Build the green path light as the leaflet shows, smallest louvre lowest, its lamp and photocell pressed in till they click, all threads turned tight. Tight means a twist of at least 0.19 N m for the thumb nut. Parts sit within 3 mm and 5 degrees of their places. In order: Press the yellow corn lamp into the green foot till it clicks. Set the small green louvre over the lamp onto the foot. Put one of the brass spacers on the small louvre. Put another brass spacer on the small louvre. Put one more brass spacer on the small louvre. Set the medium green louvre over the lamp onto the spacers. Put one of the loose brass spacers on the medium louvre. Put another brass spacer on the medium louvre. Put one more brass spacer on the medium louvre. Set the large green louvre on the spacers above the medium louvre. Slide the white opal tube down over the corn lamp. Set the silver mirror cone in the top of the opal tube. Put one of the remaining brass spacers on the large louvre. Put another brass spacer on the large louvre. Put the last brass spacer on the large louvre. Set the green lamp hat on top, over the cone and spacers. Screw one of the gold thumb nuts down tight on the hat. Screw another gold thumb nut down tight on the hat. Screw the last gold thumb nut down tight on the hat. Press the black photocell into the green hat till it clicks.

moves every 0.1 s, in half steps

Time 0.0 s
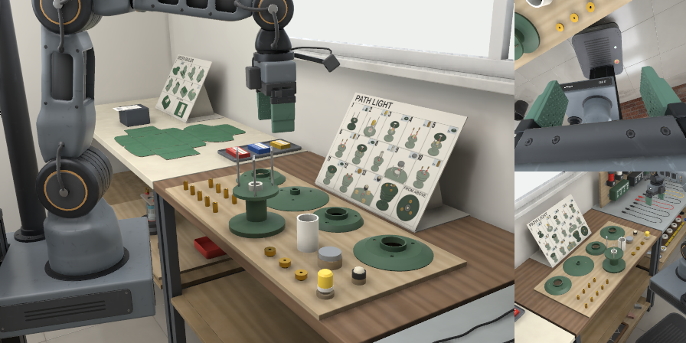C518 R507556488500600500521500402094e423502489

hold
B503500505
B510500519
B520501539
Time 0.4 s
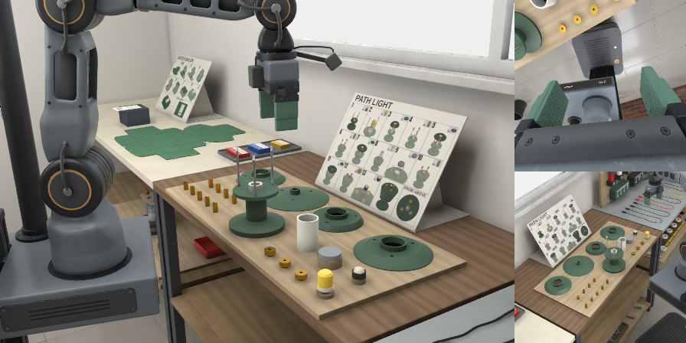C518 R510556492500600500525500403094e425502489

R503502503 B528501555
B532502563
B532502563
R498498501 B530502558
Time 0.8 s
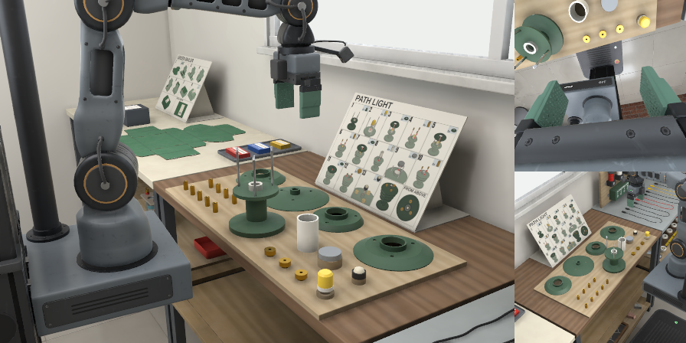C518 R519556516500600500542500409094e436502497

B525501545
B515501527
hold
R499498496
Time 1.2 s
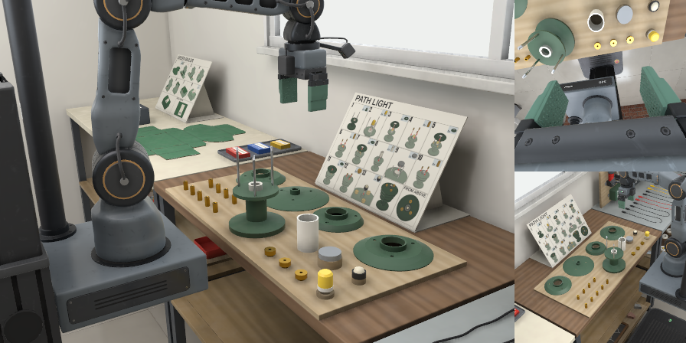C518 R522556526500600499548499412094e442502503

hold
hold
R500502500
hold
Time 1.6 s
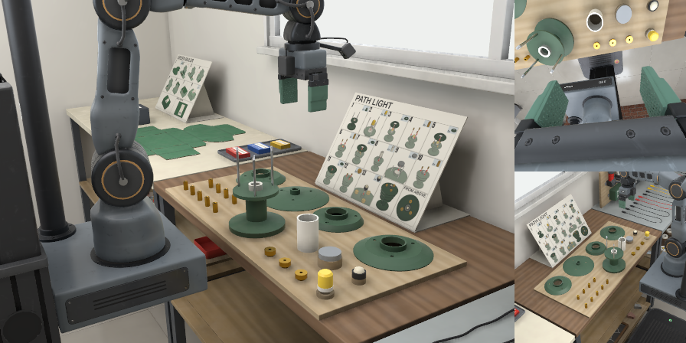C518 R522556525500600500548500412094e442502502

hold
R501518486500500500460
R501538470500500500460
R503562451500500500460
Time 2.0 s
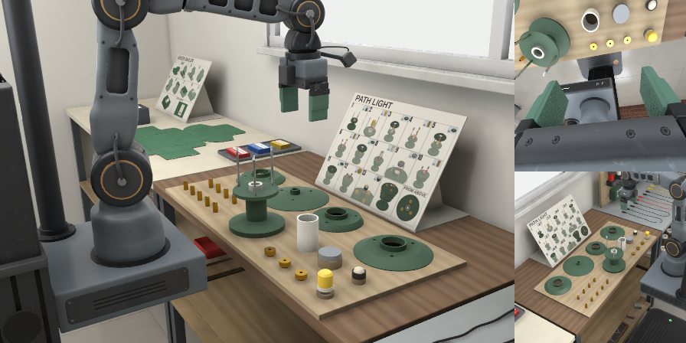C518 R523562521500600500548500412094e441502502

R506580438
R505590431
R505592428499500498460
R504590429
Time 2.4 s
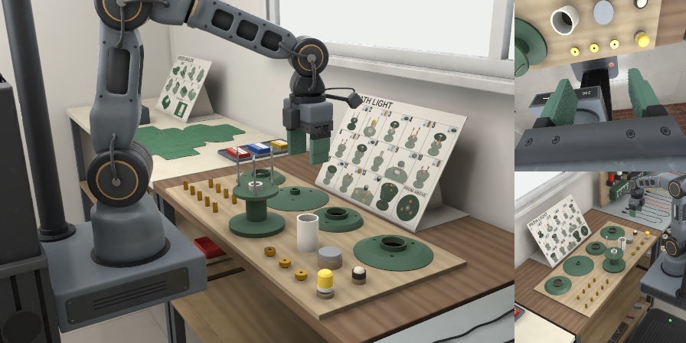C518 R524581506500600500548500412062e444502501

R505590431
R505588434
R505588434
R503586435
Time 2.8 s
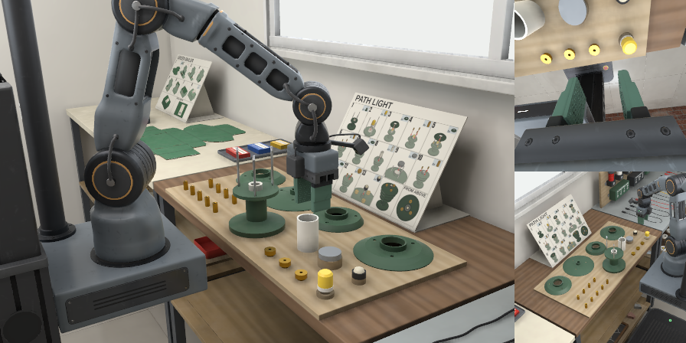C518 R525598494500600500548500413044e453504499

R506584438
R505582441
R504578445
R504564458
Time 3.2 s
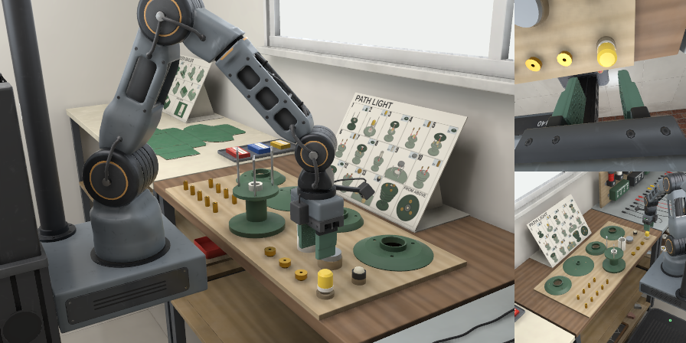C518 R526618480500600500548500413044e465509494

R503544472
R501522486
hold
R501500502
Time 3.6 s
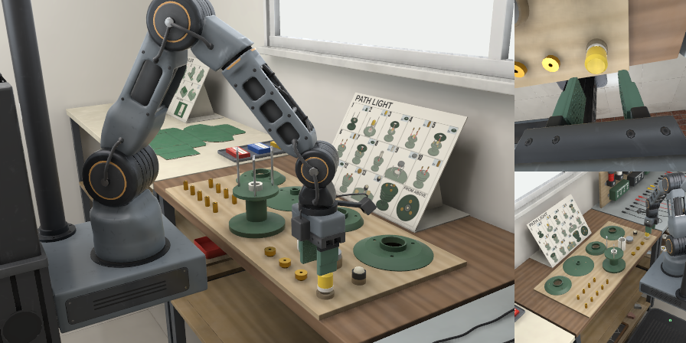C518 R526622477500600500548499413044e469511491

hold
R500500500
hold
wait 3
R504516502
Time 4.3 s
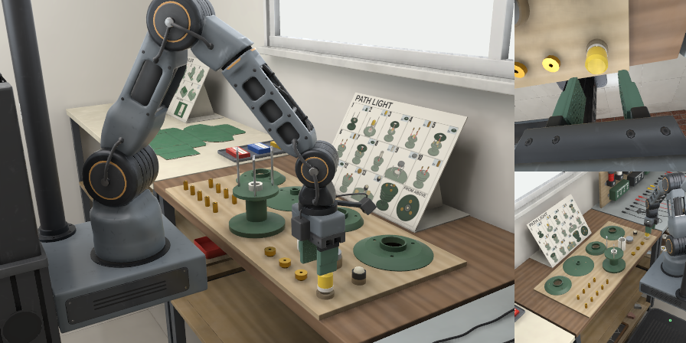C518 R526622477501600499548499413044e469511491

R508534506
R507542505
R501538502500500500460
R500524500500500500460
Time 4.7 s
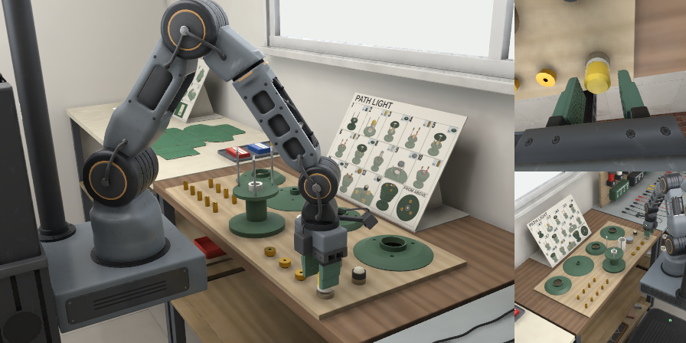C518 R527630478500600500549499413044e475514490

R500510500500500500460
hold
R498500501500500500462
R500500500
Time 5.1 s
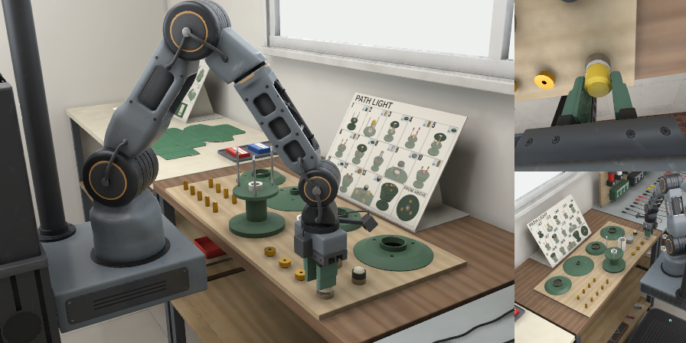C518 R527631478500600499549499413028e476515490

hold
hold
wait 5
R500478500
R498452504
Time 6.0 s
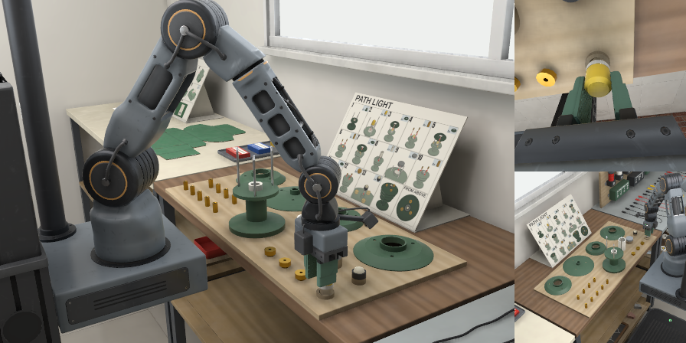C518 R527629478500600499549499413027e475514490

R489428525500492500500
R482416547500482500500
R474414566500474500500
R471418574500472500500
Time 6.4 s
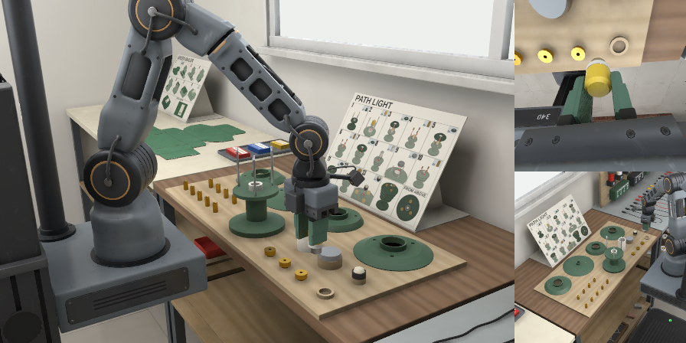C518 R523610489501600499560499420027e461507496

R474432566501474502500
R478448555501478502500
R483458548501482502500
R481456552500482500500
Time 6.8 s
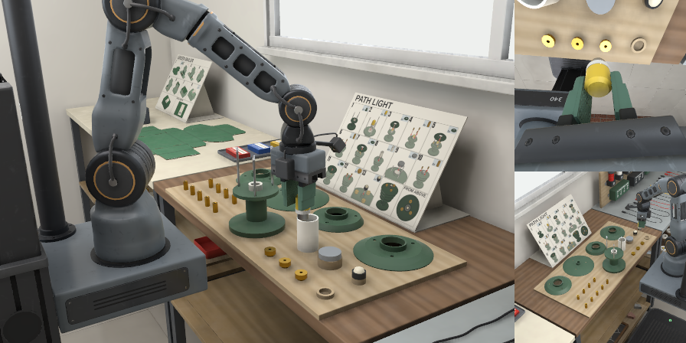C518 R519600499501600499571499429027e448503500

R474446566500476500500
R467436582501468502500
R463436596501462502500
R462442602503462500500
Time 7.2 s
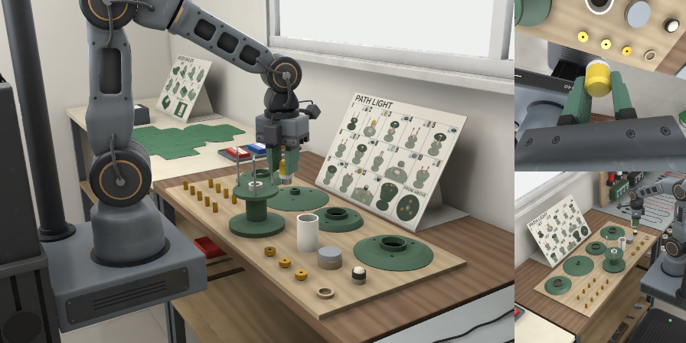C518 R511586519501600499586499449027e437502501

R462452602503462500500
R463462596501464502500
R470476577500470500500
R479484559500478500500
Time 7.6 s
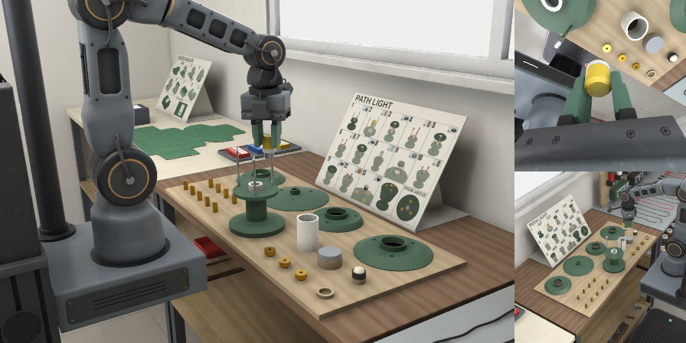C518 R504579537501600499596498471027e433502500

R479488562501478502500
R475490576501472502500
R470496585502468499500
R468506584502468499500
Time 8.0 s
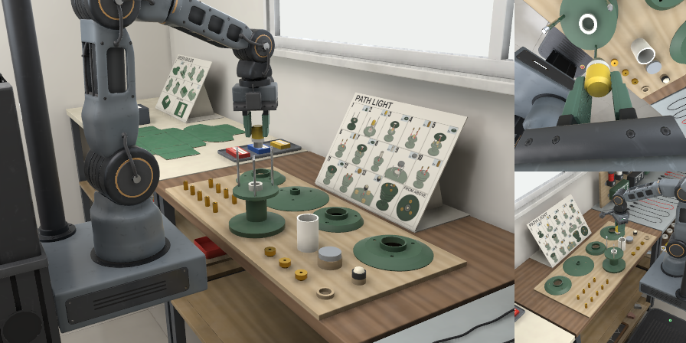C518 R498577553502600500600498492027e435502501

R480524554501480502500
R494538521
R501528502
R500510497
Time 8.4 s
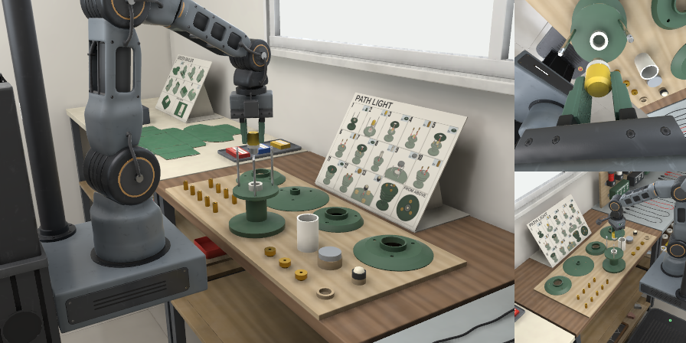C518 R496583558500600500600500498027e438502505

hold
hold
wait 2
R501500502
hold
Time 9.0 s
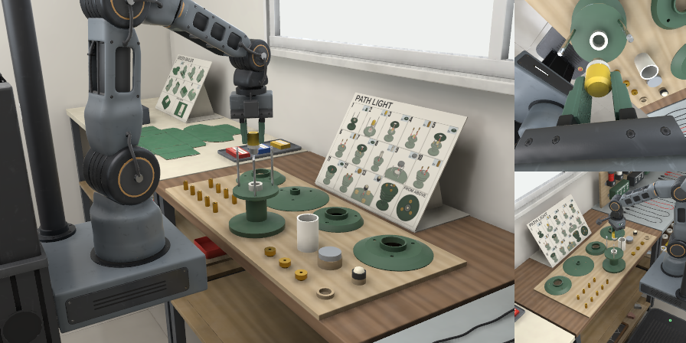C518 R496583558501600500600499498027e438502505

R501500502
hold
hold
R500522500
R501546502
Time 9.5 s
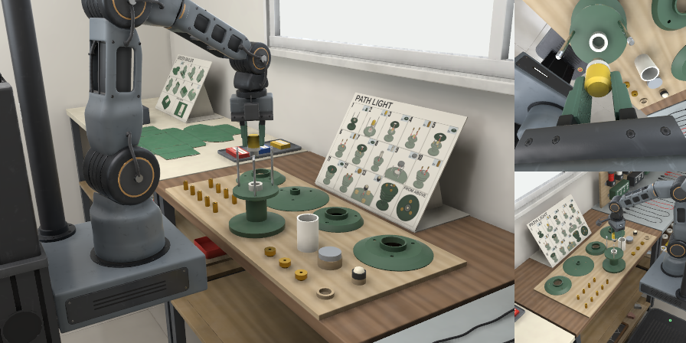C518 R497586558501600500600499498027e439502505

R501564502
R500568503
R500562503
R501550502
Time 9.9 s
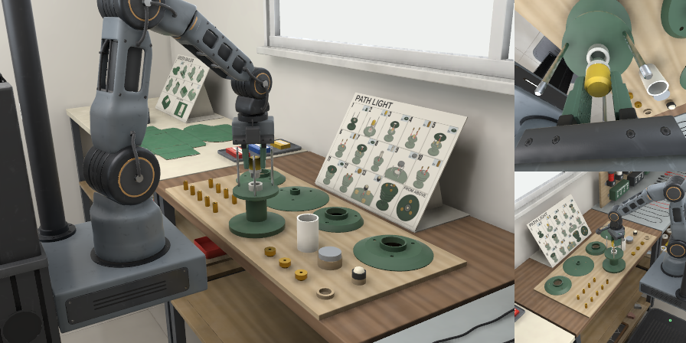C518 R497600559500600500600500498027e444503510

R500532500
R500518500
R500514500500498500500
R500516500
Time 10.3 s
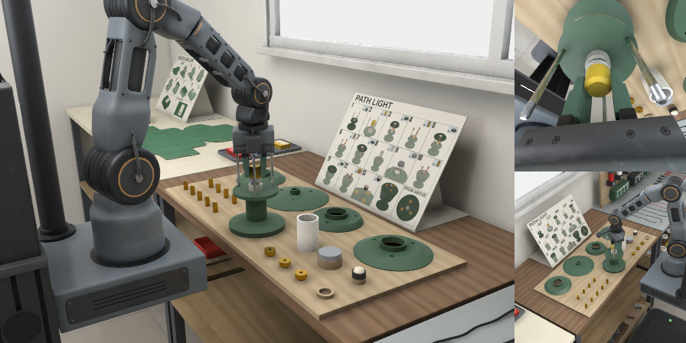C518 R497604559501600500600499498027e447504512

hold
hold
hold
R500504500
R500510500
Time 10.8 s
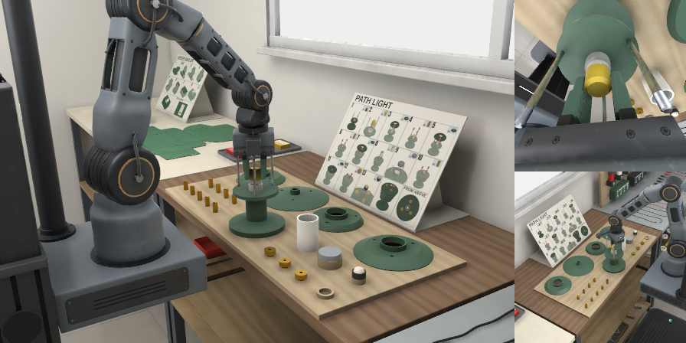C518 R497605559500600500600500499027e448504513

R500514500
R500516500
R500520500
R500524500
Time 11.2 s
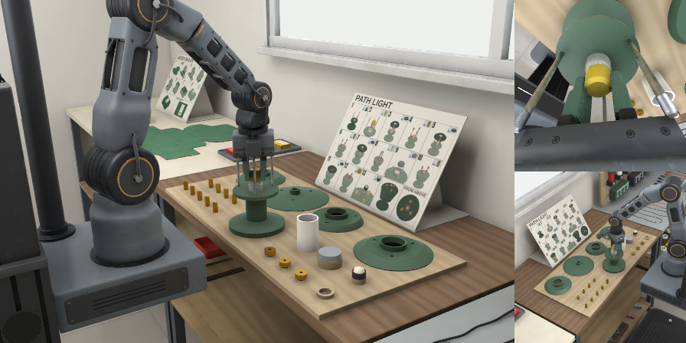C518 R497606559501600501600499499027e448504513

hold
hold
R503512500
R503502500
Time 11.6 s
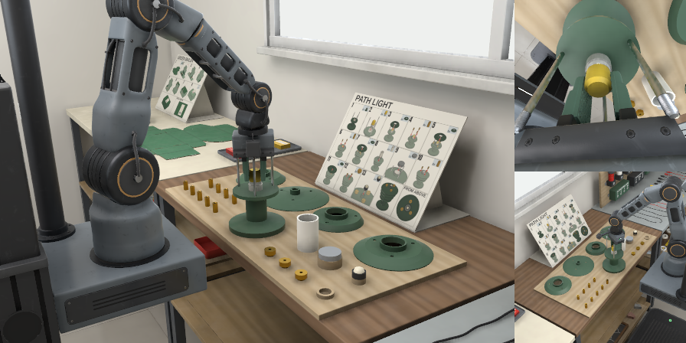C518 R497606559501600501600499499027e448504513

R503498500
hold
hold
R500500500500500500500
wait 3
R500500500500500500510
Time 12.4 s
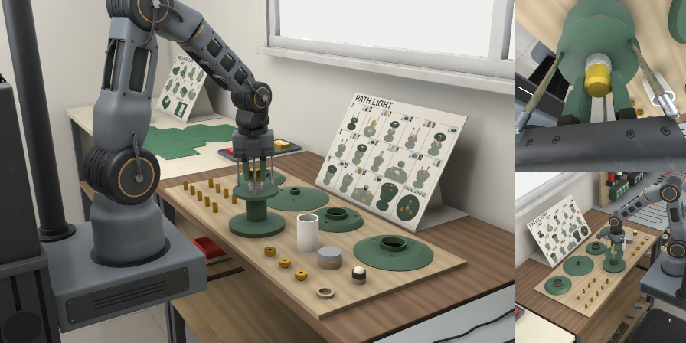C518 R497606559501600501600499499027e448504513

R500500500500500500508
hold
hold
hold
hold
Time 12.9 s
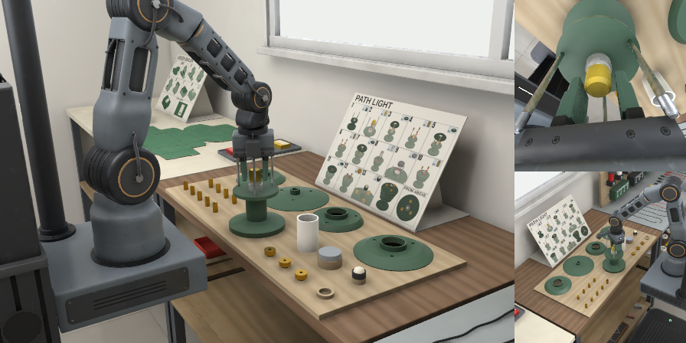C518 R497606559501600501600499499037e448504513

hold
hold
hold
hold
R502478499
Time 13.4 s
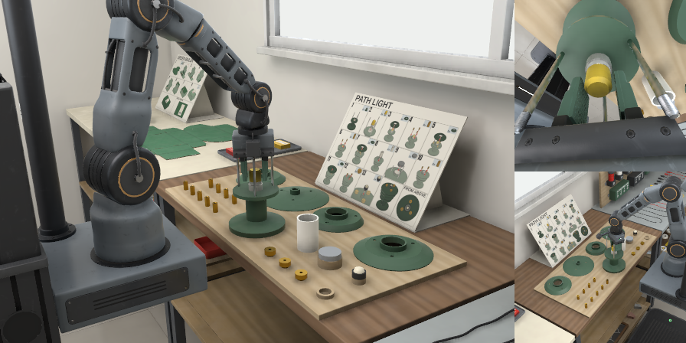C518 R497606559500600501600500499035e448504513

R503452500
R502424499499502498500
R506412501497504500538
R532420504500512500500
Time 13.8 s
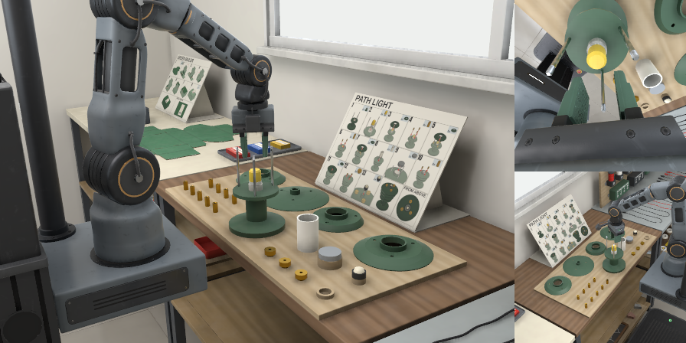C518 R498589559501600500600499496035e442503508

R563444507500522500500
R577472508498528501500
R575490508500528500500
R563500507500524500500
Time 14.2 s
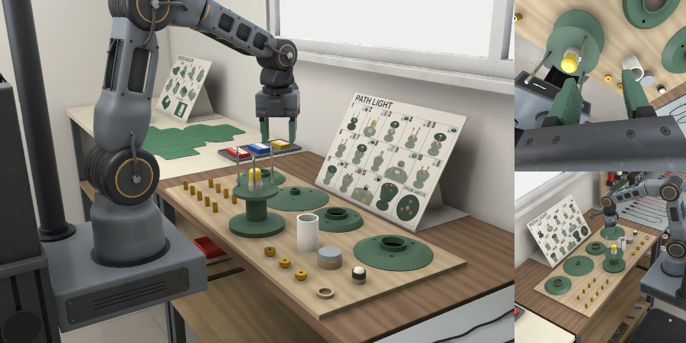C518 R513583560501600500597499477057e449504512

R559504505500522500500
R575518508500526500500
R589534509502532499500
R586552509502530499500
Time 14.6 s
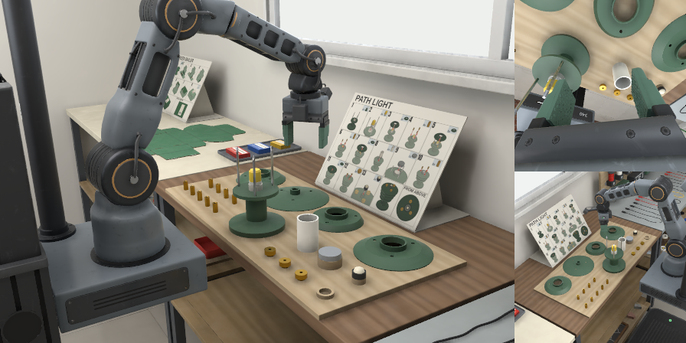C518 R530588562500600500591500458073e461509518

R567560509500524500500
R546556506500518500500
R532552504500512497500
R529562504500510497500
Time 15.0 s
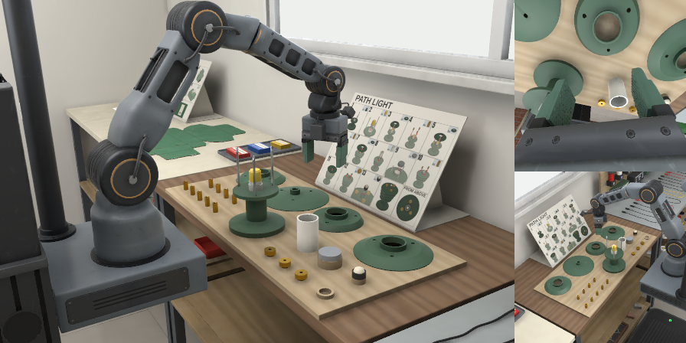C518 R539600563501600500585499447073e472516523

R529580504500510500500
R529592504500510500500
R521590503502508499500
R511572501
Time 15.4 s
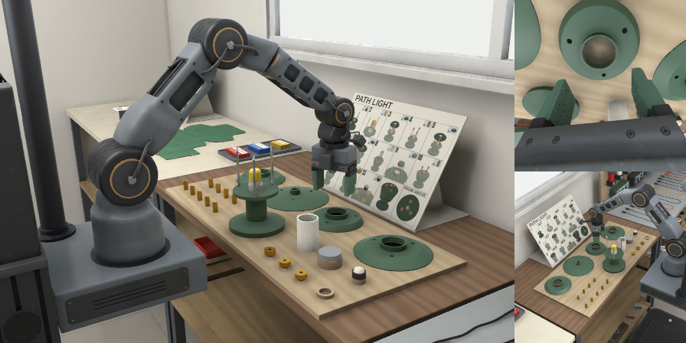C518 R545619564501600500581500442073e481524528

R504550499
R500526500
hold
R500500500
hold
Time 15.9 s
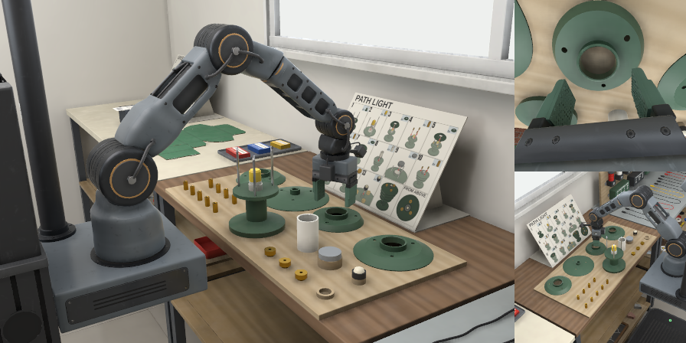C518 R545624564501600500581499442073e484527529

R500504500
R500520500
R498536501
R500542500
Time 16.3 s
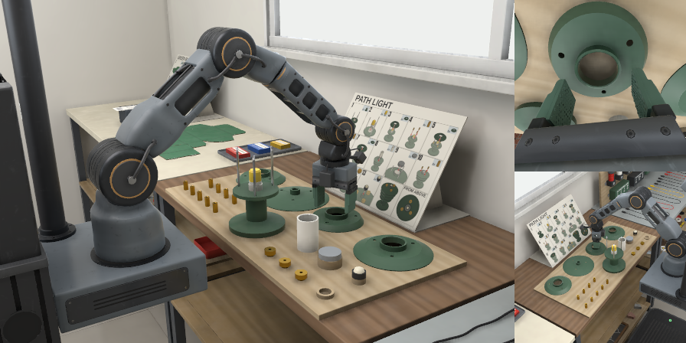C518 R545629564501600500581499442073e485529530

R500538500500500500460
R500524500500500500460
R500510500500500500460
R500502500
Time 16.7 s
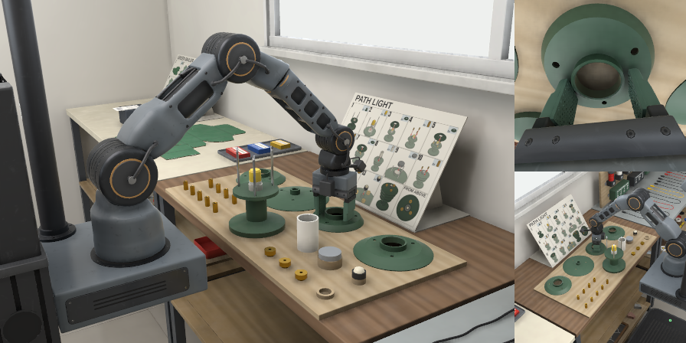C518 R545634564501600500581499442062e487532531

R500500500500500500460
R500500500500500500460
R500500500500500500490
R500500500500500500490
R500500500500500500490
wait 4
R500476500
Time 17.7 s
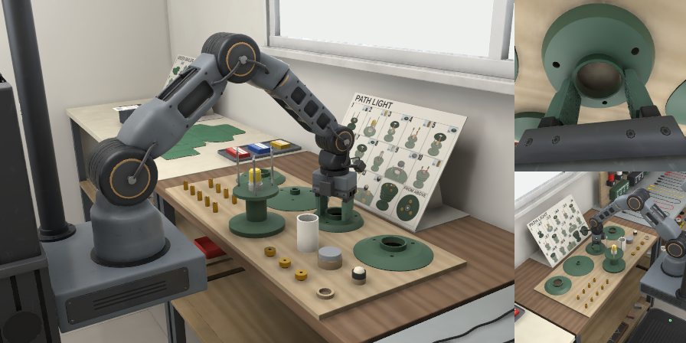C518 R545633564501600500581500442057e487532531

R499448498
R497416500
R494396499
R489386499498496501500
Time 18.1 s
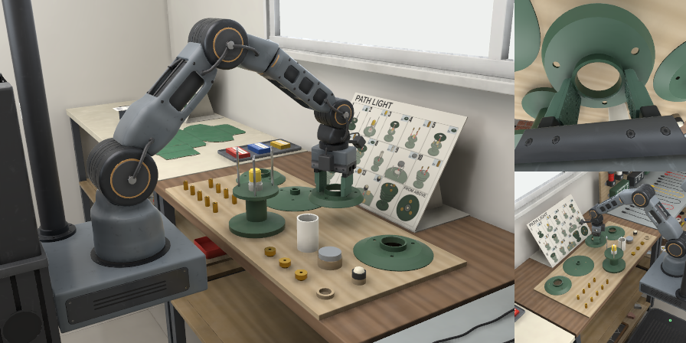C518 R544618564501600500581499442057e481524528

R482384497498492501500
R471386496500488500500
R459392495500486500500
R454412494500484500500
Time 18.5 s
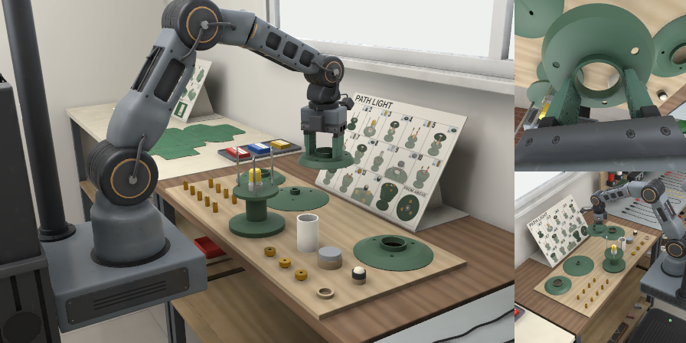C518 R537591563501600500586499449057e470514522

R455438496500484500500
R452450496500482500500
R442450493498478501500
R423446492498472501500
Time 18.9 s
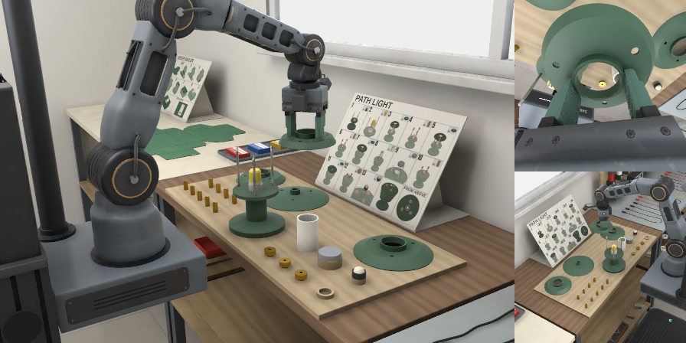C518 R525580561501600500593499463057e459508517

R409444490501466502500
R414452491501468502500
R428468492498474501500
R437484493498476501500
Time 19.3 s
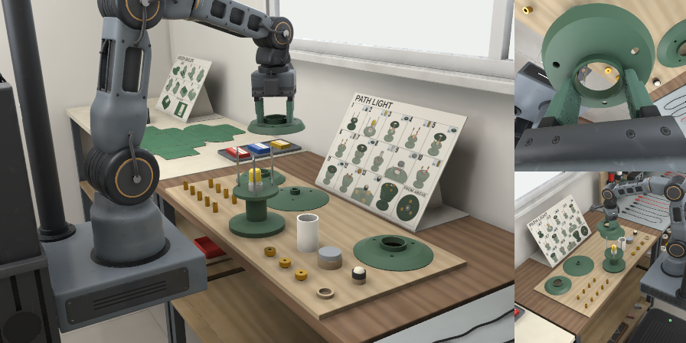C518 R508571560501600500599499484057e445503509

R437500493500476500500
R442532493500480500500
R455564496501484502500
R477570498
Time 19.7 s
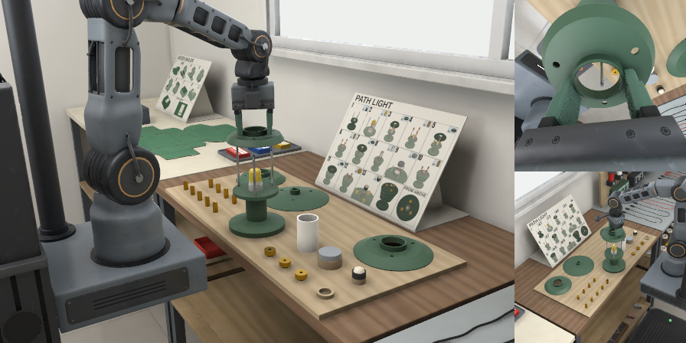C518 R497580559500600500600500498057e438502504

R493554498500498500500
R499528498
R500510500
hold
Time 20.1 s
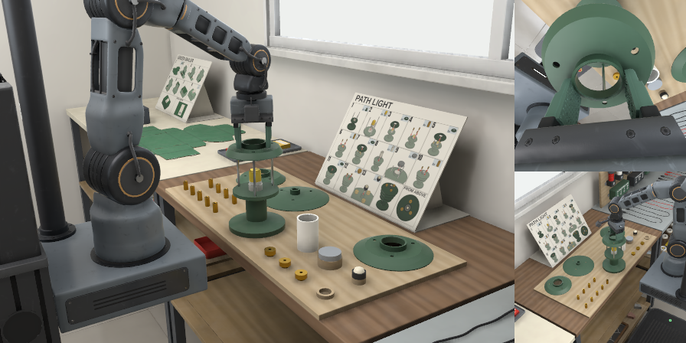C518 R497586558501600500600499498057e440502506

hold
R500500500
R500504500
R500510500
R500514500
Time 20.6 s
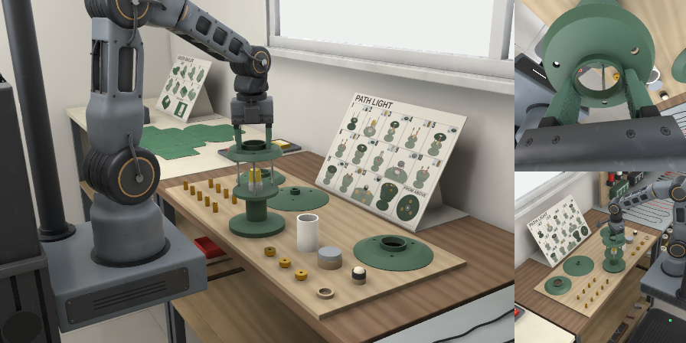C518 R497587559501600500600499498057e440502506

R500510500
hold
hold
R500518500
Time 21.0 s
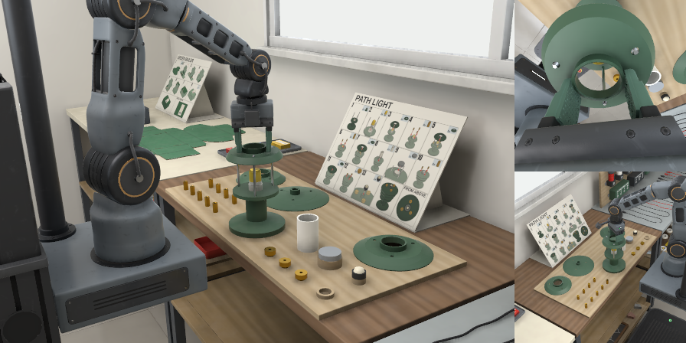C518 R497588559501600500600499498057e441502507

R500538500
R500554500
R500562500
R500566500
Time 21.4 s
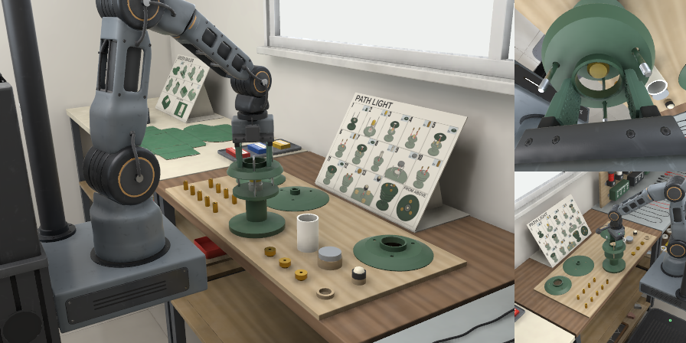C518 R497599559501600500600499498057e445503511

R500564500
R500554500
R500542500500500500510
R500522500500500500509
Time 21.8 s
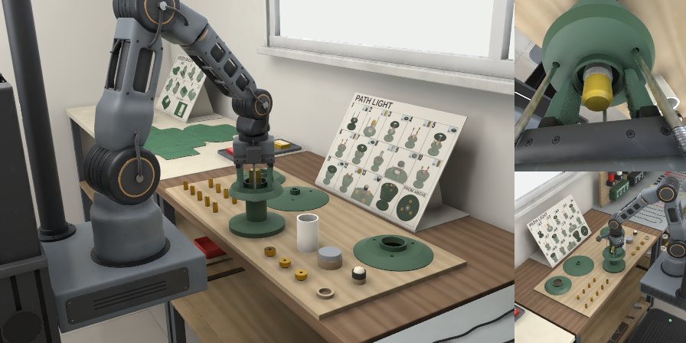C518 R497611559500600500600500498057e451505516

R500508500
hold
hold
hold
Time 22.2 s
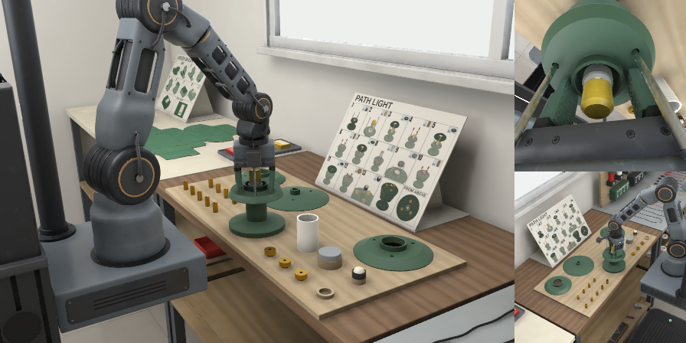C518 R497612559501600500600499499066e451505517

hold
hold
R500476500
R500448500
R500420500
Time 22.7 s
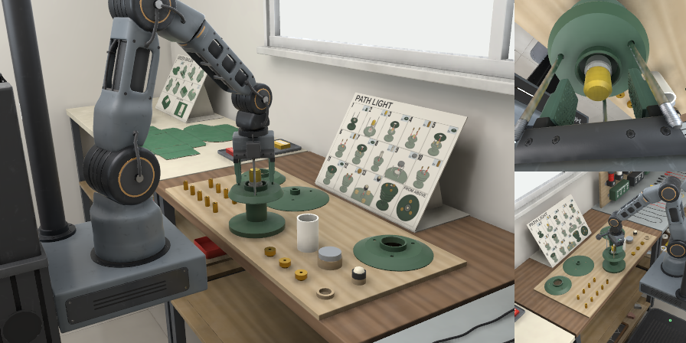C518 R497605559501600500600499498066e448504514

R500402500
R495394504498502501500
R489400512496506501463
R471434537487518500500
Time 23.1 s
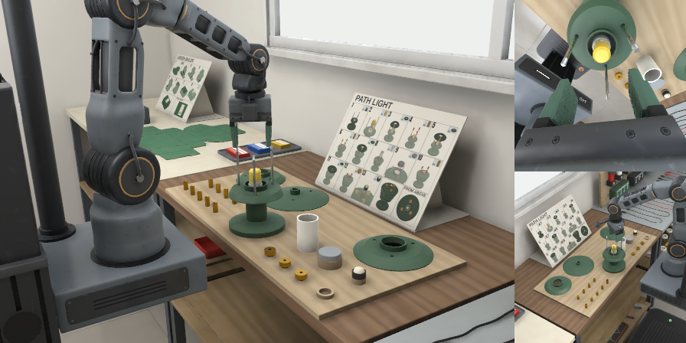C518 R495583561501600498600499495066e440502506

R455470558480528501500
R457498557480526504500
R463512544485520504500
R460524546484522506500
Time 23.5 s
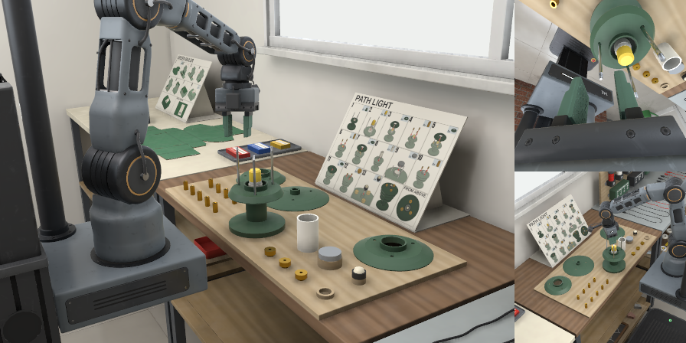C518 R486583571497599485597499477031e443503513

R452538558481528505500
R450558562480530507500
R454570557482526507500
R467566541488520507500
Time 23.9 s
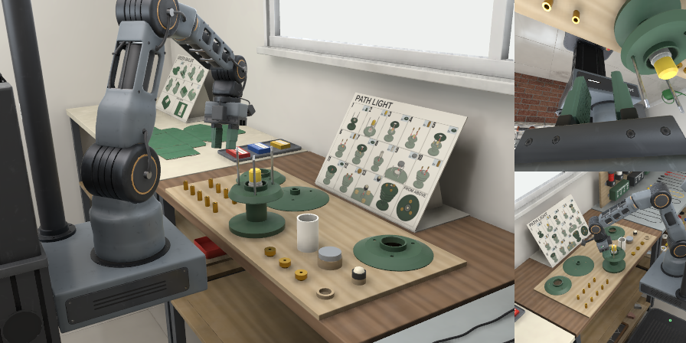C518 R476595584488595472591499458029e448509529

R476560528494514505500
R483564520495510504500
R481580521495510504500
R484594521495508504500
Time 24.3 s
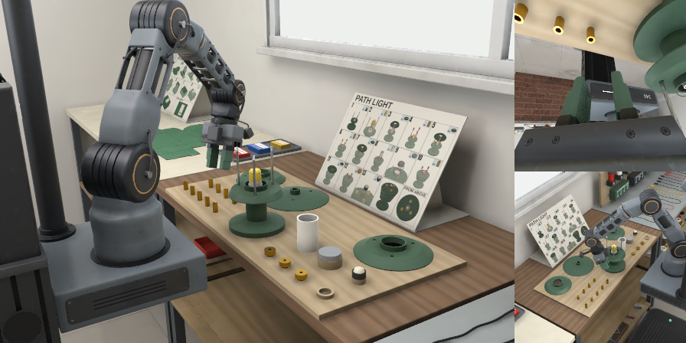C518 R472611589483594469587500451029e452515540

R487594516495506504500
R494578508497504503500
R498556504
R500528500
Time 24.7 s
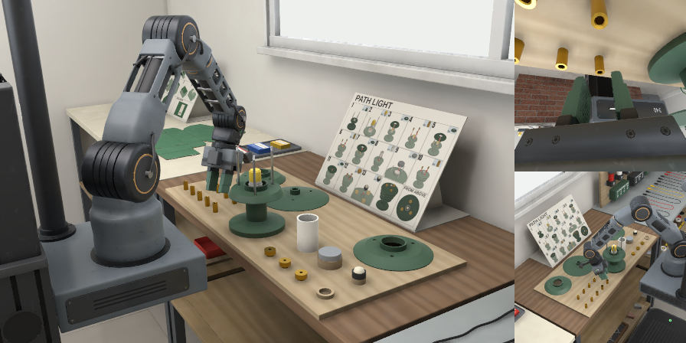C518 R471626591481593468586500449029e455523549

R500508500
hold
hold
R500518500
R499538498
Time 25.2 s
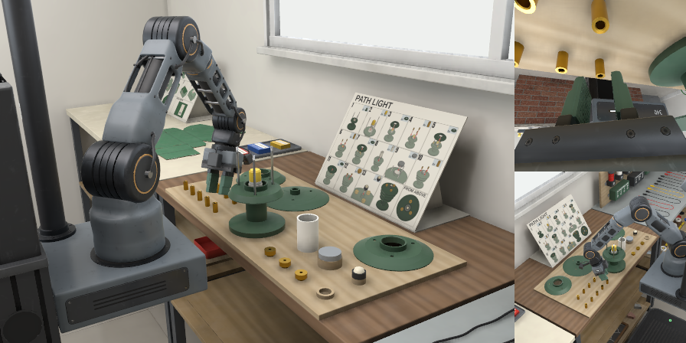C518 R471628591481593468586500449029e455524550

R500544500
R500538500500500500471
R500522500
R500510500
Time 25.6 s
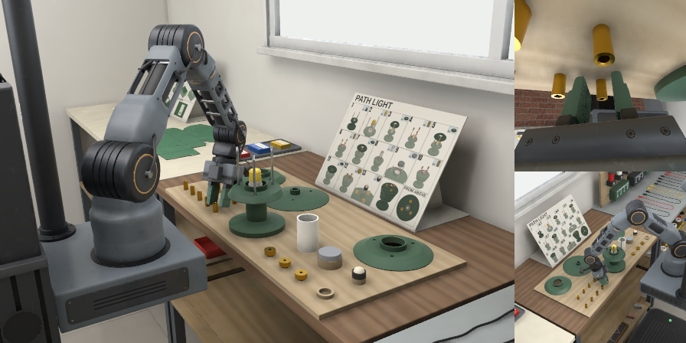C518 R471635591481593468586500449029e457528554

hold
hold
R500500500
hold
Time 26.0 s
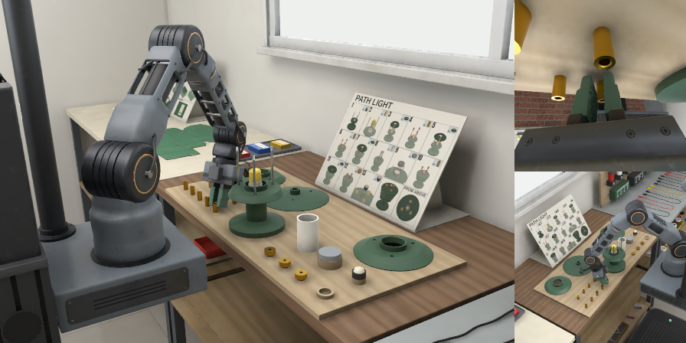C518 R471636591481593468586500449012e457528554

hold
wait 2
R500478500
R502454499
R510426494
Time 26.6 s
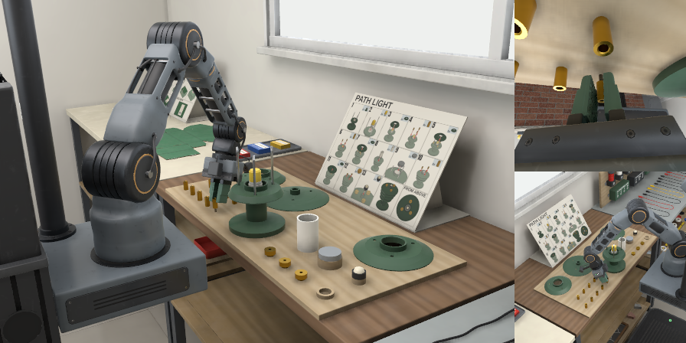C518 R471631591481593468586500449012e456526552

R521412488
R537404479
R549408472
R551424473
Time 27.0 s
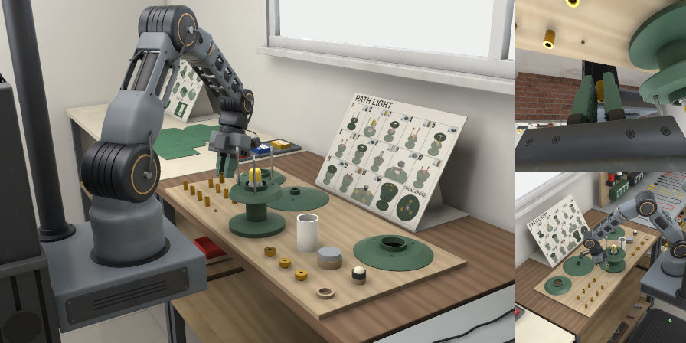C518 R478612587481593468586500449012e455517541

R546442477
R542452478499500498500
R540452477
R552440472
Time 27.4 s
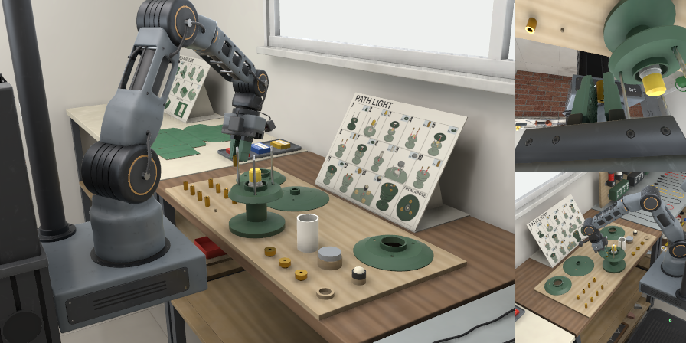C518 R487600582481593468586500449012e456514535

R566430466
R569432464
R560442466
R549458472
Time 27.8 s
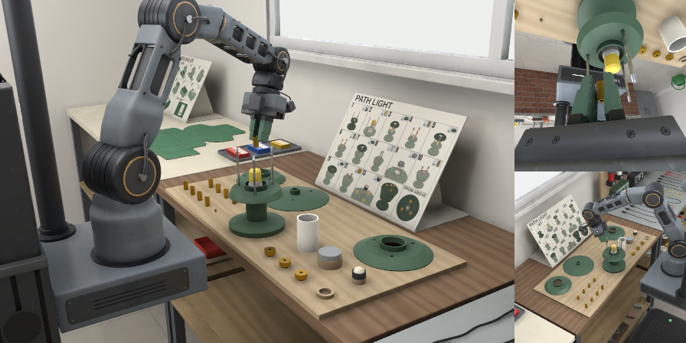C518 R501586574481593468586500449012e458512529

R542474478
R533496483
R525510487
R515510493
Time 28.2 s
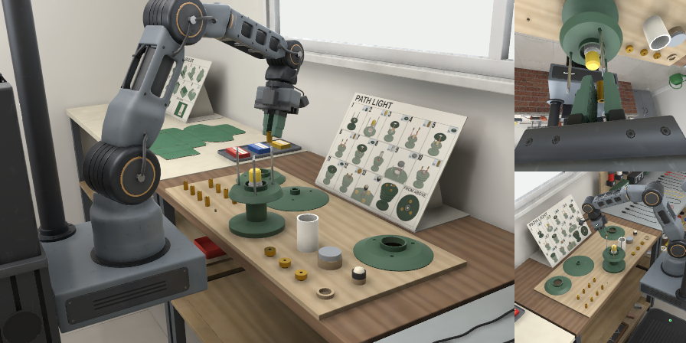C518 R508584570481593468586499449012e461512529

R504504499
hold
hold
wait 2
R500502500
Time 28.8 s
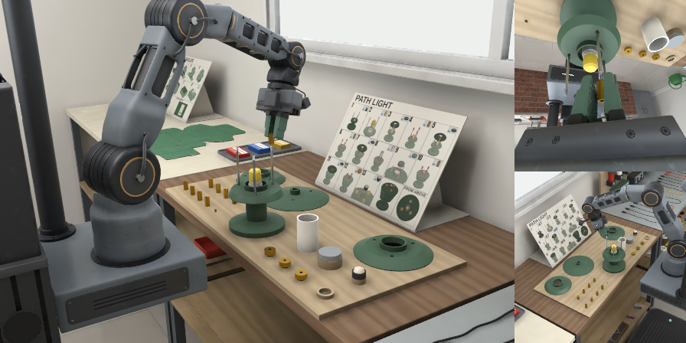C518 R509584570481593468586499449012e462513529

R502506499
R502512499
R500516500
hold
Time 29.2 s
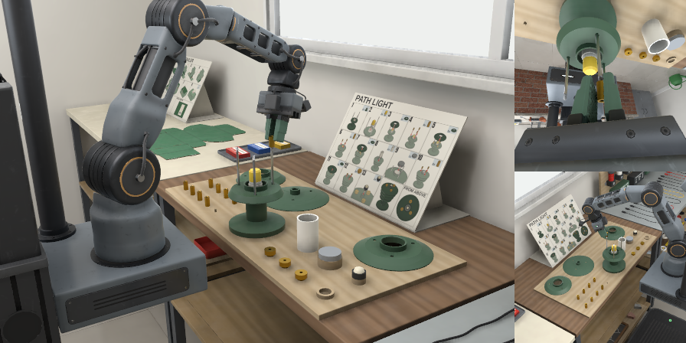C518 R509586570481593468586499449012e462513529

R500504500
hold
hold
R500518500
R500538500
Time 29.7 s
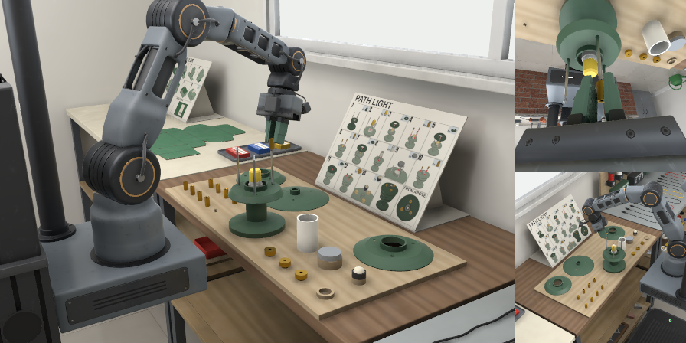C518 R509588570482593468586499449012e462513529

R500554500
R500560500
R500564500
R500564500
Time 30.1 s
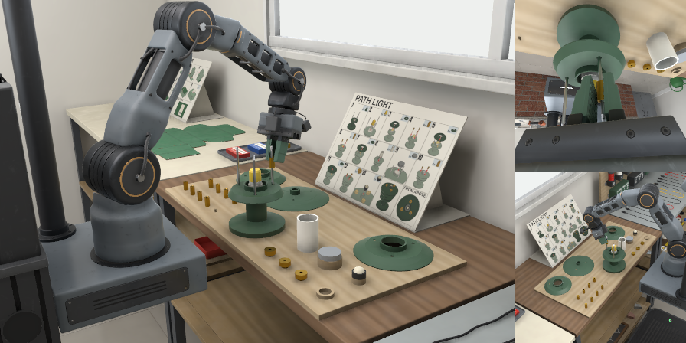C518 R509601570481593468586499449012e466516533

R500554500
R500542500500500500510
R500522500
hold
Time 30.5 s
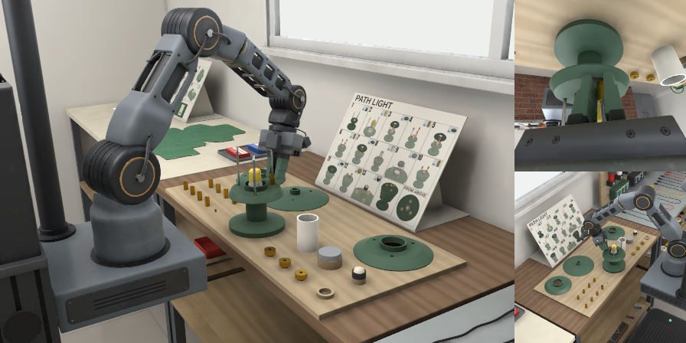C518 R509610570481593467586499449016e468519535

hold
hold
hold
R500476500
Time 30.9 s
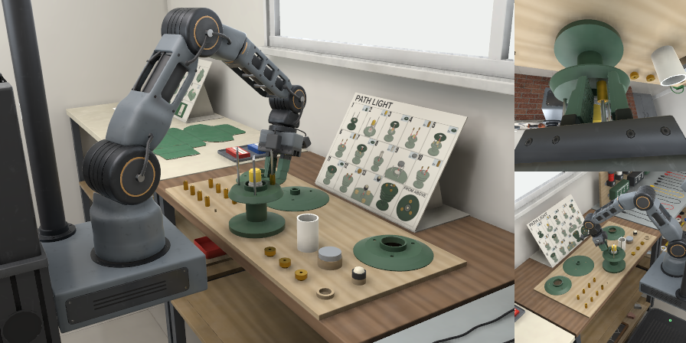C518 R509610570481593467586499449022e468519535

R500448500
R500416500
R498400501500500500507
R492398509
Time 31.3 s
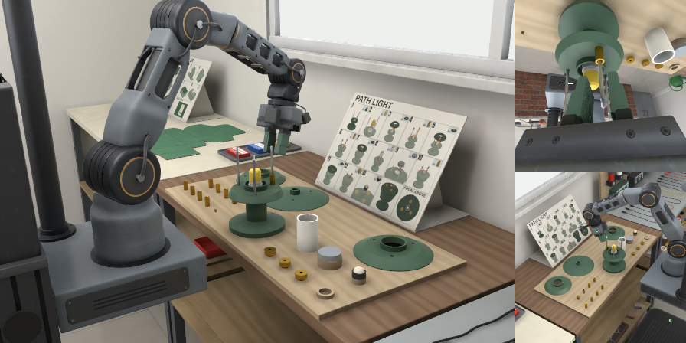C518 R508591570482593468586499449022e464515531

R484412518
R474448532
R468488543
R458524556
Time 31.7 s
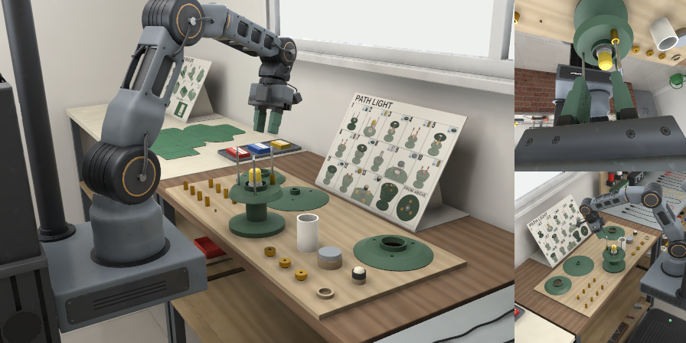C518 R503583578482593468586499449029e460513531

R450550568
R450562568
R455566561
R463558549
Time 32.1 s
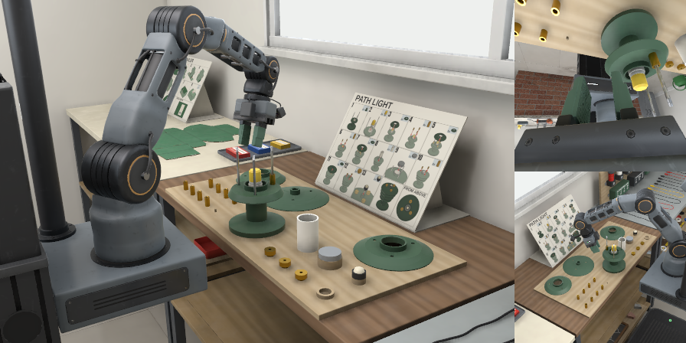C518 R492596592482593467586499449029e460518540

R470552538
R469562541
R464580548
R466594547
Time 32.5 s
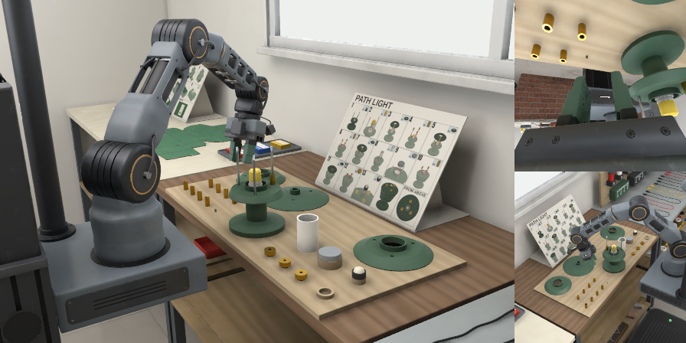C518 R485611601482593467586499449029e460525549

R474594535
R485578520
R494556508
R498530501
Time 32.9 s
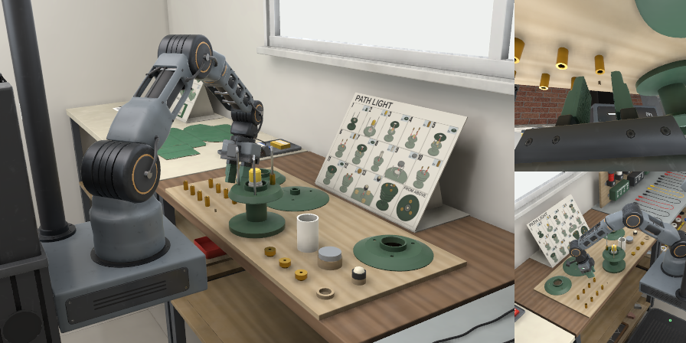C518 R483626605481593467586499449029e461534557

R500510500
hold
hold
R500518500
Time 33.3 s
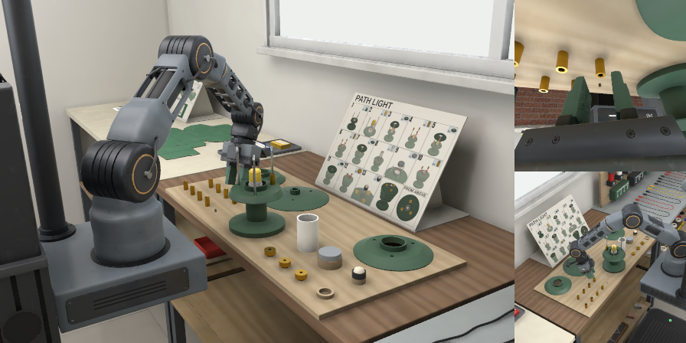C518 R483626605482593468586499449029e461534557

R500536500
R500544500
R500538500500500500471
R500524497
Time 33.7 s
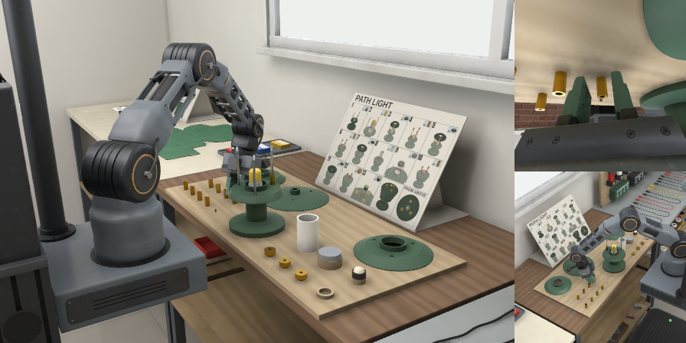C518 R483635605481593468586499449029e462538560

R502510499
hold
R500500500
hold
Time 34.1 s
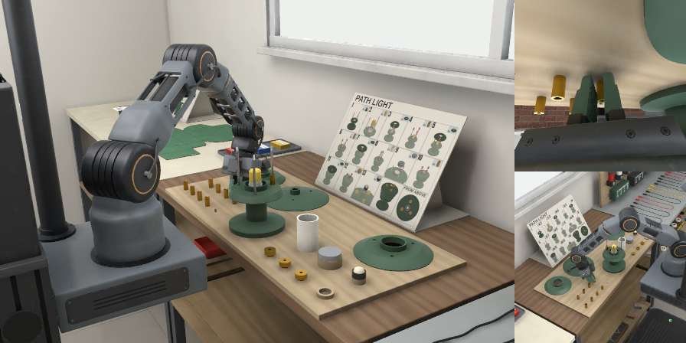C518 R483636605481593468586499449012e463539560

hold
R500476500
R500448500
R499418496500498500500
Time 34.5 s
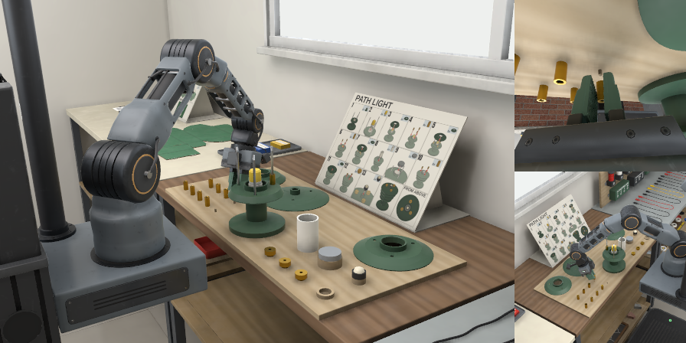C518 R483628605482593468586499449012e462536559

R499400490500494500500
R502390477500486500500
R504392468500478500500
R505410465498474501500
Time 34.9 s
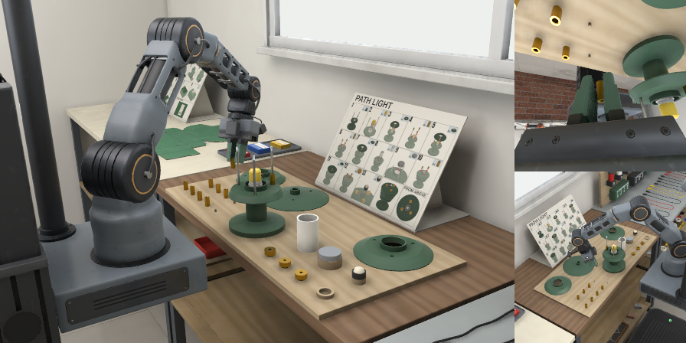C518 R483606600486593467591500460012e458524550

R503432463498474501500
R503446463498474501500
R504448458500470500500
R505442444499460498500
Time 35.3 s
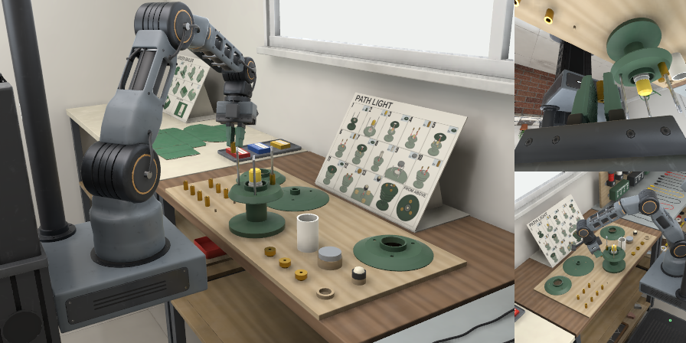C518 R484594591493593464598500480012e454516541

R506436432499450498500
R504448436500454500500
R505464446500460500500
R506476451499462498500
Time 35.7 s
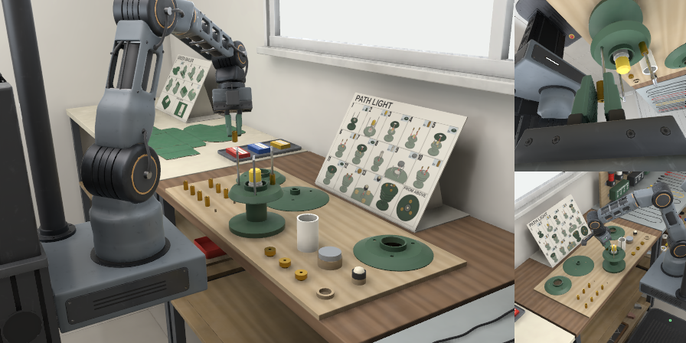C518 R485584578505593464599499513012e447508527

R506482451497464500500
R502498459500470500500
R502512475500480500500
R503512487500490500500
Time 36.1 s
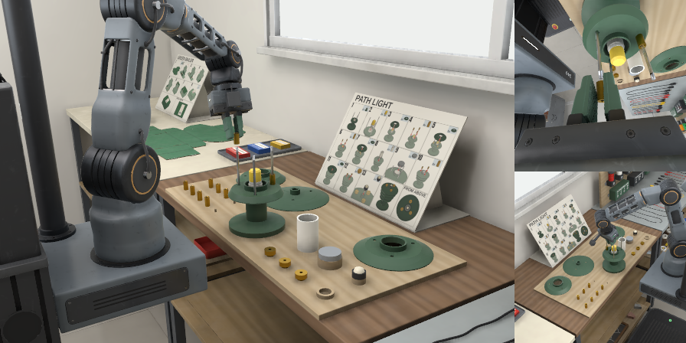C518 R485584571513593465595499532012e444505519

hold
R500500500500500500500
hold
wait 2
R500504500
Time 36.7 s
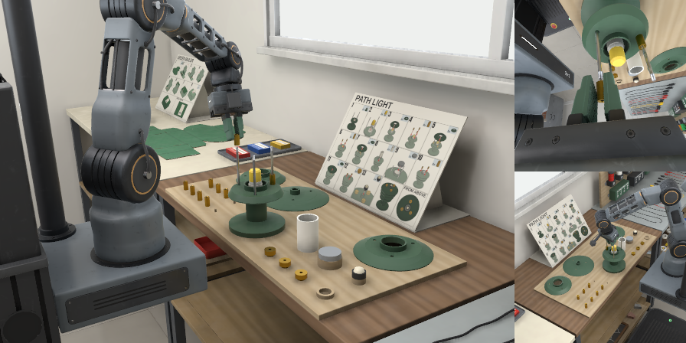C518 R485584570513593465595499532012e443505519

R500506500
R500512500
R499516498
hold
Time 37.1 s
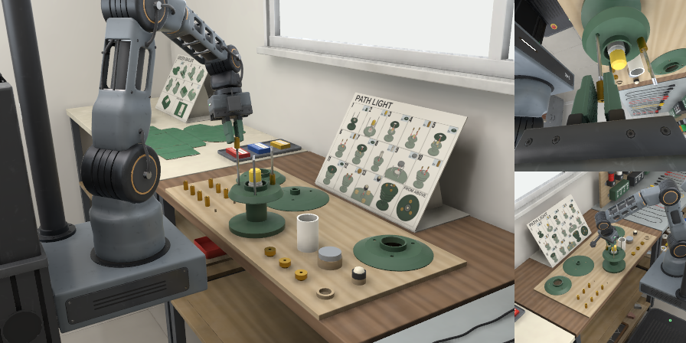C518 R485587570513593465595499532012e444505520

R500504500
hold
hold
R500518500
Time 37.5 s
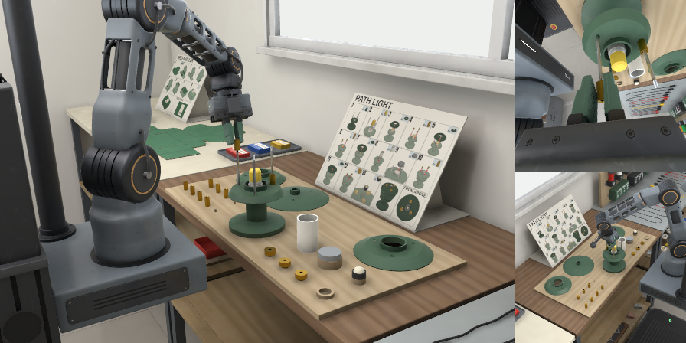C518 R485587570513593465595499532012e444505520

R500536500
R500554500
R500560500
R500564500
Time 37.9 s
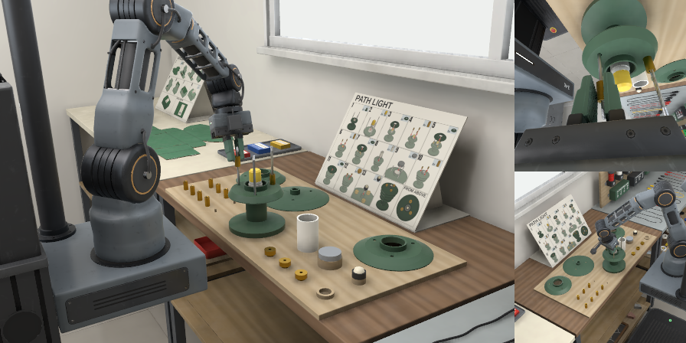C518 R485599570513593465595499532012e446507525

R501564502
R500554500
R500540500500500500510
R500522500
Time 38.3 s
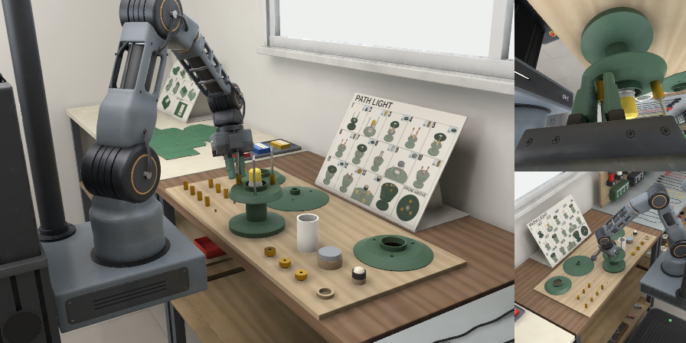C518 R486610571513593465595500532013e449510530

hold
hold
hold
hold
R500476500
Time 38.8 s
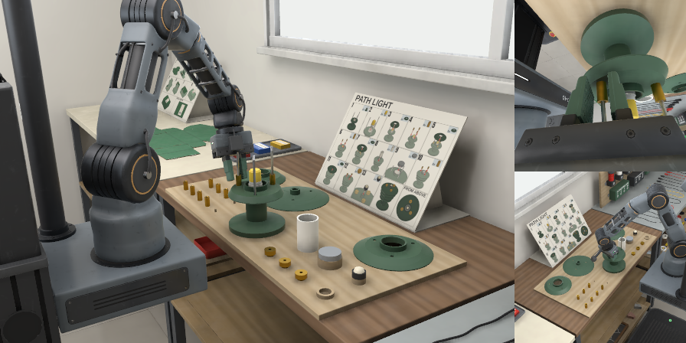C518 R486610571513593465595499532022e450510531

R500448500
R499420498
R498406501
R497414515500508500500
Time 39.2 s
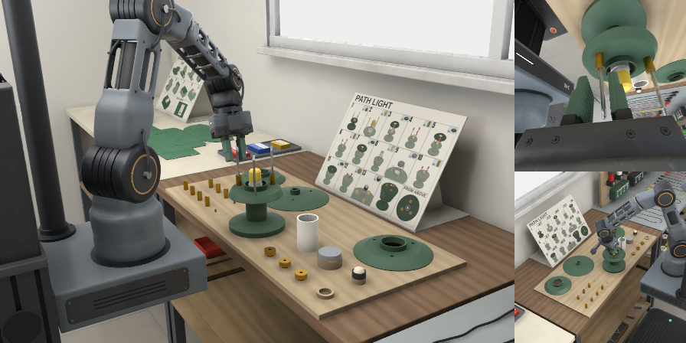C518 R485595571513593465595499532022e446506524

R491438533500520500507
R483492564500538500500
R477538587498552501500
R476562596498554501500
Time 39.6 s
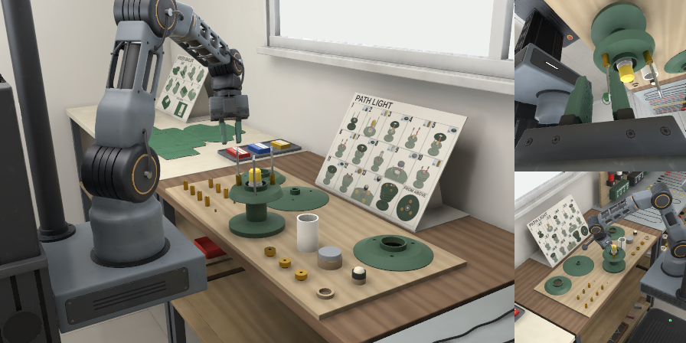C518 R482591583503593463600499508029e448510532

R476564590500552500500
R480552569500542500500
R485542551500532500500
R485540551503530500500
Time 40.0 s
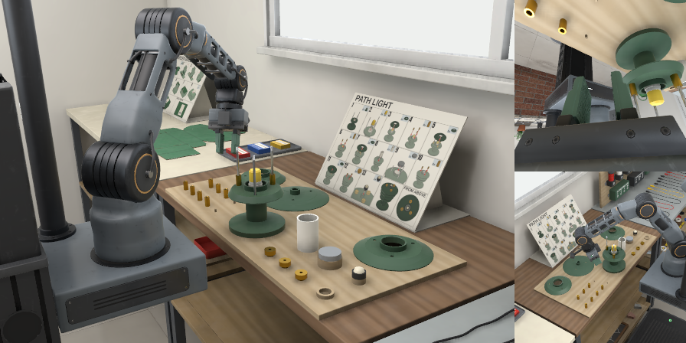C518 R478602598492593463597499477029e453520546

R483544561503534500500
R480556576500542500500
R478566586500550500500
R478570586500550500500
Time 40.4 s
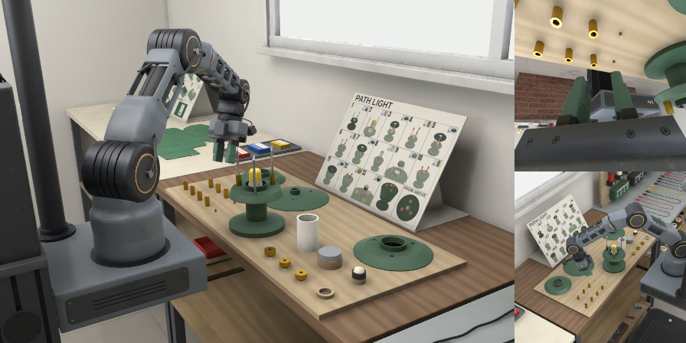C518 R474613614481593467586499449029e456532558

R480566579501546502500
R485556557503534500500
R491542533502518499500
R496522514502508499500
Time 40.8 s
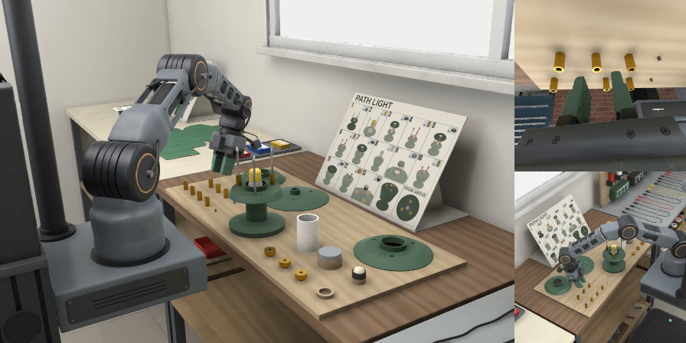C518 R471625627474593473571499429029e457546567

hold
hold
R502500499
R500504500
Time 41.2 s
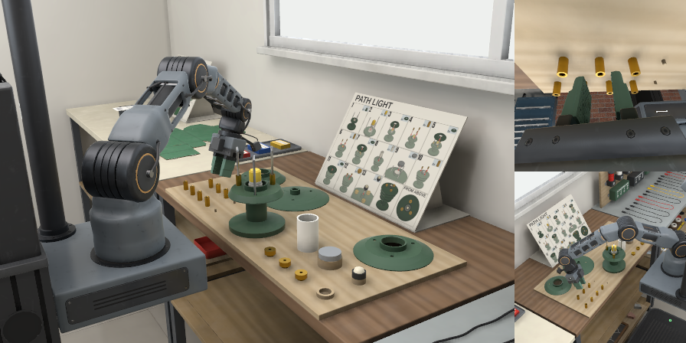C518 R470626627474593474570500428029e457547567

R500520500
R500536500
R500542500
R500538500500500500471
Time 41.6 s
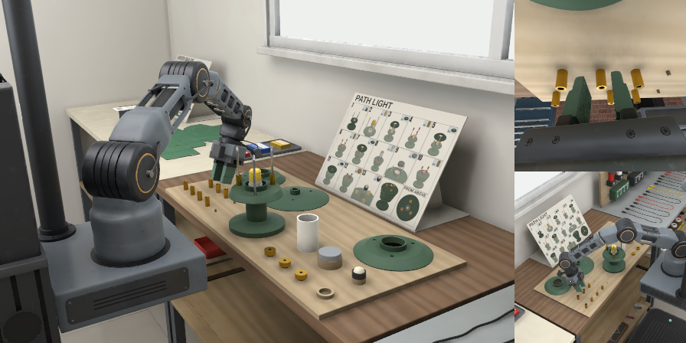C518 R470632627474593474570499428029e458550568

R500526500
hold
hold
R502500499
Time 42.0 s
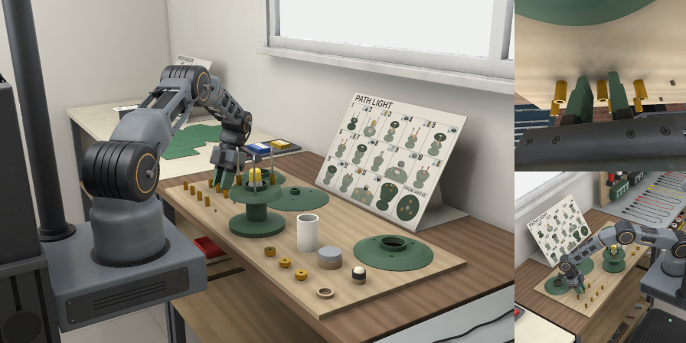C518 R470635627474593474570500428018e458552569

hold
hold
hold
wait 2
R500476500
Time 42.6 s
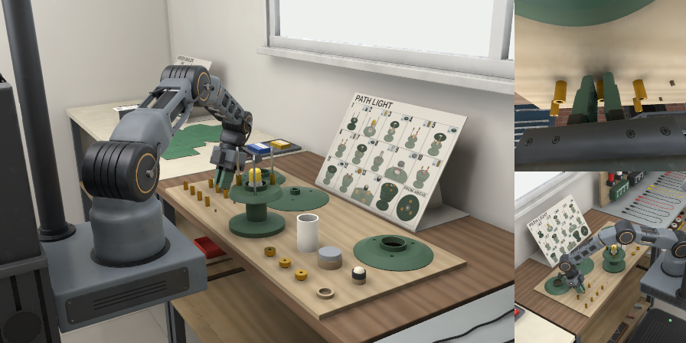C518 R471635627474593474570500428012e458552569

R500448497
R503416487500506500500
R508400475500516500500
R516398453500528500500
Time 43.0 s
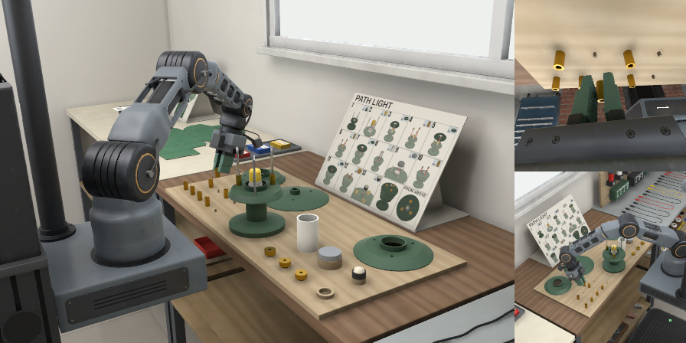C518 R471620625473593476566500425012e458541564

R523406434498538501500
R527414417500548503500
R529426413498552501500
R526442419500548500500
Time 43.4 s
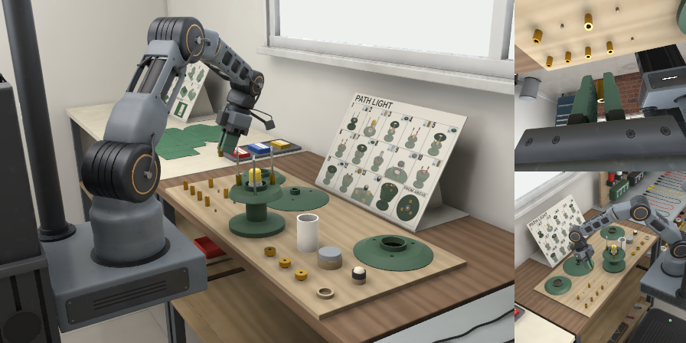C518 R477602608466593486538500407012e458522547

R522456432500540500500
R519468445498534501500
R519472448498532501500
R525466433500540500500
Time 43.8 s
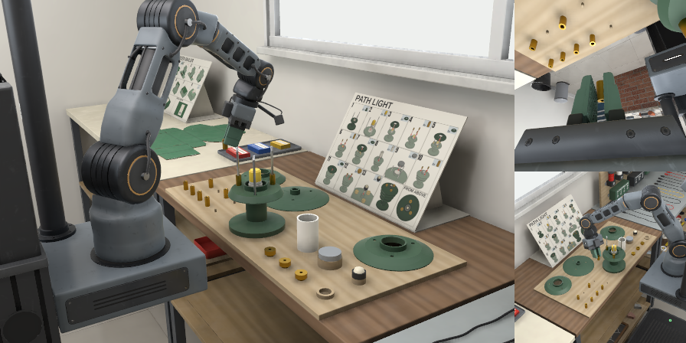C518 R481594595463593496511500401012e456513534

R532456413500550500500
R536450397500560500500
R540454391498564501500
R538462395498562501500
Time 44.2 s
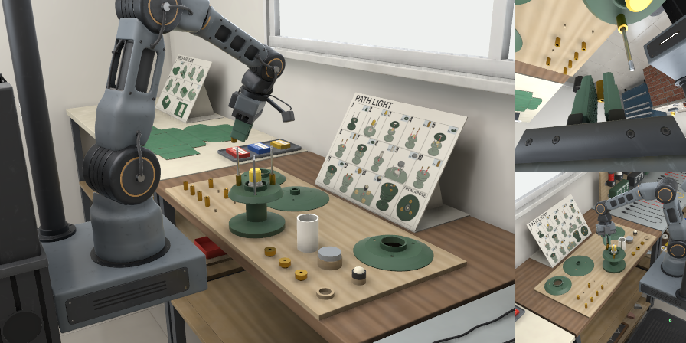C518 R488584575464593512470501405012e450505515

R535472405497556500500
R528486427497544500500
R520496446498532501500
R522502445500534500500
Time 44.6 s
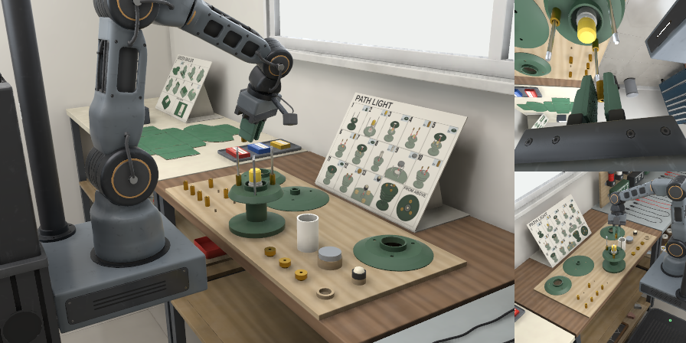C518 R494581558470593523439500420012e443502506

R526506437499538498500
R520516446499530498500
R514524467500518500500
R506518485500510500500
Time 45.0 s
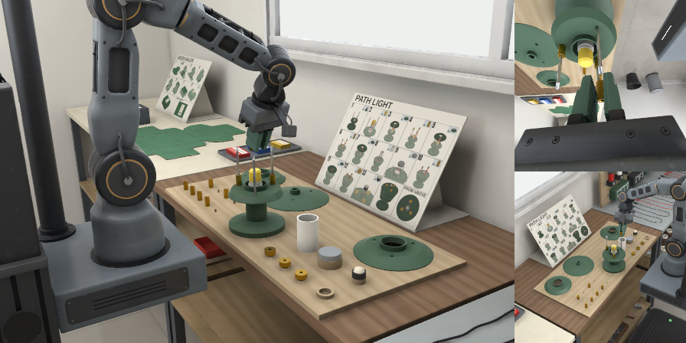C518 R498584548476593529424500435012e440502503

hold
R500500500
hold
hold
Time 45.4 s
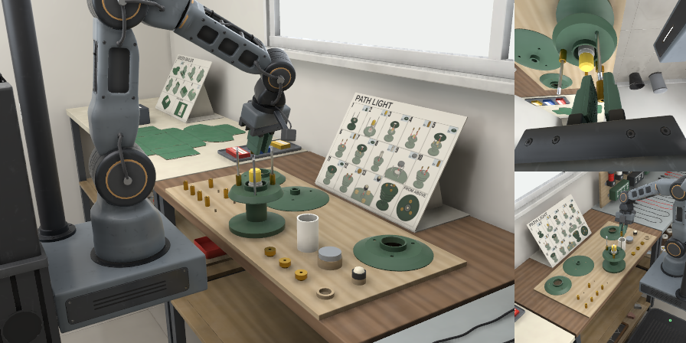C518 R498585547477593529422500437012e440502503

hold
R500502500
R500504500
R500510500
R500516500
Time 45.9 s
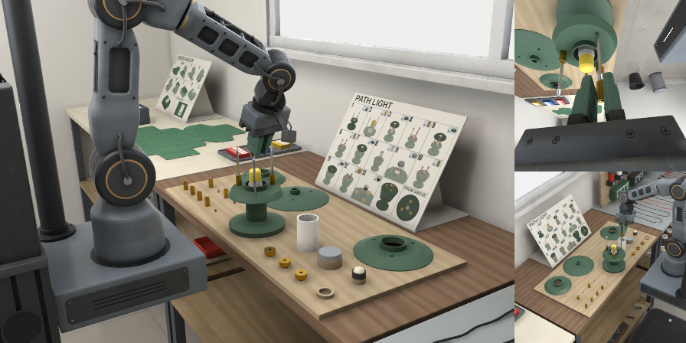C518 R498586547477593529423500437012e440502503

R500512500
R500504500
hold
hold
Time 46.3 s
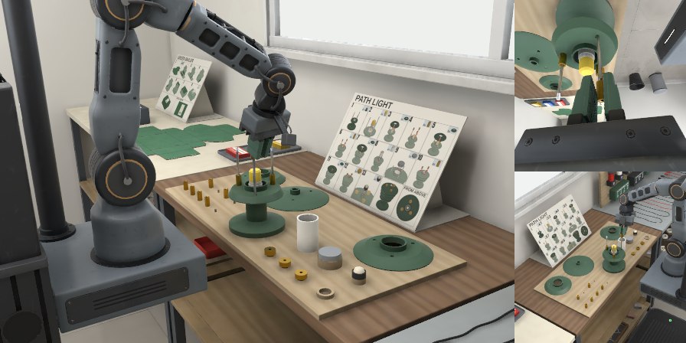C518 R498587547477593529423500437012e441502503

R500518500
R500538500
R501554502
R500562500
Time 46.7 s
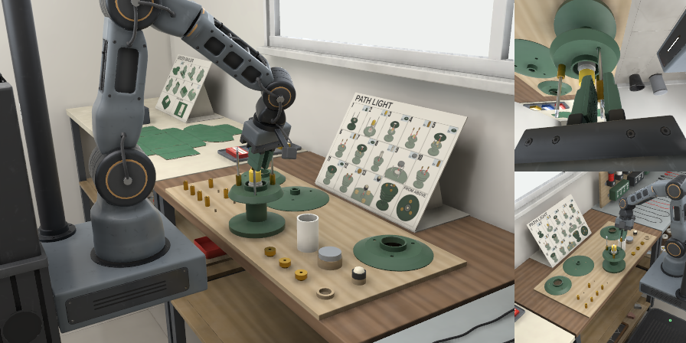C518 R498596547476593529423500437012e445503505

R500564500
R500562500
R500554500
R500540500500500500510
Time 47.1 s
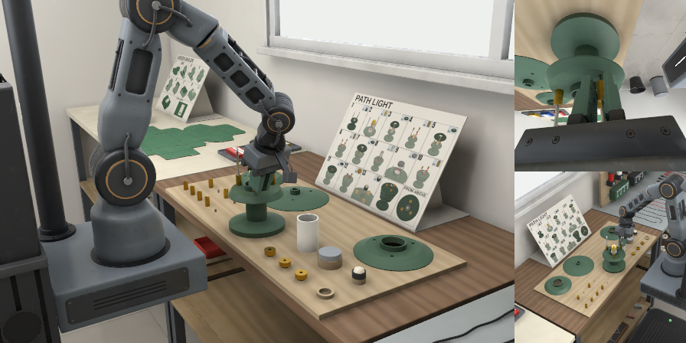C518 R498608547476593529423500437012e453505508

R499522498
R500508500
hold
hold
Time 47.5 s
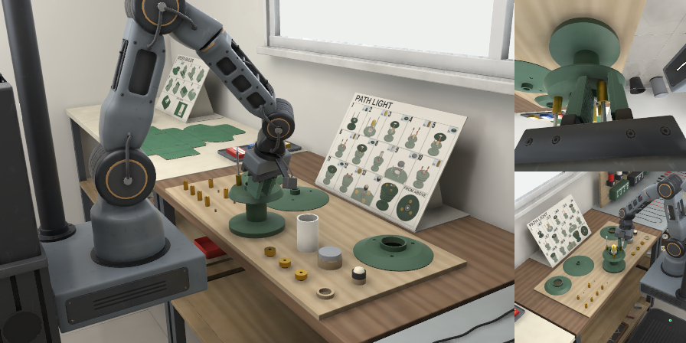C518 R498611547476593529423500437022e455505509

hold
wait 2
R500474500
R500446500
R499420498
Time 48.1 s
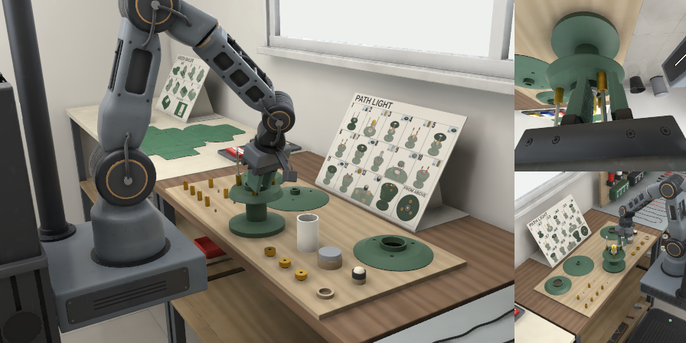C518 R498605547476593529423501437022e451504508

R500402500
R501392507497498500500
R498400523497494500540
R498436554495484497540
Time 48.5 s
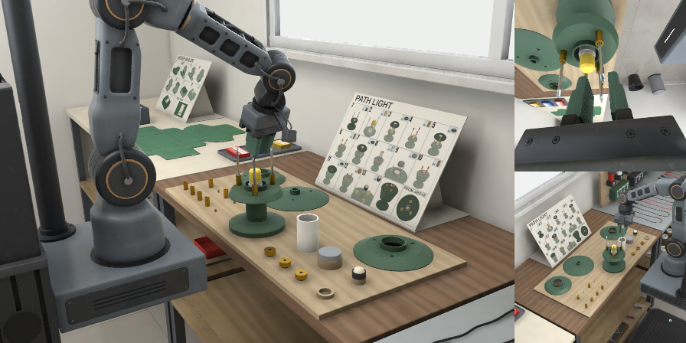C518 R498586548477593528423500436022e440502503

R499476579493478495540
R499502579496480495540
R497512565496482495540
R496522571495480494532
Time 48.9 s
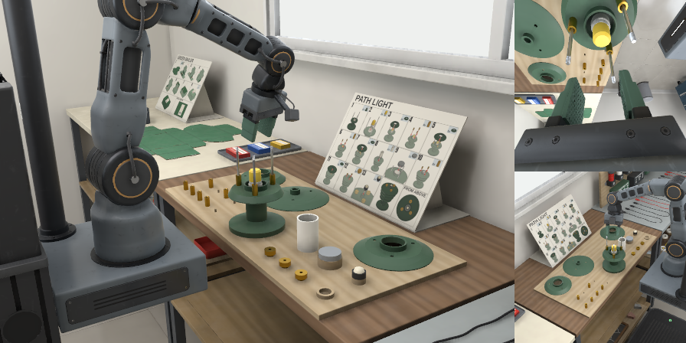C518 R498581564477595520434500425050e445503509

R498532591495476494500
R499542608495472491500
R498548613494470490500
R497552618495468488500
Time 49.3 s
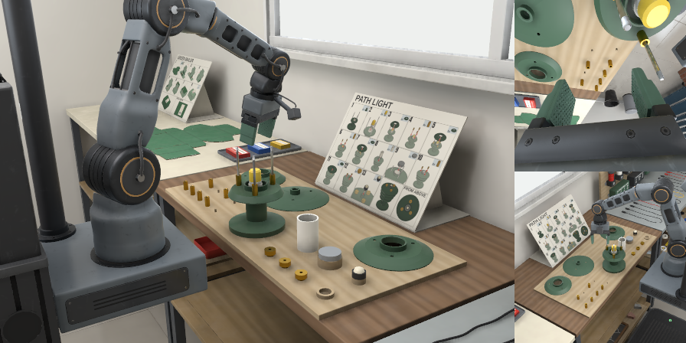C518 R497589586480597511450499413073e455508523

R497554618495468488500
R497552609497472490500
R498548598499474490500
R499538574501480492500
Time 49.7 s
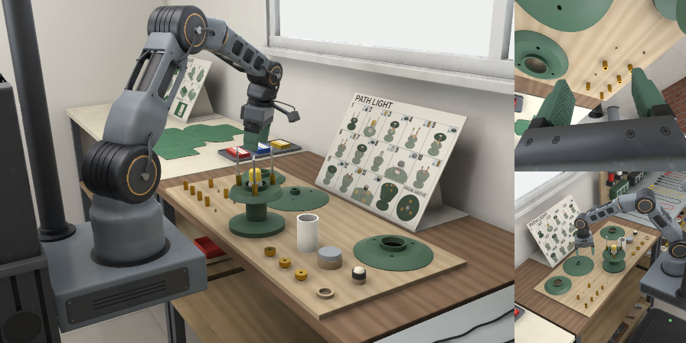C518 R497600609486599504470500405073e461519541

R499532558499484493500
R500534565499482493500
R500544584498478491500
R500550597499474490500
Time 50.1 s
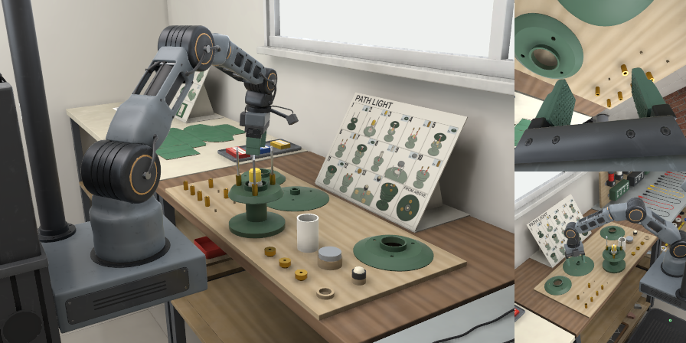C518 R497607624491600501483499401073e463531554

R500552599501474489500
R500550591501476489500
R500548584501478492500
R500544565502482493500
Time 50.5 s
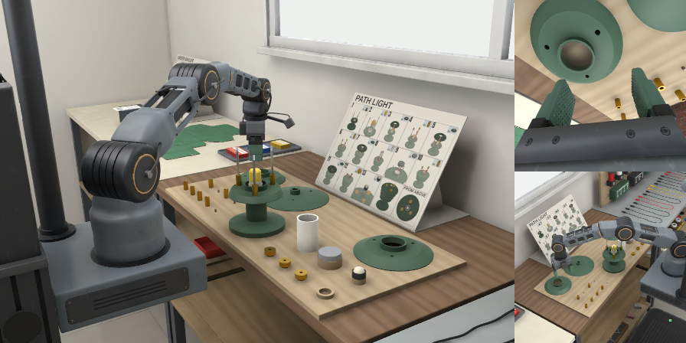C518 R496618644498600499501499400073e464554568

R500540544502488496500
R501528526500494497500
R502516512
hold
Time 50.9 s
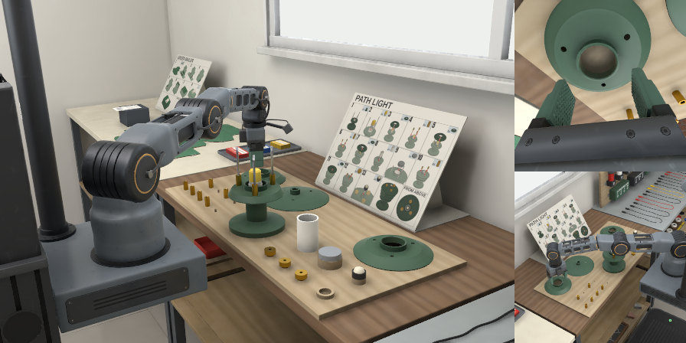C518 R496624650500600499507499400073e464573572

R500498500
hold
R500510500
R502528499
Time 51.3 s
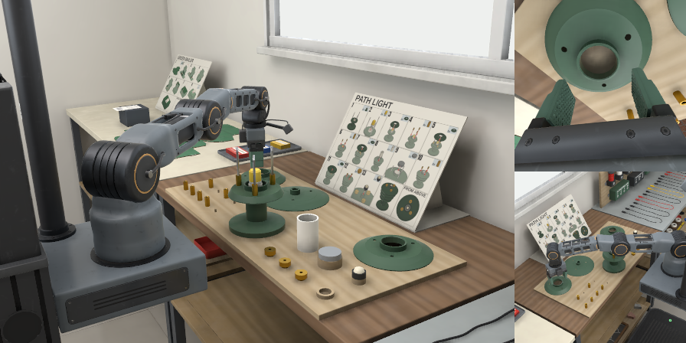C518 R496625650500600500507500400073e464573572

R503540500
R501542502
R500532500502500499460
R500516500502500499460
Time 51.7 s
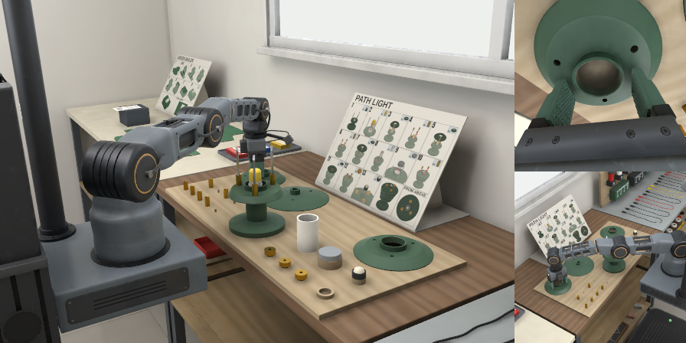C518 R497633650501600500507500400073e464576573

R500502500500500500460
R500502500500500500460
R500502500500500500460
R500500500500500500490
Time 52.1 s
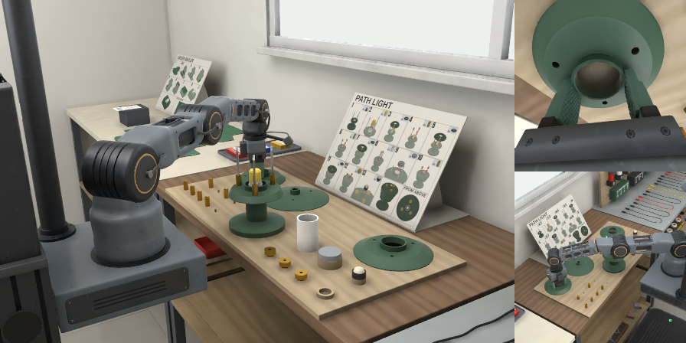C518 R496633650501600500507500400057e464576573

R500500500500500500490
R500500500500500500490
hold
hold
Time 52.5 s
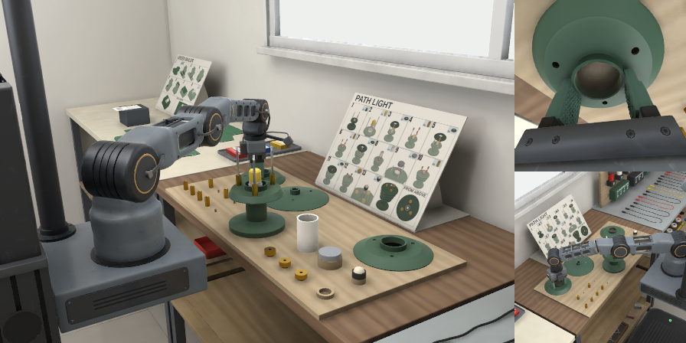C518 R496633650501600500507500400057e464577573

hold
hold
R500476500
R500452497500498500500
R502440483501492502500
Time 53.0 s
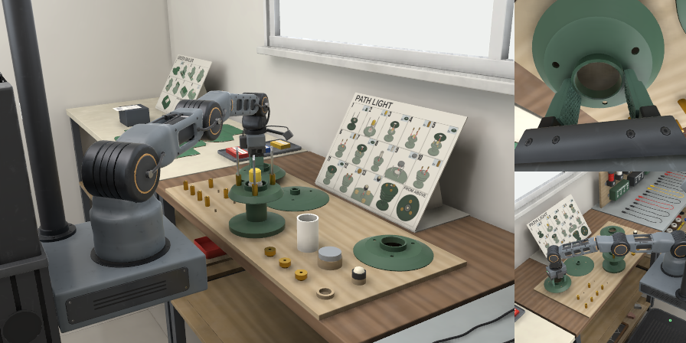C518 R496627650501600500508500400057e464573572

R501448467500486500500
R501450460500484500500
R500446453500478500500
R500434432500468500500
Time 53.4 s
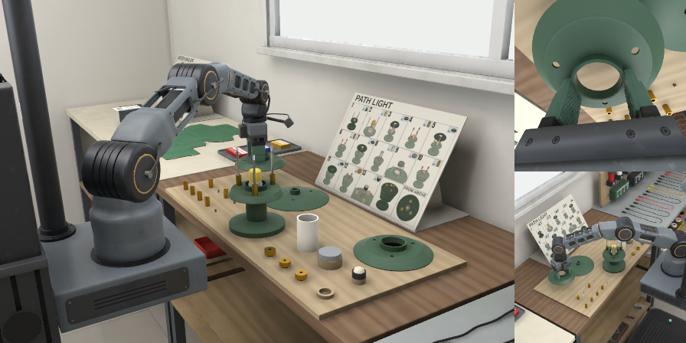C518 R497617641500600501523500403057e463551567

R499424412500460500500
R500422403500456500500
R499434412497460500500
R500450432497470500500
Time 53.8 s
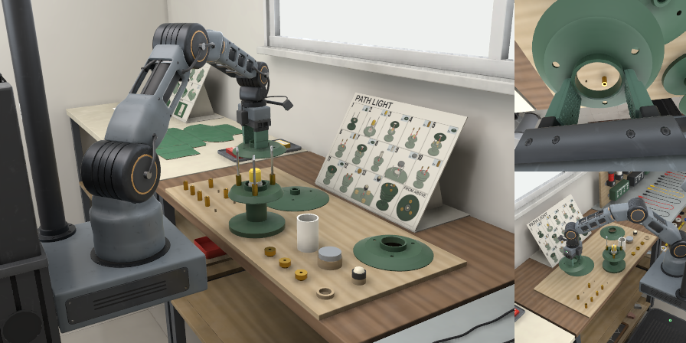C518 R497603624501600501548501412057e460527552

R501458445497474500500
R501458445498474501500
R500450432500470500500
R501438413500460500500
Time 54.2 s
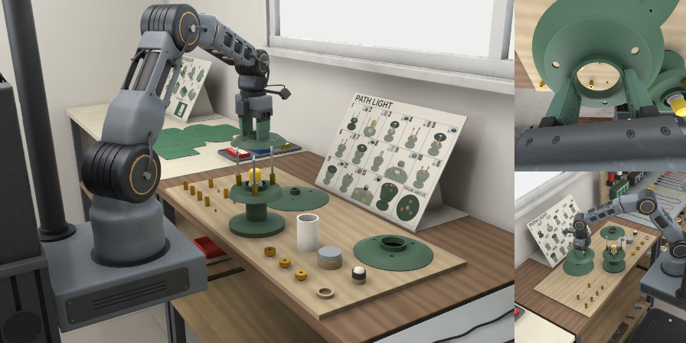C518 R497592608501600501568500427057e457517541

R500430401499454498500
R501428392497450500500
R500432391498450501500
R500440393498452501500
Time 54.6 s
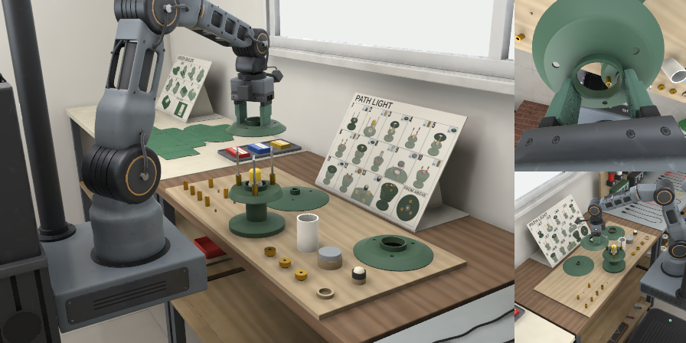C518 R496578585500600501590500456057e449506522

R500450403499456498500
R502466425499464498500
R502480441498472501500
R501490436498470501500
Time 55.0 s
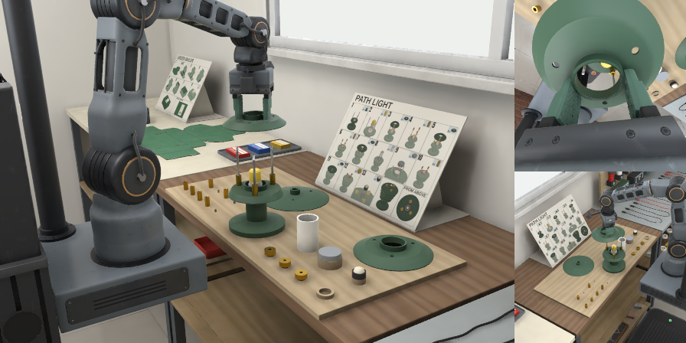C518 R496571569500600500598500480057e442503509

R500510432500468500500
R500544440499474498500
R501568460499482498500
R502564483500490500500
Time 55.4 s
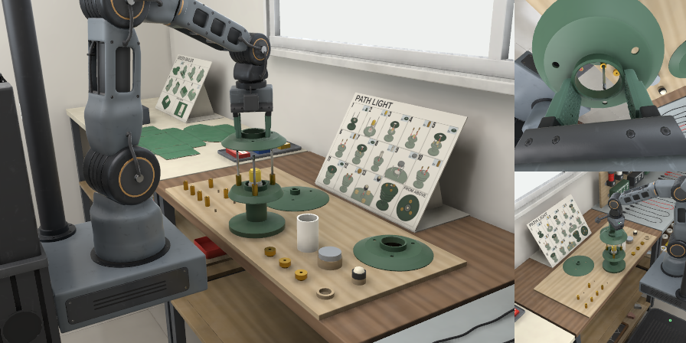C518 R496582559501600500600499498057e438502505

R501546494
R500522500
hold
hold
hold
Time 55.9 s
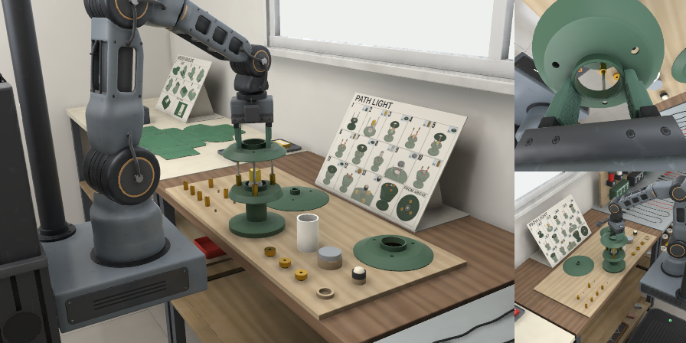C518 R497586558500600500600500499057e440502506

R500500500
R500504500
R500510500
R500514500
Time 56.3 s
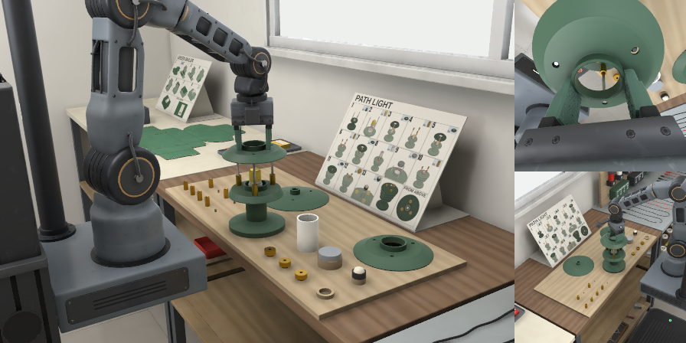C518 R497587558500600500600500499057e440502506

R500510500
hold
hold
hold
R500518500
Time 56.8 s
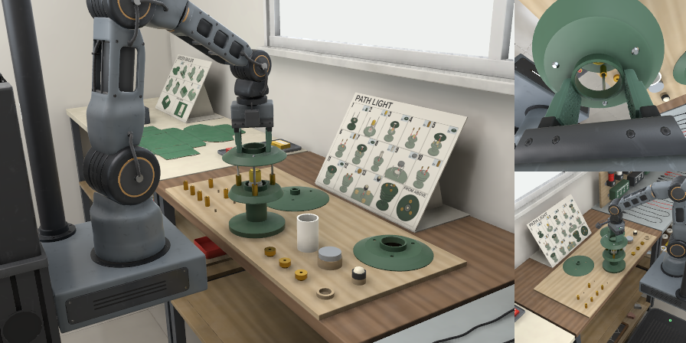C518 R497589559501600500600499499057e441502507

R500538500
R500556500
R500560500
R500554500
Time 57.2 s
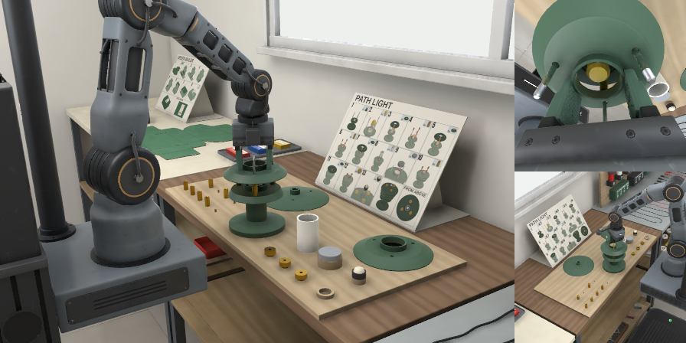C518 R497601559500600500600500499057e445503511

R500542500500500500510
R500524500500500500509
hold
hold
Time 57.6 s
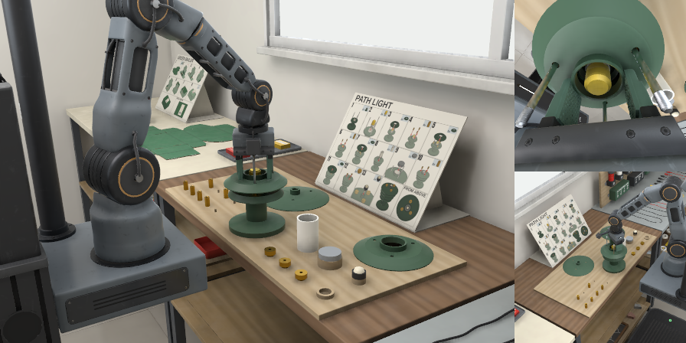C518 R497605559500600500600500499061e448504513

hold
hold
hold
hold
R500476500
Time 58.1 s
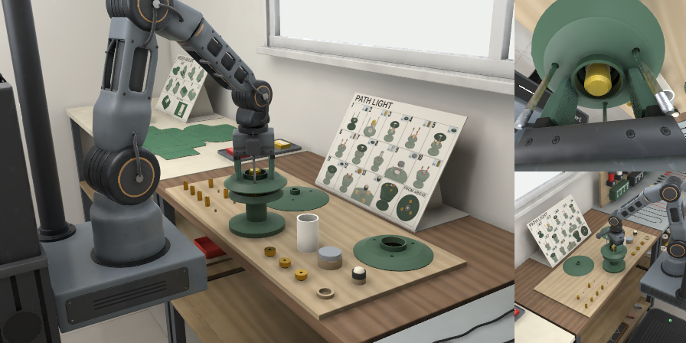C518 R497605559500600500600500499066e448504513

R500450500
R499424498
R498408501500502500463
R489406512500504500500
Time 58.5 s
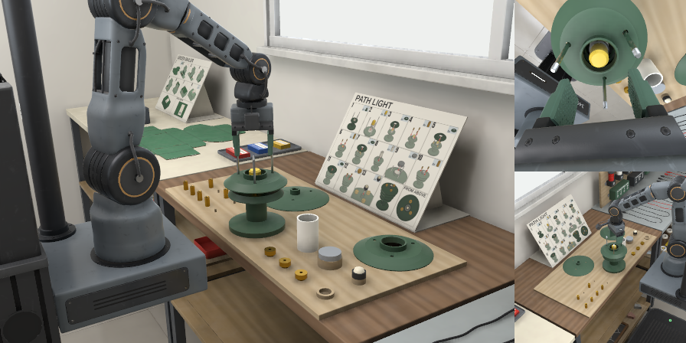C518 R496588559501600500600499498066e441502507

R478418526500504500500
R469450534498506501500
R465486539498508501500
R457516549500510500500
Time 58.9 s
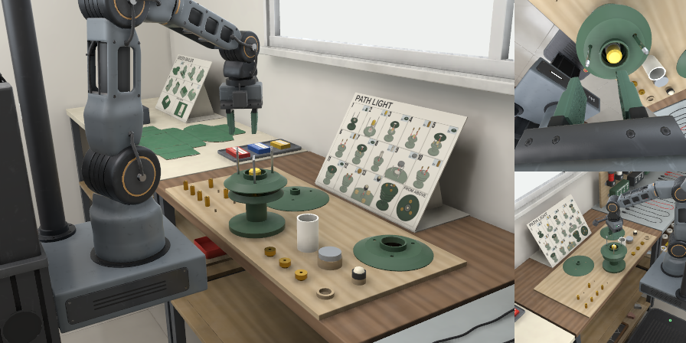C518 R489579566501600500600499493037e438502505

R448536559500510500500
R440554566501512502500
R440566568501514502500
R451560554501510502500
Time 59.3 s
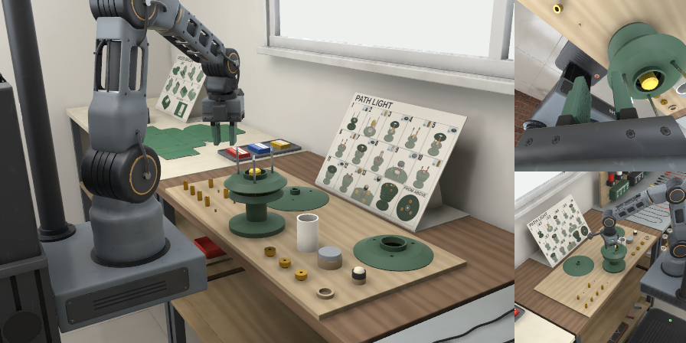C518 R477591580500600500599499484029e441503513

R462548542500508500500
R467546538502508499500
R465554539503508500500
R459568545501508502500
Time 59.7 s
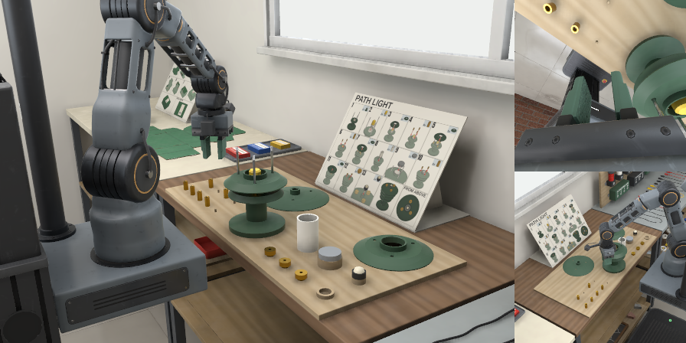C518 R470602589501600500598499478029e443505522

R459580547501508502500
R463586544500508500500
R472586532500506500500
R483572517
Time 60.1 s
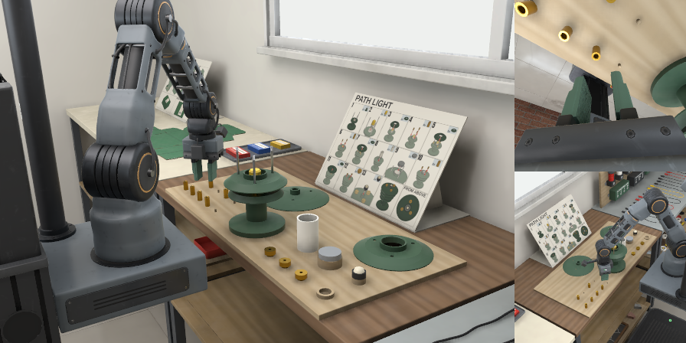C518 R462620597501600499596499473029e445512537

R494552508
R498528501
hold
hold
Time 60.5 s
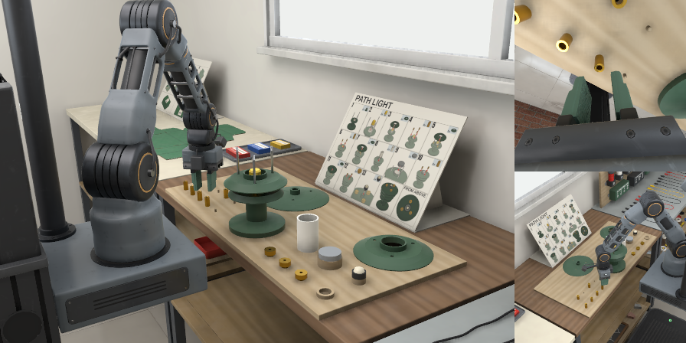C518 R462625598500600500596500473029e446515542

hold
R500518500500502500500
R500536500
R500544500
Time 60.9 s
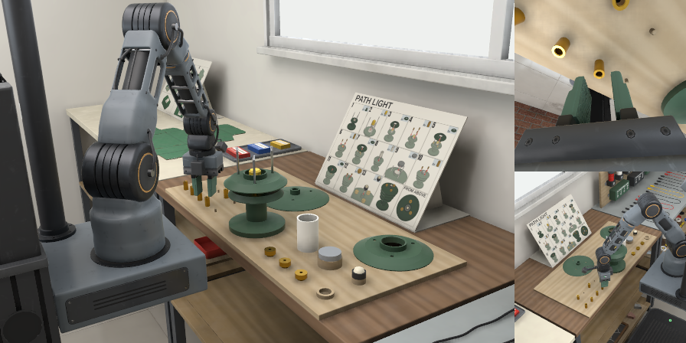C518 R462630598500600500596500472029e446516544

R500538500500500500471
R502524499
hold
R500502500
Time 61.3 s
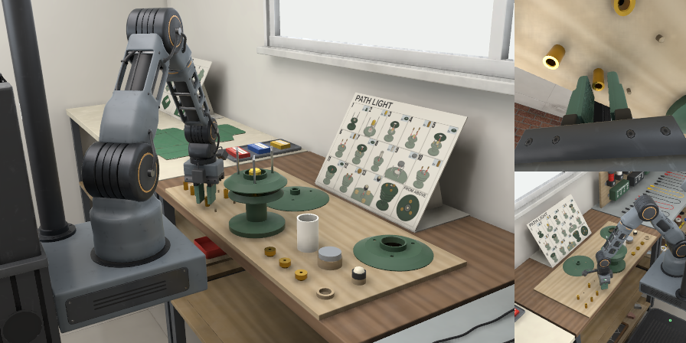C518 R462635598500600500596500472016e447519547

hold
hold
hold
hold
R500476500
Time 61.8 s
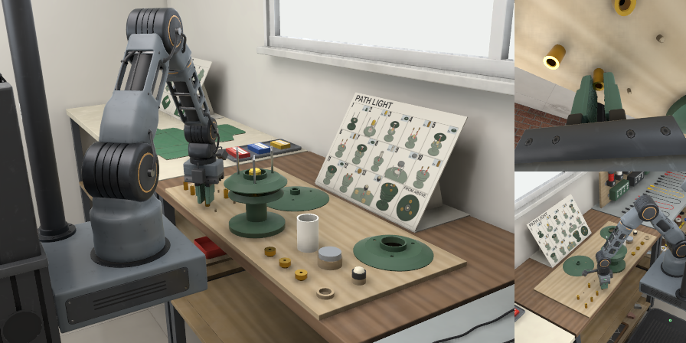C518 R462634598500600500596500472013e447519547

R502448499
R505418493
R510398487
R518388475
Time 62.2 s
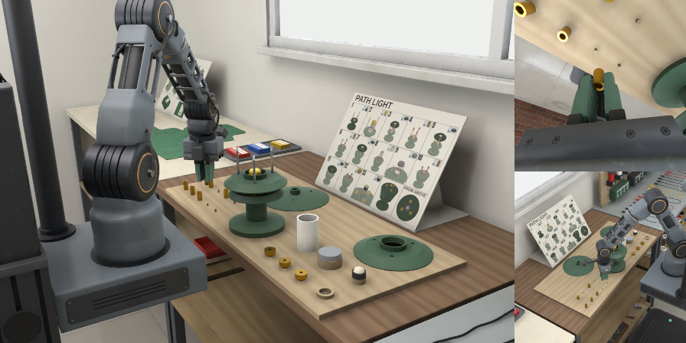C518 R463615596500600500596500472013e445512537

R525392461500502500500
R531404453
R534418451500502500500
R531436456
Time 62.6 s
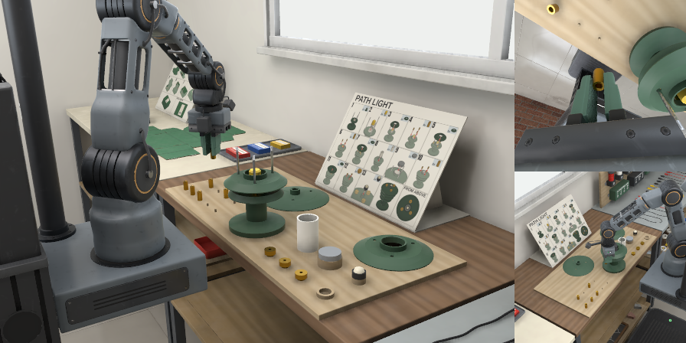C518 R470596586500600501596500471013e441505520

R526450460498502501500
R536448446497504500500
R550438429499504498500
R559442414500504500500
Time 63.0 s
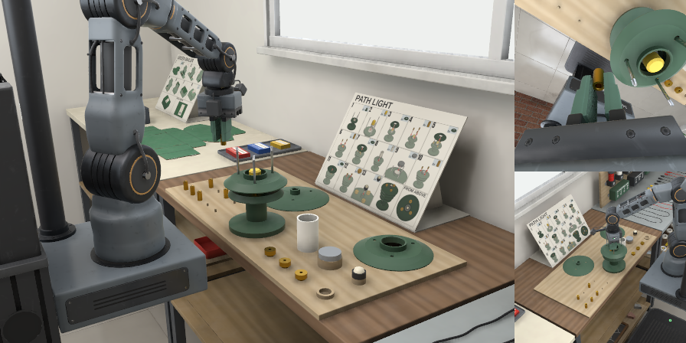C518 R478584573500600501595500469013e438502508

R559456412500506500500
R551476426
R541490440497502500500
R544500440497502500500
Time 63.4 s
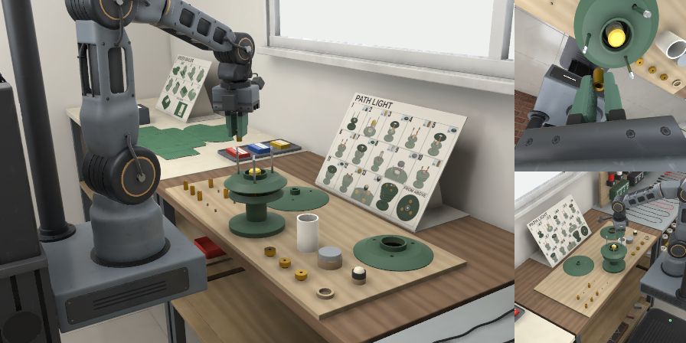C518 R488579558500600500594500466013e434502500

R549508433499504498500
R539518444
R523524465499502498500
R511518485
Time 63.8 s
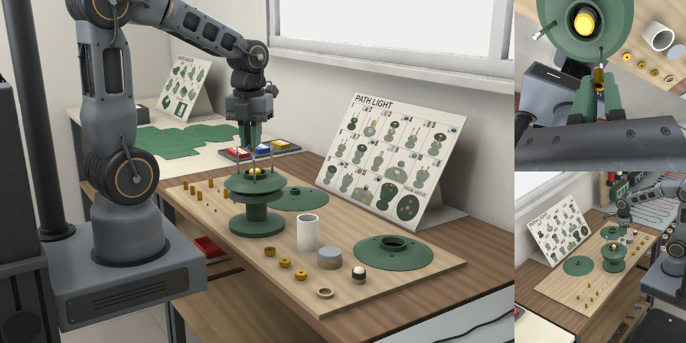C518 R495583548500600500593500464013e433502500

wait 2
R500500500
hold
R500502500
R500506500
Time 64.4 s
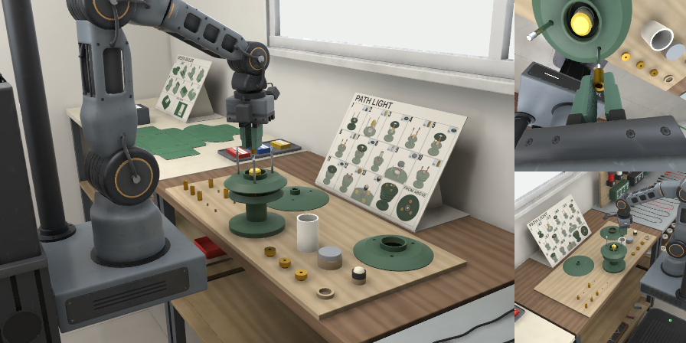C518 R496583547501600500593499464013e433502500

R500512500
R500516500
R500512500
hold
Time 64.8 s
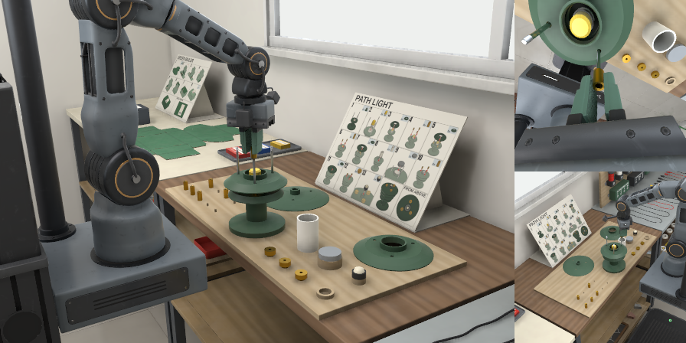C518 R496586547501600500593499464013e434502501

hold
hold
R500518500
R500536500
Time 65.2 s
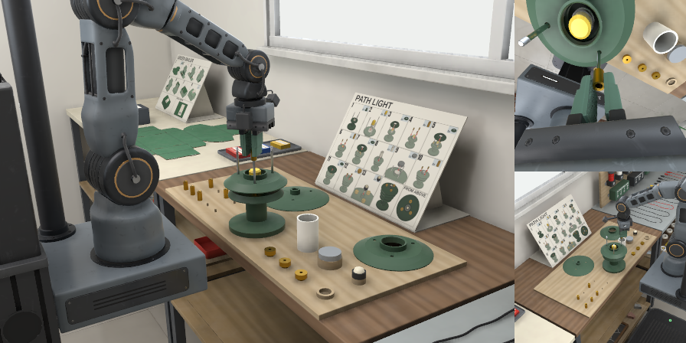C518 R496589547500600500593499464013e435502501

R500552500
R500558500
R500554500
R500542500500500500510
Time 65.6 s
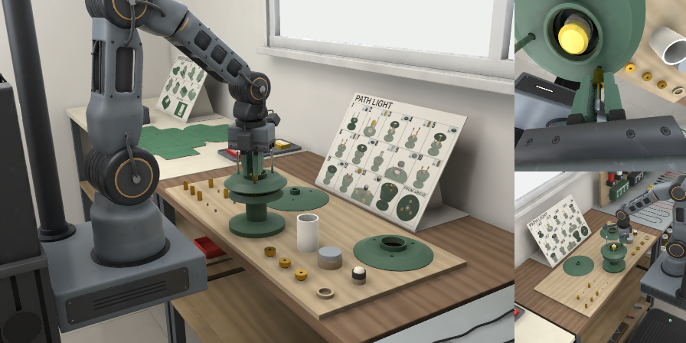C518 R496600547500600500593500465013e440502505

R500522500500500500509
hold
hold
hold
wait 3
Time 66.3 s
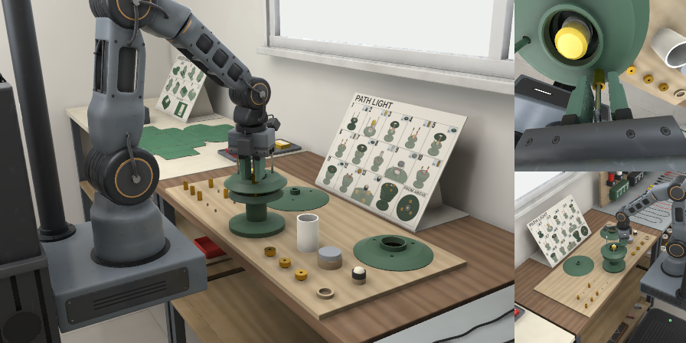C518 R496602547500600500593500465022e442502506

R500476500
R500448500
R498420504
R496408514500502500507
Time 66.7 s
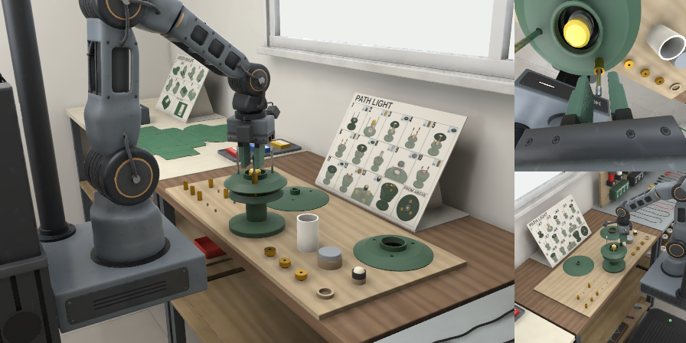C518 R496595547500600500593499464022e437502503

R486428548500504500500
R476462580500506500500
R477492585501506502500
R481506571501506502500
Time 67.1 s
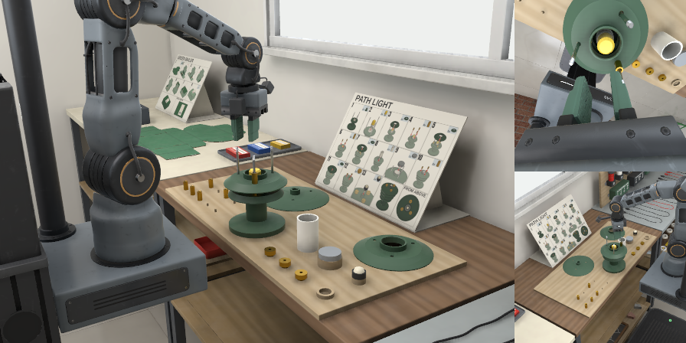C518 R492582561501600500592499461029e437502504

R480518569
R476528580500506500500
R471542597500508500500
R469556604501508502500
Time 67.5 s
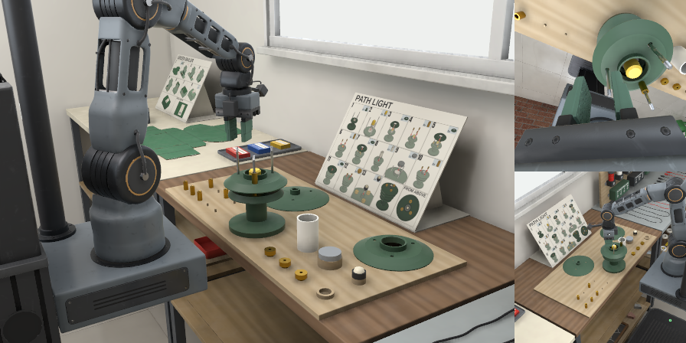C518 R487587578501600499590499457029e443504514

R471566602501506502500
R473566590502506499500
R478556568502506499500
R485546551
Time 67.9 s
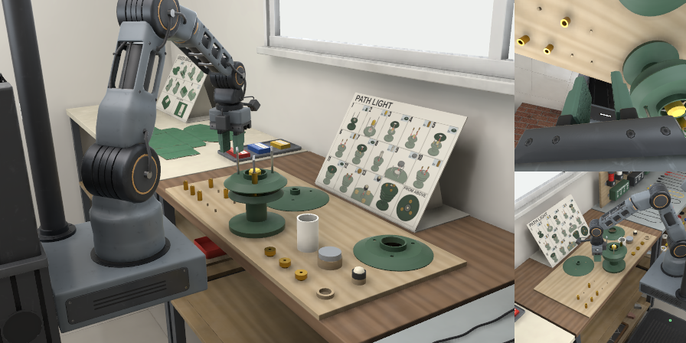C518 R481600597501600499588499453029e449510531

R487550553501504502500
R482564562501504502500
R480576566502504499500
R482580562502504499500
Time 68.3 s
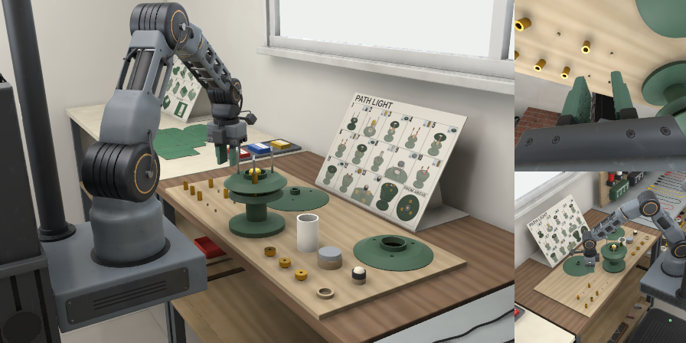C518 R478611608500600500587500451029e451518544

R489570543
R494554521501502502500
R497528505
hold
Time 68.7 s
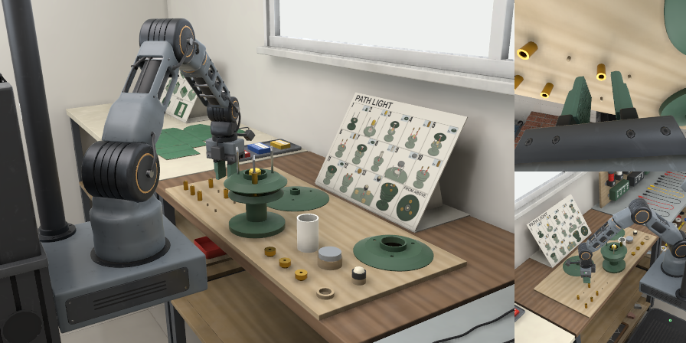C518 R476625616500600500586500449029e453525552

R500500500
hold
R502504499
R502518499
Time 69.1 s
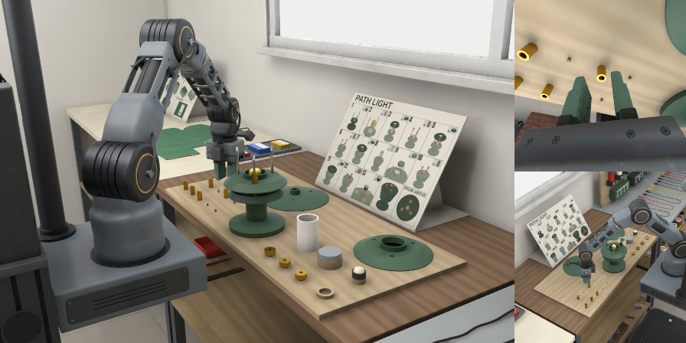C518 R476626616500600500586500449029e453525552

R502536499
R501544502
R500538500500500500471
R500522500
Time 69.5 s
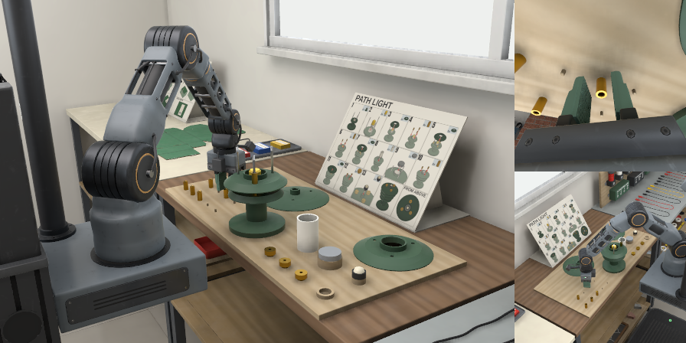C518 R476634616500600500586500449029e454529556

R500510500
hold
hold
hold
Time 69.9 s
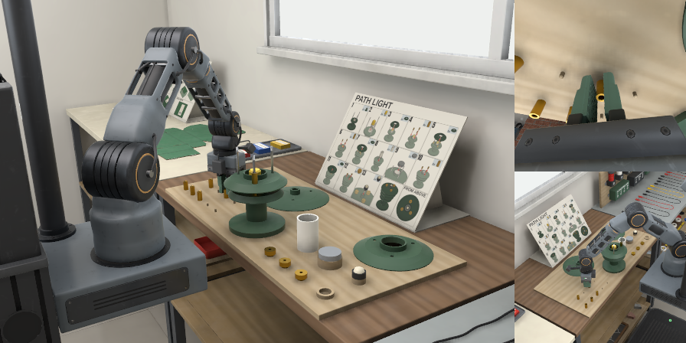C518 R476635616500600500586500449012e454529556

hold
R500474500
R502446496
R512420483500502500500
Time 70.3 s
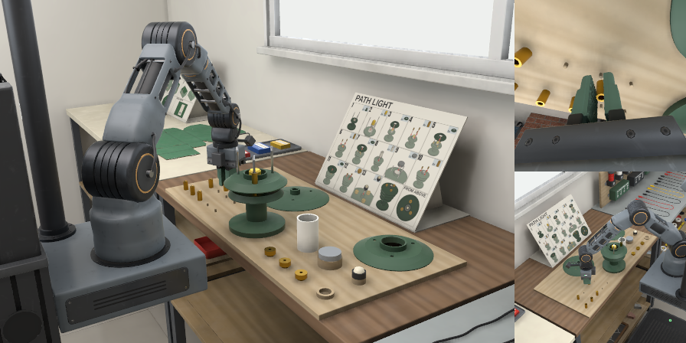C518 R476627615500600501586500449012e453526554

R524406467500504500500
R537402448500506500500
R544410437499506498500
R541430440499506498500
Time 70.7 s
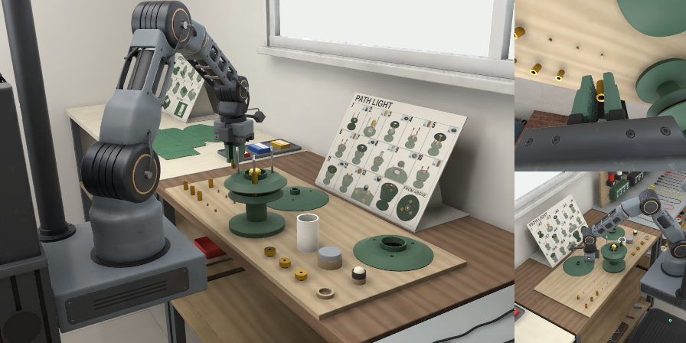C518 R484607604501600501584500445012e452515540

R536446449498506501500
R534452451498506501500
R539450447499506498500
R549440433499508498500
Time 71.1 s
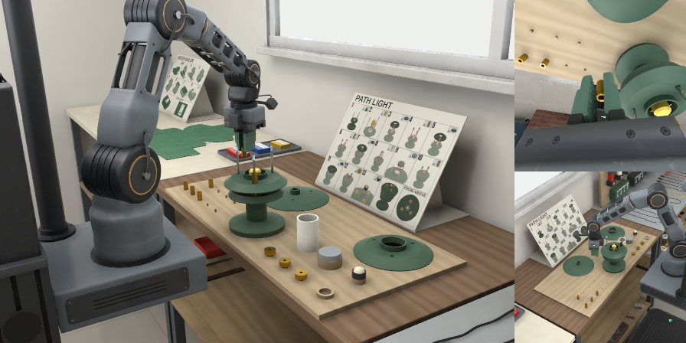C518 R492596593501600500581500441012e452510530

R555430423500508500500
R555434423498508501500
R549446428498508501500
R542462441499506498500
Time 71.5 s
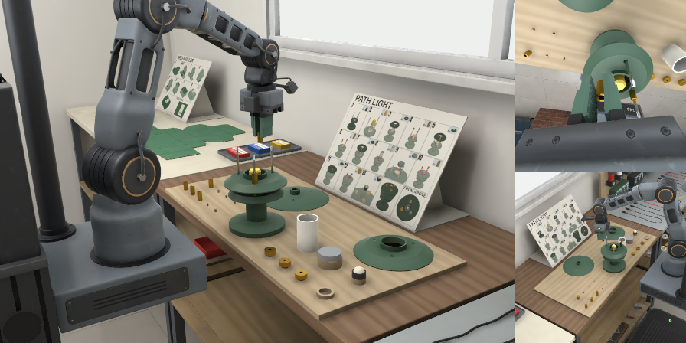C518 R503584577500600500577500437012e450506519

R534476451499506498500
R528496461
R521512472500504500500
R511512485500502500500
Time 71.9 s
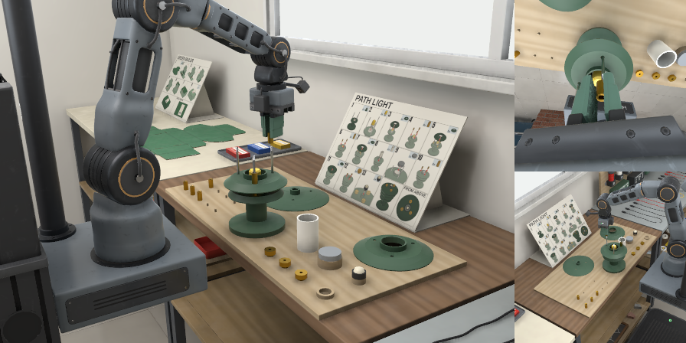C518 R508583569501600500575500434012e450505515

R505504496
hold
hold
R500502500
R500506500
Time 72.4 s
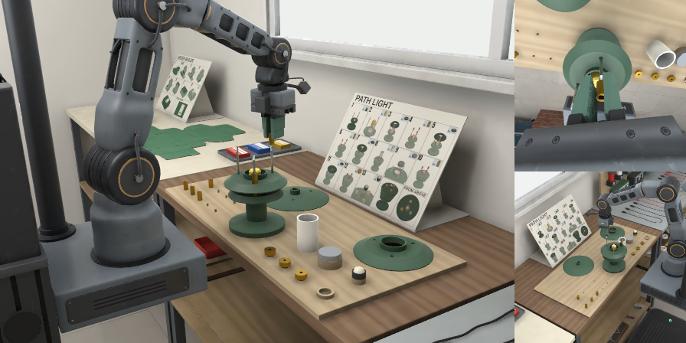C518 R509583569501600500576500435012e450505515

R500512500
R500516500
hold
R500502500
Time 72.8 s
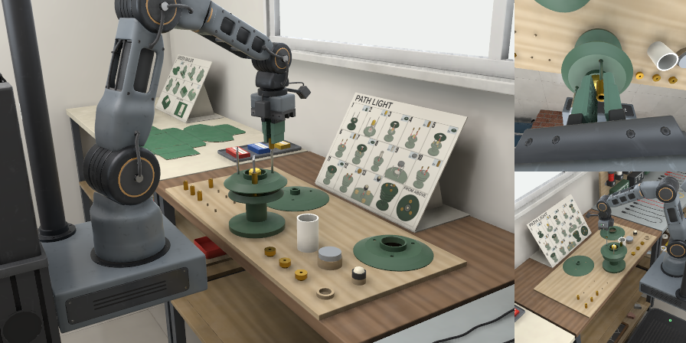C518 R509586569500600500576500435012e451505516

hold
hold
R500518500
R500538500
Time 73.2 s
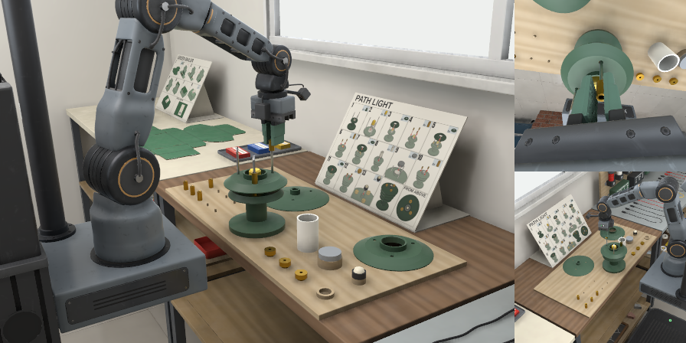C518 R509589569501600500576500435012e451505516

R500554500
R500560500
R500552500
R500540500500500500510
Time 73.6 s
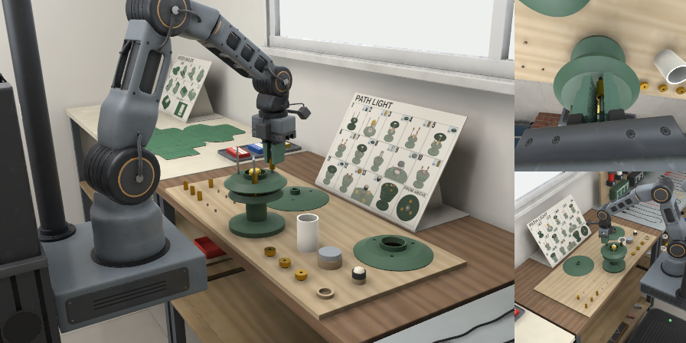C518 R509600569501600500576500435012e455507520

R500522500
hold
hold
hold
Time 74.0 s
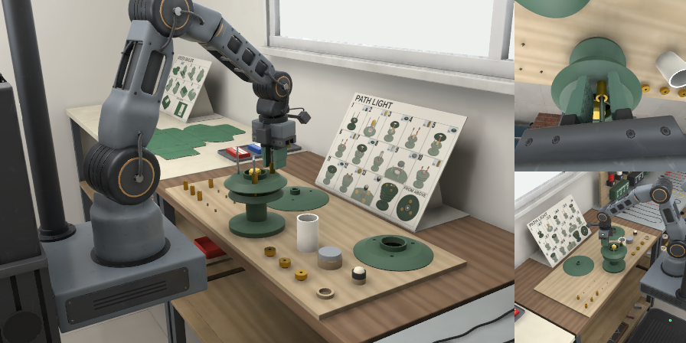C518 R509602569501600500576500435022e456508521

hold
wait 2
R500478500
R500452500
R496426501
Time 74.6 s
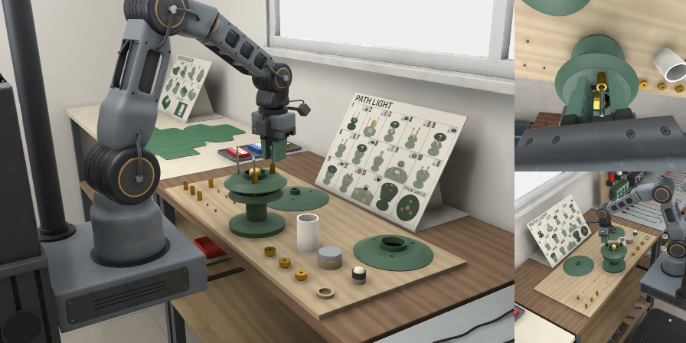C518 R509595569501600500576500435022e454507519

R491416505500500500507
R471436522500498500500
R452468540500494500500
R448492544
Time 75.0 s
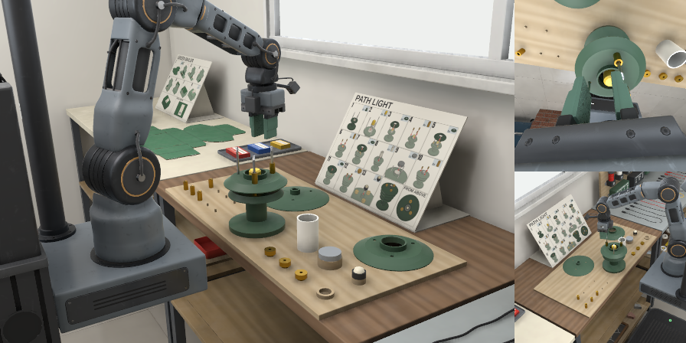C518 R501584575501600500577499437029e448505516

R451506538498496501500
R442526546500494500500
R428544557501492502500
R422558563501492502500
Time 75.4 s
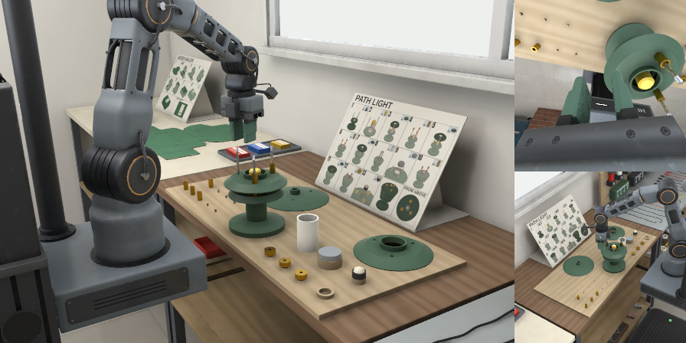C518 R488590586501600500580500440029e447505520

R425562560500494500500
R434560552500494500500
R445552543501494502500
R457544533501496502500
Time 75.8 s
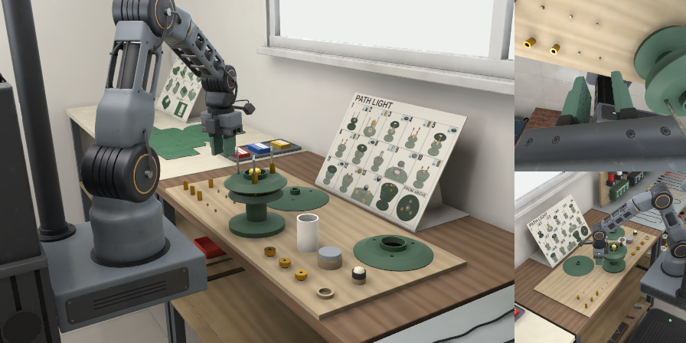C518 R475602596501600500583499444029e446508529

R460542531501496502500
R451550538500496500500
R440562547500494500500
R440568550500494500500
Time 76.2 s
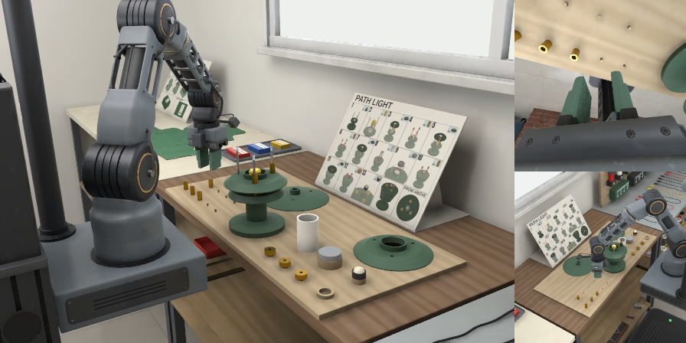C518 R464614605501600499585499447029e445513539

R445566543503494500500
R460556531
R476542518
R491524508
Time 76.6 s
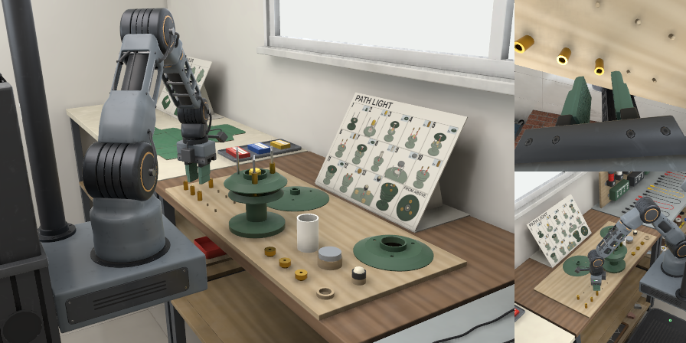C518 R456625611501600500586500449029e443519548

hold
hold
hold
R501518502
R501536502
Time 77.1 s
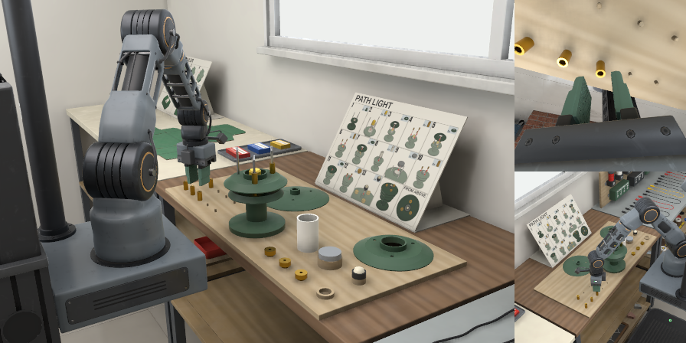C518 R456627611501600501586500448029e444520550

R500544500
R500538500500500500471
R500524500
R500510500
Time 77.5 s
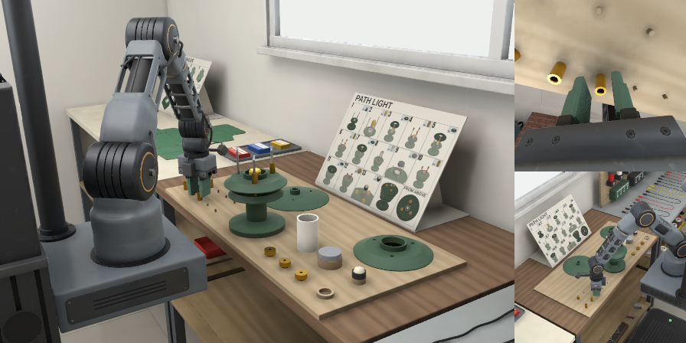C518 R456634611500600501586500448029e444524554

hold
hold
hold
hold
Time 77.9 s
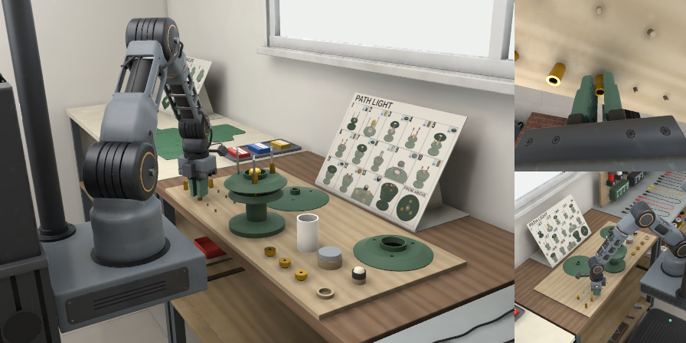C518 R456635611500600501586500448012e444524554

R502476499
R503448497
R508422485
R520408471
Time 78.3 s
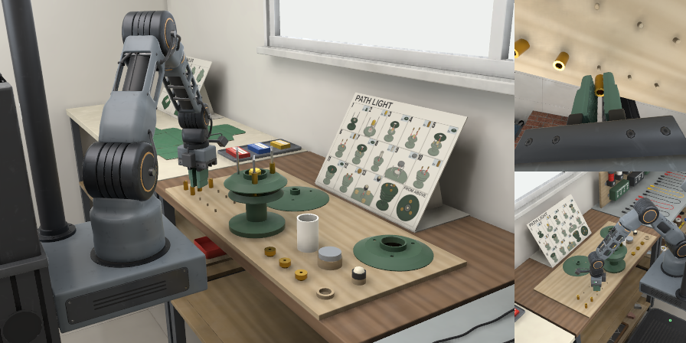C518 R457625610501600501586500449012e444519548

R534402453
R541408443
R539428444
R534446451
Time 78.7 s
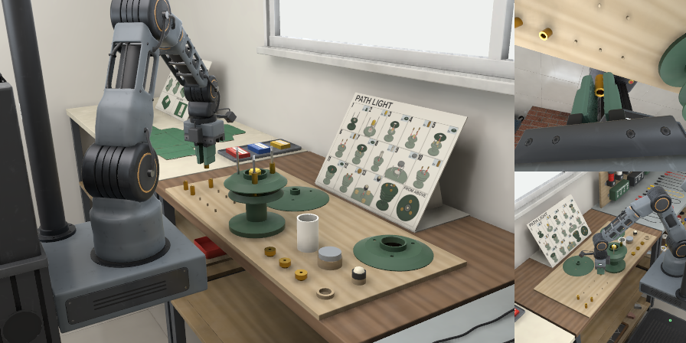C518 R465606599500600501586500448012e444509532

R531452453
R533450452
R542440438
R553430427
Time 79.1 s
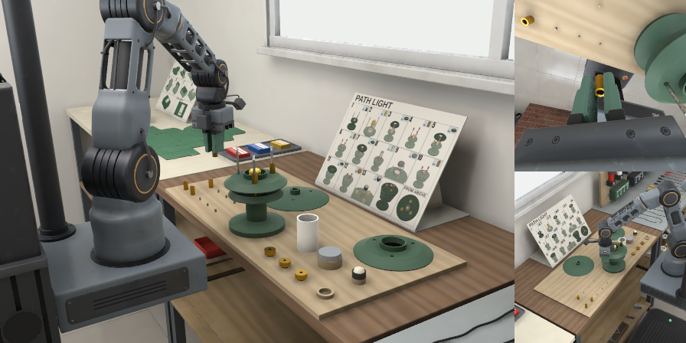C518 R472595588500600501586500448012e442505520

R552434425
R546444433
R539462447
R534476453
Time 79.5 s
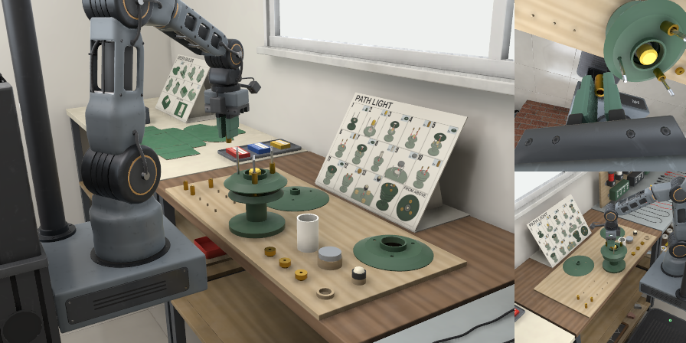C518 R482583574500600501586500448012e439502508

R527494464
R519510473
R511512485
hold
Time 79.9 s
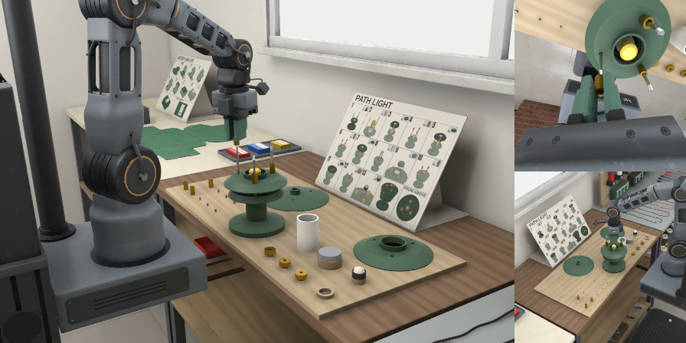C518 R486583568500600501586500448012e438502506

hold
hold
hold
R500502500
R498506501
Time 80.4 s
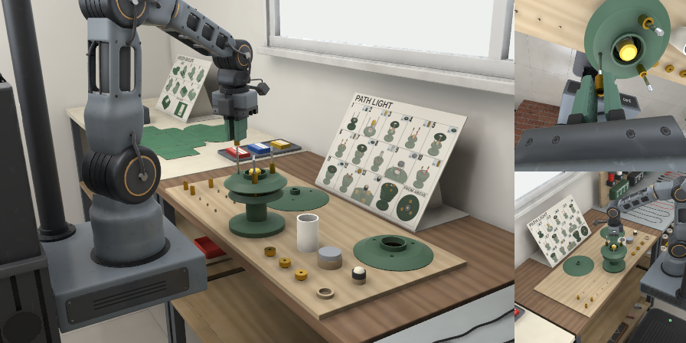C518 R486584568501600500586500448012e438502506

R500512500
R500516500
hold
R500504500
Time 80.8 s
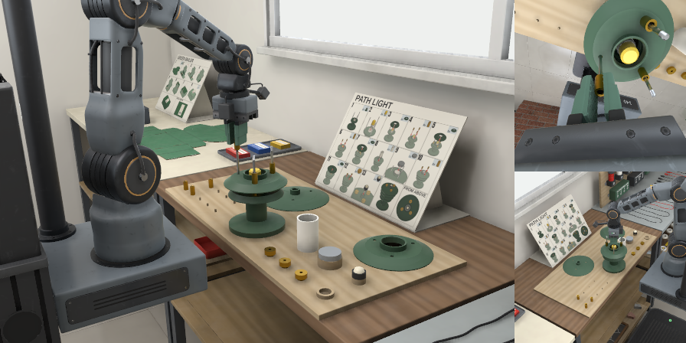C518 R486586568500600500586500448012e439502507

R500500500
hold
R500502500
R500518500
R500536500
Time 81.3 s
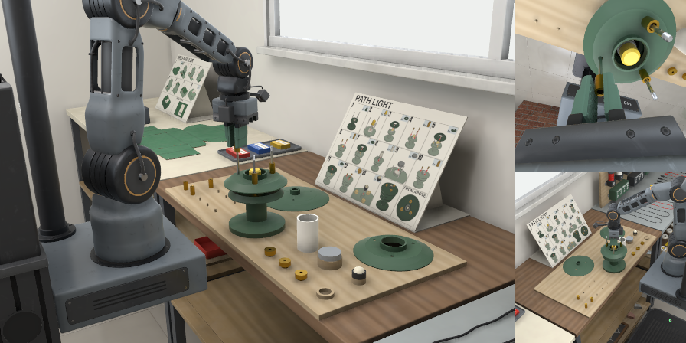C518 R486588568500600500586500448012e439502507

R501552502
R500558500
R500552500
R500540500500500500510
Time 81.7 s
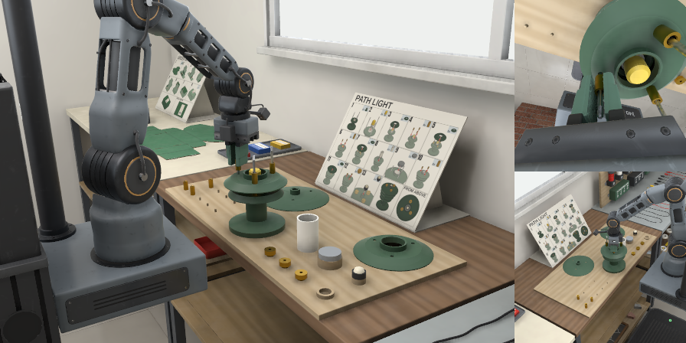C518 R486600568500600500586500448012e443503512

R500522500
hold
hold
hold
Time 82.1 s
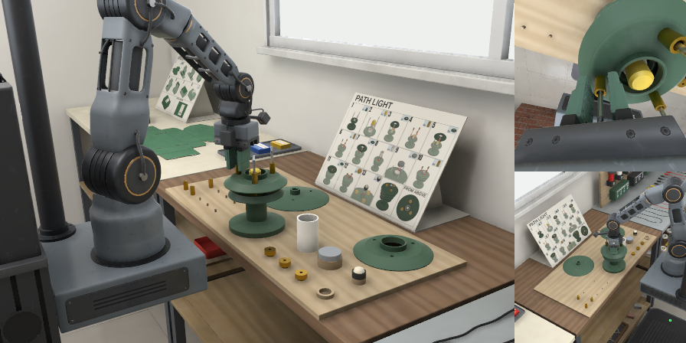C518 R486602568500600500586500448022e444504513

hold
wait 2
R500476500
R500450500
R503422497
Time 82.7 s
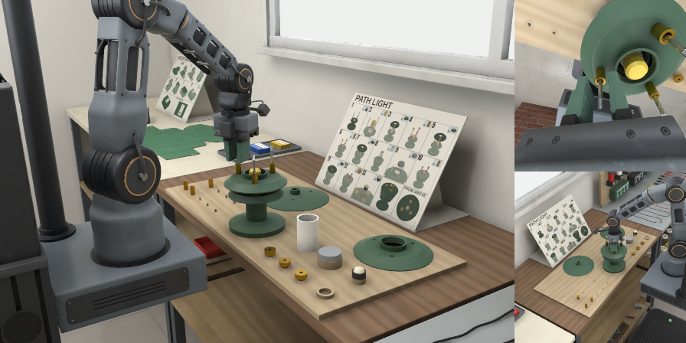C518 R486597568500600500586500448022e442503511

R512410493500502500540
R545426478500508500540
R577458462498516501540
R594486453498518501540
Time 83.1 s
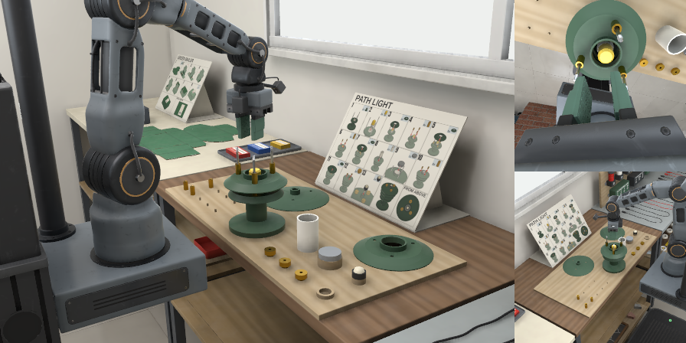C518 R498582562500600500581500442032e440502507

R588502455499518498540
R570508462499514498538
R561510470499512498500
R570518465500514500500
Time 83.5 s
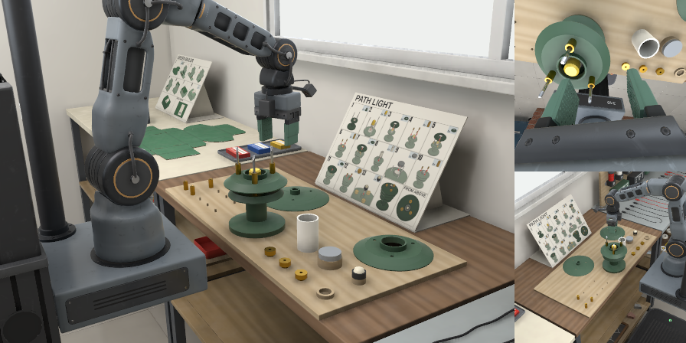C518 R512583554500600500575500434068e446503509

R586528457500518500500
R598538449500520500500
R604544447499520498500
R603552448499520498500
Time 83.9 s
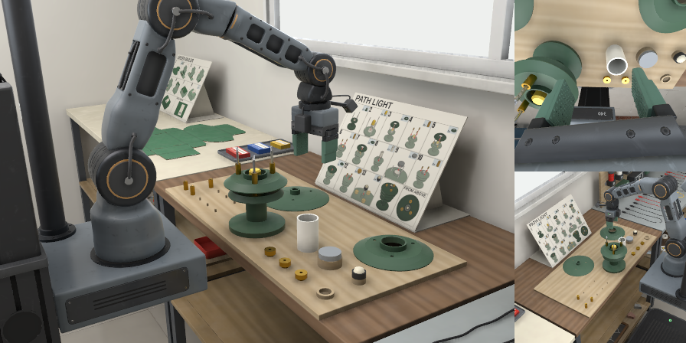C518 R533591544500600500565500424074e460507512

R600558451499520498500
R588558455500518497500
R574552461500516497500
R557542471500512500500
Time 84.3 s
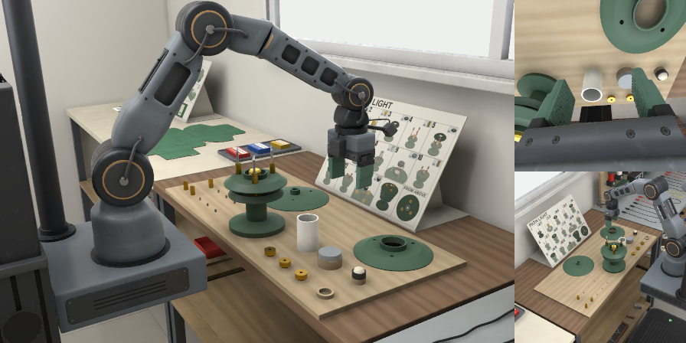C518 R551602535500600500555500416074e476516513

R549538477500510500500
R558548473499512498500
R571560464499514498500
R577566462500514500500
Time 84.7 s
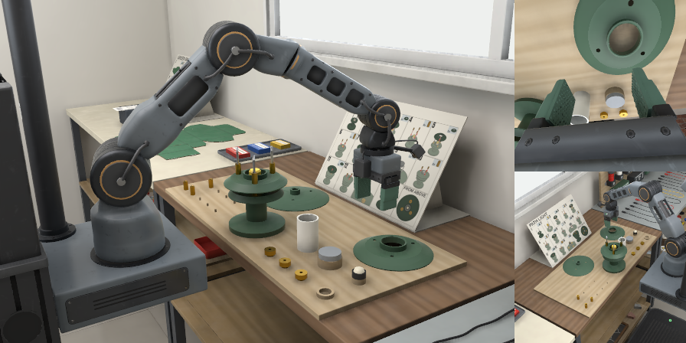C518 R562611529500600499548499412074e488525513

R571564464502514499500
R551556473500510497500
R530544486499506498500
R513524494
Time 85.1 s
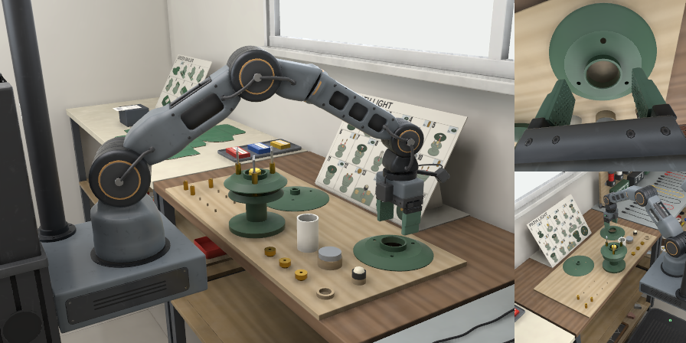C518 R574624523500600499541499409074e498537511

hold
hold
hold
hold
hold
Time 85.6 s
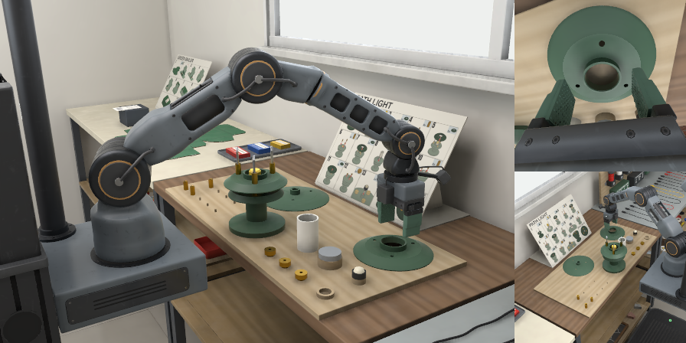C518 R574624523500600499541499409074e499538511

R500518500
R500538500
R500546500
R500538500502500499460
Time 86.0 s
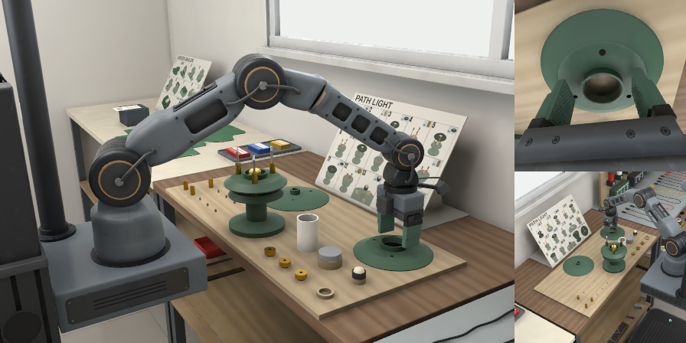C518 R574632523500600499541499409074e501541511

R500524500502500499460
R500510500500500500460
hold
R500500500500500500460
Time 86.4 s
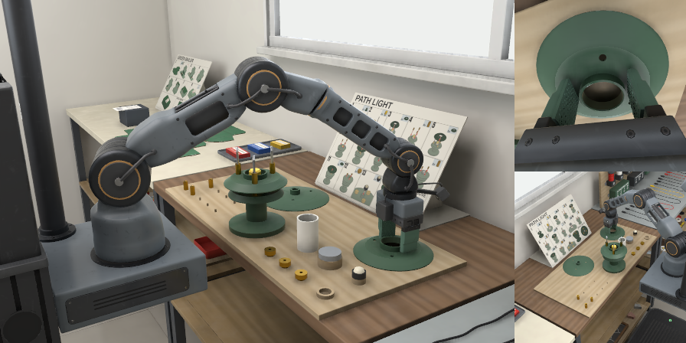C518 R574634523500600500541499409059e501543511

R500500500500500500460
R500500500500500500460
R500500500500500500490
R500500500500500500490
R500500500500500500490
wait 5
R500474500
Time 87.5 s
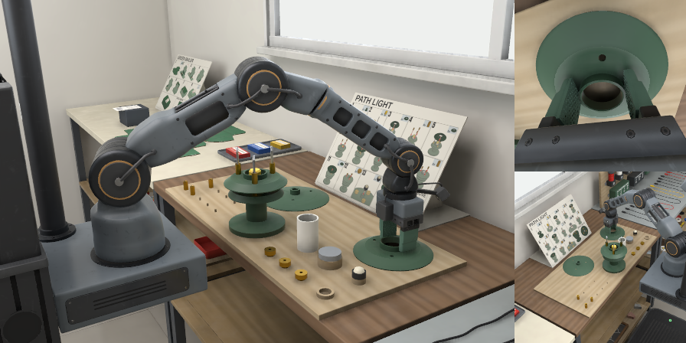C518 R574634523500600500541500409056e502543511

R496448501
R475422513500498500500
R448414528500496500500
R428410539500494500500
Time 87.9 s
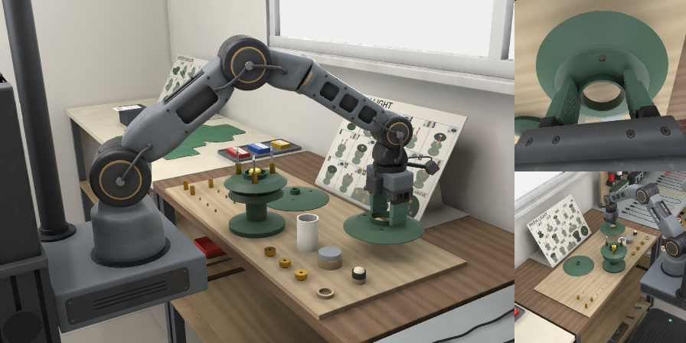C518 R567617527501600500543499410056e494532512

R418414542500492500500
R418420542500490503500
R422426541500492503500
R437442534500494500500
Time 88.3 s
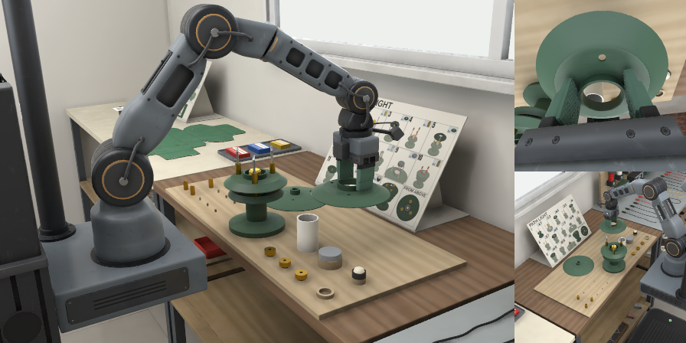C518 R550601536501600500548499412056e478517513

R451454528500494500500
R445450531501494502500
R430438538501492502500
R415426545500492500500
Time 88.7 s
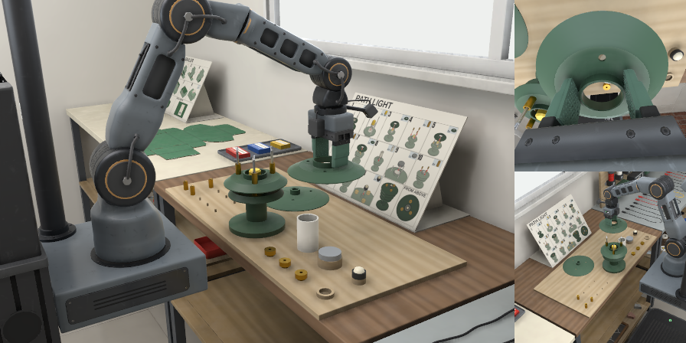C518 R537590543501600500552500415056e466510513

R409424550498492501500
R406426553498490501500
R405430551501490502500
R415446545501490502500
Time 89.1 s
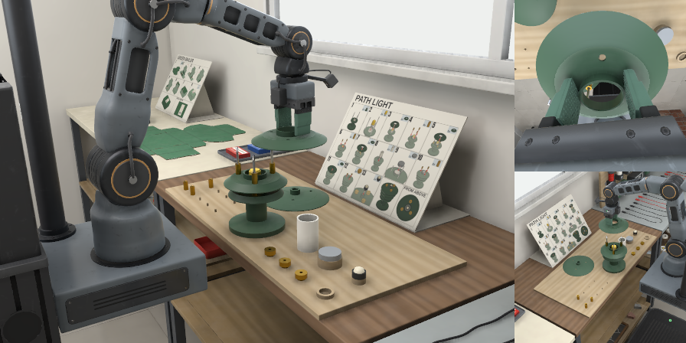C518 R517575553501600500558499418056e449504510

R430464538501492502500
R437478537500494500500
R437494534498494501500
R445530531498494501500
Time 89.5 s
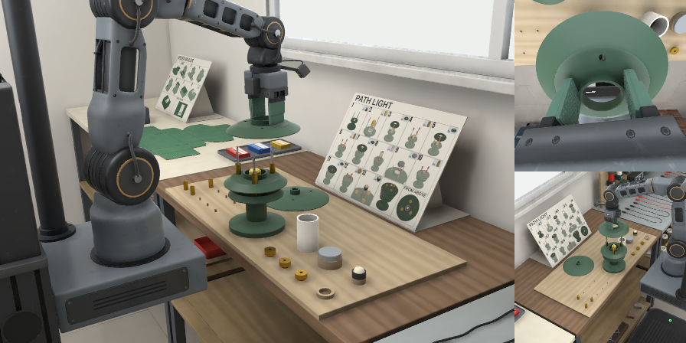C518 R503572561501600499562499421056e442502507

R457564523501494502500
R477570514
R493556504
R500530500
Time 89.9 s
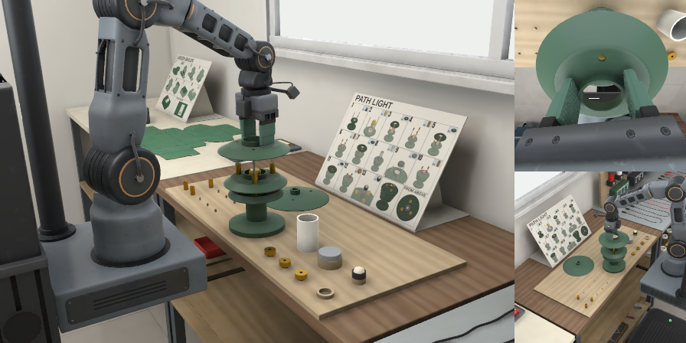C518 R499586563500600500563500423056e443503509

hold
hold
hold
R500500500
R500504500
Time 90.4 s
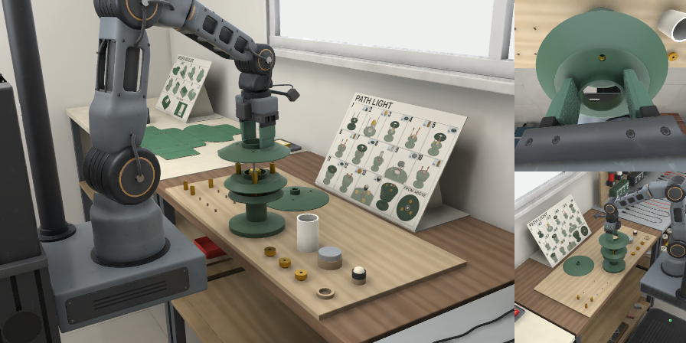C518 R499586563500600500563500423056e443503509

R500512500
R502516499
R500510500
R500502500
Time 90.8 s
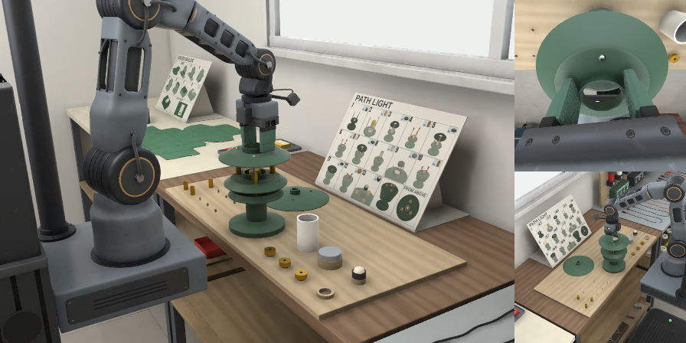C518 R499589563500600500563500423056e444503510

hold
hold
R500518500
R500536500
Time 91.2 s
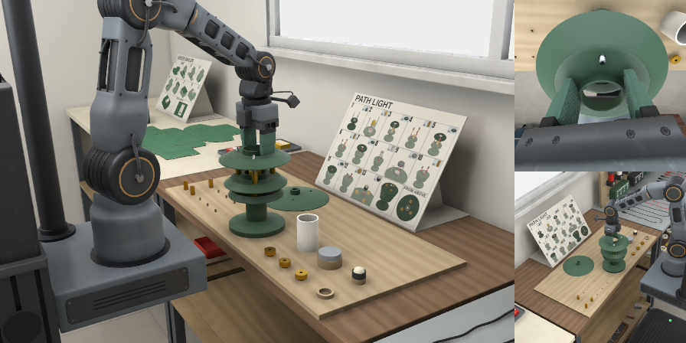C518 R499591564500600500563500423056e444503511

R500544500
R500538500500500500510
R499522498
R500506500
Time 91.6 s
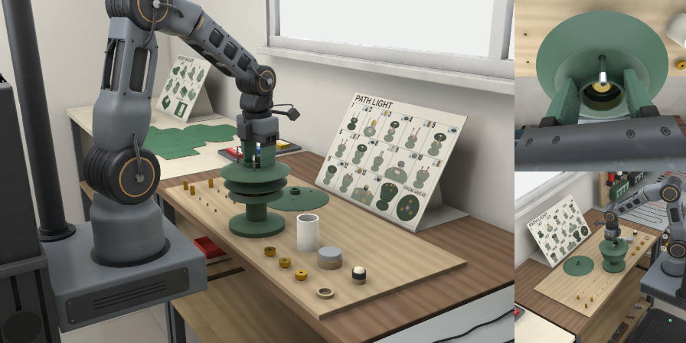C518 R499598564500600500564500423056e447504513

hold
hold
hold
hold
hold
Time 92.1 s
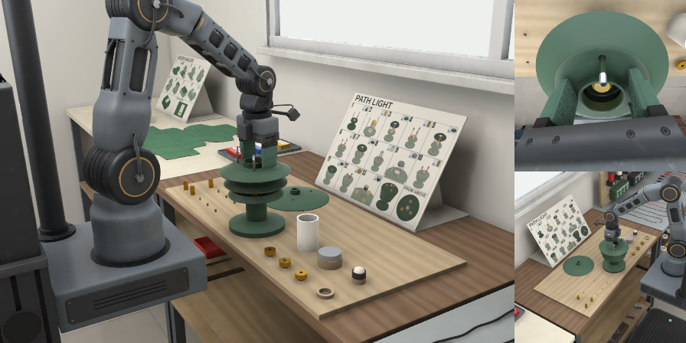C518 R499598564500600500563500423066e447504513

R500476500
R503452497
R510434487500502500500
R521434475500504500500
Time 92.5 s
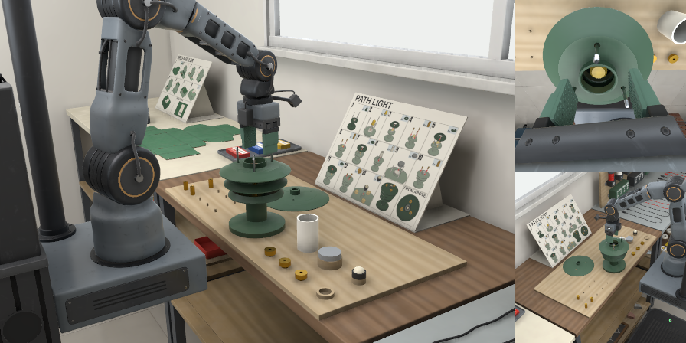C518 R500587562500600500563500422066e444503510

R530460467500506500500
R535492461500506500500
R549522446498508501500
R559540433497512500500
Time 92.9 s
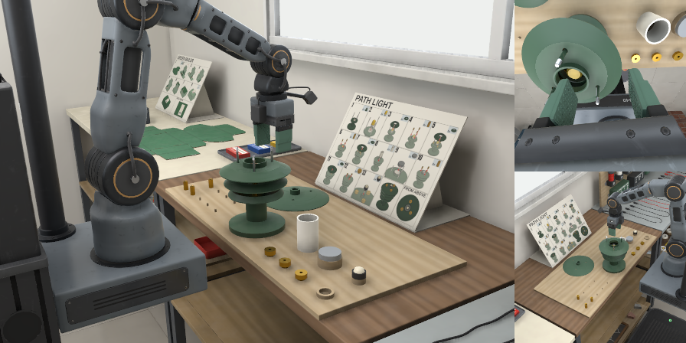C518 R509587552500600500558500419066e445503508

R555546435499510498500
R546544446500508500500
R540542454500508500500
R539544457499508498500
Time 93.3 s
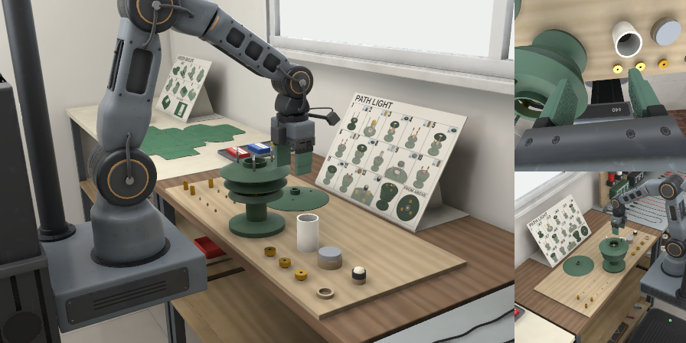C518 R519596540500600500553500415066e452504509

R541556453499508498500
R543568448500508500500
R532566463
R516552482
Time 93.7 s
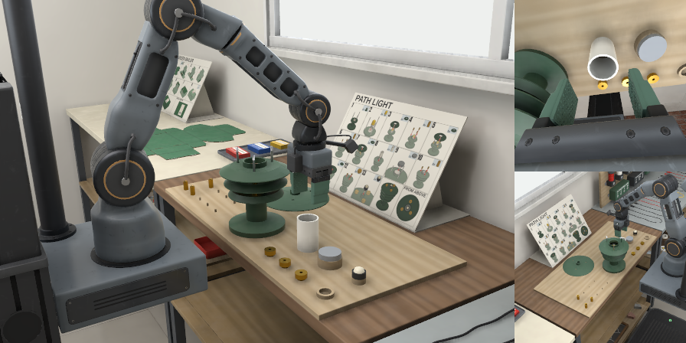C518 R527610532499600500549500413066e463508510

R503528495500502497500
hold
R500500500
hold
hold
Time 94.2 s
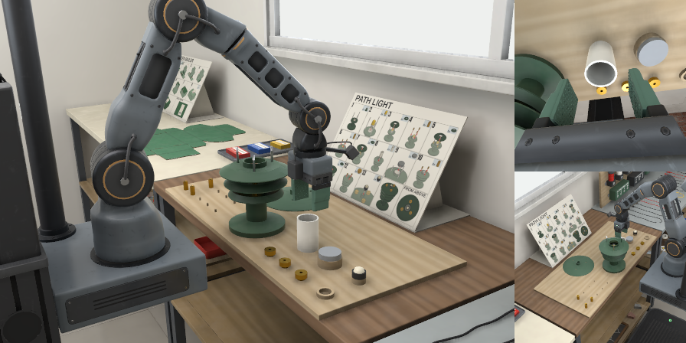C518 R527612531500600500548500412066e465509510

hold
R500518500
R501536502
R500544500
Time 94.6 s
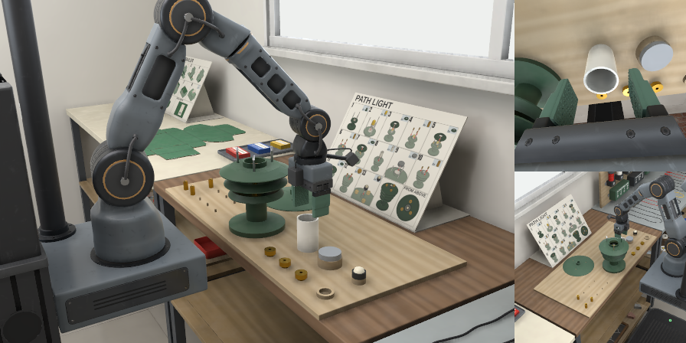C518 R527617531500600500548500412066e467510511

R500538500500500500477
R500524500
hold
R500502500
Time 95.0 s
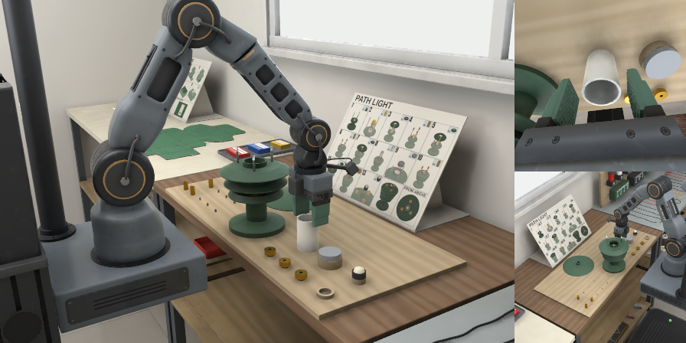C518 R527621531500600500548500412059e470512512

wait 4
R500500500500500500494
hold
hold
R500478500
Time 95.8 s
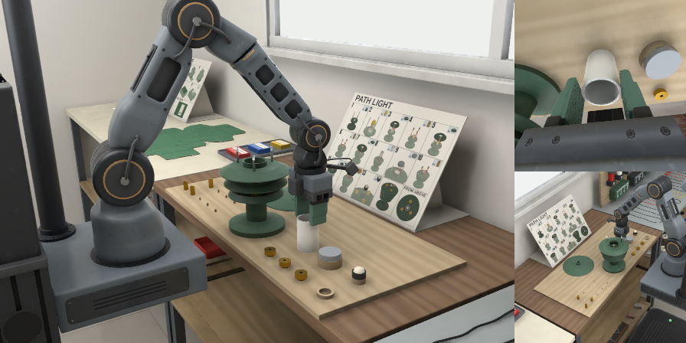C518 R527621531500600500548500412047e470512512

R500452500
R498424501
R495406504
R491394511
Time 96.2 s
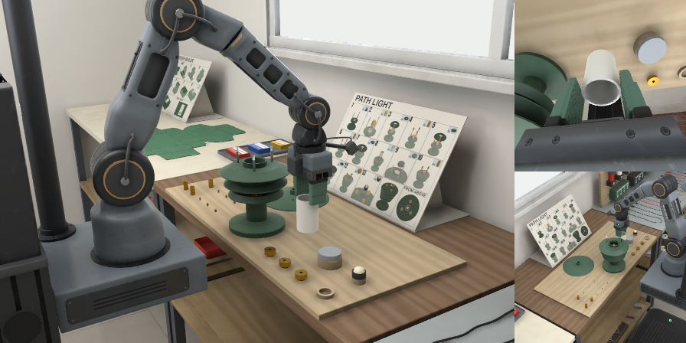C518 R527607532501600500548500412047e462508510

R486392514
R484406518
R481424521
R480440522
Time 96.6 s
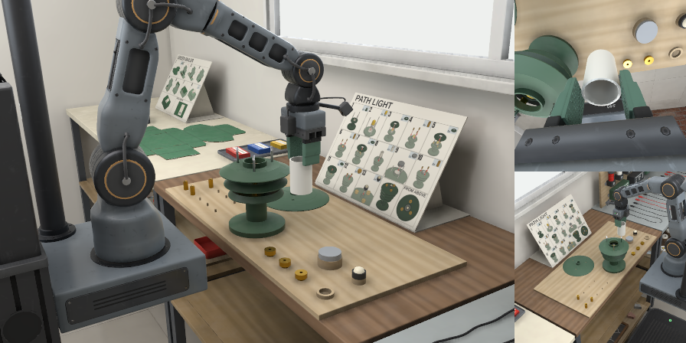C518 R523587535501600500548500412047e451504507

R476446525
R464442541
R448436556
R443446560
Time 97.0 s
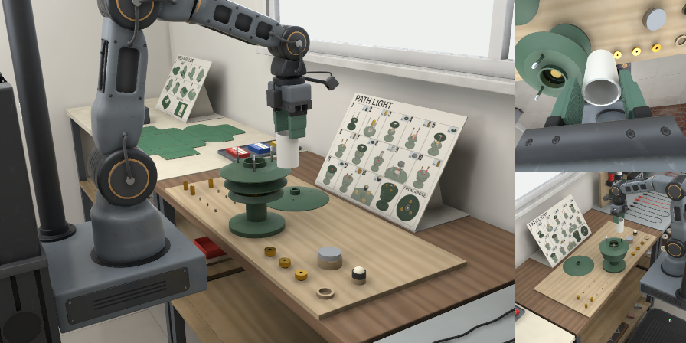C518 R515574544501600500548499412047e443502505

R450466555
R457480549
R458486546
R451494551
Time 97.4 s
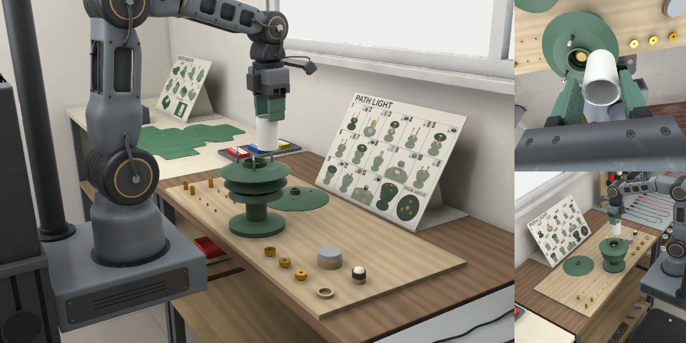C518 R505568555501600500548499412047e439502504

R450504555
R467522538
R487536513
R500528500
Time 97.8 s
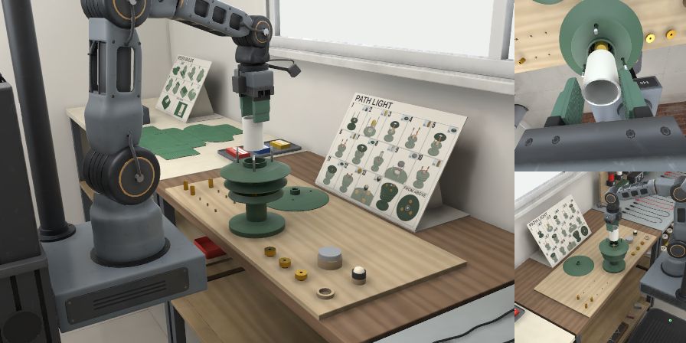C518 R498572562501600500548500412047e439502505

hold
hold
hold
R502508499
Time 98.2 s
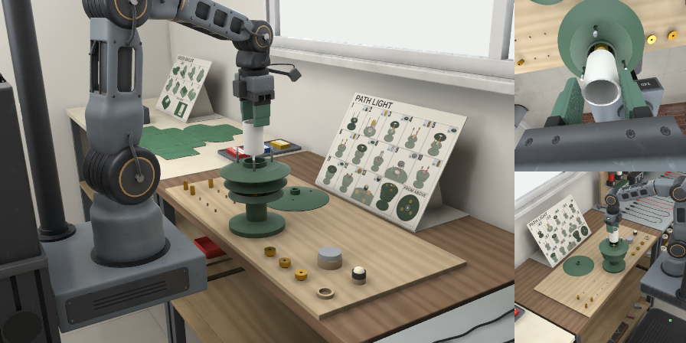C518 R498573562501600500548500412047e439502506

R502518499
R500522500
R500518500
R500518500
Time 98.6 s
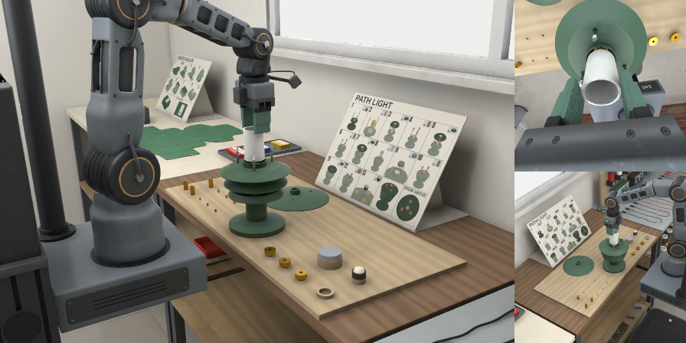C518 R498578562501600500548500412047e440502506

R500518500
hold
hold
hold
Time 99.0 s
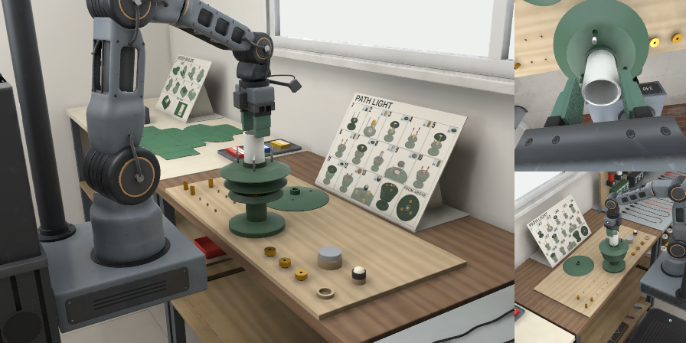C518 R498580562501600500548500412047e441502507

R502518499
R502538499
R500554500
R500558500
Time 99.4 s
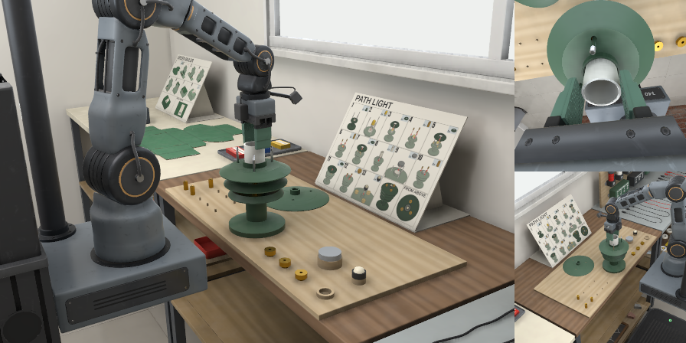C518 R498588562500600500548500412047e443503509

R499552498
R500540500500498500510
R500520500500498500509
R500506500500500500500
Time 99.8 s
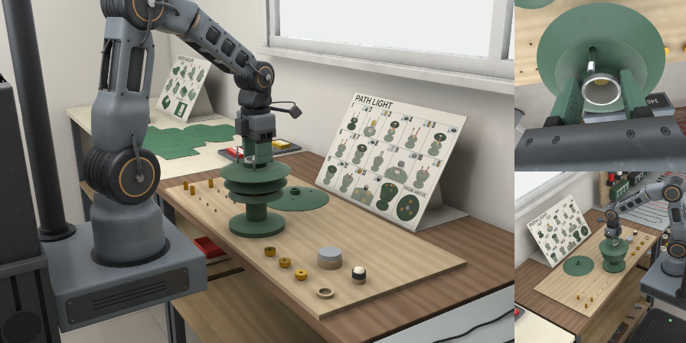C518 R498595562500600500549500413053e445503512

hold
hold
hold
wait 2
R500476500
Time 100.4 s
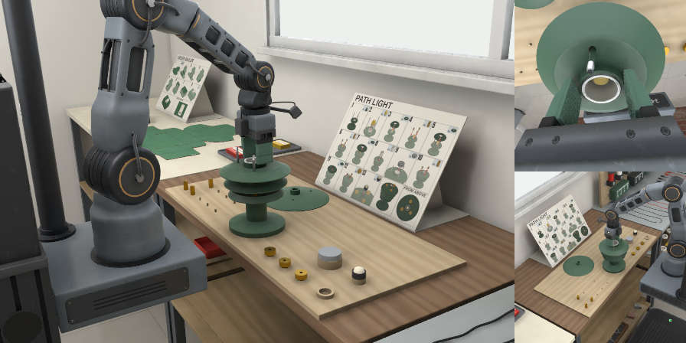C518 R498595562500600500549500413056e445503512

R503458495500500500508
R523462471
R543484443
R559510424
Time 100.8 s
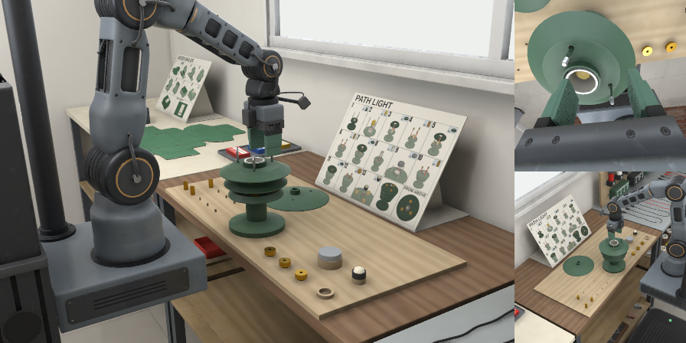C518 R504589554500600500549500413064e443503508

R563530416
R561538417
R556536427
R543530443
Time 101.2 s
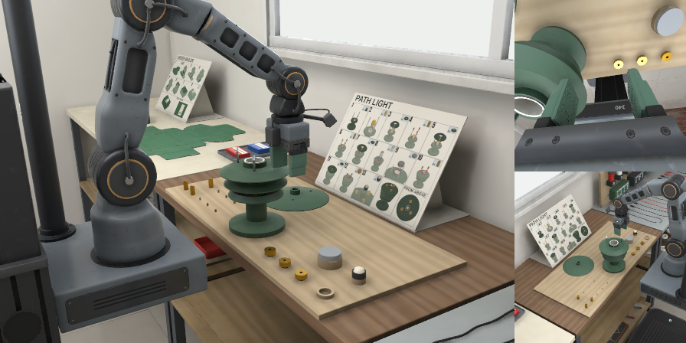C518 R517596538500600500549500413064e449504508

R537526451
R543532443
R555544428
R559554424
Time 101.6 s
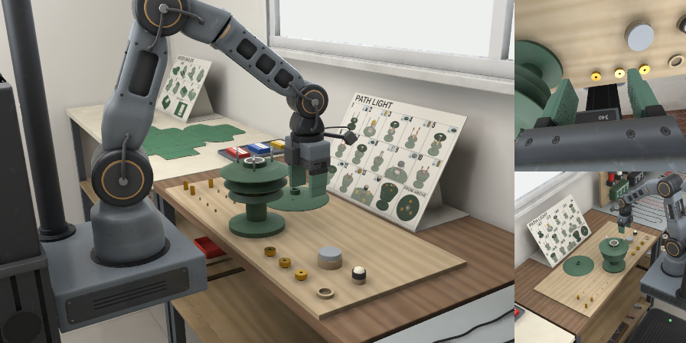C518 R527604525500600500549500413064e458506507

R556560427
R548568436
R540572448
R526564468
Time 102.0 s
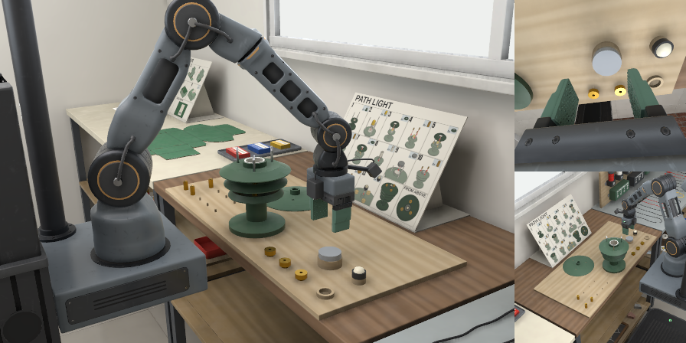C518 R536618512500600500549500413064e472512505

R511550485
R502528496
hold
hold
hold
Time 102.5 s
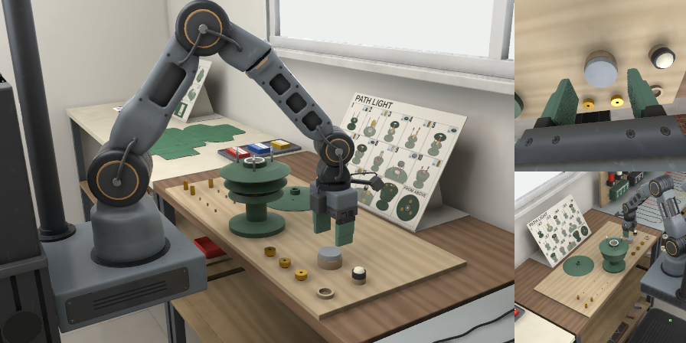C518 R537623511500600500549500413064e477515505

hold
hold
R500520500
R500538500
R500544500
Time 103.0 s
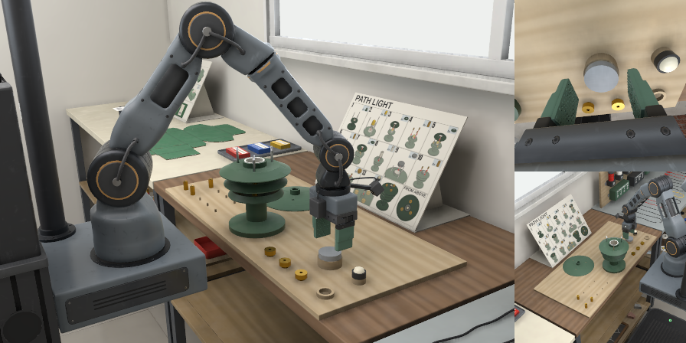C518 R537627511500600500549500413064e479516505

R500538500500500500478
R500524500
R501510502
R500502500
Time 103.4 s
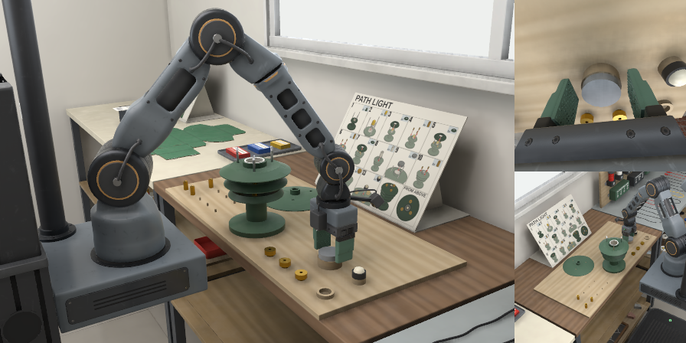C518 R537633511500600500549500413064e482519505

hold
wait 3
R500500500500500500495
hold
hold
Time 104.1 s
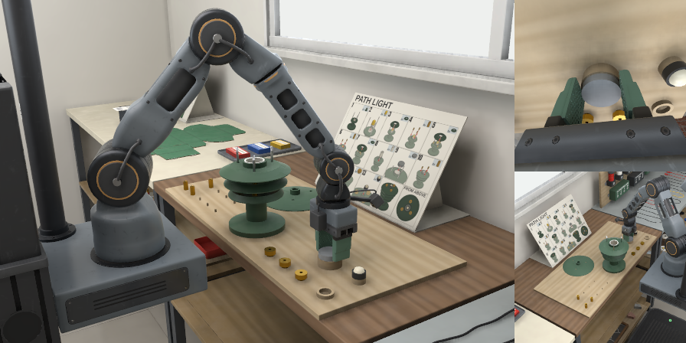C518 R537633511500600500549500413047e482519505

R500476500
R497450503
R487422516
R476408533
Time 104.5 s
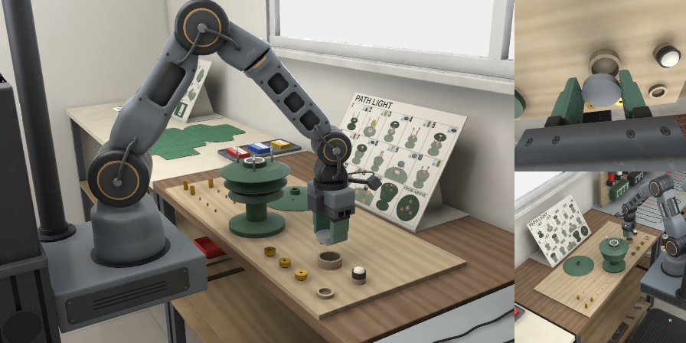C518 R535621513500600500549500413047e476514505

R463406552
R452416564
R452430564
R457444557
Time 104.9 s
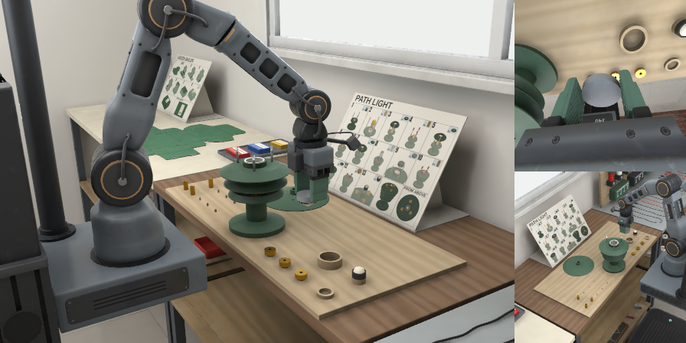C518 R526604526501600500549499413047e460507507

R463454549
R464458548
R455450561
R445438575
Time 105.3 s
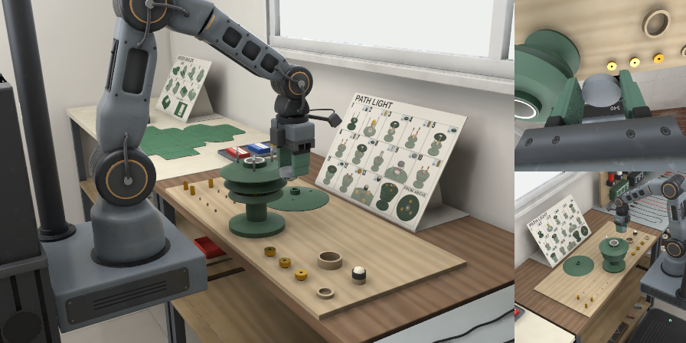C518 R516593538501600500549499413047e450504507

R437436581
R439440580
R451454567
R461468553
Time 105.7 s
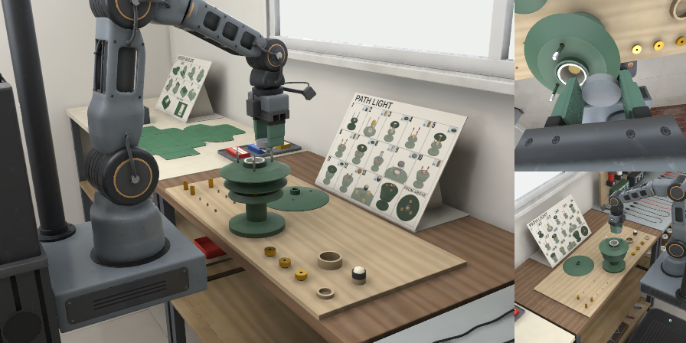C518 R505582553501600500549499413047e442502506

R461482553
R458494556
R472518539
R492536515
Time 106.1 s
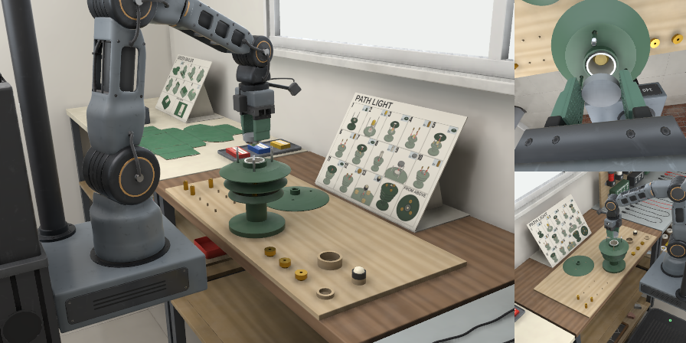C518 R498583563501600500549499413047e441502507

R502530499
hold
hold
hold
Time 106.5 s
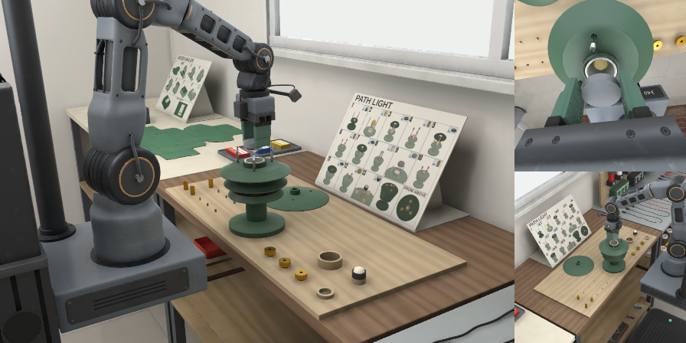C518 R498585562500600500549500413047e442503508

R501518502
R501536502
R500544500
R500538500500500500510
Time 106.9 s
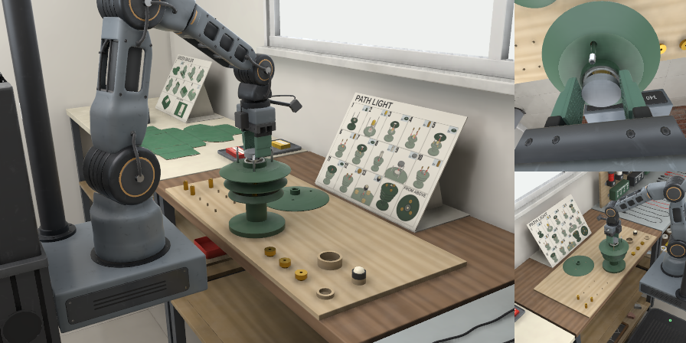C518 R498592562500600500549500413047e444503510

R500522500500500500509
hold
hold
R500500500
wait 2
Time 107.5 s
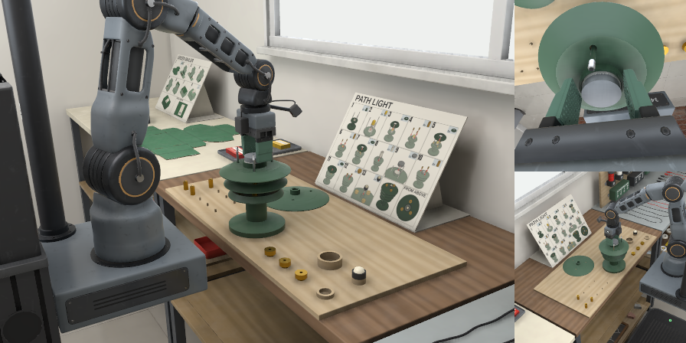C518 R498594563500600500549500413056e445503511

hold
R500478500
R497456503500500500473
R481448524500498500500
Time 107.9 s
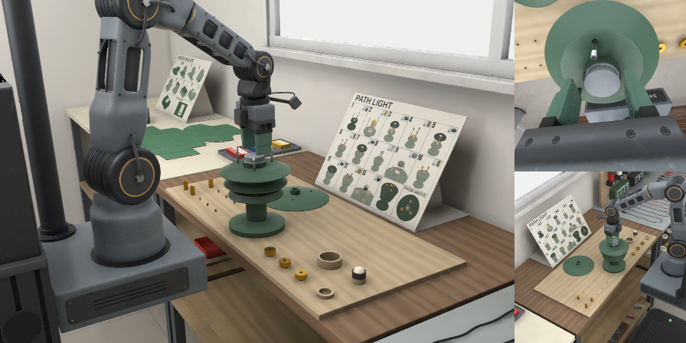C518 R498588563500600500549500413056e444503510

R465456545500494500500
R461474550500494500500
R463494546500494500500
R460510555500494500500
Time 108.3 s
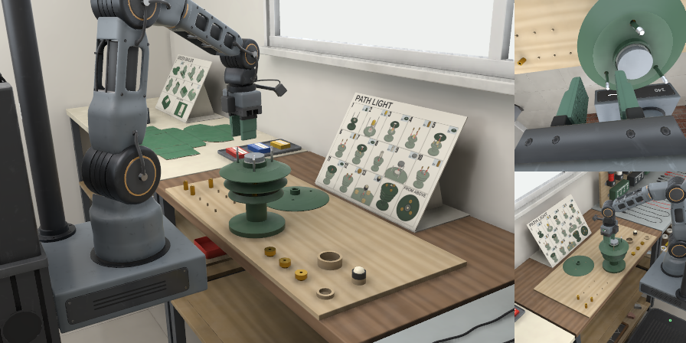C518 R489584574501600499553499415032e442503511

R450522568501492502500
R440536578501490502500
R436548582501488502500
R436554585500490500500
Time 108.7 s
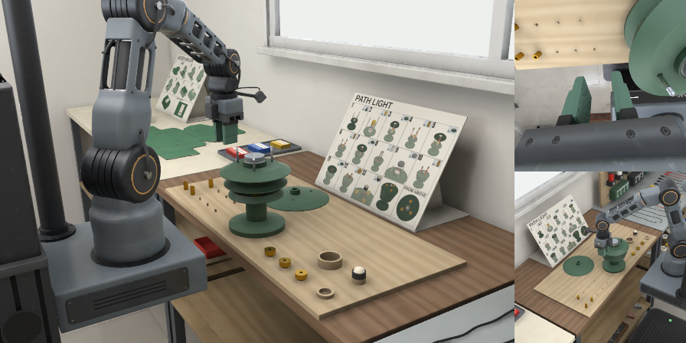C518 R477592591500600500559499419029e444505520

R439554580500490500500
R453546563503492500500
R464538548503494500500
R466536544501494502500
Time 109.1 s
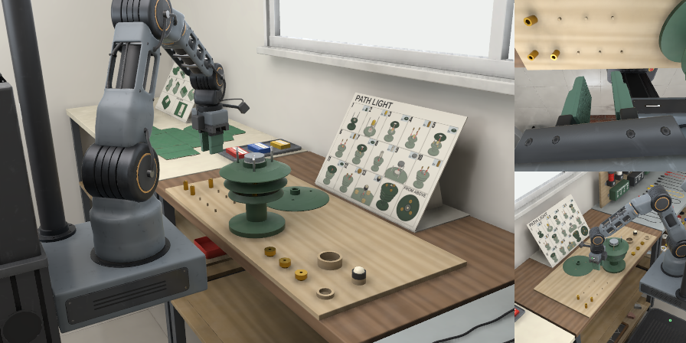C518 R467601604501600500563499422029e444510533

R460542552501494502500
R453554563500492500500
R449562566500492500500
R452568564500492500500
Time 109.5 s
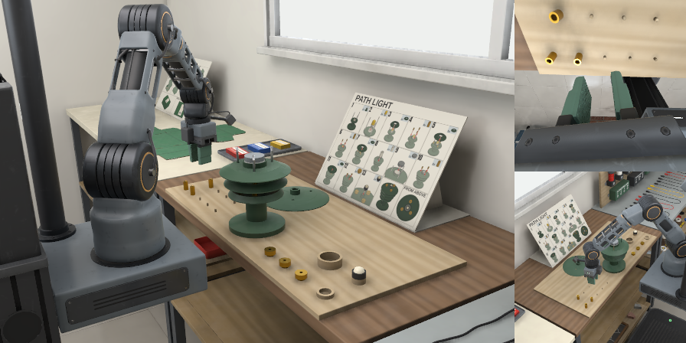C518 R457613617501600499567499426029e443517546

R457568557503494500500
R471558537503496500500
R486544517
R497524505500498500500
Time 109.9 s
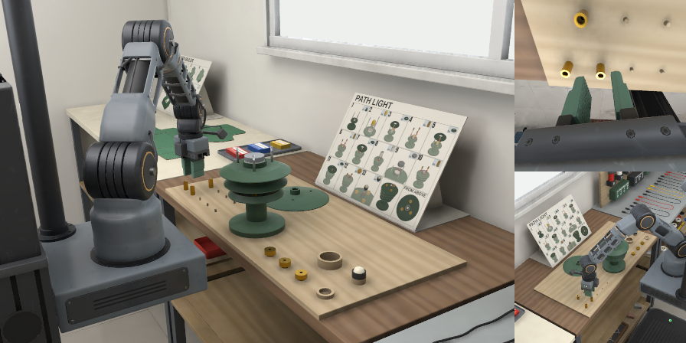C518 R452625624501600500569500428029e442525556

R500508503
hold
hold
R502518499
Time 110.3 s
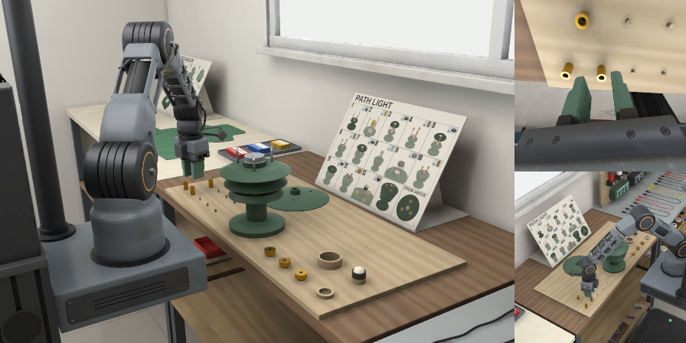C518 R452625624501600500570500428029e442526556

R502538499
R500546500
R500538500500500500471
R500524500
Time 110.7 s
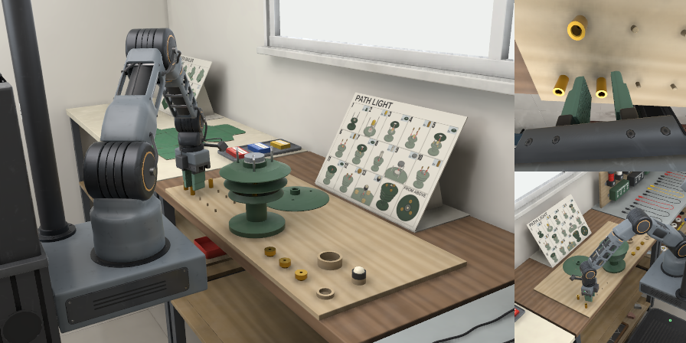C518 R452634624501600500570499428029e442530560

hold
hold
hold
hold
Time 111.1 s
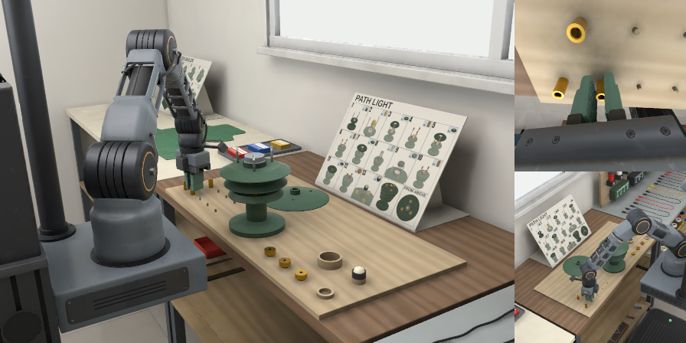C518 R452634624501600500570500428012e442530560

hold
hold
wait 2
R500478500
R505454496
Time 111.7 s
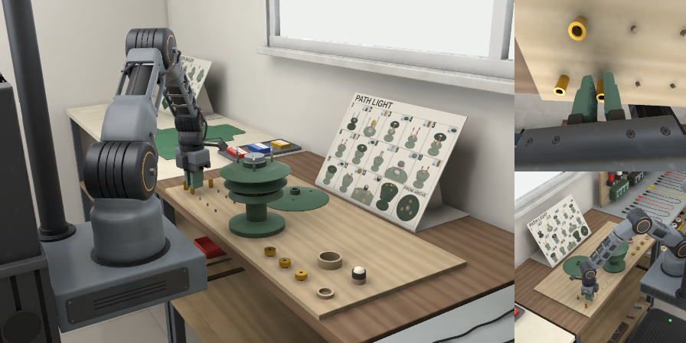C518 R452631624501600500570500428012e442530560

R520434481
R539424462500502500500
R554422447500504500500
R564428439
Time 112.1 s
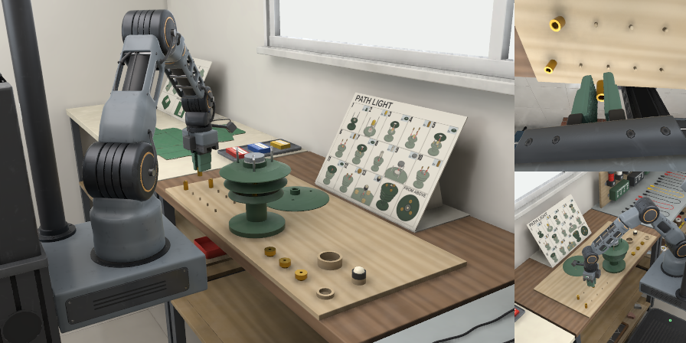C518 R461616615501600501569500427012e444520549

R565436438498502501500
R561444442498502501500
R548456455499502498500
R539464462499502498500
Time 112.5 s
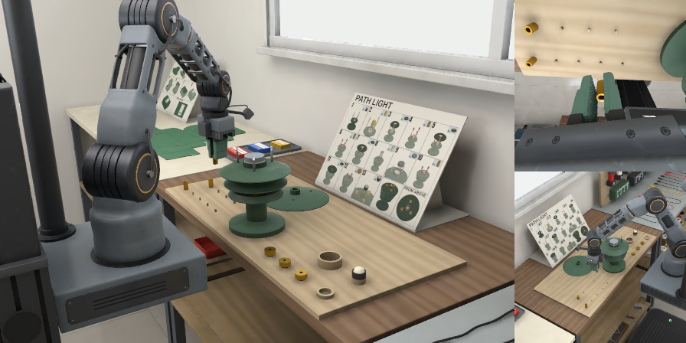C518 R472605604501600500567500426012e447512537

R545460457
R559450446500504500500
R570440434
R575438427500504500500
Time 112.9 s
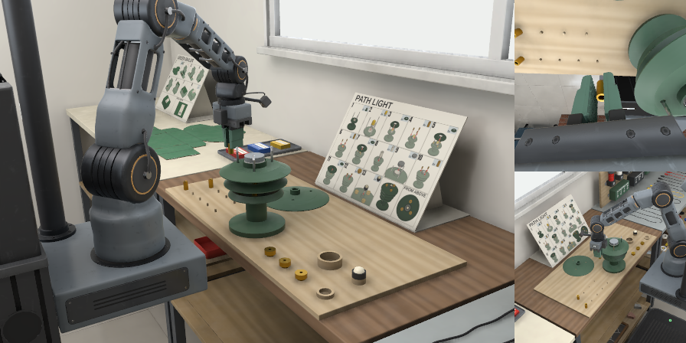C518 R485594592500600501566500425012e448508527

R578440427
R574446430499502498500
R562460443499502498500
R548474455497502500500
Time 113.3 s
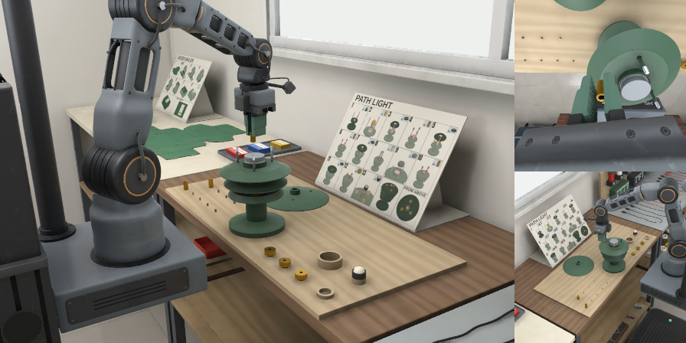C518 R499584578500600501564500424012e448505518

R548480457497502500500
R550484453500502500500
R540500461500502500500
R528514474
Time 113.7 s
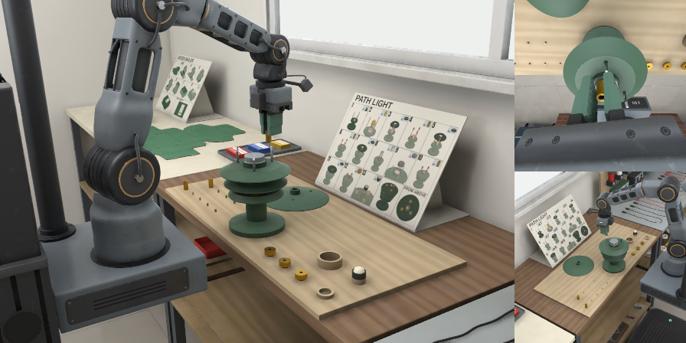C518 R508582569500600500563500423012e449505515

R512514490
R503504497
hold
hold
hold
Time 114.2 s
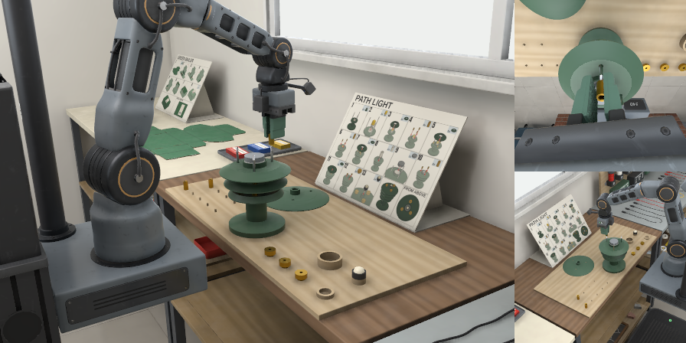C518 R509583569500600500563500423012e450505515

hold
R500502500
R500506500
R500512500500502500500
R500516500
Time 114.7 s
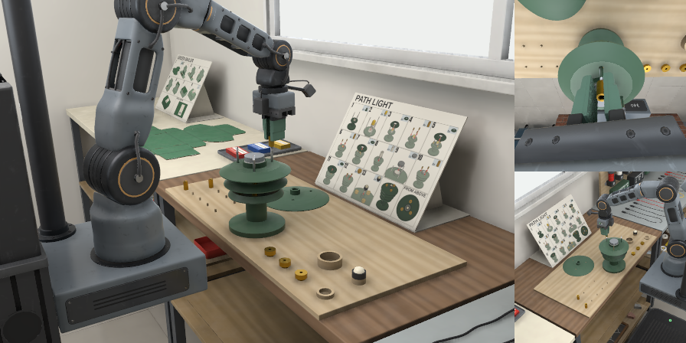C518 R509585569500600500563500422012e451505516

hold
hold
R500500500
hold
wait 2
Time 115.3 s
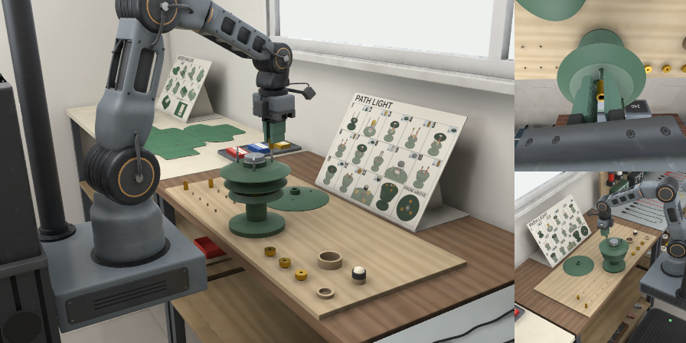C518 R509586569500600500563500422012e451505516

R500516500
R500534500
R500542500
R500536500500500500510
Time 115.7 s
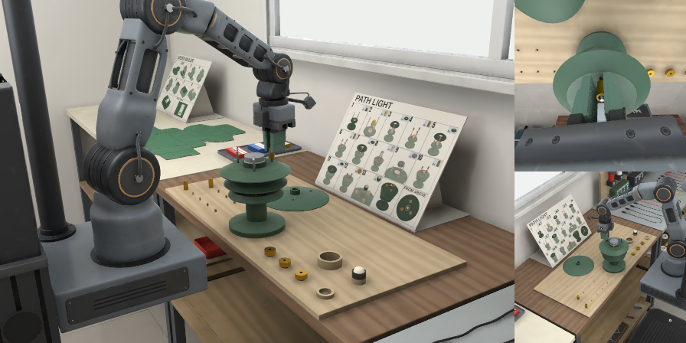C518 R509593569500600500563500422012e453506518

R502520499
hold
hold
hold
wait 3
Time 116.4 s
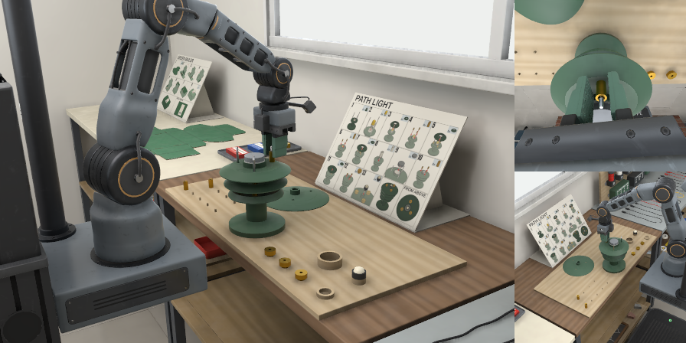C518 R509594569500600500563500422022e453506518

R500476500
R495452504500498500507
R484438521500496500500
R471442540500494500500
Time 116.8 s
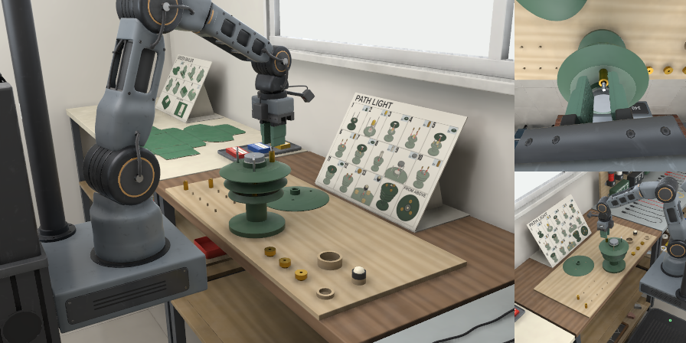C518 R508586570500600500564500423022e451505517

R464468551500492500500
R463498549500492500500
R460520555500492500500
R453530563500490500500
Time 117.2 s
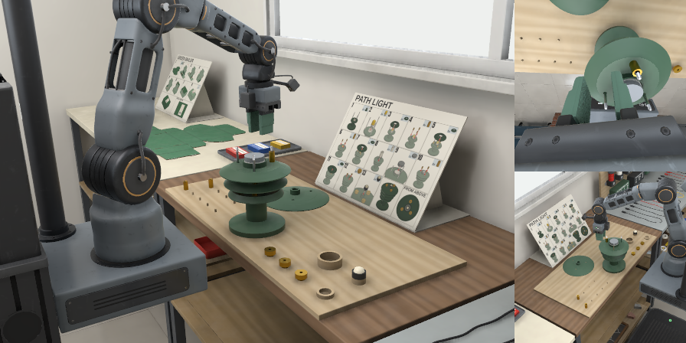C518 R500584581501600500568499427029e449506520

R443544576501488502500
R438554585501488502500
R434562589500486500500
R437562587502486499500
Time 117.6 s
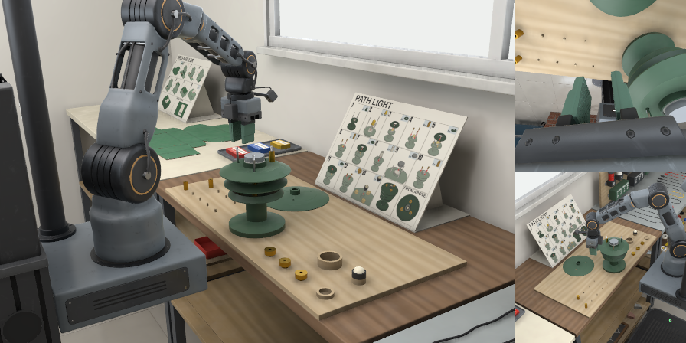C518 R487594599501600499575499433029e450510531

R447554573503488500500
R456544560501492502500
R463538549501494502500
R464538548500492500500
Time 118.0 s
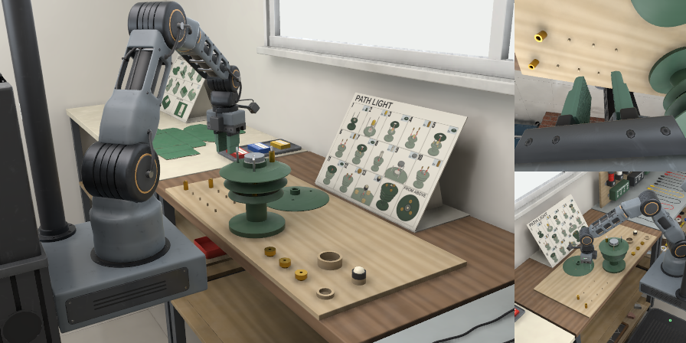C518 R477605613500600500579500439029e450516543

R456548560500490500500
R448558572501488502500
R445562575503488500500
R450560568502490499500
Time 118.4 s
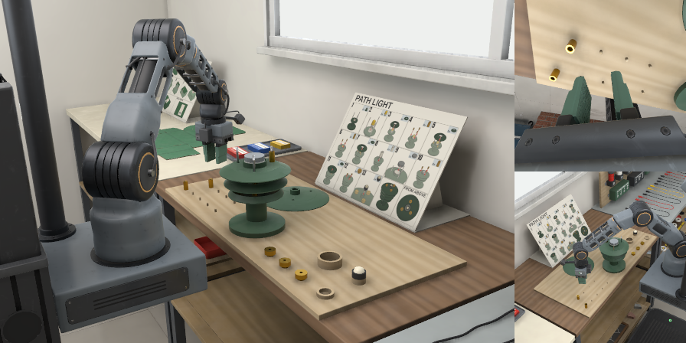C518 R466616627500600500584500445029e448526555

R463554549500494500500
R480542529501496502500
R492522512
hold
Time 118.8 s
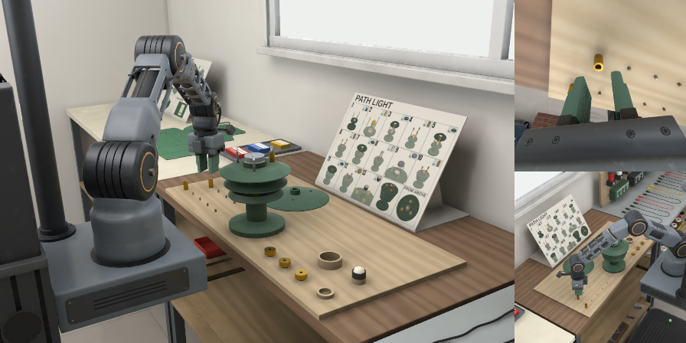C518 R461625635500600500586500449029e446534562

hold
hold
R502518499
R502536499
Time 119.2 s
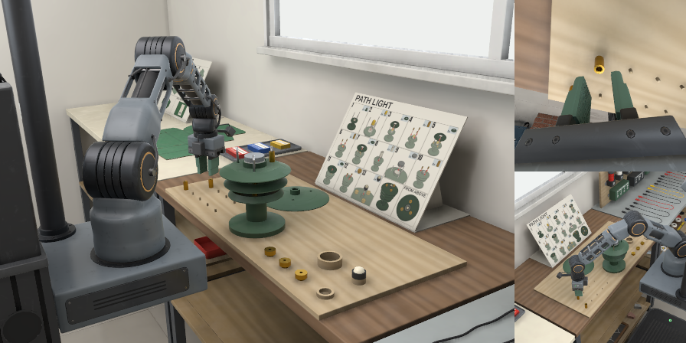C518 R461626635500600501586500449029e446535563

R502544499
R501538502500500500471
R500524500
R500510500
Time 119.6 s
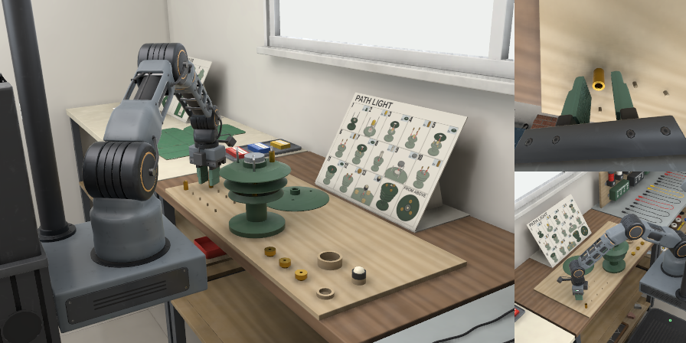C518 R461634635500600500586500449028e447538565

hold
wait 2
R500500500
hold
hold
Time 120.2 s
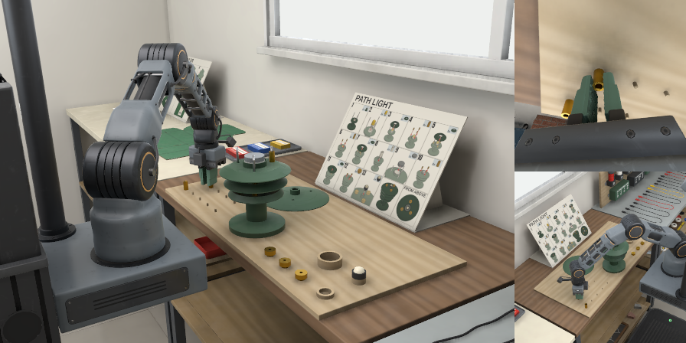C518 R461634635500600500586500449012e447539565

R500478500
R502452496
R511430473500498500500
R522422448500496500500
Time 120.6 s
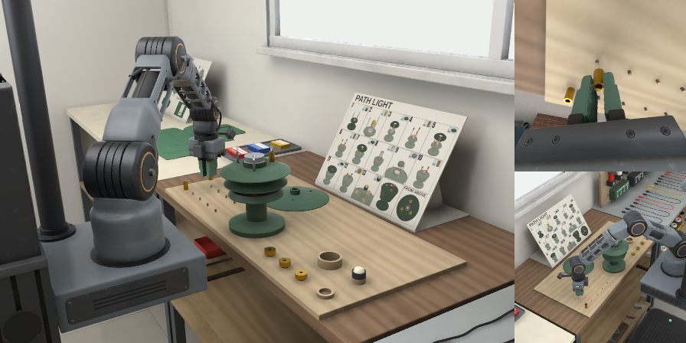C518 R462626633500600500586500449012e447533561

R531422427500496500500
R533426415499496498500
R537430410499496498500
R535434411497494500500
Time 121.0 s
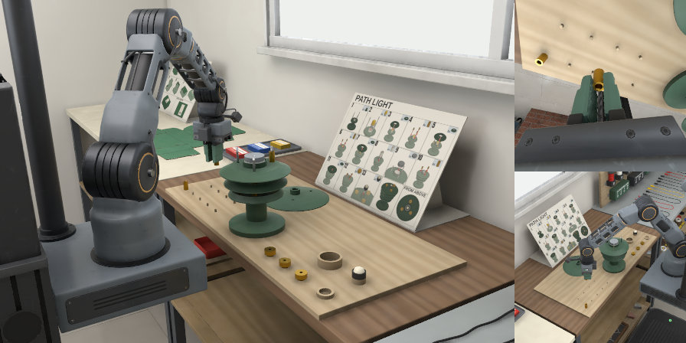C518 R469610616501600501588500452012e447518545

R529446426
R522458442500496500500
R522460445500496500500
R526456437
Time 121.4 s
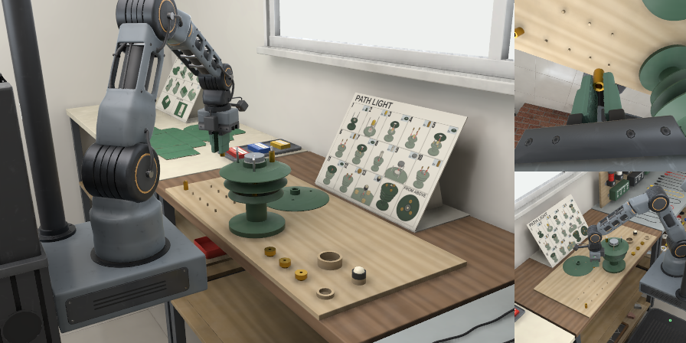C518 R474600601501600501589500455012e446510532

R531448422498496501500
R538440408497494500500
R542438400499494498500
R542442394500494500500
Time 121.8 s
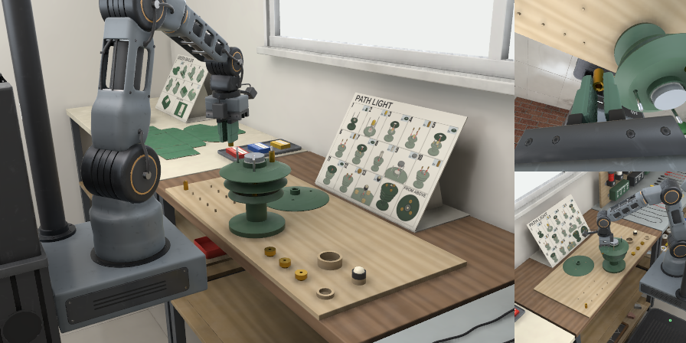C518 R482588583501600501591500458012e443504516

R541452396500494500500
R539464403497494500500
R531478422497496500500
R527490439499496498500
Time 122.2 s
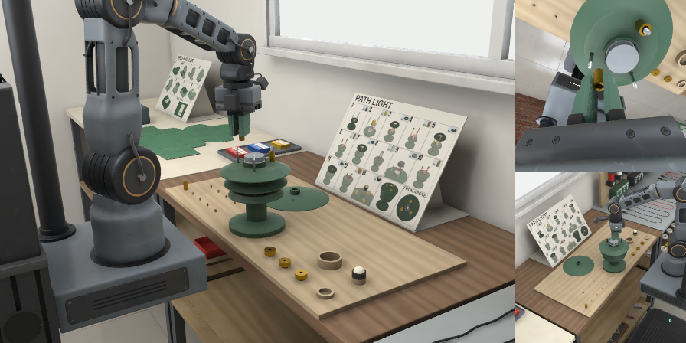C518 R489580563500600501592500461012e436502503

R528500437499496498500
R530506430499496498500
R524516441
R513524463498498501500
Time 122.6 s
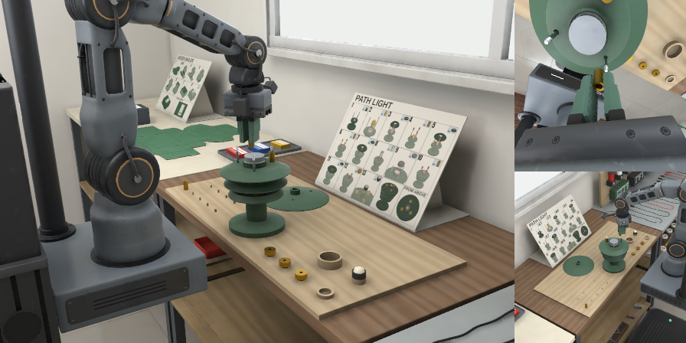C518 R495581549501600500593499464012e433502500

R506518485
hold
hold
R501500502
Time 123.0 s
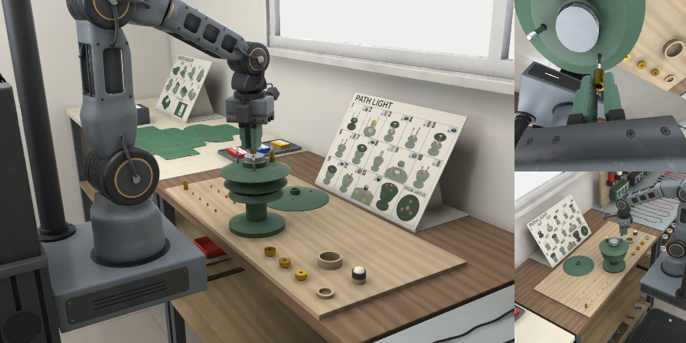C518 R495583547500600500593500464012e433502500

hold
R500502500
R500506500
R500512500
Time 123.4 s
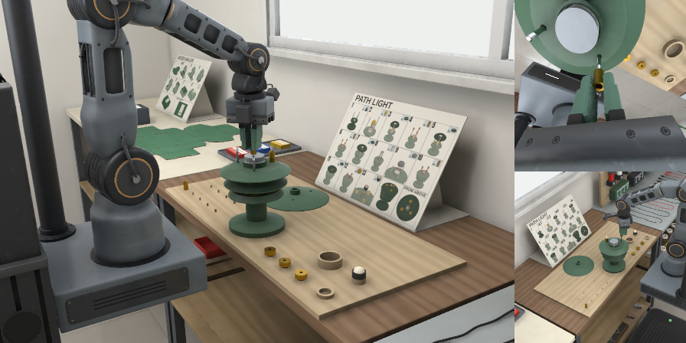C518 R496584547500600500593500464012e434502500

R500516500
R500510500
hold
hold
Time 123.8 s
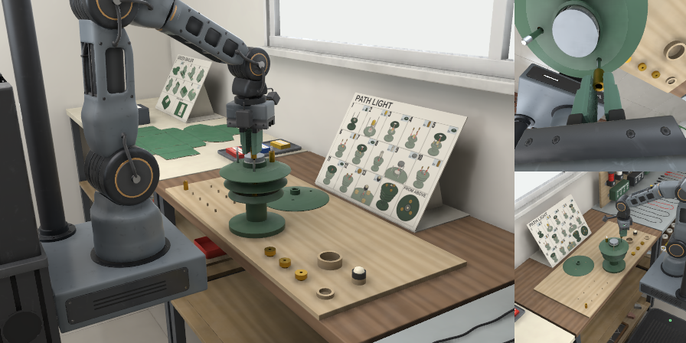C518 R496586547500600500593500464012e435502501

R500518500
R500536500
R500542500
R500536500502500499510
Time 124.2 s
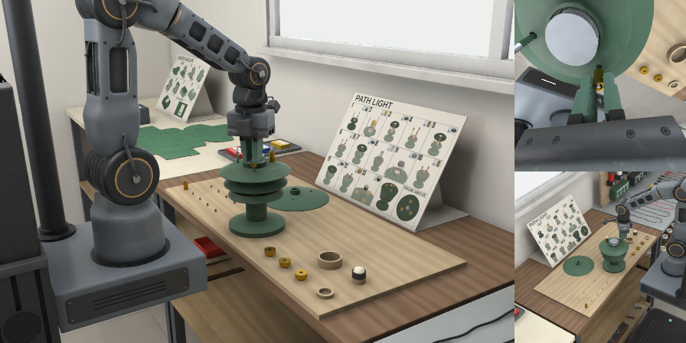C518 R496592547500600500593500464012e437502503

R500520500
hold
hold
hold
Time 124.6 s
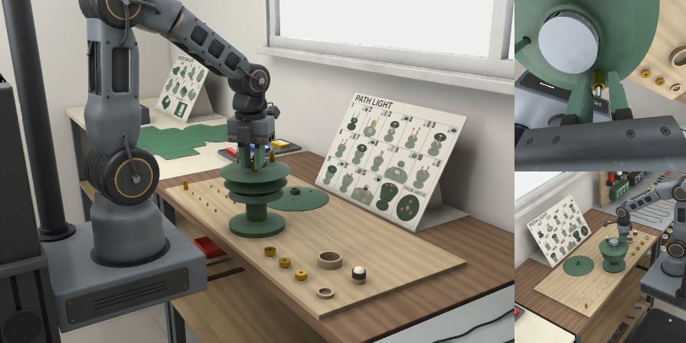C518 R496595548501600500593500464022e438502503

hold
R500478500
R500454503500500500507
R488432517
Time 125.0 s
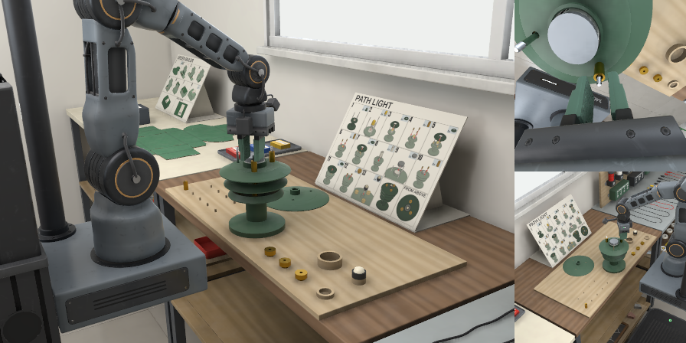C518 R495588548501600500593499464022e436502502

R477426538500502500500
R468446555500504500500
R462474563498504501500
R463496559
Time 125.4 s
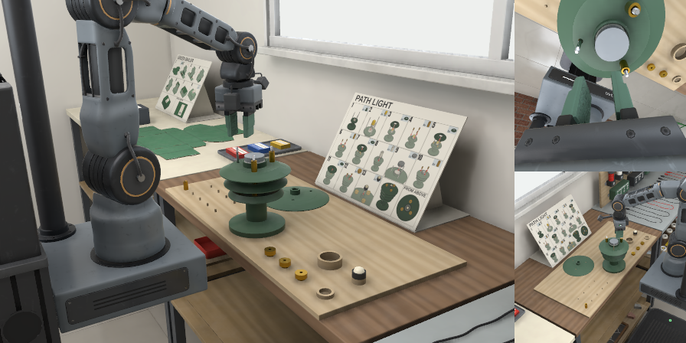C518 R489579558501600500593499462029e434502500

R467506557500504500500
R458518569
R448530585501504502500
R443542594501506502500
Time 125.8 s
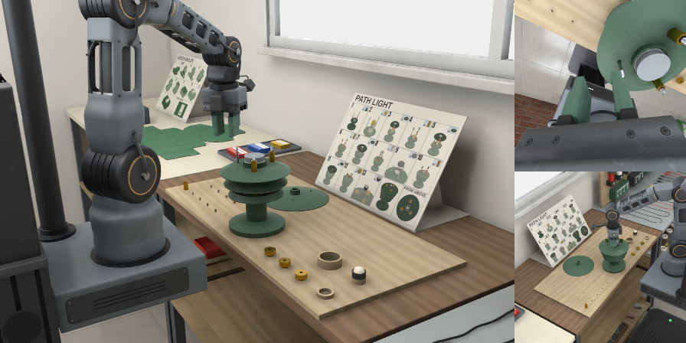C518 R479583575501600499591499459029e438502507

R442548596501506502500
R442554596501506502500
R445556593503506500500
R451554582
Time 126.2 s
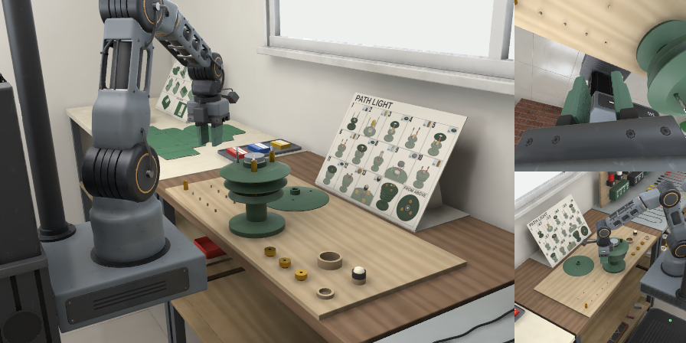C518 R467594595501600500589499455029e442505523

R458548569501504502500
R467540557
R473534549500504500500
R467540557502504499500
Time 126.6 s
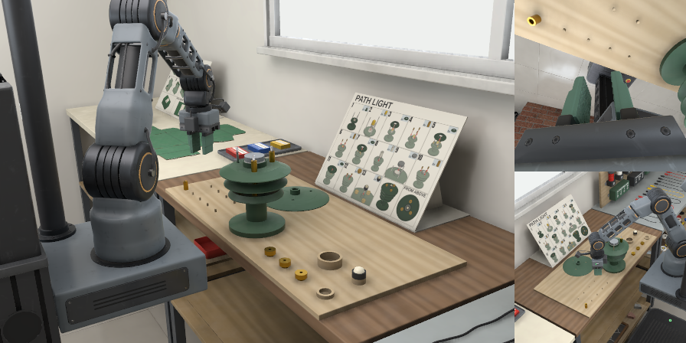C518 R460603608501600500588499453029e442511535

R457552570503504500500
R452560579501504502500
R452560579500504500500
R455560577500504500500
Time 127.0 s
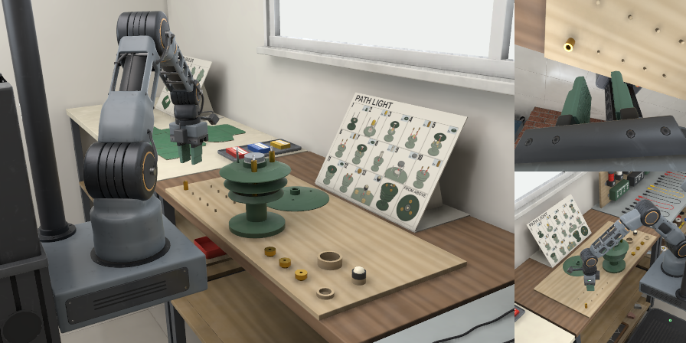C518 R449615624501600499587499450029e440520551

R458558569503504500500
R471550550
R483538530
R495520512500502500500
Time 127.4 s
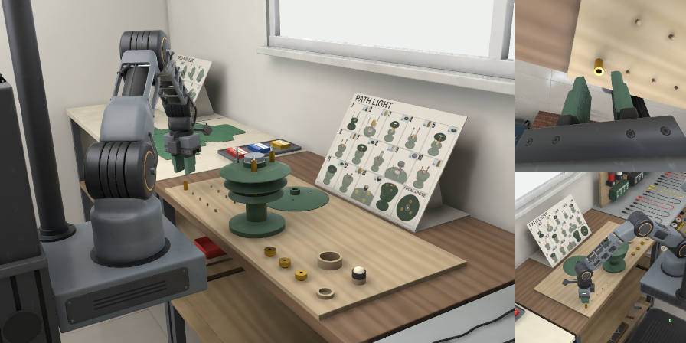C518 R444625634501600500586500449029e438531561

R500506503
hold
hold
R500518500
R500536500
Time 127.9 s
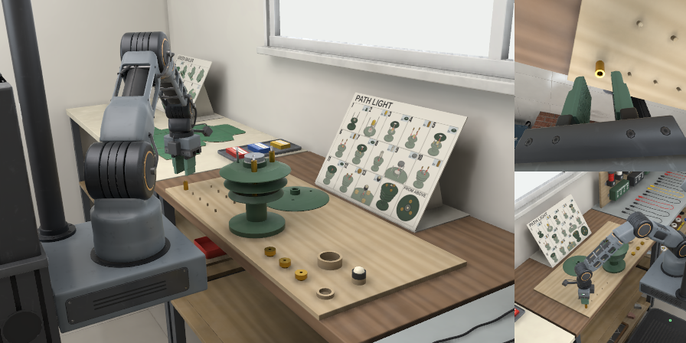C518 R444626634501600500586500448029e438532562

R500544500
R500538500500500500471
R500524500
R500510500
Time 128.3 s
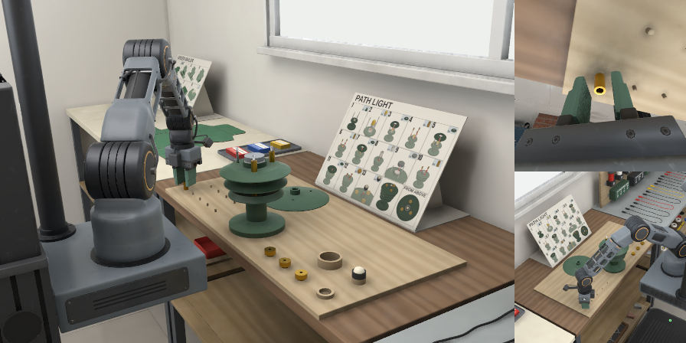C518 R444634634501600500586499448029e438536565

hold
hold
R500500500
hold
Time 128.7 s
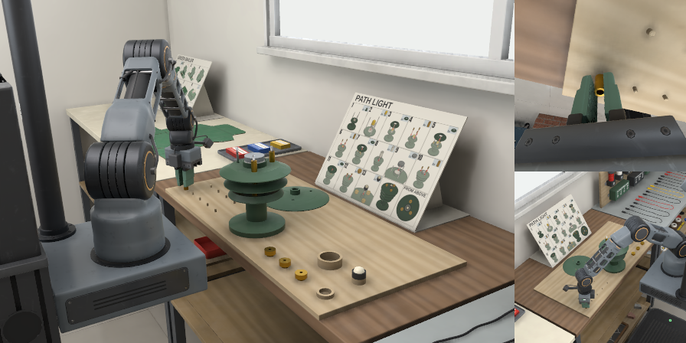C518 R444634634501600500586499448012e438536565

hold
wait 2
R500478500
R503454495
R515434477
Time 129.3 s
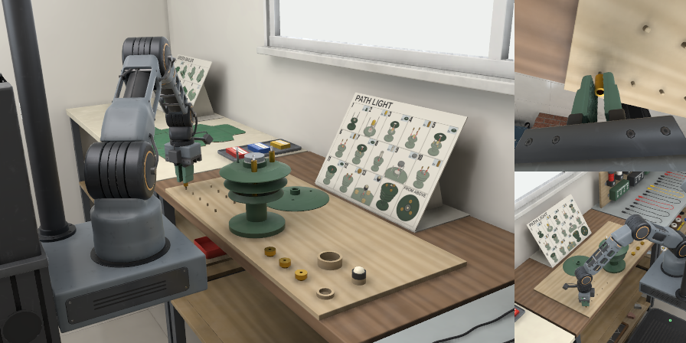C518 R444630634501600500586499448012e438534563

R530424454
R541422437
R546428427
R548436426
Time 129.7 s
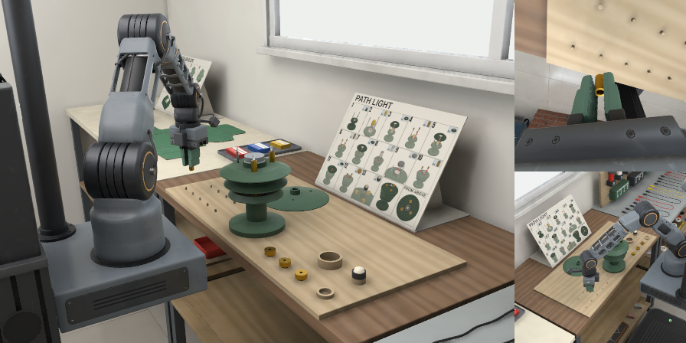C518 R452614621501600501586500448012e441520550

R546442430
R536456444
R529466457
R534460451
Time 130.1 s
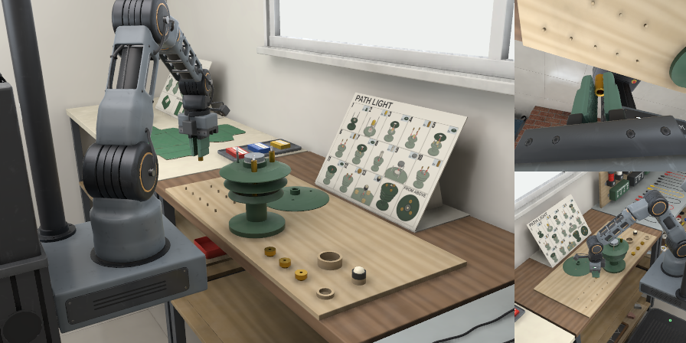C518 R460604609501600500586500448012e443512538

R544448434
R553440420
R556438414
R558440413
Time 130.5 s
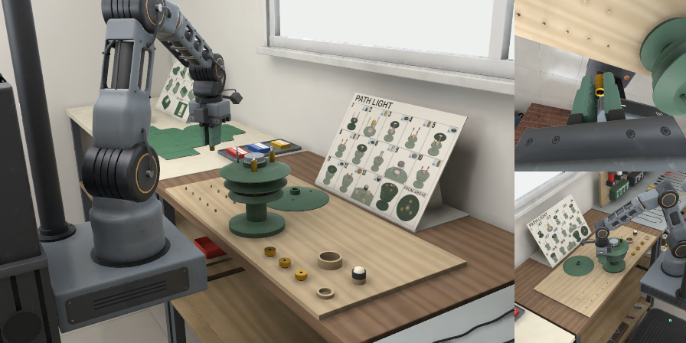C518 R470592593500600500586500448012e442505522

R554446415
R544460432
R536474446
R536480446
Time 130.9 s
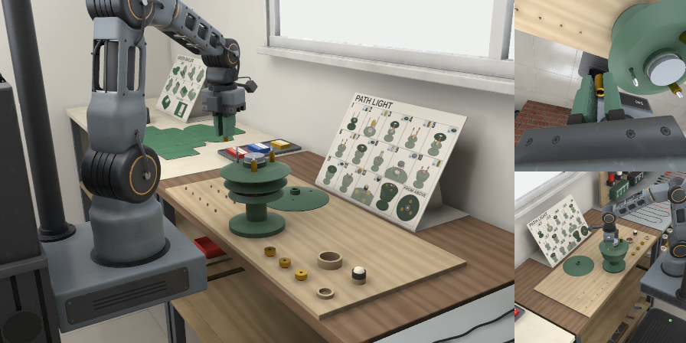C518 R480583578500600500586500448012e440503510

R536484444
R530498454
R520514471
R510514487
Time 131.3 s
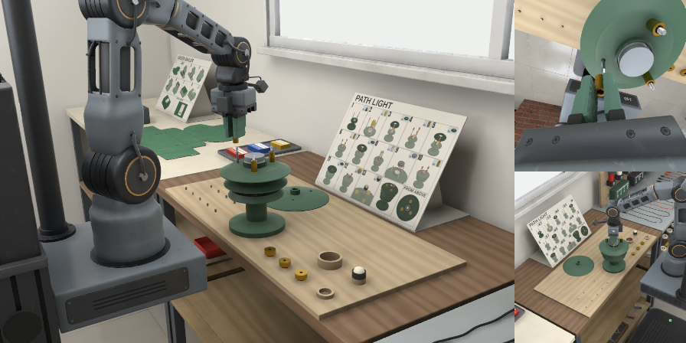C518 R486583568500600500586500448012e438502506

hold
hold
hold
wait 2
R501502502
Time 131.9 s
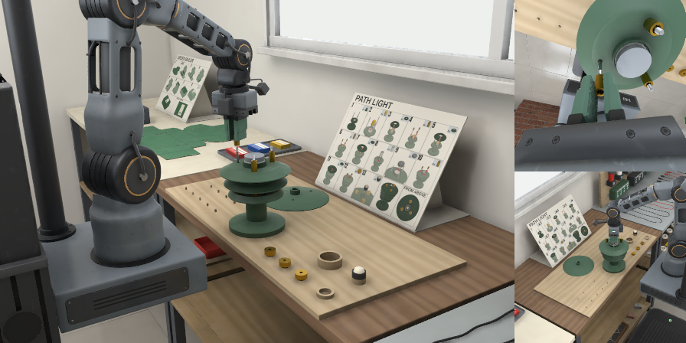C518 R486583568501600500586499448012e438502506

R501506502
R500512500
R499516498
hold
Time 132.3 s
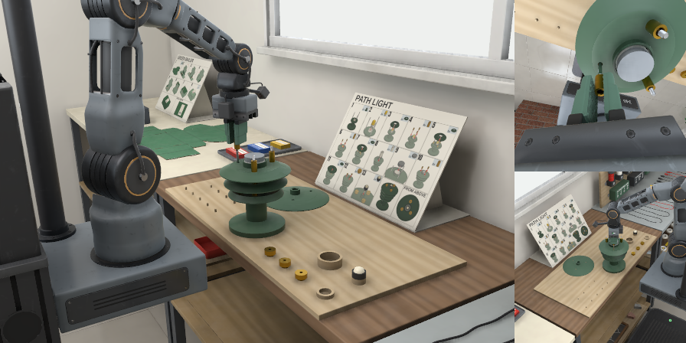C518 R486586568501600500586499448012e439502507

hold
R502500499
hold
R500504500
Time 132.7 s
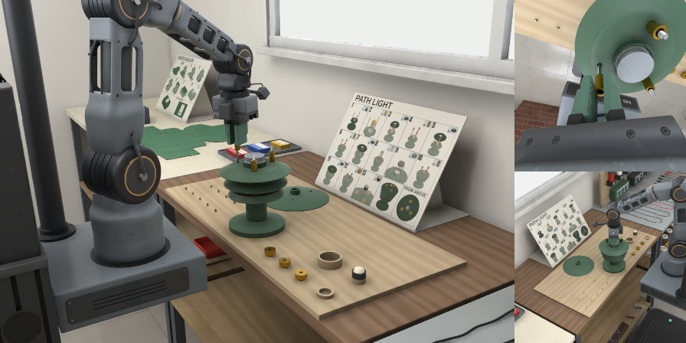C518 R486586568501600500586499448012e439502507

R500518500
R500532500
R500538500
R500536500500498500510
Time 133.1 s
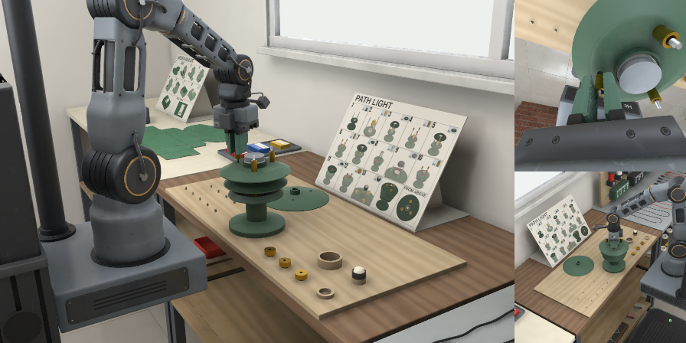C518 R486593568501600500586499448012e440503509

R500522500
hold
R500502500
hold
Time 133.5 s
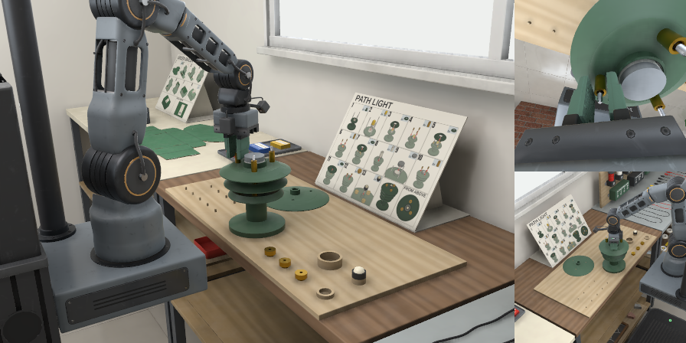C518 R486595568501600500586499449019e441503510

hold
hold
hold
R500476500
R503452503500500500522
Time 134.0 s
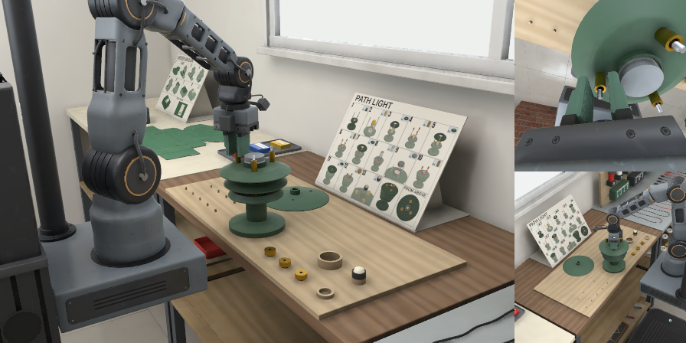C518 R487592568501600500586499449022e441503510

R518446519
R532456536
R540480545
R542502543
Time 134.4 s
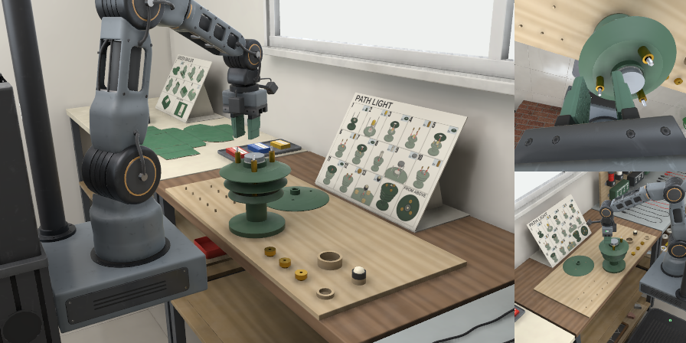C518 R493584575500600500586499449035e443503513

R552530556
R562552568
R563566570
R557566559
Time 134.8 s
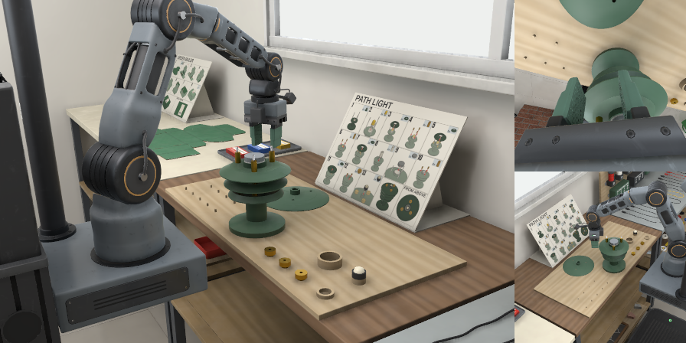C518 R506595589500600499586499449044e455510527

R544554547
R535546539
R537552542
R545566548
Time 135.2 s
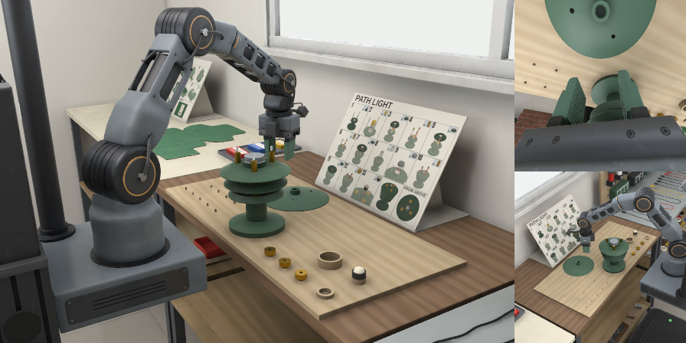C518 R514606598500600499586499449044e465519538

R548578551
R544582547
R528570531502502499500
R514552517
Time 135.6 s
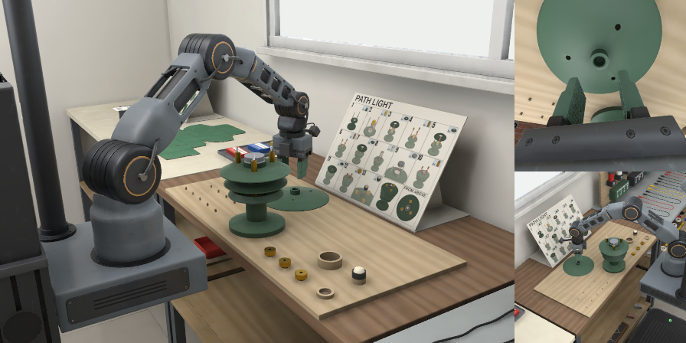C518 R522622606500600499586499448044e474533548

R504528505
R501510502
hold
hold
hold
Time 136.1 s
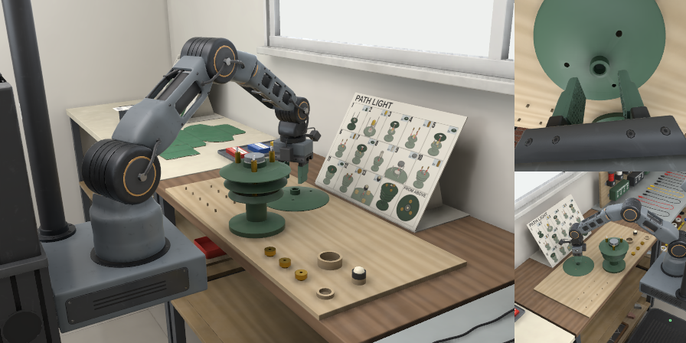C518 R522624607501600500586499448044e475535549

R500518500
R500536500
R500544500
R500538500500500500460
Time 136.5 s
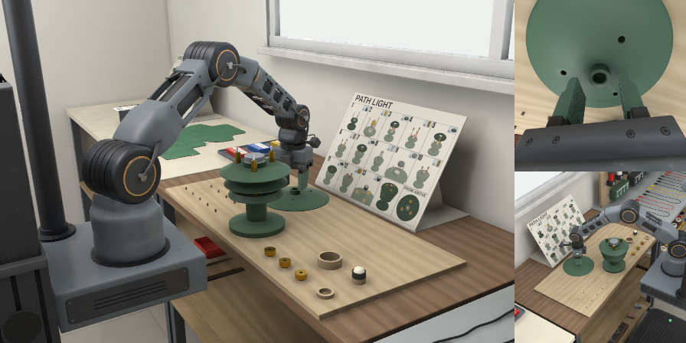C518 R522630607501600500586499448044e476538551

R500524500500500500460
R500510500500500500460
hold
hold
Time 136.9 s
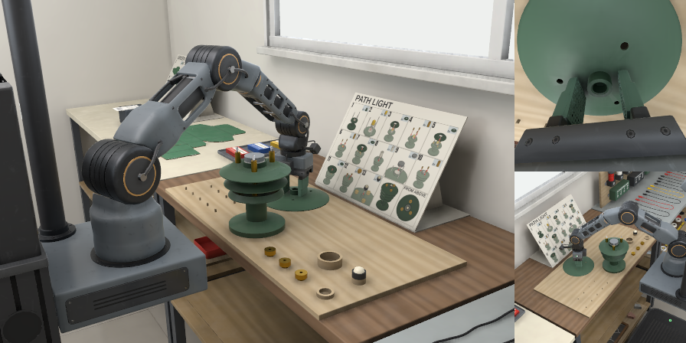C518 R522634607501600500586499448042e476539552

R500500500500500500460
R500500500500500500466
hold
hold
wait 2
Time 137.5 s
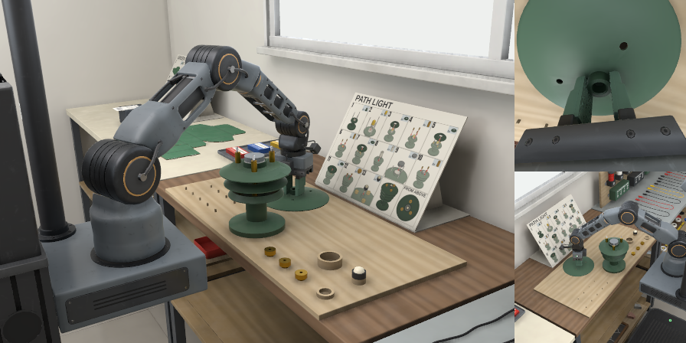C518 R522634607501600500585499448026e476539552

R500478500
R500452500
R499420498
R499400496
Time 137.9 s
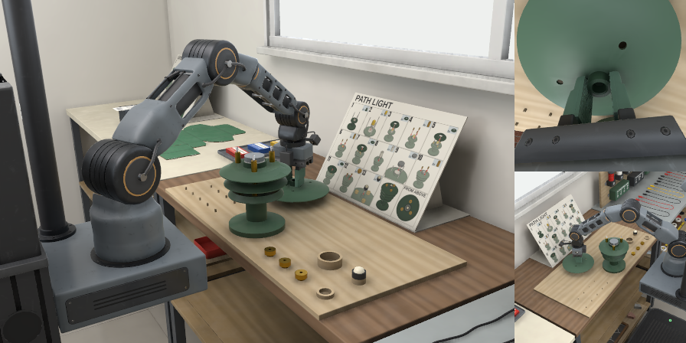C518 R522625607501600500586499448025e475535549

R498392494500498500500
R495388491
R493388485
R489390478500498500500
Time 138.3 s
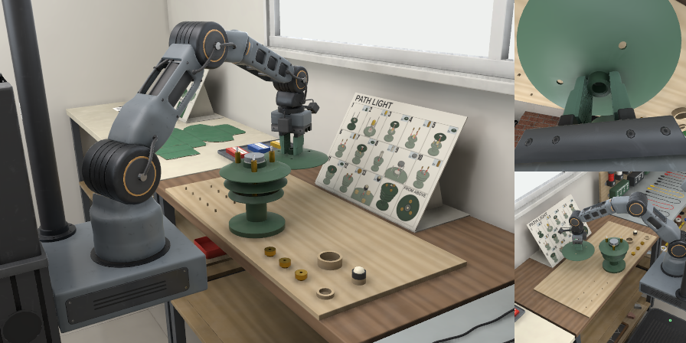C518 R521604605501600500586499449025e469525543

R480394464500496500500
R473402452500496500500
R469424445500494500500
R467450442498494501500
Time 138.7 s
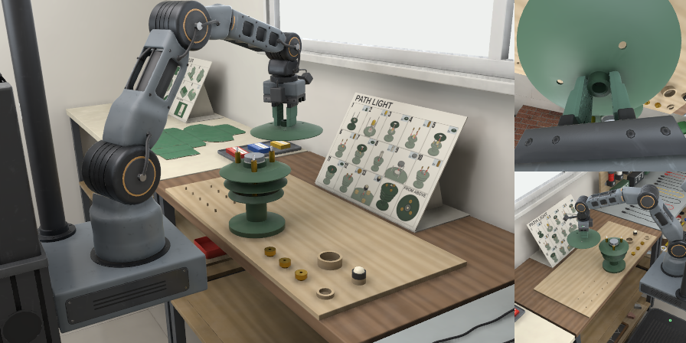C518 R516581595501600500588499452025e461514533

R468472443498494501500
R468482443500494500500
R461482428500492500500
R453476412500492500500
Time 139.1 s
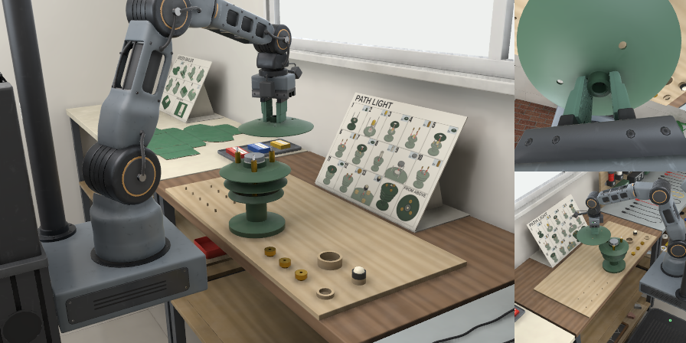C518 R508576582501600500590499457025e453507521

R452472415500492500500
R459474430498492501500
R467482442498492501500
R473496449
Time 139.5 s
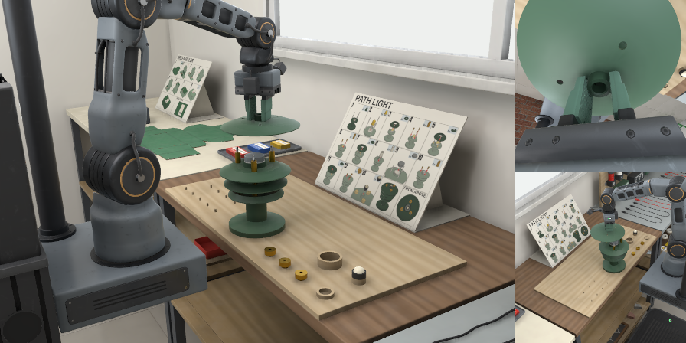C518 R499572566501600500593499462025e441502508

R479532460500496500500
R487566475
R494568490
R499550496
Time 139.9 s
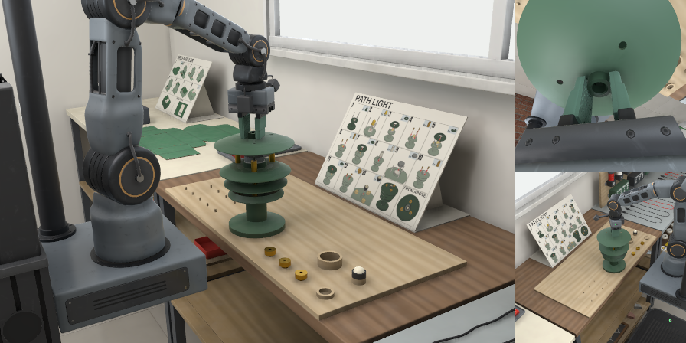C518 R496582560501600500593499464025e439502506

R499526498
hold
hold
hold
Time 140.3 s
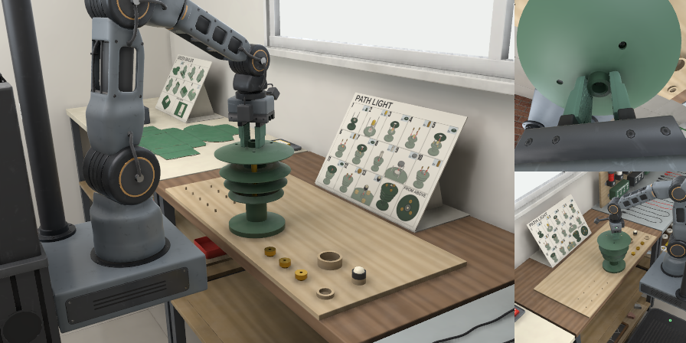C518 R496586560501600500593499464025e440502506

R501500502500502500500
R501504502500504500500
R500508500
R499510498
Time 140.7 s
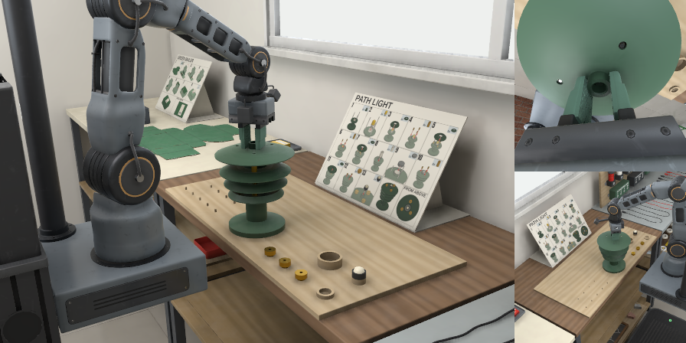C518 R496587560501600500593499462025e440502507

R500516500
R500520500
R500514500
hold
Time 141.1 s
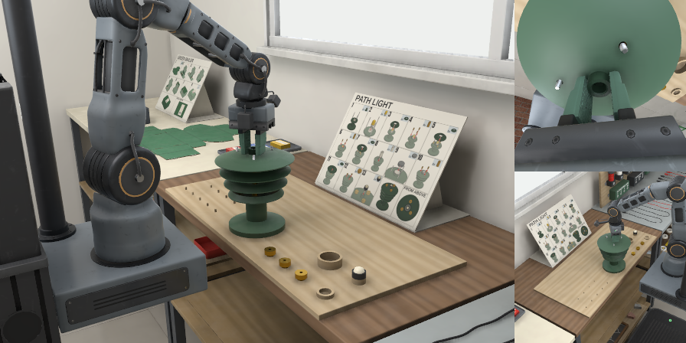C518 R496590560501600500593499462026e442503508

hold
R500502500500500500510
hold
hold
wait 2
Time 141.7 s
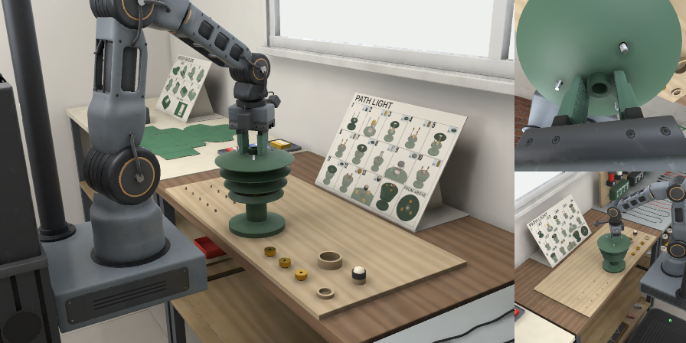C518 R496591560501600500593499462035e442503508

hold
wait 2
R502478499
R504458492500496500505
R509454467500480500500
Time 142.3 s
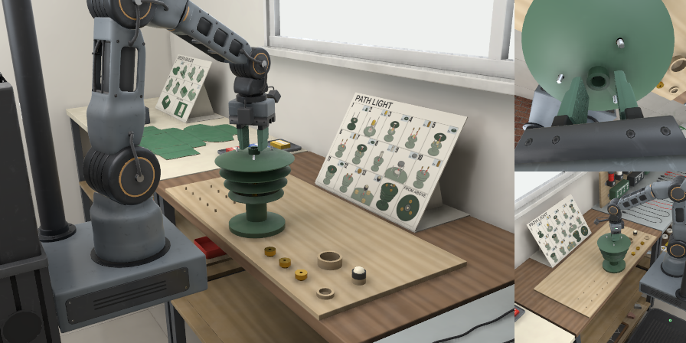C518 R496586560501600500593499463035e440502506

R517466442500462500500
R520486436500458500500
R518504443498462501500
R518520443497462500500
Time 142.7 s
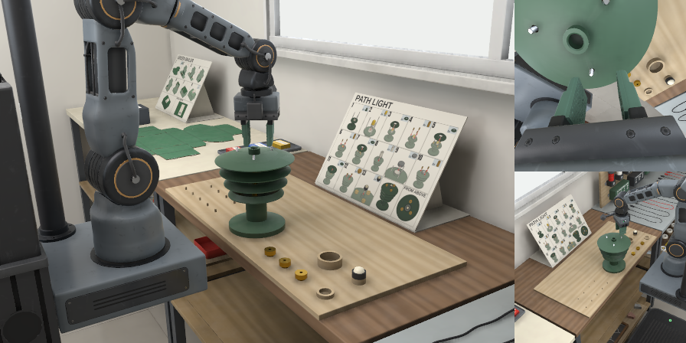C518 R500582547500600500599500490040e436502502

R520530434499458498500
R524544420500450500500
R526556413500444500500
R523562421499448498500
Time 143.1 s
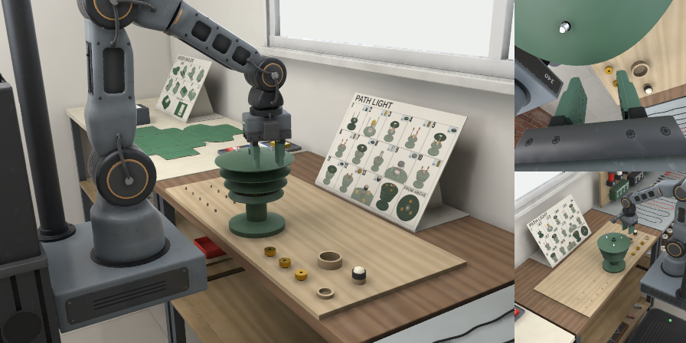C518 R505591531500600501597500526040e437502502

R519558435499456498500
R516552447497464500500
R515550456497470500500
R514562454500470500500
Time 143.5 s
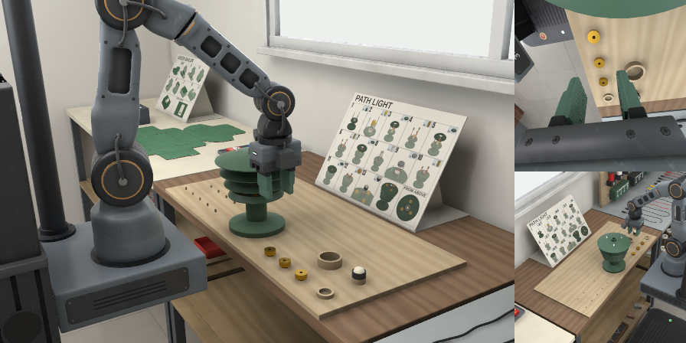C518 R509603519500600500586500552040e443502503

R516576450500468500500
R514586454499472498500
R511586467499478498500
R506570482500488500500
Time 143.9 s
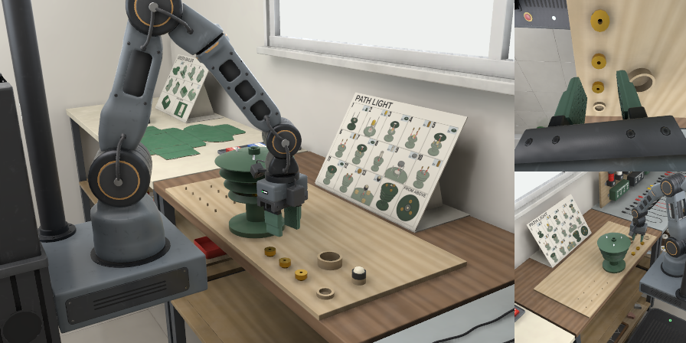C518 R512621510500600500573500568040e458506503

R502552493500494500500
R499526498
hold
R500500500
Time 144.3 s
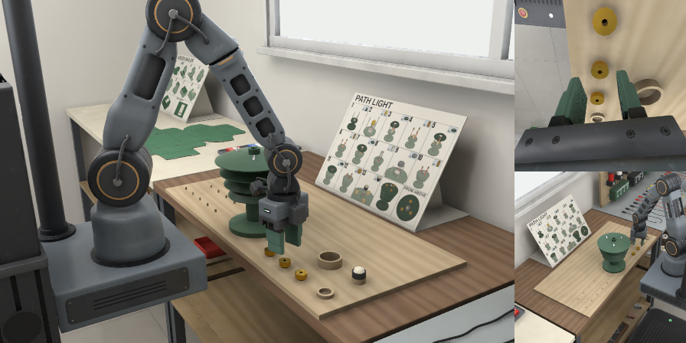C518 R512628509500600500571500570040e464508504

hold
R500502500
R500518500
R500536500
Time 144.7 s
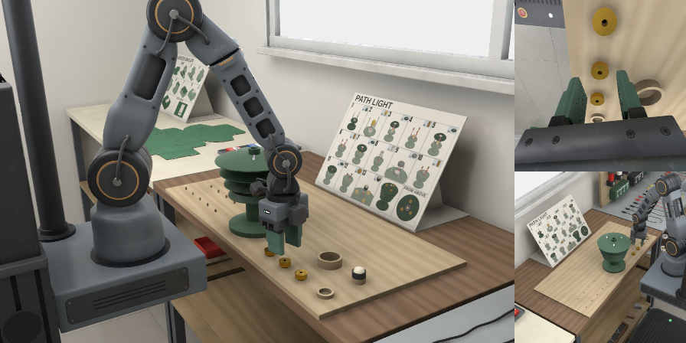C518 R512629509500600500572500570040e466509504

R500542500
R500538500500500500460
R500524500
hold
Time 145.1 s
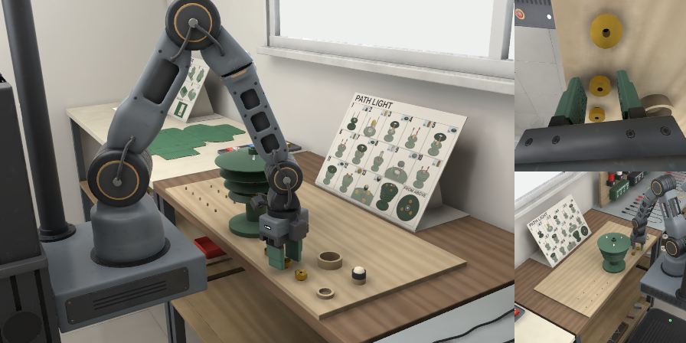C518 R512637509500600500572500570040e473512505

R500502500
hold
hold
hold
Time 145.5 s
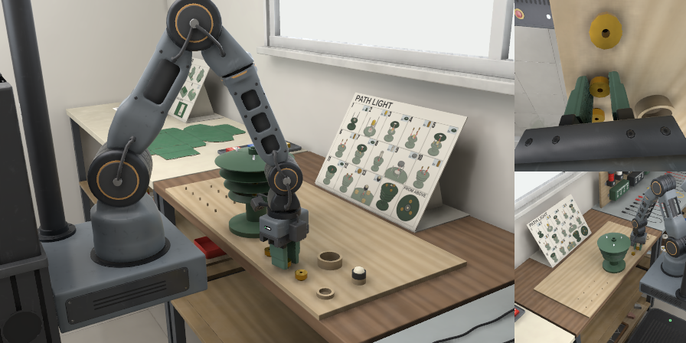C518 R512637509500600500571500570024e473512505

R500476500
R498448501
R499418508500494500500
R498400520500488500500
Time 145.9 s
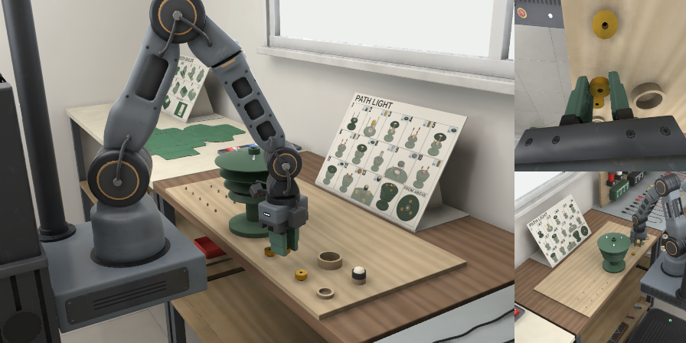C518 R512627510500600500570500571023e464508504

R499394533500480500500
R496400539500476500500
R498418538500476500500
R498434538501476502500
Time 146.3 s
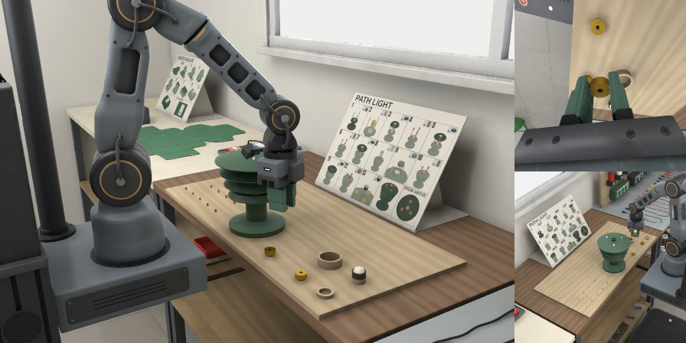C518 R511606517501600500559500581023e447503503

R497434552501468502500
R495428569500456500500
R493430589500444500500
R492440600500438500500
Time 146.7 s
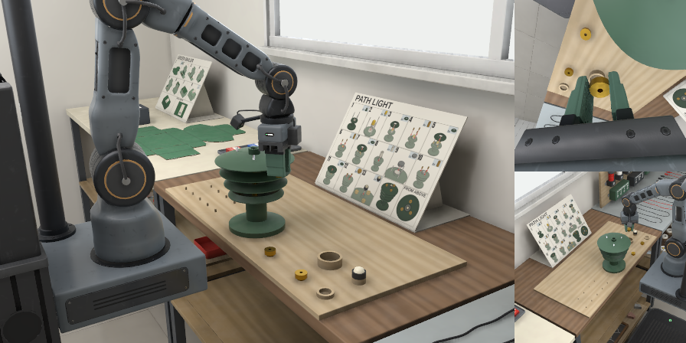C518 R510591531501600500531500595023e441502503

R494460593500442500500
R496476579501450502500
R495486569501456502500
R495488569500456500500
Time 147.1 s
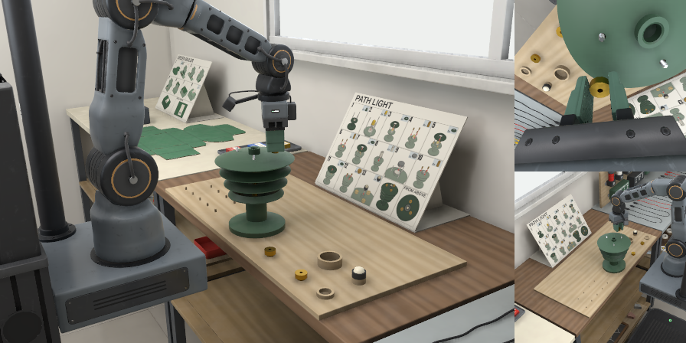C518 R509585549501600500493500600023e443503506

R494490580500450500500
R494494586501446502500
R495506566501458502500
R496514539502476499500
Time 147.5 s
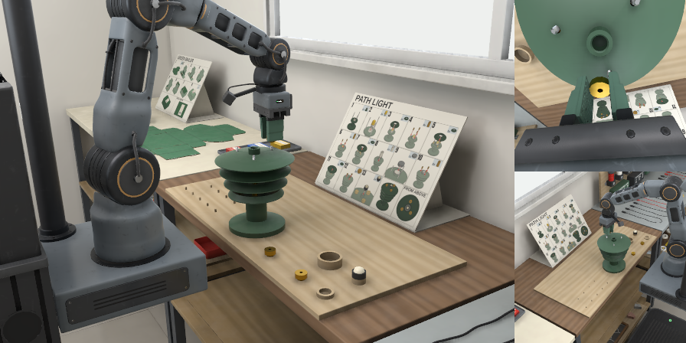C518 R507584565500600499458501591023e448504513

R500512516502490499500
R501504504
hold
R500500500500500500500
hold
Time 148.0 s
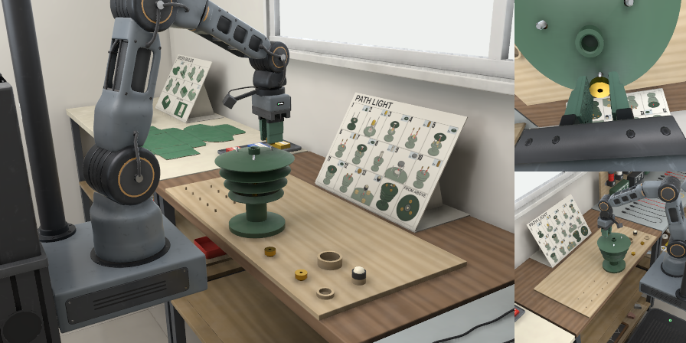C518 R507585567501600500454500589023e449505514

R500502500
R499506498
R499510498
R500512500
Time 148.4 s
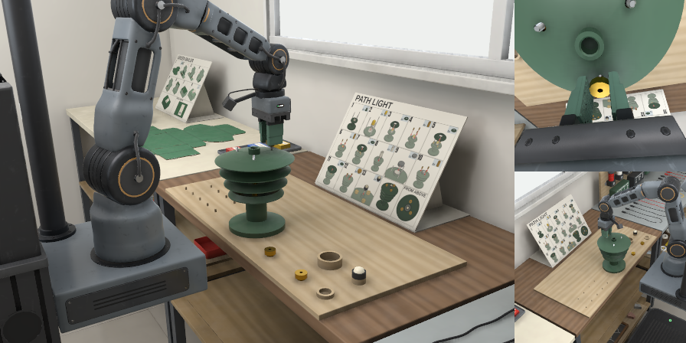C518 R507587567501600500454500589023e449505515

R500512500
R500510500
R502506499
hold
hold
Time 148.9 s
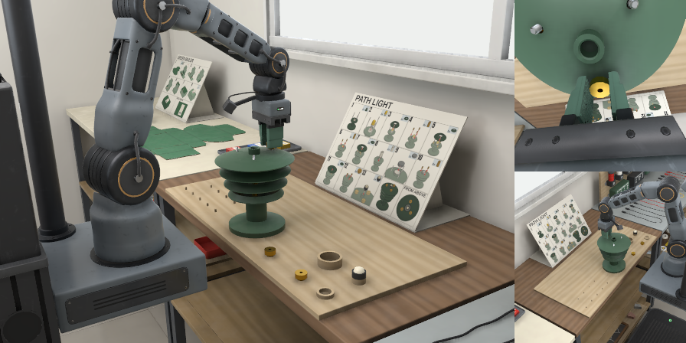C518 R507588567501600500454500589023e450505515

R500502500500548500500
R500502500500598500500
R500502500500618500500
R500502500500620500500
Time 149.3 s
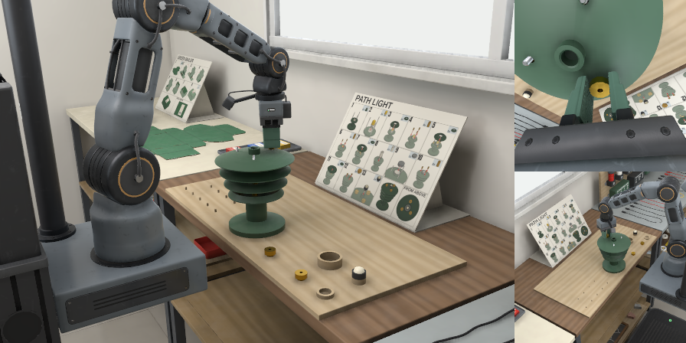C518 R507588567501600500509500600023e450505515

R500502500501620502500
R500502500501620502500
R500502500500620500500
R500502500500622500500
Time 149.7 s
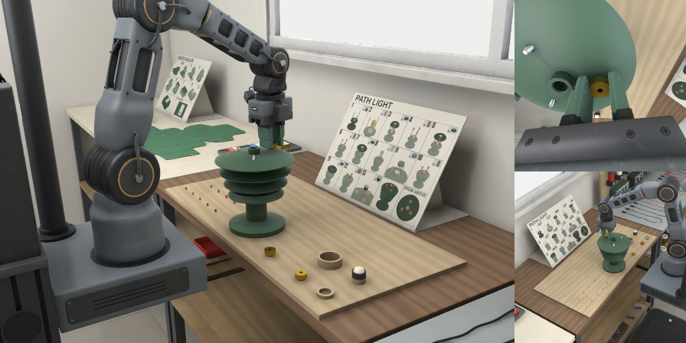C518 R507588567500600500583500556023e450505515

R500502500500620500500
R500502500500620500500
R501502502500620500500
R501504502502620499500
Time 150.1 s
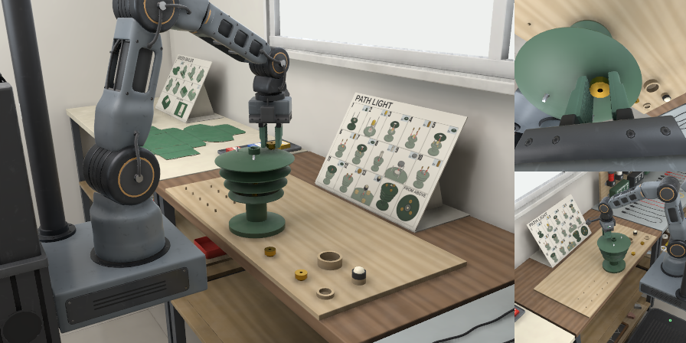C518 R507588567500600500596500472023e450505515

R501504502502620499500
R501504502500620500500
R503504500500620500500
R503504500500620500500
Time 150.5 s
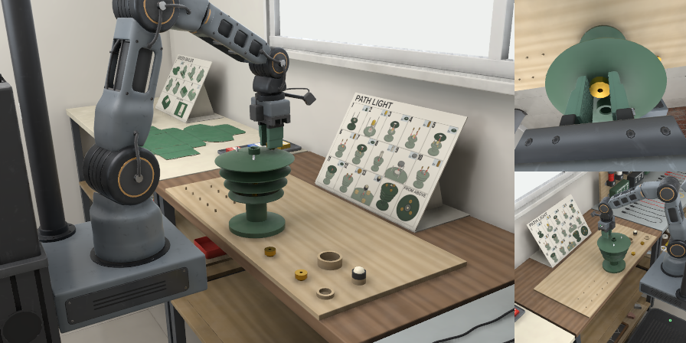C518 R507588567501600500539499408023e450505515

R503504500500622500500
R503504500502620499500
R502504499502620499500
R502504499500620500500
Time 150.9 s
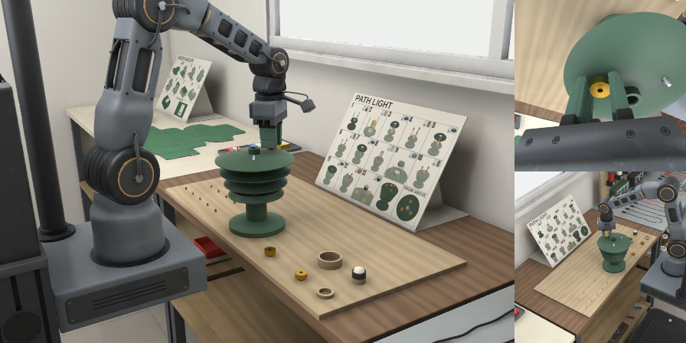C518 R507588567501600500454500411023e450505515

R502504499501622502500
R502504499502620499500
R502504499500620500500
R502504499500620500500
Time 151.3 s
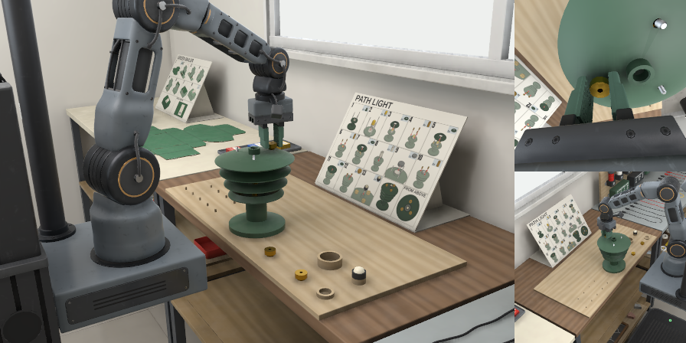C518 R507588567500600500402500480023e450505515

R502504499500620500500
R502504499500612500510
R502504499500572500507
R502504499500528500500
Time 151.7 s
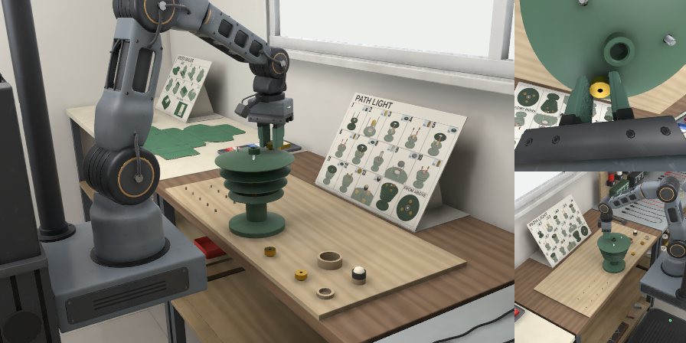C518 R507589567500600500414500551028e450505515

R500500500
R500496500500492500500
R500498500500452500500
R500500500500410500500
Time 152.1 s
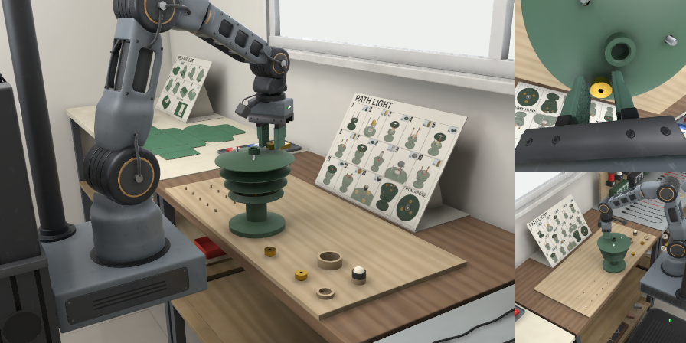C518 R507589567500600500409500541030e450505515

R500500500500390500500
R500500500500386500500
R500500500500386500500
R500500500500384500500
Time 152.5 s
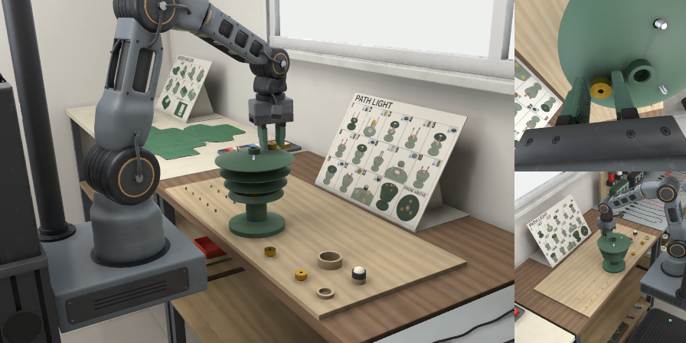C518 R507589567500600500404500471030e450505515

R500500500500386500500
R500500500500386500500
R500500500500386500500
R500500500500384500500
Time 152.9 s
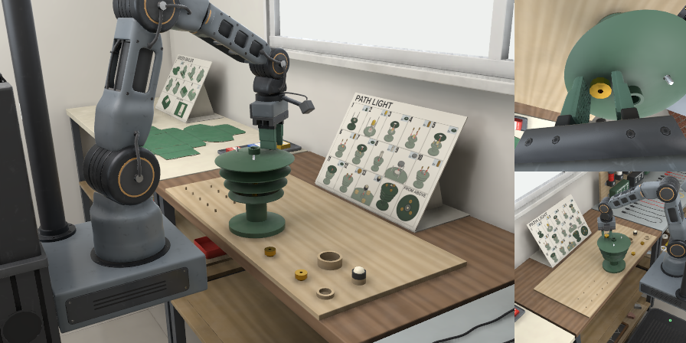C518 R507589567500600500468500405030e450505515

R500500500500386500500
R500500500500386500500
R500500500500386500500
R500500500500384500500
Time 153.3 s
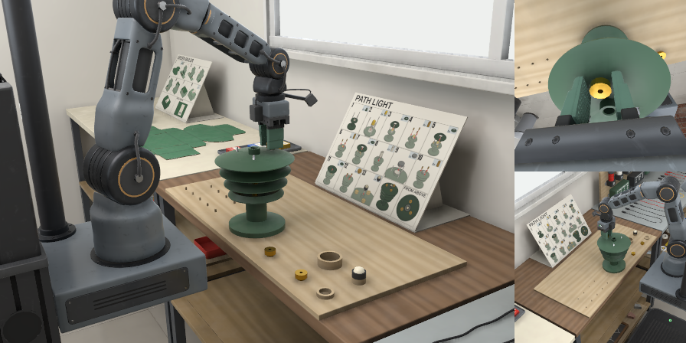C518 R507589567500600500550500413030e450505515

R500500500500384500500
R502500499500386500500
R502500499499386498500
R500500500499386498500
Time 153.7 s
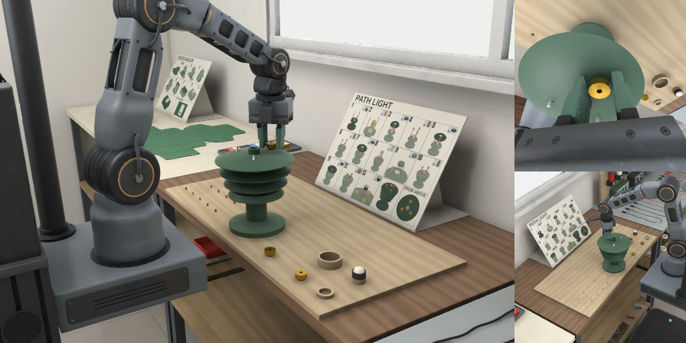C518 R507589567500600500598499480030e450505515

R498500501500386500500
R500500500500386500500
R502500499500384500500
R500500500500386500500
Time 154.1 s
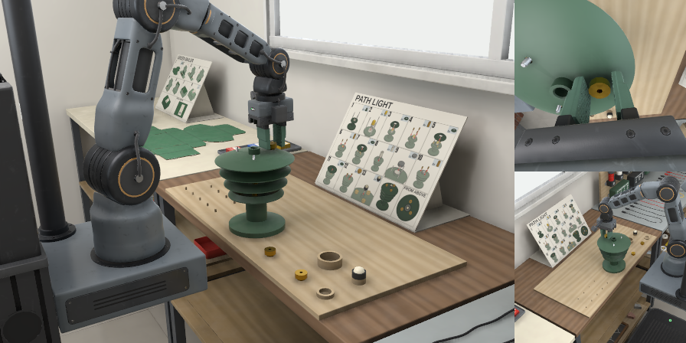C518 R507589567500600500580500560030e450505515

R500500500500386500500
R500500500500384500500
R500500500500386500500
R500500500500394500470
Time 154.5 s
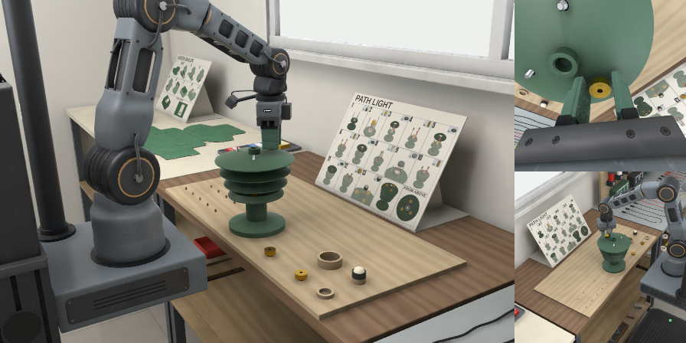C518 R507589567500600500508500600030e450505515

R500500500500432500500
hold
hold
hold
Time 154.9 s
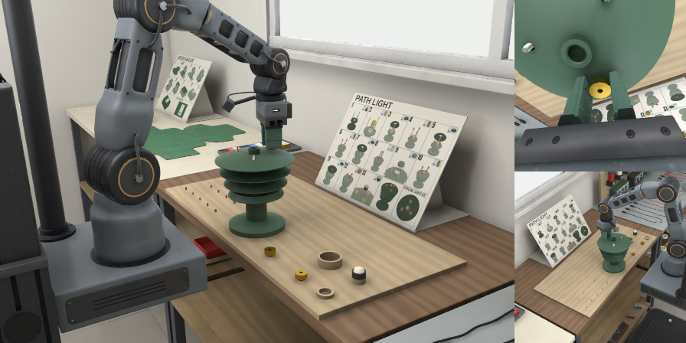C518 R507589567500600500478500598024e450505515

hold
hold
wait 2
R500498500500546500500
R500500500500594500500
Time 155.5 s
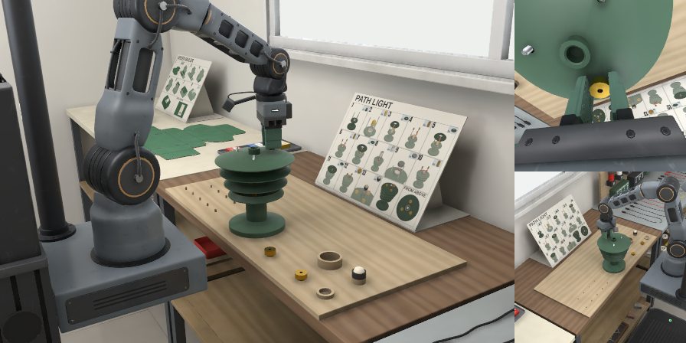C518 R507589567500600500491500600023e450505515

R500500500500612500500
R500500500500614500500
R500500500500614500500
R500500500500614500500
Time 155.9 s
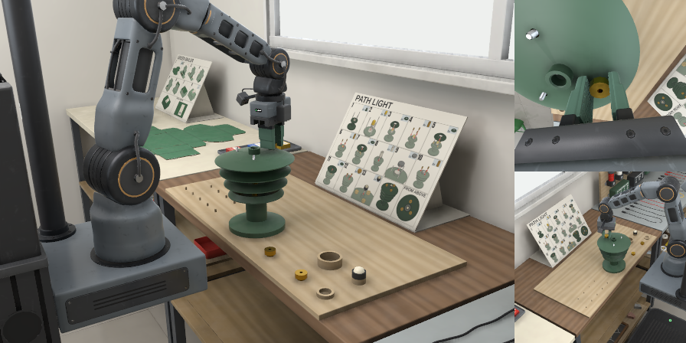C518 R507589567500600500568500574023e450505515

R500500500500614500500
R500500500500614500500
R501500502500616500500
R501500502500616500500
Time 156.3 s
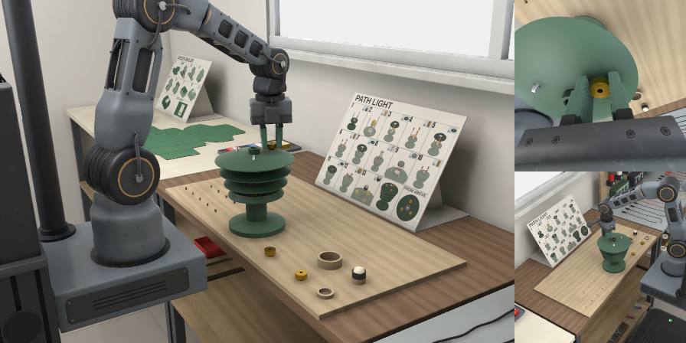C518 R507589567500600500600500498023e450505515

R501500502500614500500
R501500502500614500500
R501500502500614500500
R501500502500614500500
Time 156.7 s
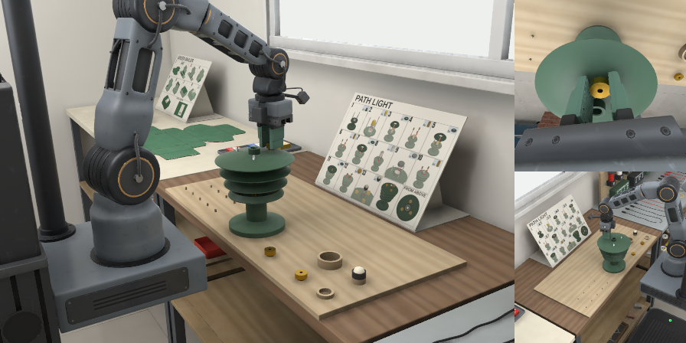C518 R507589567501600500565499424023e450505515

R503500500500614500500
R503500500500614500500
R503500500502614499500
R503500500502614499500
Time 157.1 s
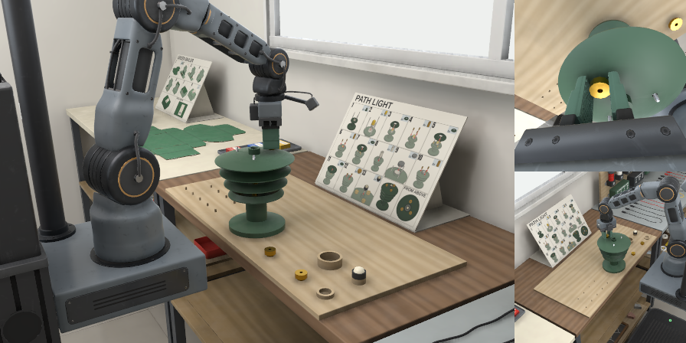C518 R507589567500600500486500401023e450505515

R503500500502616499500
R503500500502616499500
R502500499502616499500
R502500499502614499500
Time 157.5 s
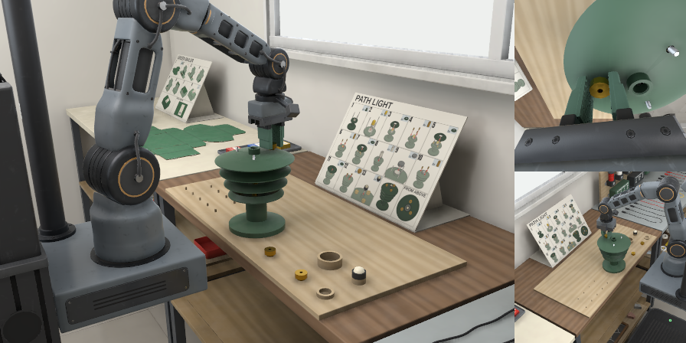C518 R507589567500600499416500445023e450505515

R502500499502614499500
R502500499502614499500
R502500499500614500500
R502500499500608500510
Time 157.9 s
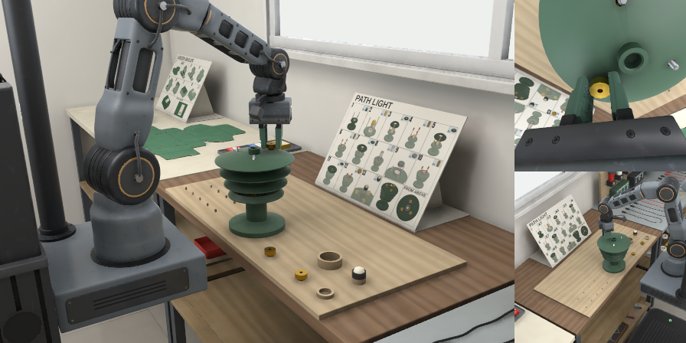C518 R507589568500600500403500526023e450505515

R502500499500568500507
R502500499500526500500
hold
R500500500500492500500
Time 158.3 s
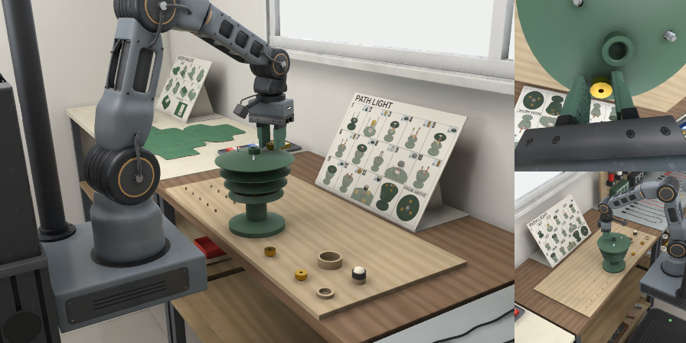C518 R507589567500600500416500554030e450505515

R500500500500452500500
R500500500500410500500
R500500500500390500500
R500500500500386500500
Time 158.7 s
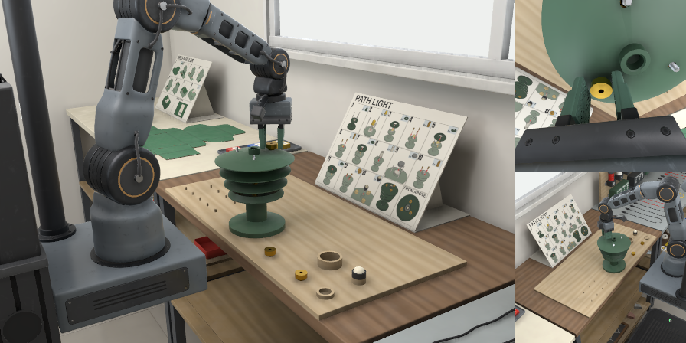C518 R507589567500600500400500502030e450505515

R500500500500386500500
R500500500500386500500
R500498500500384500500
R499498498500384500500
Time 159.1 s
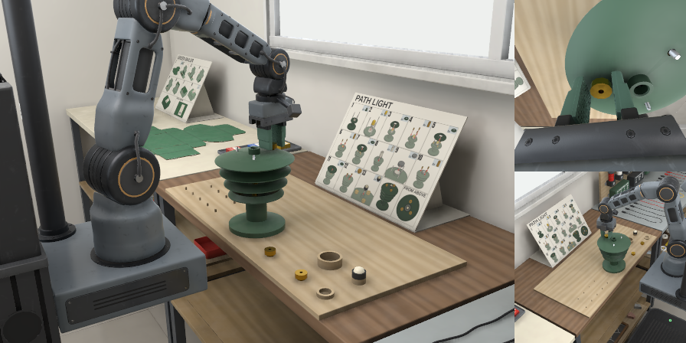C518 R507589567500600500432500427030e450505515

R500500500500386500500
R500502500500386500500
R500500500500386500500
R500500500500384500500
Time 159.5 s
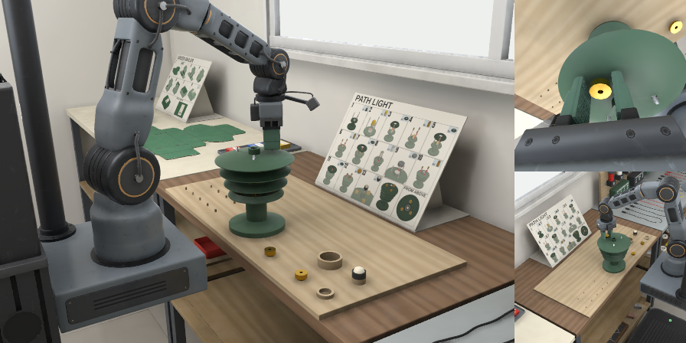C518 R507589567500600500510500400030e450505515

R500500500500386500500
R500500500500386500500
R500500500499386498500
R500500500499386498500
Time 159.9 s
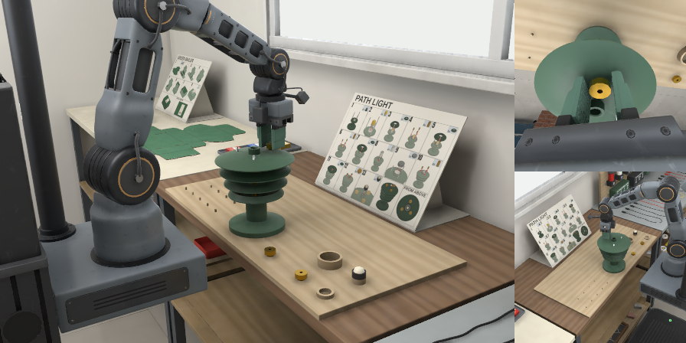C518 R507589567501600500581499441030e450505515

R500500500500386500500
R500500500500384500500
R500500500500386500500
R500500500500386500500
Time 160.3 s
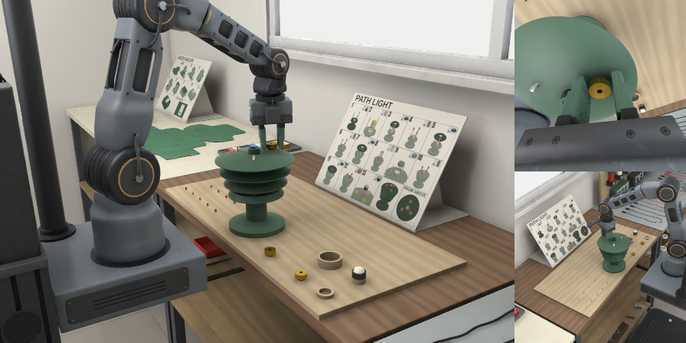C518 R507589567501600500598499522030e450505515

R500500500500384500500
R500500500499384498500
R500500500499386498500
R500500500500386500500
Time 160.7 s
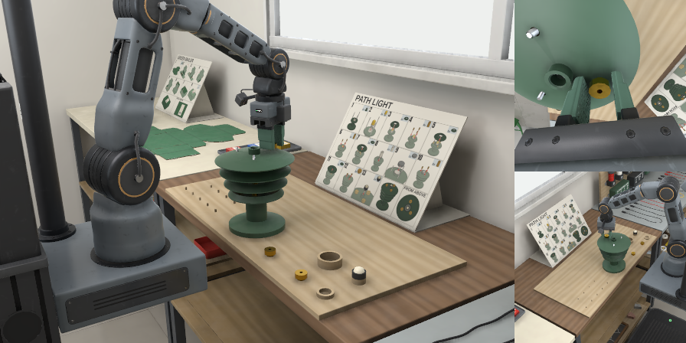C518 R507589567501600500548500588030e450505515

R502498499500386500500
R500498500500394500470
R500500500500434500500
R500500500500476500500
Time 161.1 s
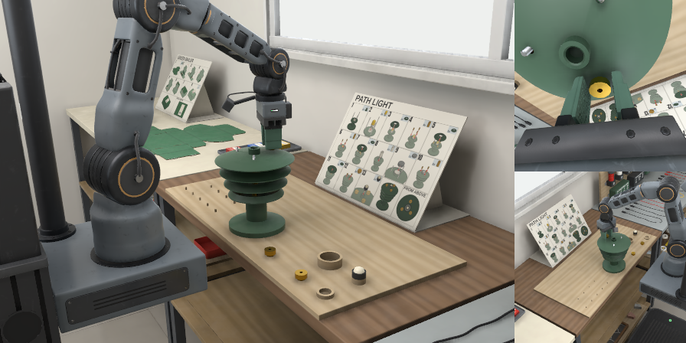C518 R507589567500600500480500598030e450505515

hold
R500500500500500500500
hold
hold
R500500500500546500500
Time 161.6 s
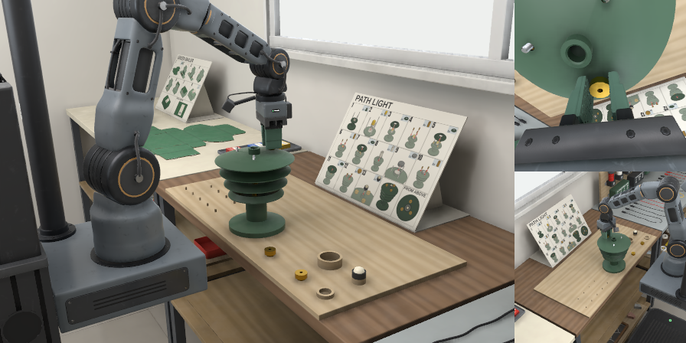C518 R507589567500600500478500598023e450505515

R500500500500594500500
R500500500500614500500
R500500500500614500500
R500500500500614500500
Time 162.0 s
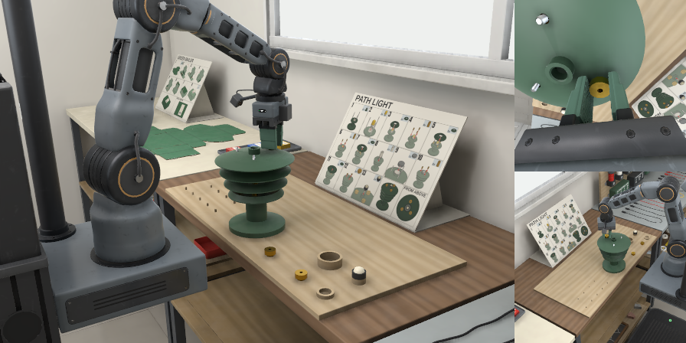C518 R507589567501600500551500586023e450505515

R500500500500614500500
R500500500500616500500
R500500500500616500500
R501500502500614500500
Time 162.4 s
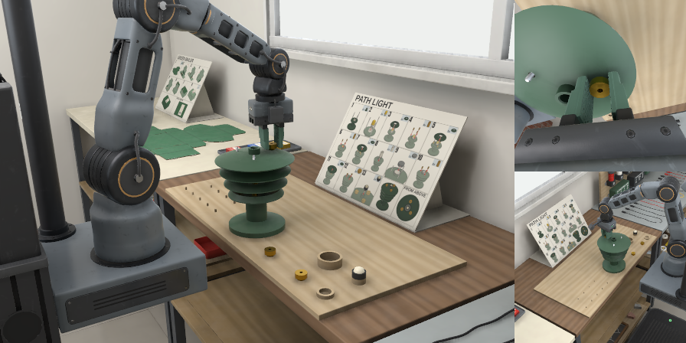C518 R507589567500600500598500518023e450505515

R501500502500614500500
R501500502502614499500
R501500502502614499500
R501500502502616499500
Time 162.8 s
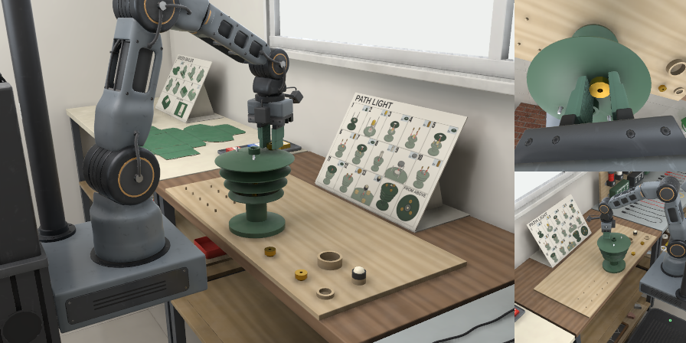C518 R507589567500600500580499439023e450505515

R501500502500616500500
R503500500500614500500
R503500500502614499500
R503500500502616499500
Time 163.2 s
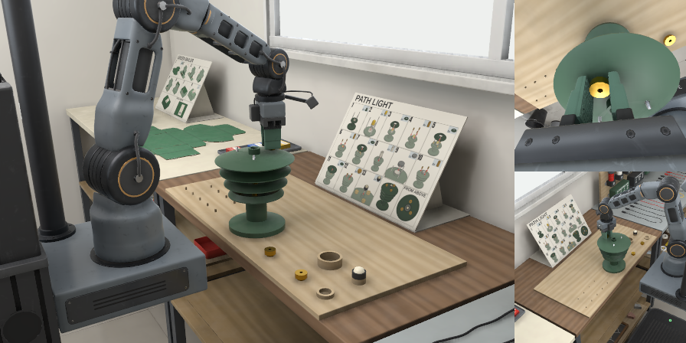C518 R507589567500600500507500400023e450505515

R503500500502614499500
R503500500502616499500
R503500500502616499500
R502500499502616499500
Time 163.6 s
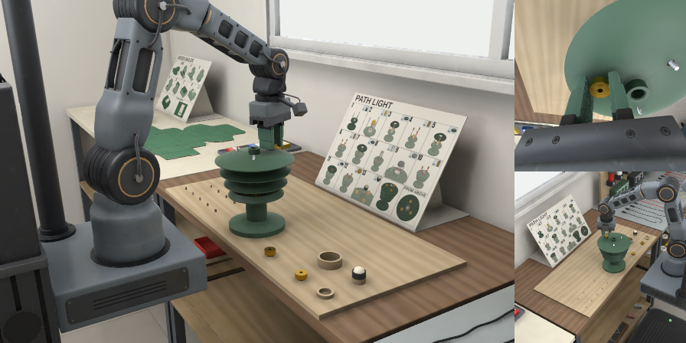C518 R507589567500600500430500429023e450505515

R502500499502614499500
R502500499502614499500
R502502499500616500500
R502502499500616500500
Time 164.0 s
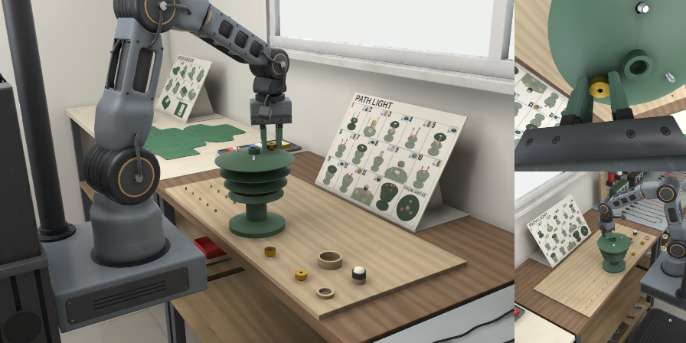C518 R507589568500600500400500495023e450505516

R502502499500606500510
R502502499500566500507
R500500497500526500500
hold
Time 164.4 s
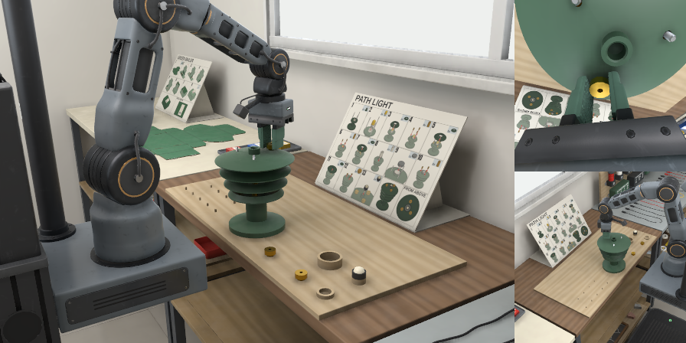C518 R507589567500600500416500554025e450505515

R500500500500492500500
R500500500500452500500
R500500500500410500500
R500500500500388500500
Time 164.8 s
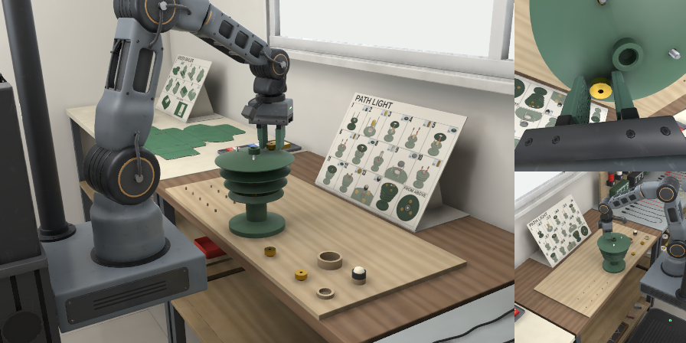C518 R507589567500600500403500523030e450505515

R500500500500386500500
R500500500500386500500
R500500500500386500500
R500500500500386500500
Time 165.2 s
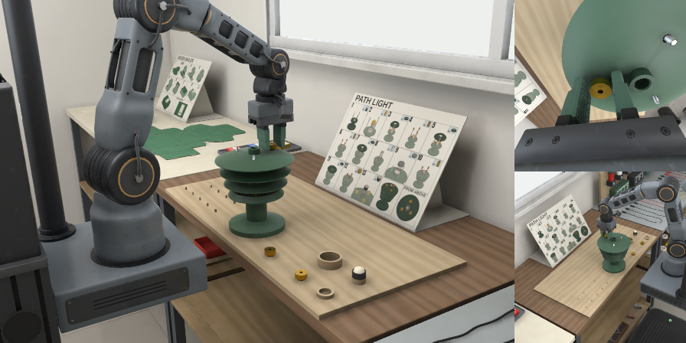C518 R507589567500600500418500443030e450505515

R500500500500386500500
R500500500500386500500
R500500500500386500500
R500500500500386500500
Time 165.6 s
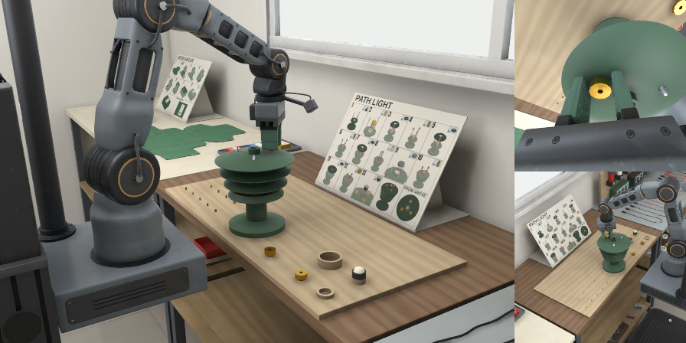C518 R507589567501600500488500401030e450505515

R500500500500384500500
R500500500500386500500
R500500500500386500500
R500500500500386500500
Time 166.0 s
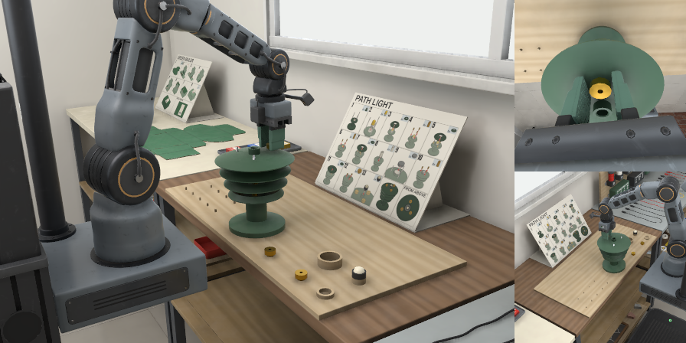C518 R507589567500600500567500426030e450505515

R502500499499386498500
R502500499499386498500
R500500500500384500500
R500498500500384500500
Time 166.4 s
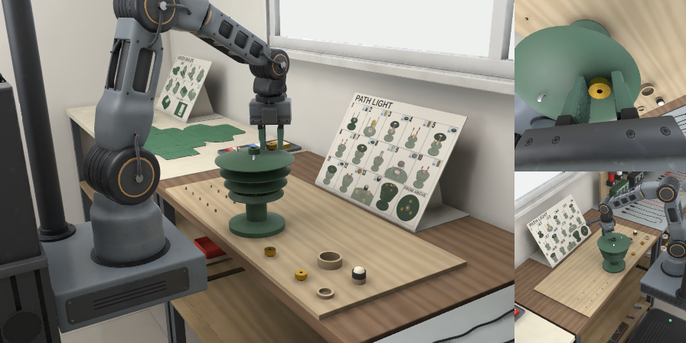C518 R507589567501600500600499500030e450505515

R500500500500386500500
R500500500500386500500
R500500500500384500500
R500500500499386498500
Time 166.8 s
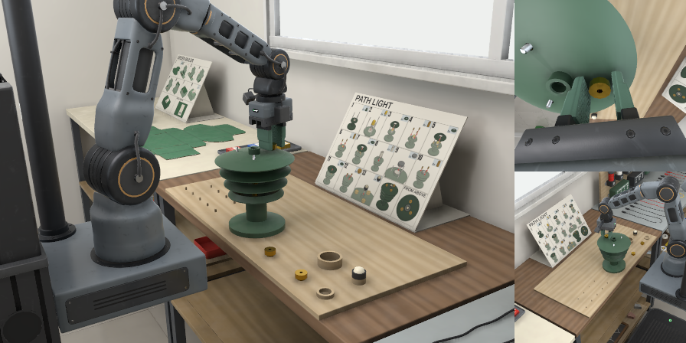C518 R507589567500600500566500575030e450505515

R500500500499386498500
R500500500500386500500
R500500500500394500470
R500500500500432500500
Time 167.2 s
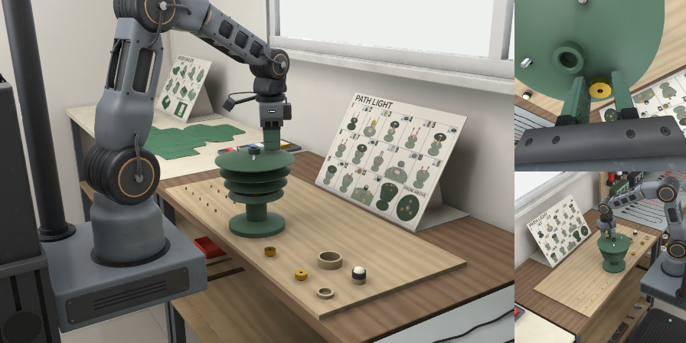C518 R507589567501600500490500599030e450505515

hold
R500500500500496500500
hold
hold
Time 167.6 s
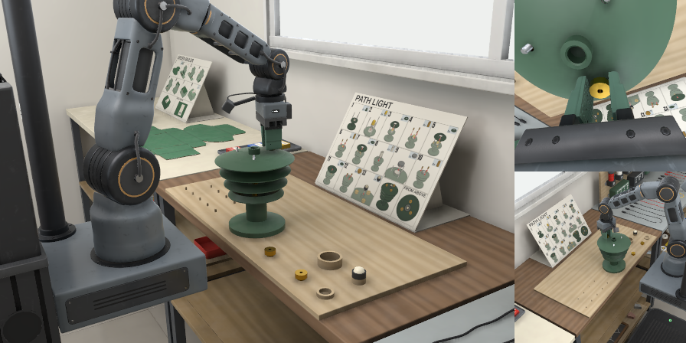C518 R507589567501600500478500598023e450505515

R500500500500548500500
R500500500500594500500
R500500500500612500500
R500500500500614500500
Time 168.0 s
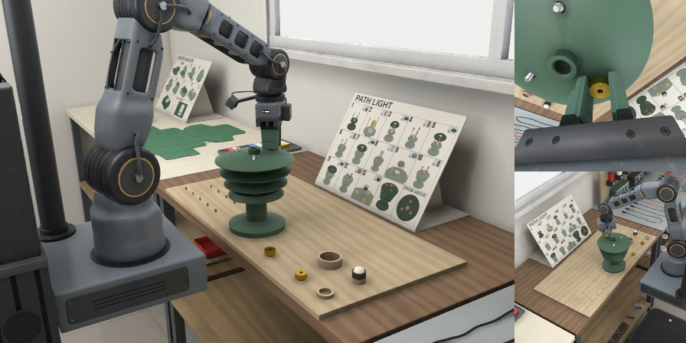C518 R507589567501600500532500595023e450505515

R500500500500616500500
R500500500500614500500
R500500500500614500500
R500500500502616499500
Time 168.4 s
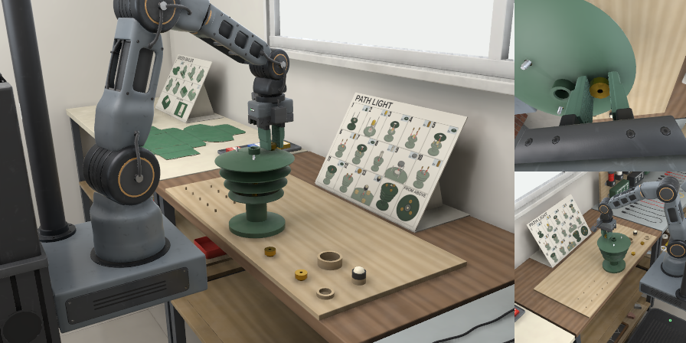C518 R507589567500600499592500539023e450505516

R501500502502614499500
R501500502502614499500
R501500502502614499500
R501500502502614499500
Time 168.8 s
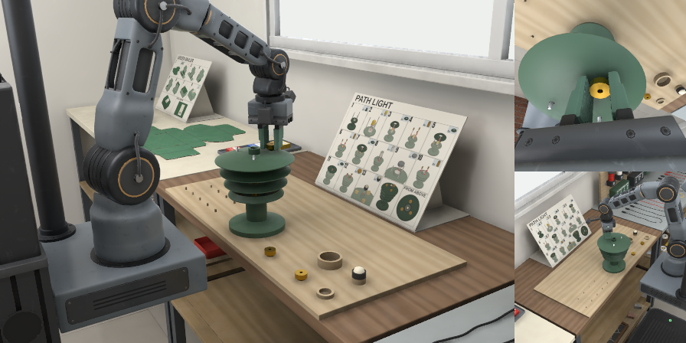C518 R507589567500600499590499457023e450505516

R501500502502616499500
R501500502502614499500
R503500500502614499500
R503500500502614499500
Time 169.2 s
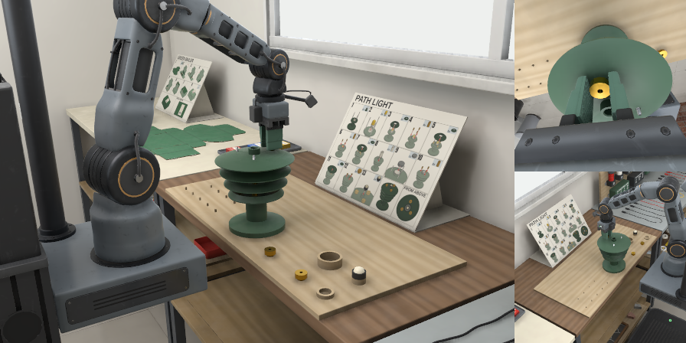C518 R507589567500600500528500404023e450505516

R503500500502616499500
R503500500502616499500
R503500500502614499500
R502500499502614499500
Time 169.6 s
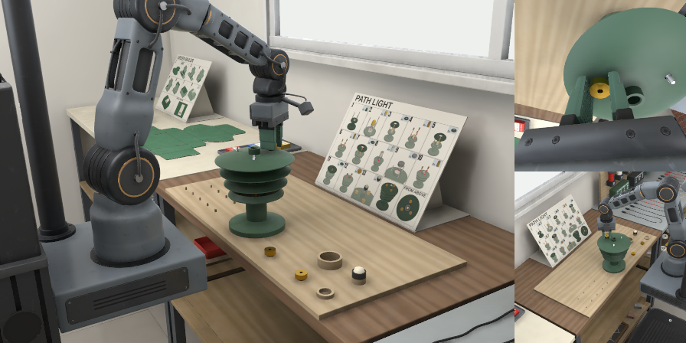C518 R507589567500600500447500415023e450505516

R502500499502616499500
R502500499500614500500
R502500499500614500500
R502500499500614500500
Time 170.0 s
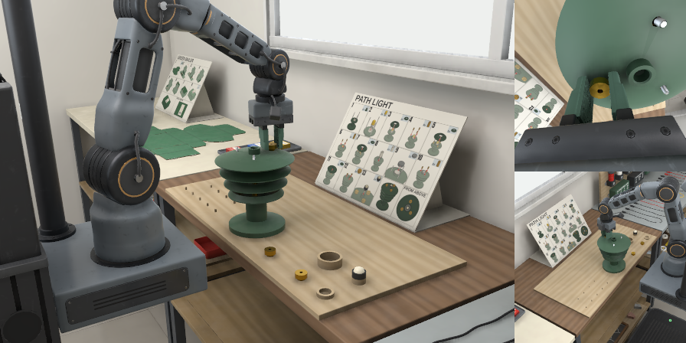C518 R507589567500600500401500483023e450505516

R502500499500616500500
R502500499500608500510
R502500499500568500507
R502500499500526500500
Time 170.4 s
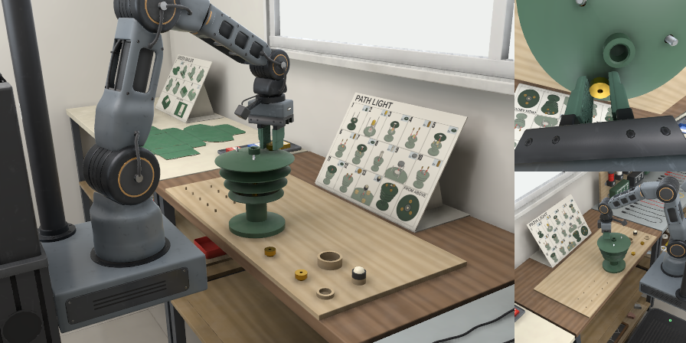C518 R507589567500600500415500552027e450505516

hold
R498500501500492500500
R498500501500450500500
R500500500500406500500
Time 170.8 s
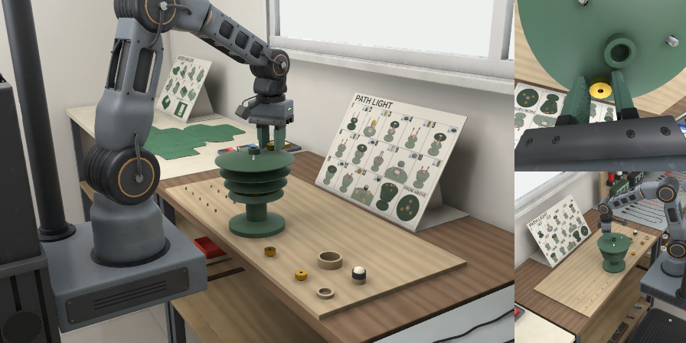C518 R507589567500600500409500541030e450505516

R500500500500386500500
R500500500500382500500
R500500500500382500500
R500500500500380500500
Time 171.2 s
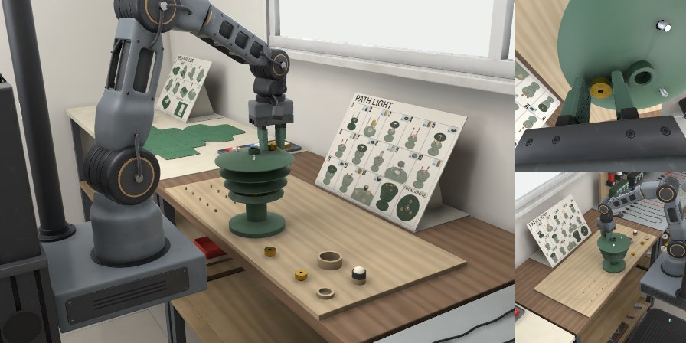C518 R507589567500600500409500458030e450505516

R500500500500382500500
R500500500500382500500
R499500498500382500500
R500500497500382500500
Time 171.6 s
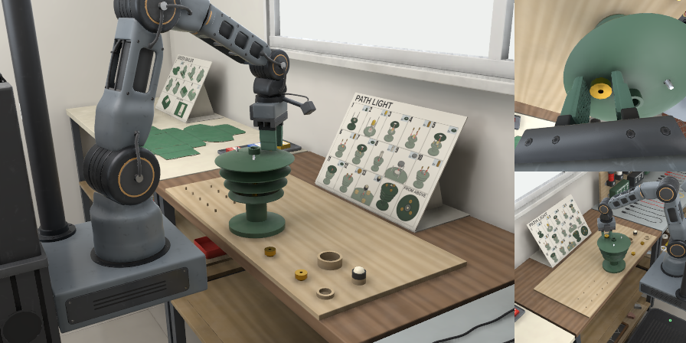C518 R507590567500600500474500403030e450505516

R502500499500382500500
R501500502500382500500
R500500500500382500500
R500500500500382500500
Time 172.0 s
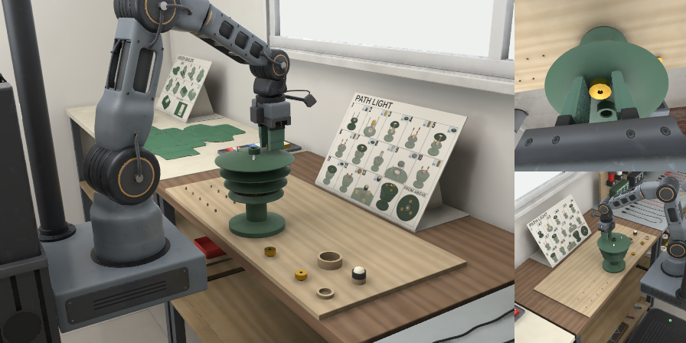C518 R507590567500600500548500412030e450505516

R500500500500382500500
R500500500500384500500
R500500500499382498500
R500498500499390498470
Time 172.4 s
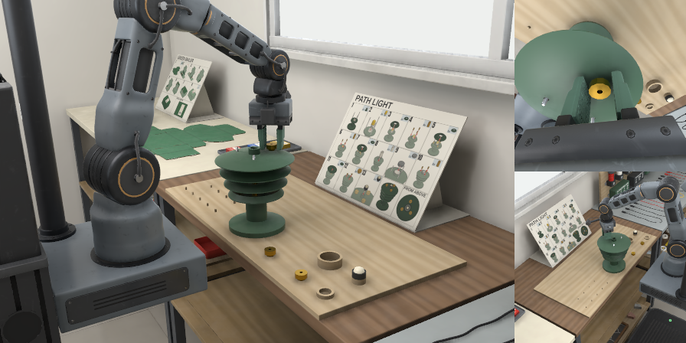C518 R507590567501600500600499491030e450505516

R500498500500430500500
R500500500
R500500500500496500500
hold
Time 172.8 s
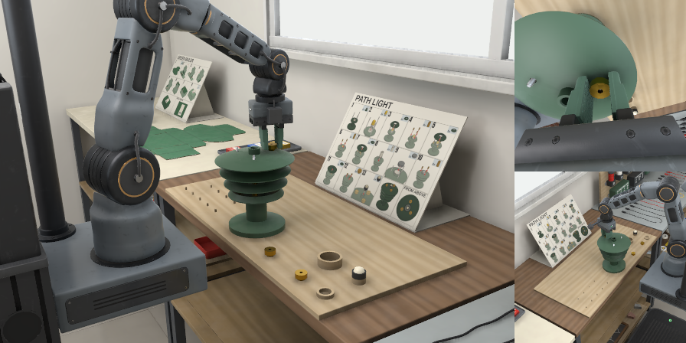C518 R507589567500600500598500522023e450505515

hold
R502500499500542500500
R502500499500582500500
R502500499500598500500
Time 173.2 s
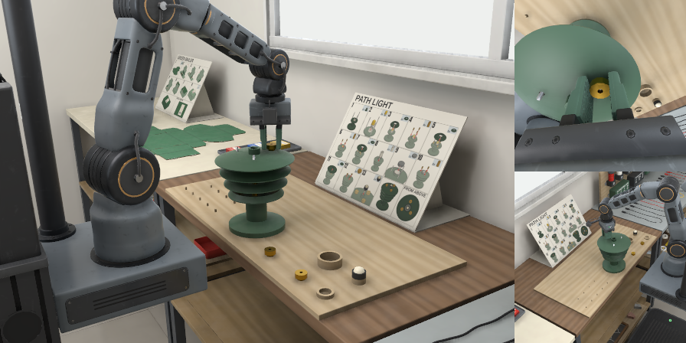C518 R507589567500600500599499484023e450505515

R500500500500600500500
R500502500500600500500
R500502500500600500500
R500502500500600500500
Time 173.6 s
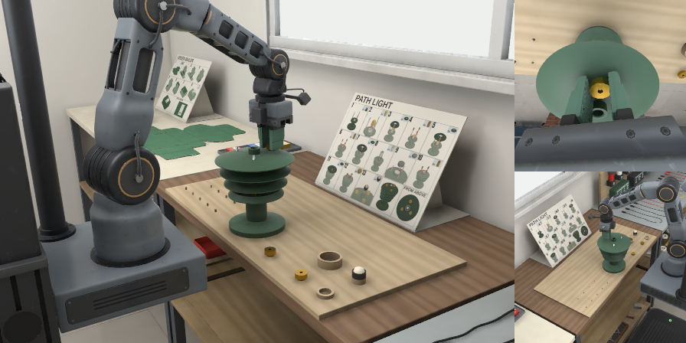C518 R507589567500600500562499422023e450505516

R500502500500600500500
R500502500500598500500
R500502500500598500500
R500502500502600499500
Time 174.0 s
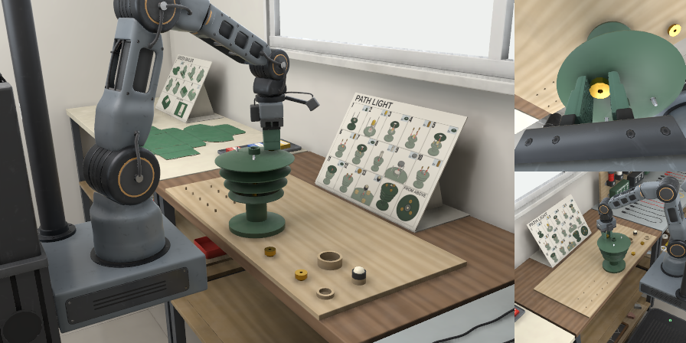C518 R507589567500600500494500400023e450505516

R500502500502600499500
R500502500500600500500
R500502500500600500500
R500502500500598500500
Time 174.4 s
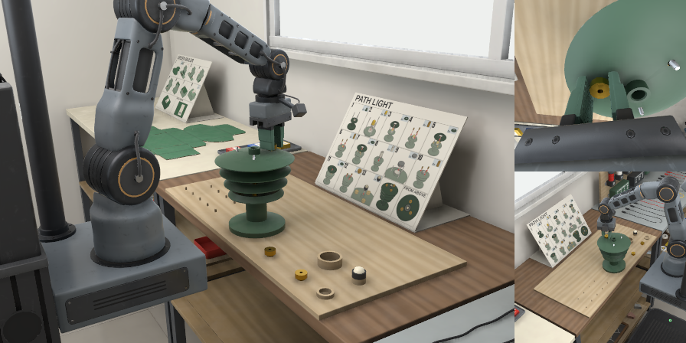C518 R507589567501600499429500430023e450505516

R500502500502596499500
R500502500502582499500
R500502500502568499500
R500502500500560500500
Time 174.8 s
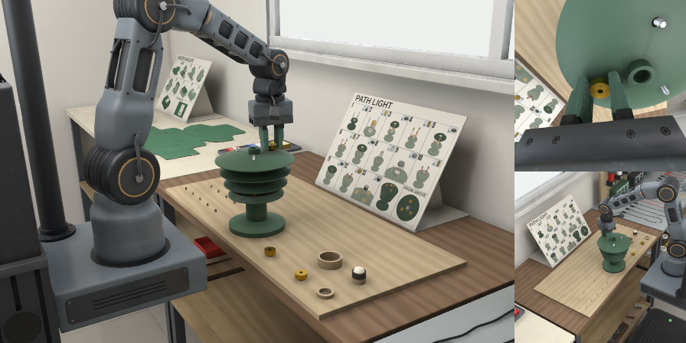C518 R507589567501600500402501479023e450505516

R500502500500554500500
R500502500500534500500
R500502500500514500500
hold
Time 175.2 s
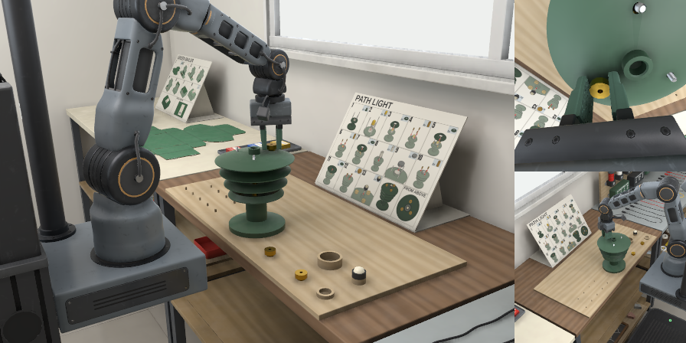C518 R507589567501600499400501499023e450505516

hold
R500502500501502502510
hold
R500502500500502500500
hold
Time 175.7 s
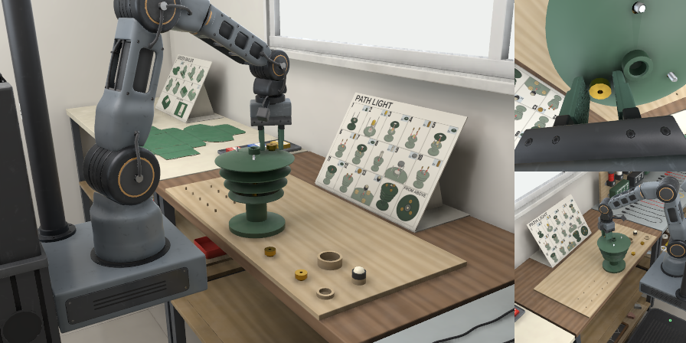C518 R507590567500600500400500500033e450505516

hold
hold
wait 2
R500476497500498500500
R502454490500490500507
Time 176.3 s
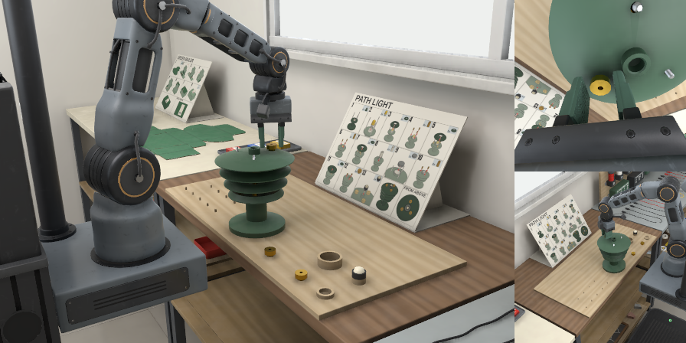C518 R507586567501600500400501499033e450505515

R506454464502462499500
R511468439500436500500
R512486427500426500500
R512500430500428500500
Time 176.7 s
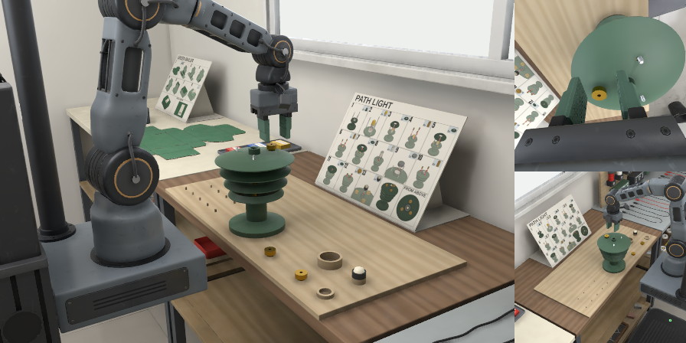C518 R509581554501600501410501456040e445503509

R511508441500438500500
R509510448499446498500
R509518443499438498500
R511524429499424498500
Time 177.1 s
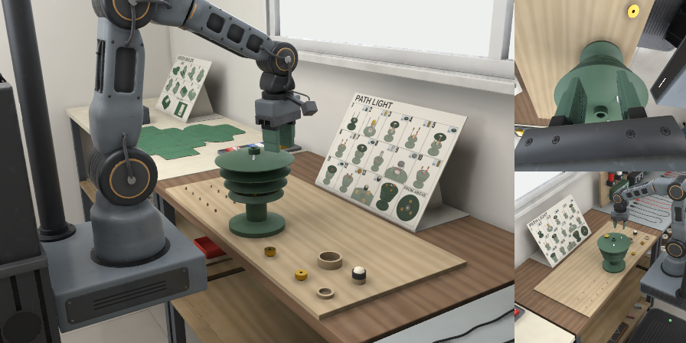C518 R511584542501600501440501420040e442502505

R515532418498414501500
R515540412497408500500
R515548412499406498500
R515552415499410498500
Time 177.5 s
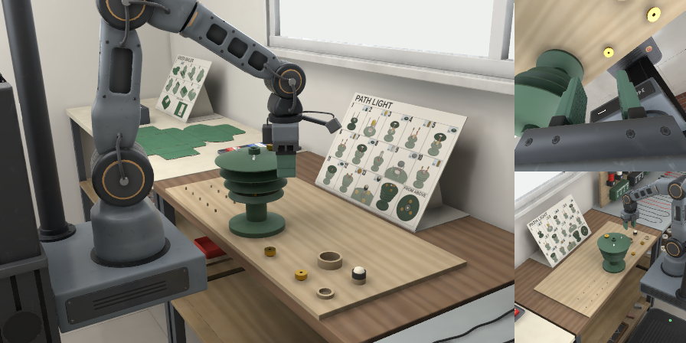C518 R514593523501600501502501400040e443502503

R512548427500424500500
R509542443498438501500
R507538452499448498500
R507540452499450498500
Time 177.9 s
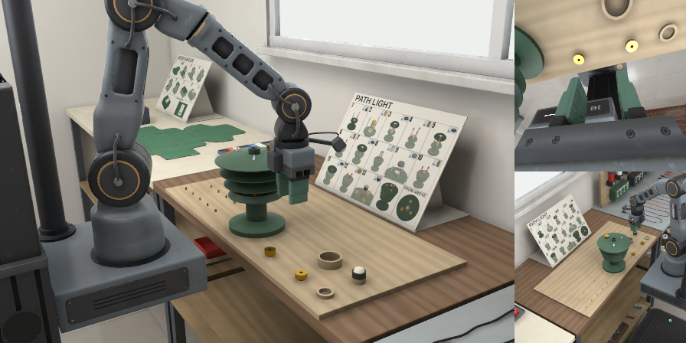C518 R516602511500600501545501411040e448503502

R509554443499440498500
R513574434497430500500
R512586440499436498500
R510586453500450500500
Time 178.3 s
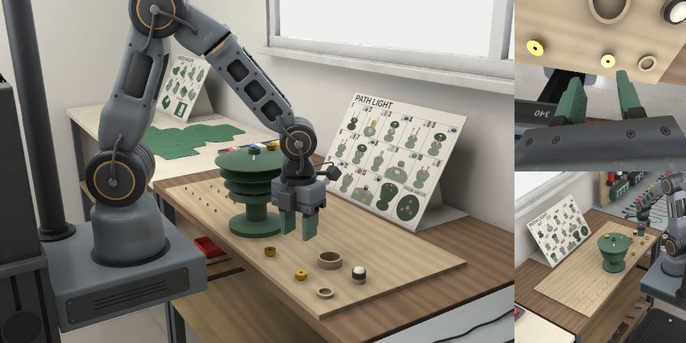C518 R519618498500600501580500440040e459506500

R503574472500470500500
R501556489499486498500
R500530497
hold
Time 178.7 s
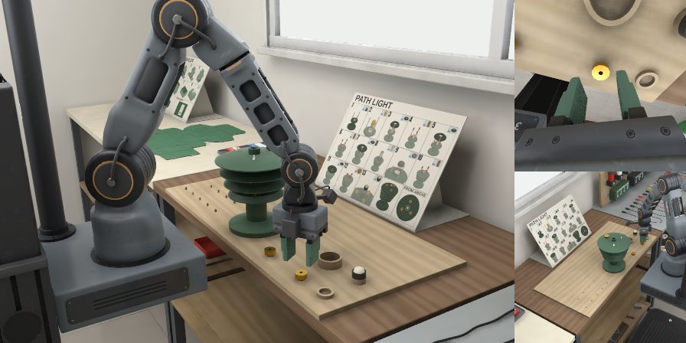C518 R519628496500600500586500449040e469510498

hold
hold
R500518500
R500534500498500501500
R500540500
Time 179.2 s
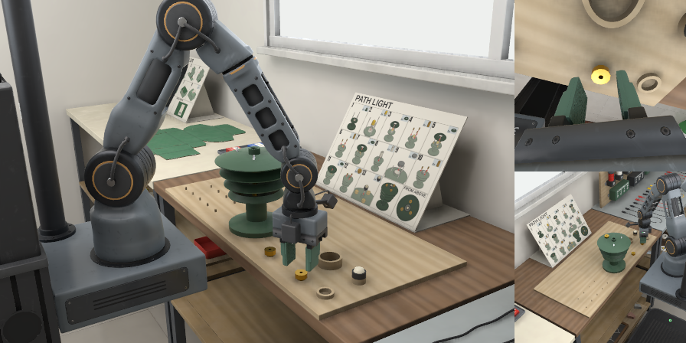C518 R519632496500600500586500449040e472512498

R500536500500500500460
R500522500
R502508499
hold
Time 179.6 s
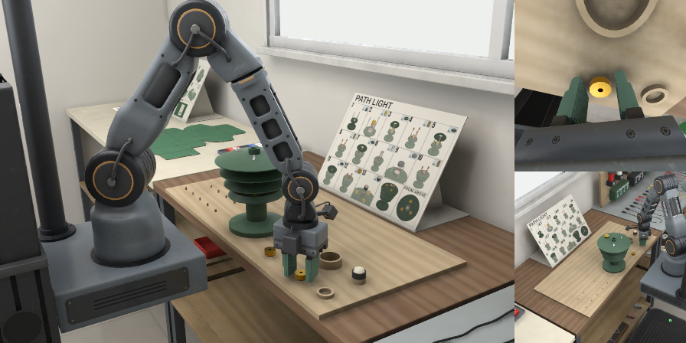C518 R519637496500600500586500449032e476514498

R500500500
hold
hold
R500478500
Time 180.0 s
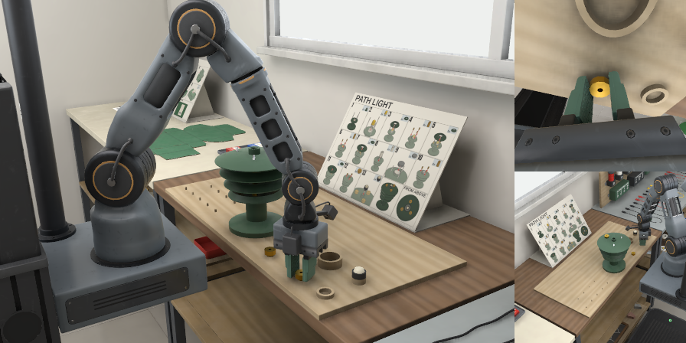C518 R519637496500600500586500449024e476514498

R498452501500498500500
R493424514500486500500
R487408529500470500500
R479402546500450500500
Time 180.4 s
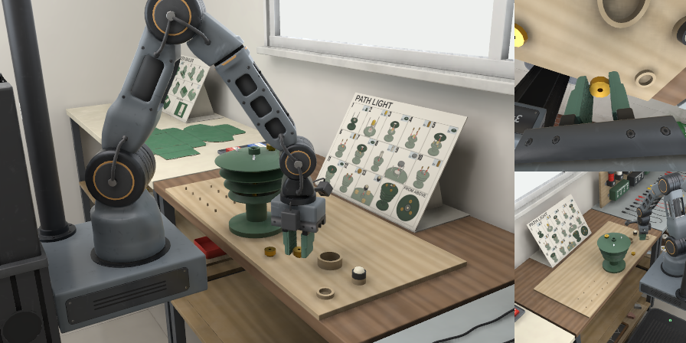C518 R518622499501600500591499458024e463508500

R472408557498436501500
R472418560498432501500
R475430557501436502500
R479448546501450502500
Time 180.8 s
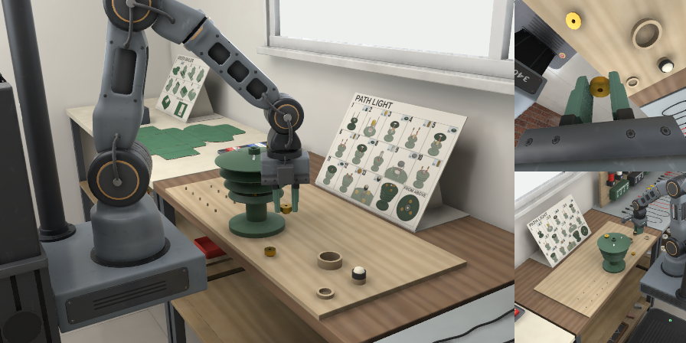C518 R512604511501600499600499503024e446503502

R484460540501458502500
R480458545501450502500
R475448557500438500500
R468440571500424500500
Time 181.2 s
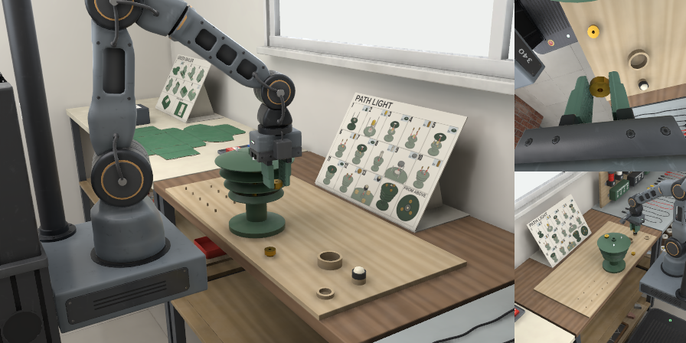C518 R507594521501600499591500540024e437502501

R464442579501412502500
R463452583501408502500
R463460583501408502500
R464472579500414500500
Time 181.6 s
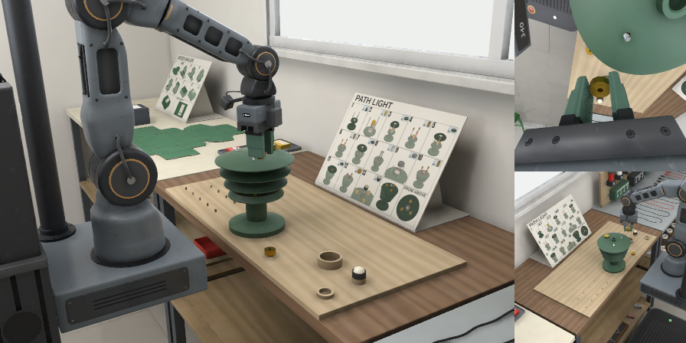C518 R501584536501600499554500584024e432502499

R468484571500422500500
R475494557501438502500
R480498548501450502500
R479500549501444502500
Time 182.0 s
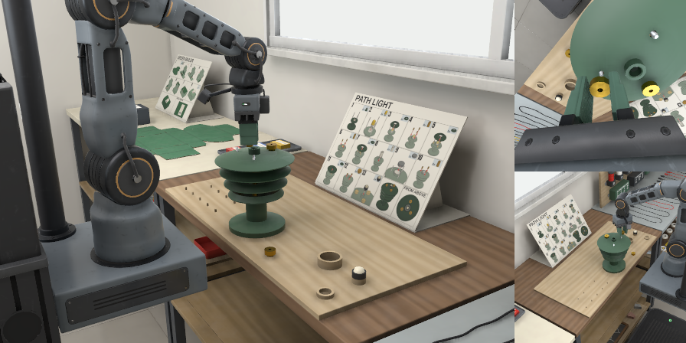C518 R494581551500600499501501600024e433502500

R472502560500434500500
R470506567500428500500
R471510566501430502500
R480516548501448502500
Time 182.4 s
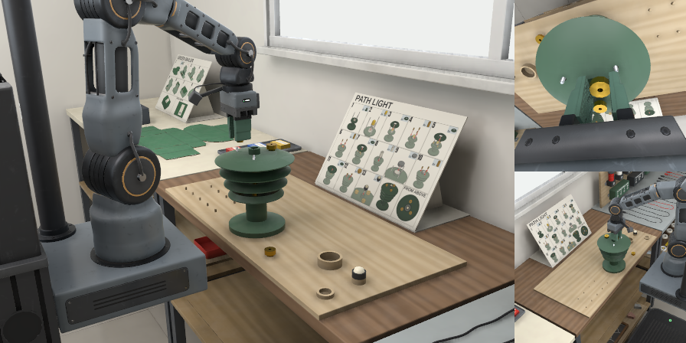C518 R488582564500600499452501588024e437502504

R488522526503470500500
R496514511502488499500
R500504503500496500500
R500500500
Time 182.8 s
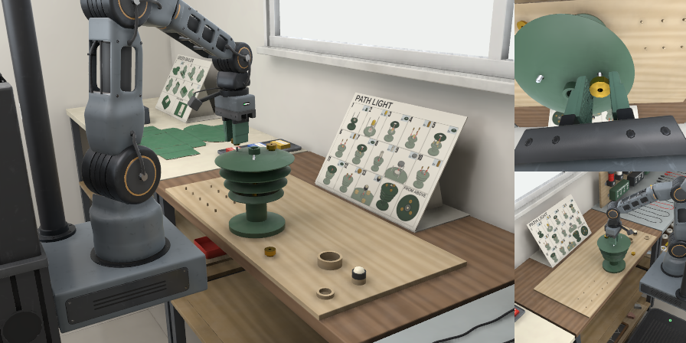C518 R486585568501600500440500580024e439502507

hold
hold
hold
R500502500
R500506500
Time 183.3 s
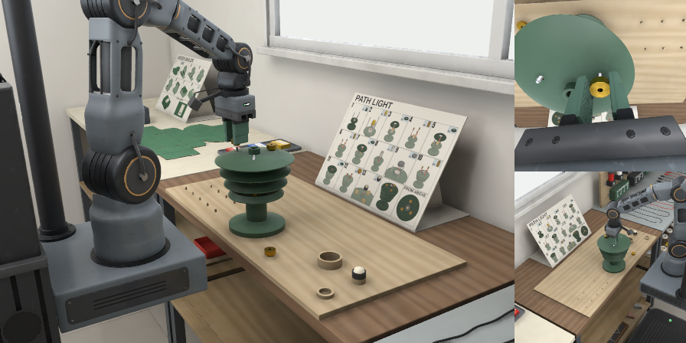C518 R486585568500600500440500580024e439502507

R500510500
R500512500
R500512500
R500510500
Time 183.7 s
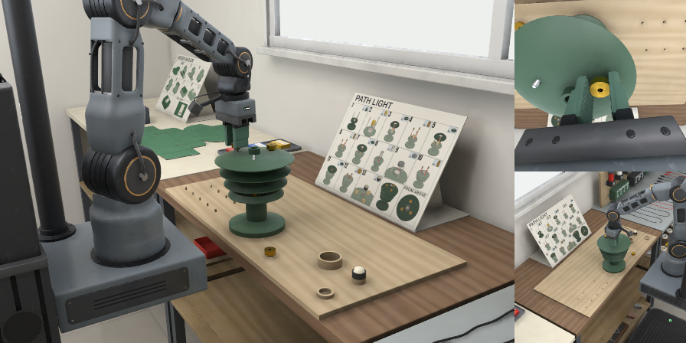C518 R486588568500600500440500580023e439502507

R500506500
hold
hold
R500502500500550500500
R500502500500600500500
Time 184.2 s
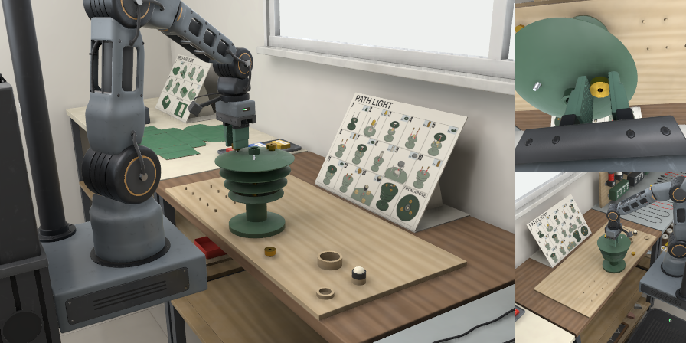C518 R486588568500600500451500587023e439502508

R500502500500620500500
R500502500500620500500
R500502500500622500500
R500502500500622500500
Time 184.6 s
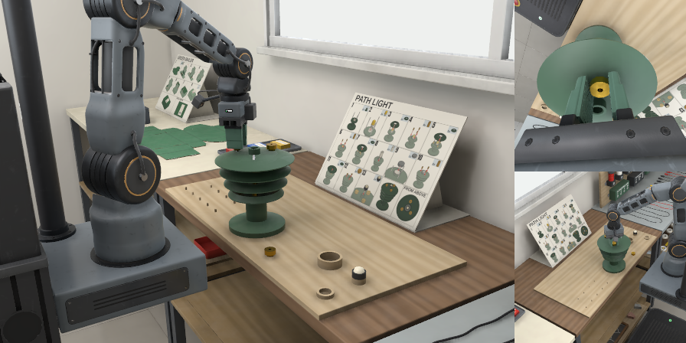C518 R486588568500600500535500594023e439502508

R500502500500622500500
R500502500500620500500
R500502500500620500500
R500502500500622500500
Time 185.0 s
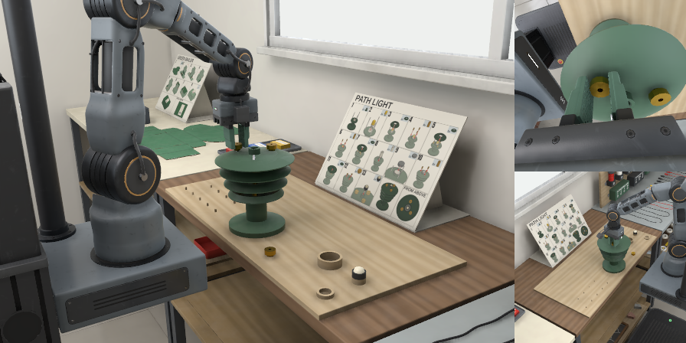C518 R486588568500600500595500532023e439502508

R500502500500622500500
R500502500500620500500
R500502500500620500500
R500504500500622500500
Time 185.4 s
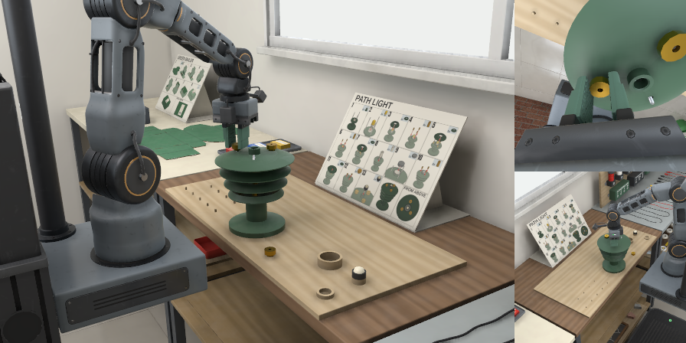C518 R486588568500600500585500447023e439502508

R500504500500622500500
R500504500500622500500
R500504500500622500500
R500504500500620500500
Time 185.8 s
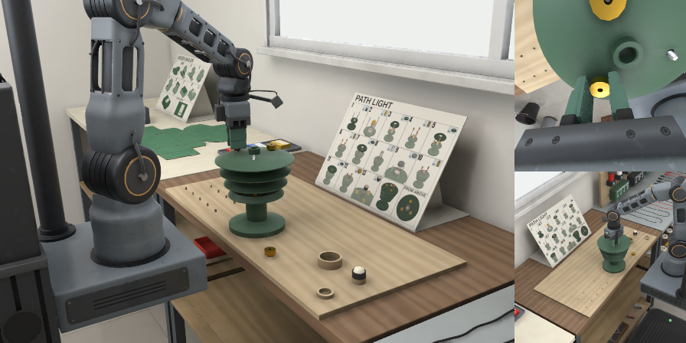C518 R486588568500600500512500401023e439502508

R500504500500622500500
R500504500500622500500
R500504500500622500500
R500504500500622500500
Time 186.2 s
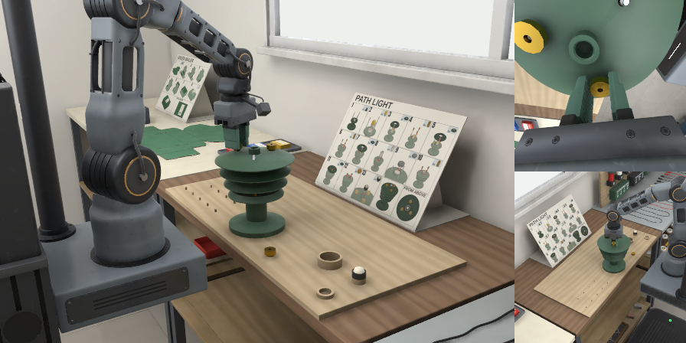C518 R486588568500600500431500428023e439502508

R500504500500622500500
R500504500500622500500
R500504500500622500500
R500504500500614500510
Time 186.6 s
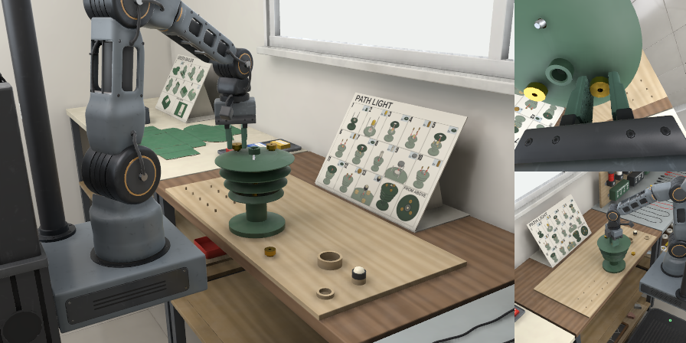C518 R486588568500600500400500508023e439502508

R500504500500572500507
R500504500500528500500
R500502500
R500498500500494500500
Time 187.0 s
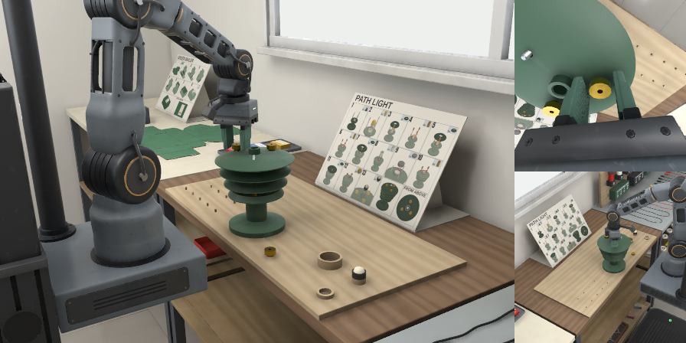C518 R486589568500600500408500539031e440502508

R500496500500454500500
R500498500500410500500
R500500500500390500500
R500500500500386500500
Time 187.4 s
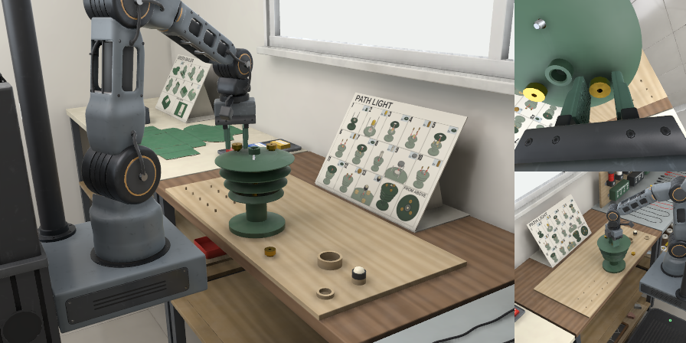C518 R486589568500600500401500486030e439502508

R500500500500384500500
R500500500500384500500
R500500500500384500500
R500500500500386500500
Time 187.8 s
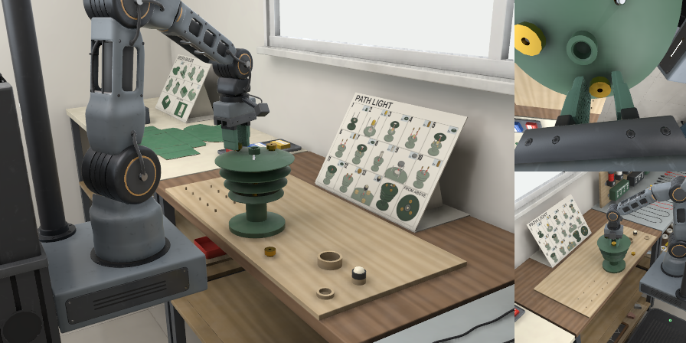C518 R486589568500600500445500416030e439502508

R500500500500386500500
R500500500500386500500
R500500500500386500500
R500500500500386500500
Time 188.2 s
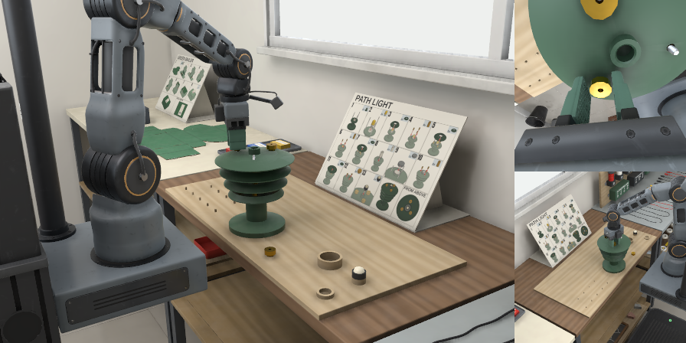C518 R486589568500600500526500403030e439502508

R502500499500386500500
R502500499500386500500
R500500500500384500500
R500500500500386500500
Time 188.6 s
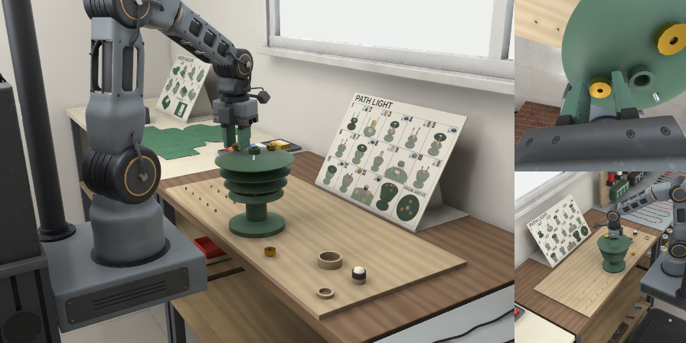C518 R486589568500600500585500447030e439502508

R500500500500386500500
R500500500499386498500
R500500500499386498500
R500500500500386500500
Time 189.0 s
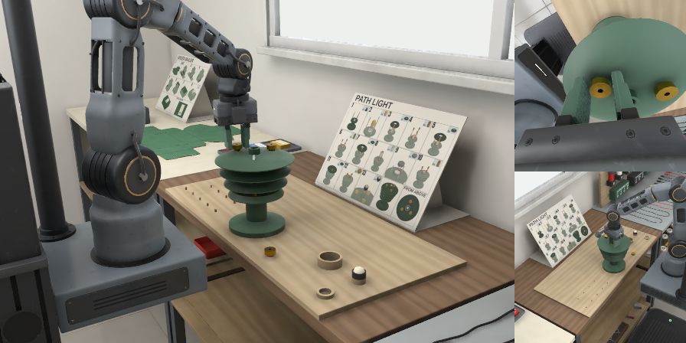C518 R486589568501600500596499527030e439502508

R500500500500386500500
R500500500500386500500
R500500500500384500500
R500500500500384500500
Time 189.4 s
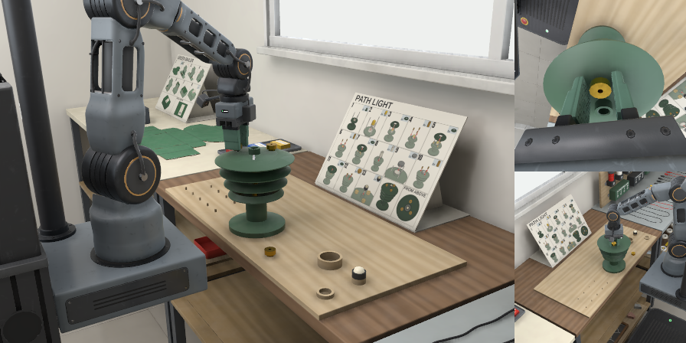C518 R486589568500600500533500594030e439502508

R500500500500386500500
R500500500500394500470
R500500500500432500500
R500500500500474500500
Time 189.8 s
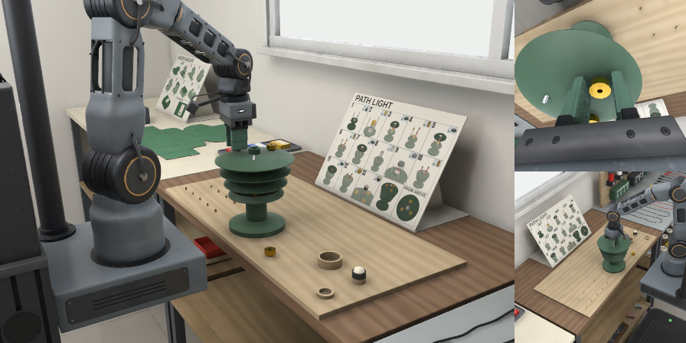C518 R486589568500600500464500593030e439502508

hold
hold
hold
R500500500500548500500
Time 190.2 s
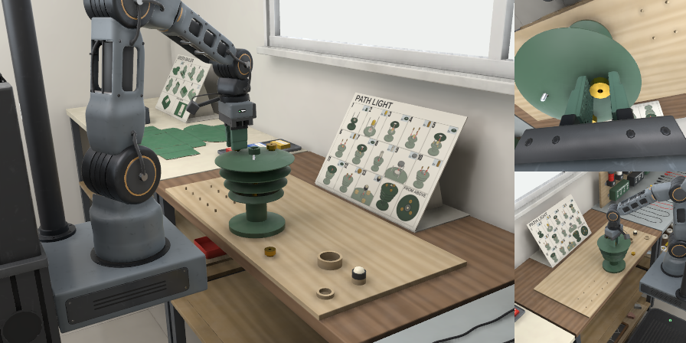C518 R486589568500600500462500593023e439502508

R500500500500594500500
R500500500500612500500
R500500500500614500500
R500500500500616500500
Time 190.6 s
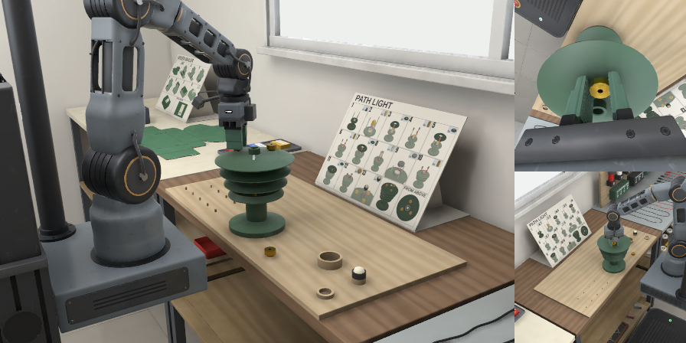C518 R486589568500600500536500593023e439502508

R500500500500616500500
R500500500500616500500
R500500500500614500500
R500500500500614500500
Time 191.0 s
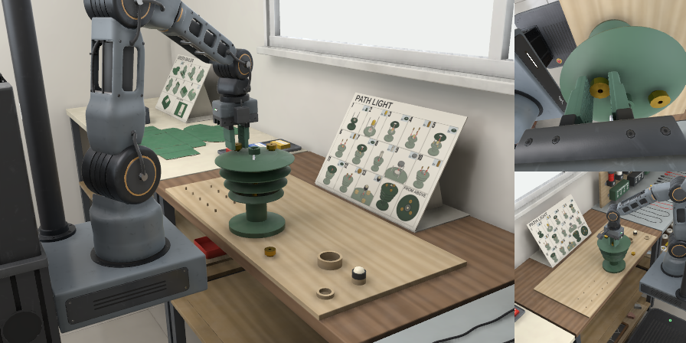C518 R486589568500600500594500535023e440502508

R500500500500614500500
R500500500500616500500
R500500500500614500500
R500500500500614500500
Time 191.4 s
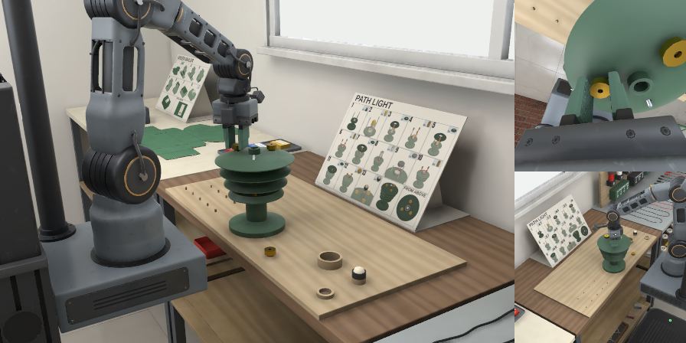C518 R486589568500600500588500453023e440502508

R500500500500614500500
R500500500500616500500
R500500500500614500500
R500500500500614500500
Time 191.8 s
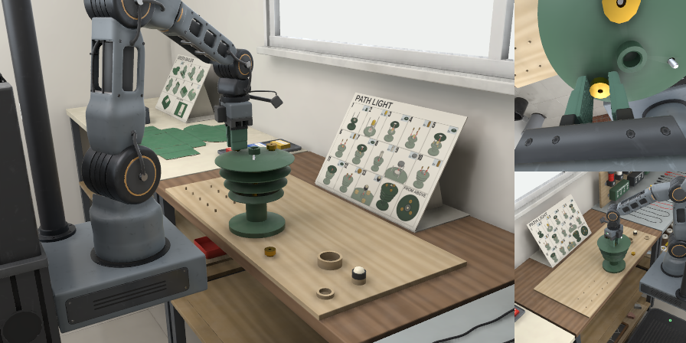C518 R486589568500600500524500403023e440502508

R500500500500616500500
R500500500500616500500
R500500500500614500500
R500500500500614500500
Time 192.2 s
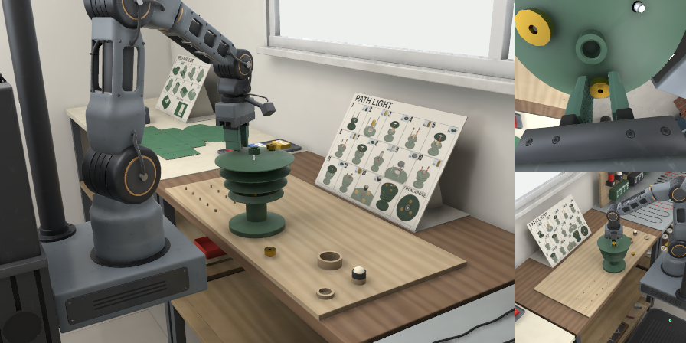C518 R486589568500600500443500418023e440502508

R500500500500614500500
R500500500500616500500
R500500500500616500500
R500500500500614500500
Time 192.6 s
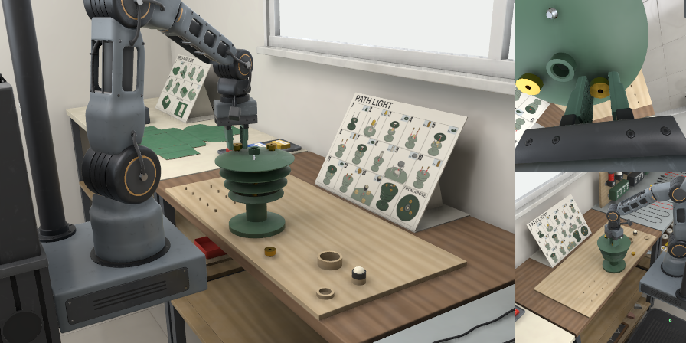C518 R486589568500600500401500489023e440502508

R500500500500606500510
R500500500500568500507
R500500500500526500500
hold
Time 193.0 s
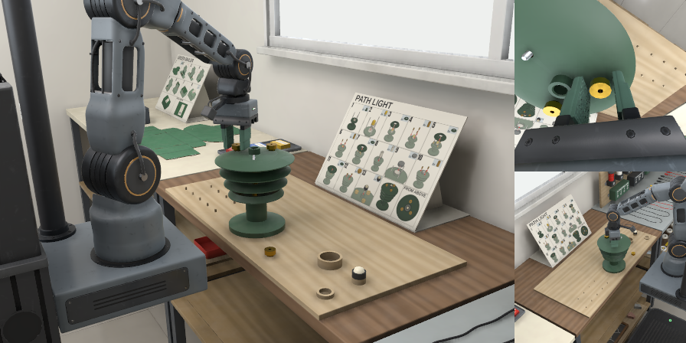C518 R486589568500600500408500539033e439502508

R500500500500492500500
R500500500500452500500
R500500500500410500500
R500500500500388500500
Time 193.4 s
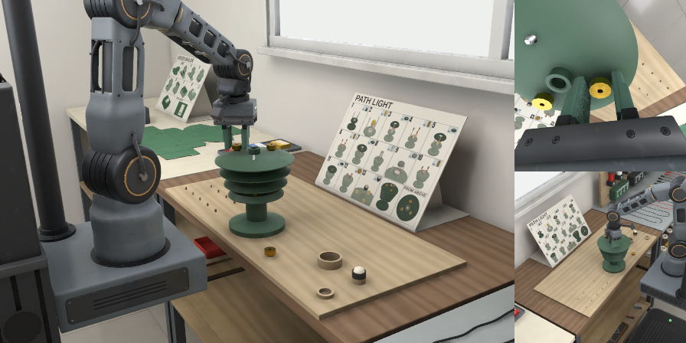C518 R486589568500600500400500507030e440502508

R500500500500386500500
R500500500500386500500
R500500500500386500500
R500500500500384500500
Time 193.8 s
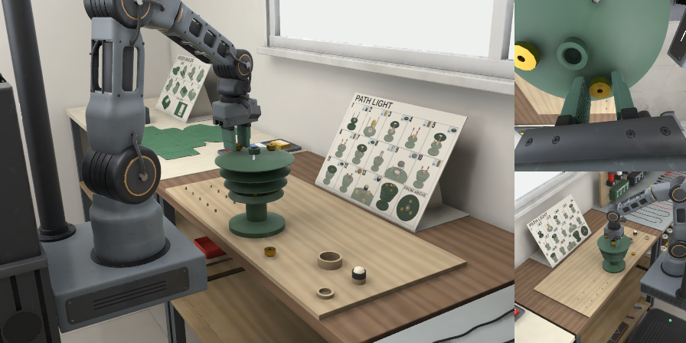C518 R486589568500600500429500430030e440502508

R500500500500386500500
R500498500500384500500
R500498500500384500500
R500500500500386500500
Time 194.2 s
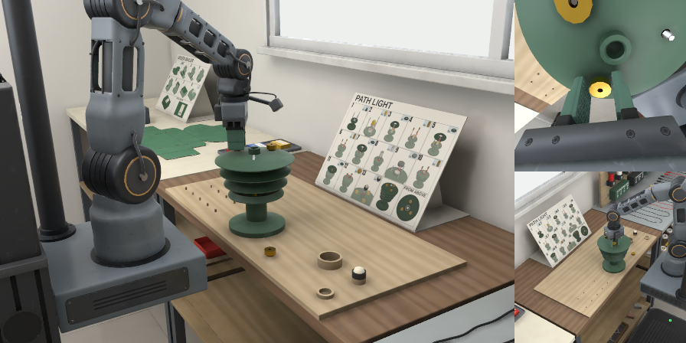C518 R486589568500600500505500400030e439502508

R500500500500386500500
R500500500500386500500
R500500500500386500500
R500500500500386500500
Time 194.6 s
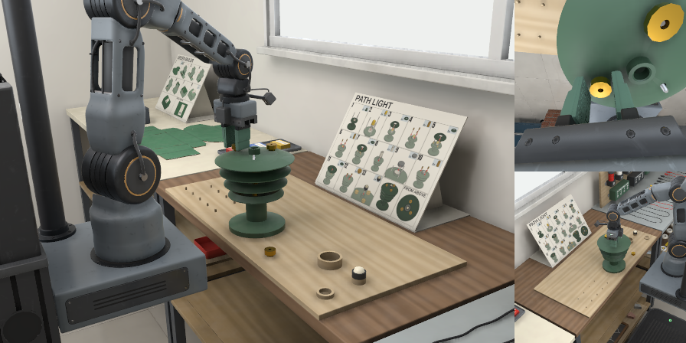C518 R486589568500600500578500438030e439502508

R500500500500386500500
R500500500500384500500
R500500500500386500500
R500500500500386500500
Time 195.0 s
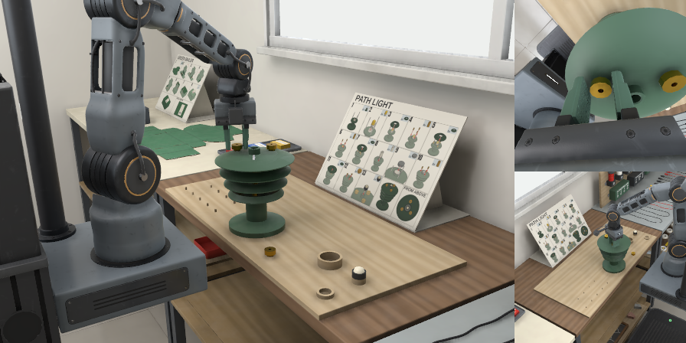C518 R486589568500600500598500518030e440502508

R500500500502386499500
R502500499502386499500
R502500499499386498500
R500500500499386498500
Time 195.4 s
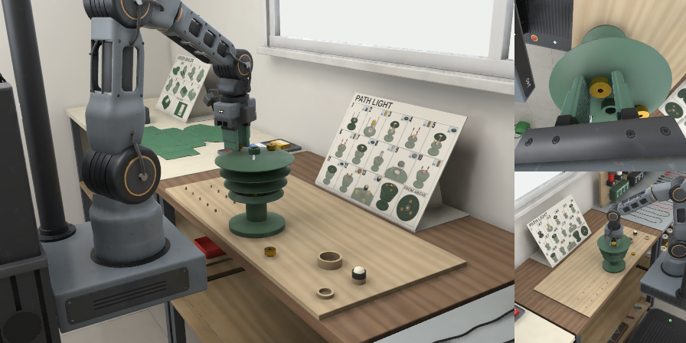C518 R486589568501600500552500585030e439502508

R498500501500386500500
R500500500500386500500
R502500499500394500470
R500500500500432500500
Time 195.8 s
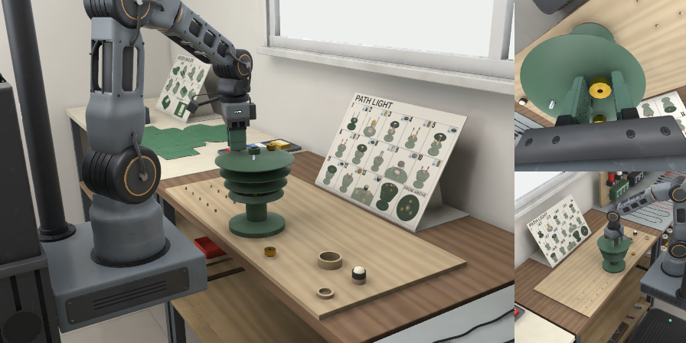C518 R486589568501600500473500596030e439502508

hold
hold
R500500500500500500500
hold
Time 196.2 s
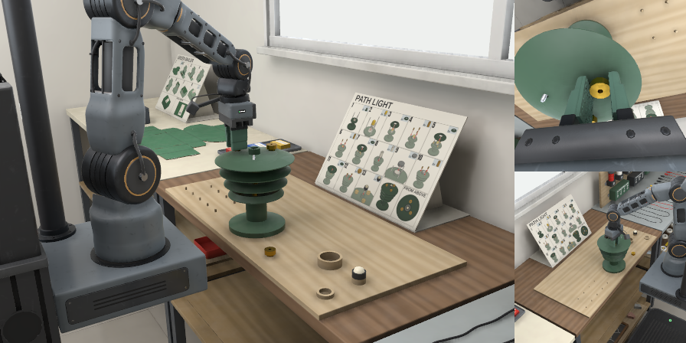C518 R486589568501600500462500593023e439502508

hold
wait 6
R498500501500548500500
R498500501500594500500
R498500501500612500500
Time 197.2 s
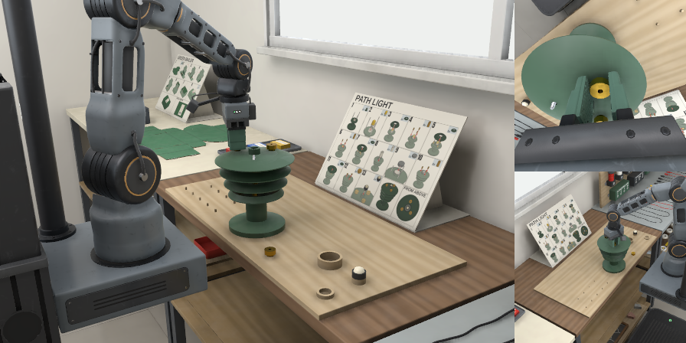C518 R486589568501600500495500600023e439502508

R498500501500616500500
R498500501500616500500
R500500500500614500500
R500500500500614500500
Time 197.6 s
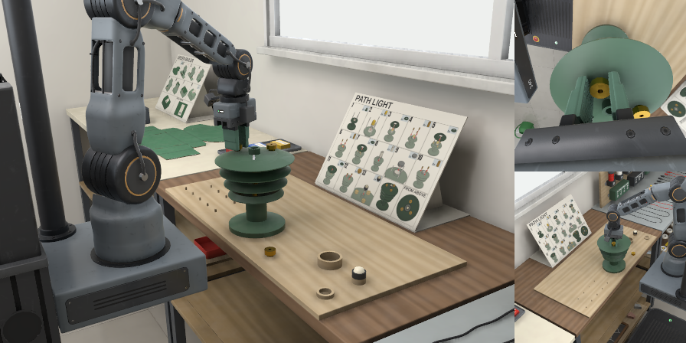C518 R486589568501600500571500571023e440502508

R500500500500616500500
R498500501500614500500
R498500501500614500500
R498500501502614499500
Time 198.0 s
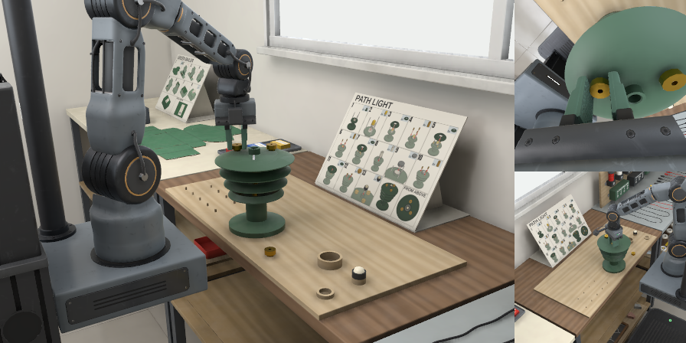C518 R486589568500600500600500494023e440502508

R498500501502616499500
R498500501500614500500
R497500500501614502500
R497500500501614502500
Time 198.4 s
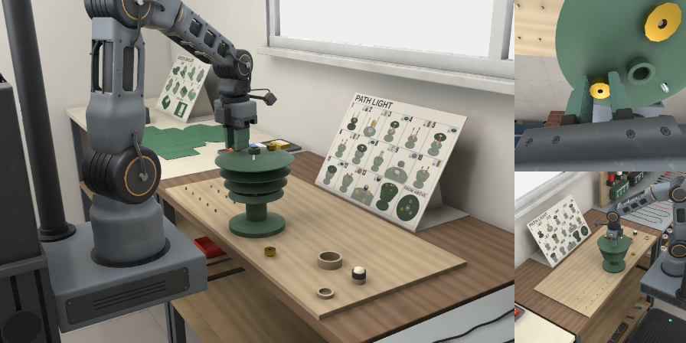C518 R486589568501600500561499421023e440502508

R497500500500614500500
R497500500500614500500
R498500501501616502500
R498500501501614502500
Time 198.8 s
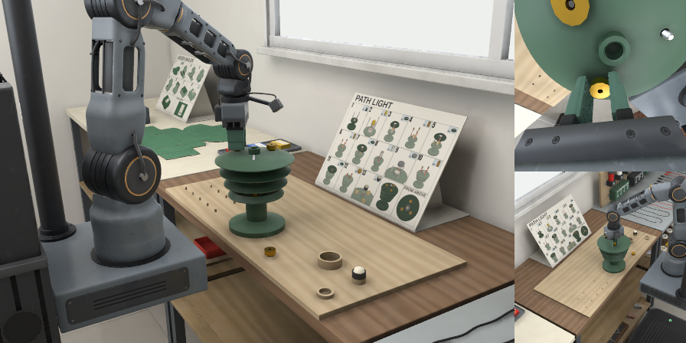C518 R486589568500600500482500402023e440502508

R498500501500616500500
R498500501500616500500
R498500501502616499500
R498500501502614499500
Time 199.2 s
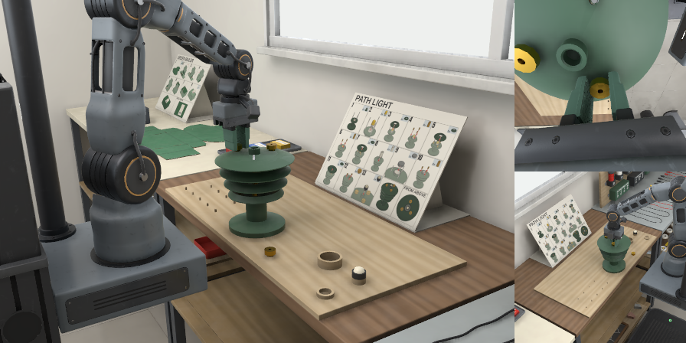C518 R486589568500600500414500449023e440502508

R498500501502614499500
R498500501500614500500
R498500501500608500510
R498500501502568499507
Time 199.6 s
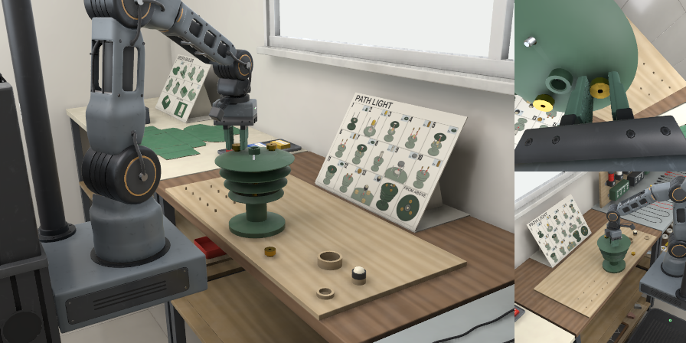C518 R486589568500600500404500528023e440502508

R498500501500526500500
R498500501500504500500
R498500501500492500500
R498500501500452500500
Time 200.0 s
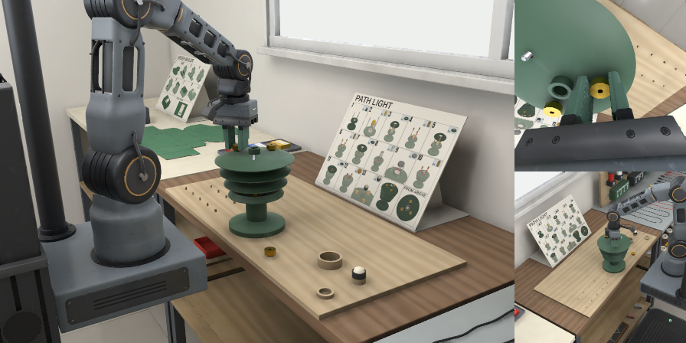C518 R486589568500600500407500538023e440502508

R498500501500408500500
R498500501500388500500
R500500500500386500500
R500500500500384500500
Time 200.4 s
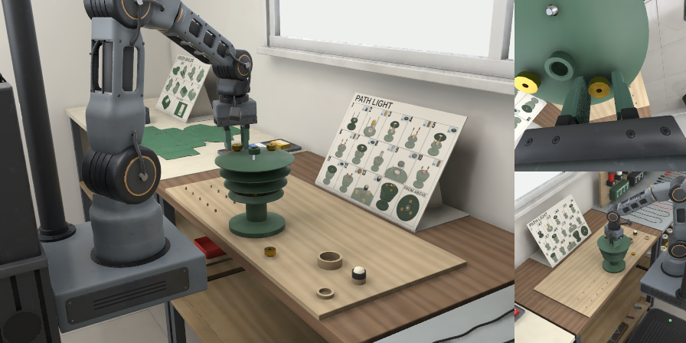C518 R486589568500600500406500466030e440502508

R500500500500384500500
R500500500500386500500
R502500499500386500500
R500500500500384500500
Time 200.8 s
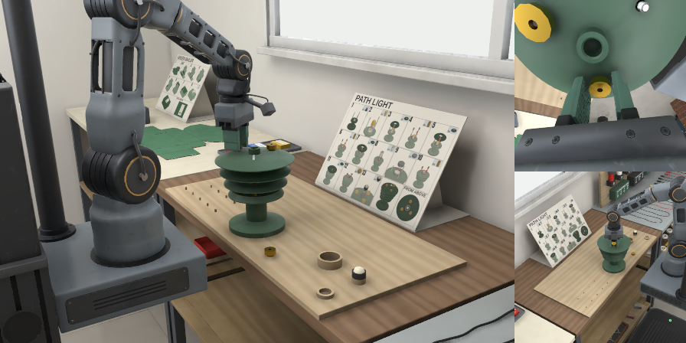C518 R486589568500600500464500407030e440502508

R500500500500386500500
R500500500500386500500
R500500500500386500500
R500500500500384500500
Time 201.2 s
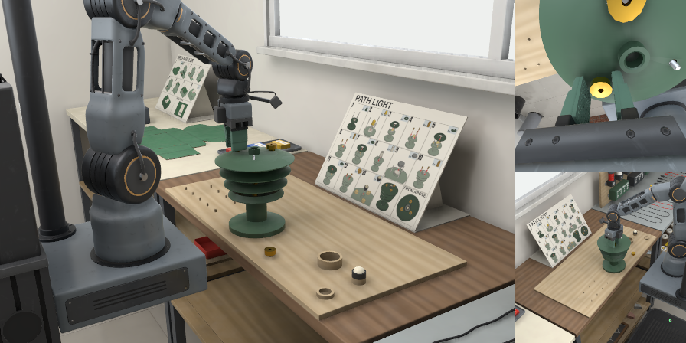C518 R486589568500600500546500411030e440502508

R500500500500386500500
R500500500500386500500
R500500500499386498500
R500500500499386498500
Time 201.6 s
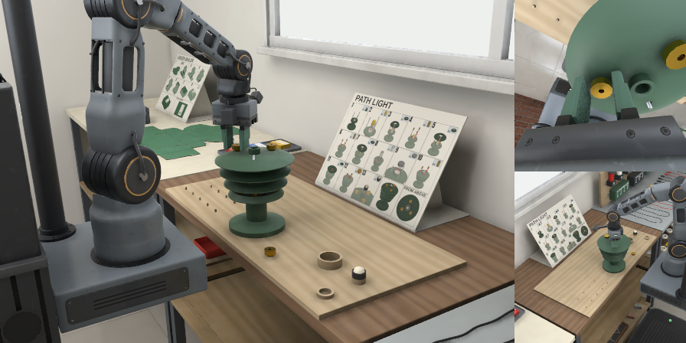C518 R486589568500600500597500475030e440502508

R500500500500384500500
R502500499500386500500
R502500499500386500500
R500500500500386500500
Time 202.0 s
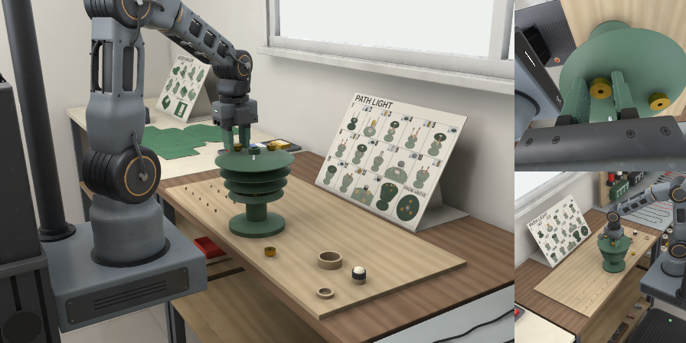C518 R486589568501600500588500547030e440502508

R500500500500384500500
R500498500500386500500
R500498500500386500500
R500500500500386500500
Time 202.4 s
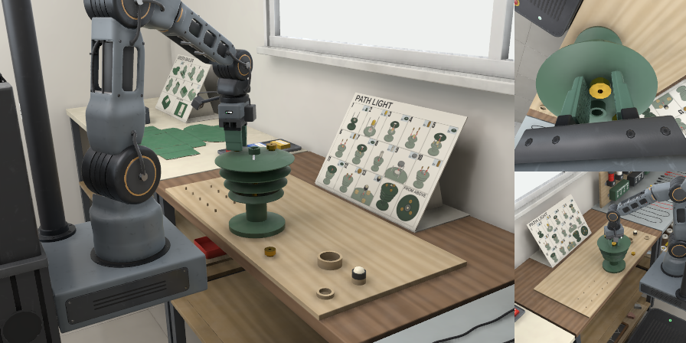C518 R486589568500600500513500599030e440502508

R500500500500392500470
R500500500500432500500
hold
R500500500500496500500
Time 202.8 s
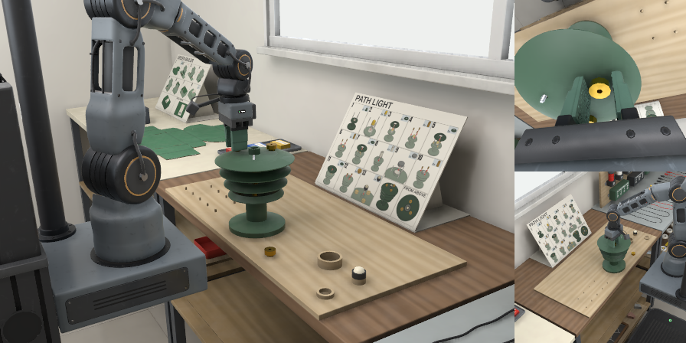C518 R486589568500600500463500593028e440502508

hold
hold
hold
hold
R500500503500548500500
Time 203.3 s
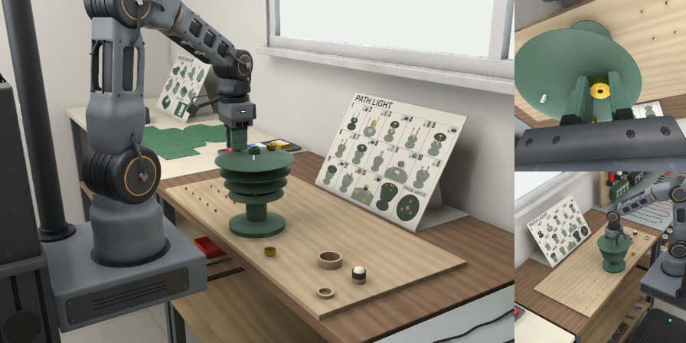C518 R486589568500600500466500594023e440502508

R500500503500594500500
R501500502500612500500
R500500500500616500500
R500500500500618500500
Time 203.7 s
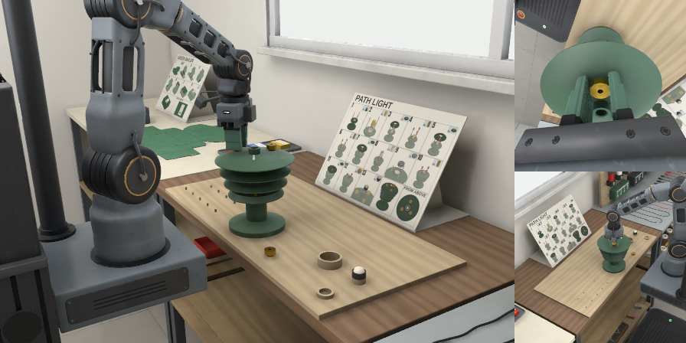C518 R486589568500600500546500589023e440502508

R500500500500614500500
R500500500500614500500
R500500500500614500500
R500500500500614500500
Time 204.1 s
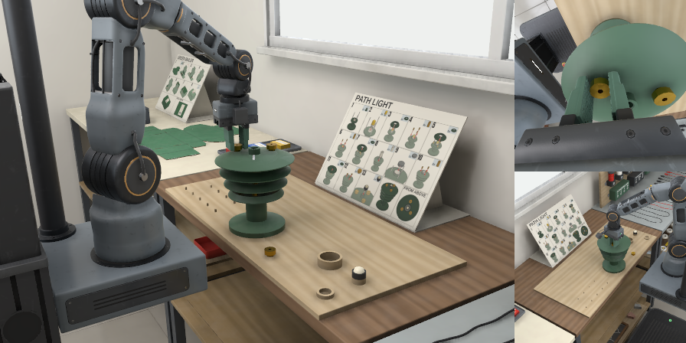C518 R486589568500600500597500525023e440502508

R500500500500614500500
R499500498500616500500
R497500500500616500500
R497500500500614500500
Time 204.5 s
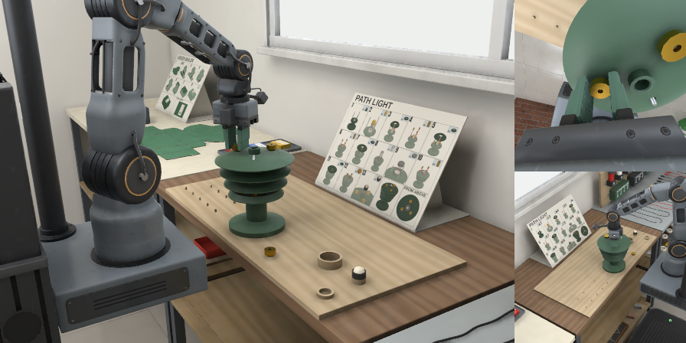C518 R486589568500600500583500444023e440502508

R497500500500616500500
R497500500500616500500
R497500500500614500500
R497500500500614500500
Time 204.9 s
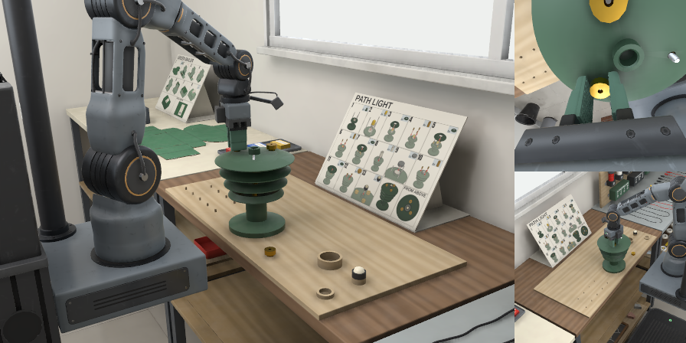C518 R486589568501600500513500401023e440502508

R497502500500614500500
R497502500500614500500
R498502501500614500500
R497502503500614500500
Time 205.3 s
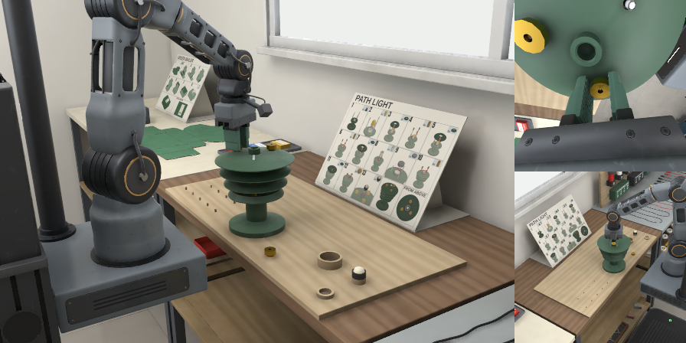C518 R486589568501600500435500424023e440502508

R497502503500616500500
R497502503500616500500
R497502503502614499500
R497502503502614499500
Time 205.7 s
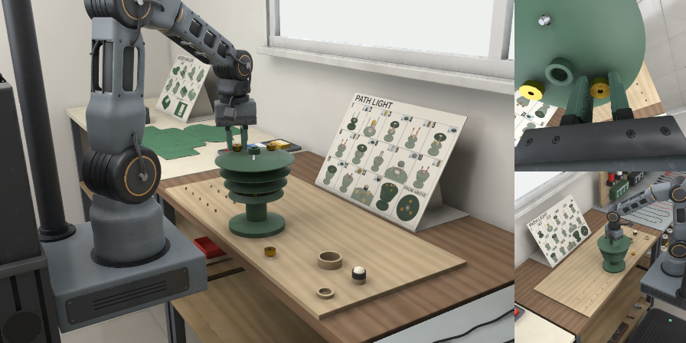C518 R486589567501600499400501499023e440502508

R497502503501608502510
R500502503501568502507
R500502503502526499500
hold
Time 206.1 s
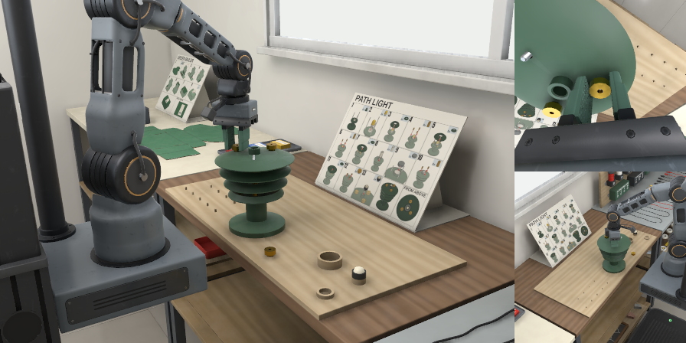C518 R486589568501600500408501539030e440502508

R498500501500492500500
R500498500500450500500
R500500500500406500500
R500500500500386500500
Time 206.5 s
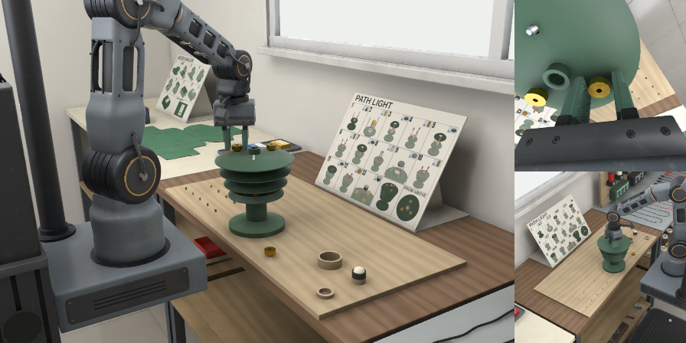C518 R486590568501600500400501494030e440502508

R500500500500384500500
R500500500500382500500
R500500500500382500500
R500500500500382500500
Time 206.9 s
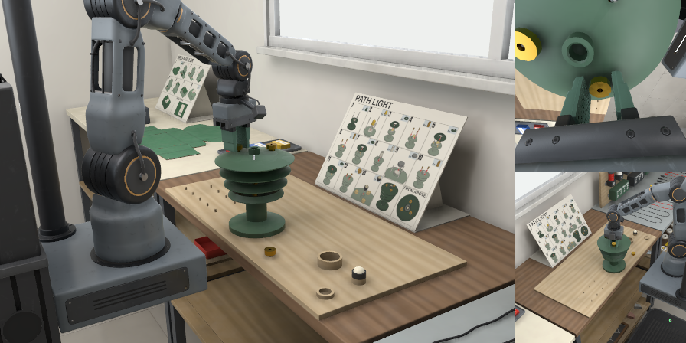C518 R486589568501600500431501427030e440502508

R500500500500382500500
R500500500500382500500
R500500500500382500500
R502500499499382498500
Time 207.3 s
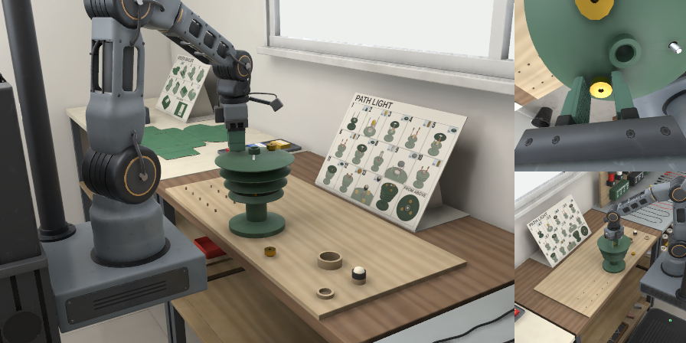C518 R486589568500600500522500402030e440502508

R502500499499380498500
R500500500500380500500
R500500500500382500500
R500500500500382500500
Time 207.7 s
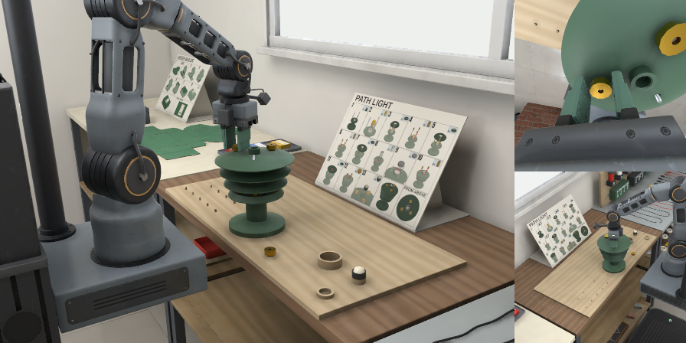C518 R486590568501600500589500455030e440502508

R500500500500382500500
R500500500499382498500
R500500500499390498470
R500500500500430500500
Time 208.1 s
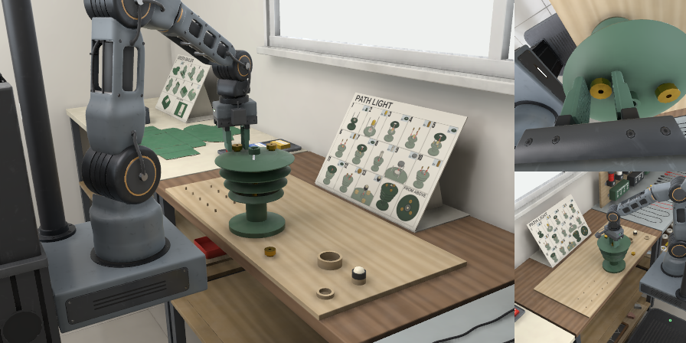C518 R486590568501600500594499533029e440502508

hold
R500500500500496500500
hold
hold
R499500498500548500500
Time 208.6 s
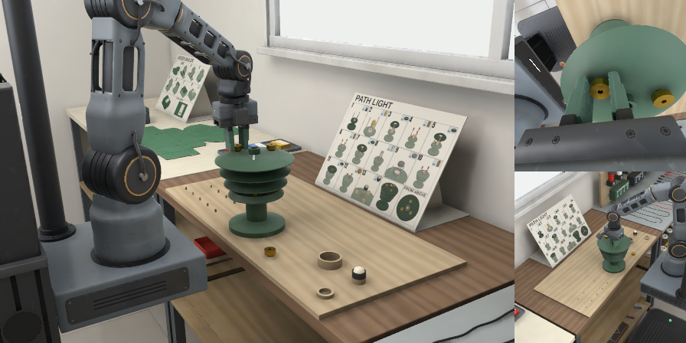C518 R486590568501600500592499538023e440502508

R499500498500594500500
R499500498500612500500
R499500498500614500500
R499500498500614500500
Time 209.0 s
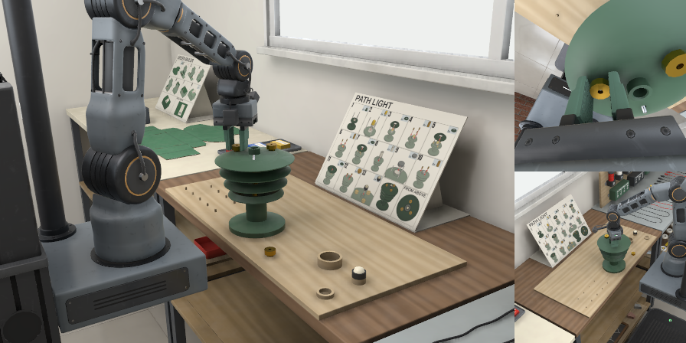C518 R486590568501600500594499465023e440502508

R497500500500614500500
R497500500501616502500
R497500500501616502500
R497500500501614502500
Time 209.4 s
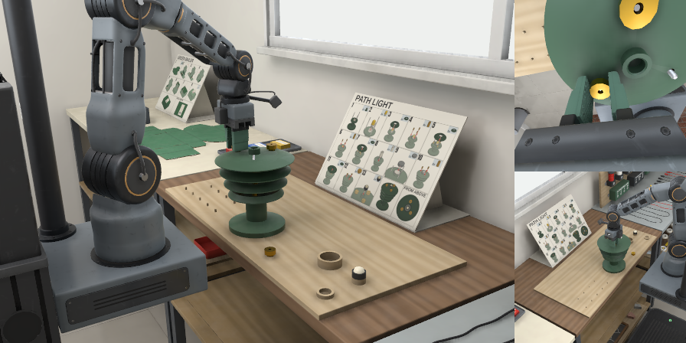C518 R487590568501600500537499407023e440502508

R497500500501614502500
R497500500501614502500
R496500501501614502500
R497500503501616502500
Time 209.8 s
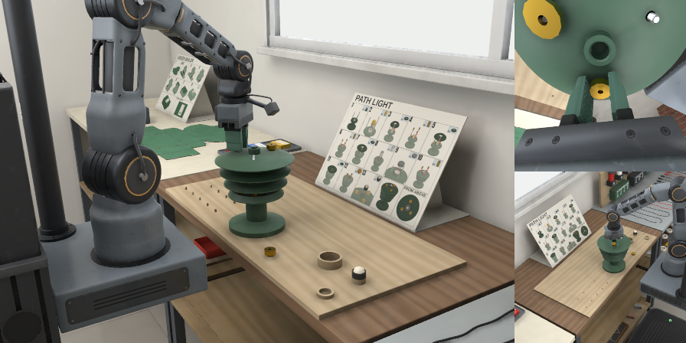C518 R487590568500600499456500410023e440502508

R497500503502612499500
R497500503502592499500
R497500503503570500500
R497500503501562502500
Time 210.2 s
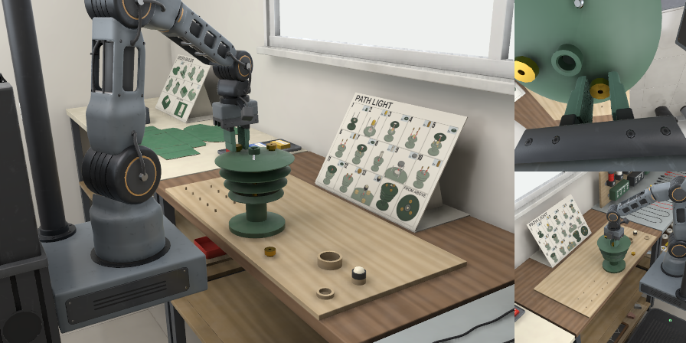C518 R486590567501600500410500457023e440502508

R497500503501556502500
R497500503500536500500
hold
hold
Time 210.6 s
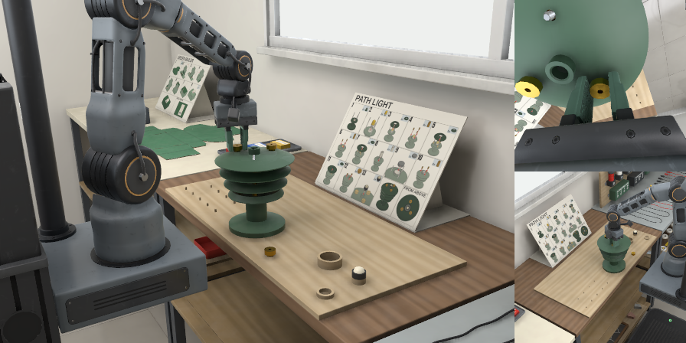C518 R486590568501600500402501481023e440502508

hold
R498500501500500500500
hold
hold
hold
R500500500
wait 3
R500500500500500500510
hold
hold
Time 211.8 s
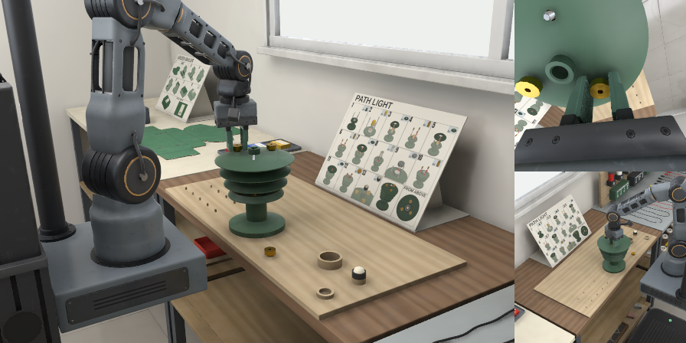C518 R486590568501600500402500480026e440502508

hold
hold
hold
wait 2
R500476500
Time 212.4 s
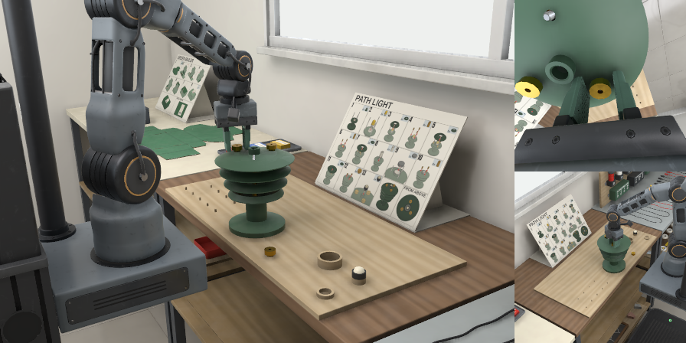C518 R486589567500600499402500481033e440502508

R500454497500496500507
R504444483502470499500
R511452470500444500500
R514470467500438500500
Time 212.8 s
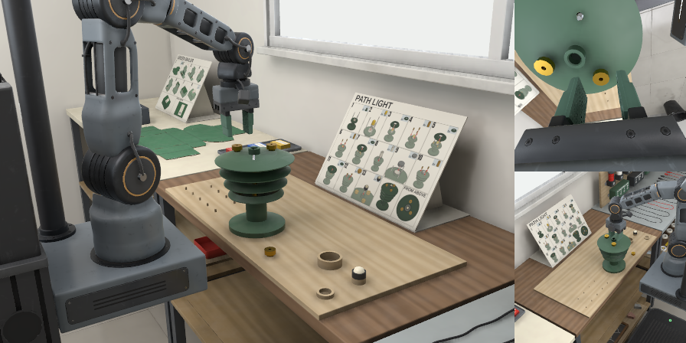C518 R488579563501600500411501455040e436502503

R514488470500442500500
R511498467500438500500
R515502462500428500500
R518504456500418500500
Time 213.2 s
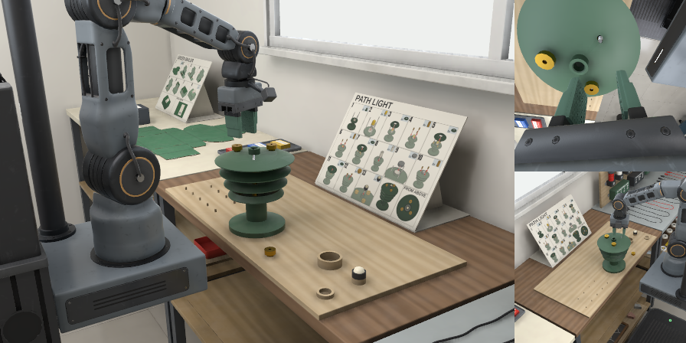C518 R491578556501600501443501418040e433502500

R520506452499408498500
R519506451499406498500
R519508451499406498500
R518508453500408500500
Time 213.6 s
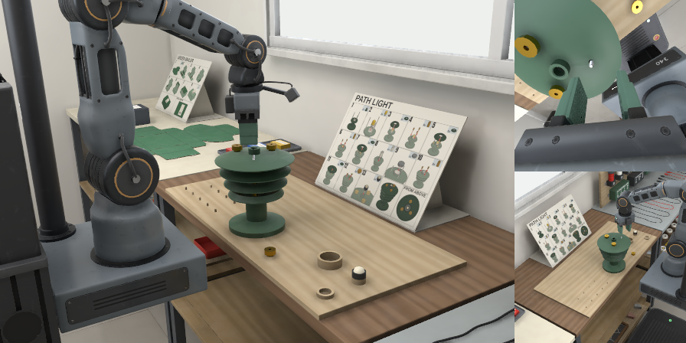C518 R495580545501600501508501400040e431502498

R517508455500412500500
R515506462499426498500
R513508468499440498500
R514512467499436498500
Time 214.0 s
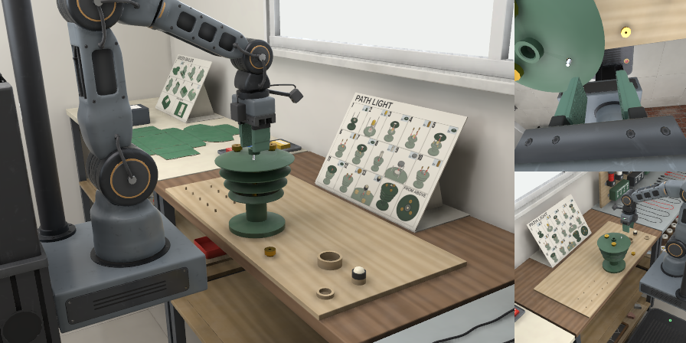C518 R498582537500600501557501418040e429502498

R515522462499426498500
R517542455499416498500
R518562453498412501500
R516580460498422501500
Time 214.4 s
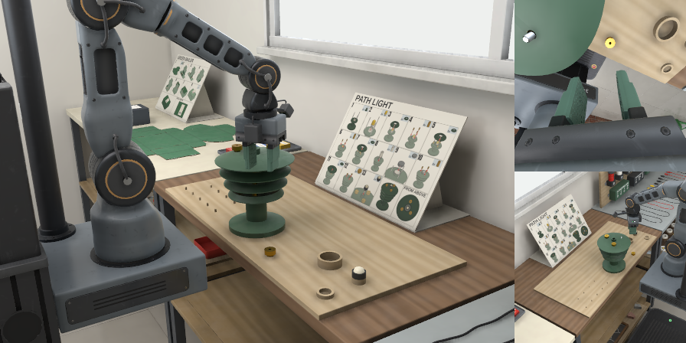C518 R502592528500600501594501465040e432502499

R513594468499438498500
R508598478499456498500
R506598485499470498500
R504596492500482500500
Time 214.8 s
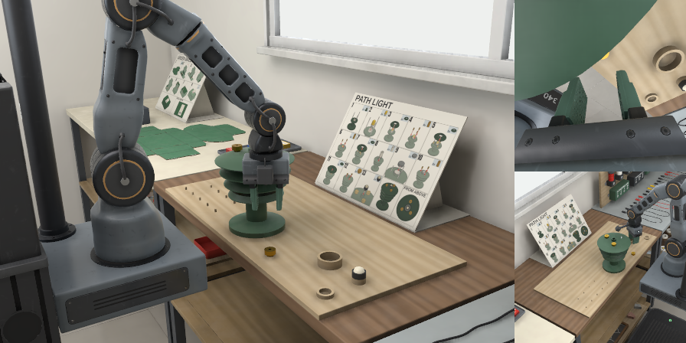C518 R503613524500600500600500495040e445503504

R502590496502490499500
R500572497
R499554498499498498500
R500528500
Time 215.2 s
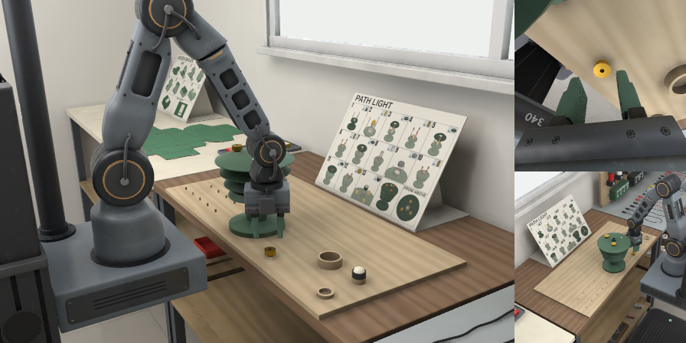C518 R504628523500600500600500498040e459506508

hold
hold
hold
R502518499
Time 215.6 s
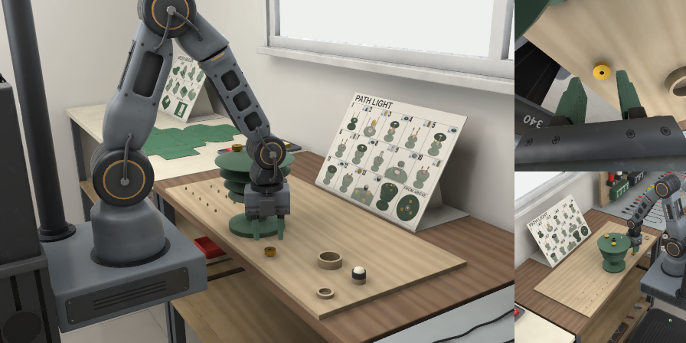C518 R504628523500600500600500498040e460507509

R502536499
R503544500
R503538500500498500460
R500524500
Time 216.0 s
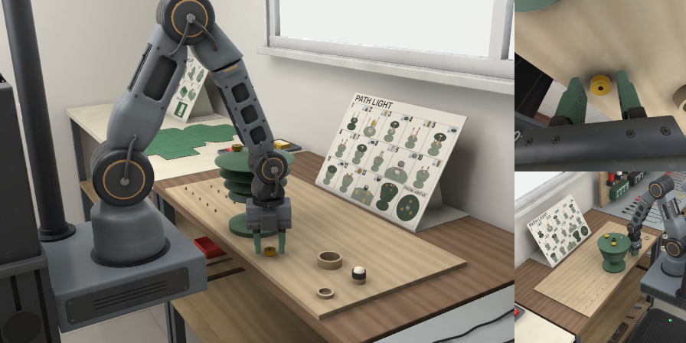C518 R504637523500600500600500499040e468511511

hold
hold
R500500500
hold
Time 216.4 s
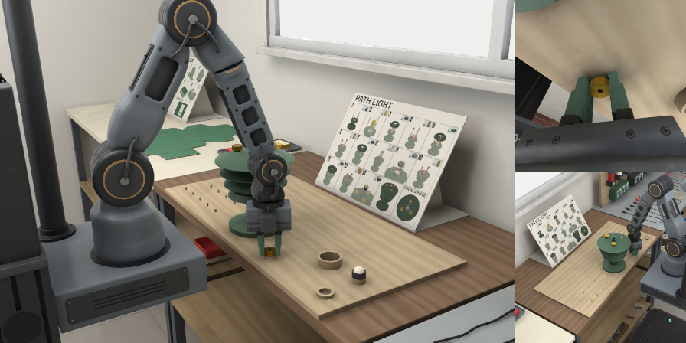C518 R504637523500600500600500499023e469511512

hold
R500476500
R500446500
R500416500
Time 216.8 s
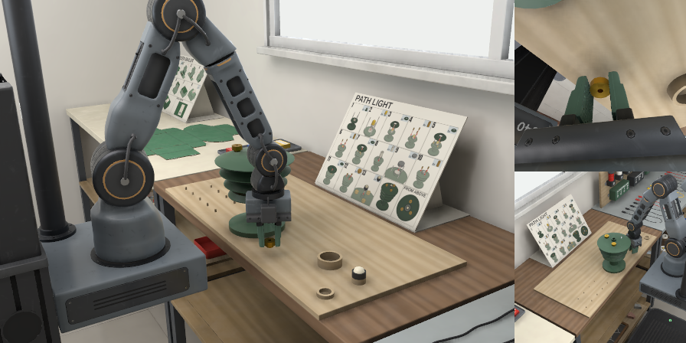C518 R504629523500600500600500499023e464509510

R498396501500496500500
R499386506500488500500
R496384511500478500500
R496382517500464500500
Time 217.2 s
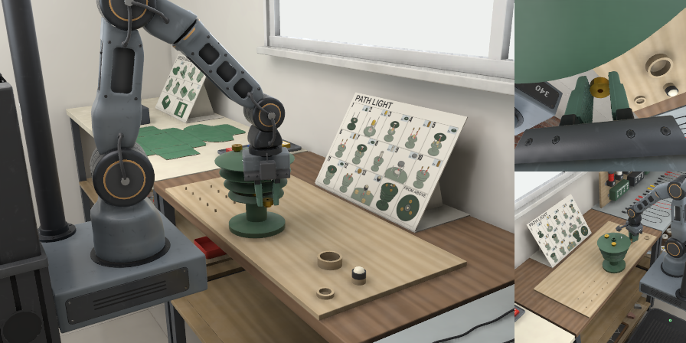C518 R503605525501600500599499511023e443502504

R494386524498448501500
R490400535498426501500
R489420543500410500500
R489448543500410500500
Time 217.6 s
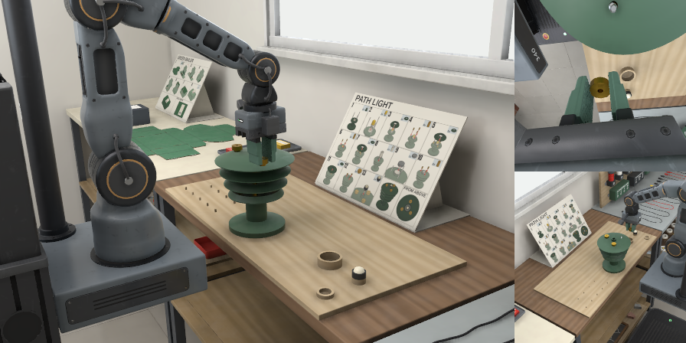C518 R501585532501600500579499562023e431502499

R490472537500420500500
R491488533501430502500
R492494530501434502500
R491496533500424500500
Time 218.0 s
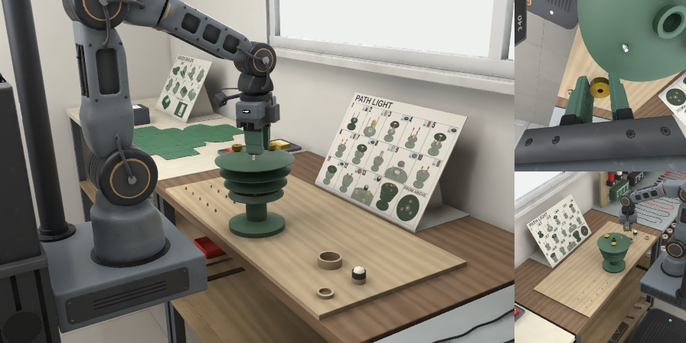C518 R499583539501600500536500593023e431502499

R489496540500412500500
R488500544500408500500
R488504541500412500500
R492512530500434500500
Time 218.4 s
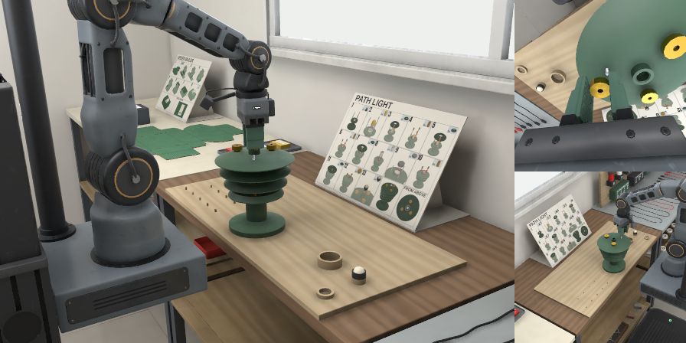C518 R496583548501600500473501596023e434502500

R496518517500460500500
R498514507500482500500
hold
hold
hold
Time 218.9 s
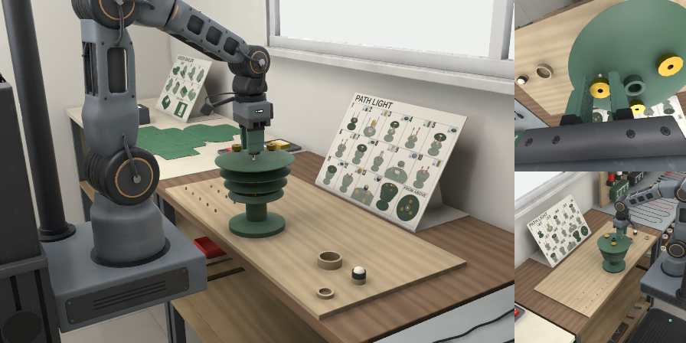C518 R496585549501600500461501592023e435502502

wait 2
R500502500
R500506500
R500508500
R500510500
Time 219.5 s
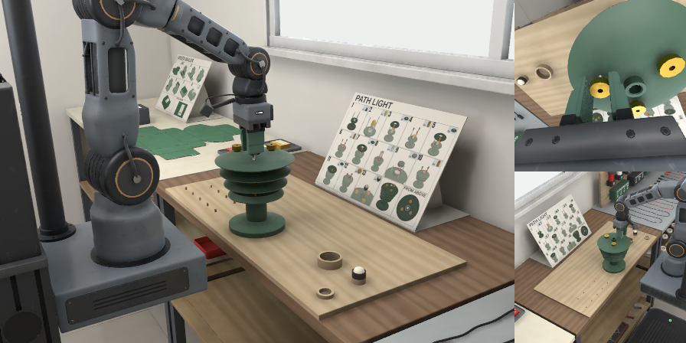C518 R496586549501600500461501592023e436502502

R500512500
R500512500
hold
R500502500
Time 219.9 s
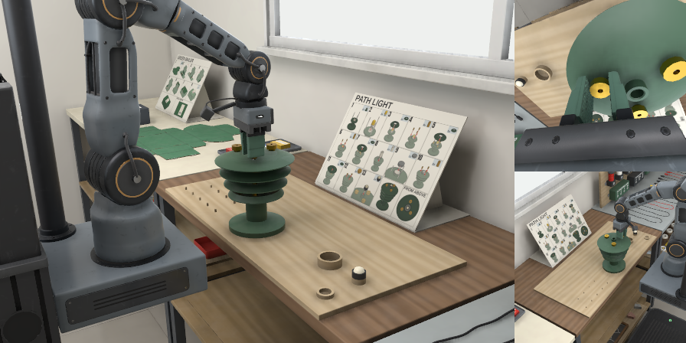C518 R496588549501600500461501592023e436502502

hold
hold
R500502500500548500500
R500502500501598502500
R500502500501618502500
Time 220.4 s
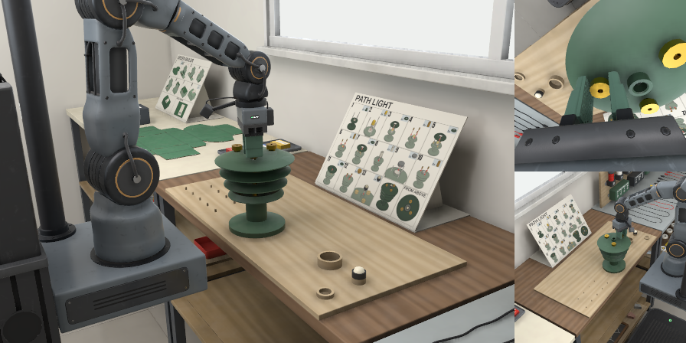C518 R496588549501600500483500599023e436502503

R500502500500622500500
R499502498500622500500
R499502498500620500500
R499502498500622500500
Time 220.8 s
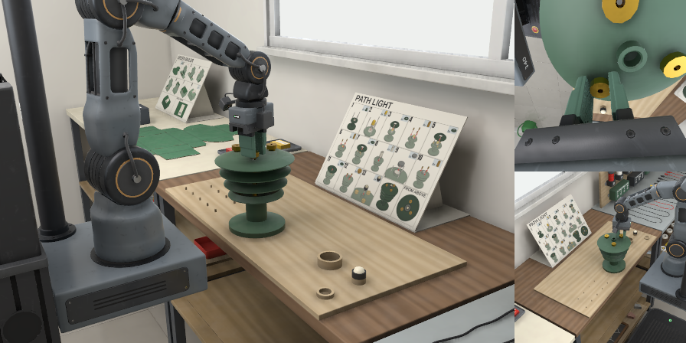C518 R496588550501600500573500568023e437502503

R499502498500622500500
R499502498500620500500
R499502498502622499500
R499502498502622499500
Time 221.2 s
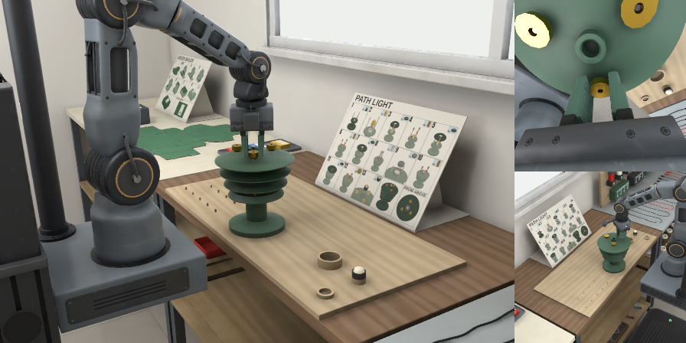C518 R496588550501600500599499487023e437502503

R497502497501622502500
R497502497501622502500
R497502497500620500500
R497502497501620502500
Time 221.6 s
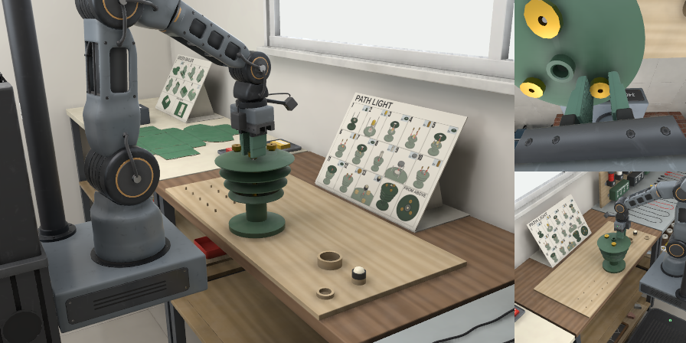C518 R497588550501600500552499415023e436502502

R496502498501622502500
R496502498501622502500
R497502500501622502500
R497502500501620502500
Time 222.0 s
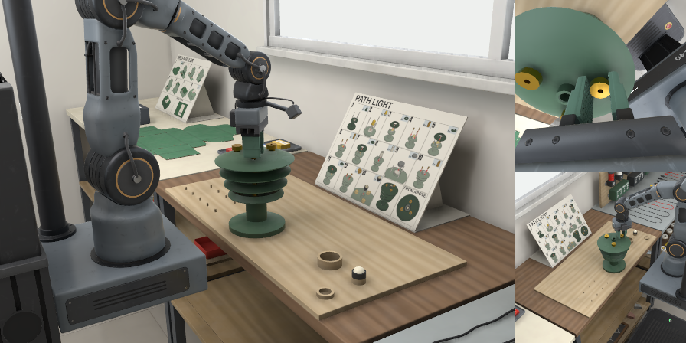C518 R497589549501600500467500406023e436502503

R497502500501622502500
R497502500501622502500
R497502500501620502500
R497502500501620502500
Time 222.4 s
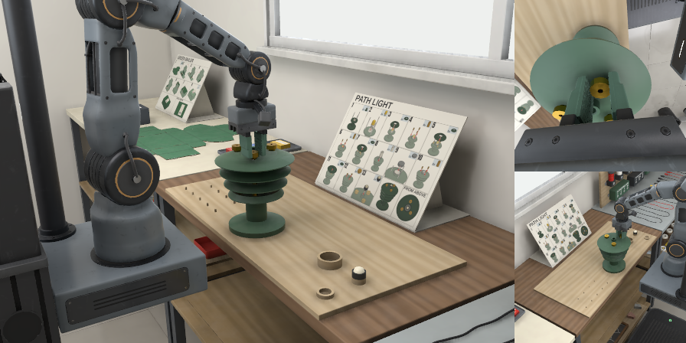C518 R496589549501600500406501465023e437502503

R497502500501622502500
R498502501500622500500
R498504501500614500510
R498504501502572499507
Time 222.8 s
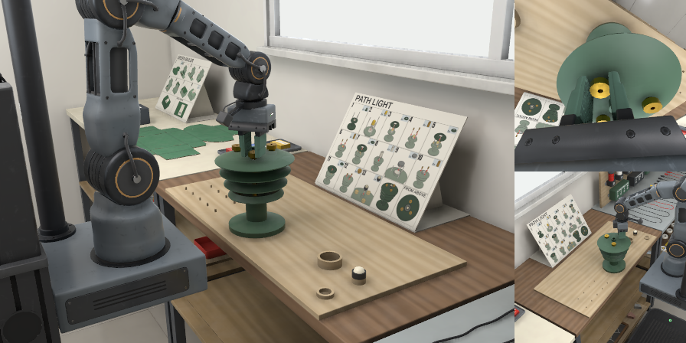C518 R496589549501600499413501549023e437502503

R498502501502528499500
hold
R500500500500492500500
R500498500500452500500
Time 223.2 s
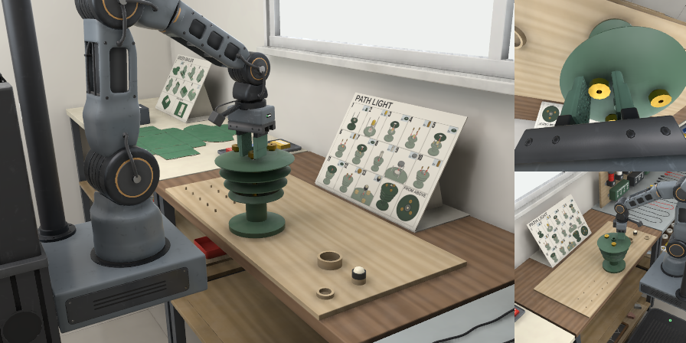C518 R496589550501600500418501557030e436502502

R500498500500412500500
R500500500500390500500
R502500499500386500500
R502500499500386500500
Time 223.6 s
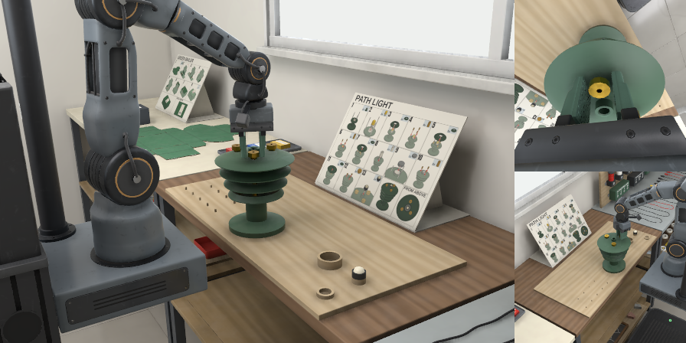C518 R496589549501600500401501488030e436502502

R500500500500386500500
R498500501499386498500
R500500500499386498500
R500500500500386500500
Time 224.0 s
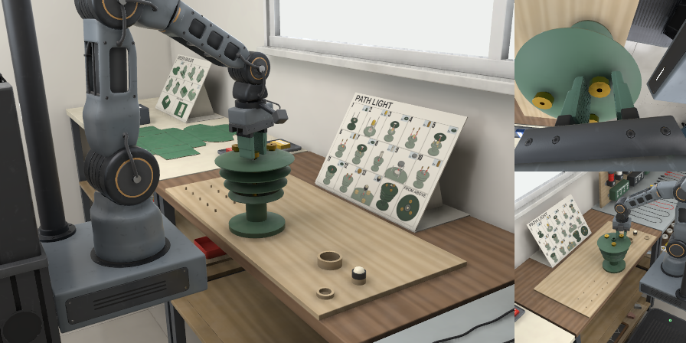C518 R496589549501600500443501418030e436502502

R500500500498386501500
R500500500500386500500
R500500500500384500500
R502500499500384500500
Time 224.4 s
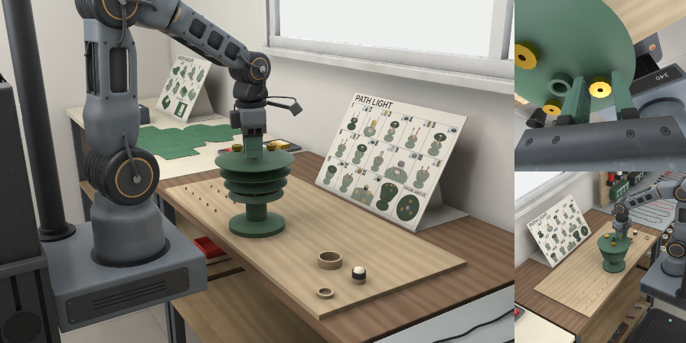C518 R496589549500600500524500403030e436502502

R500500500499386498500
R500500500499386498500
R500500500500386500500
R500500500500386500500
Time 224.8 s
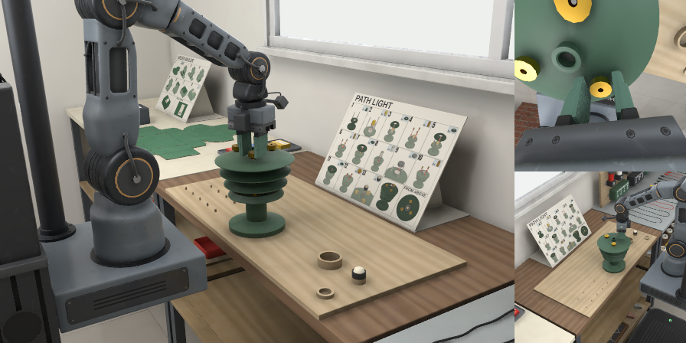C518 R496589549501600500589500453030e436502503

R500500500500386500500
R500500500499386498500
R500500500499386498500
R500500500500384500500
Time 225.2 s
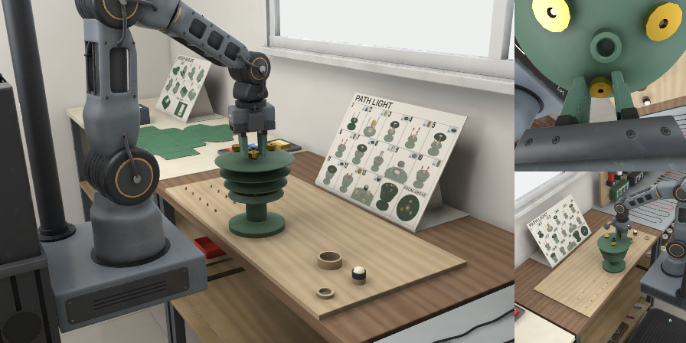C518 R496589550501600500594499535030e436502502

R500500500500384500500
R500500500500384500500
R500500500499386498500
R500500500499388498500
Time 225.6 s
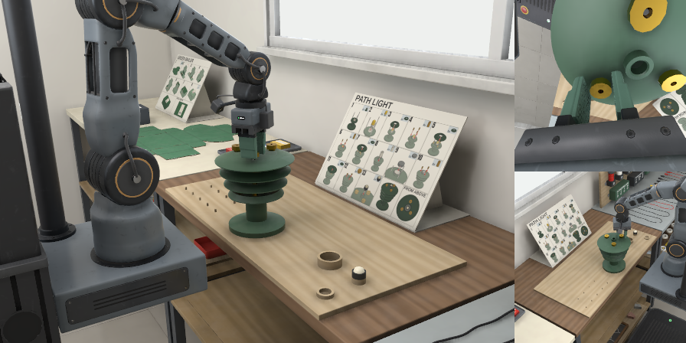C518 R496589550500600500545500590030e436502503

R500500500500394500470
R500500500500432500500
R502500499500476500500
R499500498500496500500
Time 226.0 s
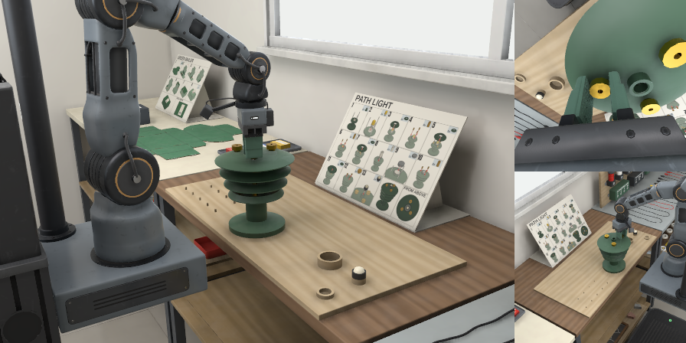C518 R496589549501600500485500599024e436502503

R500500500
hold
hold
R500500500500548500500
R500500500500594500500
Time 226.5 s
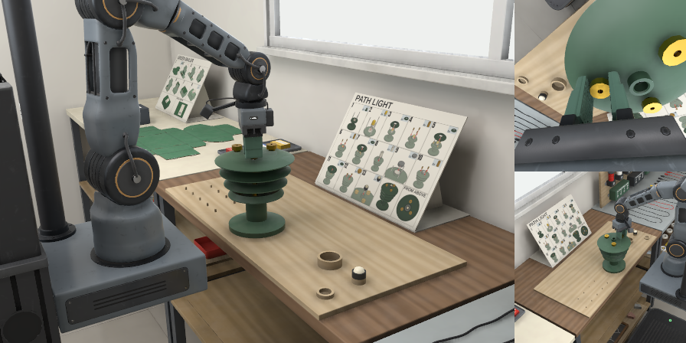C518 R496589549501600500498500600023e436502502

R500500500500612500500
R500500500501614502500
R499500498501614502500
R499500498500614500500
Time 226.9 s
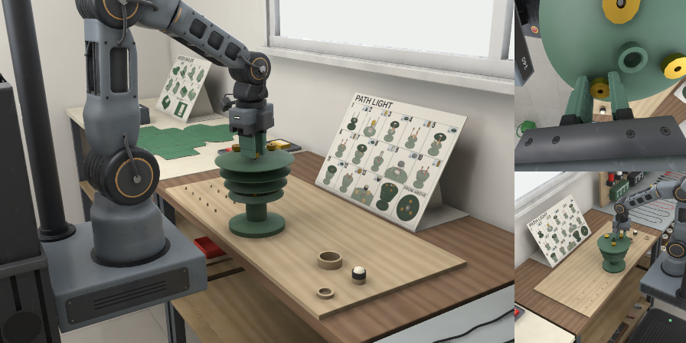C518 R496589550501600500573500569023e437502503

R499500498500616500500
R499500498500616500500
R499500498500614500500
R499500498500614500500
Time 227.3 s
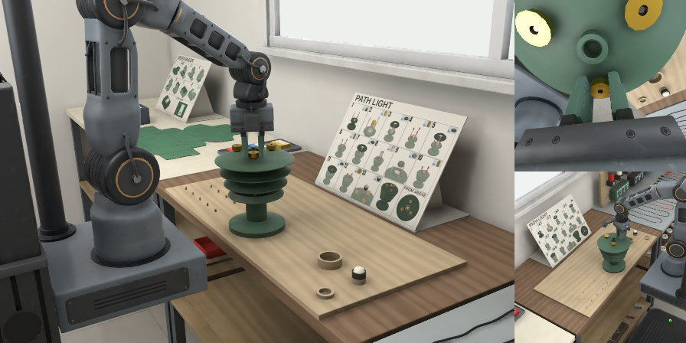C518 R496589550501600500600499491023e437502503

R497500497501614502500
R497500497502616499500
R497500497500616500500
R497500497501614502500
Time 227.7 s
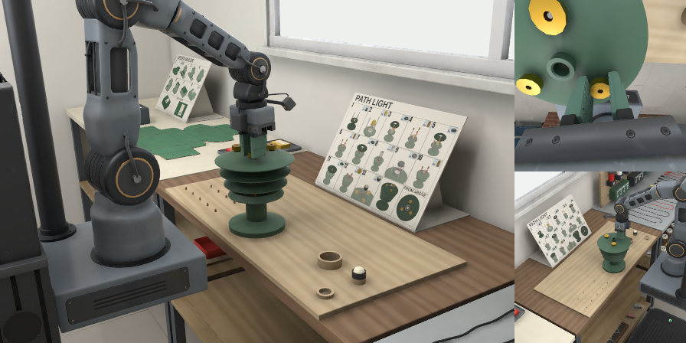C518 R497589550501600500559499419023e437502503

R496500498501614502500
R496500498501614502500
R496500498501614502500
R497500500501616502500
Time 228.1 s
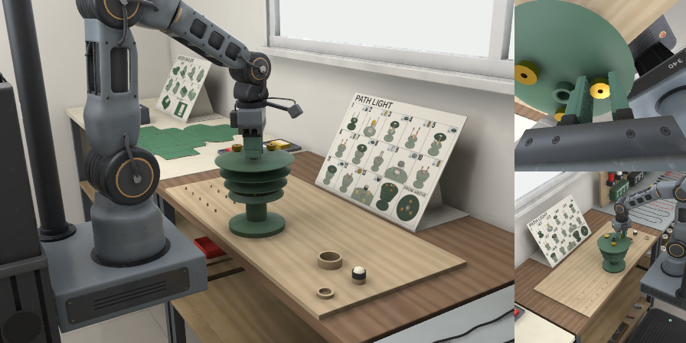C518 R497589549501600499479500402023e437502503

R497500500501616502500
R497500500503614500500
R497500500503614500500
R497500500503614500500
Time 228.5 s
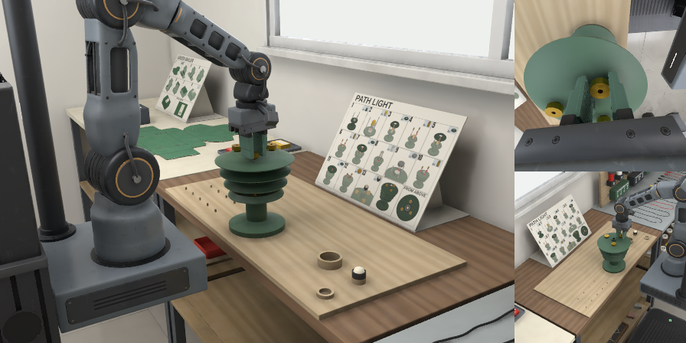C518 R496589549501600500413500451023e437502503

R497500500500614500500
R497500500500616500500
R498500501500616500500
R498500501500606500510
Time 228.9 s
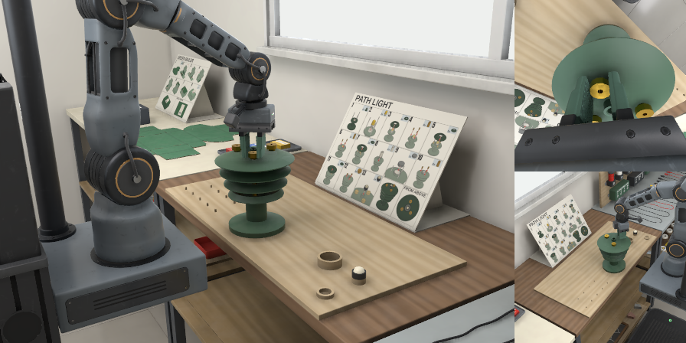C518 R496589549501600500406501533023e437502503

R498500501500568500507
hold
hold
R500500500500492500500
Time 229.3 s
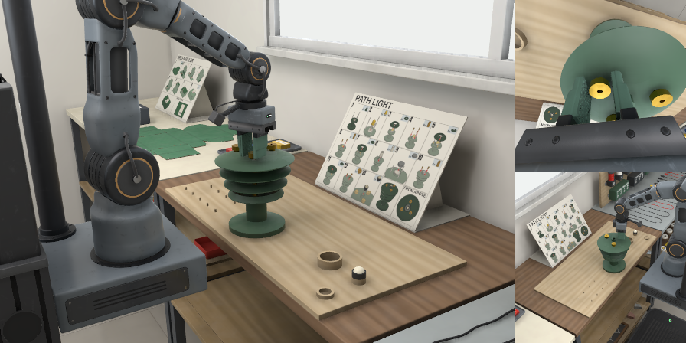C518 R496589550501600499420501560030e437502503

R500500500500452500500
R500500500500410500500
R500500500500390500500
R502500499500386500500
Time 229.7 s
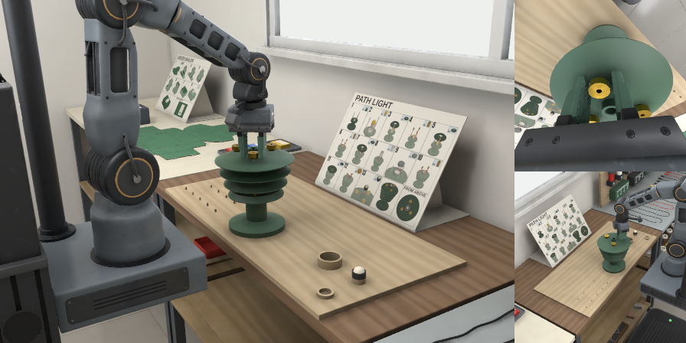C518 R496589550501600500400501509030e437502503

R502500499500386500500
R500500500500386500500
R500500500500386500500
R500500500500386500500
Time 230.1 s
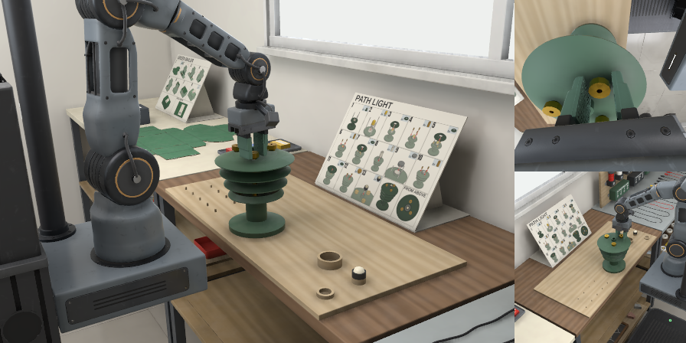C518 R496589549501600500427500432030e437502503

R500500500500384500500
R500500500500384500500
R500500500500386500500
R500500500500386500500
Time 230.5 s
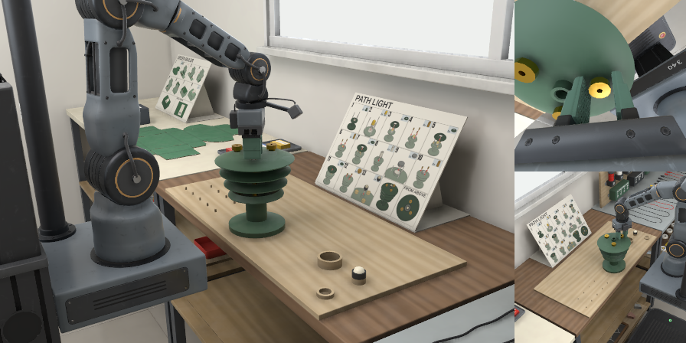C518 R496589549501600500502500400030e437502503

R500500500499384498500
R500500500499386498500
R500498500500386500500
R500498500500384500500
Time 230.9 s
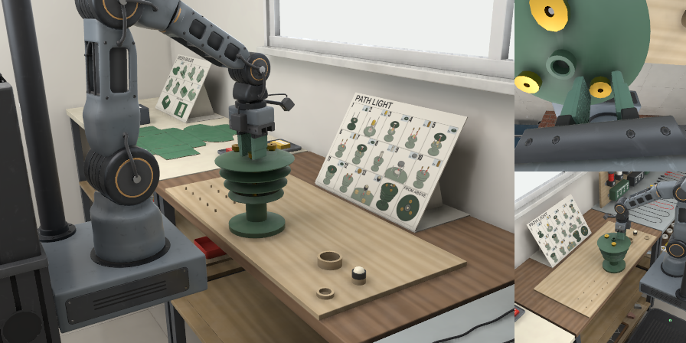C518 R496589549501600500577500436030e436502503

R500500500500386500500
R500500500499386498500
R500500500499386498500
R500500500500384500500
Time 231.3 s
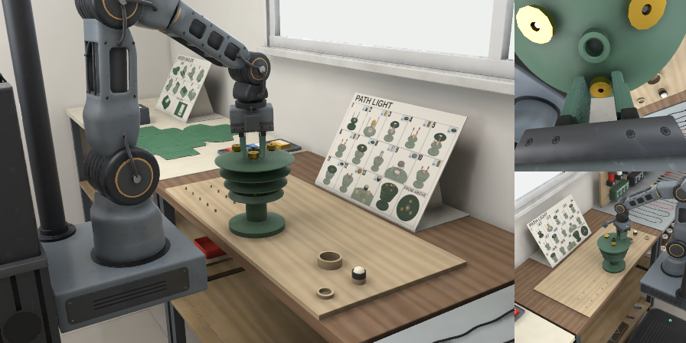C518 R496589549501600500600499504030e436502502

R500500500500386500500
R500500500500386500500
R500500500499384498500
R500500500499384498500
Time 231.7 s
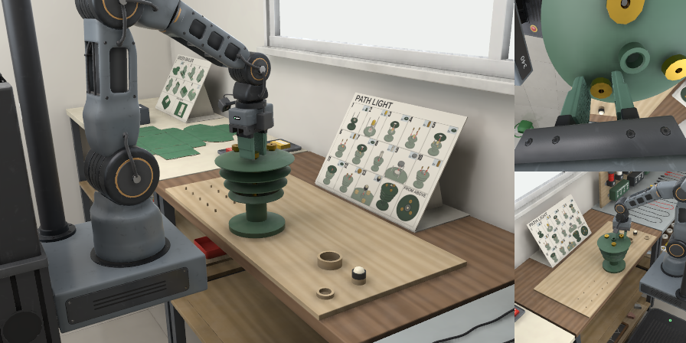C518 R496589549501600500555500584030e437502503

R500500500500386500500
R500500500500394500470
R502500499500432500500
hold
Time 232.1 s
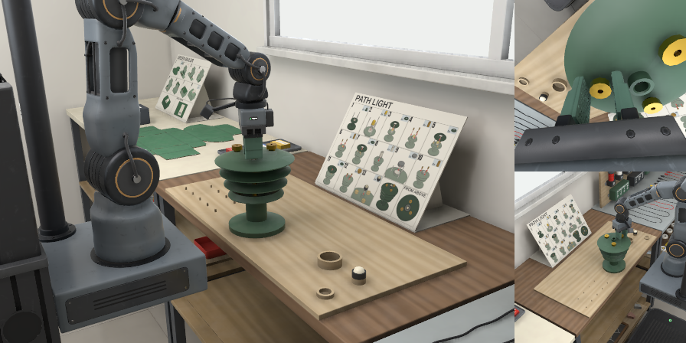C518 R496589549501600500487500599030e437502503

R500500500500496500500
hold
hold
R500500500500548500500
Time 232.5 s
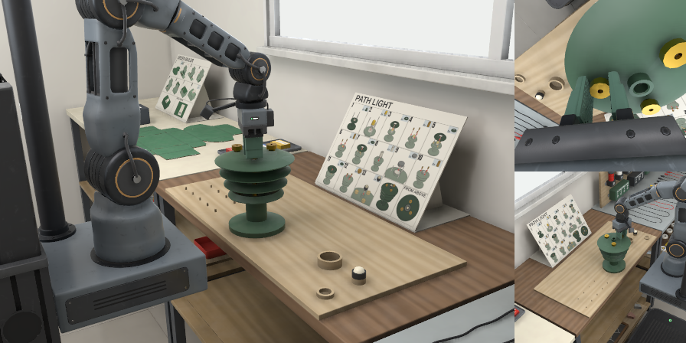C518 R496589549500600500485500599023e437502503

R500500500500594500500
R500500500500612500500
R499500498500614500500
R499500498500616500500
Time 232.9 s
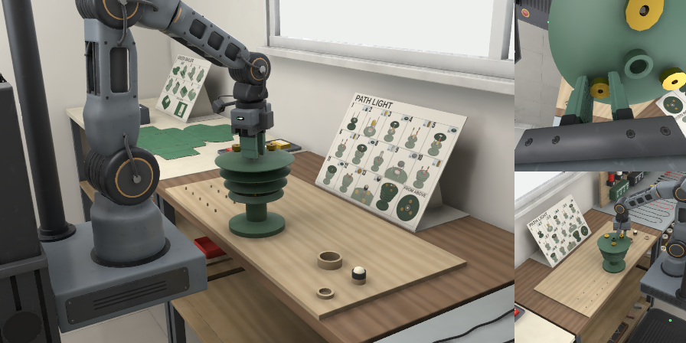C518 R496589550501600500557500582023e437502503

R499500498500614500500
R499500498501614502500
R499500498501616502500
R499500498500614500500
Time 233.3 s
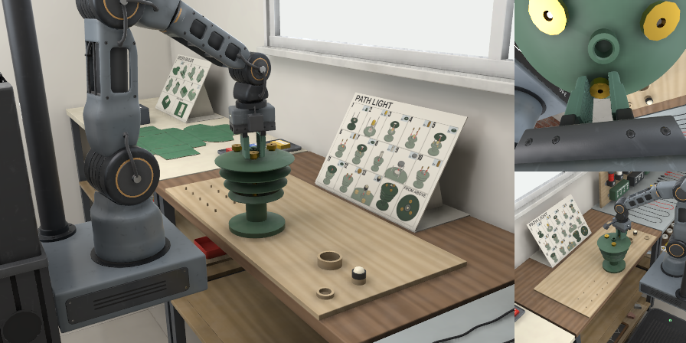C518 R496589550501600500599499512023e437502503

R499500498500614500500
R499500498501614502500
R499500498501614502500
R497500497501614502500
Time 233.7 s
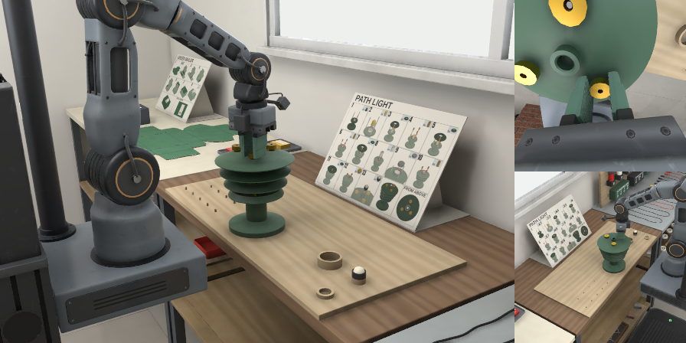C518 R496589550501600500575499433023e437502503

R497500497501616502500
R497500497501616502500
R497500500501614502500
R497500500501614502500
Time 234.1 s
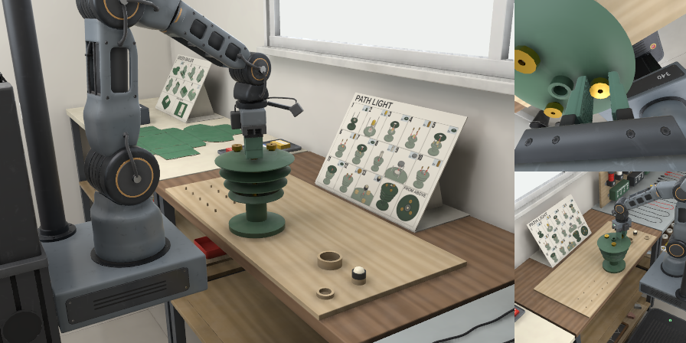C518 R497589549501600500500500400023e437502503

R497500500501616502500
R497500500501614502500
R497500500501614502500
R497500500503616500500
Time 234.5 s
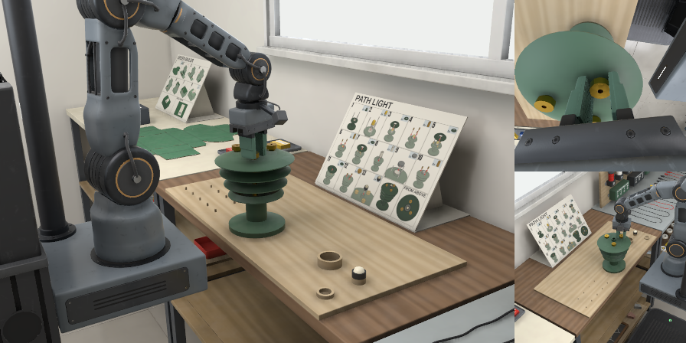C518 R496589549501600499425500434023e437502503

R497500500502616499500
R497500500500614500500
R497500500500614500500
R498500501500614500500
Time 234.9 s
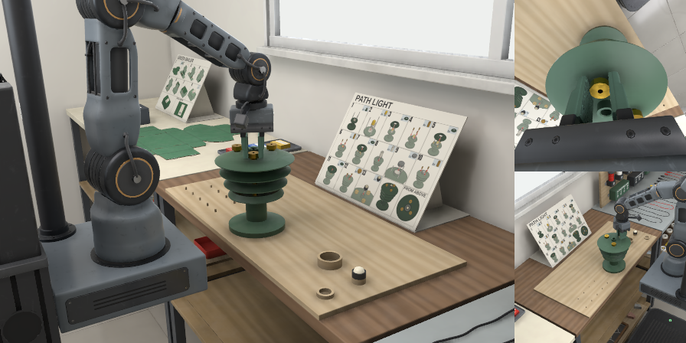C518 R496589549501600500401501512023e437502503

R498500501500608500510
R498500501502570499507
R500500500502526499500
hold
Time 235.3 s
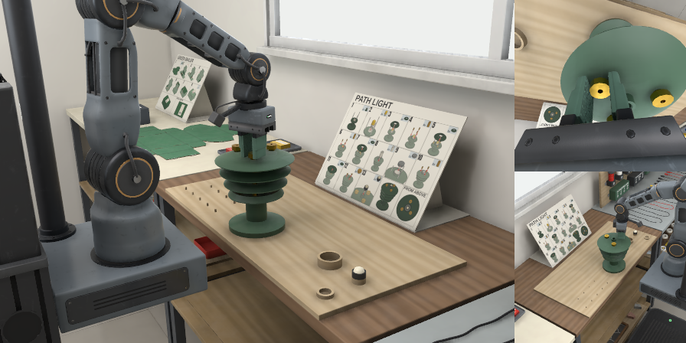C518 R496589549501600500420501560026e437502503

R500500500500492500500
R500500500500452500500
R500500500500410500500
R500500500500390500500
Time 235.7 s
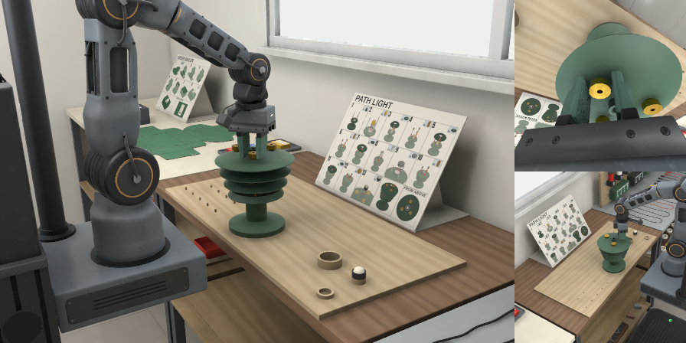C518 R496589549501600500405501530030e437502503

R500500500500386500500
R500500500500384500500
R500500500500386500500
R500500500500386500500
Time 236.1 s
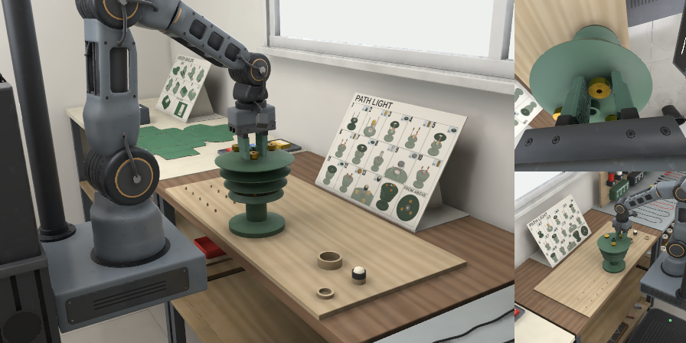C518 R496589549501600500414501449030e437502503

R500500500499384498500
R500500500499384498500
R500500500500386500500
R500500500500386500500
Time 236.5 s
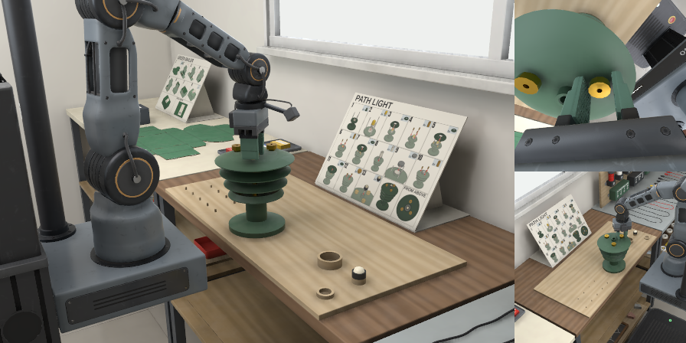C518 R496589549501600500481500402030e437502503

R500500500500386500500
R500498500499384498500
R500500500499384498500
R500500500500386500500
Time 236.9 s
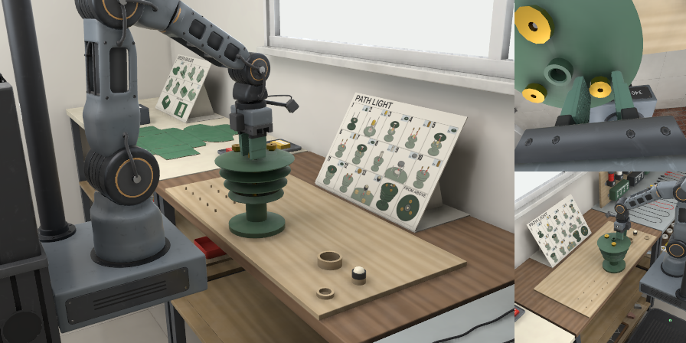C518 R496589549501600500561500421030e436502502

R500500500498386501500
R502500499499386498500
R500500500500386500500
R500500500500384500500
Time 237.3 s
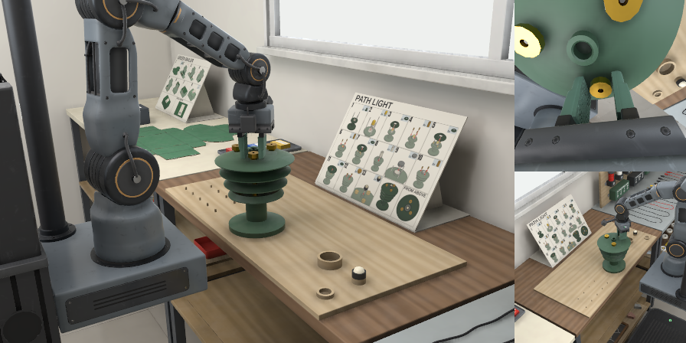C518 R496589549501600500600499493030e437502503

R500500500500384500500
R500500500499386498500
R500500500499386498500
R500500500500386500500
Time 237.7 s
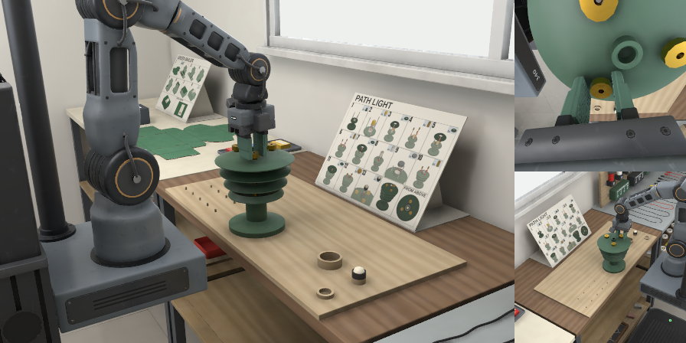C518 R496589549501600500572499570030e437502503

R500500500500384500500
R500500500500386500500
R500500500500394500470
R500500500500434500500
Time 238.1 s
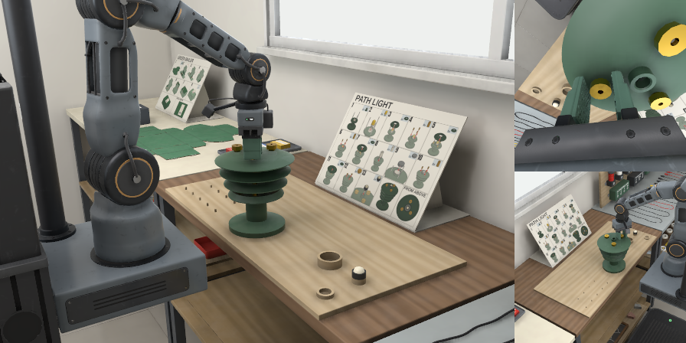C518 R496589549500600500497500600030e437502503

R500500500500476500500
R500500500500496500500
hold
hold
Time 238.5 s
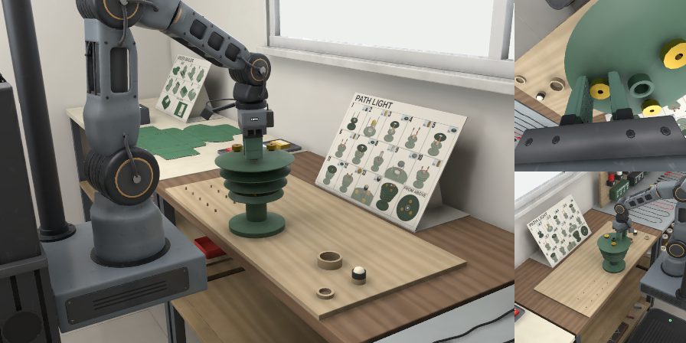C518 R496589549500600500486500599023e437502503

R500500500500546500500
R500500500500594500500
R500500500500614500500
R502500499500614500500
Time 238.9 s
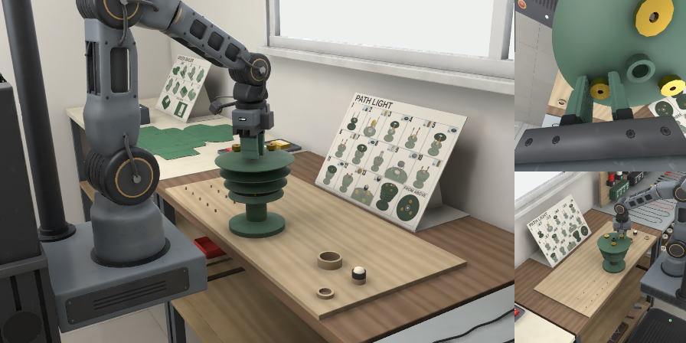C518 R496589550500600500549500587023e437502503

R500500497500614500500
R500500497500614500500
R500500497500616500500
R500500497500614500500
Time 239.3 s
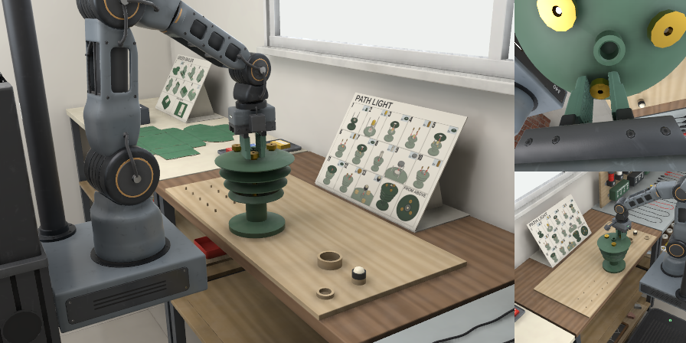C518 R496589550501600500598499522023e437502503

R499500498500614500500
R497500497500614500500
R497500497500616500500
R497500497500616500500
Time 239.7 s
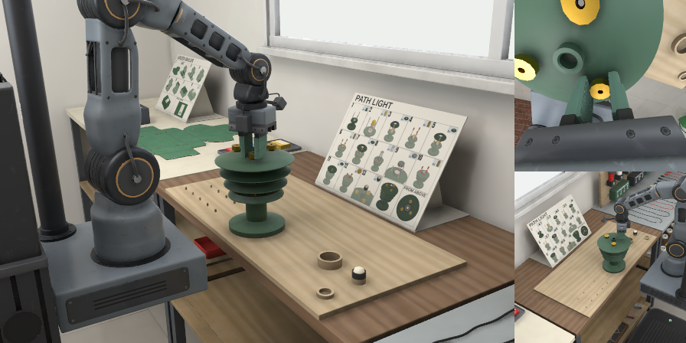C518 R497589550501600500581499441023e437502503

R497500497500616500500
R497500497502614499500
R497500497502614499500
R496500498501616502500
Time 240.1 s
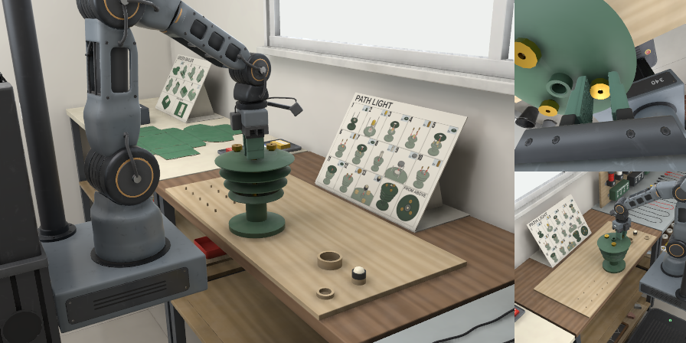C518 R497589550501600500510500400023e437502503

R496500498501616502500
R496500498501614502500
R497500500501614502500
R497500500501614502500
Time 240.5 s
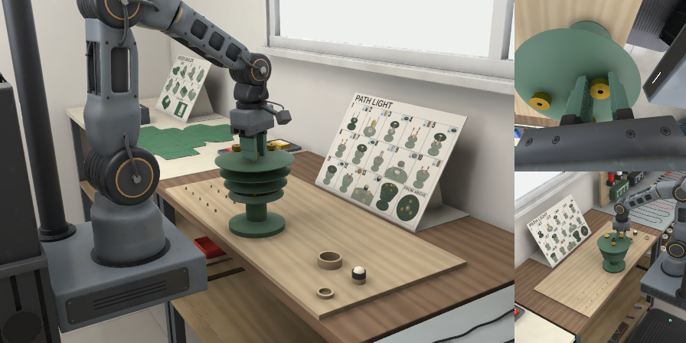C518 R497589549501600499432500427023e437502503

R497500500503614500500
R497500500503614500500
R497500500500614500500
R498500501500614500500
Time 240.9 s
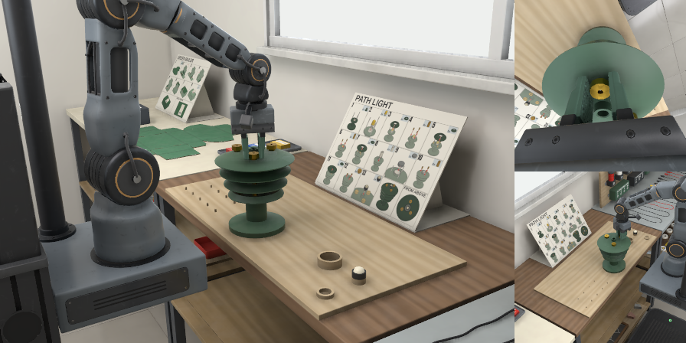C518 R496590549501600500400501492023e437502503

R498500501500614500500
R498500501500608500510
R498500501502568499507
R498500501502526499500
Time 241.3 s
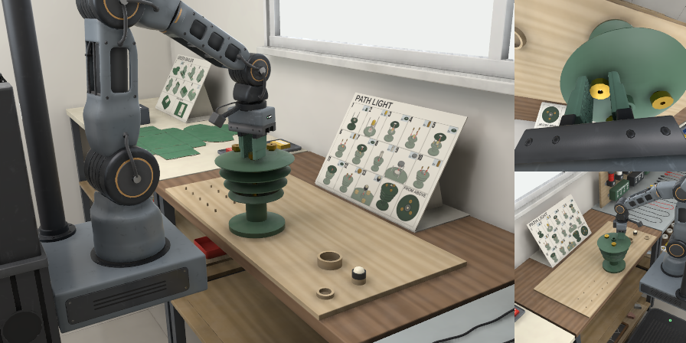C518 R496590549501600500420501560023e437502503

R498500501500504500500
R500500500500490500500
R502500499500450500500
R500500500500408500500
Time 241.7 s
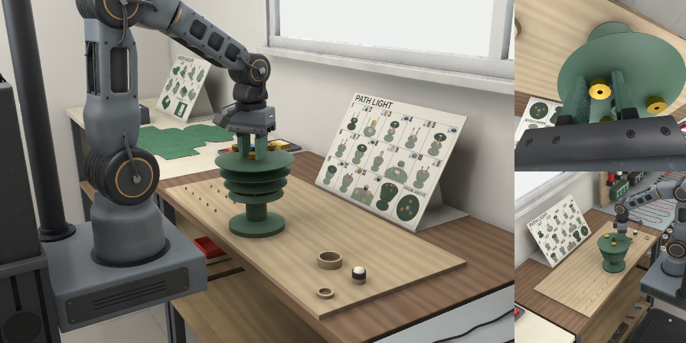C518 R496590549501600500408501539030e437502503

R500500500500386500500
R500500500500382500500
R500498500500382500500
R500498500500382500500
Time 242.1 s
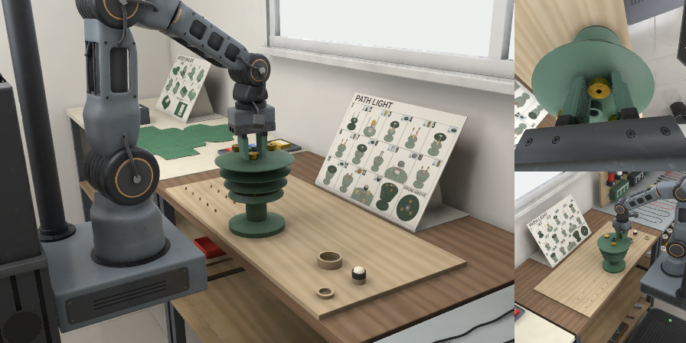C518 R496589549501600500411501455030e437502503

R500500500500382500500
R500500500500382500500
R500500500499380498500
R500500500499380498500
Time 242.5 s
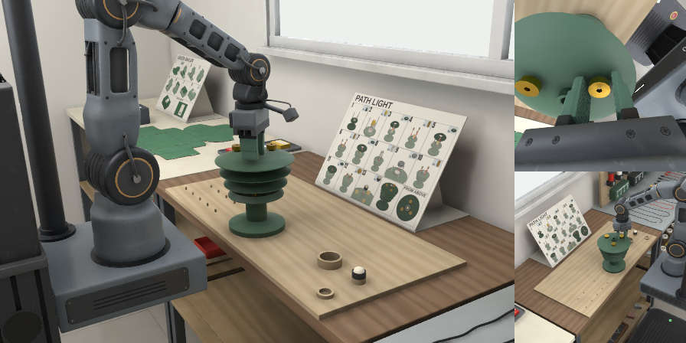C518 R496589549501600500477500403030e437502503

R500500500500382500500
R502500499500382500500
R502500499500382500500
R500500500500382500500
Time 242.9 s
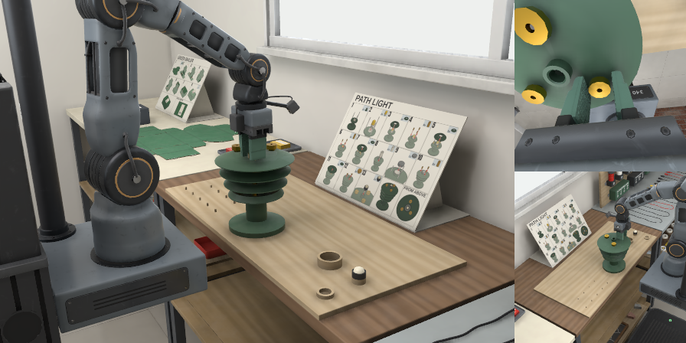C518 R496590549500600500560500420030e437502503

R501500502499384498500
R500500500499382498500
R500500500500382500500
R500500500500390500470
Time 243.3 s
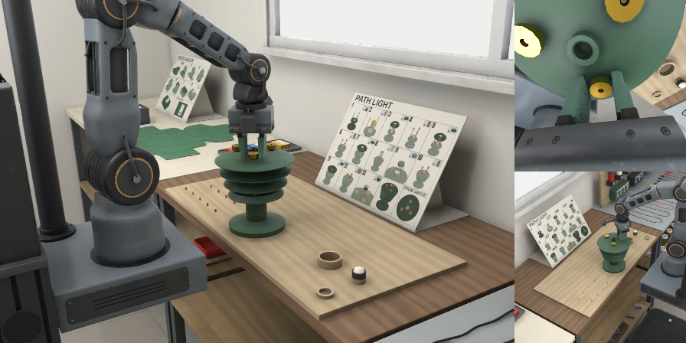C518 R496590549500600500600500493030e437502503

R500500500500430500500
R500500500499474498500
hold
R500500500500500500500
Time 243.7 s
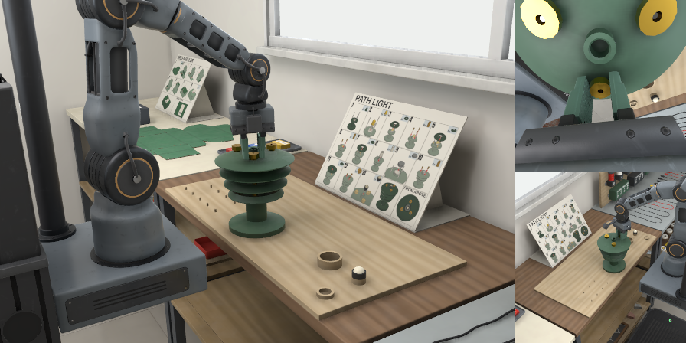C518 R496590549501600500599499515024e437502503

hold
hold
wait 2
R497500500501542502500
R497500500501584502500
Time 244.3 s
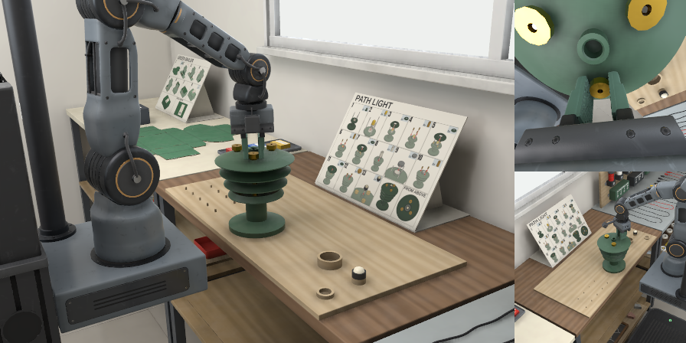C518 R496590549501600500600499495023e437502503

R499500498501600502500
R499500498501602502500
R499500498501602502500
R499500498501602502500
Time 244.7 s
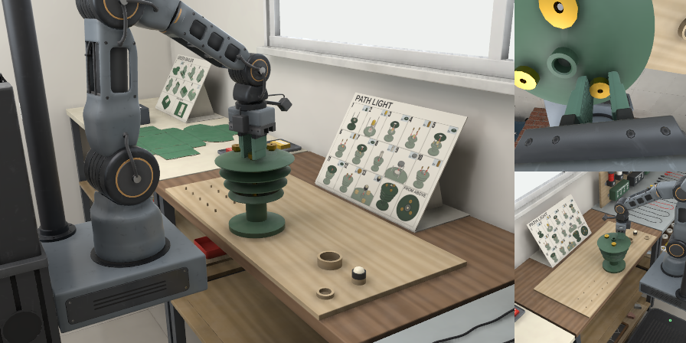C518 R496590549501600500570499429023e437502503

R499500498501602502500
R499500498501602502500
R499500498501602502500
R499500498501602502500
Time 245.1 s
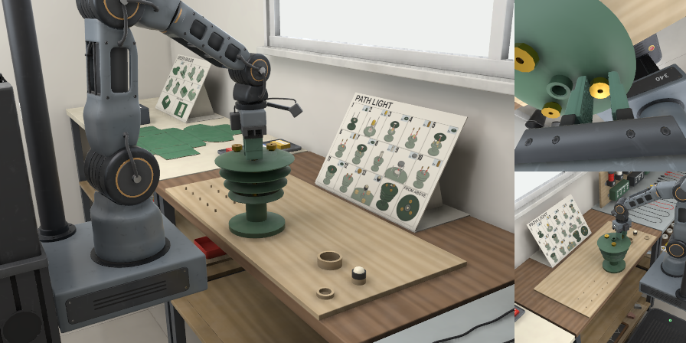C518 R496590549501600500504500400023e437502503

R499500498501602502500
R499500498501602502500
R499500498501602502500
R499500498503602500500
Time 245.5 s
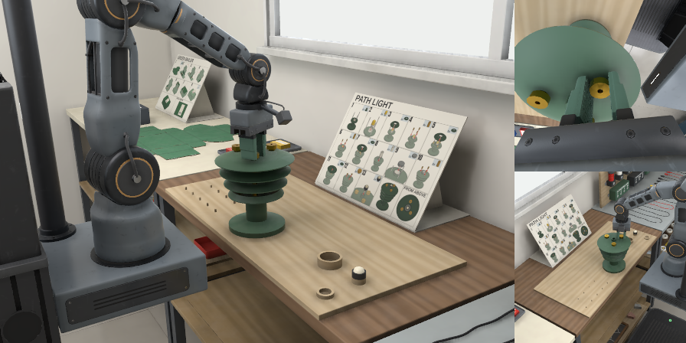C518 R496590550501600500435500424023e437502503

R499500498502602499500
R499500498500600500500
R499500498500584500500
R499500498500568500500
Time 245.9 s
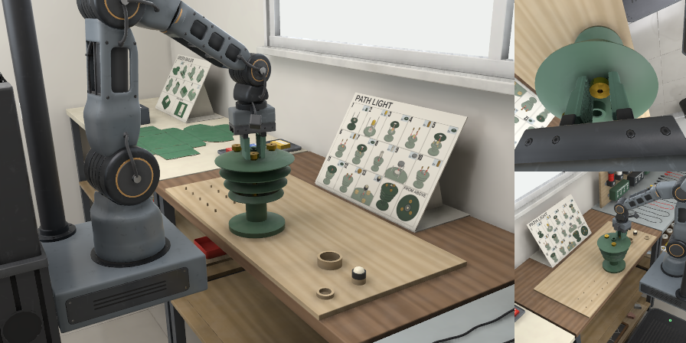C518 R496590550501600500402501478023e437502503

R499500498500560500500
R499500498500556500500
R499500498500536500500
R499500498500516500500
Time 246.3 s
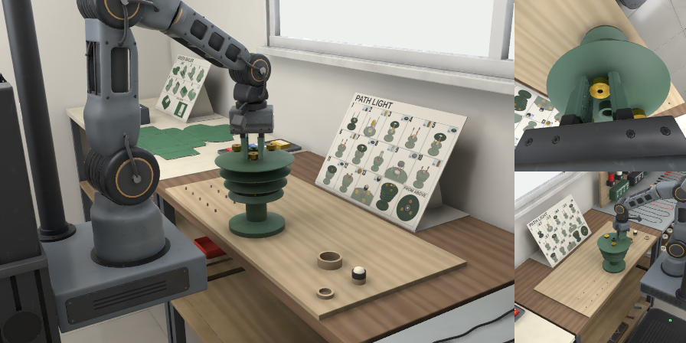C518 R496590550501600500400501508023e437502503

hold
hold
R499500498500504500510
hold
hold
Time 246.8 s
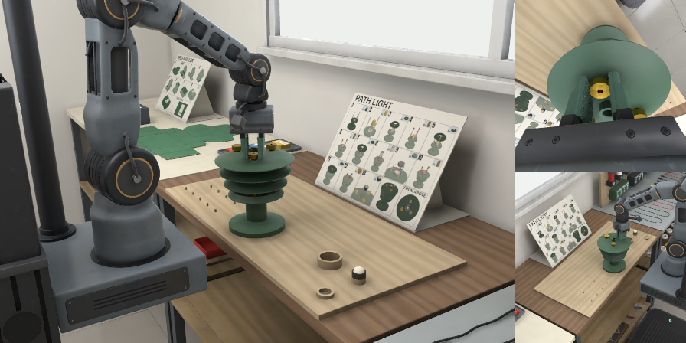C518 R496590549501600500400501509026e437502503

hold
hold
hold
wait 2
R502476499500498500500
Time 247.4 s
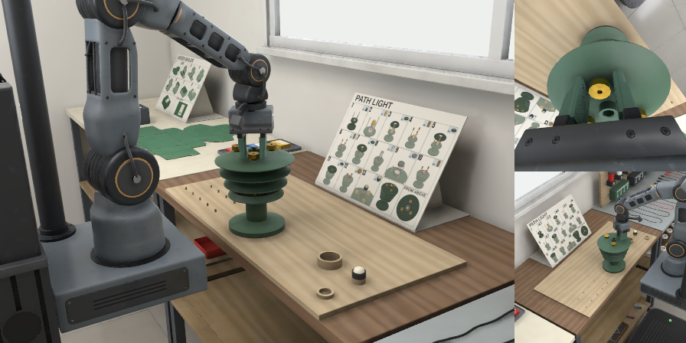C518 R496590549501600500401501510033e437502503

R505454493500494500511
R522456474500478500500
R540472454500464500500
R543492451500464500500
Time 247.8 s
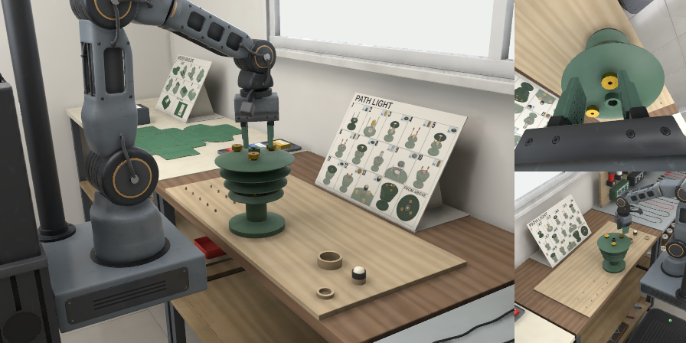C518 R501582544501600500400501495044e434502501

R535506461500468500500
R539524457500462500500
R550536445500454500500
R560548429498444501500
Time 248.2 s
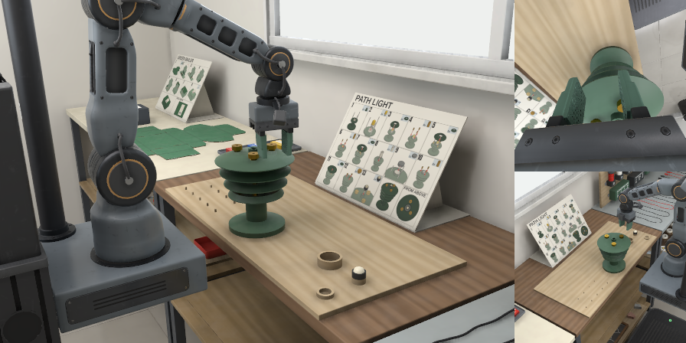C518 R510586534500600501405500467044e439502503

R570558421499436498500
R571564420499434498500
R566562424499438498500
R554552437499450498500
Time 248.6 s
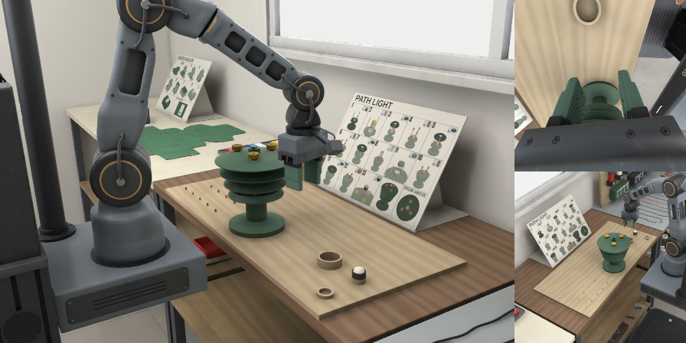C518 R524598517500600500430500428044e454504504

R541540453499460498500
R535536461499466498500
R536538459499466498500
R547550447500458500500
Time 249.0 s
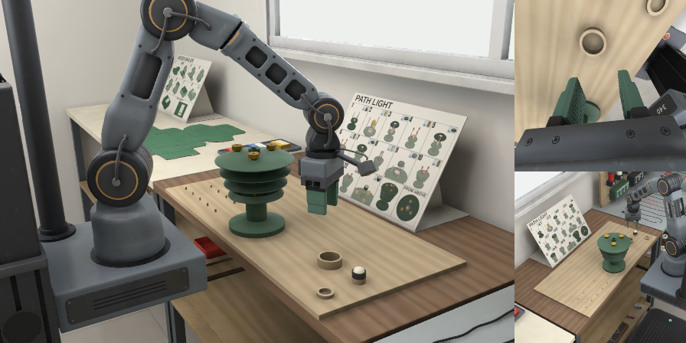C518 R532607508500600500452500412044e464508502

R557560437500448500500
R559564433500446500500
R554562440499450498500
R539552457499464498500
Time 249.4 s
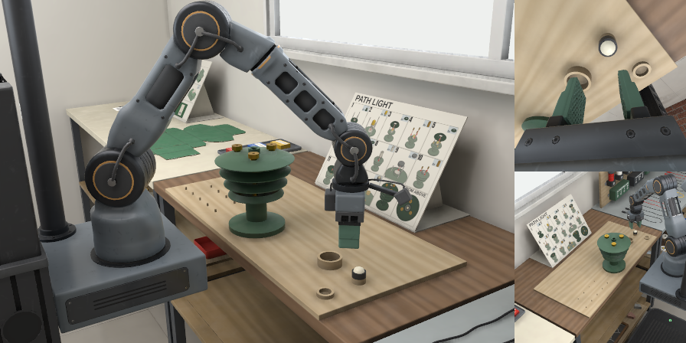C518 R544620494500600500488500401044e479517498

R524542475499478498500
R509522489
hold
R500500500500500500500
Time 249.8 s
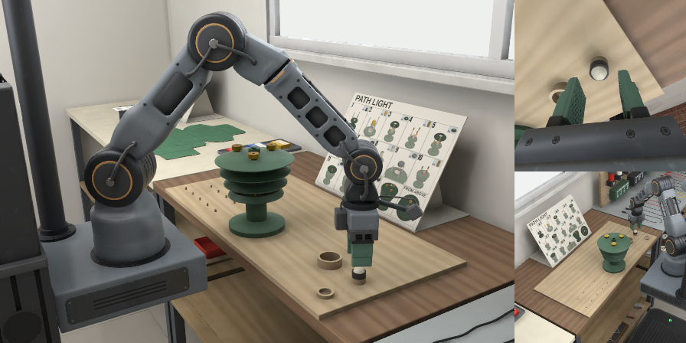C518 R547626491500600500498500400044e484520496

hold
hold
R501516502
R504534502499500498500
R504542502
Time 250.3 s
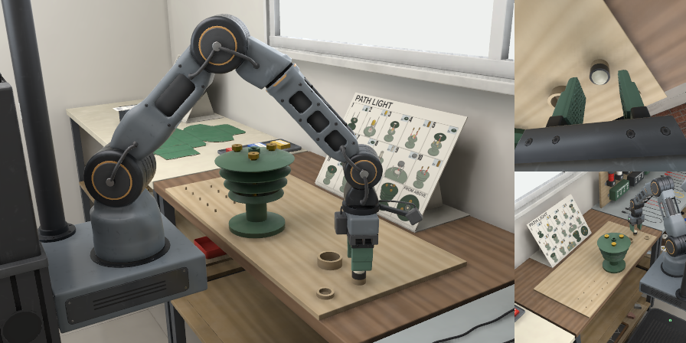C518 R548629491500600500498500400044e486522496

R501536502500500500460
R500522500500500500460
R500508500502500499460
R500502500
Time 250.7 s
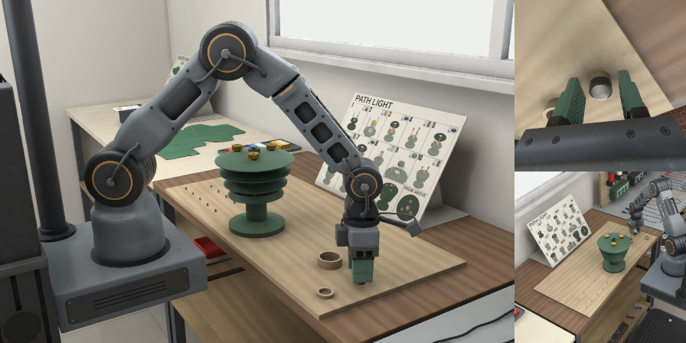C518 R548634491501600500498500400044e489525496

R500500500500500500500
R500500500498500501463
hold
hold
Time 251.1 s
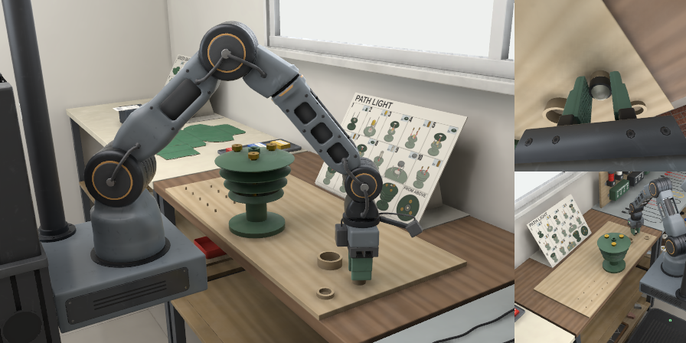C518 R548634491500600500498500400026e489525496

hold
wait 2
R500474500
R497448503
R482424523502498499500
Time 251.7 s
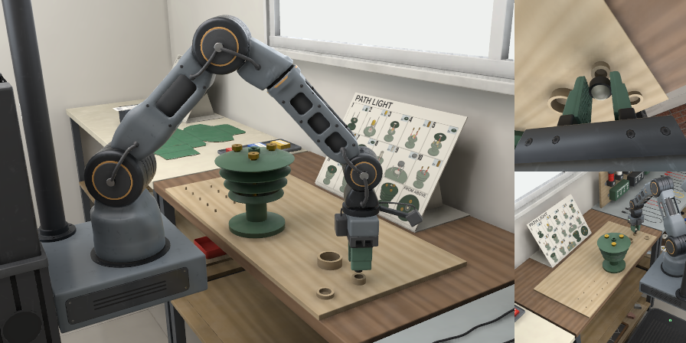C518 R547627492501600500498500400026e486522496

R466412547500496500500
R454408564500496500500
R450416568500496500500
R457434557501496502500
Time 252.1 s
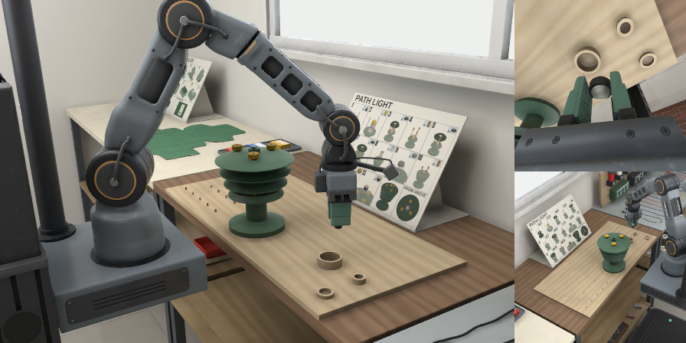C518 R538609505502600499501499400026e470511501

R464446548501496502500
R464450548501496502500
R458446556500496500500
R450438571500494500500
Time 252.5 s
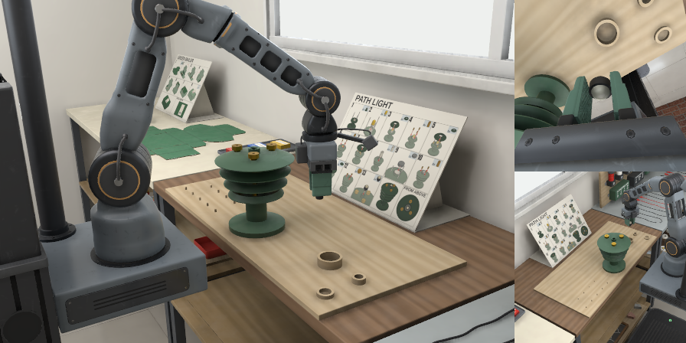C518 R529597516502600500505500400026e458506504

R440432584501494502500
R432434593501494502500
R430444595501494502500
R437460587500494503500
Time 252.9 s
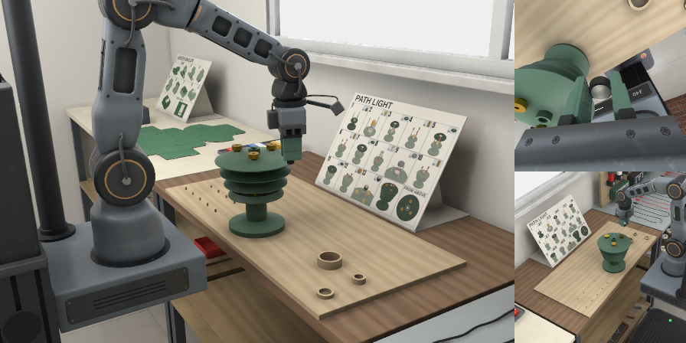C518 R515584535501600500509500400026e444503504

R445472577500494503500
R453480565501494502500
R458486559
R451490569500496500500
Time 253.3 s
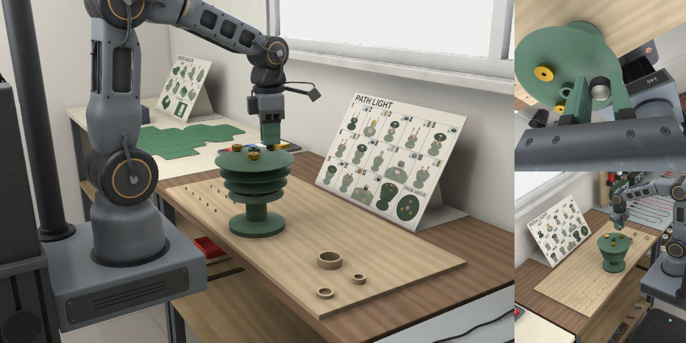C518 R505580549501600500512500401026e440502504

R445492580500494500500
R453502565
R471514540501496502500
R488514517
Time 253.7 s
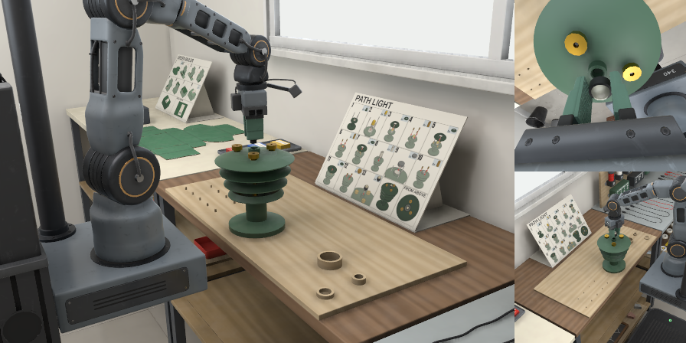C518 R496581561501600500516500401026e439502506

hold
R500502500
R500500500
hold
R501504502
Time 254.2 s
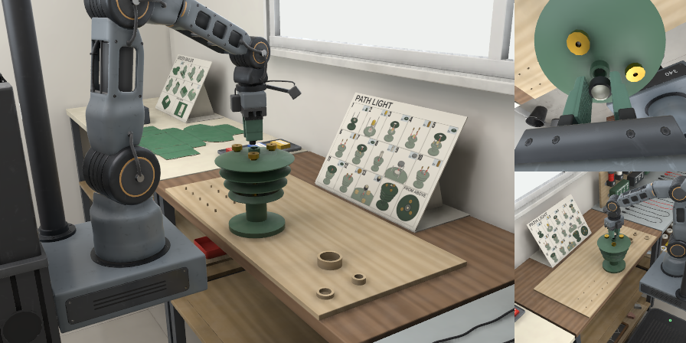C518 R496582561501600500516500401026e440502506

R503510500
R503514500
R500514500
R500514500
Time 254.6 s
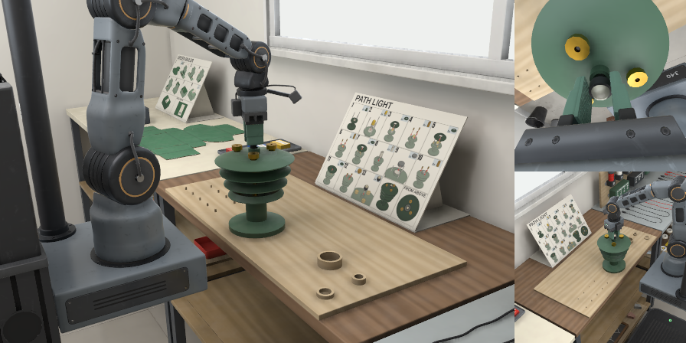C518 R497585562501600500516500401026e441502507

R500514500
R499518498500502500500
R497520500
R497524500
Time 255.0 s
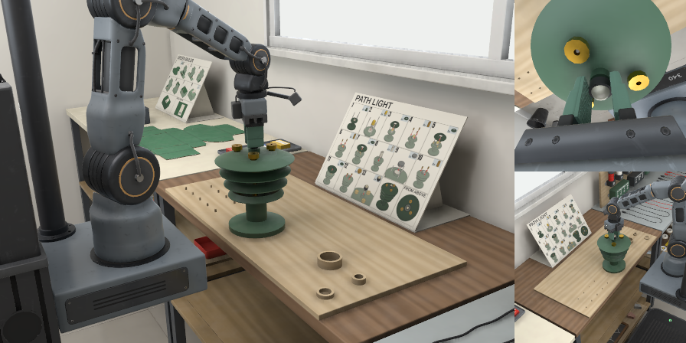C518 R497586562502600501515500401026e441502507

R497526500
R497520500
hold
hold
R497510500
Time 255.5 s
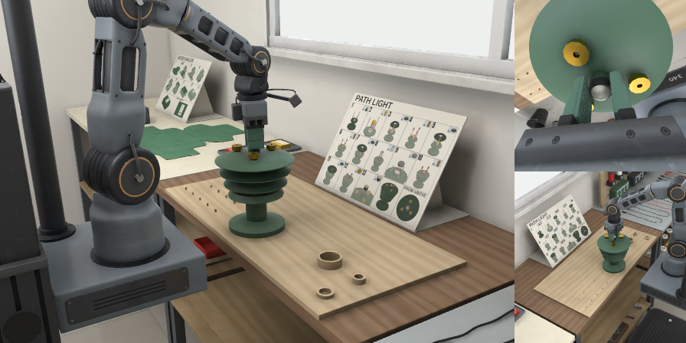C518 R497587562502600501515500401026e441502508

R497502500
R497500500
R497498500
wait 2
R500500500500500500500
hold
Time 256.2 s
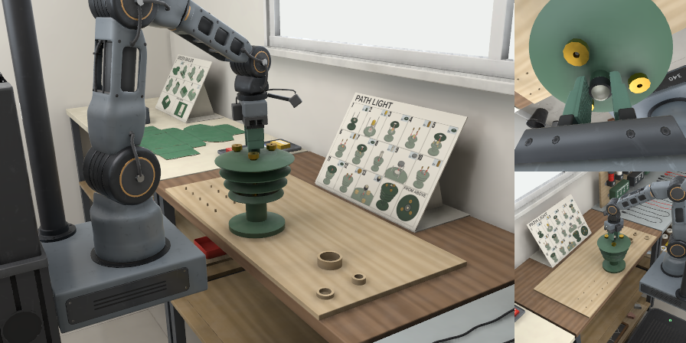C518 R497587562502600500515500401026e441502508

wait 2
R498500501500500500510
R497498500
R497498500500500503500
hold
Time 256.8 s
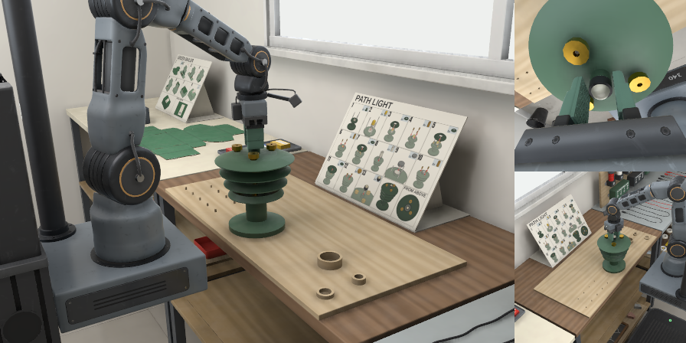C518 R497587562501600500515500401036e441502508

hold
hold
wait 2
R500482500
R499462498
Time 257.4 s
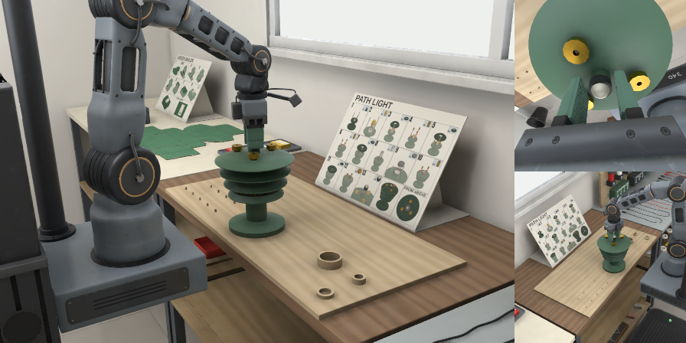C518 R497585562500600500515500401036e441502507

R492440494
R484424484500500500523
R474420475
R467430467
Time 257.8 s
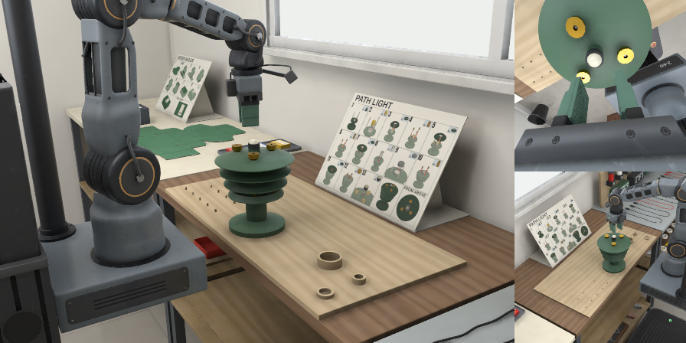C518 R493570558501600500515500401036e434502501

R470450470
R479470478
R488488489
hold
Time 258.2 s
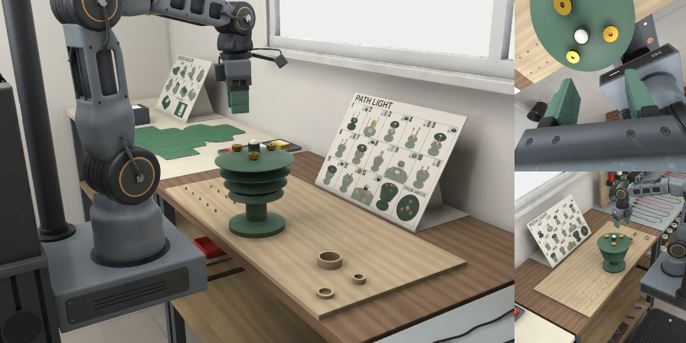C518 R488563554501600500515500401059e428502495

R500500500
hold
hold
hold
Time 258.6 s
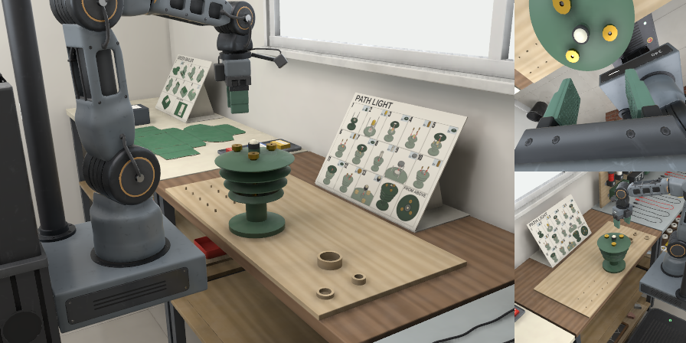C518 R488563554500600500515500401059e428502495

hold
hold
hold
hold
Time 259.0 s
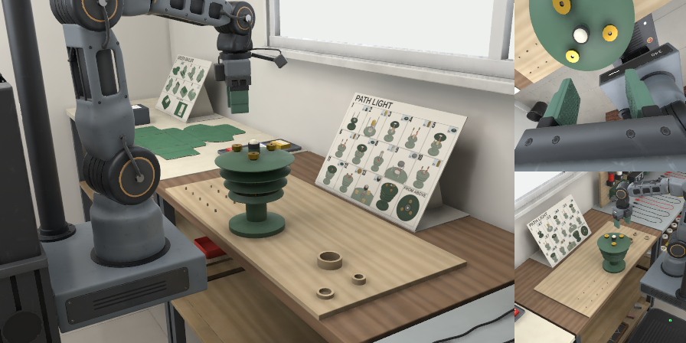C518 R488563554500600500515500401059e428502495

hold
hold
hold
hold
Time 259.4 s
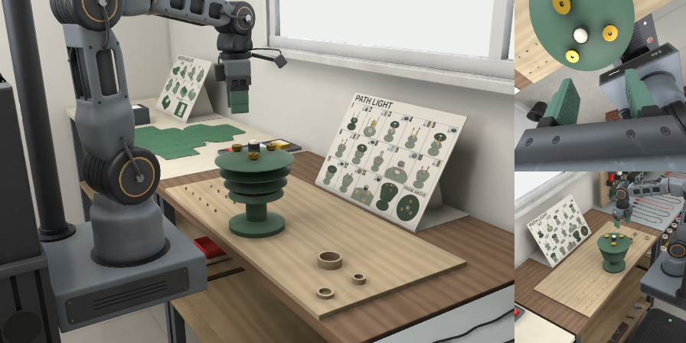C518 R488563554500600500515500401059e428502495

done
